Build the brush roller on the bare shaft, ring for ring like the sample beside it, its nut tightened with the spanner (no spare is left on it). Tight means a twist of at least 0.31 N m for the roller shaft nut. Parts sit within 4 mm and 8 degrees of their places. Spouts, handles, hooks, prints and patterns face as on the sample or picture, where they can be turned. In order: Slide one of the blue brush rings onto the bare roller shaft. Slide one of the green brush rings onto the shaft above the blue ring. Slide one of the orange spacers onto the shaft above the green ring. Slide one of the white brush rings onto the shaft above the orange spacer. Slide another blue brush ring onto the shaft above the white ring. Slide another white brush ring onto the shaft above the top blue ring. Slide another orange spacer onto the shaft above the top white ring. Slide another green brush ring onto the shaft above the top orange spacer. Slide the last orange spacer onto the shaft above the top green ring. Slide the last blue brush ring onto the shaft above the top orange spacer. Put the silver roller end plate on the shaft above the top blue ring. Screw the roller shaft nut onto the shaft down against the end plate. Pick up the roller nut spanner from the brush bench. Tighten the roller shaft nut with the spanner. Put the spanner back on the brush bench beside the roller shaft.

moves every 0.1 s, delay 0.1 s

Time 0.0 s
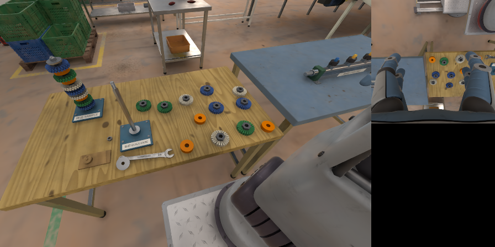C552 R616544314501600500403501474126t518426647i518574647m482574647r482426647e540465260

hold
B500495500
B500481500
B500466500
B500456500
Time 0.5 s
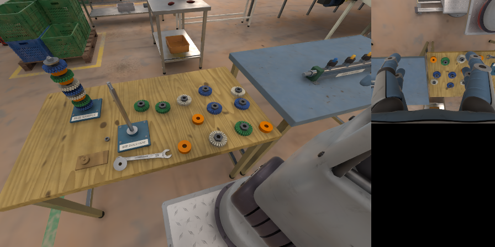C552 R616544314501600500403501474126t518426647i518574647m482574647r482426647e538465259

B500458500
B500469500
B500486500
hold
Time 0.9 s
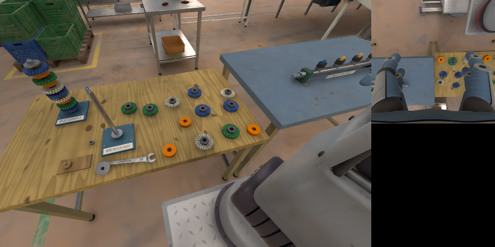C552 R616544314501600500403501474126t518426647i518574647m482574647r482426647e539466259

hold
hold
hold
hold
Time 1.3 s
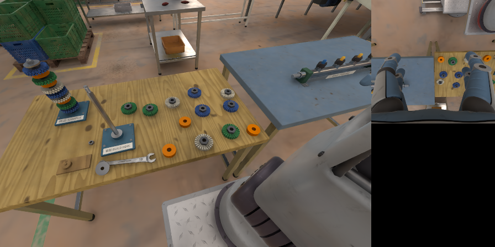C552 R616544314501600500403501474126t518426647i518574647m482574647r482426647e540465260

R495505504498502501500t500502500i500499500m500499500r500501500
R488510510496505502500t500505500i500495500m500495500r500505500
R479517517494508503500t500508500i500492500m500492500r500508500
R472523522492511503500t500510500i500490500m500490500r500510500
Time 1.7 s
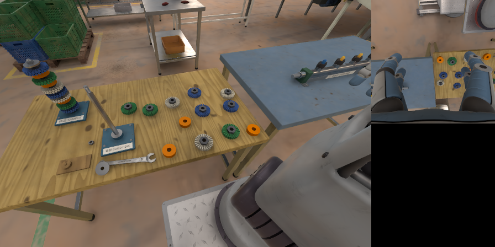C552 R612547317499600496402498479124t518430647i518570647m482570647r482430647e542465260

R467528527490513504500t500503501i500495501m500495501r500505501
R465530529489514505500t500513502i500479503m500479503r500521503
R464530529489514505500t500497499i500499499m500499499r500501499
R464531529489515505500t500499498i500501498m500501498r500499498
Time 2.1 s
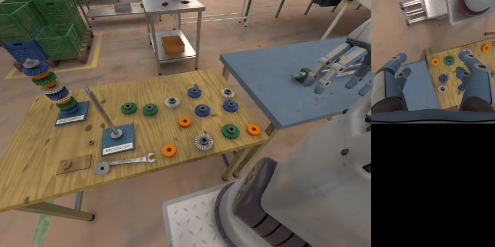C552 R598559328491598482400491499097t518442648i518555649m482555649r482445649e549466268

R464531530490515505500t500499499i500500499m500500499r500500499
R465531530490515506500t500518501i500476500m500476500r500525500
R464530530490515506500t500501500i500503500m500503500r500497500
R465531530490515505500r500490499
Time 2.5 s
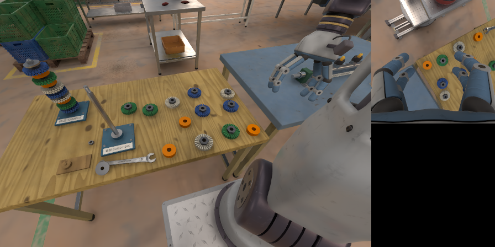C552 R583572341478593470404485523083t518447648i518546648m482546648r482454648e556468284

R465531530490515505500i500515498m500515498
R465531531489515506500
R465531530489514506500r500498499
R466531530490514505500
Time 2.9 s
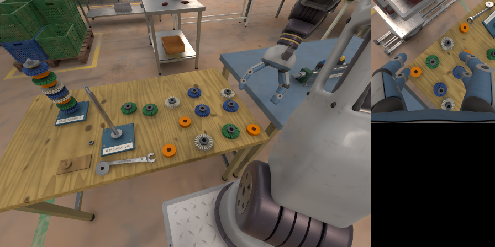C552 R565586355463584461414484548105t518439647i518561647m482561647r482439647e562478309

R466531530490515505500
R466532531490515505500
R466532530490515505500
R466532530490515505500
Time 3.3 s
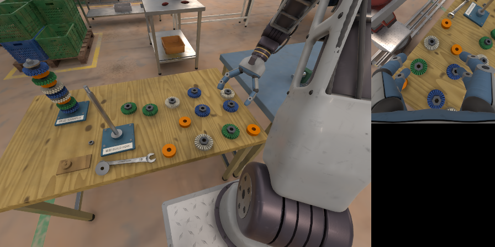C552 R552598367450576458425487565106t518439647i518561646m482561646r482439647e563486324

R467532530490515505500
R467532531490515505500
R468532530490515505500
R470534528491514505500
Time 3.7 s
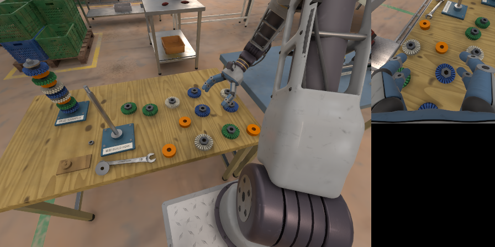C552 R537612380436565459442494581106t518439647i518561646m482561646r482439647e563501340

R476538522493512504500
R484540516496508503500
R492532509498505502500
R497521503
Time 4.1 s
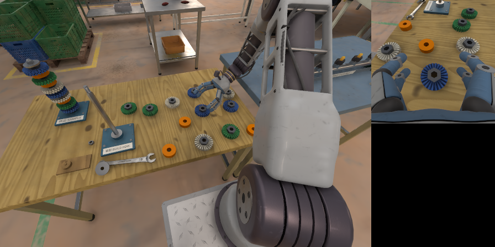C552 R527627388427557463454500589106t518439647i518561646m482561646r482439647e562517352

R500511500
R501505500
hold
hold
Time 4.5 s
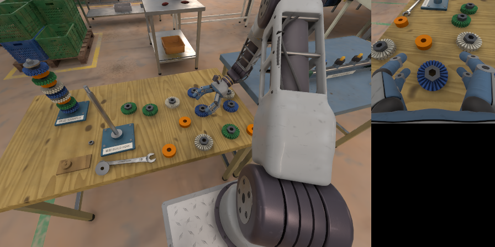C552 R527632389426557464456500590106t518439647i518561646m482561646r482439647e562522355

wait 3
R500504499t500505500i500496500m500496500r500504500
R500509499t500508500i500492500m500492500r500507500
R500514499t500511500i500490500m500490500r500510500
R500516499t500509500i500489500m500489500r500511500
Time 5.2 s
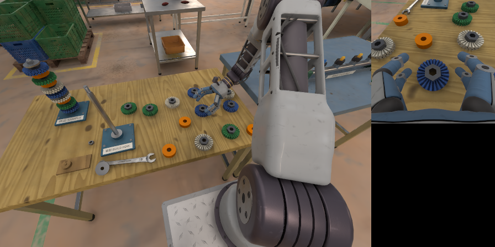C552 R527634389426557464456500590094t518445647i518556646m482556646r482444646e563523356

R500515499i500494500m500494500r500511500
R501511499t500504500i500494500m500494500r500505500
R501506499t500504500i500495500m500499500r500500501
R500502500t500501500i500488500m500487500r500512500
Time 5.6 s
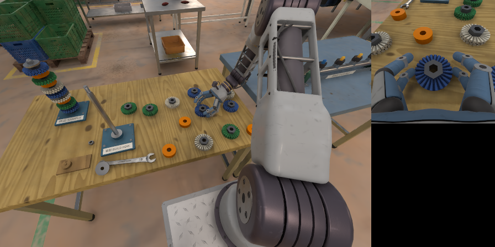C552 R527640388426557464456500590077t518453647i518547646m482549646r482452646e563527358

Rt500512499i500473496m500470496r500530496
Rt500524497i500459489m500454489r500546488
Rt500524496i500465489m500452487r500548487
Rt500490501i500523504m500497500r500503500
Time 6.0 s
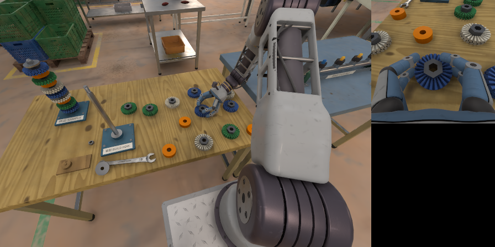C552 R527640388426557464456500590017t518476644i518508638m482546646r482454647e563527358

Rm500497500
Rm500496500r500504500
Rr500506500
Rm500494501r500507500
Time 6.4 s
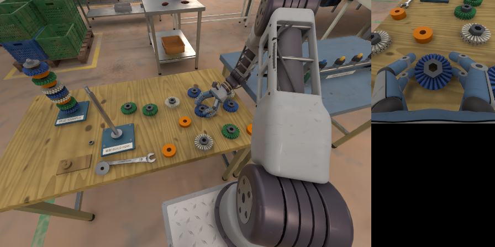C552 R527640388426557464456500590068t518457647i518541647m482547646r482452647e563527358

R500499500m500493501r500508500
R500492500m500492500r500509500
R499483499m500491500
R494471498500499500500r500510500
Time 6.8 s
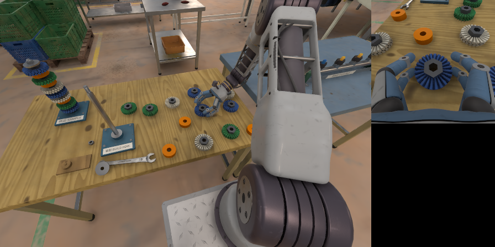C552 R527638388426557464456500590071t518456647i518544647m482547647r482453647e563527357

R486462496500498500500m500490500
R475460492500497500500m500489499r500511499
R465463489500496500500r500512499
R459467487500495500500m500488499
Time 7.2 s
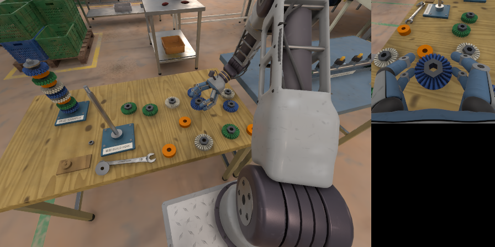C552 R519622385428557461453500588071t518456647i518544647m482547647r482453647e558515352

R457468486500495500500m500487499r500513499
R456469486499496500500
R456469486499496500500m500486499r500514499
R457469486500495501500m500485499
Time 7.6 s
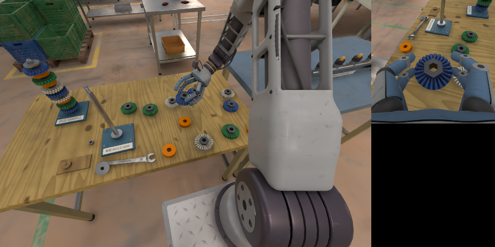C552 R501609380431558457447501585071t518456647i518544647m482547647r482453646e546504345

R457469486500495501500r500515499
R457469487500495500500m500484499
R456469486500496500500r500516499
R457469486500496501500m500483499
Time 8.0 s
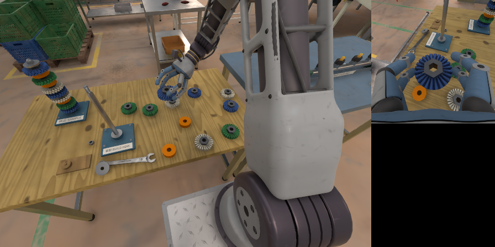C552 R482595374434558452441500581071t518456647i518544647m482547647r482453646e535496337

R457469486499495501500m500482498r500517499
R456469487500495500500
R456469486500496500500m500481498r500518499
R457469486500496501500r500519499
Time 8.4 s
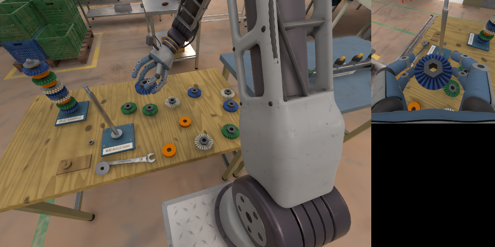C552 R463582368438558447435500576071t518456647i518544647m482547646r482453646e526491329

R458470487500495501500m500481498
R459470487500496500500m500480498r500520498
R463474488499497500500
R473481491499497501500m500479498r500521498
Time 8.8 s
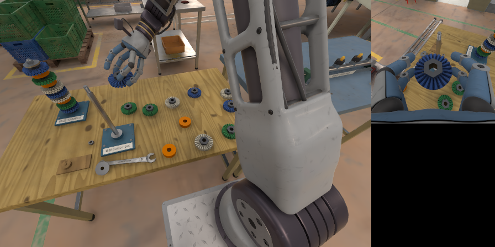C552 R445569362441558443431500572071t518456647i518544647m482546646r482453647e518488323

R483488495500498501500r500522498
R492493498m500478498
R496497499500500500500r500523498
Rm500477498
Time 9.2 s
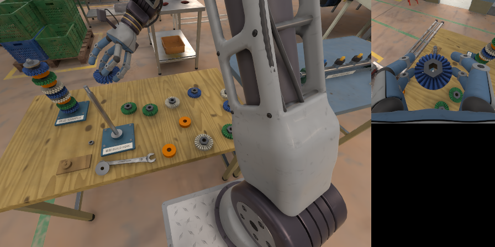C552 R439564360442557442429500571071t518456647i518544647m482546646r482453647e514488321

Rr500524498
Rm500476497r500524497
Rr500525497
Rm500475497
hold
Rm500474497r500526497
hold
R499500499m500473497r500527497
R495499495r500527496
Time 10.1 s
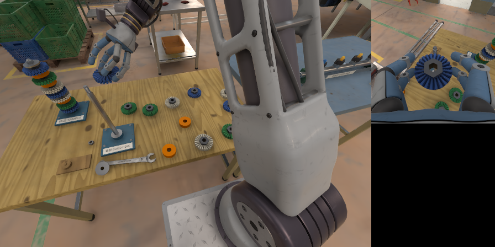C552 R439564360442557442429500571071t518456647i518544647m482546646r482454647e514488321

R489499490m500472496r500528496
R480498482
R474497476500501500500r500529496
R473497476m500471496
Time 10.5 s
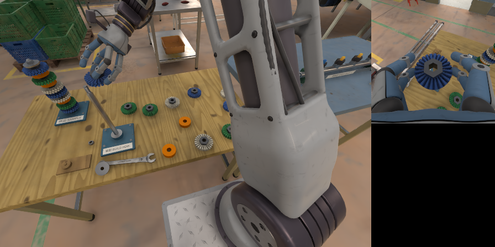C552 R432564354442557442429500571071t518456647i518544647m482546646r482454647e512487319

R477499480r500529495
R486505487m500470496r500530495
R495511494
R499517499m500469495r500531495
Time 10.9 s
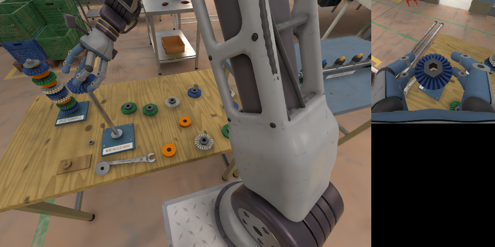C552 R424565347442557442430500571071t518456647i518544647m482546646r482454647e509486314

R500518500
R500519501
R500519500m500468495r500532494
R500523500
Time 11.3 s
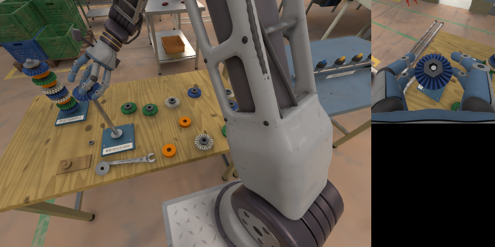C552 R424573347442557442430500571071t518456647i518544647m482546646r482454647e507488317

R501529500m500467495
R500538499m500467494r500533494
R500546499m500466494
R500551499
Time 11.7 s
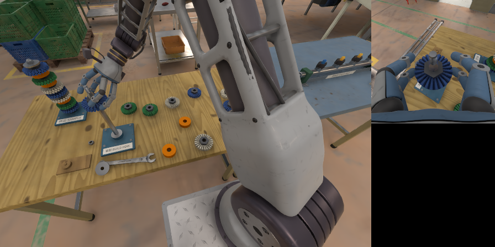C552 R424589347442557442430500571071t518456647i518544647m482547646r482454646e503495323

R500552499m500465494r500534494
R500552499
R500553499m500464494
R501552499m500464493
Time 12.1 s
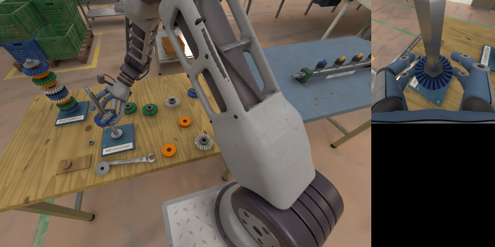C552 R424608347442557442430500571071t518456647i518544647m482547646r482454646e498503329

R500549499m500463493r500535493
R500541499
R500532498r500535493
R500522499m500462492
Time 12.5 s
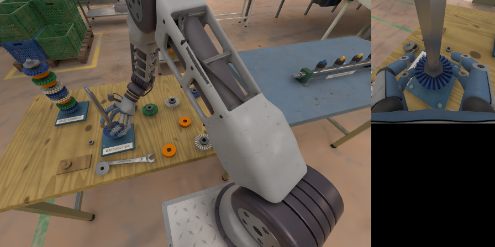C552 R424627347442557442429500571071t518456647i518544647m482547646r482455646e493515337

R500515499m500461492r500536493
R500507499
Rm500460492
hold
Rm500460491
Rm500459491r500537492
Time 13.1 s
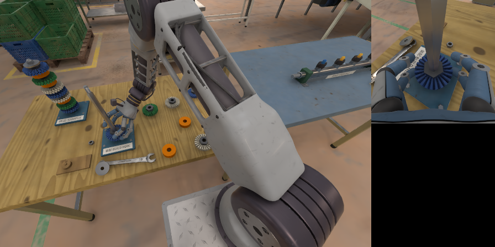C552 R424632347442557443430500571071t518456647i518544647m482547646r482455646e492520339

hold
Rt500497500i500503500m500461492r500535493
Rt500494500i500506500m500464494r500532495
Rt500491500i500509500m500468496r500528497
Rt500490500i500511500m500472498r500523499
Rt500489500i500511500m500477500r500518501
Rt500491500i500509500m500481502r500514503
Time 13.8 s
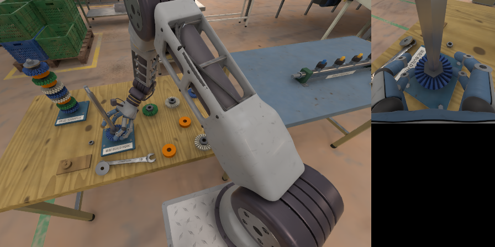C552 R424632347442557443430499571089t518447647i518552647m482547647r482454647e492520339

R500502498m500484502r500511503
Rm500487502r500508502
Rm500489501r500505501
Rm500492501r500502500
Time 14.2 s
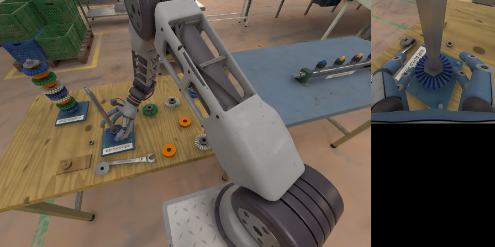C552 R424632347442558443430499571106t518439647i518561647m482548649r482453650e492519339

Rm500494501r500500499
Rm500497500r500497499
Rm500499500r500495499
Rm500501499r500492499
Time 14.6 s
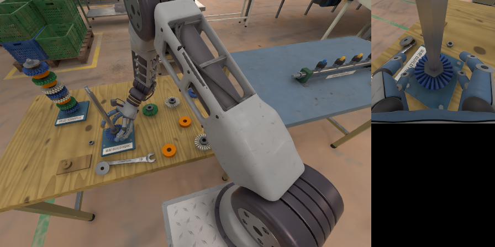C552 R424633347442557443430500571107t518438647i518561647m482549649r482451649e492520339

Rm500503499r500490498
Rm500505499r500491499
Rm500506499r500494499
Rm500508498
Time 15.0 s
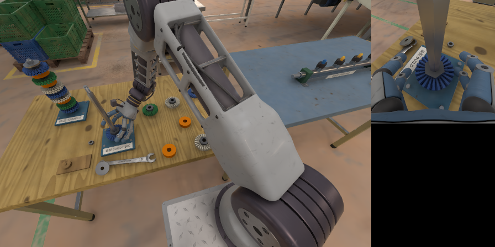C552 R424633347442557442430500571107t518438647i518561647m482553648r482441647e491520339

hold
Rm500505499
hold
hold
R501499501
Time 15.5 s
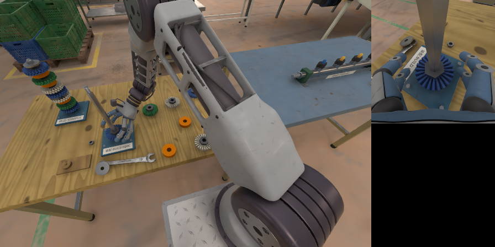C552 R424633347442557442430500571107t518438647i518561647m482561647r482439647e491520339

R505497505
R510496511
R517493519
R522490527500501500500
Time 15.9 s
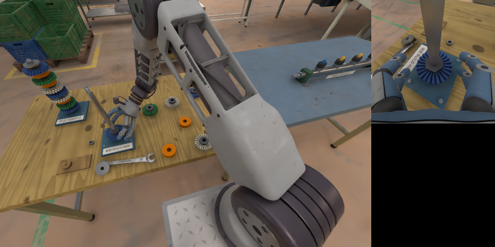C552 R427631350442557442430500571107t518438647i518561647m482561647r482439647e493519340

R519487537
R511486544500502500500
R499487547500503500500
R490487547500503500500
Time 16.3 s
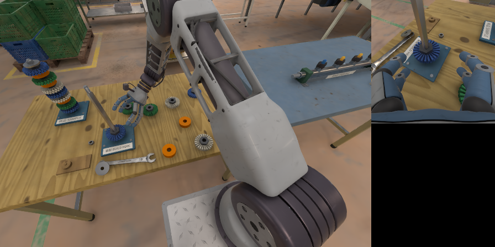C552 R434626366440557444431500573107t518438647i518561647m482561647r482439647e500520345

R485489547500503500500
R485492546500503500500
R487505538500503500500
R491518528500503501500
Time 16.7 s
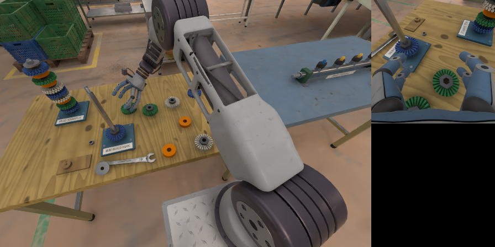C552 R428622386439558446434501575107t518438647i518561647m482561647r482439647e501530350

R495521516
R498517506
R499510501
hold
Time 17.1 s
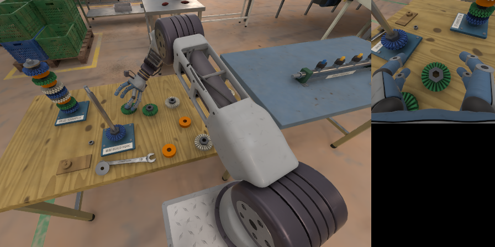C552 R426629392437557447436500577107t518438647i518561647m482561647r482439647e500542355

R500501500
hold
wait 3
R500505500t500505500i500498500m500497500r500502500
R499511501t500508500i500494500m500493500r500506500
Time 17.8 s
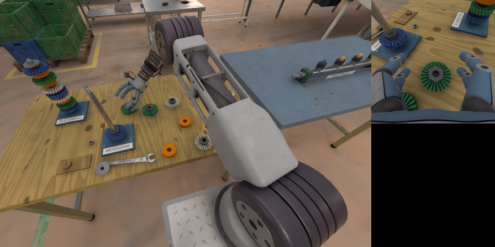C552 R426631392437557447436500577105t518439647i518561647m482561647r482439647e500543355

R498517502t500510500i500491500m500490500r500509500
R498520502t500509500i500489500m500489500r500511500
R499518502500499500500i500489500m500489500r500511500
R499514501t500504500i500496500m500495500r500504500
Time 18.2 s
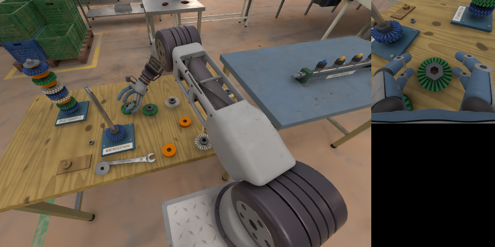C552 R425637393437557447436500577084t518450647i518551647m482551647r482449647e499548356

R499508500t500504500i500496500m500501500r500499500
R500503500t500497500i500495500m500494500r500506500
Rt500507500i500479498m500478498r500522498
R500501500t500520498i500464493m500461493r500539493
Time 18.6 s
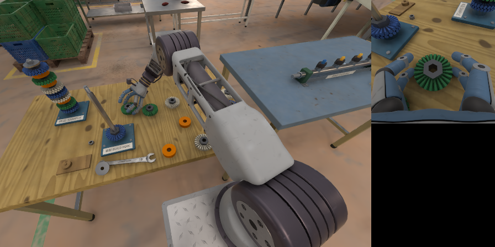C552 R425640393437557447435500576076t518452647i518544647m482548646r482452647e499552357

Rt500529495i500458486m500450486r500549486
Rt500495500i500516502m500497501r500503500
R500501500500500499500i500531506m500497501r500503500
Rm500496500
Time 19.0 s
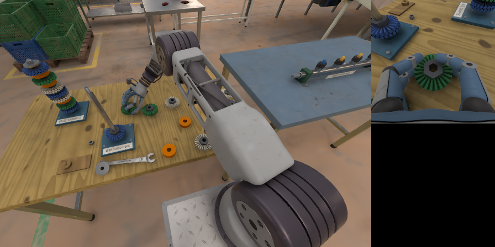C552 R425640393437557447435500576053t518461647i518531646m482547647r482452647e499552357

Rm500495500r500506500
Rm500494500r500507500
R500500500r500508500
R500493500m500493500r500509500
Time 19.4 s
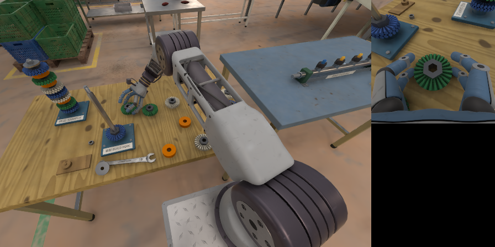C552 R425640393438557447435500576072t518456647i518544647m482547646r482451647e499552357

R500483499r500510500
R500468497m500492500r500511500
R500458494m500491500
R499451489500499500500r500512499
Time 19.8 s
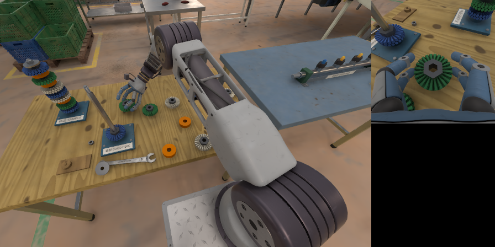C552 R425631392438557447435500576072t518456647i518544647m482548647r482452647e499546355

R499449484500498500500m500490500r500512499
R499448480500498500500m500489500r500513499
R499448478500498500500m500488500
R499449478499498500500m500487500
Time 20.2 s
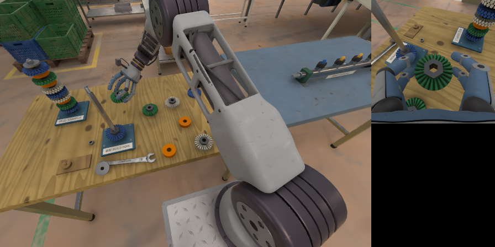C552 R425609385439558446434500575072t518456647i518544647m482548647r482453646e500527349

R500449478499497500500m500486499r500513499
R500449479r500514499
R499449478500498500500m500485499
R499449478500498500500m500484499r500515499
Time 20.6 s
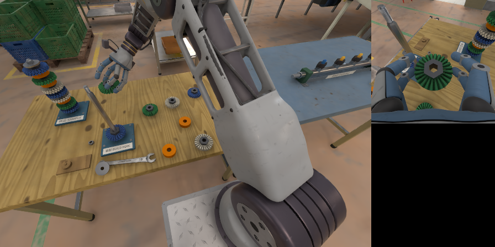C552 R425587376440557444432500573072t518456647i518544647m482548647r482453646e503510339

R499450477500497500500
R499454472m500483499r500516499
R498461466500498500500
R498475460m500482499r500517499
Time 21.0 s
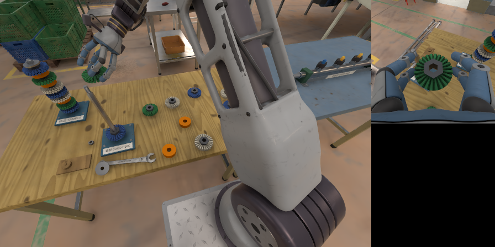C552 R424567364442558443430500571072t518456647i518544647m482548647r482453646e506497328

R499491459m500481498
R499499466r500518499
R500501478m500480498
R500501489m500480498r500519499
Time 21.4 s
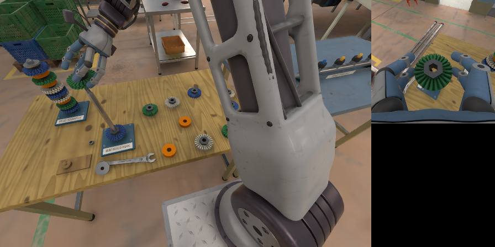C552 R423563349442558442429500571072t518456647i518544647m482547646r482453646e508487316

R500501495m500479498r500520499
R500500499r500520498
Rm500479498r500521498
Rm500478498r500522498
hold
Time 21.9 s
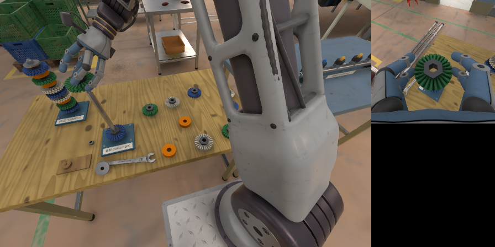C552 R423563346442558442429500570072t518456647i518544647m482547646r482453647e508486314

Rm500477498r500523498
hold
Rm500476497r500524497
hold
R500501500m500475497r500525497
R501506501
R501512502m500474497r500526497
R501516501
R501518500r500527497
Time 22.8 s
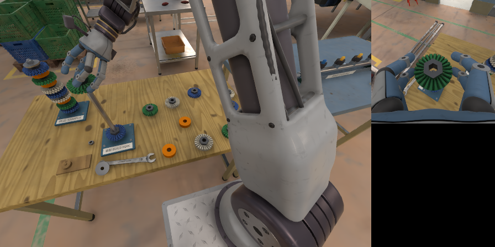C552 R424565347442558442429500570072t518456647i518544647m482547646r482453647e508487315

R500519500m500473497
R500520500m500473496r500528496
R500525500m500472496
R500532500
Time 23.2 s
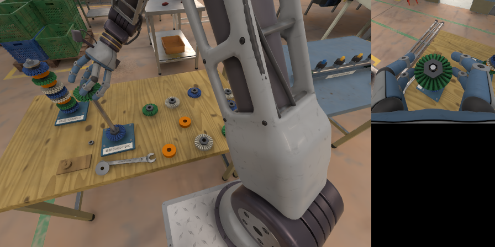C552 R424574347442558442429500570072t518456647i518544647m482547646r482453647e506489318

R500542500m500471496r500529496
R501550500
R501555500500501500500m500470496r500530496
R500555500r500530495
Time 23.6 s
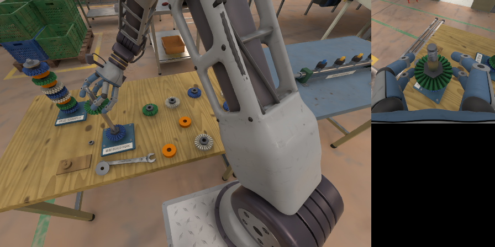C552 R424591347443557442429500570072t518456647i518544647m482547646r482453647e502496324

R500554500m500469495
R500551499r500531495
R501543499
R501534500m500468495
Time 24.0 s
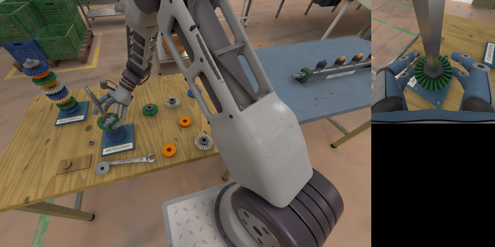C552 R424616347442557442429500571072t518456647i518544647m482547646r482454647e495510334

R501524500r500532495
R500515500m500467495r500532494
R500507499m500466494
Rr500533494
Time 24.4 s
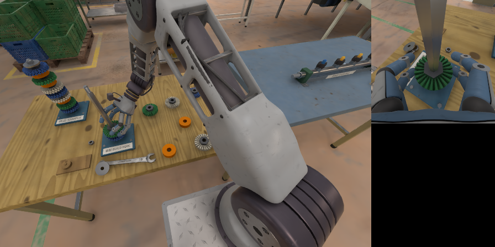C552 R424625347442557442429500571072t518456647i518544647m482547646r482454647e493515337

R500501500
Rm500465494
hold
Rm500464494r500534494
Rt500497500i500503500m500466495r500531495
Rt500494500i500506500m500469496r500528496
Rt500491500i500509500m500473498r500524498
Rt500490500i500511500m500478500r500519500
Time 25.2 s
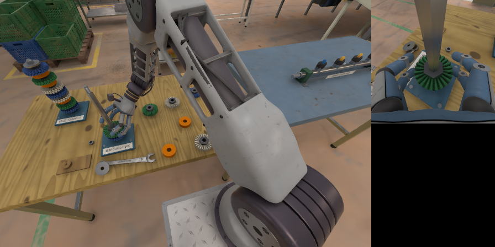C552 R424626347442557442429500571077t518453647i518547647m482547646r482454646e493515337

Rm500480500r500517500
Rm500481500r500515500
Rm500483500r500513500
Rm500485501r500511501
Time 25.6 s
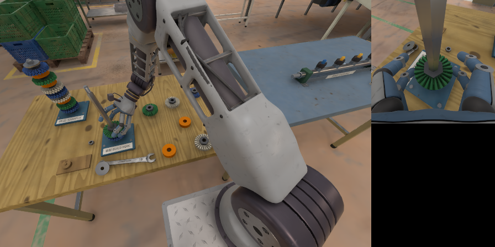C552 R424626347442557442429499571098t518443647i518557647m482547648r482453648e493515337

Rm500487501r500509501
Rm500489501r500508501
Rm500491500r500506501
Rm500493500r500504501
Rm500495500r500502500
Rm500496500r500501500
Rm500498500r500499500
Rm500500499r500497500
Rm500501499r500496499
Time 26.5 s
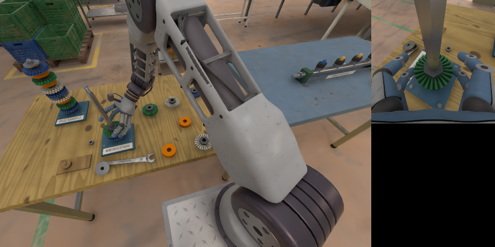C552 R424626347442558442429500571098t518443647i518557647m482549648r482451648e493515337

Rm500502500r500494499
Rm500503500r500494499
Rm500505500r500495499
Rm500505499
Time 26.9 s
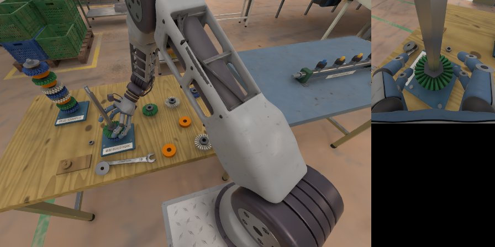C552 R424626347442557442429500571098t518443647i518557647m482552647r482445647e493515337

Rm500505500
Rm500503500
R500499500m500502500
R501499501
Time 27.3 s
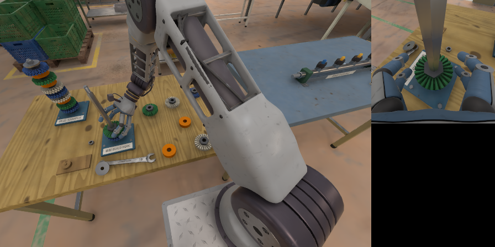C552 R424626347442557442429500571098t518443647i518557647m482557647r482443647e493515337

R505498505
R510496511
R519492518
R528490521
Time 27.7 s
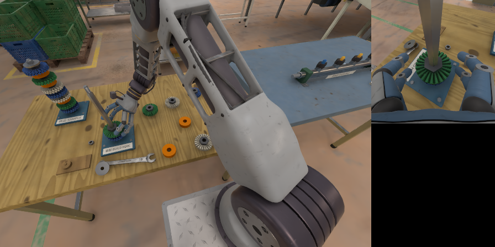C552 R427624350442557442429500571098t518443647i518557647m482557647r482443647e495515337

R538490514
R545491502
R547494488
R545497477
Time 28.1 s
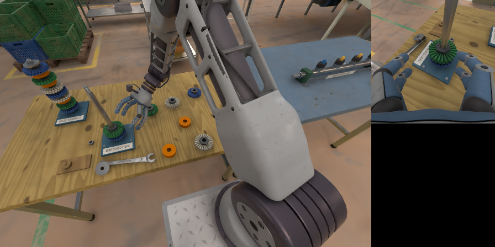C552 R444620354442557443430500571098t518443647i518557647m482557647r482443647e504510340

R544498472
R544498472
R544498472
R543498472
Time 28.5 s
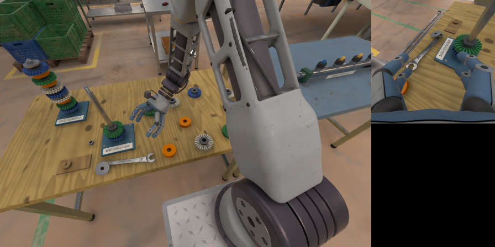C552 R463620342442557443430500571098t518443647i518557647m482557647r482443647e515502337

R543500472
R542503473
R534513478
R524523485
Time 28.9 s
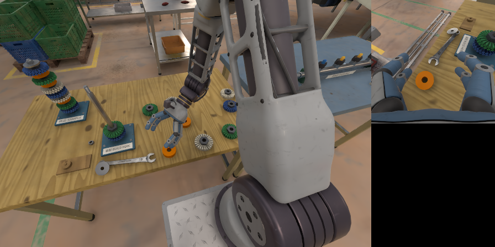C552 R481620330441557443430499571098t518443647i518557647m482557647r482443647e525496335

R513525492
R505518497
R500511500
hold
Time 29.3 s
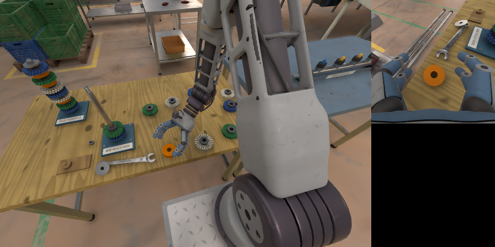C552 R486630327442557442429500571098t518443647i518557647m482557647r482443647e527503342

hold
R500500500
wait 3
R500505500t500504500i500497500m500498500r500503500
R500511500t500507500i500494500m500494500r500507500
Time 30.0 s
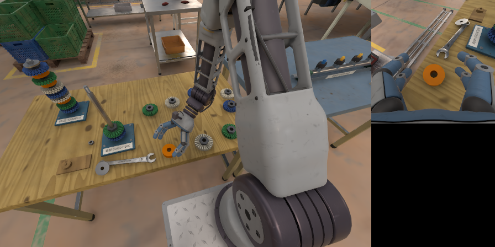C552 R486630327442558442429500571098t518443647i518557647m482557647r482443647e527503342

R499517500t500510500i500491500m500491500r500510500
R499519499t500509500i500489500m500489500r500511500
R500518499i500489500m500489500r500511500
R500514500t500504500i500489500m500489500r500511500
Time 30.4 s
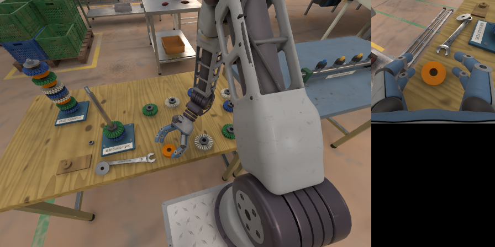C552 R485636327442557442429500571079t518453647i518549647m482549647r482452647e526508346

Rt500504500i500489500m500489500r500512500
R500502500t500506500i500495500m500495500r500505500
Rt500507500i500495500m500495500r500505500
Ri500496500m500500499r500499500
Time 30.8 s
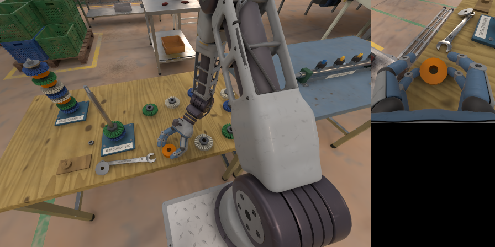C552 R485640327442557442429500571061t518459647i518537647m482538647r482464647e525511348

R500500500t500505500
Rt500503499i500495499m500494499r500506499
Rt500513497i500481495m500479496r500521495
Rt500523493i500467488m500464489r500537488
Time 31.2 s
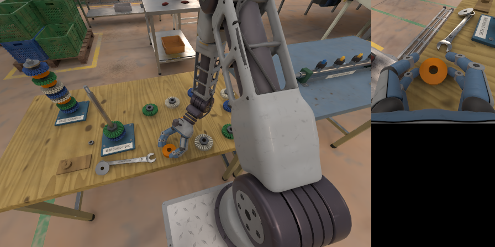C552 R486640327442557442429500571051t518466647i518532647m482538646r482463647e525511348

Rt500524492i500467486m500459485r500541485
Rt500490503i500517505m500497501r500502501
Rm500496501r500502501
hold
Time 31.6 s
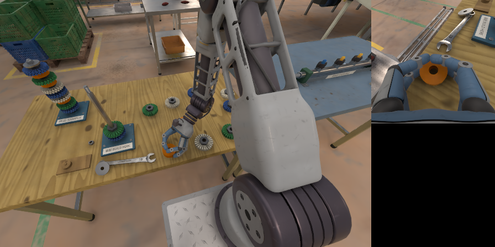C552 R485640327442557442429500571004t518485642i518505638m482536646r482465646e525511348

Rm500494500r500505500
Rt500498500i500504500r500505499
Rt500495500i500505499m500498499r500502499
Rt500492500i500508499m500502499r500498499
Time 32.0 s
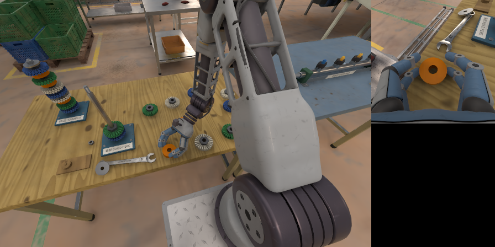C552 R486640327442557442429500571049t518468647i518532647m482536647r482463647e525511348

Rt500490500i500510500m500507499r500494499
Rt500489500i500511500m500511499r500489499
Rt500489500i500512500m500513500r500487500
Rt500489500i500512500m500513500r500488500
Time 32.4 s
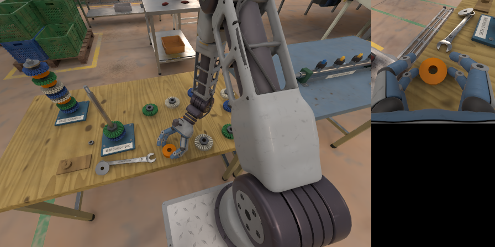C552 R486640327442557442429500571070t518457647i518543647m482542646r482458646e525511348

Rt500490500i500511500m500511500r500489500
Rm500507500r500493500
hold
hold
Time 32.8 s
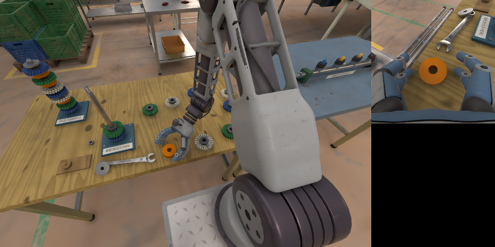C552 R486640327442557442429500571096t518444647i518556647m482556647r482444646e525511348

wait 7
R500499500
R500495500
R500490500
R500484500
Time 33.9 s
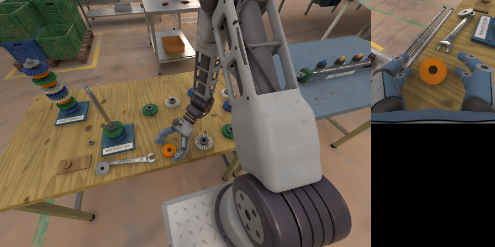C552 R486639327442557442429500571097t518443647i518557647m482557647r482443647e525511348

R500480500
R500482500
R500487500
R500493500
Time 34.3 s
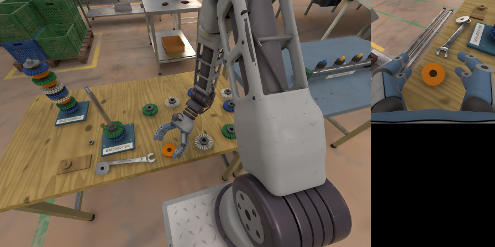C552 R486632327442558442429500571097t518443647i518557647m482557647r482443647e526504343

hold
hold
R500505500t500504500i500498500m500498500r500502500
R500511499t500508500i500495500m500495500r500505500
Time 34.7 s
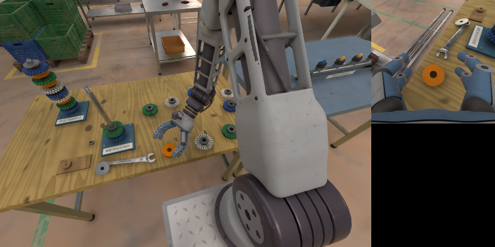C552 R486630327442558442429500571097t518443647i518557647m482557647r482443647e527503342

R500517499t500510500i500492500m500491500r500509500
R500519499t500509500i500490500m500490500r500511500
R500518499t500506500i500489500m500489500r500511500
R500513499t500504500i500488500m500489500r500511500
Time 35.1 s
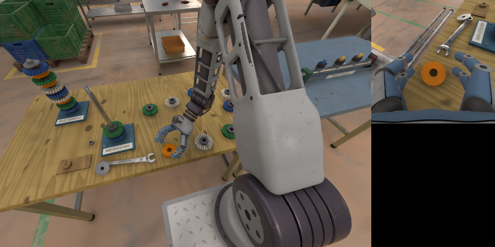C552 R486636327442557442429500571080t518453647i518549647m482549647r482451646e526508346

R499507500t500504500i500488500m500488500r500511500
Rt500505500i500495500m500495500r500505500
R500500500t500507500i500495500m500495500r500505500
Rt500505500i500496500m500499500r500501500
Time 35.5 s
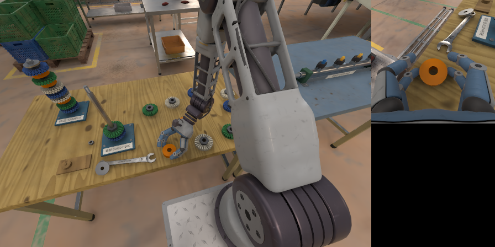C552 R485640326442557442429500571061t518459647i518536647m482537647r482463647e525511348

Rt500505500m500499500r500500501
Rt500503499i500496499m500495499r500505499
Rt500512497i500482496m500480496r500521496
Rt500523494i500467489m500465489r500536489
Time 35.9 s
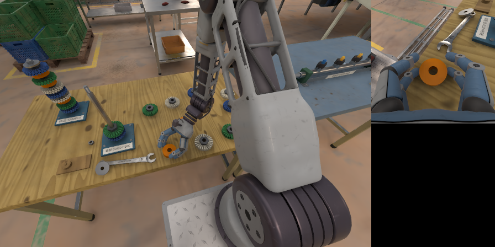C552 R485640326442557442429500571051t518466647i518533646m482536647r482463647e525511348

Rt500525491i500465485m500459484r500542484
Rt500490503i500516504m500497501r500503500
Rt500481506
hold
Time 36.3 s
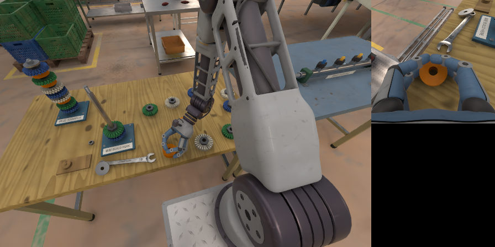C552 R485640326442557442429500571003t518485641i518505638m482535646r482465647e525511348

Rm500495500r500505500
R500499500m500494499
R500493500m500493499r500506499
R499484500r500507499
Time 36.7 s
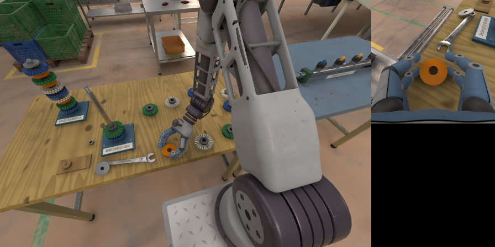C552 R485640326442558442429500571048t518468647i518532647m482536647r482464647e525511348

R496471501m500492499r500508499
R492460503r500508499
R484455505m500491499r500509499
R477454507m500491498
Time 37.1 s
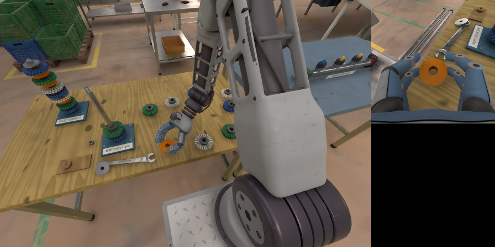C552 R484628327442558442429500571049t518468647i518533647m482536647r482464647e526501340

R472454509m500490498r500510498
R471455510r500511498
R470456510m500490498
R470456509m500489498r500512498
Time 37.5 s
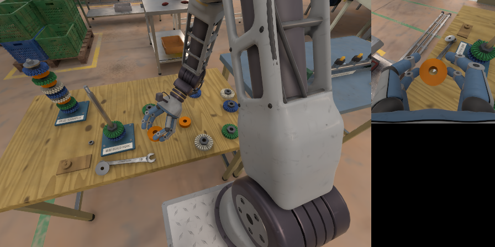C552 R473609331442558442429500571049t518468647i518533647m482535647r482464647e523489326

R470456509
R470456510m500488498r500513498
R469456510
R469456509m500487498r500514497
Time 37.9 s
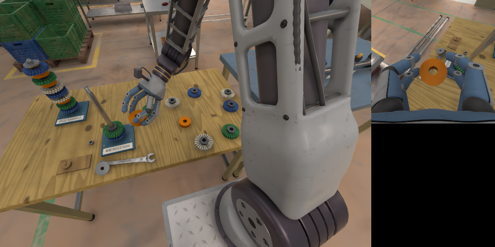C552 R460590335442558442429500571049t518468647i518533647m482535647r482464647e521482315

R470456509m500487497
R469458510m500486497r500515497
R465463512r500515497
R460470513499499501500m500485497
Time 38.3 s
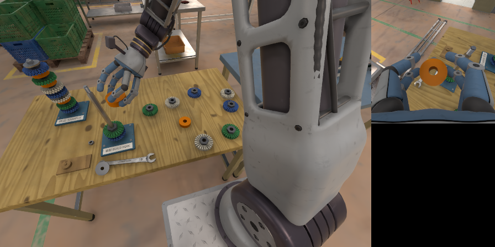C552 R446571339442558442429500571049t518468647i518533647m482535647r482465647e519479309

R458483513r500516497
R459494513m500484497
R468500510500501500500r500517496
R480502506m500483497
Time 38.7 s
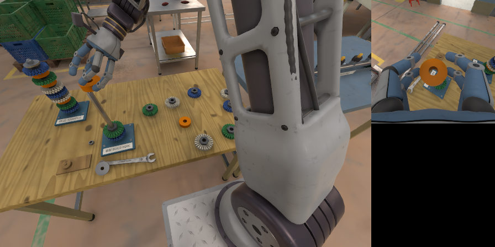C552 R429562345443557441428500570049t518468647i518533647m482535647r482465647e511484312

R490501503r500518496
R496501502m500482497
Rr500518496
Rm500481497
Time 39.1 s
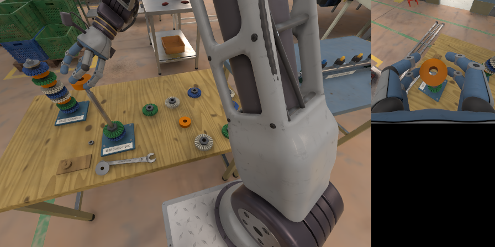C552 R423563346443557442429500570049t518468647i518533647m482535647r482465647e508486314

Rm500481496r500519496
Rm500480496
Rr500520496
hold
Rm500479495r500521495
hold
R500501500m500478495
R499506500r500522495
R499511499m500478495
R500515499m500477495
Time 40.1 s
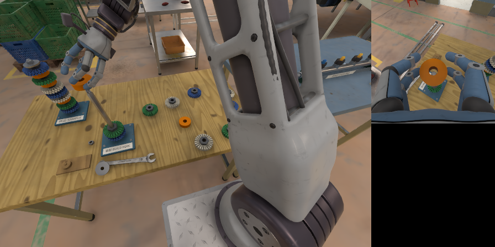C552 R423564346442557442429500571049t518468647i518533647m482535647r482465647e508486314

R500517499r500523495
R500518500
R500518500m500476494r500524494
R501522500
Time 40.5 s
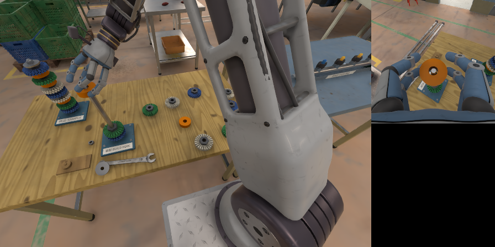C552 R423571346442557442429500570049t518468647i518533647m482535647r482465647e506488316

R500527500m500475494
R500535500r500524494
R500543500r500525494
R500549500m500474494
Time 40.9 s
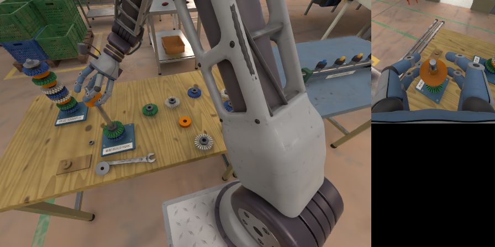C552 R423583346442557442429500570049t518468647i518533647m482535647r482465647e504492321

R500550499m500474493
R501550499m500473493r500526493
R501547499
R500539499r500526493
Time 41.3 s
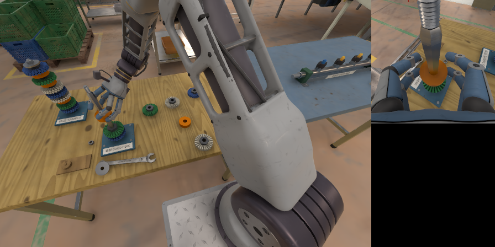C552 R423604346442557442429500570049t518468647i518533647m482535647r482466647e498502328

R500530499m500472493
R500521499r500527493
R500514500m500471492
R500506500
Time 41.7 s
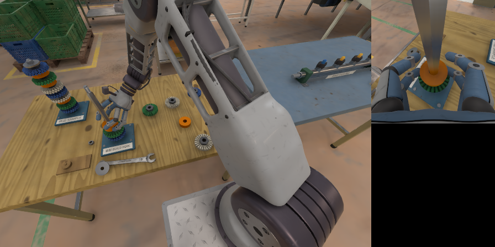C552 R423618346442557442429500570049t518468647i518533647m482535647r482466647e494510333

Rm500471492
Rm500471492r500528493
Rm500470492
hold
Rr500529493
Rt500498500i500502500m500471492r500527493
Rt500494500i500505500m500475493r500524494
Rt500491500i500509500m500479495r500520495
Rt500490500i500511500m500483496r500515497
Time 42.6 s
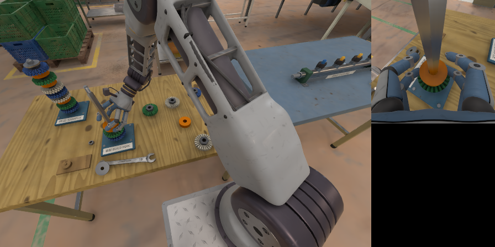C552 R423618346442557442429500570056t518464647i518535647m482535646r482465647e494511334

Rt500489500i500512500m500489498r500509498
Rt500489500i500511500m500495500r500503500
Rt500489500i500511500m500502501r500496501
Rt500489500i500511500m500509502r500489502
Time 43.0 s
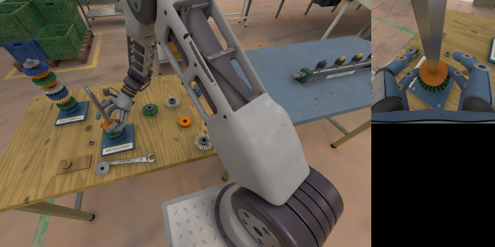C552 R423619346442557442429500570083t518450647i518549647m482536647r482464646e494511334

Rt500490500i500511500m500516502r500482502
Rm500519501r500480500
R500499500m500517498r500485498
Rr500491498
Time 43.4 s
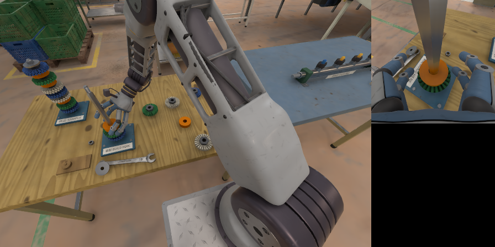C552 R423619346443557442429500570106t518439647i518561647m482553649r482445648e494511334

hold
Rm500503499
hold
Rr500499500
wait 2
R501499501
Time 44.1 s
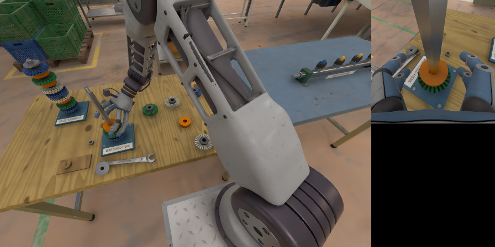C552 R423619346443557442429500570107t518438647i518561647m482562646r482438647e494511334

R505497505
R511495511
R519493519
R525491526
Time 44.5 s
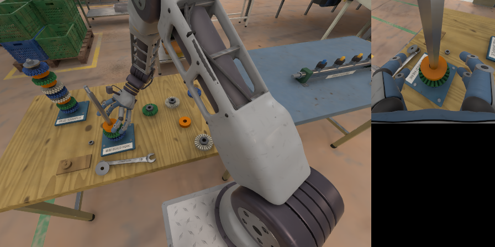C552 R427618349442557442429500570107t518438647i518561647m482562646r482438647e496511335

R531492532
R535495535
R538499536
R538502535
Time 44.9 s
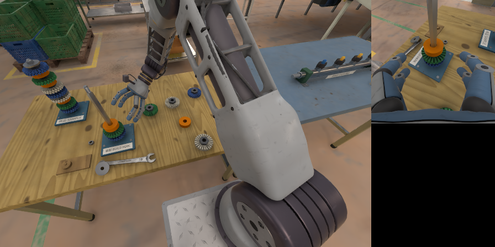C552 R443615365442557442429500570107t518438647i518562647m482562646r482438647e507512342

R538503535
R538504536
R538504536
R537504535
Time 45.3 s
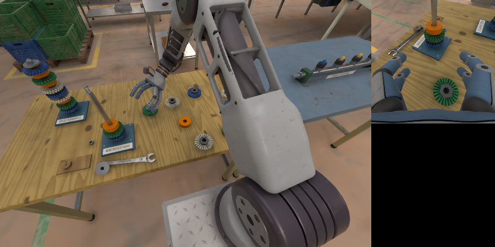C552 R457616378443557442429500570107t518438647i518562647m482562646r482438647e514516348

R537504535
R538505535
R538505535
R536509534
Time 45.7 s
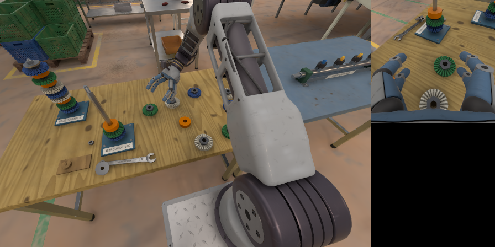C552 R474618393443558442429501570107t518438647i518562647m482562646r482438647e524524356

R528518527
R520527518500500501500
R510525510
R504519504
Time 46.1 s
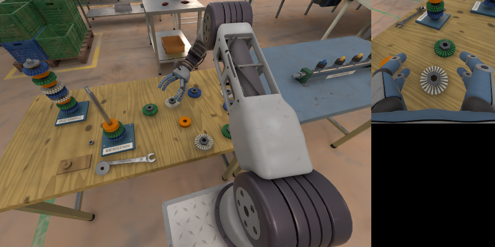C552 R485626404442557441429500570107t518438647i518562647m482562646r482438647e531537362

R500510500
R500505499
R499501500
hold
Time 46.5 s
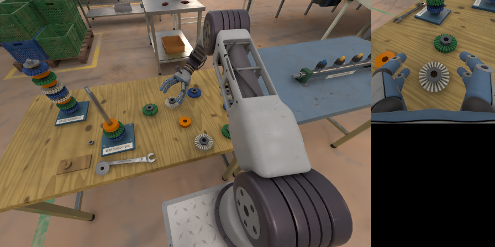C552 R485630404442557442429500570107t518438647i518562647m482562646r482438647e532541364

hold
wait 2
R500505500t500504500i500498500m500496501r500503500
R500511500t500507500i500494500m500492501r500506500
R500517500t500510500i500491500m500489500r500509500
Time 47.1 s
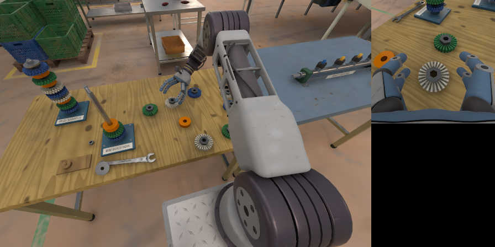C552 R485632404442557442429500570104t518440647i518561647m482560647r482440647e531542364

R500519500t500509500i500489500m500489500r500511500
R501518500t500507500i500489500m500490500r500511500
R501513500t500505500i500496500m500496500r500505500
R500508500t500505500i500496500m500501500r500500499
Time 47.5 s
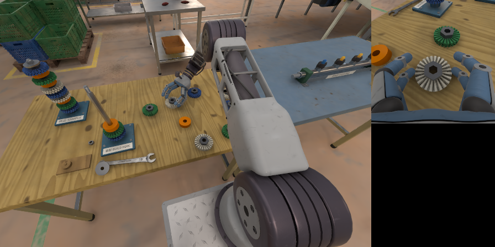C552 R485639404442557442429500570081t518451647i518548647m482549647r482451647e531547365

Rt500496500i500496500m500495500r500505500
Rt500506500i500480498m500479498r500522498
Rt500519498i500464493m500461493r500539493
Rt500530495i500457486m500450486r500549486
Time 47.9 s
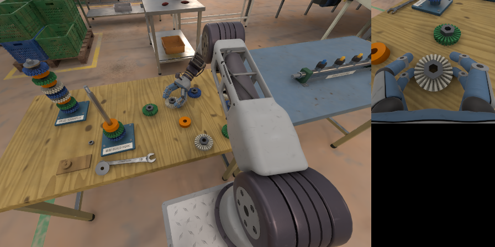C552 R485640404442557442429500570064t518455647i518536646m482548646r482453646e531549366

Rt500496499i500515501m500497500r500502500
Rt500485501m500496500r500502500
Rt500483502r500503500
Rm500495500r500505500
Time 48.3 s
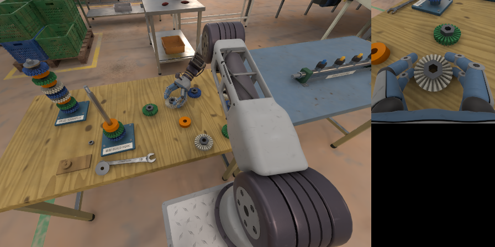C552 R485640404442557442429500570061t518459646i518536646m482548646r482452646e531549366

Rm500494500r500506500
R500499500m500493500r500507500
R500493500r500508500
R499483500m500492500r500509500
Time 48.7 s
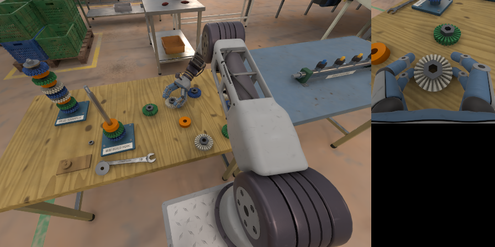C552 R485640404442557442429500570071t518456647i518543646m482548646r482452646e531548366

R496470497m500491500
R492461492r500510500
R485456485m500490500r500511500
R478457480m500489500
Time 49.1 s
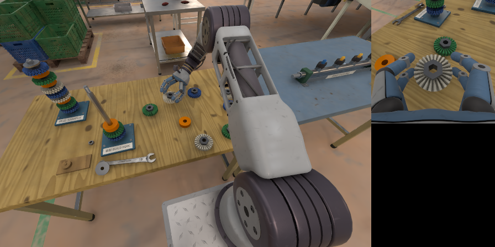C552 R483626402442557442429500570071t518456647i518544646m482547646r482452646e530539363

R474459476r500512500
R472461474m500488500
R472461473500500500500r500513500
R472460473m500487500r500514500
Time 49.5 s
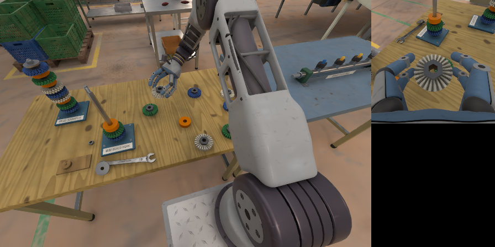C552 R471609391442557442429500570071t518456647i518544646m482547646r482453646e525521354

R472461474m500486500
R472461474r500515500
R472461474m500485500
R472461473r500516499
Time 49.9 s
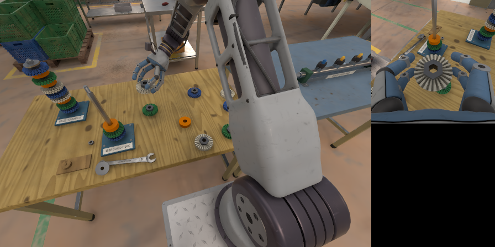C552 R459592380442557442429500571071t518456647i518544646m482547647r482453647e520506343

R472461473m500484500
R472461474m500483499r500517499
R472461474
R472462473r500518498
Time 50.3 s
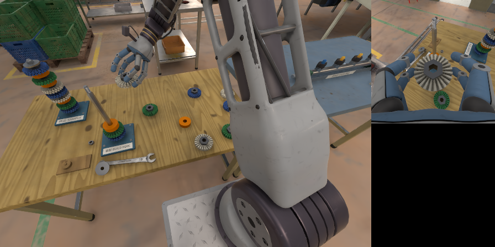C552 R447575368442557442429500571071t518456647i518544646m482547647r482453647e516495331

R469467471m500482498
R466474469r500519498
R466485468m500481498
R468495469m500481498r500520498
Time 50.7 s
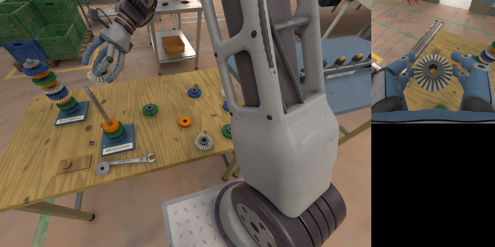C552 R433563356442557442429500571071t518456647i518544646m482547647r482453647e513488320

R476501477m500480498
R485501485500500500500r500521497
R493501493m500479498
R496501497
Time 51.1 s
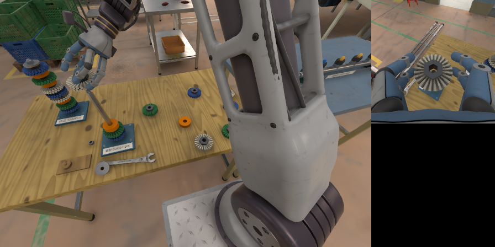C552 R424562347442557442429500570071t518456647i518544646m482547647r482453647e509486314

Rr500522497
Rm500478497
Rm500477497r500523497
hold
Rm500477497r500524497
Rm500476497
Rr500525497
Rm500475497
Rr500526497
R500502500500498500500
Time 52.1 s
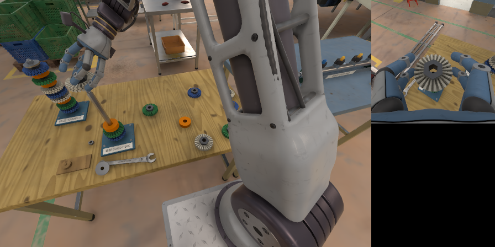C552 R423563347442557442429500570071t518456647i518544646m482547646r482453646e508486314

R500506500500496500500m500474496r500527496
R500512500
R500515500500498500500m500473496r500528496
R500517500
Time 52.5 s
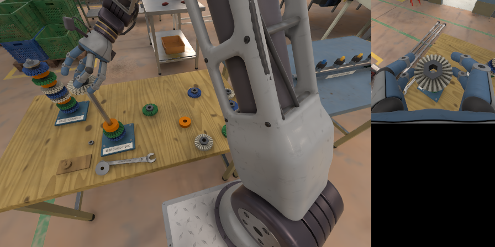C552 R423566346444557440426500568071t518456647i518544646m482546646r482453646e507488316

R500518500m500473496
R501519500m500472496r500529496
R501521500
R500528500r500530496
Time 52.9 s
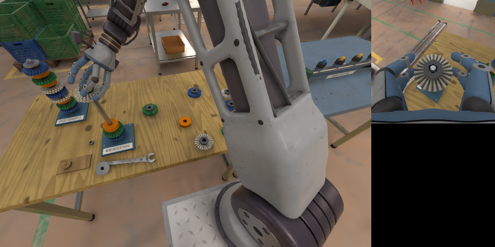C552 R423574347445557439426500567071t518456647i518544646m482546646r482453646e505490318

R500536500m500471496
R500544500r500531496
R500549500r500531495
R500550500m500470495r500532495
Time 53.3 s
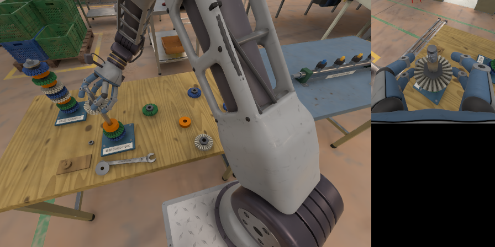C552 R423591347445557439426500567071t518456647i518544646m482546646r482453646e501496324

R501547500
R501540500m500469495
R500531499r500533495
R500521499
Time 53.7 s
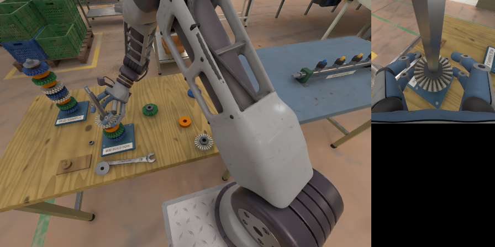C552 R423609347445557439426500567071t518456647i518544646m482546646r482453646e496506331

R500513500m500468495r500534494
R500506500
Rm500467495
Rr500535494
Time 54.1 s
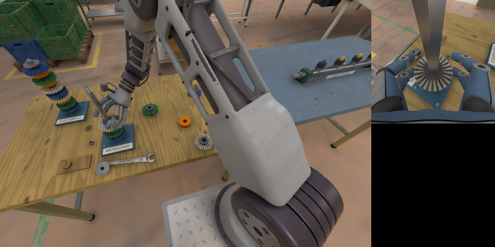C552 R423614347445557439426500567071t518456647i518544646m482547646r482454646e495509333

hold
Rm500466494
hold
Rt500498500i500503500m500467495r500534494
Rt500494500i500506500m500471496r500531496
Rt500491500i500509501m500475498r500527498
Rt500489500i500511501m500480500r500522500
Rt500489500i500511500m500485502r500517501
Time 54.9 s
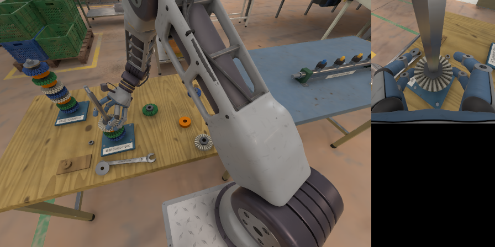C552 R423614347445557439426500567090t518447647i518553647m482547647r482454647e495509333

Rt500491500i500509500m500489503r500512502
Rt500495500m500491503r500509502
Rm500493502r500506502
Rm500496501r500503501
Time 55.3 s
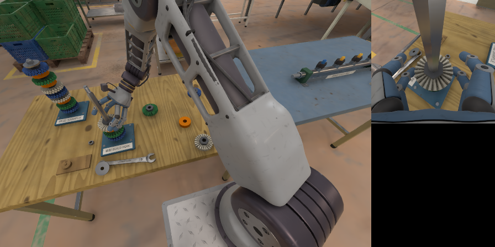C552 R423614347445557439426500567106t518439647i518561647m482548649r482453649e495509333

Rm500499500r500500501
Rm500501500r500497500
Rm500504499r500495499
Rm500506499r500493499
Rm500509498r500490498
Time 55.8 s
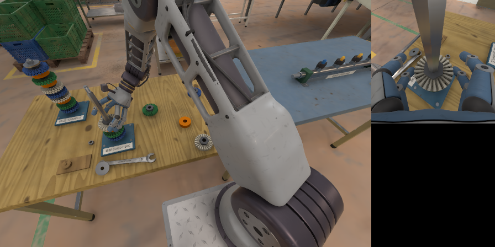C552 R423614347445557439426500567107t518438647i518561647m482550649r482450650e495509333

Rm500509498r500491498
Rm500507498r500493498
hold
hold
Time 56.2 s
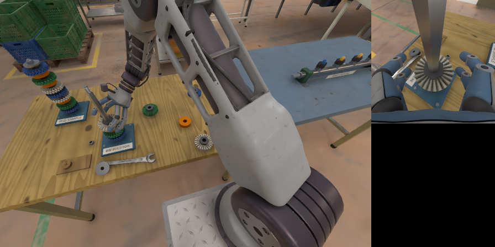C552 R423614347445557439426500567107t518438647i518561647m482559647r482440647e495509333

hold
Rm500501500
R501499501
R505497506
R511495512
R519493521
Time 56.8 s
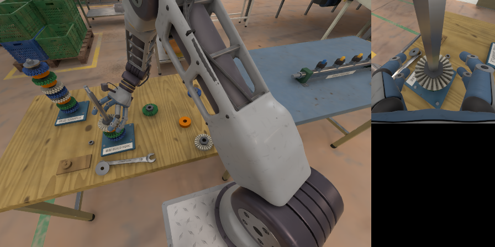C552 R424614348445557439426500567107t518438647i518561647m482562647r482439647e495509333

R526491528
R533492534500502500500
R538495536500503500500
R541500536500504500500
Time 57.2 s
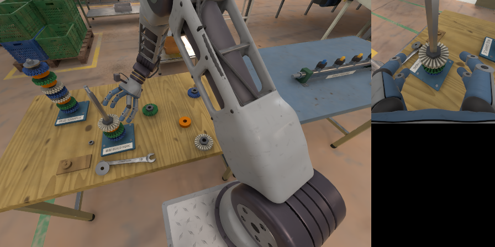C552 R435610359444557440427500568107t518438647i518561647m482562647r482438647e503509338

R541504534500504500500
R541505533500505500500
R541505534500505499500
R542505534500505499500
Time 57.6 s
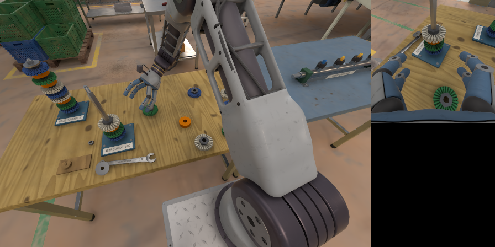C552 R453611374440557444431499573107t518438647i518561647m482562647r482438647e514511345

R542505534500505500500
R542506534500505500500
R541506534500505500500
R541505533500505500500
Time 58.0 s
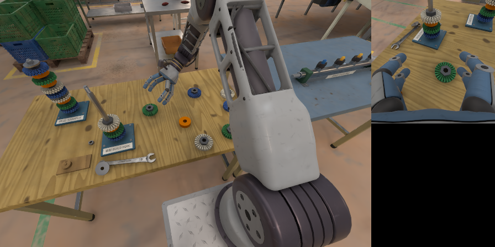C552 R471613388436557448437500578107t518438647i518561647m482562647r482438647e526516351

R541505533500505500500
R541505533500506500500
R542505534500506500500
R542505534500505500500
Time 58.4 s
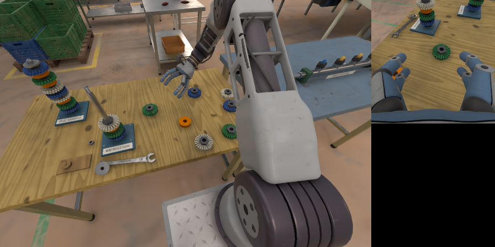C552 R489615403432557453443500582107t518438647i518561647m482562647r482438647e537523357

R541506534500505500500
R541507533500505500500
R540509532500505500500
R532519526500504500500
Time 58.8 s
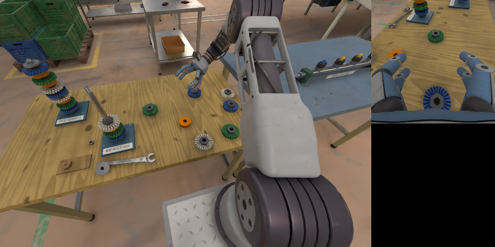C552 R507618417429557458450500586107t518438647i518561647m482562647r482438647e548534362

R523528518501503500500
R512527510
R504518504500501500500
R500511501
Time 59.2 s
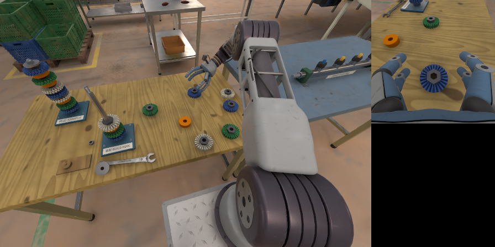C552 R518627426427557462453500588107t518438647i518561647m482562647r482438647e555549366

R500505500
hold
hold
hold
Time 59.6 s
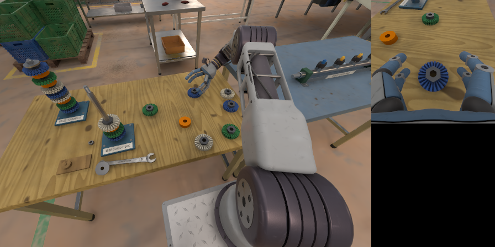C552 R518630426427557462454500589107t518438647i518561647m482562647r482438647e555551367

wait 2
R500505499t500504500i500498500m500497500r500503500
R500511499500501500500t500507500i500494500m500493500r500506500
R501517499t500510500i500491500m500490500r500509500
R501519500500501500500t500509500i500489500m500489500r500511500
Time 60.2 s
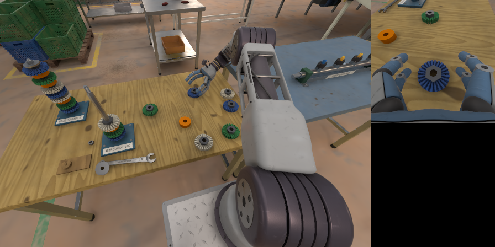C552 R518633426427557463455500589098t518443647i518558647m482557647r482443647e555552367

R501519500t500507500i500489500m500489500r500511500
R500514500500501500500t500505500i500496500m500495500r500505500
R500507500t500505500i500496500m500501500r500500499
Rt500496500i500496500m500494500r500506500
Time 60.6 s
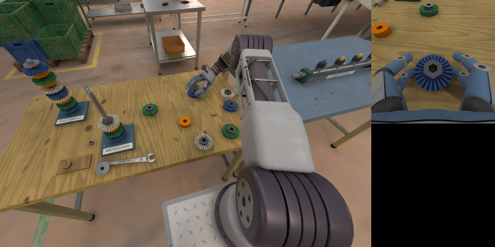C552 R518640426426557463456500590079t518452647i518548647m482549647r482451647e556557368

Rt500506500i500480498m500479498r500522498
Rt500519498i500464492m500461493r500539493
Rt500530495i500457486m500450486r500549486
Rt500496500i500516502m500496500r500502500
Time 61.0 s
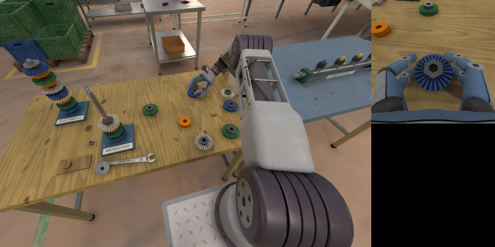C552 R518640426426557464456500590040t518465646i518521643m482547646r482454646e556557368

hold
Ri500532506m500495500
Rr500505500
Rm500494501r500506501
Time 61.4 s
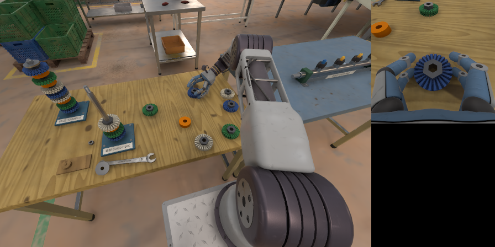C552 R518640426426557464456500590069t518457647i518542647m482548646r482452646e556557368

R500500500m500493500r500507500
R500493500r500508500
R499484499m500492500
R496472496m500491500r500509500
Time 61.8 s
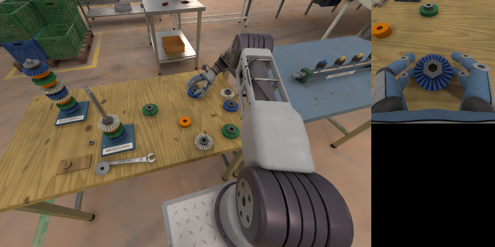C552 R518638426426557464456500590072t518456647i518544646m482547646r482452646e556556367

R490464492500499500500r500510500
R481461484500497500500m500490500
R473464477500496500500r500511500
R468468473500496500500m500489500r500512500
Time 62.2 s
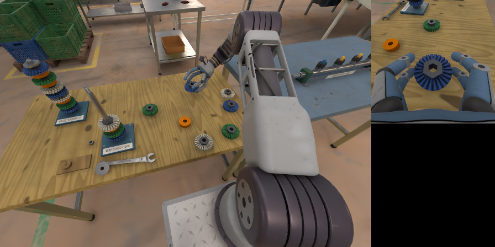C552 R512624421427557462453500588072t518456647i518544646m482547647r482452647e553542365

R466470472500496500500
R465471472500496500500m500488500r500513500
R466471471500496500500m500487500
R466471471500496500500r500514499
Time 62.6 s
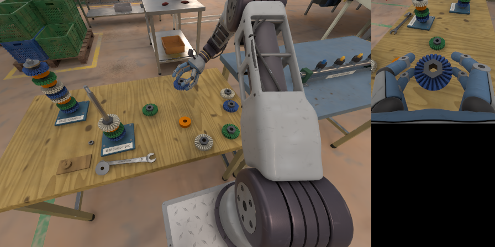C552 R497611408430557458449500586072t518456647i518544646m482547647r482453647e544524358

R466471471500495500500m500486499
R466471472500495500500m500485499r500515499
R466471472499496500500r500515499
R466471471499496500500m500484499r500516499
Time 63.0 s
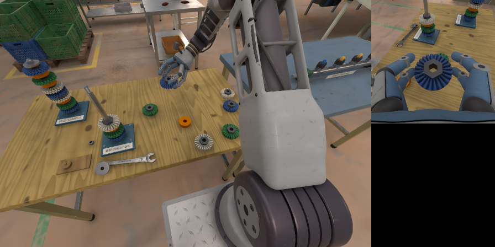C552 R482598396433558454443500582072t518456647i518544646m482547647r482453647e535511349

R465472471500496500500
R465471472500496500500m500483499r500517499
R466471472500496500500
R466471471500496500500m500482498r500518498
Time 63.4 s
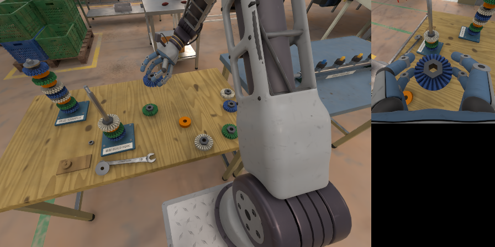C552 R467586384436558450439500579072t518456647i518544646m482547647r482453647e527500340

R466471471500496501500
R466471471499495501500m500481498r500519498
R466471472499495500500
R465472471500496500500m500480498r500520498
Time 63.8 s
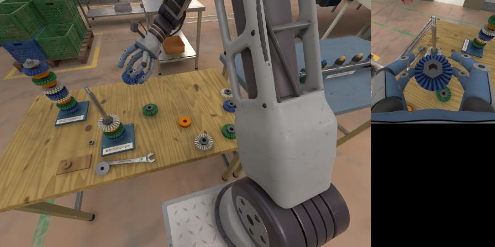C552 R453574371439557445433500575072t518456647i518544646m482547646r482453647e521493330

R465473471500497500500
R464477470500497500500m500479498r500521498
R463483469500497500500
R464491469r500522497
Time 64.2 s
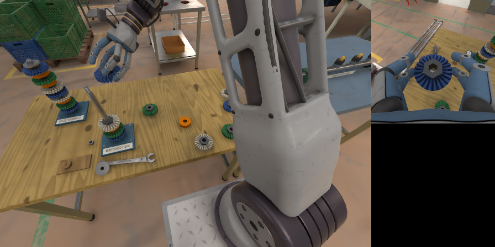C552 R437563358442558443430500571072t518456647i518544646m482547646r482453647e515487320

R467499472m500478498
R476502479r500523497
R484502487m500477498
R492500494r500523497
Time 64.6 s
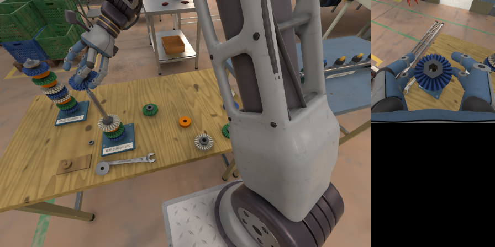C552 R425562348442558442429500571072t518456647i518544646m482547646r482453646e509486315

R497500497m500476498r500524497
hold
R500500500m500475497r500525497
hold
Rm500474497
Rr500526497
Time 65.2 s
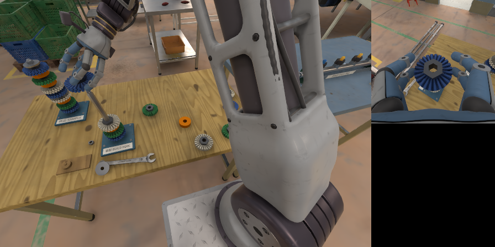C552 R423563346442558442429500571072t518456647i518544646m482547646r482453646e508486314

Rm500473497
Rr500527496
Rm500472497
R500501500500499500500
R500503501500498500500m500472496r500528496
R501506502500496500500m500471496
R501510501500496500500r500529496
R501514501500497500500
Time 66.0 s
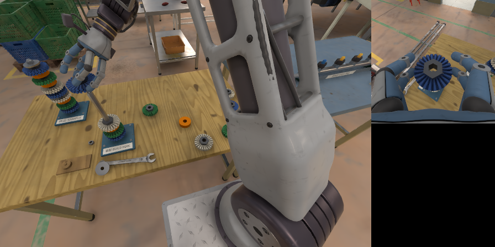C552 R424564347445558440426500568072t518456647i518544646m482547647r482453646e507487315

R500517500m500470496r500530496
R500519500
R500521499r500530495
R500523500m500469495r500531495
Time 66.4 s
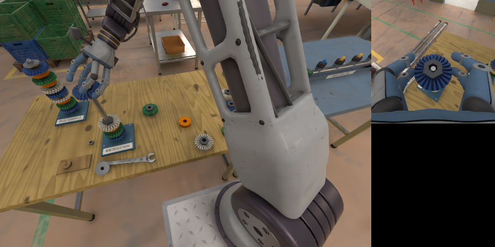C552 R424572347446558439425500566072t518456647i518544646m482546647r482453646e505490318

R500532500
R500541500m500468495r500532495
R500548500
R501550500
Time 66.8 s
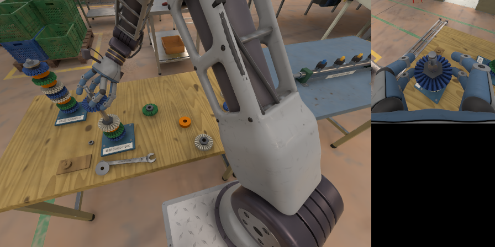C552 R424587347446558439425500566072t518456647i518544646m482546646r482453646e502495323

R501545500m500467494r500533494
R501536500
R500525500500500500500m500466494r500533494
R500516500r500534494
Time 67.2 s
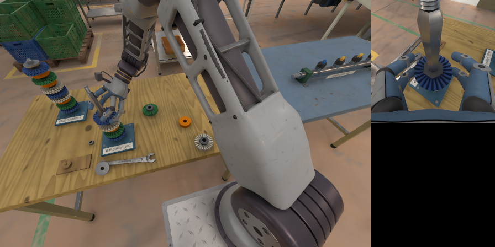C552 R424605347446557439425500566072t518456647i518544646m482547646r482454646e498503329

R500507500
Rm500465494
Rr500535494
hold
Rm500464493
Rr500536493
Rt500497500i500502500m500466494r500534494
Rt500494500i500506500m500469496r500531496
Rt500491500i500509500m500473497r500527497
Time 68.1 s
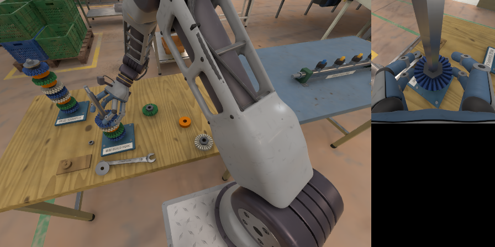C552 R424607347446557439425500566075t518455647i518545646m482546646r482454646e496506331

Rt500490500i500511500m500478499r500522499
Rt500489500i500511500m500483501r500516501
Rt500491500i500509500m500487503r500513503
R500501499m500490503r500510503
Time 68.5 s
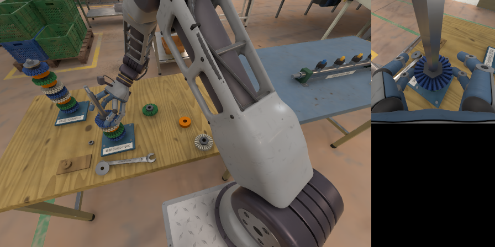C552 R424607347446557439425500566100t518442647i518558647m482547647r482453647e496506331

Rt500498500m500492502r500507502
Rm500495501r500504501
Rm500497500r500501500
Rm500501500r500498500
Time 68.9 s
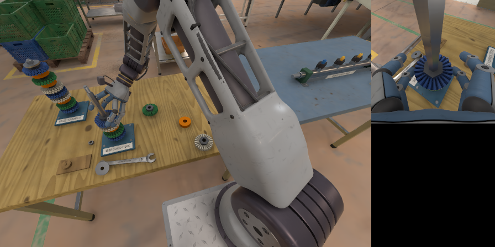C552 R424607347446557439425500566107t518438647i518561647m482548649r482453650e497506331

Rm500503500r500495500
Rm500505499r500493499
Rm500508498r500490498
Rm500510498r500490498
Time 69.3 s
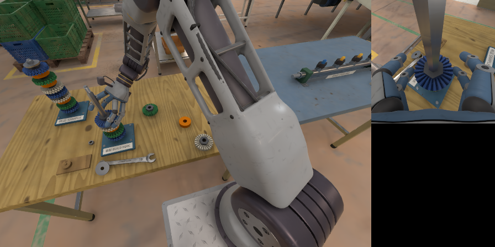C552 R424607347446557439425500566107t518438647i518561647m482552649r482447649e496506331

Rm500508498r500493498
hold
Rr500498499
hold
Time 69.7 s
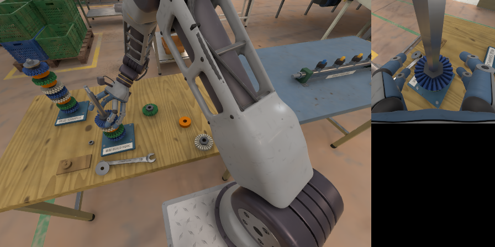C552 R424607347446557439425500566107t518438647i518561647m482561647r482439647e496506331

Rm500501500
R501499501
R505498506
R510496512
R519493520
R527491524
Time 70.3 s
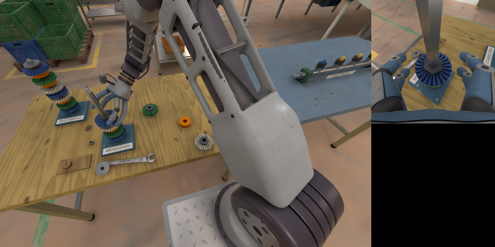C552 R426606349446557439425500566107t518438647i518561647m482562647r482438647e498506332

R538493521
R546498512500499500500
R551503501500498500500
R551507493
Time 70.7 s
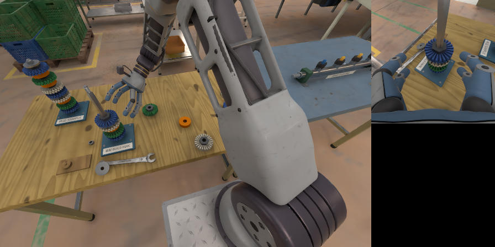C552 R441604357446557439425500566107t518438647i518561647m482562647r482438647e507504335

R551509488500498500500
R550510488
R550509488500498499500
R551509488500498499500
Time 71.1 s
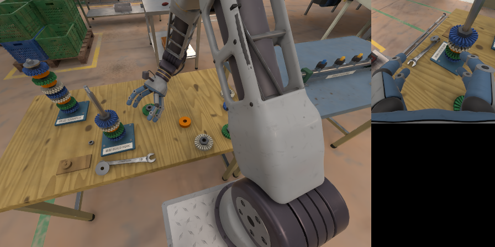C552 R463608353447557438424499565107t518438647i518561647m482562647r482438647e518500336

R551509487500498500500
R551509488500498500500
R550509488500497499500
R550510488
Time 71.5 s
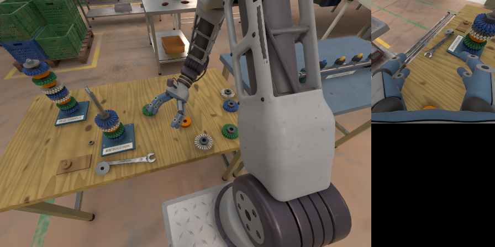C552 R485611347448557436422499563107t518438647i518561647m482562647r482438647e529497337

R550510488500498500500
R551509488500498500500
R550510488500498499500
R548514489500498499500
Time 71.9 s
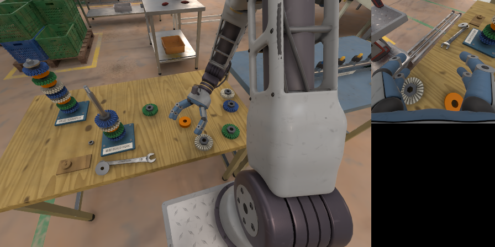C552 R507616342450557435421499561107t518438647i518561647m482562647r482438647e541497338

R538523491
R526529493500498500500
R513526497
R505519499500499499500
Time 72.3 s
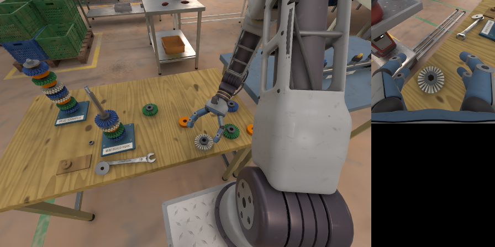C552 R524625338451557434419499559107t518438647i518561647m482562647r482438647e551502343

R501511500
R500505500
hold
hold
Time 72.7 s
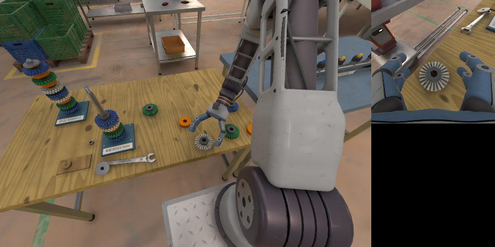C552 R525630337452557434419500559107t518438647i518561647m482562647r482438647e552506346

hold
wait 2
R500505500t500504500i500497500m500497500r500503500
R500511500500501500500t500507500i500493500m500493500r500507500
R500517500t500510500i500490500m500490500r500510500
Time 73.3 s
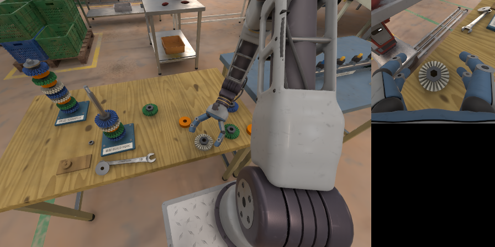C552 R525632337452557434419500559104t518440647i518560647m482560647r482440647e552507347

R500519500500501500500t500509500i500489500m500489500r500511500
R500518500500501500500t500507500i500489500m500489500r500511500
R500514500500501500500t500505500i500495500m500495500r500505500
Rt500505500i500496500m500501500r500501500
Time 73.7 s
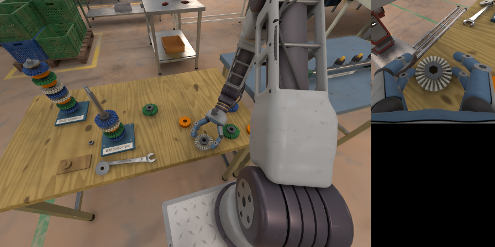C552 R525639337451557434420500560080t518451647i518547647m482549647r482452647e553513351

R500502500t500497500i500495500m500494500r500506500
Rt500506500i500479498m500478498r500522498
Rt500519498i500464492m500460492r500539492
R500500500t500529495i500458486m500450486r500550486
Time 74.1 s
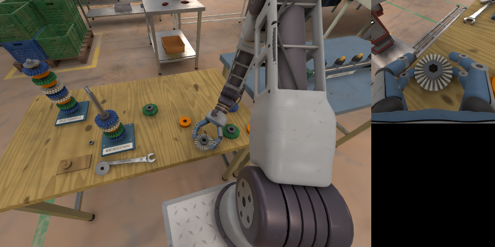C552 R525640338451557435420500560062t518456647i518534646m482547646r482453646e553514352

Rt500496500i500517502m500497500r500503500
Rt500485502
Rt500483502m500496500
Rm500494500r500505500
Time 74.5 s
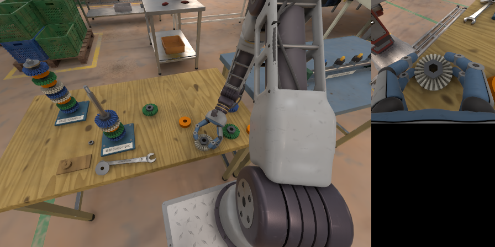C552 R525640338451557435420500560066t518457647i518539647m482548646r482452646e553514352

hold
R500499500i500502500m500492500r500506500
R500492500r500507500
R499483500m500491500r500508500
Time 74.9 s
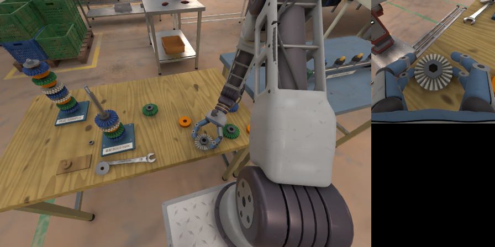C552 R525640337451557434420500560072t518456647i518544647m482548646r482452646e553514352

R494471501m500490500
R487462502500501500500r500509501
R475458502m500489500r500510501
R466461503500502500500r500511500
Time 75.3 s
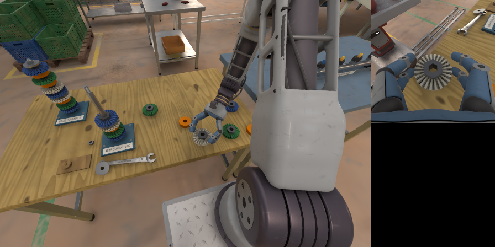C552 R521626338450558435421500561072t518456647i518544647m482547646r482452647e551505345

R460464503500502500500m500489500r500512500
R458465503m500488500
R457465503499502501500r500513499
R457465504499503501500m500487500
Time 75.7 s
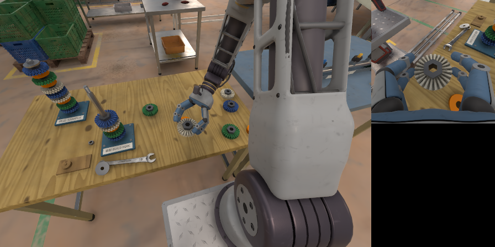C552 R504611339449558436422500562072t518456647i518544647m482547647r482452647e540494335

R457466504r500514499
R457466504500502500500m500486499r500514499
R457466503500503500500m500485499r500515499
R457466503m500484499
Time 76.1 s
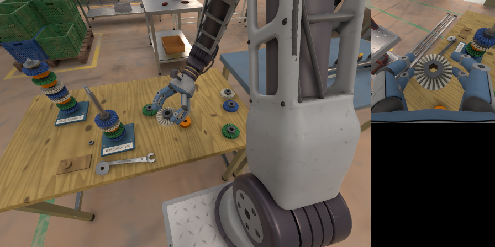C552 R485596341447558438424501565072t518456647i518544647m482547647r482453647e532486325

R457466503500502501500r500516499
R457466504500502501500m500483499
R457465504500502501500r500517499
R457466504500503501500m500482498r500517498
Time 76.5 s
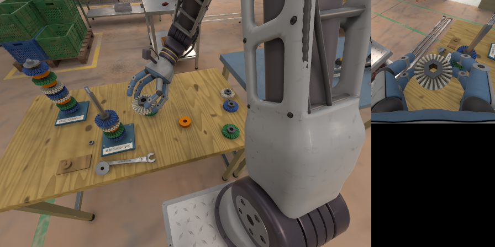C552 R466581343445558439426500567072t518456647i518544647m482547647r482453647e526482317

R458466503r500518498
R457467503499502500500m500481498
R454471504499502500500r500519498
R452478504500502501500m500481498
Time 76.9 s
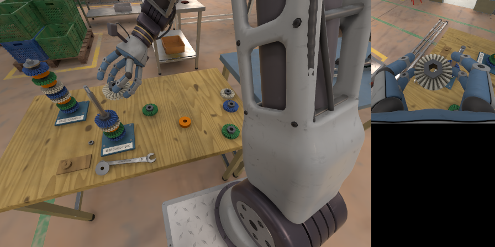C552 R445565345444558441428501569072t518456647i518544647m482547647r482453647e518481311

R452489504m500480498r500520498
R455497504
R466501503500501500500m500479498r500521498
R478501501
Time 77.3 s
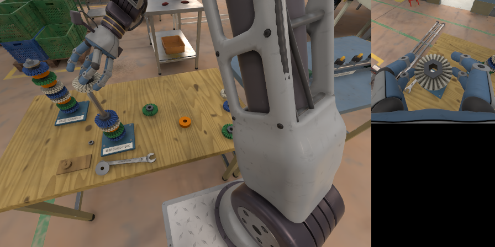C552 R428562346443557441428500570072t518456647i518544647m482547647r482453647e512484313

R489501501m500478498
R496502501r500522497
R499500501m500477497
Rr500523497
Rm500476497
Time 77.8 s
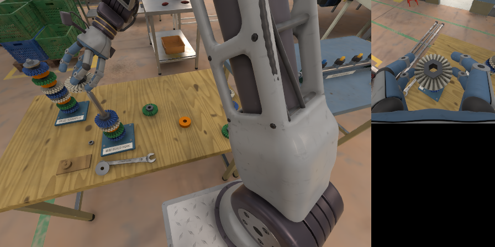C552 R423563347442558442429500570072t518456647i518544647m482547647r482453646e508486314

Rr500524497
Rm500475497
hold
Rr500525497
Rm500474497
R501501500m500474496r500526496
R501506500m500473496
R501512501
R501516501m500472496r500527496
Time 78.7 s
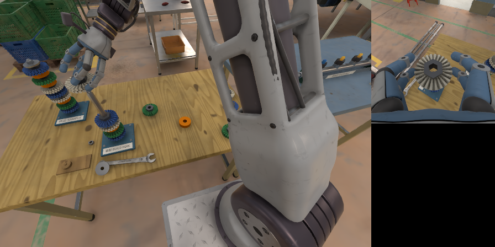C552 R423564347442558442429500571072t518456647i518544647m482547646r482453646e508486314

R501518501
R500519500r500528496
R500520500m500471496
R500524500r500529496
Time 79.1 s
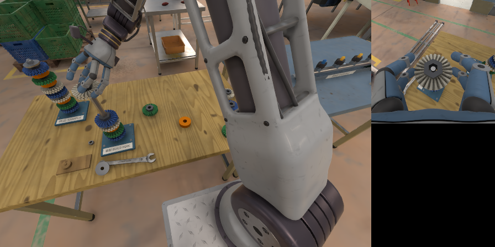C552 R424572347442557442429500571072t518456647i518544647m482547646r482453646e506489318

R500531500m500470495
R500539500
R501545499r500530496
R501542500m500469495
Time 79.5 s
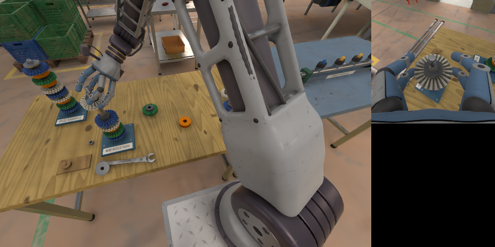C552 R424584347442557442429500570072t518456647i518544647m482547646r482453646e503493321

R500533500r500531495
R500523500m500468495
R500514500
R500507500r500532495
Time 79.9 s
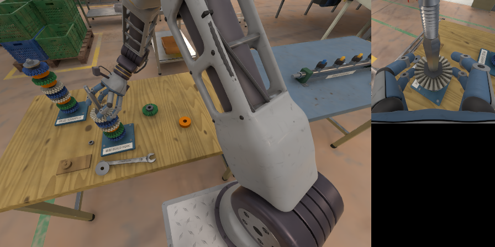C552 R424599347442557442429500570072t518456647i518544647m482547646r482454646e500500327

Rm500467494
hold
Rr500533495
Rm500466494
Rr500534494
Rt500498500i500503500m500468495r500532495
Rt500494500i500506500m500471496r500528497
Rt500491500i500509500m500475498r500524498
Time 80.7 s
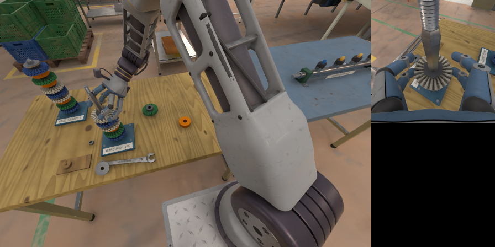C552 R424600347442557442429500570075t518455647i518545647m482546646r482453646e499500327

Rt500489500i500511500m500480500r500519500
Rm500482501r500518501
Rm500484501r500516501
Rm500486501r500514501
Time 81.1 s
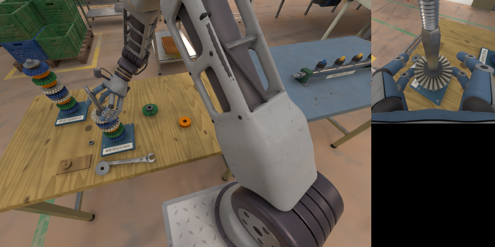C552 R424600347442558442429500570097t518443647i518556647m482547647r482453647e499500327

Rm500488501r500512501
Rm500490501r500510501
Rm500492500r500508500
Rm500494500r500506500
Rm500496500r500504500
Rm500498500r500502500
Rm500499500r500501500
Rm500501499r500499500
R500500499m500502499r500497499
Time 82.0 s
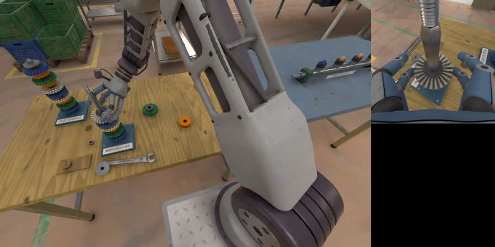C552 R424601347442558442429500570098t518443647i518557647m482549648r482452648e499501327

Rm500503499r500496499
Rm500504499r500494499
Rm500506499r500494499
Rr500495500
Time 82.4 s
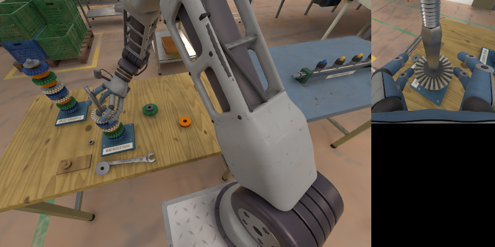C552 R424601347442558442429500570098t518443647i518557647m482552647r482447647e499500327

Rm500504500r500497500
hold
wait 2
R501499501
R505497505
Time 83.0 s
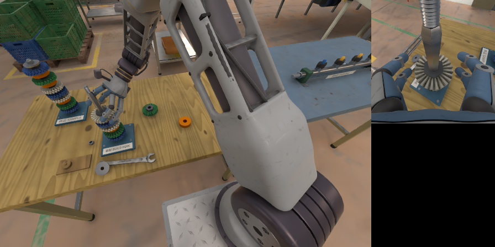C552 R424601347442557442429500570098t518443647i518557647m482557647r482443647e499500327

R511495512
R520493520
R529492526
R539496526
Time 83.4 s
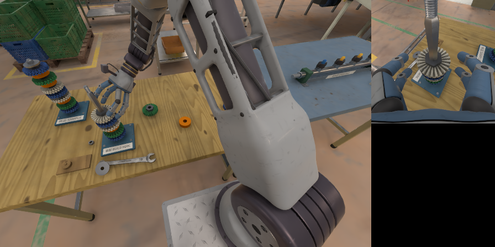C552 R430598353442557442429500571098t518443647i518557647m482557647r482443647e502500329

R545503521
R549510514
R550515509
R551518507
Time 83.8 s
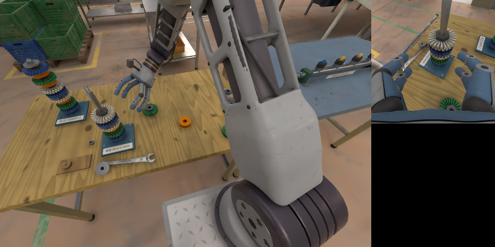C552 R450600361442557442429500571098t518443647i518557647m482557647r482443647e512500334

R551518506
R550518506
R550518507
R551518507
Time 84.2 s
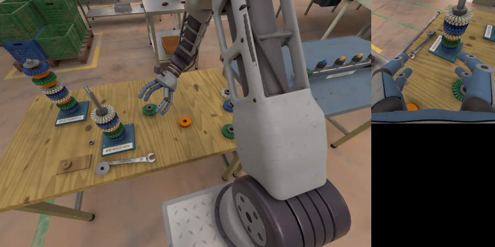C552 R472608364442557442429500571098t518443647i518557647m482557647r482443647e523501339

R550517506
R549519506
R547521506
R538528505
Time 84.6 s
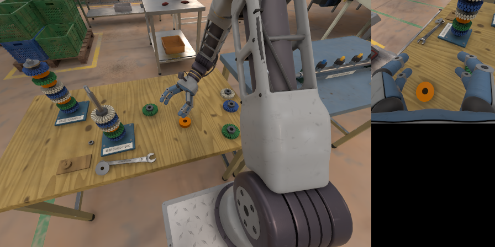C552 R493616366442557442429500571098t518443647i518557647m482557647r482443647e534505345

R526533503
R513529502
R505520501
R500511500500500500500
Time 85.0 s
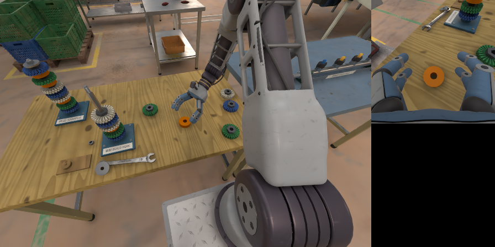C552 R503628367442557442429500570098t518443647i518557647m482557647r482443647e541513352

hold
R500501500
hold
hold
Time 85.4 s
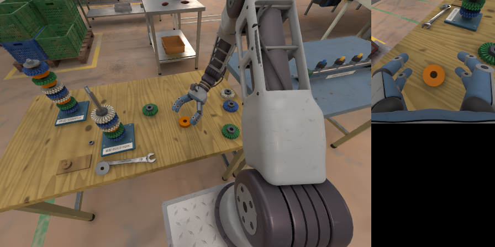C552 R503630367442557442429500570098t518443647i518557647m482557647r482443647e541516353

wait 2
R500505500t500505500i500497500m500496500r500502500
R500511500t500509500i500493500m500493500r500506500
R500517500t500511500i500490500m500490500r500509500
R500519500t500509500i500489500m500489500r500511500
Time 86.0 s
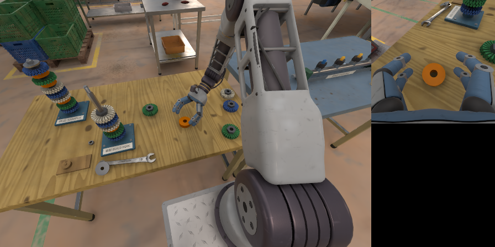C552 R503633367442557442429500570087t518449647i518553647m482553646r482447647e541517354

R500517500i500489500m500489500r500511500
R500513500t500504500i500489500m500489500r500511500
R500507500t500504500i500489500m500489500r500511500
R500503500t500506500i500495500m500495500r500505500
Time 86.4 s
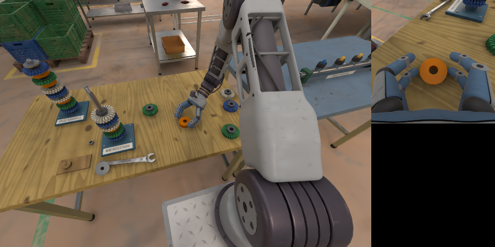C552 R503640367442557442429500570066t518457647i518539647m482539646r482460647e541522357

Rt500507500i500495500m500495500r500505500
Rt500505500m500501500r500500499
Rt500505500m500501500
Rt500503499i500494499m500493499r500507499
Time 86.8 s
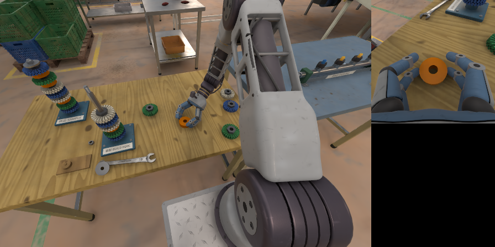C552 R503640368442557442429500570053t518464647i518534647m482537647r482463647e541523357

Rt500513497i500480495m500478495r500522496
Rt500523493i500466487m500463488r500537488
Rt500522493i500469487m500461486r500539486
Rt500489503i500518505m500497501r500502501
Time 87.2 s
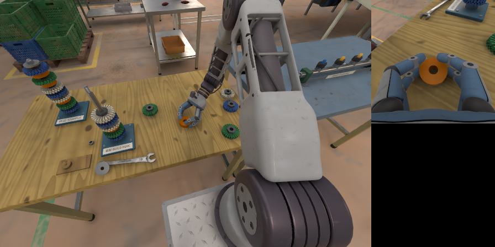C552 R503640367442557442429500570009t518483642i518509639m482535646r482466646e541523357

Rr500502501
hold
Rm500495500r500505500
R500499500m500494499
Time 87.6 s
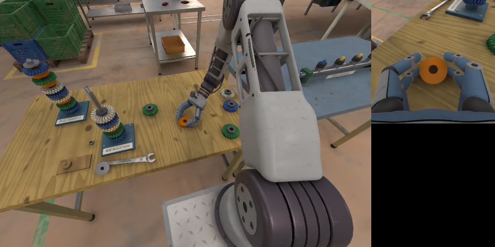C552 R503640368442557442429500570047t518468646i518531647m482536647r482464647e541523357

R500493500m500493499r500506499
R499484500r500507499
R495471499m500492499r500508499
R490461497
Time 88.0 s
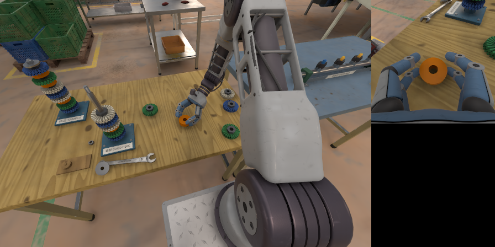C552 R503635367442557442429500570049t518467646i518533647m482536647r482464647e541520356

R481457495m500491498r500509498
R472457493
R465458491m500490498r500510498
R464460490
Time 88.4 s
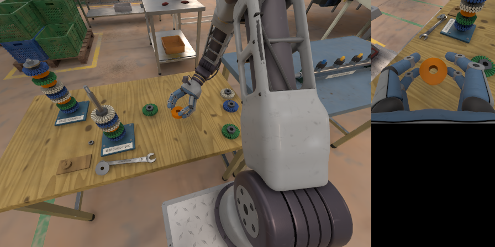C552 R493617365442558442429500570049t518467646i518533647m482536647r482464647e537507347

R464461490m500489498r500511498
R464461490
R464461491m500488498
R464461491r500512498
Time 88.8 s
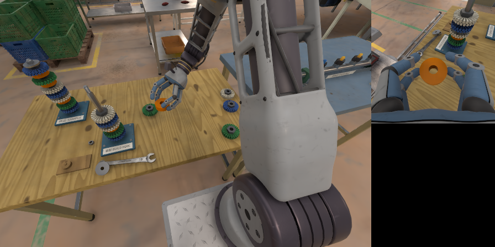C552 R478600361443558442429500570049t518467646i518533647m482536647r482465647e529497336

R463461490m500487498
R463461490m500487497r500513498
R464461491m500486497
R464461490r500514498
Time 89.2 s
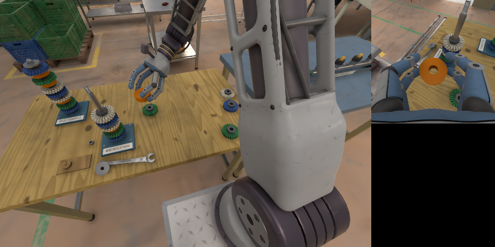C552 R462584357443558442429500570049t518467646i518533647m482535647r482465647e523489326

R463461490m500485497
R463462490r500515497
R460467489
R456474488m500484497r500516497
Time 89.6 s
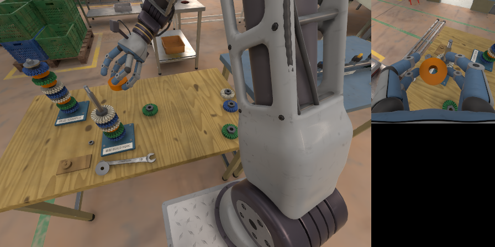C552 R446567352442557442429500570049t518467646i518533647m482535647r482465647e519484317

R455486488500500500500
R458496489m500483497r500517497
R468501492
R480501495r500518497
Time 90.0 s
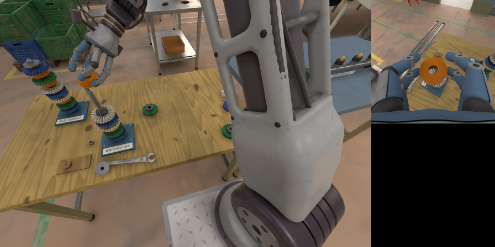C552 R427562348443558442429500570049t518467646i518533647m482535647r482465647e511485314

R490501497m500482497
hold
R499500500m500481496r500518496
Rm500480496r500519496
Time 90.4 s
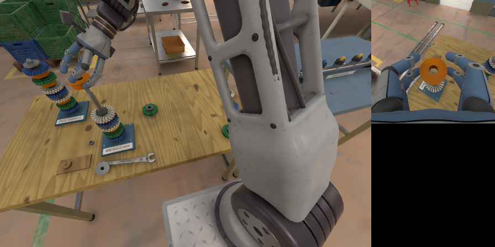C552 R423562347442557442429500570049t518467646i518533647m482535647r482465647e508486314

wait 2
Rm500479495r500520496
hold
Rr500521496
Rm500478495
R500501500r500521495
R500505500m500477495r500522495
R501511500
R501515500m500477494
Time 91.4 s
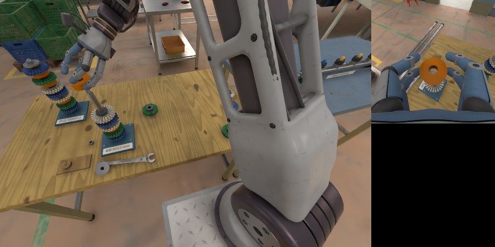C552 R423564347442557442429500571049t518467646i518533647m482535647r482465647e508486314

R501517500m500476494r500523495
R500517500r500523494
R500517500
R500519500m500475494r500524494
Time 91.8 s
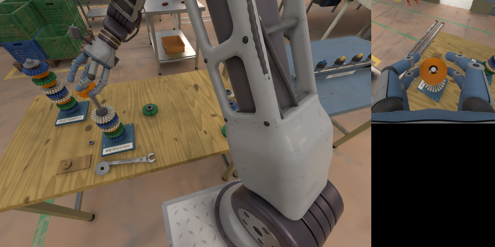C552 R424571347442557442429500570049t518467646i518533647m482535647r482465647e507488316

R500523500
R500530500
R500535500m500474493r500525494
R500534500
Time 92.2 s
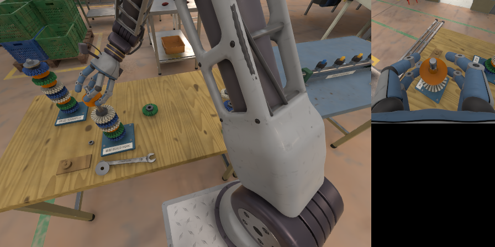C552 R423582347442557442429500570049t518467646i518533647m482535647r482465647e504492320

R501527500m500473493r500525493
R501519500r500526493
R500512500
R500506500m500472492
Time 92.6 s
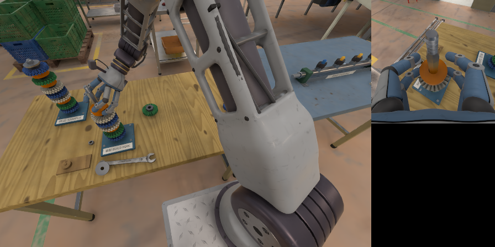C552 R424593347442557442429500570049t518467646i518533647m482535647r482465647e501496324

R500502500
Rr500527493
Rm500472492
Rm500471492
Rr500528492
Rt500498500i500502500m500473493r500526493
Rt500494500i500506500m500476494r500522494
Rt500491500i500509500m500481495r500518495
Rt500489500i500511500m500486496r500513497
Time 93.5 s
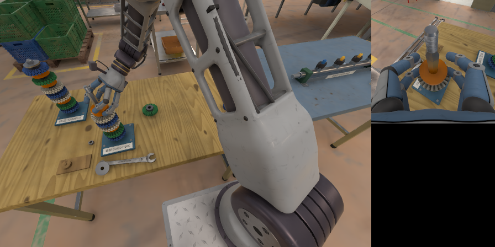C552 R424593347442557442429500570053t518465646i518535647m482535647r482465647e501497325

Rt500489500i500512500m500491498r500507499
Rt500489500i500512500m500498500r500501500
Rt500489500i500512499m500504501r500495501
Rt500489500i500511500m500512502r500487502
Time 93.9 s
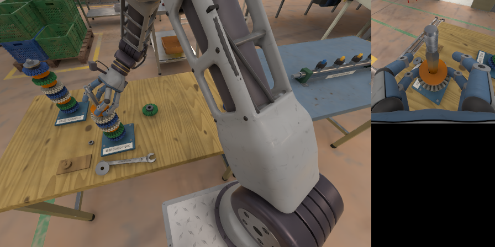C552 R424594347442557442429500570081t518451647i518548647m482535646r482464646e501497325

Rt500491500i500510500m500518502r500481502
Rm500520500r500481500
Rm500515499r500486499
Rt500499500m500509498r500492498
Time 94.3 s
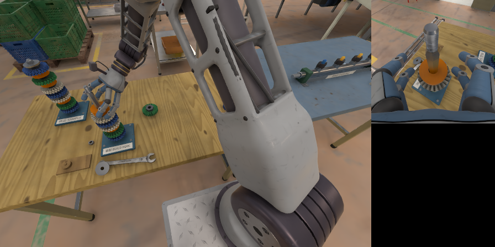C552 R424594347442557442429500570105t518439647i518561647m482553648r482446648e501497325

hold
hold
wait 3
R500499500
R501499501
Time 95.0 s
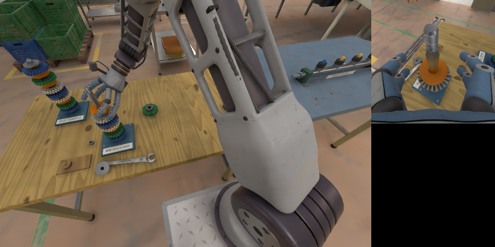C552 R424594347442557442429500570107t518438647i518561647m482561646r482438646e501497325

R505497505
R511496512
R520493521
R526494529500501500500
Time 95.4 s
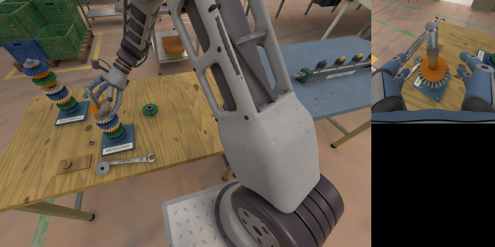C552 R426593349442557442429500570107t518438647i518561647m482561646r482438646e502497326

R530502534500504500500
R530513538500508500500
R528524537500510500500
R524531536500512500500
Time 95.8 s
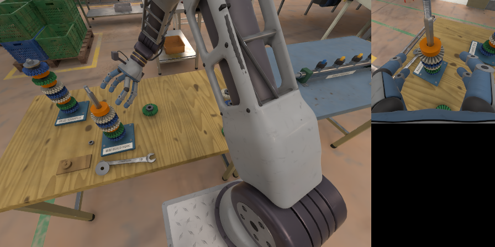C552 R438594363439557446433500575107t518438647i518561647m482562646r482438646e510499332

R522535535500513500500
R522535534500513500500
R521536534500512500500
R520538532501512499500
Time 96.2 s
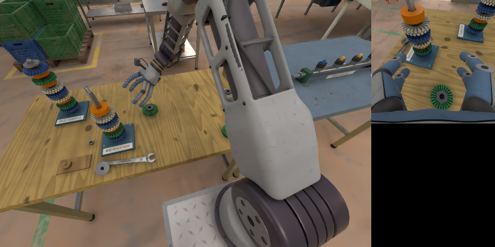C552 R448608379430557457448500585107t518438647i518561647m482562646r482438646e515507342

R515540524501509499500
R510539515500506500500
R505531508500503500500
R502520503
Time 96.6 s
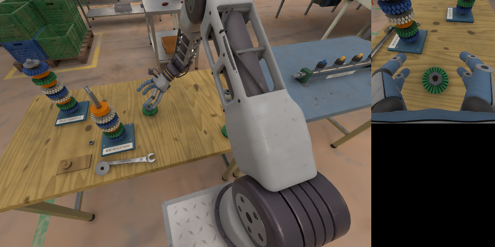C552 R455624389425557467459500591107t518438647i518561647m482562646r482438646e519518351

R500511500
hold
R500501499
hold
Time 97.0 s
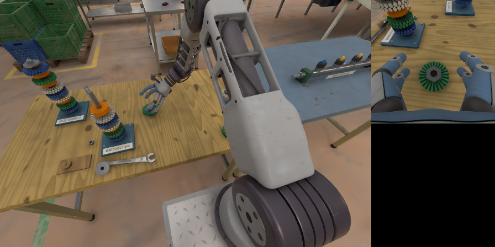C552 R455630390425557467460500592107t518438647i518561647m482562646r482438646e519522353

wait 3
R500505500500501500500t500505500i500497500m500496500r500504500
R500511500t500509500i500494500m500492500r500507500
R500517500t500511500i500491500m500490500r500510500
R500519500t500509500i500490500m500489500r500511500
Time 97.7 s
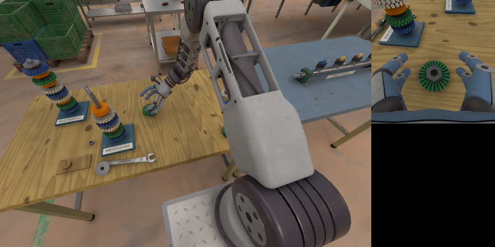C552 R455633390425557468461500592100t518443647i518559647m482558646r482441646e519523354

R500517500i500489500m500494500r500511500
R500513500t500504500i500496500m500494500r500505500
R500507500t500504500i500496500m500500501r500501500
Rt500497500i500495500m500494500r500506500
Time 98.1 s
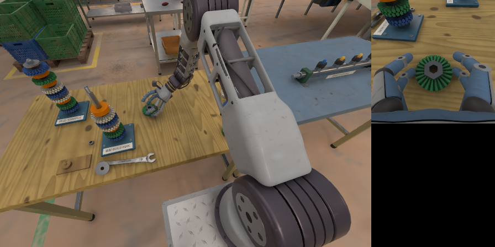C552 R455639390425557468461500592079t518452647i518548647m482549646r482452646e518528356

R500501500t500506500i500480498m500478498r500522498
Rt500519498i500464493m500461493r500539493
Rt500529495i500457487m500450487r500550486
Rt500495500i500516501m500496500r500502500
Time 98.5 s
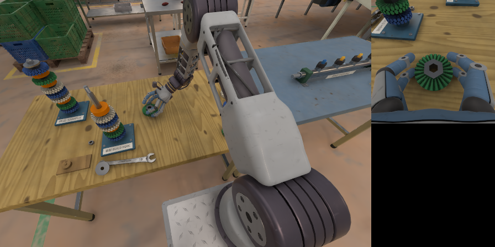C552 R455640390424557468461500592052t518461647i518529645m482548646r482454646e518529356

Ri500530506
Ri500532506m500495500
Rm500494500r500504500
Rm500493501r500505501
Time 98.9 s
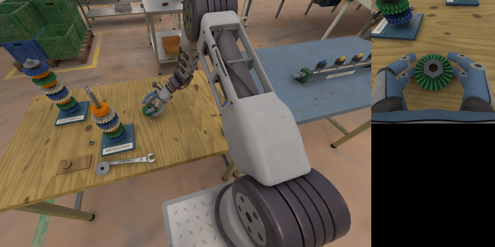C552 R455640390424557468461500592067t518457647i518540647m482548646r482452646e518529356

R500499500m500492501r500506501
R500493500r500507501
R499485500m500491500r500508500
R498473498m500491500r500509500
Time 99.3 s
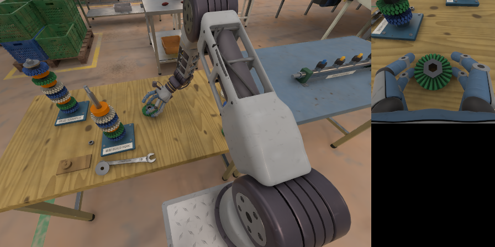C552 R455639390425557468461500592072t518456647i518544647m482547647r482452647e518528356

R496463496500499500500r500510500
R493455491500496500500m500490499r500510499
R490453486500494500500r500511499
R487453482500493500500m500489499r500512499
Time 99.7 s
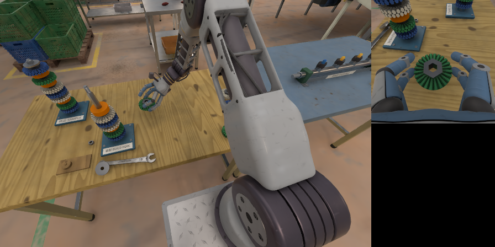C552 R453625388425557467459500591072t518456647i518544647m482547647r482452647e518517350

R486454481499492500500
R485454481499492500500m500488499r500513499
R486454481500492500500m500487499
R485454480500492501500r500514499
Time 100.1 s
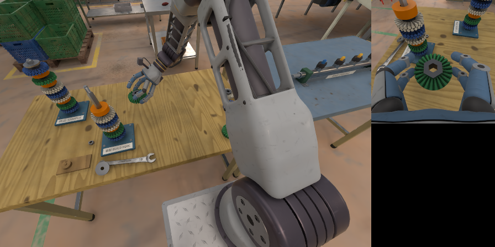C552 R448605380430558459450500586072t518456647i518544647m482547647r482453646e516505341

R485454481500492501500m500486499r500514499
R485454481500492500500r500515499
R485454481500492500500m500485499
R485455480499492500500m500484499r500516499
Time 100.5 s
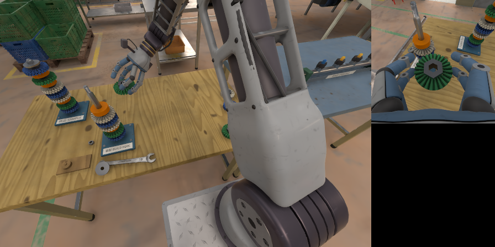C552 R441582370435558450439500579072t518456647i518544647m482547646r482453646e514494329

R485456479499492500500
R481461475500493501500m500483499r500517499
R477470470500494501500
R476483467m500482499r500518499
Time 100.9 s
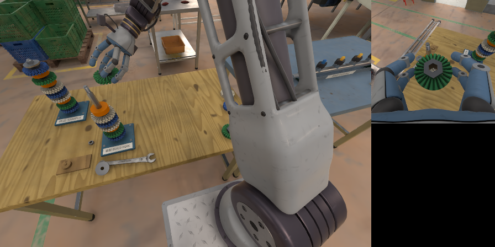C552 R434566362441558444431500573072t518456647i518544647m482547646r482453646e512490322

R477494468
R482500475m500481499r500519499
R488502484
R495502492m500480499r500520499
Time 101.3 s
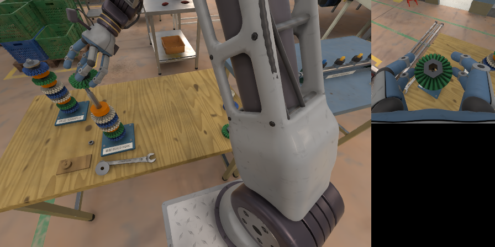C552 R425562349442557442429500571072t518456647i518544647m482547646r482453646e509486315

R498500497500499500500r500520498
Rm500479498r500521498
hold
R500500500m500478498r500522498
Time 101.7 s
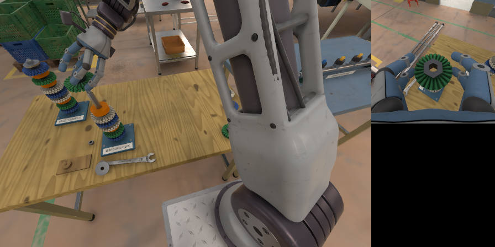C552 R423562347443557442429500570072t518456647i518544647m482547647r482453647e508486314

hold
Rr500523498
Rm500477497r500523497
Rr500524497
Rm500476497
R500501500
R501505501500501500500m500475497r500525497
R502511502
R501516502m500474497r500526497
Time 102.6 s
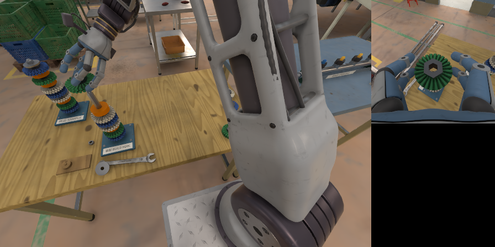C552 R424564347442557442429500571072t518456647i518544647m482547647r482453647e508486314

R500519500
R500519500m500474496r500527496
R500519500m500473496
R501523500
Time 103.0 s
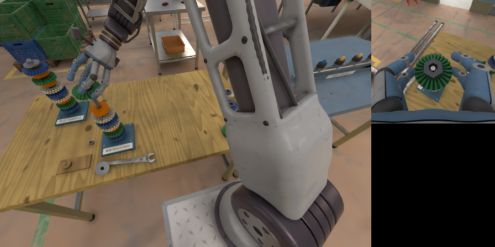C552 R424572347442557442429500571072t518456647i518544647m482547647r482453647e507488317

R501528500m500472496r500528496
R500530500
R500529500
R500522500m500471495r500529495
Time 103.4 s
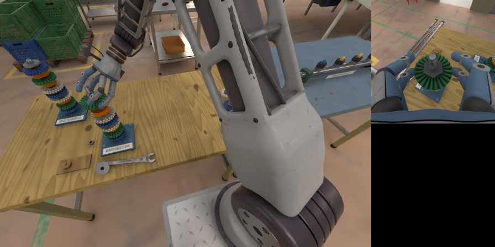C552 R424584347442557442429500571072t518456647i518544647m482547647r482453647e504492321

R500515500
Rr500530495
R500502500m500470495
hold
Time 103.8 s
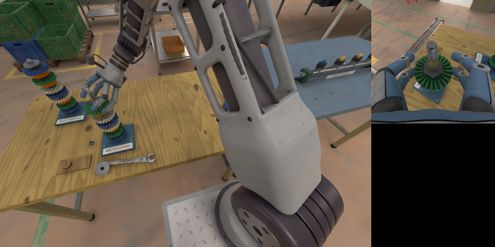C552 R424589347442557442429500571072t518456647i518544647m482546646r482454646e502495323

Rm500469495r500531495
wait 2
Rt500496500i500504500m500472496r500528496
Rt500492500i500508500m500476498r500524498
Rt500490500i500511500m500481499r500519499
Rt500491500i500510500m500484500r500516500
Rm500486501r500514501
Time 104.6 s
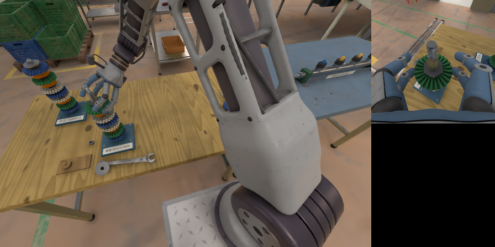C552 R424589347442557442429500571090t518447647i518553647m482547647r482453647e502495323

Rm500488501r500512501
Rm500490501r500510501
Rm500492501r500508501
Rm500494501r500506501
Rm500496501r500505501
Rm500497500r500503500
Rm500499500r500501500
Rm500501500r500499500
Rm500502500r500497500
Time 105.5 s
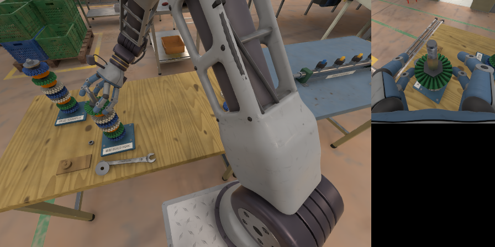C552 R424589347442557442429500571098t518443647i518557647m482549648r482452648e502495323

Rm500503499r500496499
Rm500505499r500494499
Rm500506499r500494499
Rm500505499r500495499
Rm500504499
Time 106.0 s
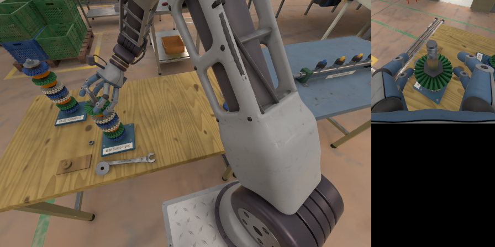C552 R424589347442557442429500571098t518443647i518557647m482554647r482446647e502495323

hold
Rm500501500
R500499500
R503498503
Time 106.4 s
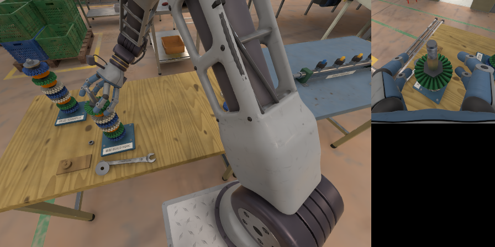C552 R424589347442557442429500571098t518443647i518557647m482557646r482443647e502495323

R508497508
R515494515
R524491522
R534492524500496500500
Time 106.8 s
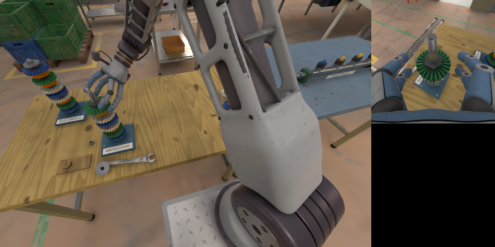C552 R429587352442557442429500571098t518443647i518557647m482557647r482443647e504495324

R542496521500491500500
R546503514500487500500
R547507506500484500500
R546510500500481500500
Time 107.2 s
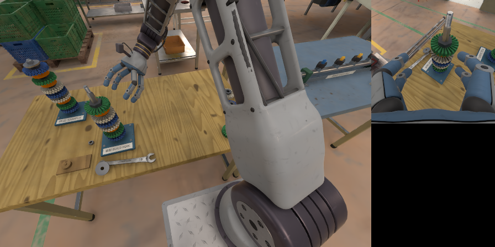C552 R447586359451557435420500560098t518443647i518557647m482557647r482443647e511496330

R545511499500481500500
R544511499500481500500
R545510499500481499500
R545511499500481499500
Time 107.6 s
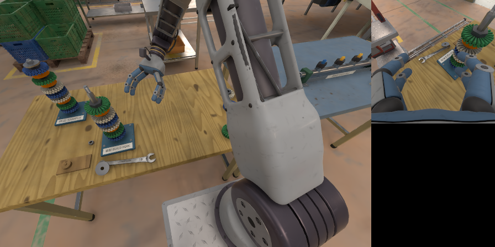C552 R467591358470557424407499536098t518443647i518557647m482557647r482443647e515500335

R545512498500481500500
R544511498500481500500
R545510499500481500500
R545511498500480499500
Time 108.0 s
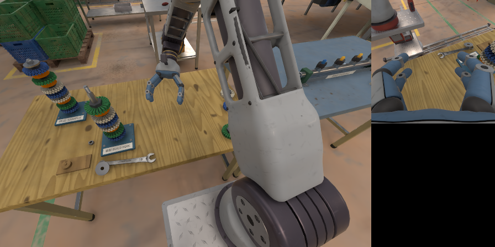C552 R487595357492557419400499510098t518443647i518557647m482557647r482443647e517502338

R545511498500480499500
R544511499500481500500
R545511499500481500500
R545511498500481500500
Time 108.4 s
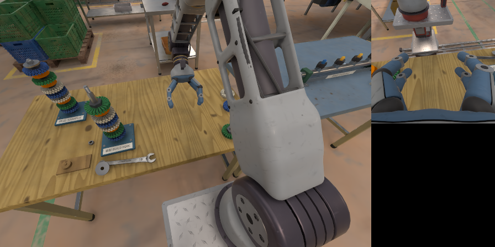C552 R507600357514557419402499482098t518443647i518557647m482557647r482443647e520503340

R545511498500481500500
R545511498500481499500
R544511498501481499500
R544511498501481500500
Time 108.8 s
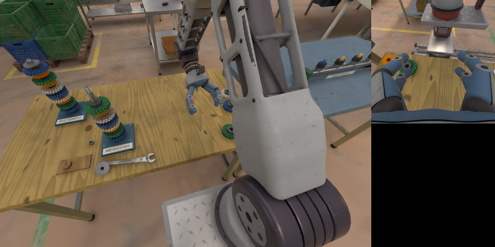C552 R527605356536557426410500456098t518443647i518557647m482557647r482443647e522502340

R545511499501481500500
R545511499500481500500
R545510498500481500500
R545511498501481500500
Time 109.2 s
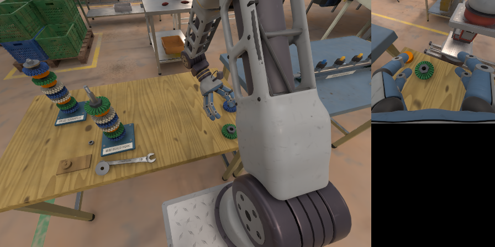C552 R547609356554557438425499434098t518443647i518557647m482557647r482443647e526500339

R545511498501481500500
R544511498500481500500
R545511498500481500500
R545511498501481500500
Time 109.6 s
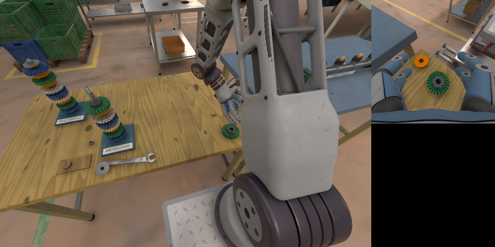C552 R567614355569557455446499416098t518443647i518557647m482557647r482443647e531497337

R545513498501481500500
R540519498501483500500
R530528498501487500500
R519530499501491500500
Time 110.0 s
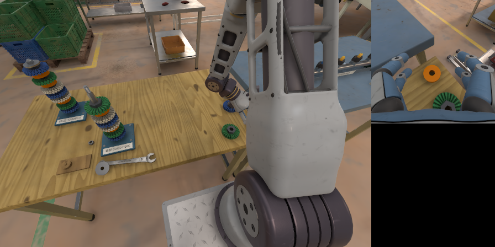C552 R587623355579557476471500404098t518443647i518557647m482557647r482443647e540498339

R508524500
R502515500
R500507500
R500503499
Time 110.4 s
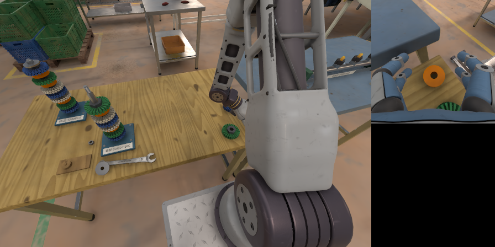C552 R589630355579557479474500403098t518443647i518557647m482557647r482443647e540503344

hold
hold
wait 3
R500505500t500504500i500497500m500496500r500504500
R500511500t500507500i500494500m500493500r500507500
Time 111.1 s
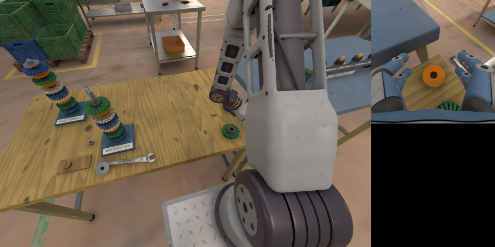C552 R589630355579557479474500403098t518443647i518557647m482557647r482443647e540503344

R500517500t500510500i500491500m500490500r500510500
R500519500t500509500i500489500m500489500r500511500
R499517500t500506500i500489500m500489500r500511500
R499513499t500505500i500488500m500489500r500511500
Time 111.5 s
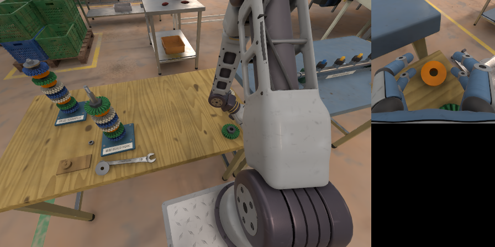C552 R589637355579557479474500403077t518454647i518547647m482546647r482455646e540509348

R500508500t500505500i500488500m500489500r500511500
Rt500506500i500495500m500495500r500505500
Rt500507500i500495500m500495500r500505500
Rm500501500r500500501
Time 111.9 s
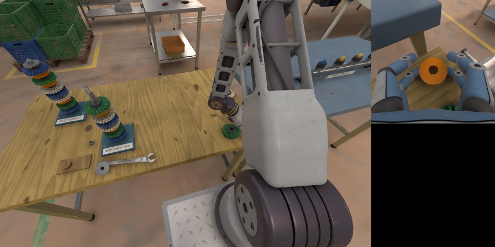C552 R589640355579557479474500403059t518461647i518536647m482537647r482464647e540512351

Rt500505500m500501500r500499500
Ri500495499m500494499r500506499
Rt500512497i500480495m500478495r500522495
Rt500522493i500467488m500463488r500536488
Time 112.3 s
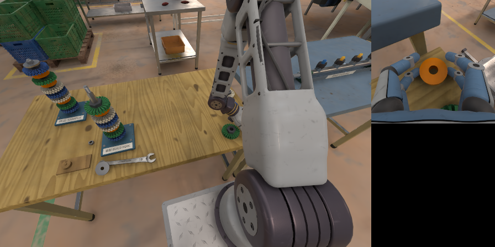C552 R589640355579557479474500403048t518467647i518531646m482536646r482464647e540512351

Rt500498500i500506501m500497500r500502500
Rt500490503r500502500
Ri500521506m500497501
Rm500495500r500504500
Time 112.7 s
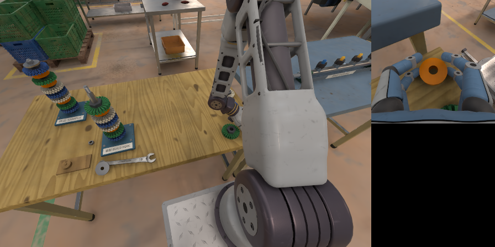C552 R589640355579557479474500403042t518469646i518528646m482536647r482464647e540512351

R500499500r500505500
R500492500m500494499r500506500
R499484500m500493499
R493472499500503500500r500507499
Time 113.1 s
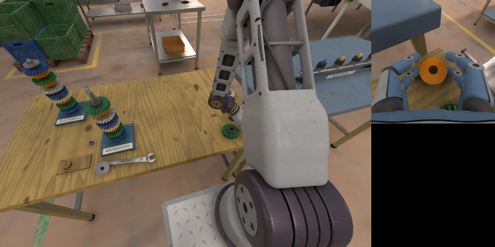C552 R589638355579557479474500403049t518468647i518532647m482536647r482464647e540511350

R485465499500506500500m500492499
R473465499500511500500r500508499
R462471499499516500500m500491499r500508499
R456476499499518500500r500509499
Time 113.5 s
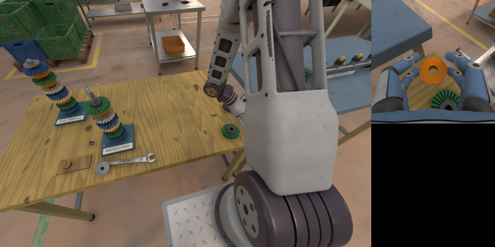C552 R580624354576557470463501407049t518467647i518532647m482535647r482464647e537501342

R455479498500519500500
R455479498500519500500m500490498r500510498
R456480498499519500500r500511498
R456480498499519500500m500489498
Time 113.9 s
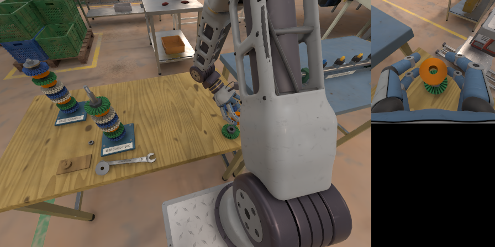C552 R561615353565558451440500420049t518467647i518532647m482535647r482465647e530498338

R455480498500520500500r500511498
R455479499500520500500m500488498r500512498
R456480499499519500500
R456480498499519500500m500487498r500513498
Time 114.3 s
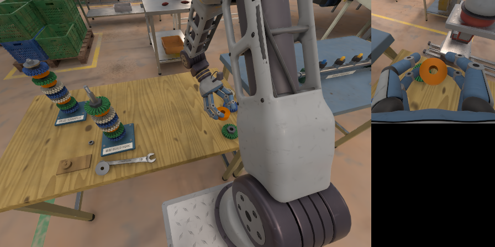C552 R541606352549558435420500440049t518467647i518532647m482535647r482465647e526497336

R455480498500519499500
R456479498500520499500m500486497r500513497
R456479498499520500500r500514497
R456479498499520500500
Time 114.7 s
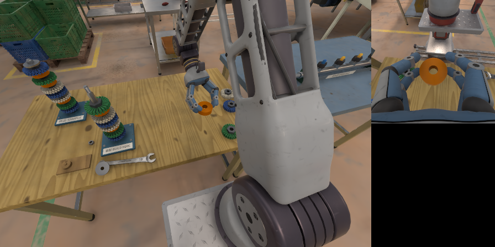C552 R522597351529558424407500464049t518467647i518532647m482535647r482465647e523496334

R456480498500519500500m500485497
R456480498500519500500r500515497
R456480498499520500500m500484497
R456480498499520500500r500516497
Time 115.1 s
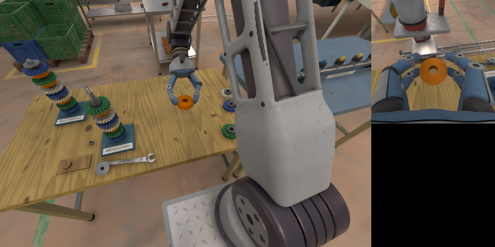C552 R502588350507558419400500491049t518467647i518532647m482535647r482465647e521494331

R456480498500519500500
R456480498500519500500m500483497
R456479498500520500500m500483496r500517496
R456480498499520499500m500482496
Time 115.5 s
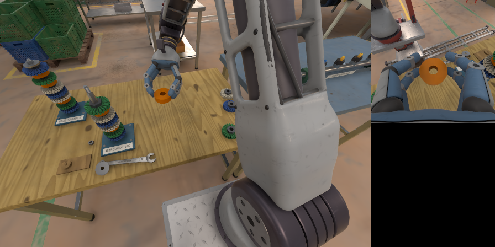C552 R482579349485558420402500518049t518467647i518532647m482535647r482465647e520491327

R456480498499520499500
R455480498500519500500r500518496
R456479497500519500500m500481496
R455480497500520500500
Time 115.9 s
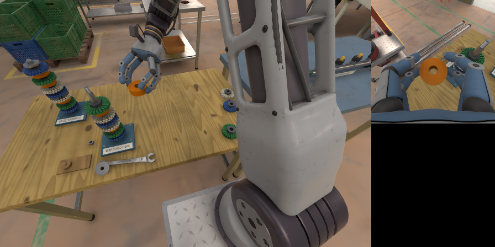C552 R462570348464558427410500544049t518467647i518532647m482535647r482465647e519487321

R455481497500519500500r500519496
R452485497500517500500m500480495
R450489498500514500500
R452495498500509500500m500479495r500520496
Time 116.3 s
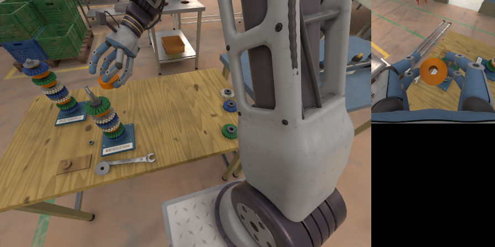C552 R439562347445558439426500567049t518467647i518532647m482535647r482465647e515483313

R457501498500505500500
R467504499r500521496
R479502499m500479495
R490501499m500478495
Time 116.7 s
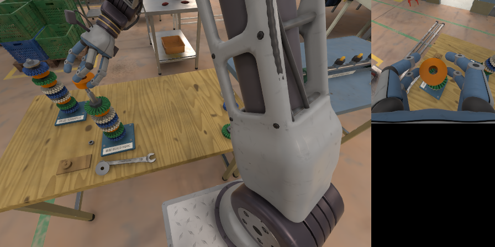C552 R425562347443558442429500570049t518467647i518532647m482535647r482465647e510485314

R496501500r500522495
hold
Rm500477495
R500499500m500477494r500523495
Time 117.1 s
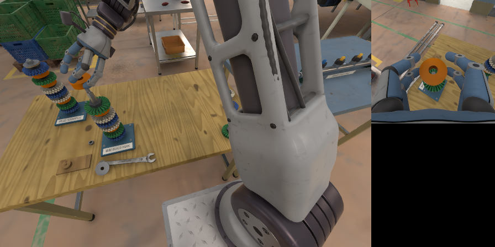C552 R423563347442558442429500570049t518467647i518532647m482535647r482465647e508486314

hold
Rm500476494
Rr500524494
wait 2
R500507500m500475494r500525494
R500513500
R500517500
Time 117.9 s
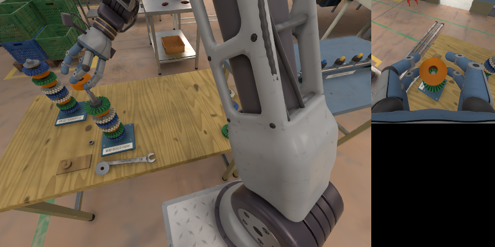C552 R423564347442558442429500570049t518467647i518532647m482534647r482465647e508486314

R501519500r500526494
R500520500m500474493r500526493
R500520500
R500522500r500527493
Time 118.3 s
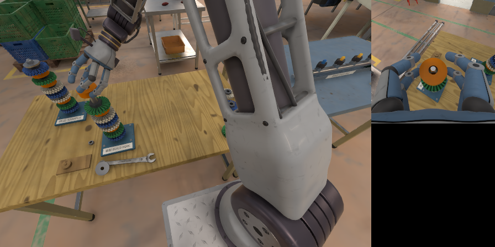C552 R423572347442558442429500570049t518467647i518532647m482534647r482465647e506488317

R500524500m500473493
R500520500
R500514500
R501507500r500528493
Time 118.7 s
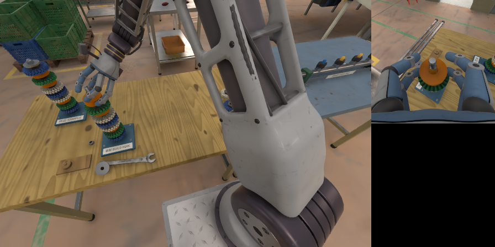C552 R423581347442557442429500570049t518467647i518532647m482534647r482465647e504492320

Rm500472493r500528492
R500502500
Rm500472492r500528492
Rm500471492r500529492
hold
Rt500498500i500502500m500473493r500527492
Rt500494500i500506500m500476494r500524494
Rt500491500i500509500m500480495r500519495
Rt500490500i500511500m500485497r500515496
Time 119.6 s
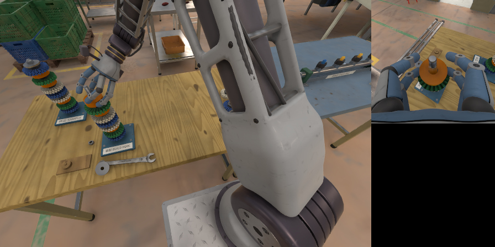C552 R423582347442558442429500570053t518465647i518534647m482535647r482466647e504492320

Rt500489500i500511500m500491498r500509498
Rt500489500i500512500m500497500r500503500
Rt500489500i500512500m500504501r500496501
Rt500489500i500512500m500511502r500489502
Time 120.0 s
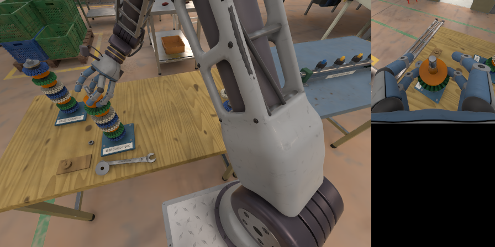C552 R423582347442558442429500570080t518452647i518548647m482535646r482465646e504492320

Rt500490500i500510500m500518502r500482502
Rm500520500r500480500
Rm500516498r500485498
Rr500491498
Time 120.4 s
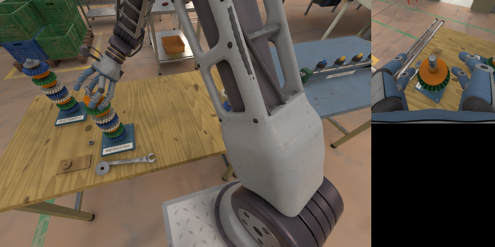C552 R423582347442558442429500570105t518439647i518560647m482552649r482448649e504492321

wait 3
Rr500499500
hold
hold
R501499501
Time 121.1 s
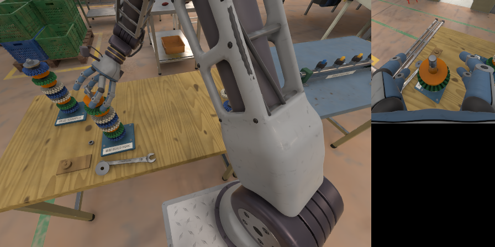C552 R423582347442558442429500570107t518438647i518561647m482561647r482438647e504492321

R505497505
R512495512
R521493521
R529491527500498500500
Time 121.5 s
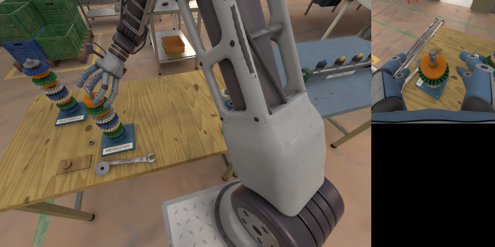C552 R427581350443558442429500570107t518438647i518561647m482561647r482438647e505492321

R538496528500494500500
R545502526499490500500
R549509521499486500500
R549514517500484500500
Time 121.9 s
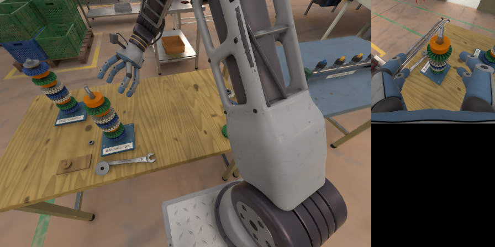C552 R445580361449557436422500563107t518438647i518561647m482561647r482438647e511495328

R549517515500483500500
R549516515500482500500
R549516515500482500500
R549516514500482500500
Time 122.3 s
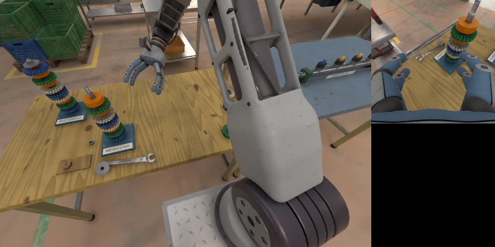C552 R466587368466557425409500541107t518438647i518561647m482561647r482438647e516502338

R549517514500482500500
R549517514500482500500
R549517514500482500500
R549516514500482500500
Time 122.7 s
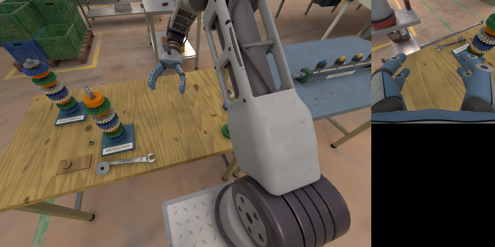C552 R488594373486557419401499517107t518438647i518561647m482561647r482438647e520510345

R549516514500482499500
R549516515501482499500
R548517515501481500500
R549517514500481500500
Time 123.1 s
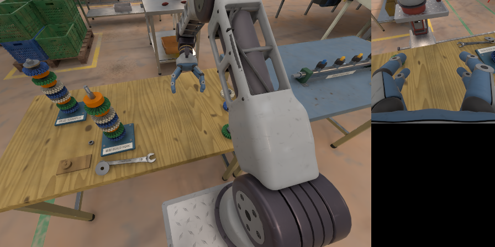C552 R510600379507557418400500491107t518438647i518561647m482561647r482438647e524516351

R549517514500482500500
R549516514501482500500
R549516514501482500500
R548516514500482500500
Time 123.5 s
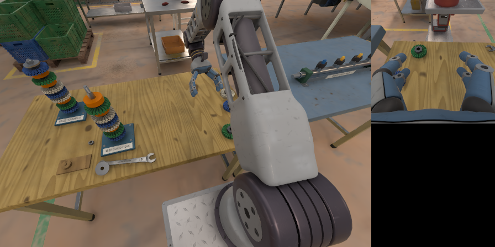C552 R532607385528557423406500466107t518438647i518561647m482561647r482438647e528521355

R549517514500482500500
R549517515501481500500
R549518514501482500500
R546521514501483500500
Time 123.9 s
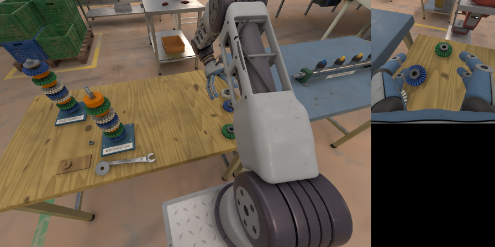C552 R554614392547557432418499443107t518438647i518561647m482561647r482438647e533524357

R537527511501486500500
R526533508501489500500
R514530504
R505521501500497500500
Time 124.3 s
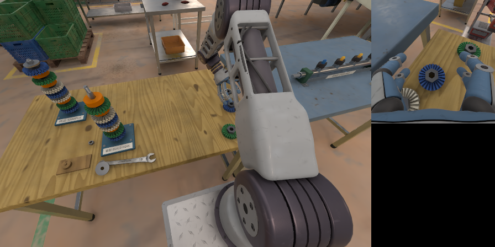C552 R569626396558557442429499429107t518438647i518561647m482561647r482438647e538529360

R500511500
R499506500
hold
hold
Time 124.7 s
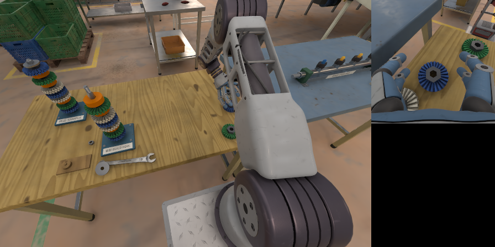C552 R569630396559557443430499428107t518438647i518561647m482561647r482438647e538533361

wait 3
R500505500t500504500i500498500m500496500r500503500
R500511500500499500500t500507500i500495500m500493500r500507500
R500517500t500510500i500491500m500490500r500510500
R500519500500499500500t500509500i500490500m500489500r500511500
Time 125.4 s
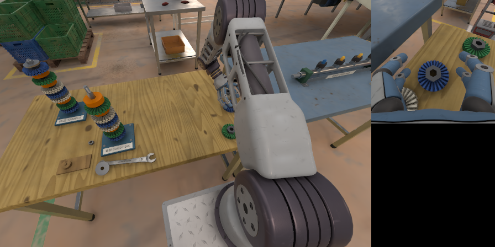C552 R569632396559557443431499428101t518442647i518559647m482558647r482441647e538534362

R501518500501499500500t500507500i500490500m500489500r500511500
R501513500501499500500t500505500i500491500m500495500r500505500
R500508499500499500500t500505500i500496500m500500501r500501500
R500503500t500499500i500500499m500498500r500501500
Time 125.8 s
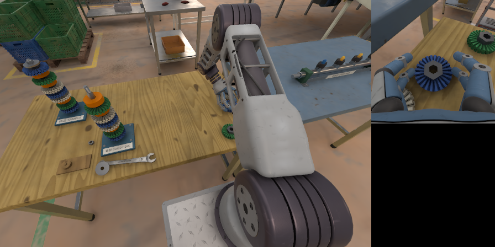C552 R570639396560558444432500427080t518452647i518547647m482549646r482451647e537538364

Rt500502500i500489499m500485499r500514499
Rt500514499i500472496m500468496r500531496
Rt500527496i500457489m500453488r500547488
Rt500523496m500454488r500548488
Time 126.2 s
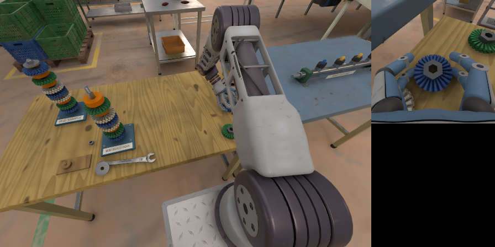C552 R570640396560557444432500427062t518457647i518535646m482546646r482452646e537539364

Rt500488501i500524504m500498500r500504501
Ri500536508r500505501
Rr500506501
Rr500507500
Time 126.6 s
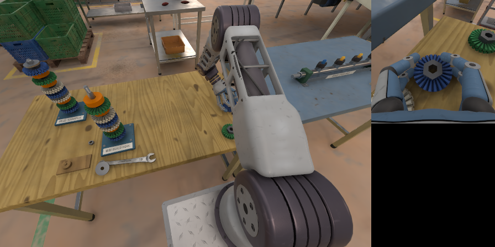C552 R570640396560557444432500427054t518461647i518531646m482547646r482452646e537539364

R500500500t500499500m500494500r500508500
R500493500r500509500
R499484499m500493500
R494471498500502500500m500492500r500510500
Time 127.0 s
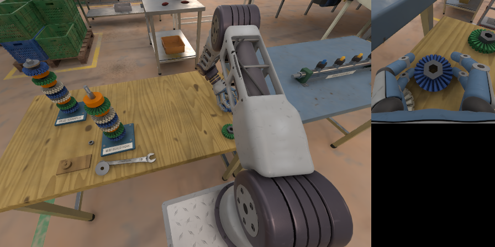C552 R570639396560557444432500427072t518456647i518544647m482548646r482452647e537538363

R486464495500505500500m500491500
R474463491500510500500r500511500
R463468487499514500500m500490500
R457473486499516500500m500489500r500512499
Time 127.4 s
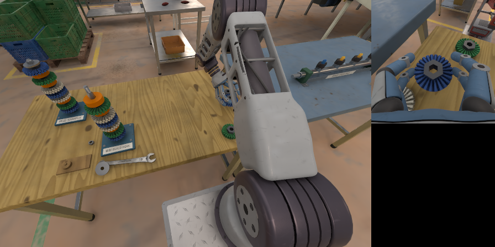C552 R563626394556558440427500432072t518456647i518544647m482548646r482453647e535529360

R455475485500517500500m500488500
R455476485500517500500r500513499
R455476484499517500500m500487500r500513499
R455476484499517500500m500486500r500514499
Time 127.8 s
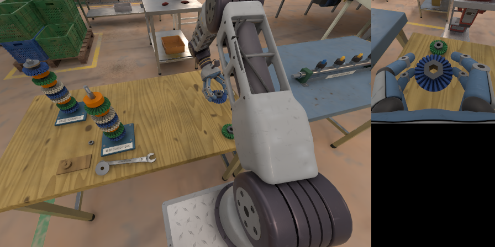C552 R544614387540558429413500451072t518456647i518544647m482548646r482453647e530523356

R454475484500517500500m500485500
R455476485500517500500
R455476485499517500500m500484499r500515499
R455476484499518500500m500483499
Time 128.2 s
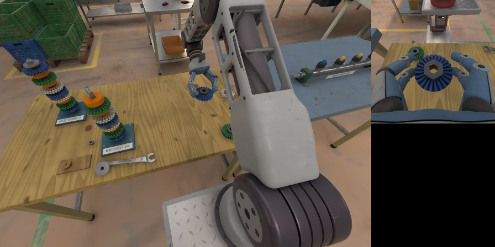C552 R524604380522558421404500473072t518456647i518544647m482548647r482453647e526517352

R455476484500518500500r500516499
R455476484500517500500m500482499
R454476484499517500500m500481499r500517499
R454476484499517501500
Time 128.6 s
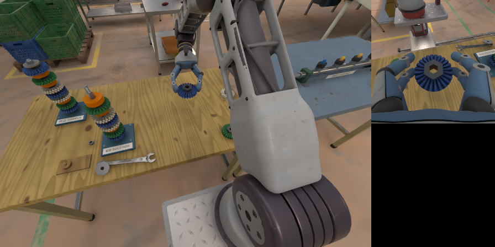C552 R504594373502558418400501498072t518456647i518544647m482548647r482453647e523510346

R455476485500517501500m500480498r500518498
R455476484500518500500
R455476484500518500500m500479498r500519498
R455475484500517500500r500520498
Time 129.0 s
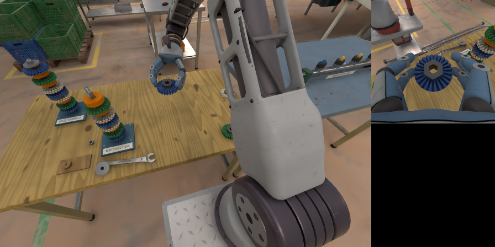C552 R484583367482557420403500522072t518456647i518544647m482547646r482453646e520501339

R454476484500517500500m500479498
R454476484500518500500m500478498r500521498
R455476484500518500500r500522498
R455476484500517500500
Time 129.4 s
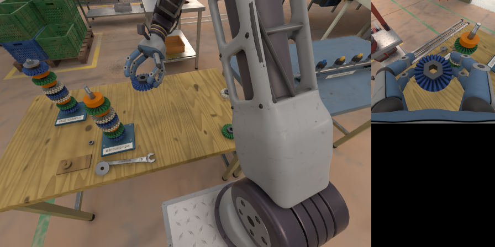C552 R464573360463558427411500546072t518456647i518544647m482547646r482453646e518493329

R454477484500516500500m500477498r500523498
R453481483500514500500
R452486483500512501500m500476497r500524497
R453494484500508501500
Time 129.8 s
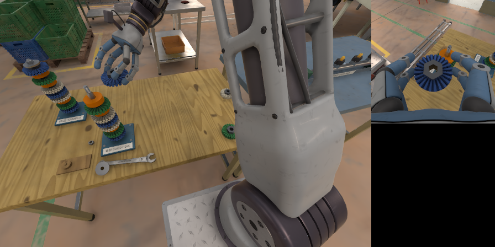C552 R444563354448558437424501565072t518456647i518544647m482547646r482453646e516486318

R458499485500504500500m500475497r500525497
R468502489500502500500
R480502493m500475497r500526497
R490501497m500474497
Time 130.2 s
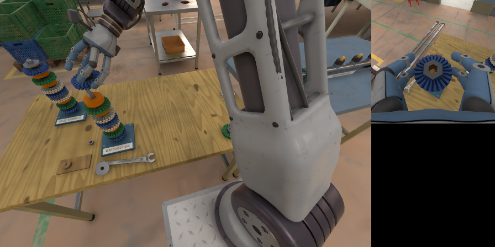C552 R426562347443557441429500570072t518456647i518544647m482546646r482453646e510485314

R495501499r500527497
R499500500
R500500500m500473496r500528496
Rr500529496
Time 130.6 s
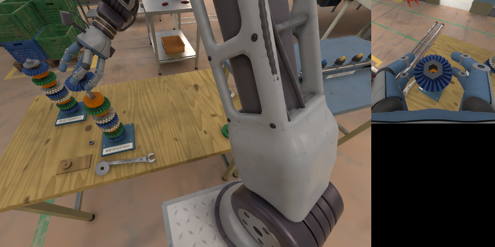C552 R423562347442557442429500570072t518456647i518544647m482546646r482453646e508486314

Rm500472496
Rr500530496
hold
Rm500471496
Rr500531495
R500501500
R500504500500498500500m500470496r500532495
R500508500500497500500
R500511501m500469496r500533495
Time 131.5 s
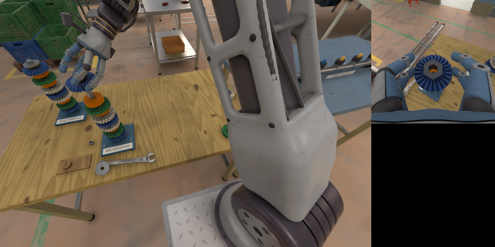C552 R423564347443557441428500569072t518456647i518544647m482546646r482453646e508486315

R500512500500499500500m500469495r500533494
R500512500r500534494
R500512500m500468495
R500512500
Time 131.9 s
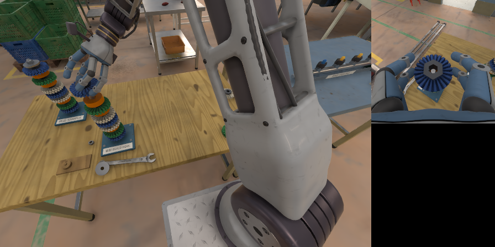C552 R423569347444557440427500568072t518456647i518544647m482547646r482453646e506488317

R500512500m500467495r500535494
R500512500
R500512500r500536493
R500511500m500466495
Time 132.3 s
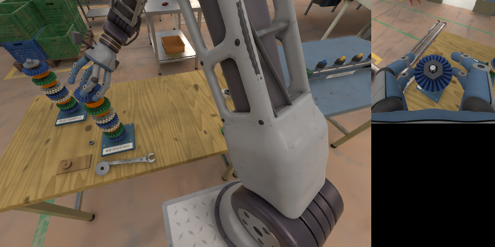C552 R423574347444557440427500568072t518456647i518544647m482547646r482453647e505490318

R500510500m500466494
R500506500m500465494r500537493
R500502500
Rr500537492
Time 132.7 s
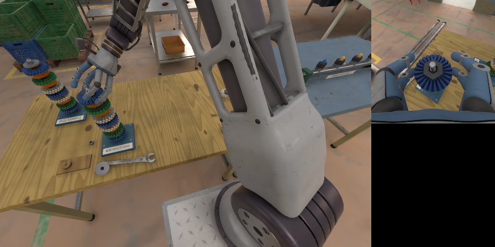C552 R423577347444557440427500568072t518456647i518544647m482547646r482454646e504491320

Rm500464494r500538492
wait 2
Rt500498500i500502500m500499500r500501500
Rt500491502i500509502m500506502r500493502
Rt500483502i500520502m500517502r500483502
Rt500474500i500525500m500521501r500478501
Rt500483499i500520498m500520498r500481498
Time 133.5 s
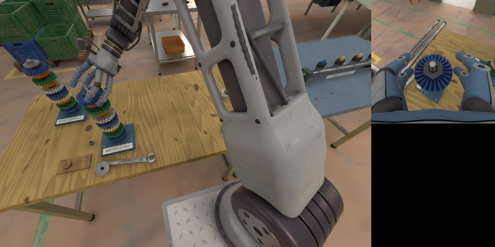C552 R423577347444557440427500568100t518442649i518558649m482559649r482441649e504491320

Rt500488498r500489498
Rt500494499
Rt500497499
hold
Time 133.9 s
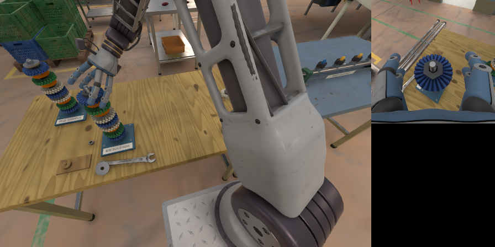C552 R423577347444557440427500568126t518425647i518573647m482574646r482426647e504491320

R500496500t500505500i500497500m500496500r500504500
R500488500t500508500i500493500m500492500r500507500
R500479498501499499500t500510500i500490500m500490500r500510500
R500471494503497498500t500510500i500490500m500490500r500510500
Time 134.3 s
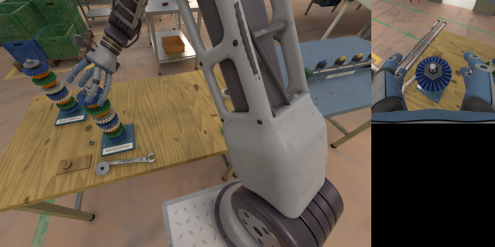C552 R423574347444557440427500568120t518432647i518568647m482567647r482432647e505491319

R499476488507494496500t500508500i500490500m500490500r500510500
R497491482510491494500t500506500i500490500m500490500r500510500
R496505479512489492500t500505500i500489500m500489500r500511500
R497513478513489492500t500506500i500489500m500489500r500511500
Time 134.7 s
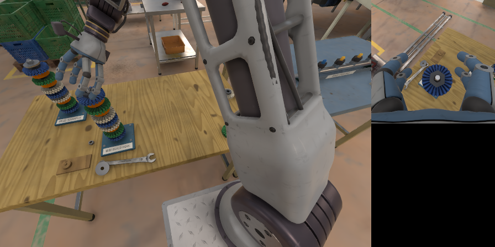C552 R423568340457570443419498558094t518443647i518553647m482553647r482446647e505485310

R498516479513489492500t500507500i500489498m500488497r500511498
R498517479513489492500t500508499i500489493m500488492r500511493
R497518480514489493500t500508499i500489488m500489488r500511489
R498519481514489494500t500508497i500490486m500490487r500510487
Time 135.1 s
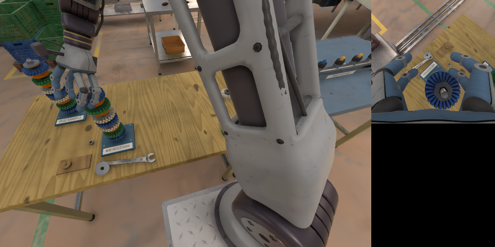C552 R422575332472583451411498546073t518451647i518540643m482539641r482460643e502484305

R498520482514489495500t500509493i500496493m500496493r500504493
R498521483515489496500t500509490i500497495m500498496r500503494
R498522484515489497500t500507490r500502497
R499523485515489498500t500504494m500499499
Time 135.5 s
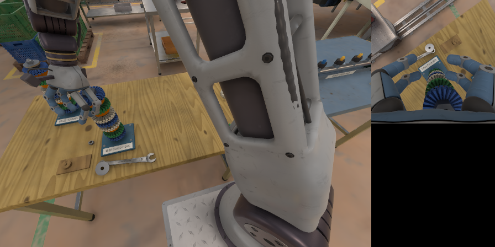C552 R421585324487594469404496528051t518464636i518532631m482532631r482468631e498482296

R499524486516489498500t500503496
R499524487516490499500t500503496
R499524487515490499500t500502501i500496499m500496499r500504499
R499524487515489499500t500506501i500489497m500489496r500511497
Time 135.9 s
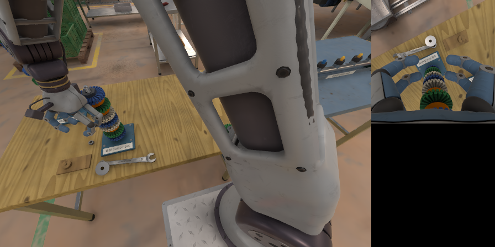C552 R421594320491599487401493514048t518468631i518531630m482531631r482469630e496482291

R499525487516489499500t500501499i500501500m500501500r500499500
R499524488516489499500i500504501m500504501r500496501
R499525488516489499500
R499528488515490499500t500499499
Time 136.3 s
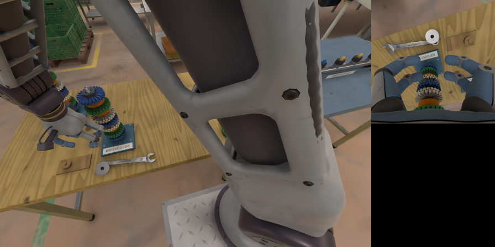C552 R420605315494599508400494495044t518469631i518530630m482530630r482470630e492482284

R499533487515490499500
R499540488515490499500
R499543489513491500500
R499545493510493500500
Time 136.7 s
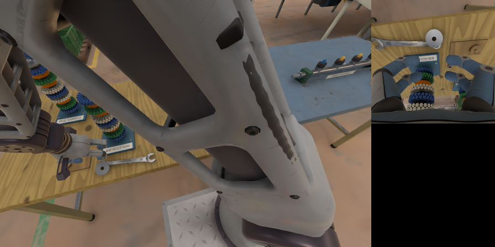C552 R420620311493595529402498480046t518469631i518531630m482531630r482469630e483486279

R500538496506496500500
R500527498
R500515500
R500507501
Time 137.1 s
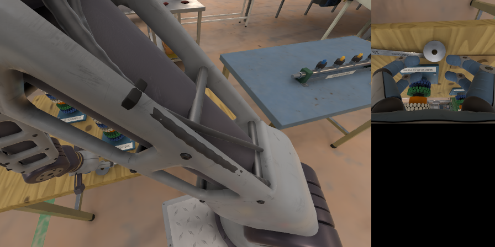C552 R419634309491593535403500475046t518469631i518531630m482531630r482469630e473495277

R500503500
R500501500500499500500
hold
hold
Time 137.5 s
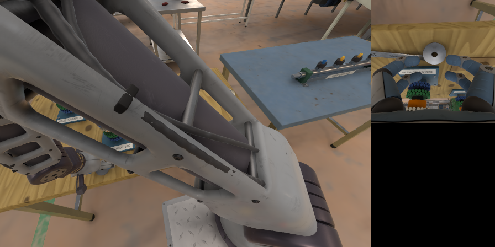C552 R419636309491593535403500474046t518469631i518531630m482531630r482469630e471496278

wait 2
R499505500501500500500
R499512499
R499518499
R499520499501500501500
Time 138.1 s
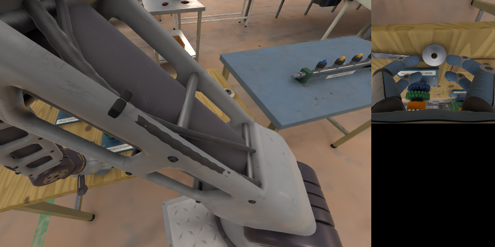C552 R419638309491593536403500474046t518469631i518531630m482531630r482469630e470498278

R499517499
R500512499
R499506500
hold
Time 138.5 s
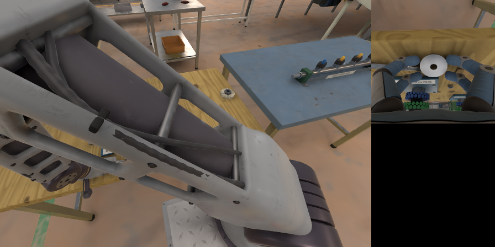C552 R419645309490593537403500474046t518469631i518531630m482531630r482469630e465503278

R500501500i500501501
hold
Ri500499501m500498500r500501500
Rt500504500i500496501m500495500r500505500
R500500500t500508500i500492501m500492500r500508500
Rt500506500i500490501m500495500r500510500
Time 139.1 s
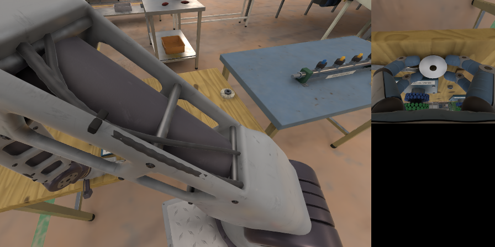C552 R419645309490593536403500474042t518471630i518529630m482528630r482472630e465503278

Rt500499500i500496500m500501500r500505500
Rt500501499i500496498m500495498r500503498
Rt500507497i500488494m500487494r500511494
Rt500512494i500481490m500480490r500519490
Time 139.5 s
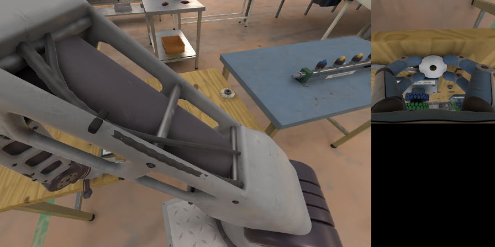C552 R419645309490593536403500474036t518473630i518525630m482526630r482475630e465503278

Rt500512495i500480490m500479490r500520490
hold
hold
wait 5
R500495500
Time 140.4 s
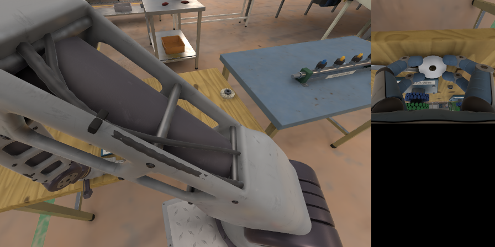C552 R419645309490593536403500474034t519475629i518525630m482526630r482476629e465503278

R500488500
R500481500
R500475500500502500500
R500466500499511500500
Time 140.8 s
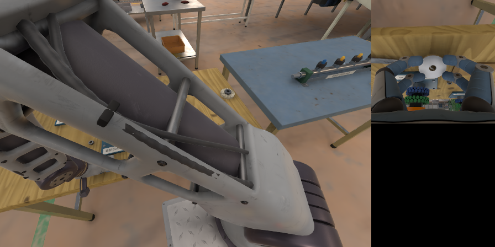C552 R419639309490593537403500474034t519475629i518525631m482526630r482476629e468500277

R499459500498521501500
R499460500497533502500t500510497i500479488m500479489
R500466500496542503500
R500469500495546503500
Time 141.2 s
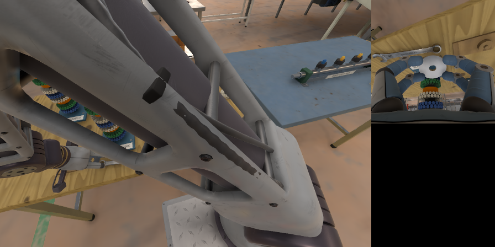C552 R419623309501594535401497512034t519475629i518525631m482525630r482476629e476492276

R499470500495546503500
R499470500496546503500
R500470500496546503500
R500470500495546503500
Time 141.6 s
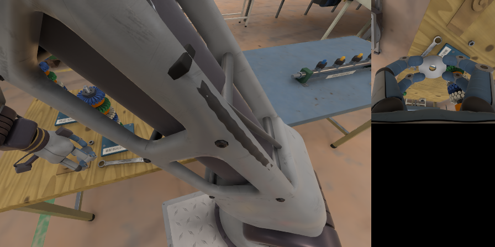C552 R419610308516596522431495572033t519475629i518525631m482525630r482476629e479490278

R499470501495546503500
R499470500497546503500
R500470500499546503500
R500470500501547504500
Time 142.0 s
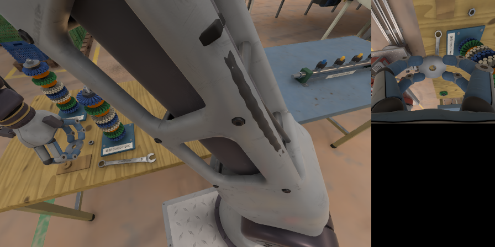C552 R419597308519598503493498600033t519475629i518525631m482525630r482476629e483487282

R500470501504547504500
R500469501505546503500
R500470500504546503500
R500470500504546503500
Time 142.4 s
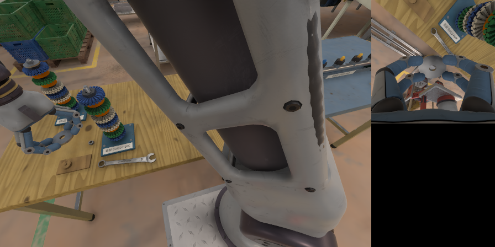C552 R419584308513599496559496581033t519475629i518525631m482525630r482476629e490482282

R500470500505546503500
R500471504505546503500
R500473509505546504500
R502479521504542503500
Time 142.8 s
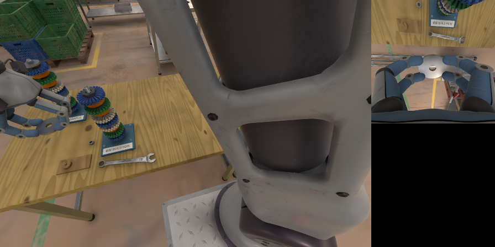C552 R419572309504600497597496525033t519475629i518525631m482525630r482476629e498478280

R503486533503535503500
R504498540502521501500
R504506539501508500500
R502509531
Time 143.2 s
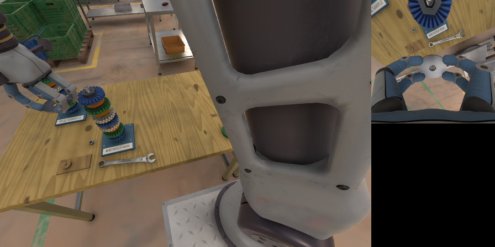C552 R421568323500600499599500483033t519475629i518525631m482525630r482476629e501477283

R502505520
R501502510
R500501504t500509498i500479487r500519492
hold
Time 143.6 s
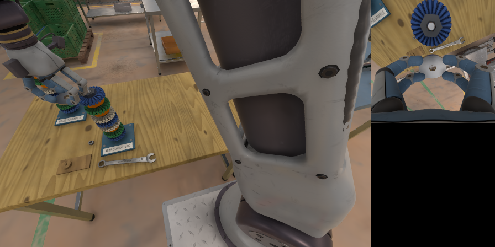C552 R421570330500600499598500483033t519475629i518525631m482525630r482476629e500479288

R500500500
hold
hold
hold
R501500506
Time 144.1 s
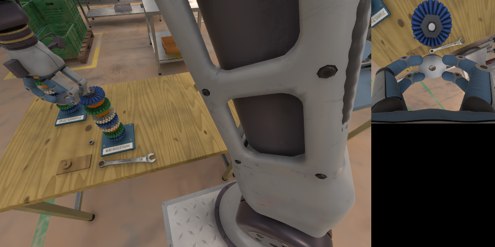C552 R421570330500600500599499483033t519475630i518524630m482525630r482475630e499479288

R503501514
R505501524
R506501531
R505502532
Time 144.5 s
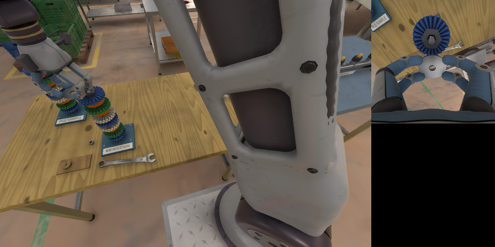C552 R423570338500600500599499483033t519475630i518524630m482525630r482475630e499480290

R505502527
R503504517
R502507508
R500508503
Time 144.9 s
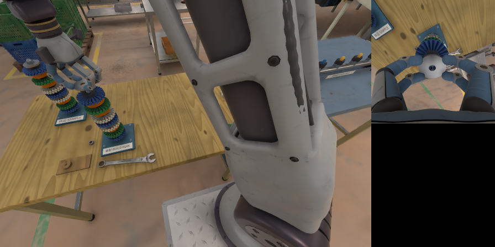C552 R425572347501600499599499483033t519475630i518524630m482525630r482475630e498482296

R500506501
R500504499
R500501499
hold
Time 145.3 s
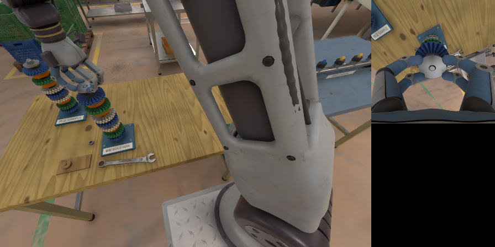C552 R425574348501600500599499483033t519475630i518524630m482525630r482475630e497483296

hold
R500505500
R500511500
R501511500
R500508500
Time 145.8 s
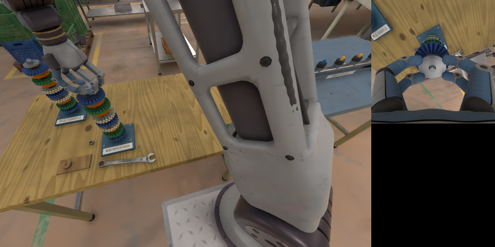C552 R425576348501600500599499483033t519475630i518524630m482525630r482475630e497483297

R500504500i501479486m501479489r501519491
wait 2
Rt500505499i500489494m500489496r500511496
Rt500501500i500499500m500499500r500501500
Rt500499500i500501500m500501500r500500501
Rr500499500
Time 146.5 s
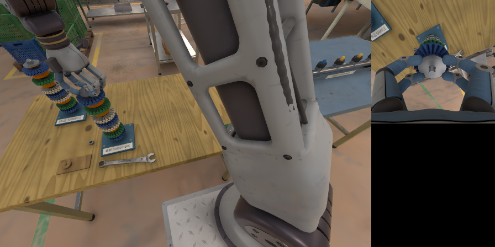C552 R425578348501600500599499483035t519474630i518525630m482525630r482474630e496483297

Rt500499500i500501500m500501500
Rt500498500i500501500m500501500r500499500
Rt500494500i500506500m500505500r500495500
Rt500494500i500507500m500506500r500494500
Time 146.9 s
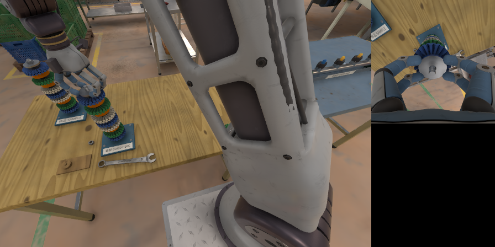C552 R425578348500600500599499483038t519472630i518526630m482527630r482472631e496483297

Rm500505501
Rt499500501i500502501m500502501r500499500
hold
Ri500499500
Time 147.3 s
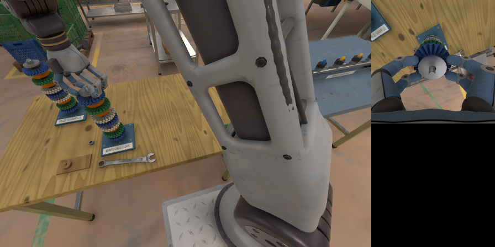C552 R425578348501600500599499483049t519467631i518532631m482532631r482468631e496483297

R500498500t500501500
R500494500
R500488500
R500482500
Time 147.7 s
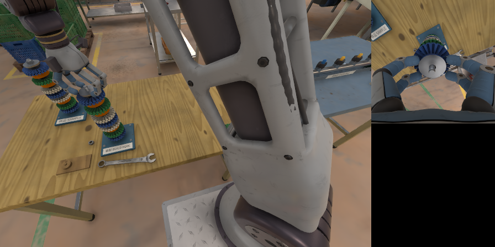C552 R425577348501600500599499483047t518468631i518532630m482532631r482468631e497483297

R499479499500491501500
R497479498500476501500
R495483497500462500500
R495491497500453500500
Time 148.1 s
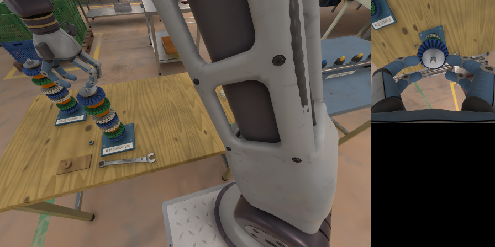C552 R424568347500600500600500506047t518468631i518532630m482532631r482468631e498482295

R495498497500449500500
R494499498500448501500
R492499500499447501500
R491499501499447500500
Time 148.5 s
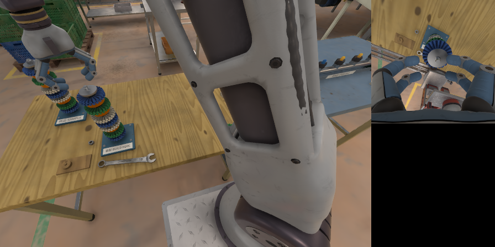C552 R422566346500600500569500573047t518468631i518532630m482532631r482468631e497482295

R490500502500448500500
R489499502500448501500
R487499502500448501500
R486499502500448500500
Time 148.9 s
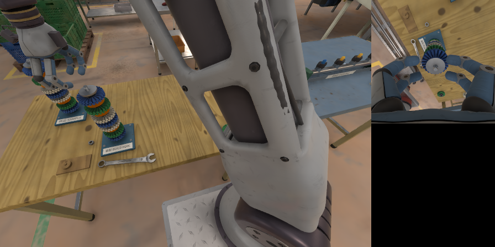C552 R417566347500600500498500600047t518468631i518532630m482532631r482468631e494484296

R484500502500448500500
R483499502499447500500
R482499500499447501500
R481499499499448501500
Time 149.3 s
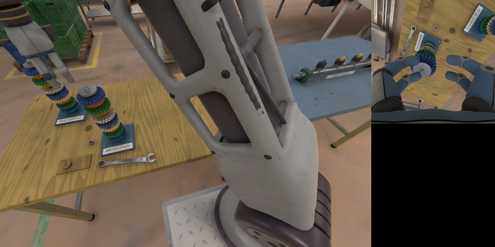C552 R410565348500600500428500570047t518468631i518532630m482532631r482468631e489488298

R480499497500448501500
R479500497500448501500
R479502495500448500500
R479505494500448500500
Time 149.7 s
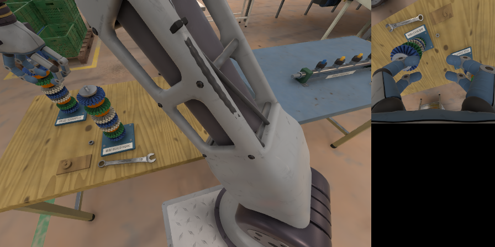C552 R401565347500600500400500500047t518468631i518532630m482532631r482468631e483493299

R480511491500448501500
R481521491500449501500
R485533492500457500500
R490545494500470500500
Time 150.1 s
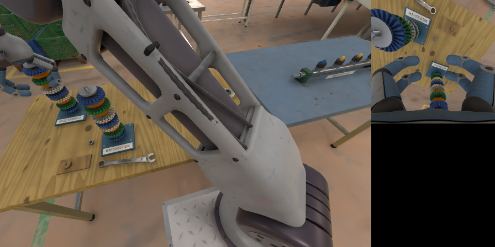C552 R393572343500600500427500432047t518468631i518532630m482532631r482468631e476499299

R495552496500482500500
R498556498500492500500
R500558499500498501500
R501558500
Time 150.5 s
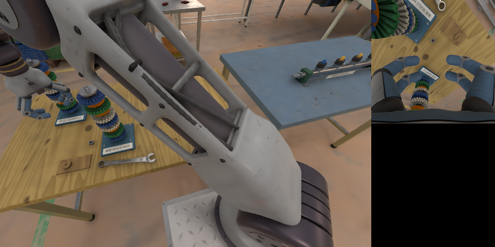C552 R391595342501600500445501417047t518468631i518532630m482532631r482468631e471505300

R501558500
R501558500500500500500
R502556500
R501552500
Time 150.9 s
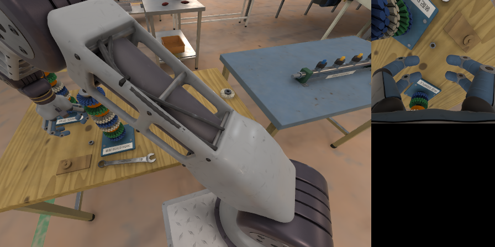C552 R391620342500600500445500417047t518468631i518532630m482532631r482468631e466513303

R501542500
R500529500
R500516500
R500507500
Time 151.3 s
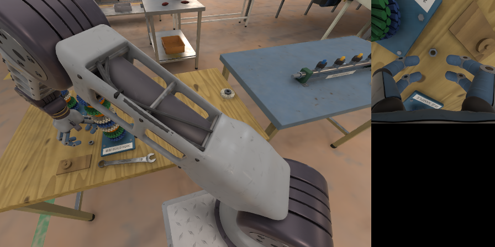C552 R391636342500600500445500417047t518468631i518532630m482532631r482468631e461521306

R500502500
hold
hold
R500500500
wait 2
R500502500500496500500t500502500i500497500m500497500r500503500
R499504499500492500500t500504500i500495500m500495500r500505500
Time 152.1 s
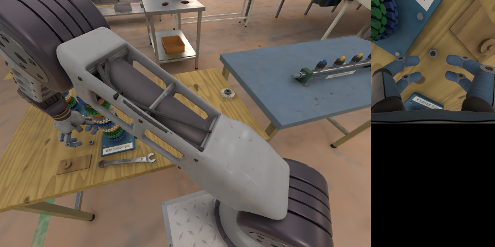C552 R391637342500600500445500417047t518468631i518532630m482532631r482468631e461522306

R498507498500487500500m500495500r500505500
R498508498500482500500t500504500i500495500m500495500r500505500
R498510498500478500500t500502499i500498499m500498499r500502499
R498511497500476500500t500506498i500492497m500491497r500508497
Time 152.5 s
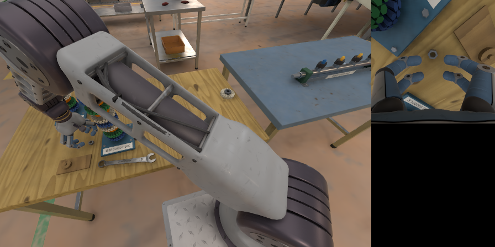C552 R391639341500600500461500408038t518473631i518527630m482527631r482473631e460524306

R499513497500479500500t500501500i500498500m500498500r500502500
R499513497500484500500t500501500i500497500m500497500r500503500
R500512499t500505498i500491497m500491497r500509497
R500511500500498500500t500500501i500502501m500502501r500498501
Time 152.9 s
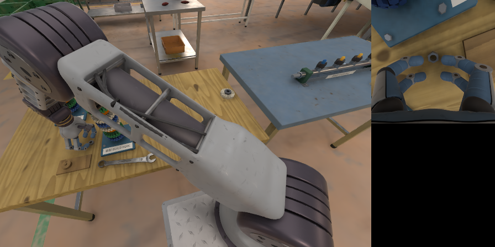C552 R390645340500600500491500400031t518476630i518522629m482522630r482478630e458527306

R501508500t500499501i500504502
hold
Rt500498501
R500502500499500500500i500502501m500503502
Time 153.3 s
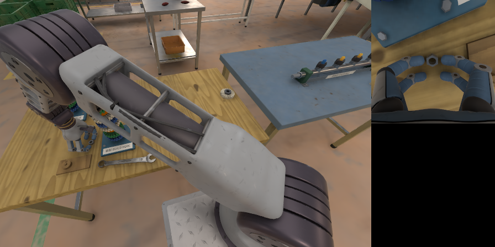C552 R390647340500600500493500400029t518477630i518522630m482522630r482478630e457529306

Ri500502501m500503502r500497502
R500502500500500500500i500502501m500503502
Rt500502501i500499501m500500501r500500502
Rt500506501i500495501m500496501r500504501
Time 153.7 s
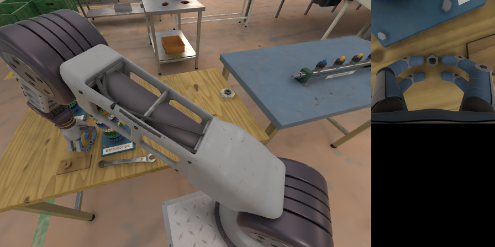C552 R390647340500600500493500400031t518476630i518523630m482523630r482477630e458529306

R500502500t500509500i500491500m500492500r500508500
Rt500509500i500490500m500490500r500510500
Rt500501499i500495498m500495498r500505498
Rt500504496i500491494m500492495r500508495
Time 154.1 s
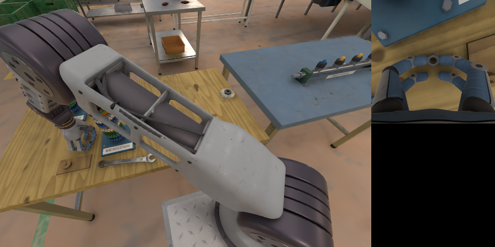C552 R390647340500600500493500400016t518484631i518517631m482515630r482485630e457529306

Rt500507495i500486492m500489493r500511493
Rt500507496i500488494m500491495r500509495
R500500500t500510496i500485494m500492497r500508497
hold
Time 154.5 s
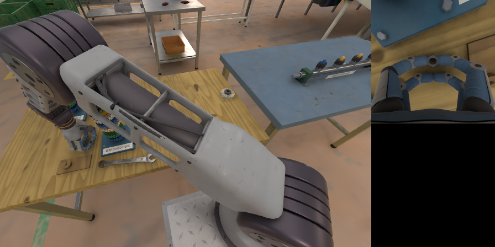C552 R390648340500600500493500400015t518485629i518516629m482507625r482493625e457529306

Rt500510496i500484493m500494498
Ri500484492
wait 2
R500495500
R500488500
R498481499
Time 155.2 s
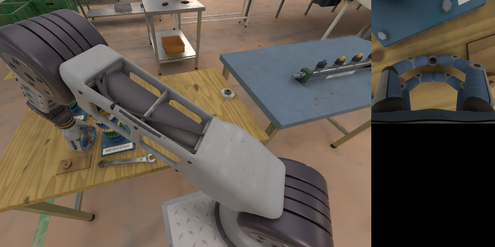C552 R390647340500600500493500400014t518485630i518515630m482506626r482493626e458529306

R495475498
R493464498500497500500
R494455498500494500500
R496449498500489500500
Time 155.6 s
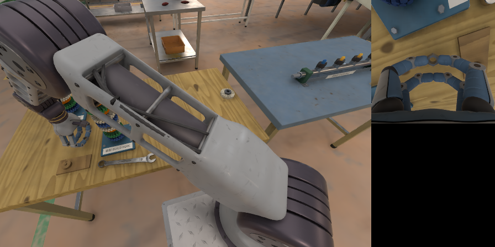C552 R388636340500600500494500400014t518485630i518515630m482506626r482493626e460523304

R498446497500485500500
R499446497499482500500i500485492m500495498r500505498
R500446497499482500500
R501447498500482500500t500509495
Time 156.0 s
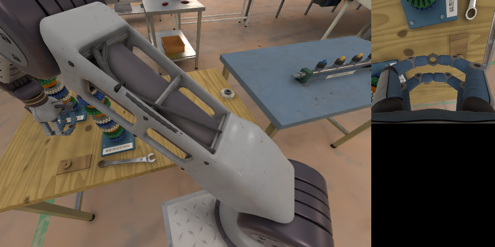C552 R387613338500600500515500401014t518485630i518515630m482506626r482493626e465513301

R501446498500482500500t500509496m500496498r500504498
R500447498500482500500t500508496i500486493
R501446498500482500500i500487493m500497498r500503498
R502446497500482500500
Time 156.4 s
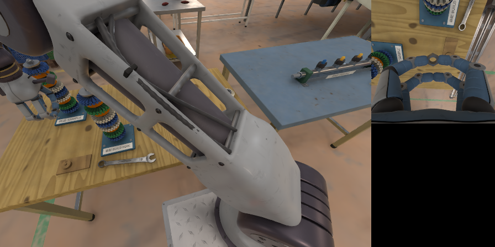C552 R388590337500600500541500409014t518485630i518515630m482506627r482493627e470504298

R506449498500483499500m500498498
R520460498500485499500i500488494r500502499
R535474499499488500500
R543490500
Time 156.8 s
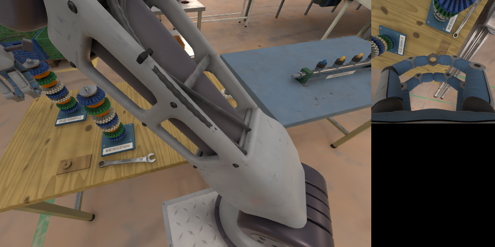C552 R392569336500600500562500422014t518485630i518515630m482506626r482493626e476497296

R542505501500498500500i500487493m500497498r500503498
R532508500
R521506500
R510503500
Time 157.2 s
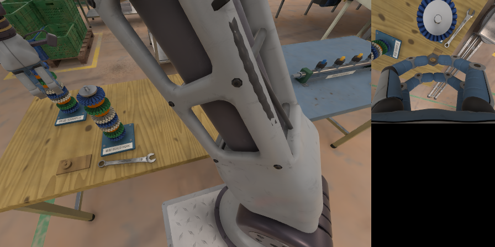C552 R408568336499600500567501426014t518485630i518515630m482506626r482493626e489486293

R504501500
hold
hold
R500500500
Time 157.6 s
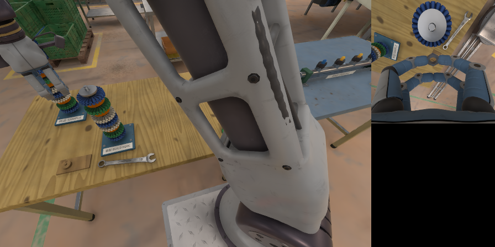C552 R411569336500600500567500425014t518485630i518515630m482506626r482493626e491484292

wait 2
R506501505
R512501511
R519502518500499500500
R521503520
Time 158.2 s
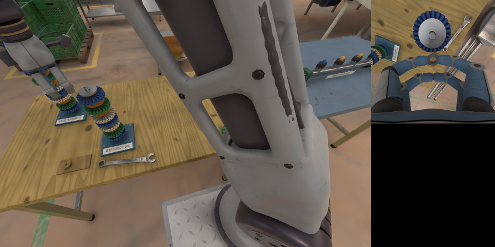C552 R415570339500600500567500426014t518485630i518515630m482506626r482493626e493484293

R516505516500499500500
R509508508
R504509503
R501507501
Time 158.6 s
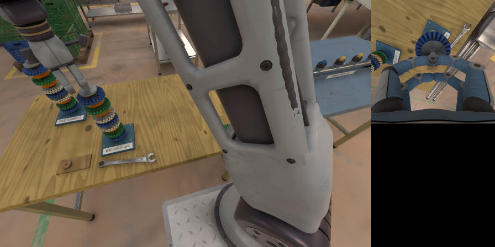C552 R421572345500600500568500427014t518485630i518515630m482506626r482493626e496483295

R500504500
hold
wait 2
R500501500
R500503500
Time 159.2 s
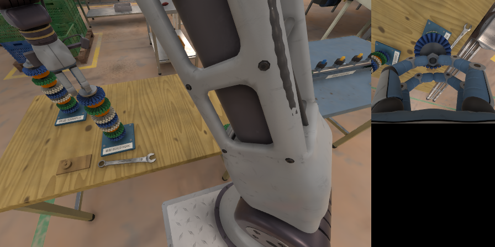C552 R421574345500600500568500426014t518485630i518515630m482506626r482493626e496483295

R500503500
R500503500500502500500
R499502501500509500500
R498501503500518500500
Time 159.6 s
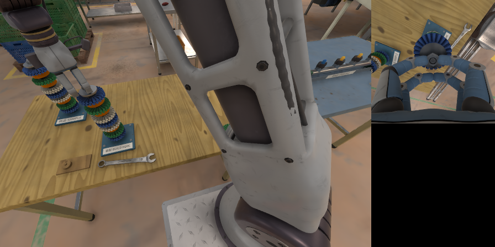C552 R421575345500600500567500426014t518485630i518515630m482506626r482493626e495483295

R498501505500531500500t500509496i499485492m500496498r500504498
R497501507500542500500m500495498r500505498
R498501508500549499500
R500501509500553499500i499485492
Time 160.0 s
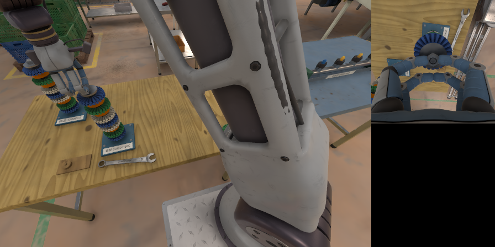C552 R420575347500600500530500405014t518485630i518516630m482506626r482494626e494484297

R501501509500554500500
R503501509500554500500t500507496i499486493m500497498r500503498
R505501508500555500500i499487493
R506501507501555499500t500507497i499487494m500498499r500502499
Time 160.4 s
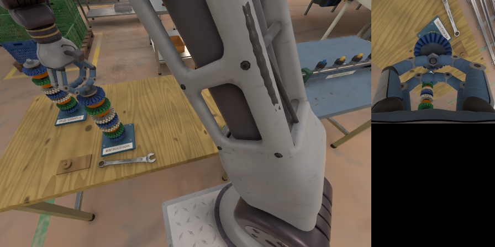C552 R420575350500600500454500411014t518485630i518516630m482506627r482494627e494485299

R507501505501555499500i499487494
R508501504500554500500i499487493m500498498r500502498
R509501502500554500500
R509501501500555499500
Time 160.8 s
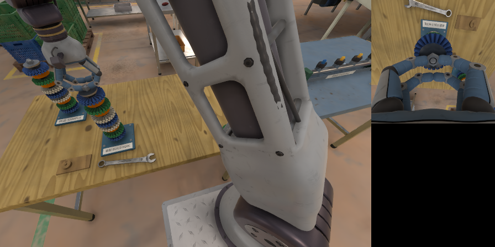C552 R423575352500600500404500473015t518485630i518516630m482506627r482494627e495485299

R509501499500555499500
R509501497501555499500t501508496i499485492m500496498r500504498
R508500495501554499500i499485492m500495498r500505498
R506501494500554500500t500509496i499484492
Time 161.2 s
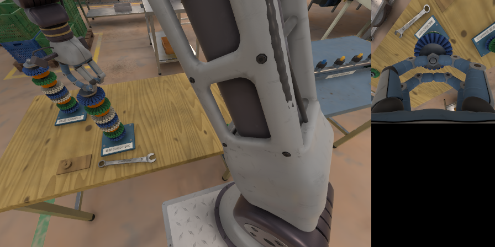C552 R427575352500600500414500551014t518485630i518516630m482506626r482493626e498483298

R505501493500555500500t500509495i499484491
R504500492500555499500i499485492
R502500492500554499500t500508496i499486493m500496498r500504498
R500501491500555500500
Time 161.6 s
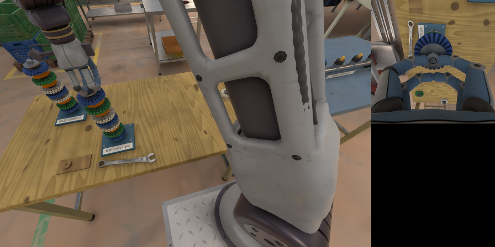C552 R429575349500600500477500597014t519485630i518515630m482506627r482494627e500481296

R498501491501555500500i499487493m500497498r500503498
R496501492500555499500i499487493
R495500493500555499500t500507496i499487493
R494500494500555499500
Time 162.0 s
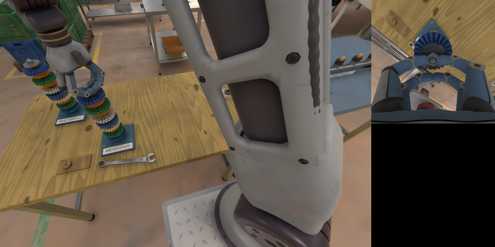C552 R428575345500600500555500584014t519485630i518515630m482506627r482494627e500480294

R493501496500554500500
R492501497500554500500
R492501499500551499500
R492501500500547499500
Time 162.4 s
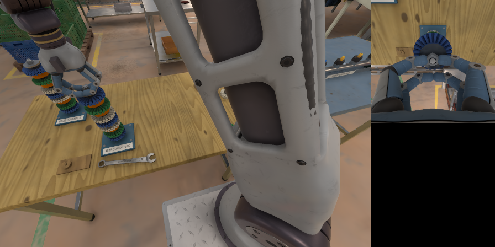C552 R425575343500600500598500519015t519485630i518515630m482506627r482494627e499481294

R494500501501537500500t500509496i499487493
R496500501500526500500
R498500501500514500500
hold
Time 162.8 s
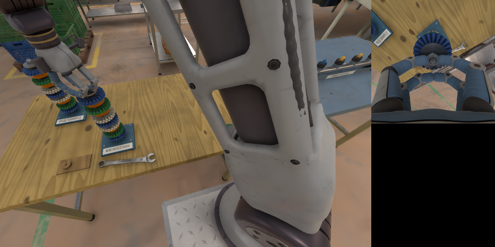C552 R423575344500600500593500464014t519485630i518515630m482506627r482494627e497482295

hold
Rt500506497i500490495
Rt500502499i500496498m500499499r500501499
Rt500499500i500500501m500501500r500499500
Ri500501500
Rt500499500m500501500r500499500
R500500500500498500500t500499500i500501499m500501500r500499500
R501500500500491500500t500497500i500503500m500503500r500497500
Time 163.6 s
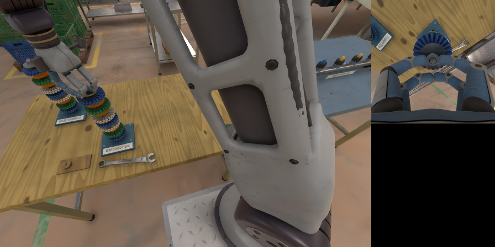C552 R422575344500600500592500460018t519483630i518517631m482508627r482492627e497482295

R503500499500481500500t500493500i500507500m500510502r500490502
R505500499499468500500i500508500m500512503r500488503
R507500499499457500500t500497500i500504500m500511503r500489503
R508500501500450501500
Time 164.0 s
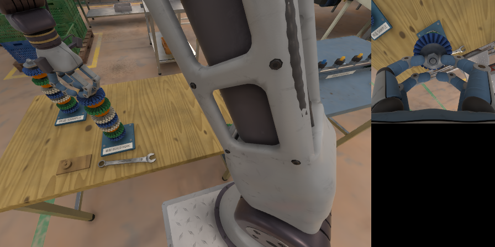C552 R424575343500600500599500487030t519477631i518523631m482515629r482484628e497482294

R508500502500446501500t500501500i500498500
R508500504500444500500
R507500506500443500500i500499500m500501500
R506500507499444501500
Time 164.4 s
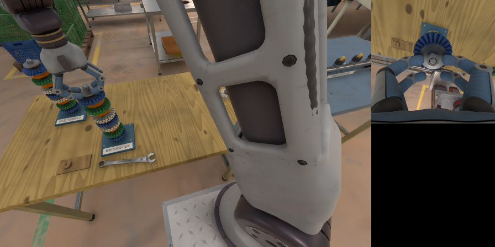C552 R427575344500600500580500560030t519477630i518523631m482522630r482478630e500481294

R504500508499444501500
R502500509500444500500r500499500
R500500509500443500500
R499501508500443500500
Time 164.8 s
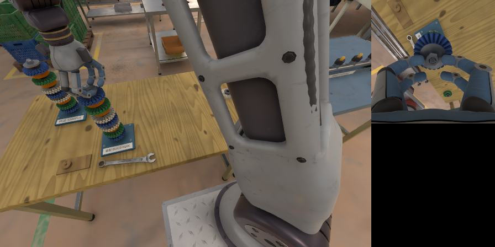C552 R429575348500600500509500600030t519477630i518523631m482522630r482478630e500481295

R497500508500444501500
R495500508499444501500
R494500506499444500500
R492500504500444500500
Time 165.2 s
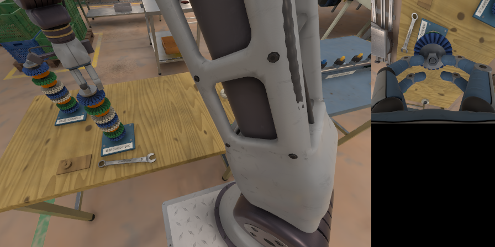C552 R428575351500600500432500574030t519477630i518523631m482522630r482477630e499482298

R491500503500443501500
R492501502500443501500
R492500500500444501500
R492500497500444500500
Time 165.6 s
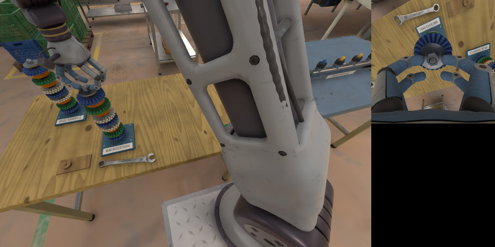C552 R424575353500600500400500499030t519477630i518523631m482522630r482477630e496484299

R492500496500444500500
R493500494500444500500
R494500493500444501500
R496500493499447501500
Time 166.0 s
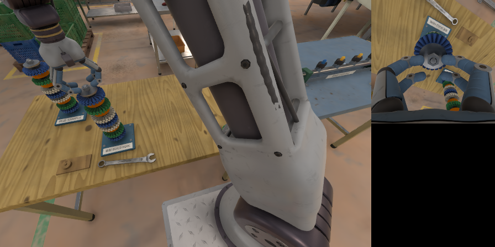C552 R421575351500600500433500426030t519477630i518523631m482522630r482477630e494485299

R498500493499452500500
R499500494500462500500
R500500496500473500500
R500500498500486500500
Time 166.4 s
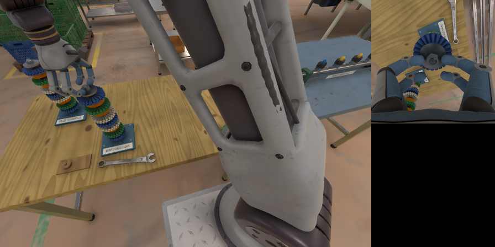C552 R420575348500600500496500400030t519477630i518523631m482522630r482477630e494485298

hold
hold
hold
Rt500502500i500498500m500499500r500501500
Rt500505500i500495500m500495500r500505500
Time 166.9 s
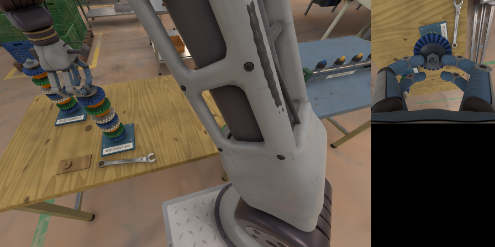C552 R420575348500600500509500400029t519477630i518523631m482522630r482477630e494485297

Rt500508500i500492500m500492500r500508500
Rt500509500i500495500m500495500
Rt500502500i500495500m500495500r500505500
R500500500500502500500t500497499i500499499m500498500r500502500
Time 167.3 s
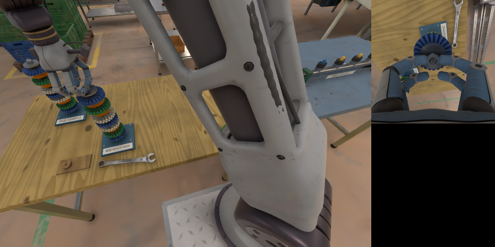C552 R420575348500600500509500400017t519485631i518517631m482516630r482484630e494485297

R500500501500509500500t500500498i500493497m500495498r500504498
R500500503500519500500t500506496i500488493m500490494r500509494
R501500506500532500500t500509495i500485492m500487492r500513492
R502500507500543500500
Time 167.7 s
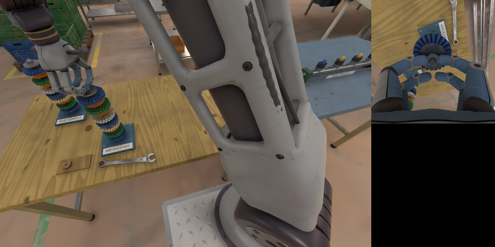C552 R420575348500600500489500401016t519484630i518515630m482508627r482491627e494485298

R504500508501550500500t500510495i500483491m500493497r500508497
R505500507501554499500i500483492
R507500506500556499500
R508500505500556500500t499510495i500483491
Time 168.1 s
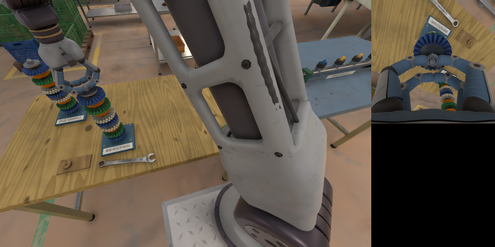C552 R421575351500600500424500435015t519484630i518515630m482507626r482494626e494485299

R509500503500556500500
R509500502500556499500
R509500500500557499500t500509495i500484491m500493497r500506497
R509500498500557499500t500508496i500485492m500494498r500505498
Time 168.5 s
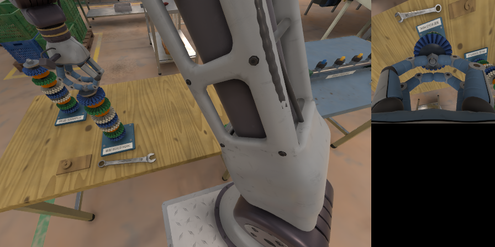C552 R425575352500600500401500512015t518484630i518515631m482507627r482494627e496484299

R508500496500556499500i500486493m500495498
R507500495500556499500t500507496i500487493m500496498r500504498
R506501494500556499500t501506497i500488494m500497498r500503498
R505500493501556500500m500498499r500502499
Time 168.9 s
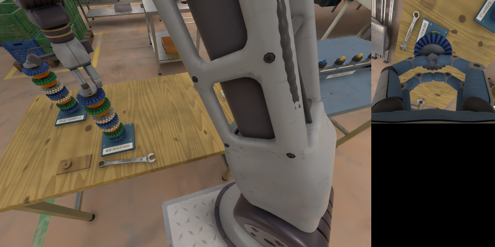C552 R428575351500600500443500582015t518484630i518515631m482506627r482494627e498482298

R503500492501556500500t500506497i500489495
R501500491500557499500i500490495
R499500491500557499500t500505497m500499499r500501499
R497500492500556500500
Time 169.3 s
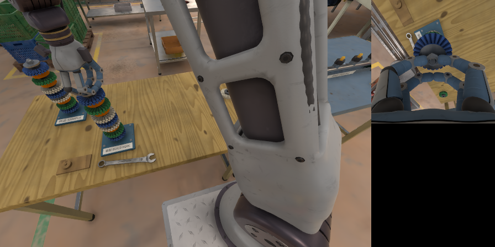C552 R429575347500600500522500597015t518484630i518515631m482506627r482493627e500481295

R495500493500556500500
R494500494500557500500t500507497i500489494m500497499r500503499
R493500495500557499500t500508496i500488493m500496498r500504498
R492500497500556499500i500487493
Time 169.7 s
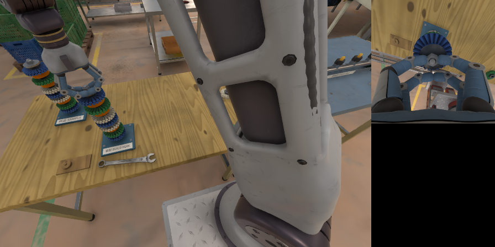C552 R427575344500600500587500549015t519484630i518515631m482506627r482493627e499481294

R492500499501553499500
R493500500501548500500t500507497i500488493
R494500501500537500500m500497498r500503498
R496500501500526500500
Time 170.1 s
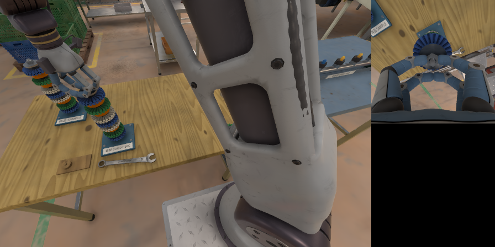C552 R423576344500600500597500477015t519484630i518515631m482506627r482494627e497482294

R498500501500514500500
R499500501500505500500i500489494
Rt499506498m500498499r500502499
R500500500
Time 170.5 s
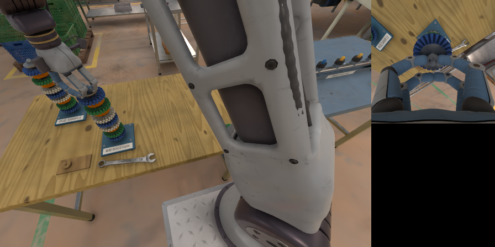C552 R423576344500600500592500460015t518484630i518515631m482506627r482494627e497482295

Rt500504498i500491495
Rt500502499i500497499m500499500r500501500
Rt501500500i500500501m500501500r500499500
Rt500499500i500501500
Rm500501500r500499500
Rt500499500i500501500m500501500r500499500
R500501500500498500500t500497500i500503500m500503500r500497500
R501500500500491500500t500493500i500507499m500510501r500490501
R503500499500482500500i500507499m500513502r500488502
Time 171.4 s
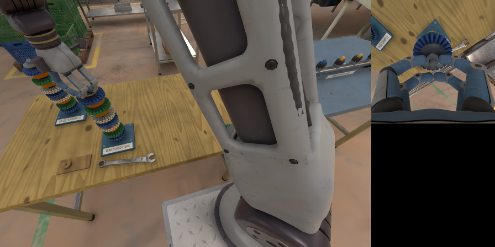C552 R423576344500600500592500461020t519482631i518518632m482508628r482491627e497482295

R505500499500471500500t500497499i500504499m500511502r500489502
R506500500500461500500t500501500i500501500m500507502r500493502
R507500501499453500500
R508500502499449501500
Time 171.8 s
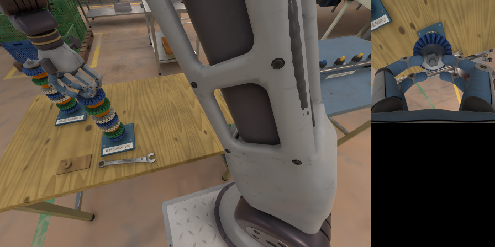C552 R424576344500600500600500501031t519476630i518523630m482521630r482479630e498482294

R507500503500448501500
R507499504500448501500
R505500506500447500500
R504500507500447500500
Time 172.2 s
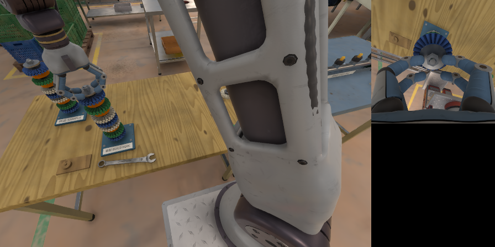C552 R428576345500600500572500570030t519477631i518523631m482522630r482478630e500481294

R502500508500447500500
R501500508499448500500
R500501508499448500500
R499501508500447501500
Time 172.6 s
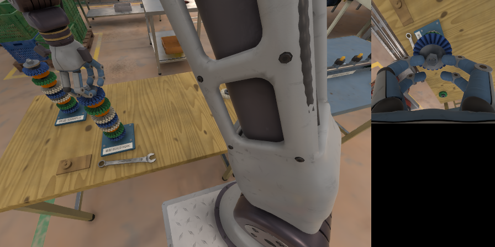C552 R429575348500600500502500600030t519477631i518523631m482522630r482478630e500481296

R497500507500447501500
R495499506500448500500
R494500505500448500500
R493500504499447501500
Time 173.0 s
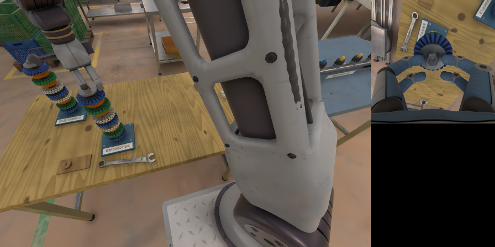C552 R428576351500600500431500573030t519477631i518523631m482522630r482478630e498482298

R493500503499447501500
R493500502500447500500
R492500500500448500500
R492501498500448500500
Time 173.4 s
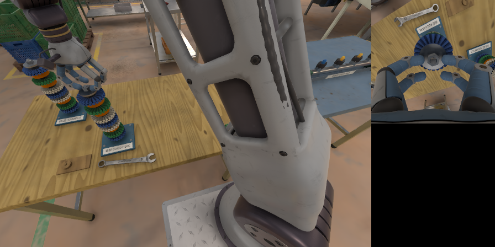C552 R425575352500600500400500503030t519477631i518523631m482522630r482478630e496484299

R493500497500447501500
R493500496500447501500
R494500494500448500500
R495500493500448500500
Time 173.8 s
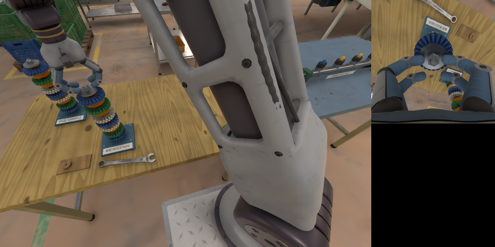C552 R421576351500600500427500432030t519477631i518523631m482522630r482478630e494485299

R497500493499451501500
R499500494499455501500
R500500495500465500500
R500500496500475500500
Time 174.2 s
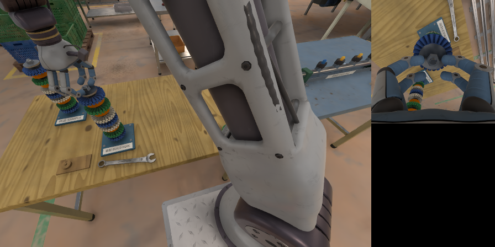C552 R420576348500600500490500401030t519477631i518523631m482522630r482478630e494485298

R500500498500487500500
hold
hold
Rt500504500i500498500m500498500r500501500
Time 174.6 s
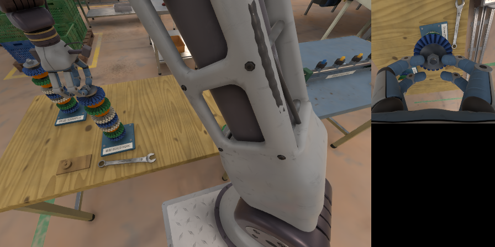C552 R420576348500600500513500401030t519477631i518523631m482522630r482478630e494485297

Rt500507500i500495500m500495500r500505500
Ri500492500m500492500r500508500
Ri500495500m500495500r500505500
Rt500497500i500495500m500495500r500505500
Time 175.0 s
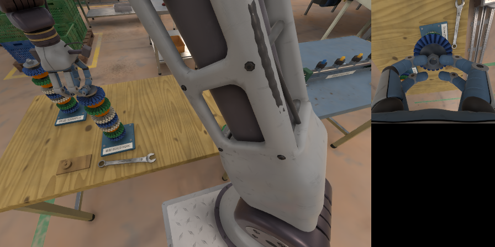C552 R420576348500600500513500401018t519484631i518518631m482517631r482483630e494485297

R500500500500501500500t500498500i500499500m500499500r500501500
R500500501500508500500t500502497i500493496m500494497r500506497
R500500503500518500500t500507496i500488493m500490494r500510494
R500500505500530500500t500509495i500485491m500487492r500513492
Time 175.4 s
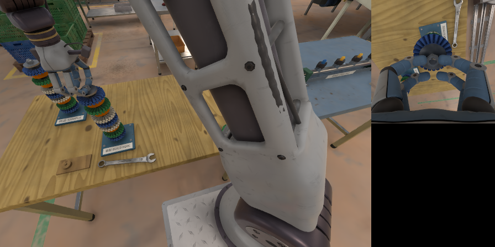C552 R420576348500600500505500400017t519483630i518516630m482512629r482488629e494485297

R501499507500540500500m500491495r500509495
R502499507500547499500t500510496i500483492m500492498r500507498
R504499507500551499500
R505500507500552499500i500483491m500493496
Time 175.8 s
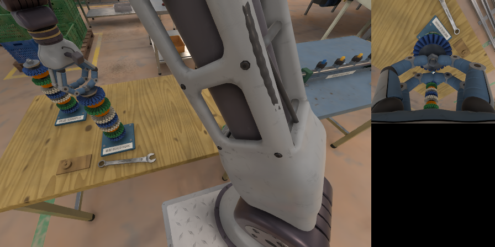C552 R421576350500600500446500416015t519484630i518515630m482506627r482493627e494485298

R506500506501552500500r500508496
R507500504501552499500t500508496i500485492m500495497r500506497
R508500503500553499500t499507496i500487493m500496498r500504498
R508500501500553500500m500497498r500503498
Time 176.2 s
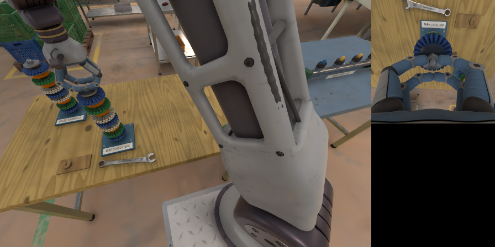C552 R423576352500600500403500477015t519484630i518515631m482506627r482494627e495485299

R508500500500552500500t500506496i500488494
R508500499500552499500t500506497i500489495m500498499r500502499
R508500497500553499500
R507500495500553499500
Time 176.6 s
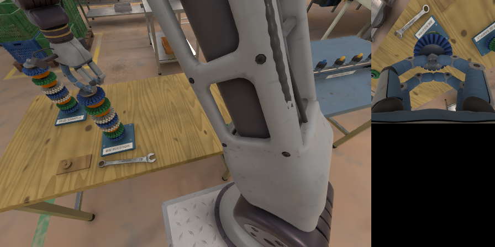C552 R427576352500600500415500552015t518484630i518515631m482506627r482493627e497483298

R506500494500552500500
R505500493500552500500
R503500493500553499500
R502500492500553499500
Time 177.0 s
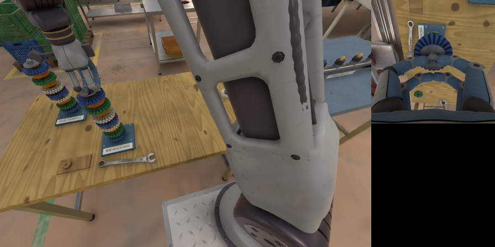C552 R429576349500600500476500597015t518484630i518515631m482506627r482493627e499482297

R500500492500553499500
R499500492500552499500
R497500492501552500500t501505497i500491495m500499499r500501499
R496500493501553500500
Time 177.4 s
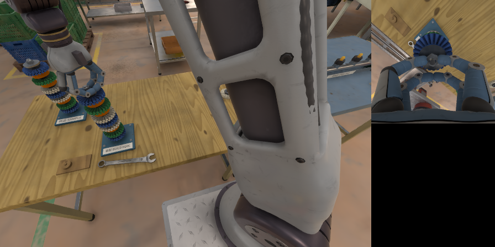C552 R428576346500600500551500586015t518484631i518515631m482506627r482493627e500481295

R494499494500553500500
R493499496500553499500t500507497i500490494m500498499r500502499
R493500497500552499500t499508496i500488493m500496498r500504498
R493500499500549500500
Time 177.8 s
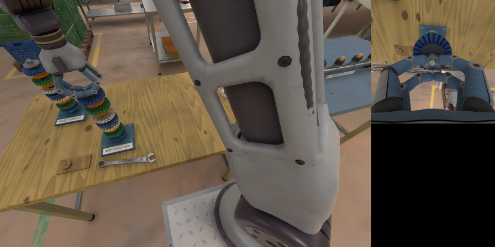C552 R426576344500600500597500526015t519484631i518515631m482506627r482493627e499481294

R493500500500545500500
R494500500500535500500t500507496m500497498
R496499501501525500500i500489494r500503499
R498499500501513500500
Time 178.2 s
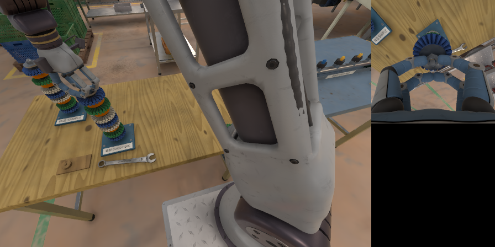C552 R423576344500600500593500464015t518484630i518515631m482506627r482493627e497482295

R499500500500504500500m500498499r500502499
Ri499489494
Rt501506497i499489494
Rt500505498i499492496
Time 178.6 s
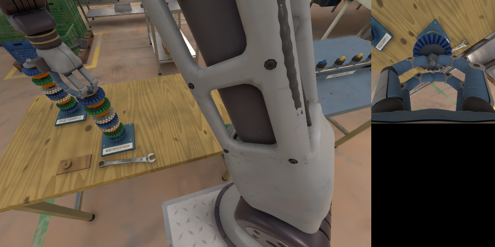C552 R423576344500600500592500460015t518484630i518515631m482506627r482493627e497482295

Rt500502499i500497499m500499500r500501500
Rt499500500i500500501m500501500r500499500
Rt500499500i500501500
Rt500499500m500501500r500499500
R500500500t500499500i500501499m500501500r500499500
R500500500500499500500t500497499i500503499m500503500r500497500
R501500499500491500500t500494499i500506499m500510501r500490501
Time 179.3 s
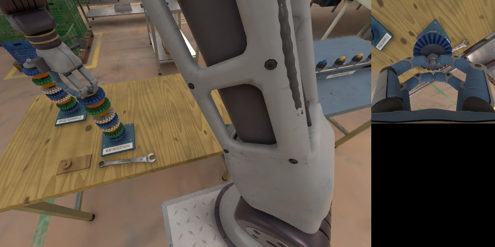C552 R423576344500600500592500461019t518482631i518517632m482508628r482492628e497482295

R503500499500482500500t500494500i500507499m500513502r500488502
R505500499500470500500t500497500i500504499m500511502r500489502
R507500500500459500500t500500501i500501500
R508500501500452500500m500503501r500497501
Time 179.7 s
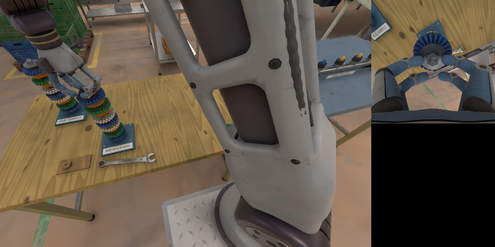C552 R424576344500600500599500486031t518476630i518523630m482519629r482481629e497482294

R508499502499448501500m500502501r500498501
R507500503499447501500
R506500505500447500500
R505500507500446500500
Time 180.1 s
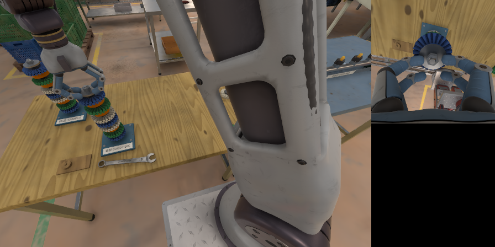C552 R427576344500600500583500556030t518477631i518523631m482522630r482478630e499481294

R504500508500446501500
R503500508500446501500
R501500507500446500500
R499500508500447500500
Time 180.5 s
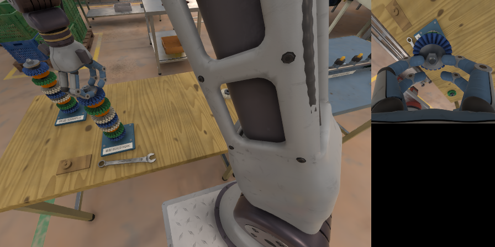C552 R429576347500600500517500598030t518477631i518523631m482522630r482477630e500481295

R498501508499447500500
R496500507499446500500
R495500506500446501500
R494500505500446501500
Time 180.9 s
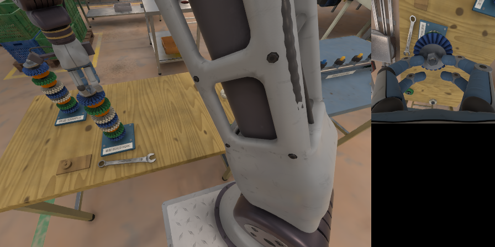C552 R428576350500600500442501581030t518477631i518523631m482522630r482477630e499482297

R493500505500447500500
R492500503500447500500
R492500501500446501500
R492500499499446501500
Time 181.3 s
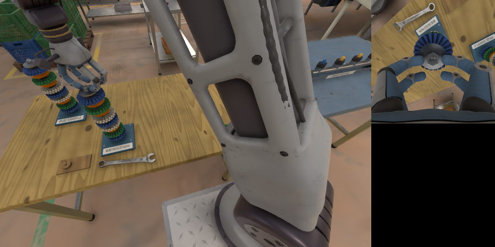C552 R425576352500600500401500516030t518477631i518523631m482522630r482477630e496484299

R492500497499446500500
R493500496500446500500
R494500495500447501500
R495500494500447501500
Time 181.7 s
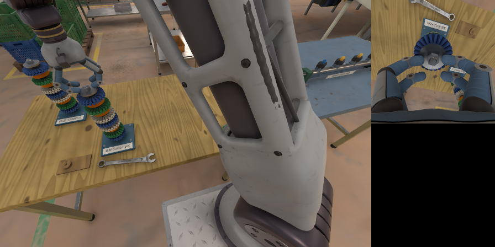C552 R422576352500600500420500440030t518477631i518523631m482522630r482477630e494485299

R496500493500447500500
R497500492500449500500
R499500493500454501500
R500500494500464501500
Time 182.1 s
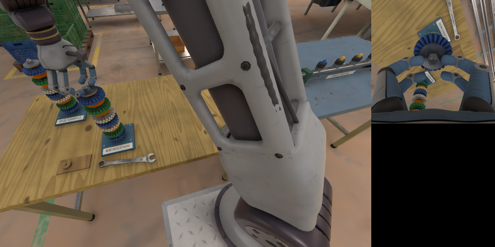C552 R420576349500600500484500401030t518477631i518523631m482522630r482477630e494485298

R500500496500475500500
R500500498500487500500
hold
hold
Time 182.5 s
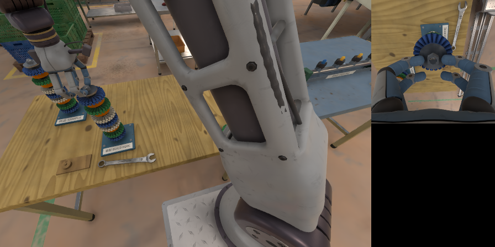C552 R420576347500600500524500403030t518477631i518523631m482522630r482477630e494484297

hold
Rt500504499i500497500m500497500r500503500
Rt500508499i500493500m500493500r500507500
Rt500510500i500490500m500490500r500510500
Rt500500499i500498499m500498499r500502499
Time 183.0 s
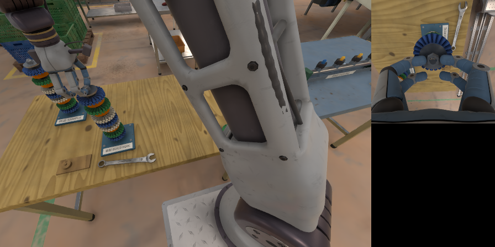C552 R420576347500600500524500403020t518483630i518519631m482518631r482482630e494484297

Rt500500499i500497498m500497498r500503498
R500501500t500500498i500497497
Rt500503499i500495498m500497499r500503499
R500500500500501499500m500497499r500503499
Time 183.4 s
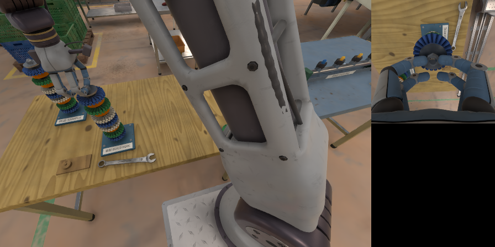C552 R420576347500600500523500403017t518483629i518517630m482514629r482486629e494484297

R500500501500509499500t500503500i500495499
R500500503500518500500m500498499
R500500505500530500500t500504499i500495498m500498500r500502500
R500500507500541500500i500494498
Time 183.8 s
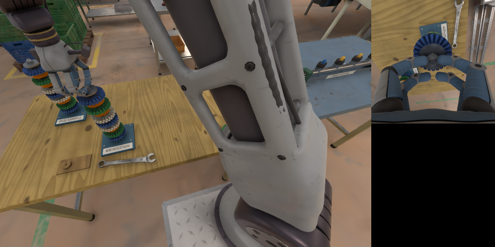C552 R420576348500600500505500400016t518484630i518516630m482512628r482488628e494485297

R502500507500548500500
R503500507500552500500
R505500507500553499500
R506500506500553499500
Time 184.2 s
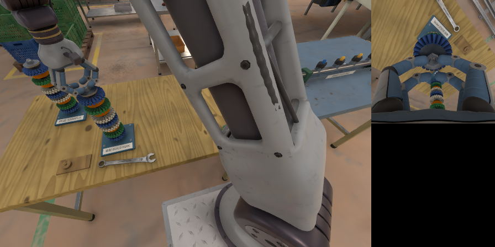C552 R421576351500600500438500422016t518484630i518516630m482511628r482489628e494485299

R507500505501554500500
R507500503501554500500
R508500502500554500500
R508500500500554499500
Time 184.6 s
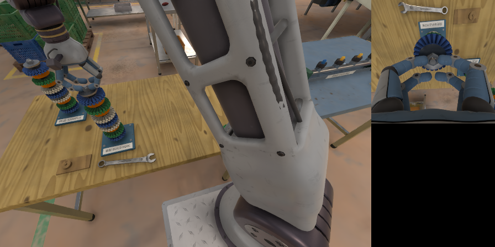C552 R424576352500600500401500489016t518484630i518516631m482510628r482489628e496485299

R508500499500553499500
R508500497500553500500
R507500496500554500500
R506500494500554499500
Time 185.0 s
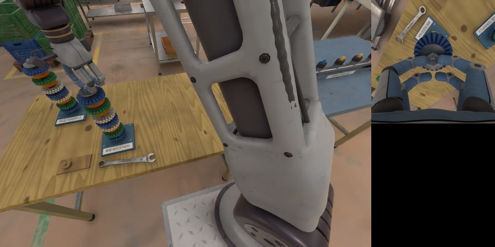C552 R427576351500600500422500563016t518484630i518516631m482510628r482489628e498483298

R504500493500554499500
R503500493501554499500
R502500492501554500500
R500500492500553500500
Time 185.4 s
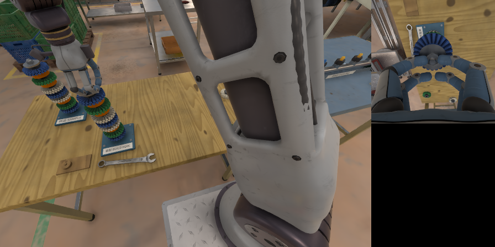C552 R429576348500600500491500600016t518484631i518516631m482510628r482489628e499481296

R498500492500553500500
R497500493500554499500
R495500494500554499500
R494500495500554500500
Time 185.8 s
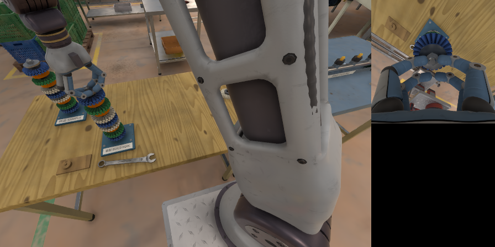C552 R428576345500600500564500576016t518484631i518515631m482510628r482489628e500481294

R493500496500554500500
R493500497500553500500
R493500499500550499500
R493500500501546499500
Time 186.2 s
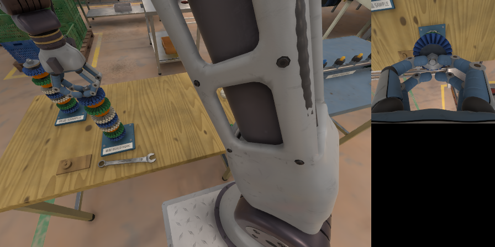C552 R425576343500600500600500509016t518484631i518515631m482510628r482489628e498481294

R494500501501537499500
R496499501500526500500
R498500501500513500500
R500500500500504500500
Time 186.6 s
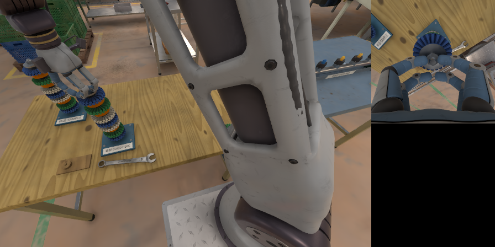C552 R423576344500600500592500462016t518484631i518516631m482510628r482489628e496482295

R500500500
hold
Rt500503498i500496498
Rt500501499i500499499
Rt500499500i500501500
Rm500501500r500499500
Rt500499500m500502500r500498500
Rt500499500i500501500
R500500500500499500500t500497500i500503500m500504500r500496500
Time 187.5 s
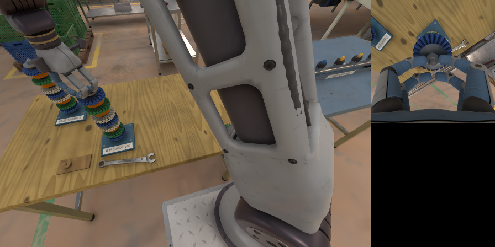C552 R423576344500600500592500461019t518482631i518517631m482511628r482489628e496483295

R501500500500492500500t500494500i500507500m500509501r500491501
R503500499500482501500i500505500m500509502r500491502
R505500499500470501500t500498500
R506499499500461500500m500504501
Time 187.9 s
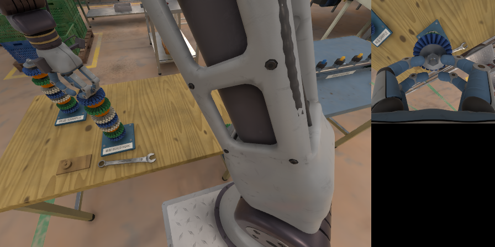C552 R423576344500600500598500478030t518477631i518523631m482520630r482480630e497482294

R507499501500454500500r500498501
R508500502499450500500
R507501503499448500500t501500500
R506500504500448501500
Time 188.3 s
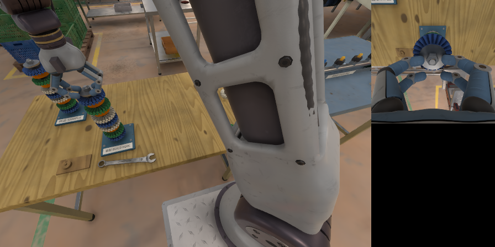C552 R426576344500600500593500537030t518477631i518523631m482522630r482478631e499481294

R506500506500448501500
R505500507500448500500
R502500508500448500500
R501499508500448501500
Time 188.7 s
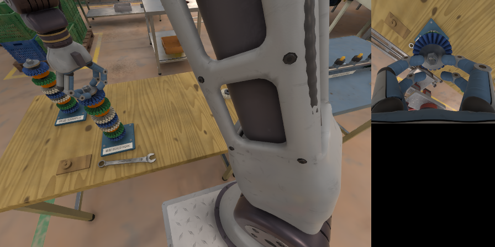C552 R429576346500600500541500591030t519477631i518523631m482522630r482478631e500481295

R500500508499448500500
R499500507499448500500
R497501507500449500500
R496500507500449501500
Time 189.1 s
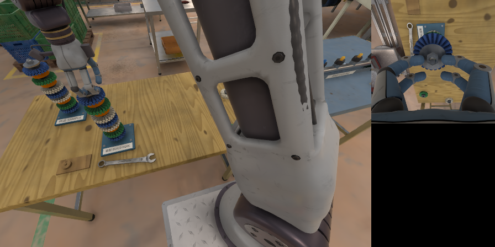C552 R429576349500600500466501594030t519477631i518523631m482522630r482478631e499482297

R495500505500451501500
R495500504500456500500
R495500503500465500500
R496501502500475500500
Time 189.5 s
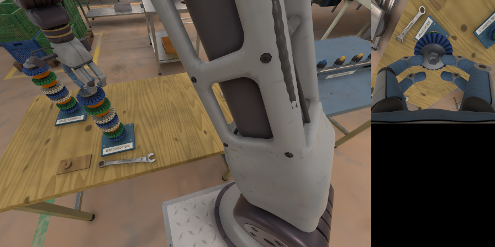C552 R427575352500600500413500549030t519477631i518523631m482522630r482478631e498483298

R498500500500487500500
hold
hold
Rt500502500i500498500m500499501r500502500
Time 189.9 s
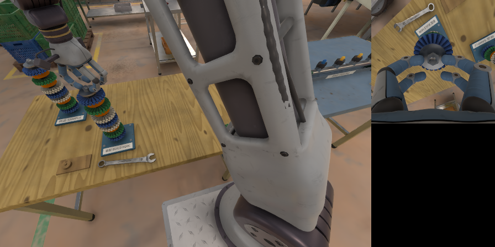C552 R426576352500600500404500528030t519477631i518523631m482522630r482478631e497484299

Rt500506500i500494500m500495501r500505500
Rt500509500m500492500r500505500
Rt500504500i500494500m500495500r500505500
Rt500502500i500494500m500494500r500505500
Rt500496500i500499500r500505500
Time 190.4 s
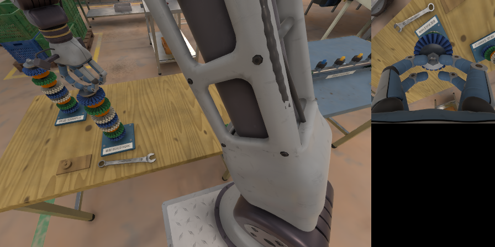C552 R426576352500600500404500528018t519484631i518518631m482516631r482483631e497484299

Rt500499499i500497498m500498499r500502499
R501500500500502500500t500502498i500494496m500497497r500503497
R502500500500509500500m500497497
R503500499500518500500t500504499i500493497m500496498r500504499
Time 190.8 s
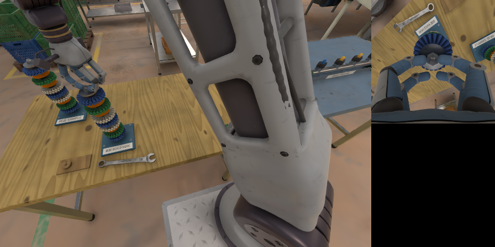C552 R426576352500600500404500529018t519483630i518516631m482513630r482487630e497484299

R504499498500530500500i500493497
R506499496500540500500r500502500
R506500495500548500500
R505500494500552500500
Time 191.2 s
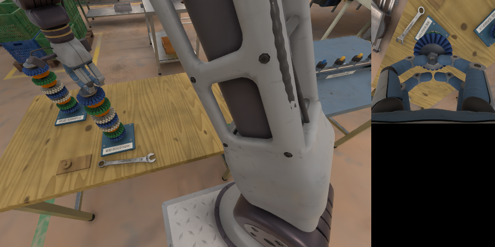C552 R427576351500600500424500565016t519483630i518516631m482509628r482490628e498483298

R504500492500553499500
R502500492500554499500
R500501492500554499500
R499501492501553499500
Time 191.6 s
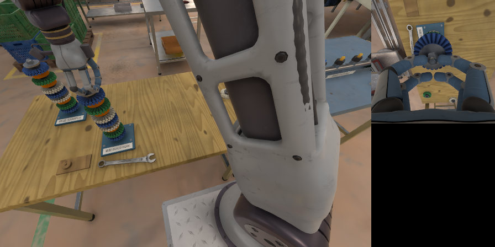C552 R429575348500600500492500600016t519483630i518516631m482509628r482490628e500481296

R498501492501550499500
R497502493500546500500
R496502495500537500500
R497502497500526500500
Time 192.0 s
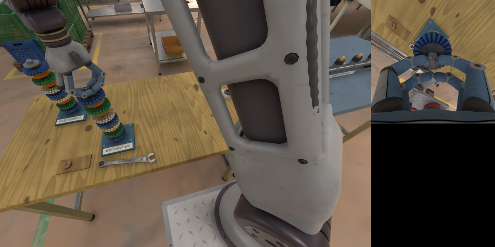C552 R428575345500600500561500579017t519483630i518516630m482509628r482490628e500480294

R498502499500513500500
hold
hold
R500501500500500499500t500503499i500495499
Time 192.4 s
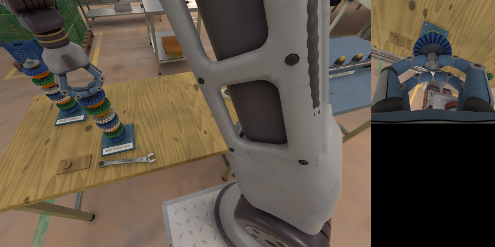C552 R427575345500600500578500562017t519483630i518516630m482509628r482490628e500480294

Rt500501500i500498500
Rt500499500i500501500
Rm500501500r500499500
Rt500499500i500501500m500502500r500498500
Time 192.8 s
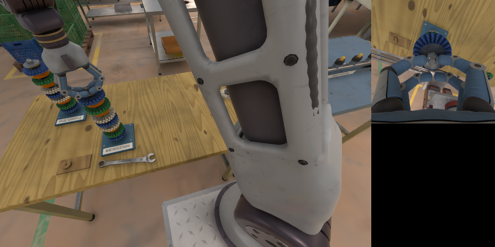C552 R427575344500600500578500562018t519482631i518516631m482509628r482490628e500481294

Rt500499500i500501500
Rt500497500i500503500m500504500r500496500
Rt500493500i500507500m500510501r500491501
Rt500494500m500511502r500489502
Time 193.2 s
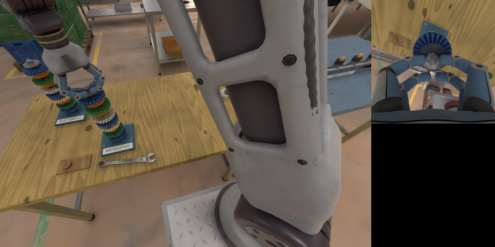C552 R427576344500600500578499562026t519478631i518520631m482514628r482486629e499481294

Rt500498500i500504500m500509502
Ri500501500r500495501
Rm500503501
hold
hold
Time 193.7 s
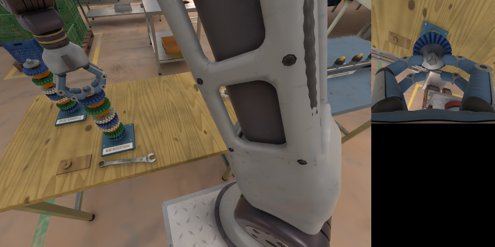C552 R427576344500600500578500562032t519476631i518524631m482523630r482477630e499481294

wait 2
R500499500
R500496500
R500491500
R500486500
R500482499500498500500
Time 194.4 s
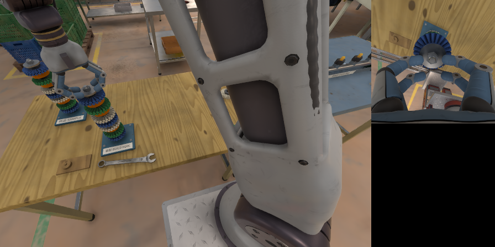C552 R427574345500600500578500562032t519476631i518524631m482523630r482477630e500480294

R502481497500486501500
R505483494499473501500
R508492492499462500500
R509501490500455500500
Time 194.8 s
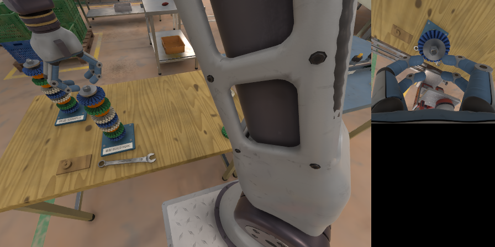C552 R428566343500600500564500577032t519476631i518524631m482523630r482477630e503478292

R509505489500453500500
R509506490500453500500
R509506490500452500500
R509506489499452500500
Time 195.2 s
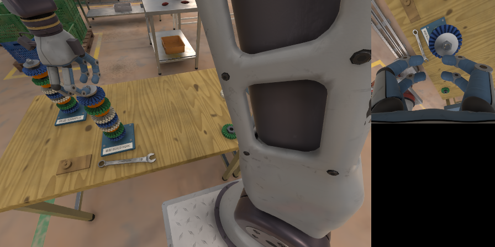C552 R432567339500600500502500600032t519476631i518524631m482523630r482477630e506476289

R509506489499452500500
R509506490500452501500
R510506490500453501500
R510505490499453500500
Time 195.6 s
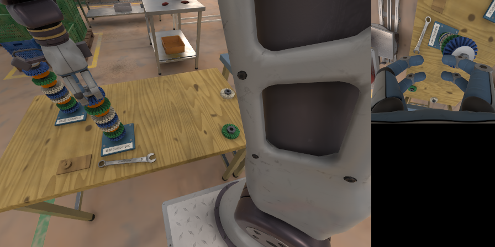C552 R436570334500600500436500577032t519476631i518524631m482523630r482477630e509474286

R509505490499452500500
R509506490500452500500
R509506489500452500500
R509506489500453500500
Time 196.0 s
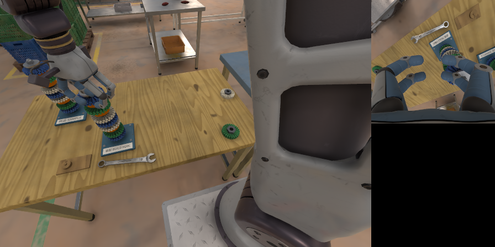C552 R441573329500600500400500508032t519476631i518524631m482523630r482477630e513472283

R509506490499453500500
R509505489499452500500
R509506489500452501500
R509508489500452501500
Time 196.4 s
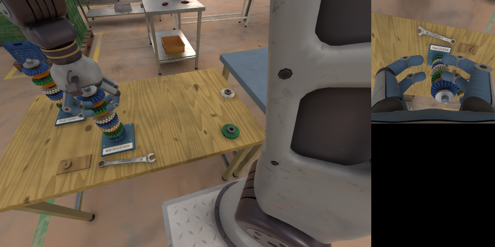C552 R444575325500600500414500449032t519476631i518524631m482523630r482477630e515471281

R510511490500453500500
R509516490500453500500
R509526490499454500500
R508536491499457500500
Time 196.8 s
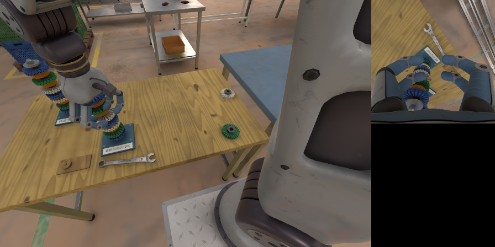C552 R448580321500600500467500405032t519476631i518524631m482523630r482477630e517470279

R506545494500471500500
R503550497500485500500
R502553499
R501553499
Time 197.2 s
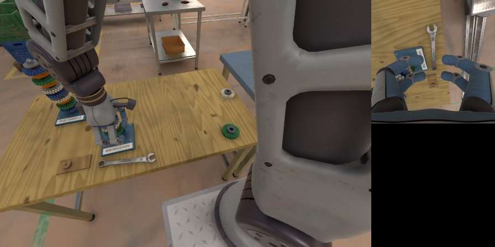C552 R450598318500600500512500401032t519476631i518524631m482523630r482477630e510473283

R500553500
R500552500
R501549500
R501543500
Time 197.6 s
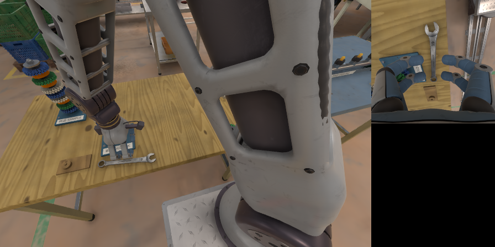C552 R450621318500600499512499401032t519476631i518524631m482523630r482477630e496481291

R500531500
R500520500
R500510500
R500505500
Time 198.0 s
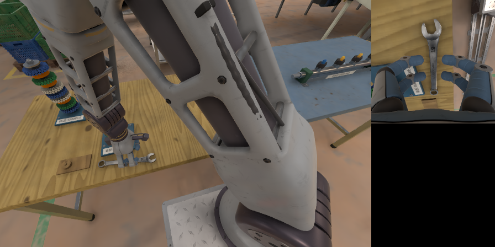C552 R450636318500600499512499401032t519476631i518524631m482523630r482477630e487489297

hold
hold
hold
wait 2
R499506499t500501500
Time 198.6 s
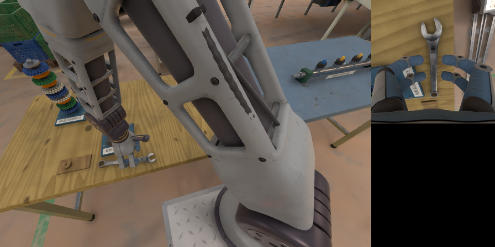C552 R450637318500600499512499401032t519476631i518524631m482523630r482477630e486490297

R497513499
R496520499
R497522499
R498519499
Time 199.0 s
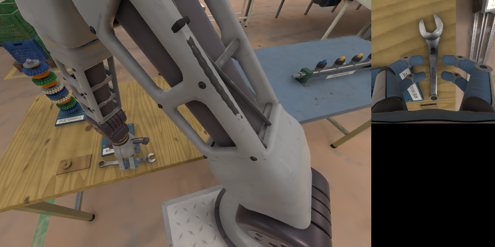C552 R449642317500600499512499401031t519477631i518524631m482523630r482477630e482493299

R500513500
hold
R500502500
hold
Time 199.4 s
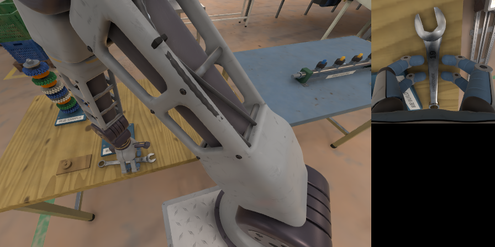C552 R449648317500600499512499401031t519477630i518524631m482523630r482477630e479497301

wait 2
R501502500t499500500i500499500r500500501
hold
Rr500499501
R500502500t500500501m500500501
hold
Rt500501500i500498500m500499500r500501501
R500501500t500504500i500495500m500495500r500504500
hold
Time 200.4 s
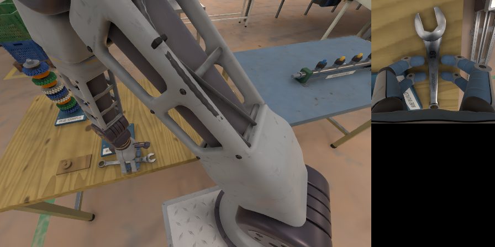C552 R449648317500600500512500401026t518479630i518521630m482522630r482479630e478498301

Rt500504500i500495500m500495500r500504500
Ri500495500m500495500r500504500
Rt500502500i500495500r500504500
Rt500497500i500501500m500496500r500501500
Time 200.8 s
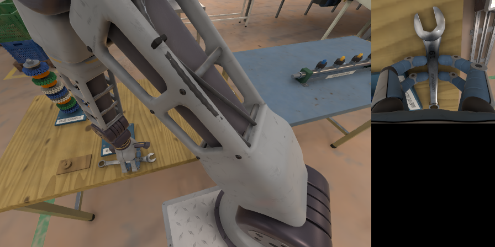C552 R449648317500600500512500401019t518482630i518517631m482517630r482483630e478498301

Rt500500499i500497498m500498499r500502499
Rt500505497i500490495m500492495r500509496
R500500500t500510495i500484491m500485491r500515492
Rt500510495i500484491m500484491r500517491
Rt500509496i500486493m500487494r500515492
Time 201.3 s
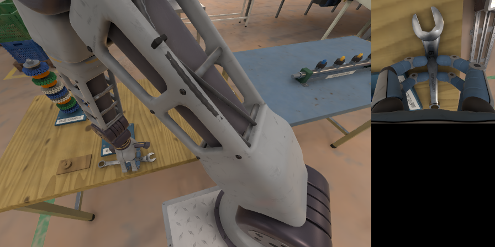C552 R449647317500600499512499401015t518483629i518514629m482514629r482484629e478498301

Rt501506498i500490495m500490496r500510496
Rt501503499i500494497m500494498r500506498
R501497500t500501500i500497499m500497500r500503500
R501493500
R500485500
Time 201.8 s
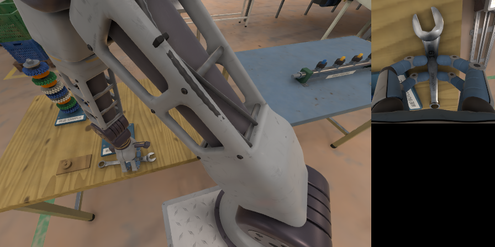C552 R449647317500600499512499401016t518483630i518514630m482514630r482484630e479497300

R499478500m500497498r500504498
R499466500501499500500r500504497
R499456500500497500500
R499448500500495500500
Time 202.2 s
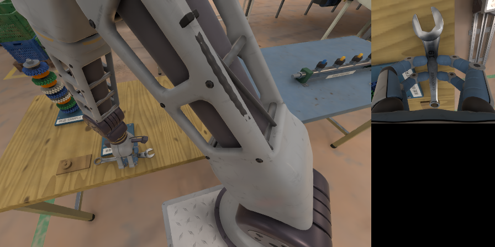C552 R449633317500600500514500401016t518482630i518514630m482514630r482484631e488488295

R499445501500492500500
R500443500500490500500
R500444500499490500500
R499444500500490500500
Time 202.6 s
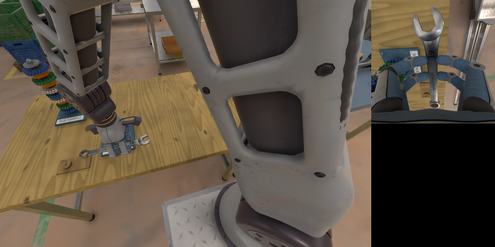C552 R449612317500600500526500403016t518482630i518514630m482514630r482484631e500479288

R499444501500490500500
R500444500500490500500
R499444500499490500500
R498444500499490500500
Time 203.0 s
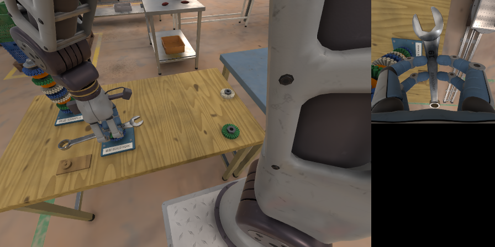C552 R449585317500600500541500409016t518482630i518514630m482514630r482484631e517470279

R495446503500490500500
R482456508500492500500
R466470513500493500500
R455488517
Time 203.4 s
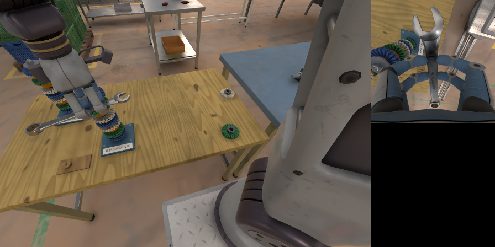C552 R444567320500600500551500414016t518482630i518514630m482514630r482484630e521469276

R451502518
R452509518
R456509516
R468506512
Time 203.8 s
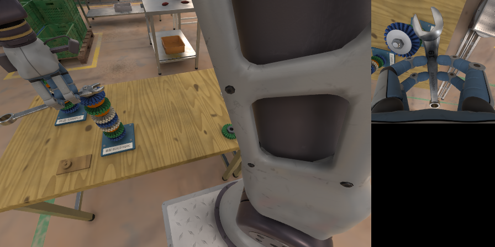C552 R424567327501600500553500415016t518482630i518514630m482514630r482484630e504476284

R479504508
R490501504
R495501502
hold
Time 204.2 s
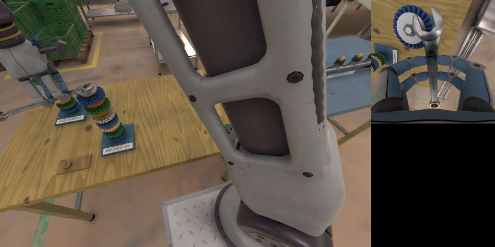C552 R416569330500600500553500415016t518482630i518514630m482514630r482484630e496481288

hold
hold
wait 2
R496499497500494500500
R491499494500489501500
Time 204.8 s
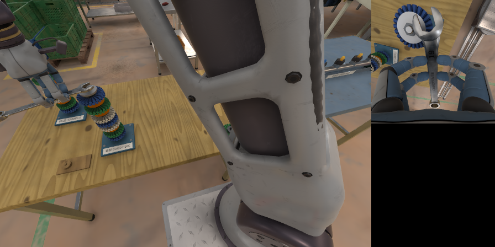C552 R415569330500600500554500416016t518482630i518514630m482514630r482484630e495481288

R488501492500486501500m500498499r500505496
R489503492501486501500
R491507494501488501500
R494509496500491501500
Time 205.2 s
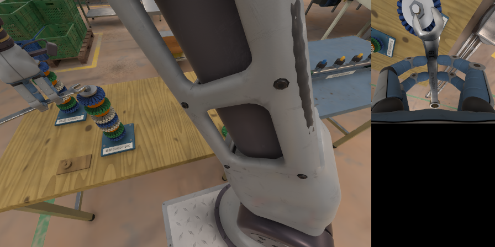C552 R410570327499600501570502428016t518483630i518515630m482515630r482484630e493482288

R497511499500495500500
R500509500
R503506503
R504502504
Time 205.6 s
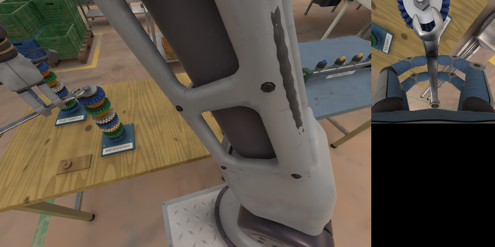C552 R410574327499600501574502433016t518483630i518515630m482515630r482484630e491483288

R503500504
R501499503
R498499504500502500500
R496500505500506500500
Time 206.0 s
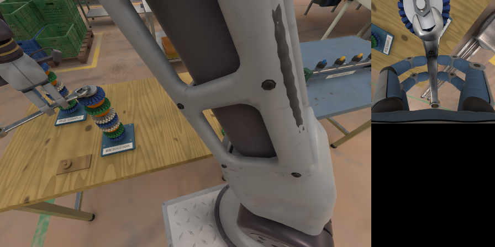C552 R410575329499600501574502432016t518483630i518515630m482515630r482484630e492483289

R493500507500510500500
R492499508500513500500
R494499509500513500500
R496499508500511500500
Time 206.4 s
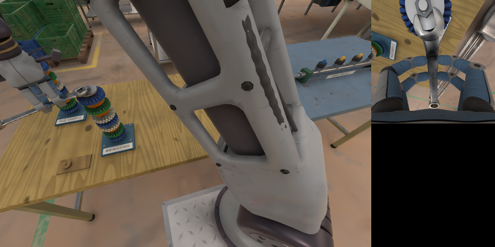C552 R408575332499600501562502422016t518483630i518515630m482515630r482484630e489485290

R498499505
R499500501500502500500
hold
hold
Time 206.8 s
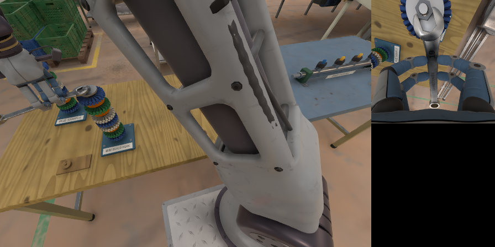C552 R407575333499600501556502417016t518483630i518515630m482515630r482484630e488487292

hold
R501499502i500496497
R502499504
R504500505
R504500504
R504500504
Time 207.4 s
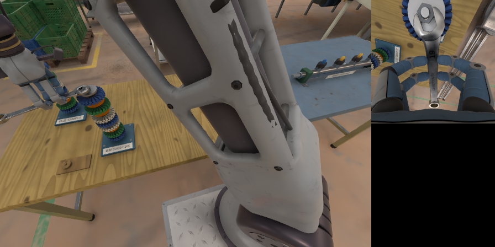C552 R408575335499600501556502417016t518483629i518515630m482515630r482484630e488486292

R503500504
R502500503
hold
R500499500
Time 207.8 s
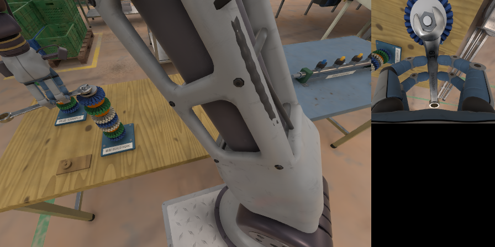C552 R409575336499600501556502417016t518483629i518515630m482515630r482484630e489486293

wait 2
R499499502500503500500
R498499503500506500500
R497500504500507500500
R497500504500506501500i500494497m500496498r500505497
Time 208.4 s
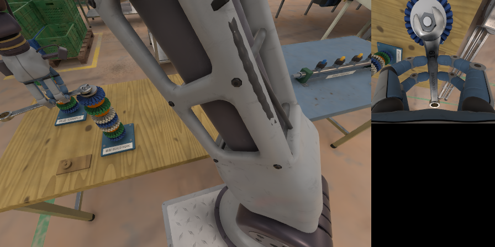C552 R409575337500600501552502415016t518483630i518515630m482515630r482484629e488487293

R498499503t500502499m500495498
R499499501500501500500t500505498i500491497m500493497r500505499
Rt500505498i500494498m500493497r500505499
Rt500500502i500503503m500502502r500497504
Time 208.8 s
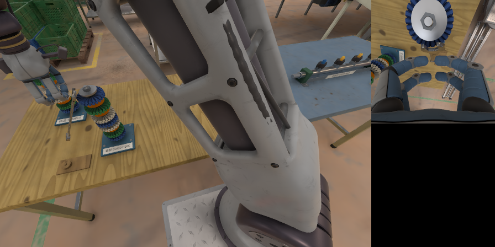C552 R408575338499600502547502412008t518485629i518509627m482511628r482489627e488487294

Rt500501503i500501504m500500503r500498504
Rt500503502i500499503m500499503r500501503
Rt500505500m500496501
Rt500505500i500495500m500495500r500505500
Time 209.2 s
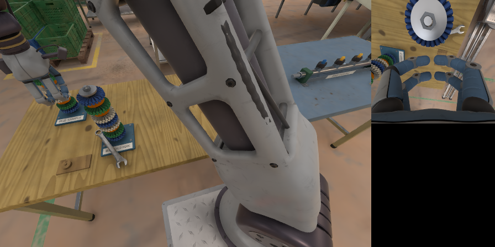C552 R408575338499600502547502412004t518488631i518509630m482509630r482489630e488487294

Rt500505500r500505500
Rt500504500
Rt500502499i500496498m500496498r500504498
Ri500495497m500495497
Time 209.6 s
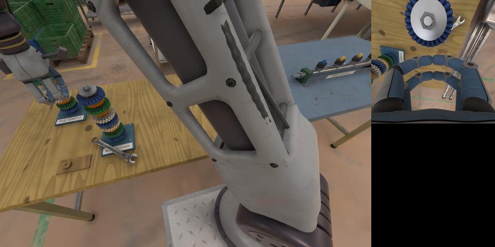C552 R408575338499600502547502412000t518493631i518506631m482506631r482493631e488487294

Rt500502498r500504497
Rm500495498r500504498
R497500495t500498499i500501499m500501499r500499499
R494499489t500487501i500514500m500513500r500487500
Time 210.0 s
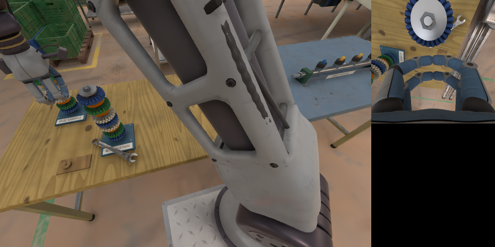C552 R408575338499600501547502412000t518493631i518505631m482506631r482493631e488487294

R503497481500502500500t500478501i500524500m500524500r500477500
R517497477500506500500t500479501i500523500m500523500r500478500
R532497477500508500500
R543500480499510499500
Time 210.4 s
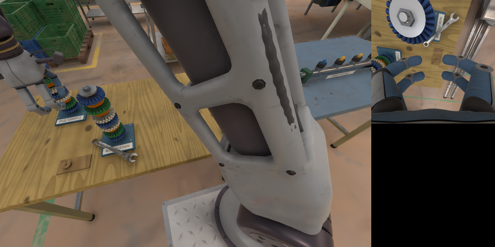C552 R411574329499600502542502409041t518471632i518527631m482527631r482472631e491484290

R549499482499511499500
R549501483499511500500
R547507483499511500500t500501499
R544517484499513499500
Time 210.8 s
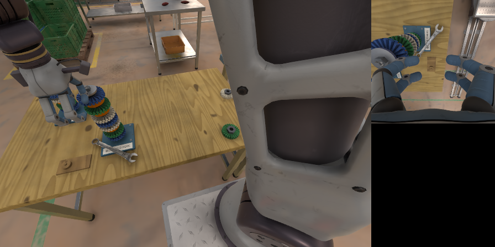C552 R432575321499600501528501404047t518468632i518531630m482531631r482469630e506474282

R535530487500514499500
R524541492500513499500
R512548496499512499500
R504551498500511500500
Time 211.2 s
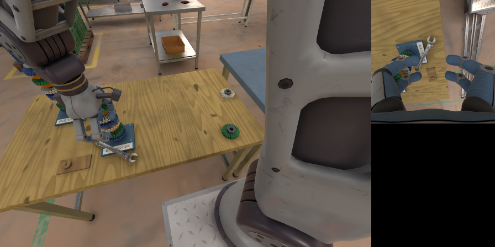C552 R445589316500600500508500400047t518469631i518531630m482531631r482468630e513472280

R501552500500510500500
R501552502500508500500
R501552503500506500500
R501551504500505500500
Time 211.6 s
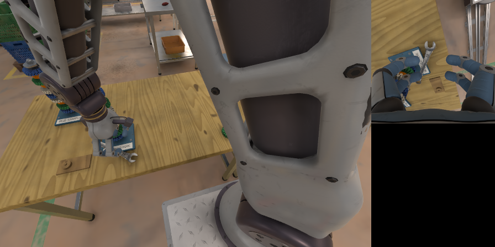C552 R445611317500600500495500400047t518469631i518531630m482531631r482468630e502477286

R501548505
R502544505501501500500
R502533504501501500500
R501521503
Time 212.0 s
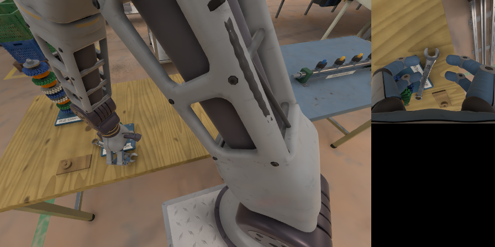C552 R446631319501600500491500400047t518469631i518531630m482531631r482468630e489487294

R500511502
R500505501
hold
R500500500
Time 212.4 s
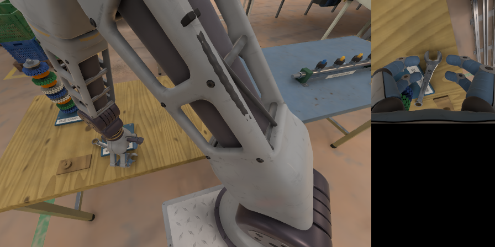C552 R446636319500600500490500400047t518469631i518531630m482531631r482468630e485491297

hold
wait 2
R499508500500502500500t500501500i500499500m500499500r500502500
R498515501500505500500t500503499i500494498m500494498r500506498
R498518501500505500500t501500500i500499500m500499500r500501500
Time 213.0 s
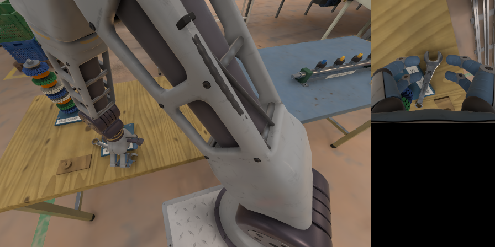C552 R446638319500600500488500401046t518469631i518531630m482531630r482469630e484491297

R498516501500504500500t501500500
R499514501r500498501
R500512500
R500507500
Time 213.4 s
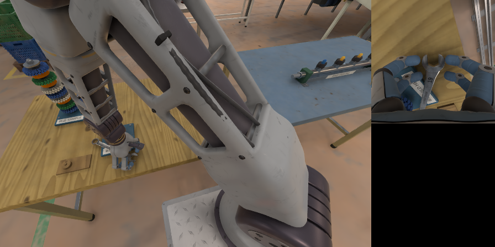C552 R445645320501600500483500401044t519470630i518530630m482530630r482470630e479496300

hold
hold
Rt499505500i500497500m500497500r500502501
Rt499506500i500495500m500495500r500504501
hold
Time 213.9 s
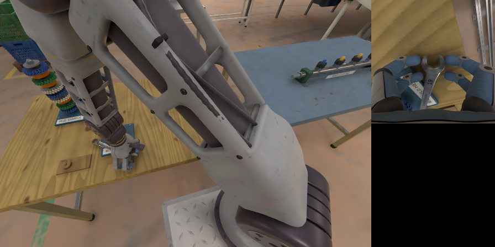C552 R445645320500600500483500401042t519471630i518529630m482530630r482472629e479497300

Rt500498500i500501500m500495500r500504501
Ri500501500m500495500r500504501
Rm500495500r500504501
Rm500495500r500499501
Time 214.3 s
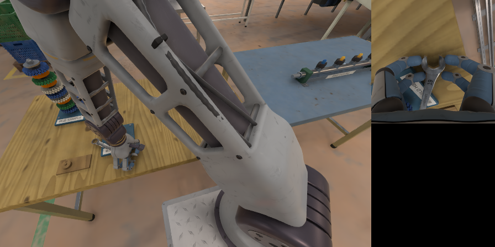C552 R445646320500600500483500401041t518472631i518529631m482523630r482476630e479497300

Rm500495500
Rm500495500
Rt500502500m500499500r500500501
Rt500508498i500490497m500492496r500509497
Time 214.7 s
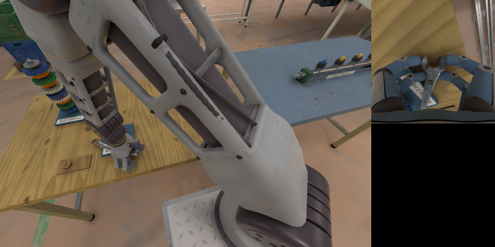C552 R445646320500600500483500401042t518472631i518529631m482518631r482477630e479497300

Rt500513495i500482492m500485491r500517492
Rt500516493i500477489m500479487r500523488
hold
Rt500513494r500520489
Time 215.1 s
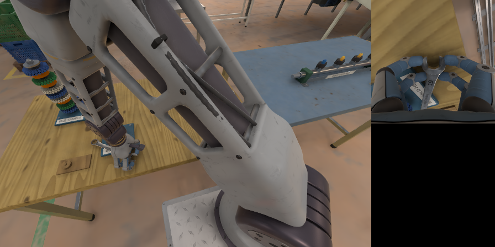C552 R445646320500600500483500401034t518476630i518526630m482517629r482480629e478497301

hold
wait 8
R500496500
R501492500
R502488499
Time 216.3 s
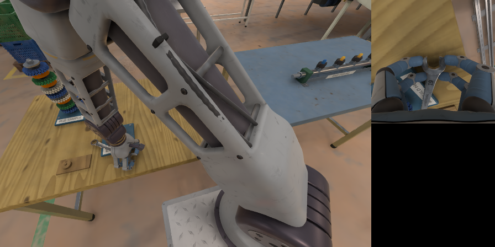C552 R445645320501600500483500401034t518476630i518526629m482517629r482480629e479497300

R502487499
R502491499
R501496500500500501500
hold
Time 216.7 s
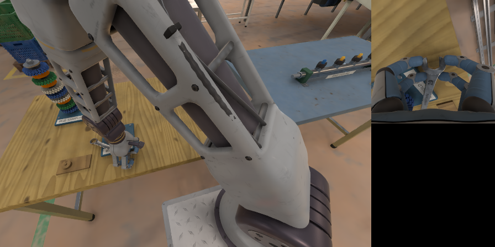C552 R446641319501600500483500401034t518476630i518526629m482517629r482480629e482494299

hold
hold
R499500499500498501500
R499500497500496501500
R498500495500493501500
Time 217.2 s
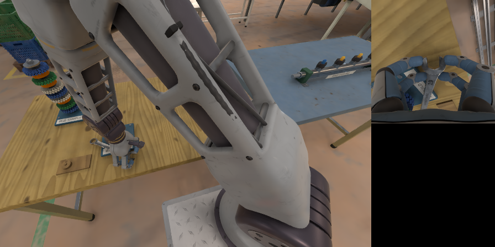C552 R446641319500600500485500401034t518476630i518526629m482517629r482480629e482494299

R498500494501491501500
R498501493501490502500
R497501492500489502500
R497501491500488501500
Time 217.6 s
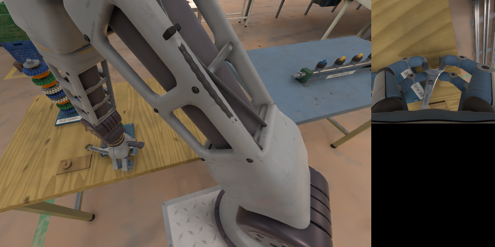C552 R445641316499600500499500400034t518476630i518526629m482517629r482480629e481494297

R497501491500489501500
R497501492500489502500
R498503493500490502500
R499508494500492501500
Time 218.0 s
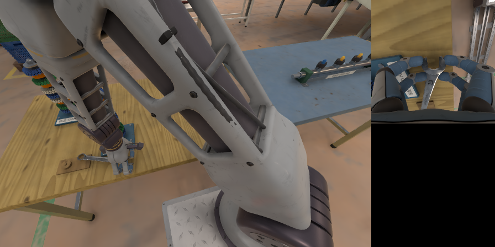C552 R444642313498600500514500401034t518476630i518526629m482517629r482480629e480494296

R500512496500495501500t501514493i500479491m500480489
R500511498
R500507499500499500500
R500503500
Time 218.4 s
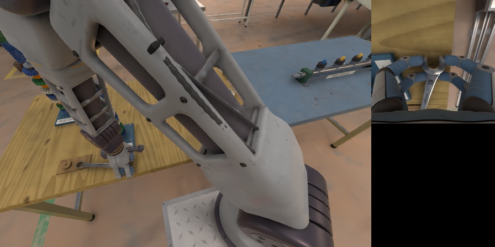C552 R443646311497600500522500402034t519476629i518526629m482517629r482480629e477497296

hold
hold
hold
R500500500t499507497i500489496m500489495r500511495
Rt499500500i500499500m500499500r500501500
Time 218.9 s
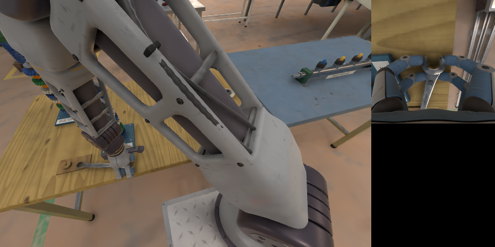C552 R443647311497600500522500402034t519476629i518526629m482517629r482480629e476497296

Rt500499500i500500501m500499500r500500501
Ri500500499m500500499r500500499
Rt500500499i500500499m500500499r500500499
Rt500499499i500500499m500500499r500500499
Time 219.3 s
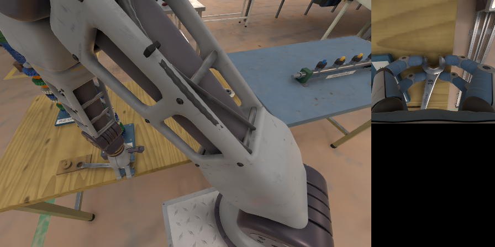C552 R443647311497600500522500402038t519474630i518528631m482518631r482478630e476497296

Rt501495500i500504501m500504500r500496500
Rt500492501i500507504m500512499r500490500
Rt500495501i500506504m500512500r500492500
Rt499499501r500495501
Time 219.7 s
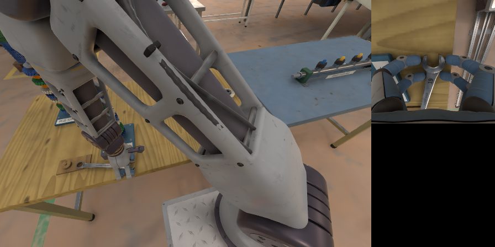C552 R443647311497600500522500402046t519469630i518531631m482523630r482474630e476497296

hold
Ri500504502
R500499500i500505503
R500495500500500500500m500500501
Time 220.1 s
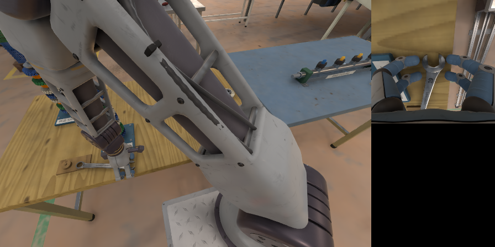C552 R443647311497600500522500403048t519468631i518532633m482531630r482469631e477497296

R499488500500501500500i500504502
R496479500500502500500i500500499
R487478499500506499500i500497497
R473484499500513498500i500496496
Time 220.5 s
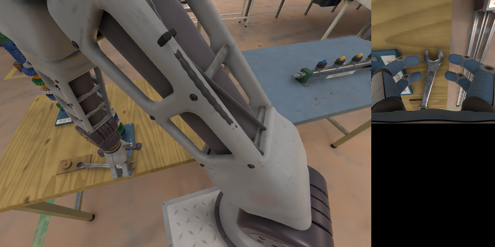C552 R442640311498600500520500402051t519469631i518536634m482531631r482469631e480494295

R468492499500515498500i500496497
R475496499500511499500
R485498500500507499500
R492499500
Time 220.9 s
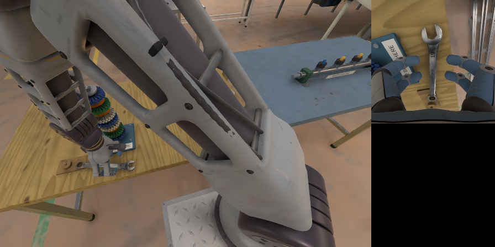C552 R431637311500600500502500400047t519468631i518532631m482531631r482469631e477495292

R497500500500501500500
hold
hold
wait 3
R499505500t500502500i500496500m500496500r500504500
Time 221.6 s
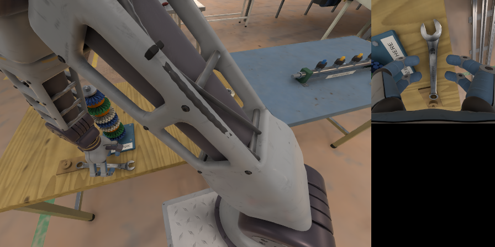C552 R430637311500600500500500400047t519468631i518531631m482531631r482469631e477495292

R497510500500501501500t500506500i500495500m500495500r500505500
R496514500t500509500i500495500m500495500r500505500
R495514500500500501500t500506500i500495500m500495500r500505500
R497515500500500501500i500495500m500495500r500505500
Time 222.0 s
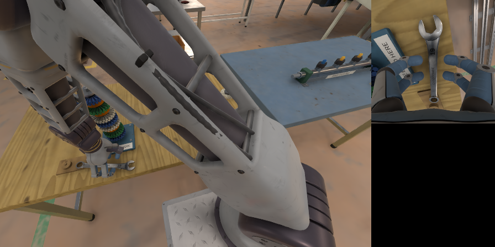C552 R428641311499600500499500400035t519476631i518527631m482526631r482473631e474498292

R499514500t500501500m500497500
R500512500t500499499i500496498m500496498r500504498
R500509500t500507496i500486493m500486493r500514493
R500504500t500501500i500500501m500500501r500500501
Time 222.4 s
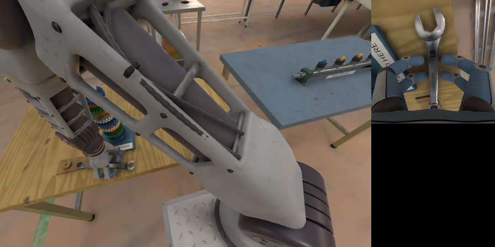C552 R428647311499600500499500400028t519477630i518521630m482521630r482479630e471502294

Ri500504502m500504502r500496502
Ri500507503m500508503r500494503
Ri500503501m500503501
hold
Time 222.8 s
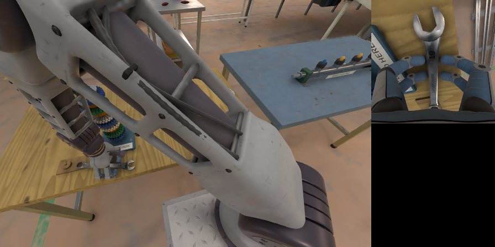C552 R428647311498600500499500400028t519478630i518522630m482522630r482478630e470502294

hold
Rt500505500i500497500m500497500r500504500
Rt500506500i500495500m500495500r500505500
Rt500505500i500495500m500495500r500505500
Rt500498500i500495500m500495500r500505500
Ri500499500m500495500r500505500
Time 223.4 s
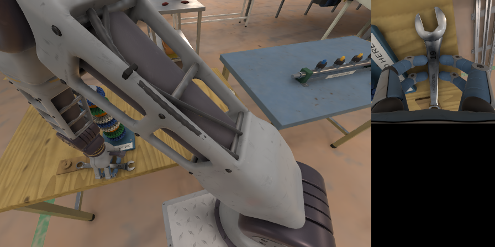C552 R428647311499600500499500400020t519483631i518519631m482519631r482482631e470502294

Rm500499500r500502500
Rt500505498i500492496m500492496r500508496
Rt500511494i500483490m500484490r500516490
Rt500515492i500478486m500479486r500522485
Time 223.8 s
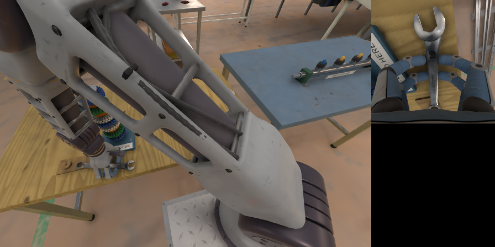C552 R428647311498600500499500400020t519481630i518517631m482516631r482484631e470502294

Rt500513493i500480488r500521486
Ri500481489m500481488r500521487
hold
hold
hold
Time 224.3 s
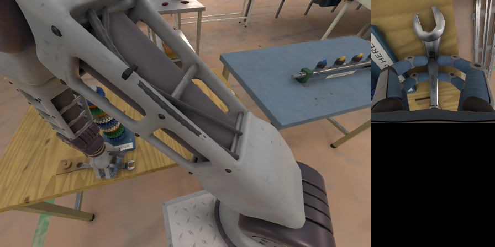C552 R428647311499600500499500400015t519484629i518515629m482515629r482485630e470502294

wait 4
R500496500
R500491500
R500485500
R500478500
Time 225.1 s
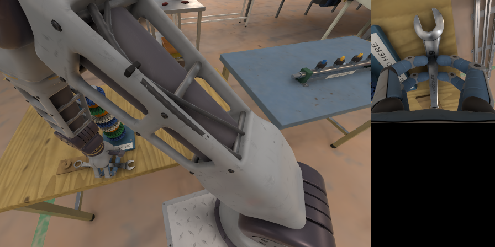C552 R428645311499600500499500400014t519484629i518514629m482515629r482485630e471501294

R499466500500499500500
R499456500500497500500
R499449500500494500500
R500446500500491500500
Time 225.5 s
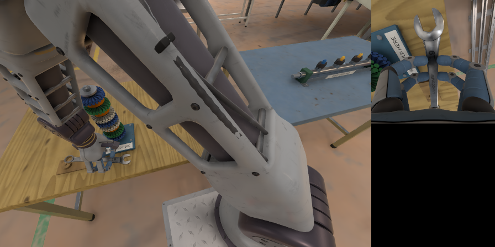C552 R428627311499600500504500400014t519484629i518514629m482515629r482485630e482490289

R500444500500488500500
R500444500500487500500
R499444501500488500500
R499444501500488499500
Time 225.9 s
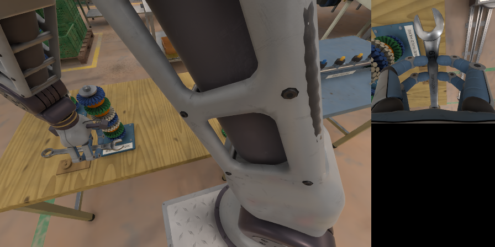C552 R428606311499600500519500402014t519484629i518514629m482515629r482485630e492482285

R499444500500488499500
R499444500500488500500
R499444501500488500500
R497446504500488499500
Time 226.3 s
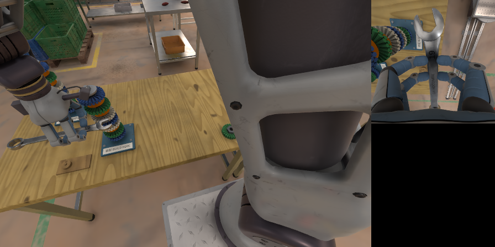C552 R428582311499600500536501407014t519484629i518514629m482515629r482485630e503475280

R488458516499489499500
R479473529499492500500
R474492537500496500500
R475504536
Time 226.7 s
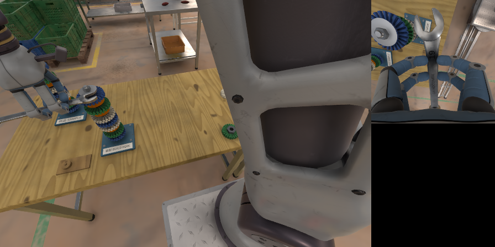C552 R422566320500600500549500413014t519484629i518514629m482515629r482485630e504475281

R480509528
R488505517
R493502509
hold
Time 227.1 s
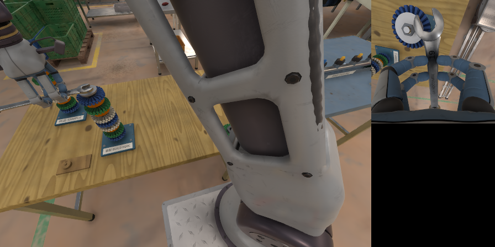C552 R414569331500600500549500413014t519484629i518514629m482515629r482485630e495482289

R499500501
hold
hold
Rt500512492i500482490m500481489
hold
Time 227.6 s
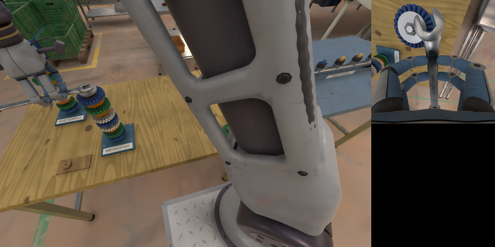C552 R414569331500600500549500413014t519484629i518514629m482515629r482485630e494482289

hold
R495502498502495498500
R491504496503490495500
R487505494503487496500
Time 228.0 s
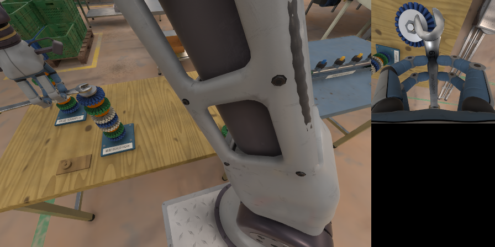C552 R413570331502600502553500415015t519484629i518515629m482514629r482485630e493482289

R487504493501487499500
R490505494500489501500
R493508496500492501500
R497510499
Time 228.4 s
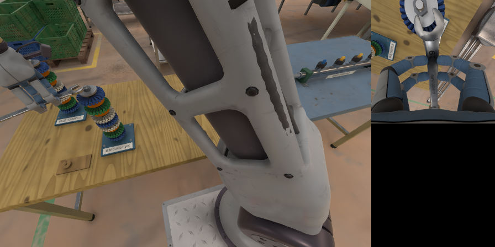C552 R408572328504600504567501426015t519484629i518515629m482514629r482485630e489485288

R500509501
R503505503500500500500
R504502504
R504500504
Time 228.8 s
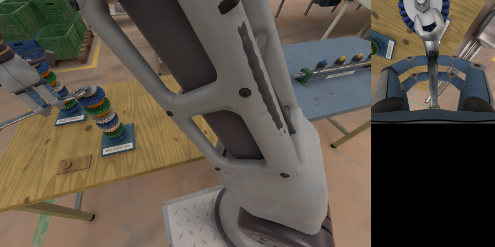C552 R408575329504600505569501427015t519484629i518515629m482514629r482485630e488486289

R502500503
R499499503500503500500
R496500505500506500500
R494499507500509500500
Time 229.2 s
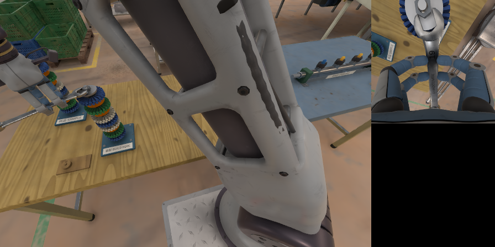C552 R409576330504600505567501425015t519484629i518515629m482515629r482485630e488486289

R493499509500513500500
R494500510500513500500
R497500510500511500500
R500499507500507500500
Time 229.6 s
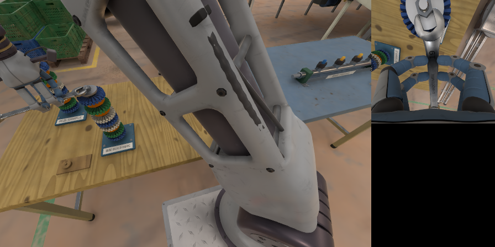C552 R406576334505600504553501415015t519484629i518515629m482514629r482485630e485489292

hold
hold
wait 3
R499500499
hold
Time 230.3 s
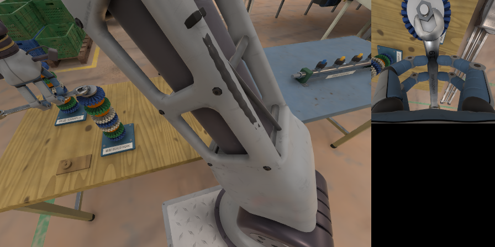C552 R406576335505600504549501413015t519484629i518515629m482515629r482485630e484489293

hold
hold
R501499502
R503499503
R504500504
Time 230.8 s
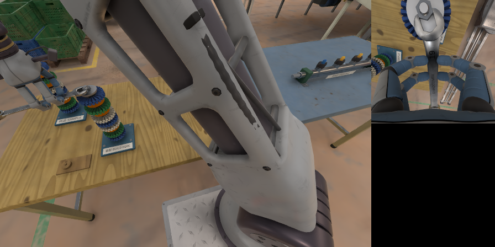C552 R406576335505600504549501413015t519484629i518515629m482515629r482485630e484489293

R504500504i501482491r500521486
R504500504
R503500503
R502500502
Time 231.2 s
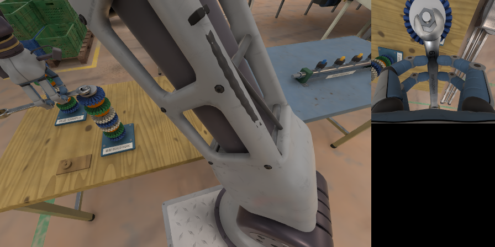C552 R408576337505600504549501413015t519484629i518515629m482515630r482485630e485489293

hold
hold
hold
hold
R499500503500505500500
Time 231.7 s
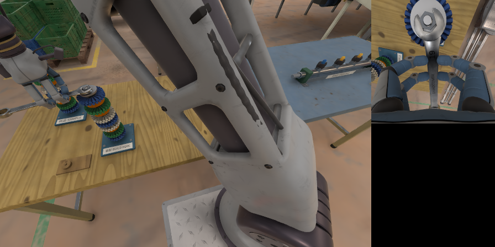C552 R408576337505600504549501413015t519484629i518515629m482515630r482485630e485489293

R497500506500510500500
R497500507500512500500
R497499507500510500500
R498499505500506500500
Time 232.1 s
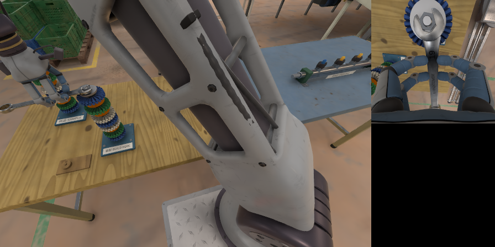C552 R407576339505600503538501407015t519484629i518515629m482515630r482485630e484490295

hold
hold
hold
R499499503500504500500
R498499506500509500500
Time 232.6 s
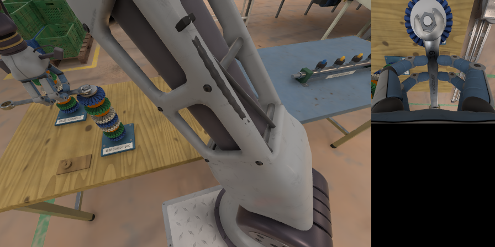C552 R407576340506600503534500406015t519484629i518515629m482515630r482485630e484491296

R498500507500510500500
R498499507500509500500
R498499507501509500500
R499500507501509501500
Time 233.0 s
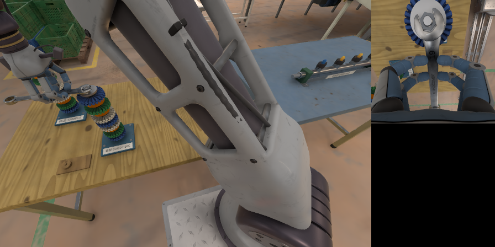C552 R406576343506600502522500402015t519484629i518515629m482515630r482485630e482493297

R499499504500506501500
R500499502500502500500
hold
hold
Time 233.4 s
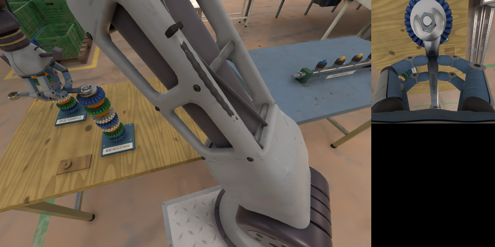C552 R406576344506600501513501401015t519484629i518515629m482515630r482485630e482494298

R499499505500505500500
R499499508500510500500
R499500510500512500500
R500499510500512500500i501482491m501480487r501520487
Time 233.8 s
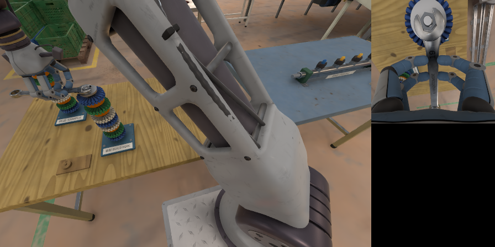C552 R405576345506600501506501400015t519484629i518515629m482515630r482485630e481495299

hold
hold
R500499502501501501500
hold
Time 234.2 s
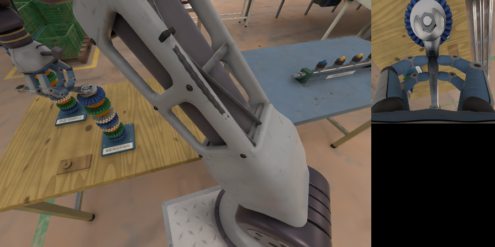C552 R405576347507600500496500400015t519484629i518515629m482515630r482485630e481496301

hold
R500500501500499500500
R500499499500498500500
R500499499500498500500
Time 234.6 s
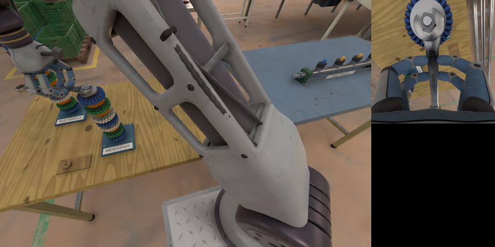C552 R405576347506600501496501400015t519484629i518515629m482515630r482485630e481495300

R501499498500498500500
R501500499
hold
hold
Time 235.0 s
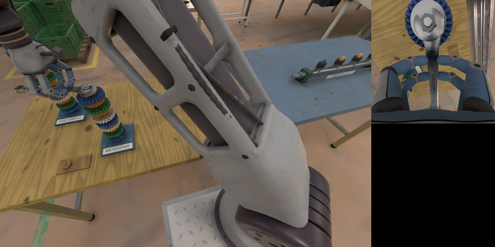C552 R405576347506600501498501400015t519484629i518515629m482515630r482485630e481495300

hold
R496499499
R493499497
R490499497
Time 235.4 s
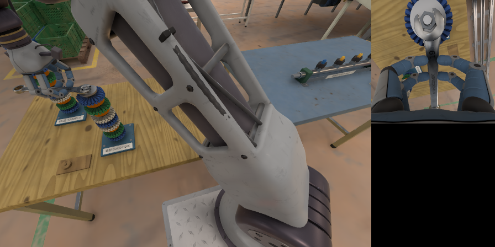C552 R404576347506600501498501400015t519484629i518515629m482515630r482485630e480496300

R488497497
R483492495
R481489491
R487495479
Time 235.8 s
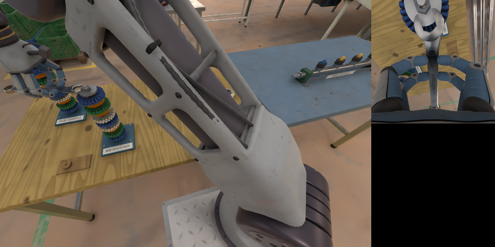C552 R398574345506600501498501400015t519484629i518515629m482515630r482485630e477499300

R497504466500498501500
R508513458500497501500
R516518455499497500500
R523522458499497500500
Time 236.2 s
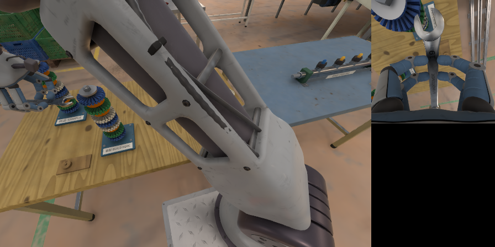C552 R398577330506600501501501400015t519484629i518515629m482515630r482485630e477495294

R528524463
R536525473500497500500i501482491m501480487r501520488
R542525483500497500500
R546524493499497500500
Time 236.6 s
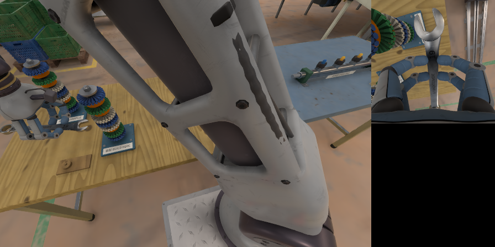C552 R411588316506600501505501400015t519484629i518515629m482515630r482485630e485486286

R548523500499497500500i501482491m501480487r501520488
R549523504500497500500i501482491m501480487r501520488
R548523505500498500500i501482491m501480487r501520488
R546526505500498500500i501482491m501480487r501520487
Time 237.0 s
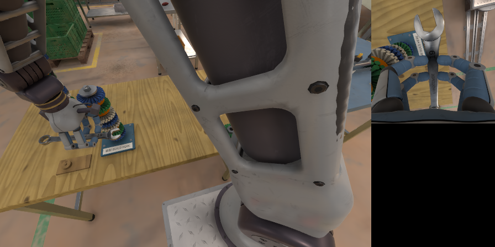C552 R432599316505600501510500400015t519484629i518515629m482515630r482485630e495480284

R542530504500498500500i501482491m501480487r501520487
R530538503500498500500i501482491m501480487r501520488
R518547502i501482491m501480487r501520488
R509552501i501482491m501480487r501520488
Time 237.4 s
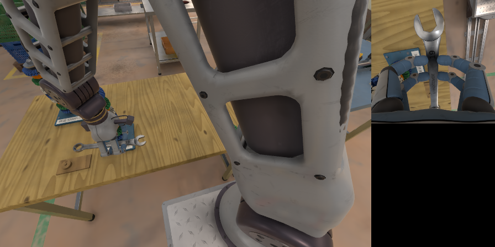C552 R448617317505600500512500401015t519484629i518515629m482515630r482485630e496481289

R503552500i501482491m501480487r501520488
R501550500i501482491m501480487r501520488
R500545499i501482491m501480487r501520488
R500534499i501482491m501480487r501520488
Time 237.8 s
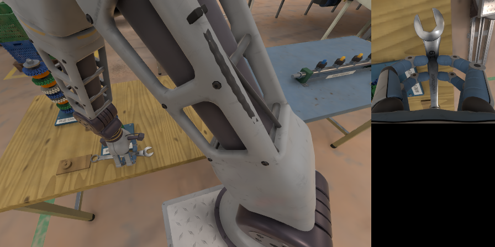C552 R449636317506600500512500401015t519484629i518515629m482515630r482485630e485489295

R500524500i501482491m501480487r501520488
R500515500i501482491m501480487r501520488
R500510500i501482491m501480487r501520488
Ri501482491m501480487r501520488
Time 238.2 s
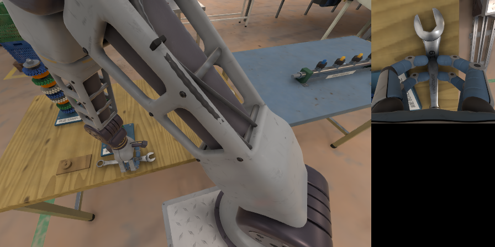C552 R449646317505600500512500401015t519484629i518515629m482515630r482485630e478497299

Ri501482491m501480487r501520488
Ri501482491m501480487r501520488
Ri501482491m501480487r501520488
R500500500t499509494i501486493m501484491r501516491
Rt500503498i500495498m500494497r500506497
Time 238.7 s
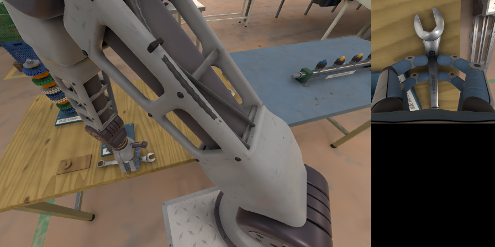C552 R448647317505600500512500401015t519484629i518515629m482515630r482485630e477498299

Rt501500500i500500501m500499500r500501500
Rt501499500i500501500m500500499r500499500
Rt500499500
Rt500499499i500501499m500500499r500500499
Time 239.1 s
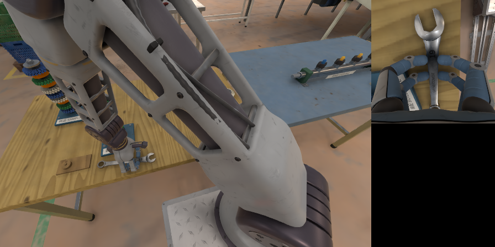C552 R448647317505600500512500401017t519483629i518516630m482516630r482483631e477498299

Rt500497500i500503500m500503500r500498499
Rt500493500i500507500m500508500r500493499
Rt499494501i500507500m500508500r500492500
Ri500506501r500494501
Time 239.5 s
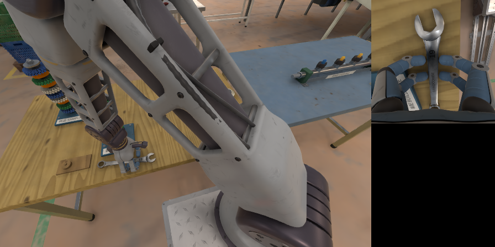C552 R448647317505600500512500401026t519478629i518520630m482521630r482479630e477498299

hold
Rt500499501
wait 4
R500499500
R500496500
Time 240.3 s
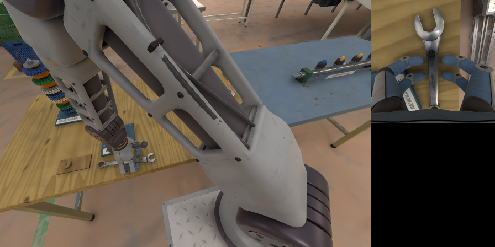C552 R448647317505600500512500401033t518475631i518524631m482525630r482476631e477498299

R500491500m500500501
R500486500
R500481500
R502471500
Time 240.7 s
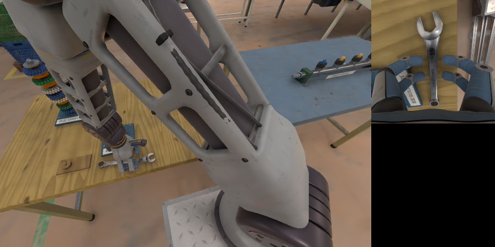C552 R449641317505600500512500401033t518475631i518524631m482525631r482475631e481494297

R506461501
R518457502
R529458502
R534461502
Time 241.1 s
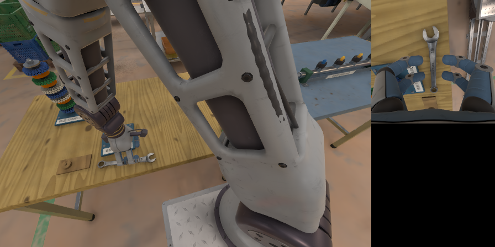C552 R454626318505600501512500401033t518475631i518524631m482525631r482475631e491485293

R532466502
R525475502
R517483501
R509492501
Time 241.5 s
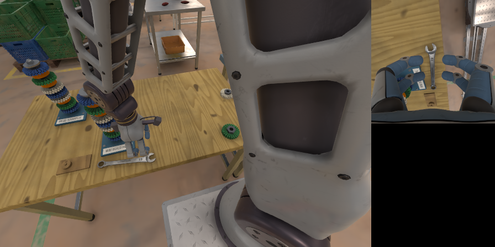C552 R466613318505600501512500401033t518475631i518524631m482525631r482475631e508475287

hold
hold
hold
hold
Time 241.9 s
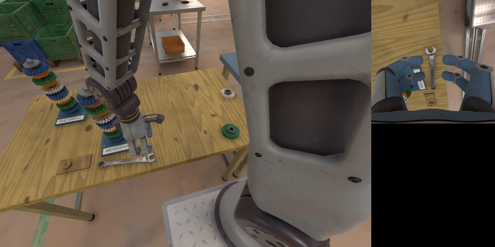C552 R468612318505600501512500401033t518475631i518524631m482525631r482475631e510474286

hold
hold
hold
hold
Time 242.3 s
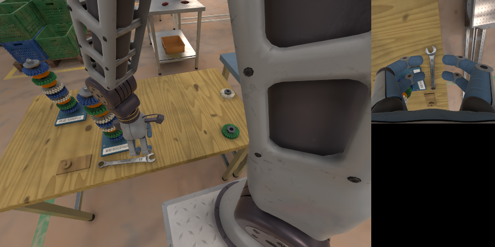C552 R468612318505600501512500401033t518475631i518524631m482525631r482475631e510474286

hold
hold
hold
hold
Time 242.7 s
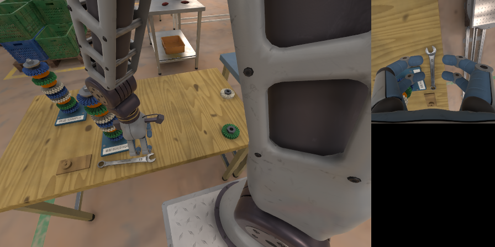C552 R468612318505600501512500401033t518475631i518524631m482525631r482475631e510474286

done
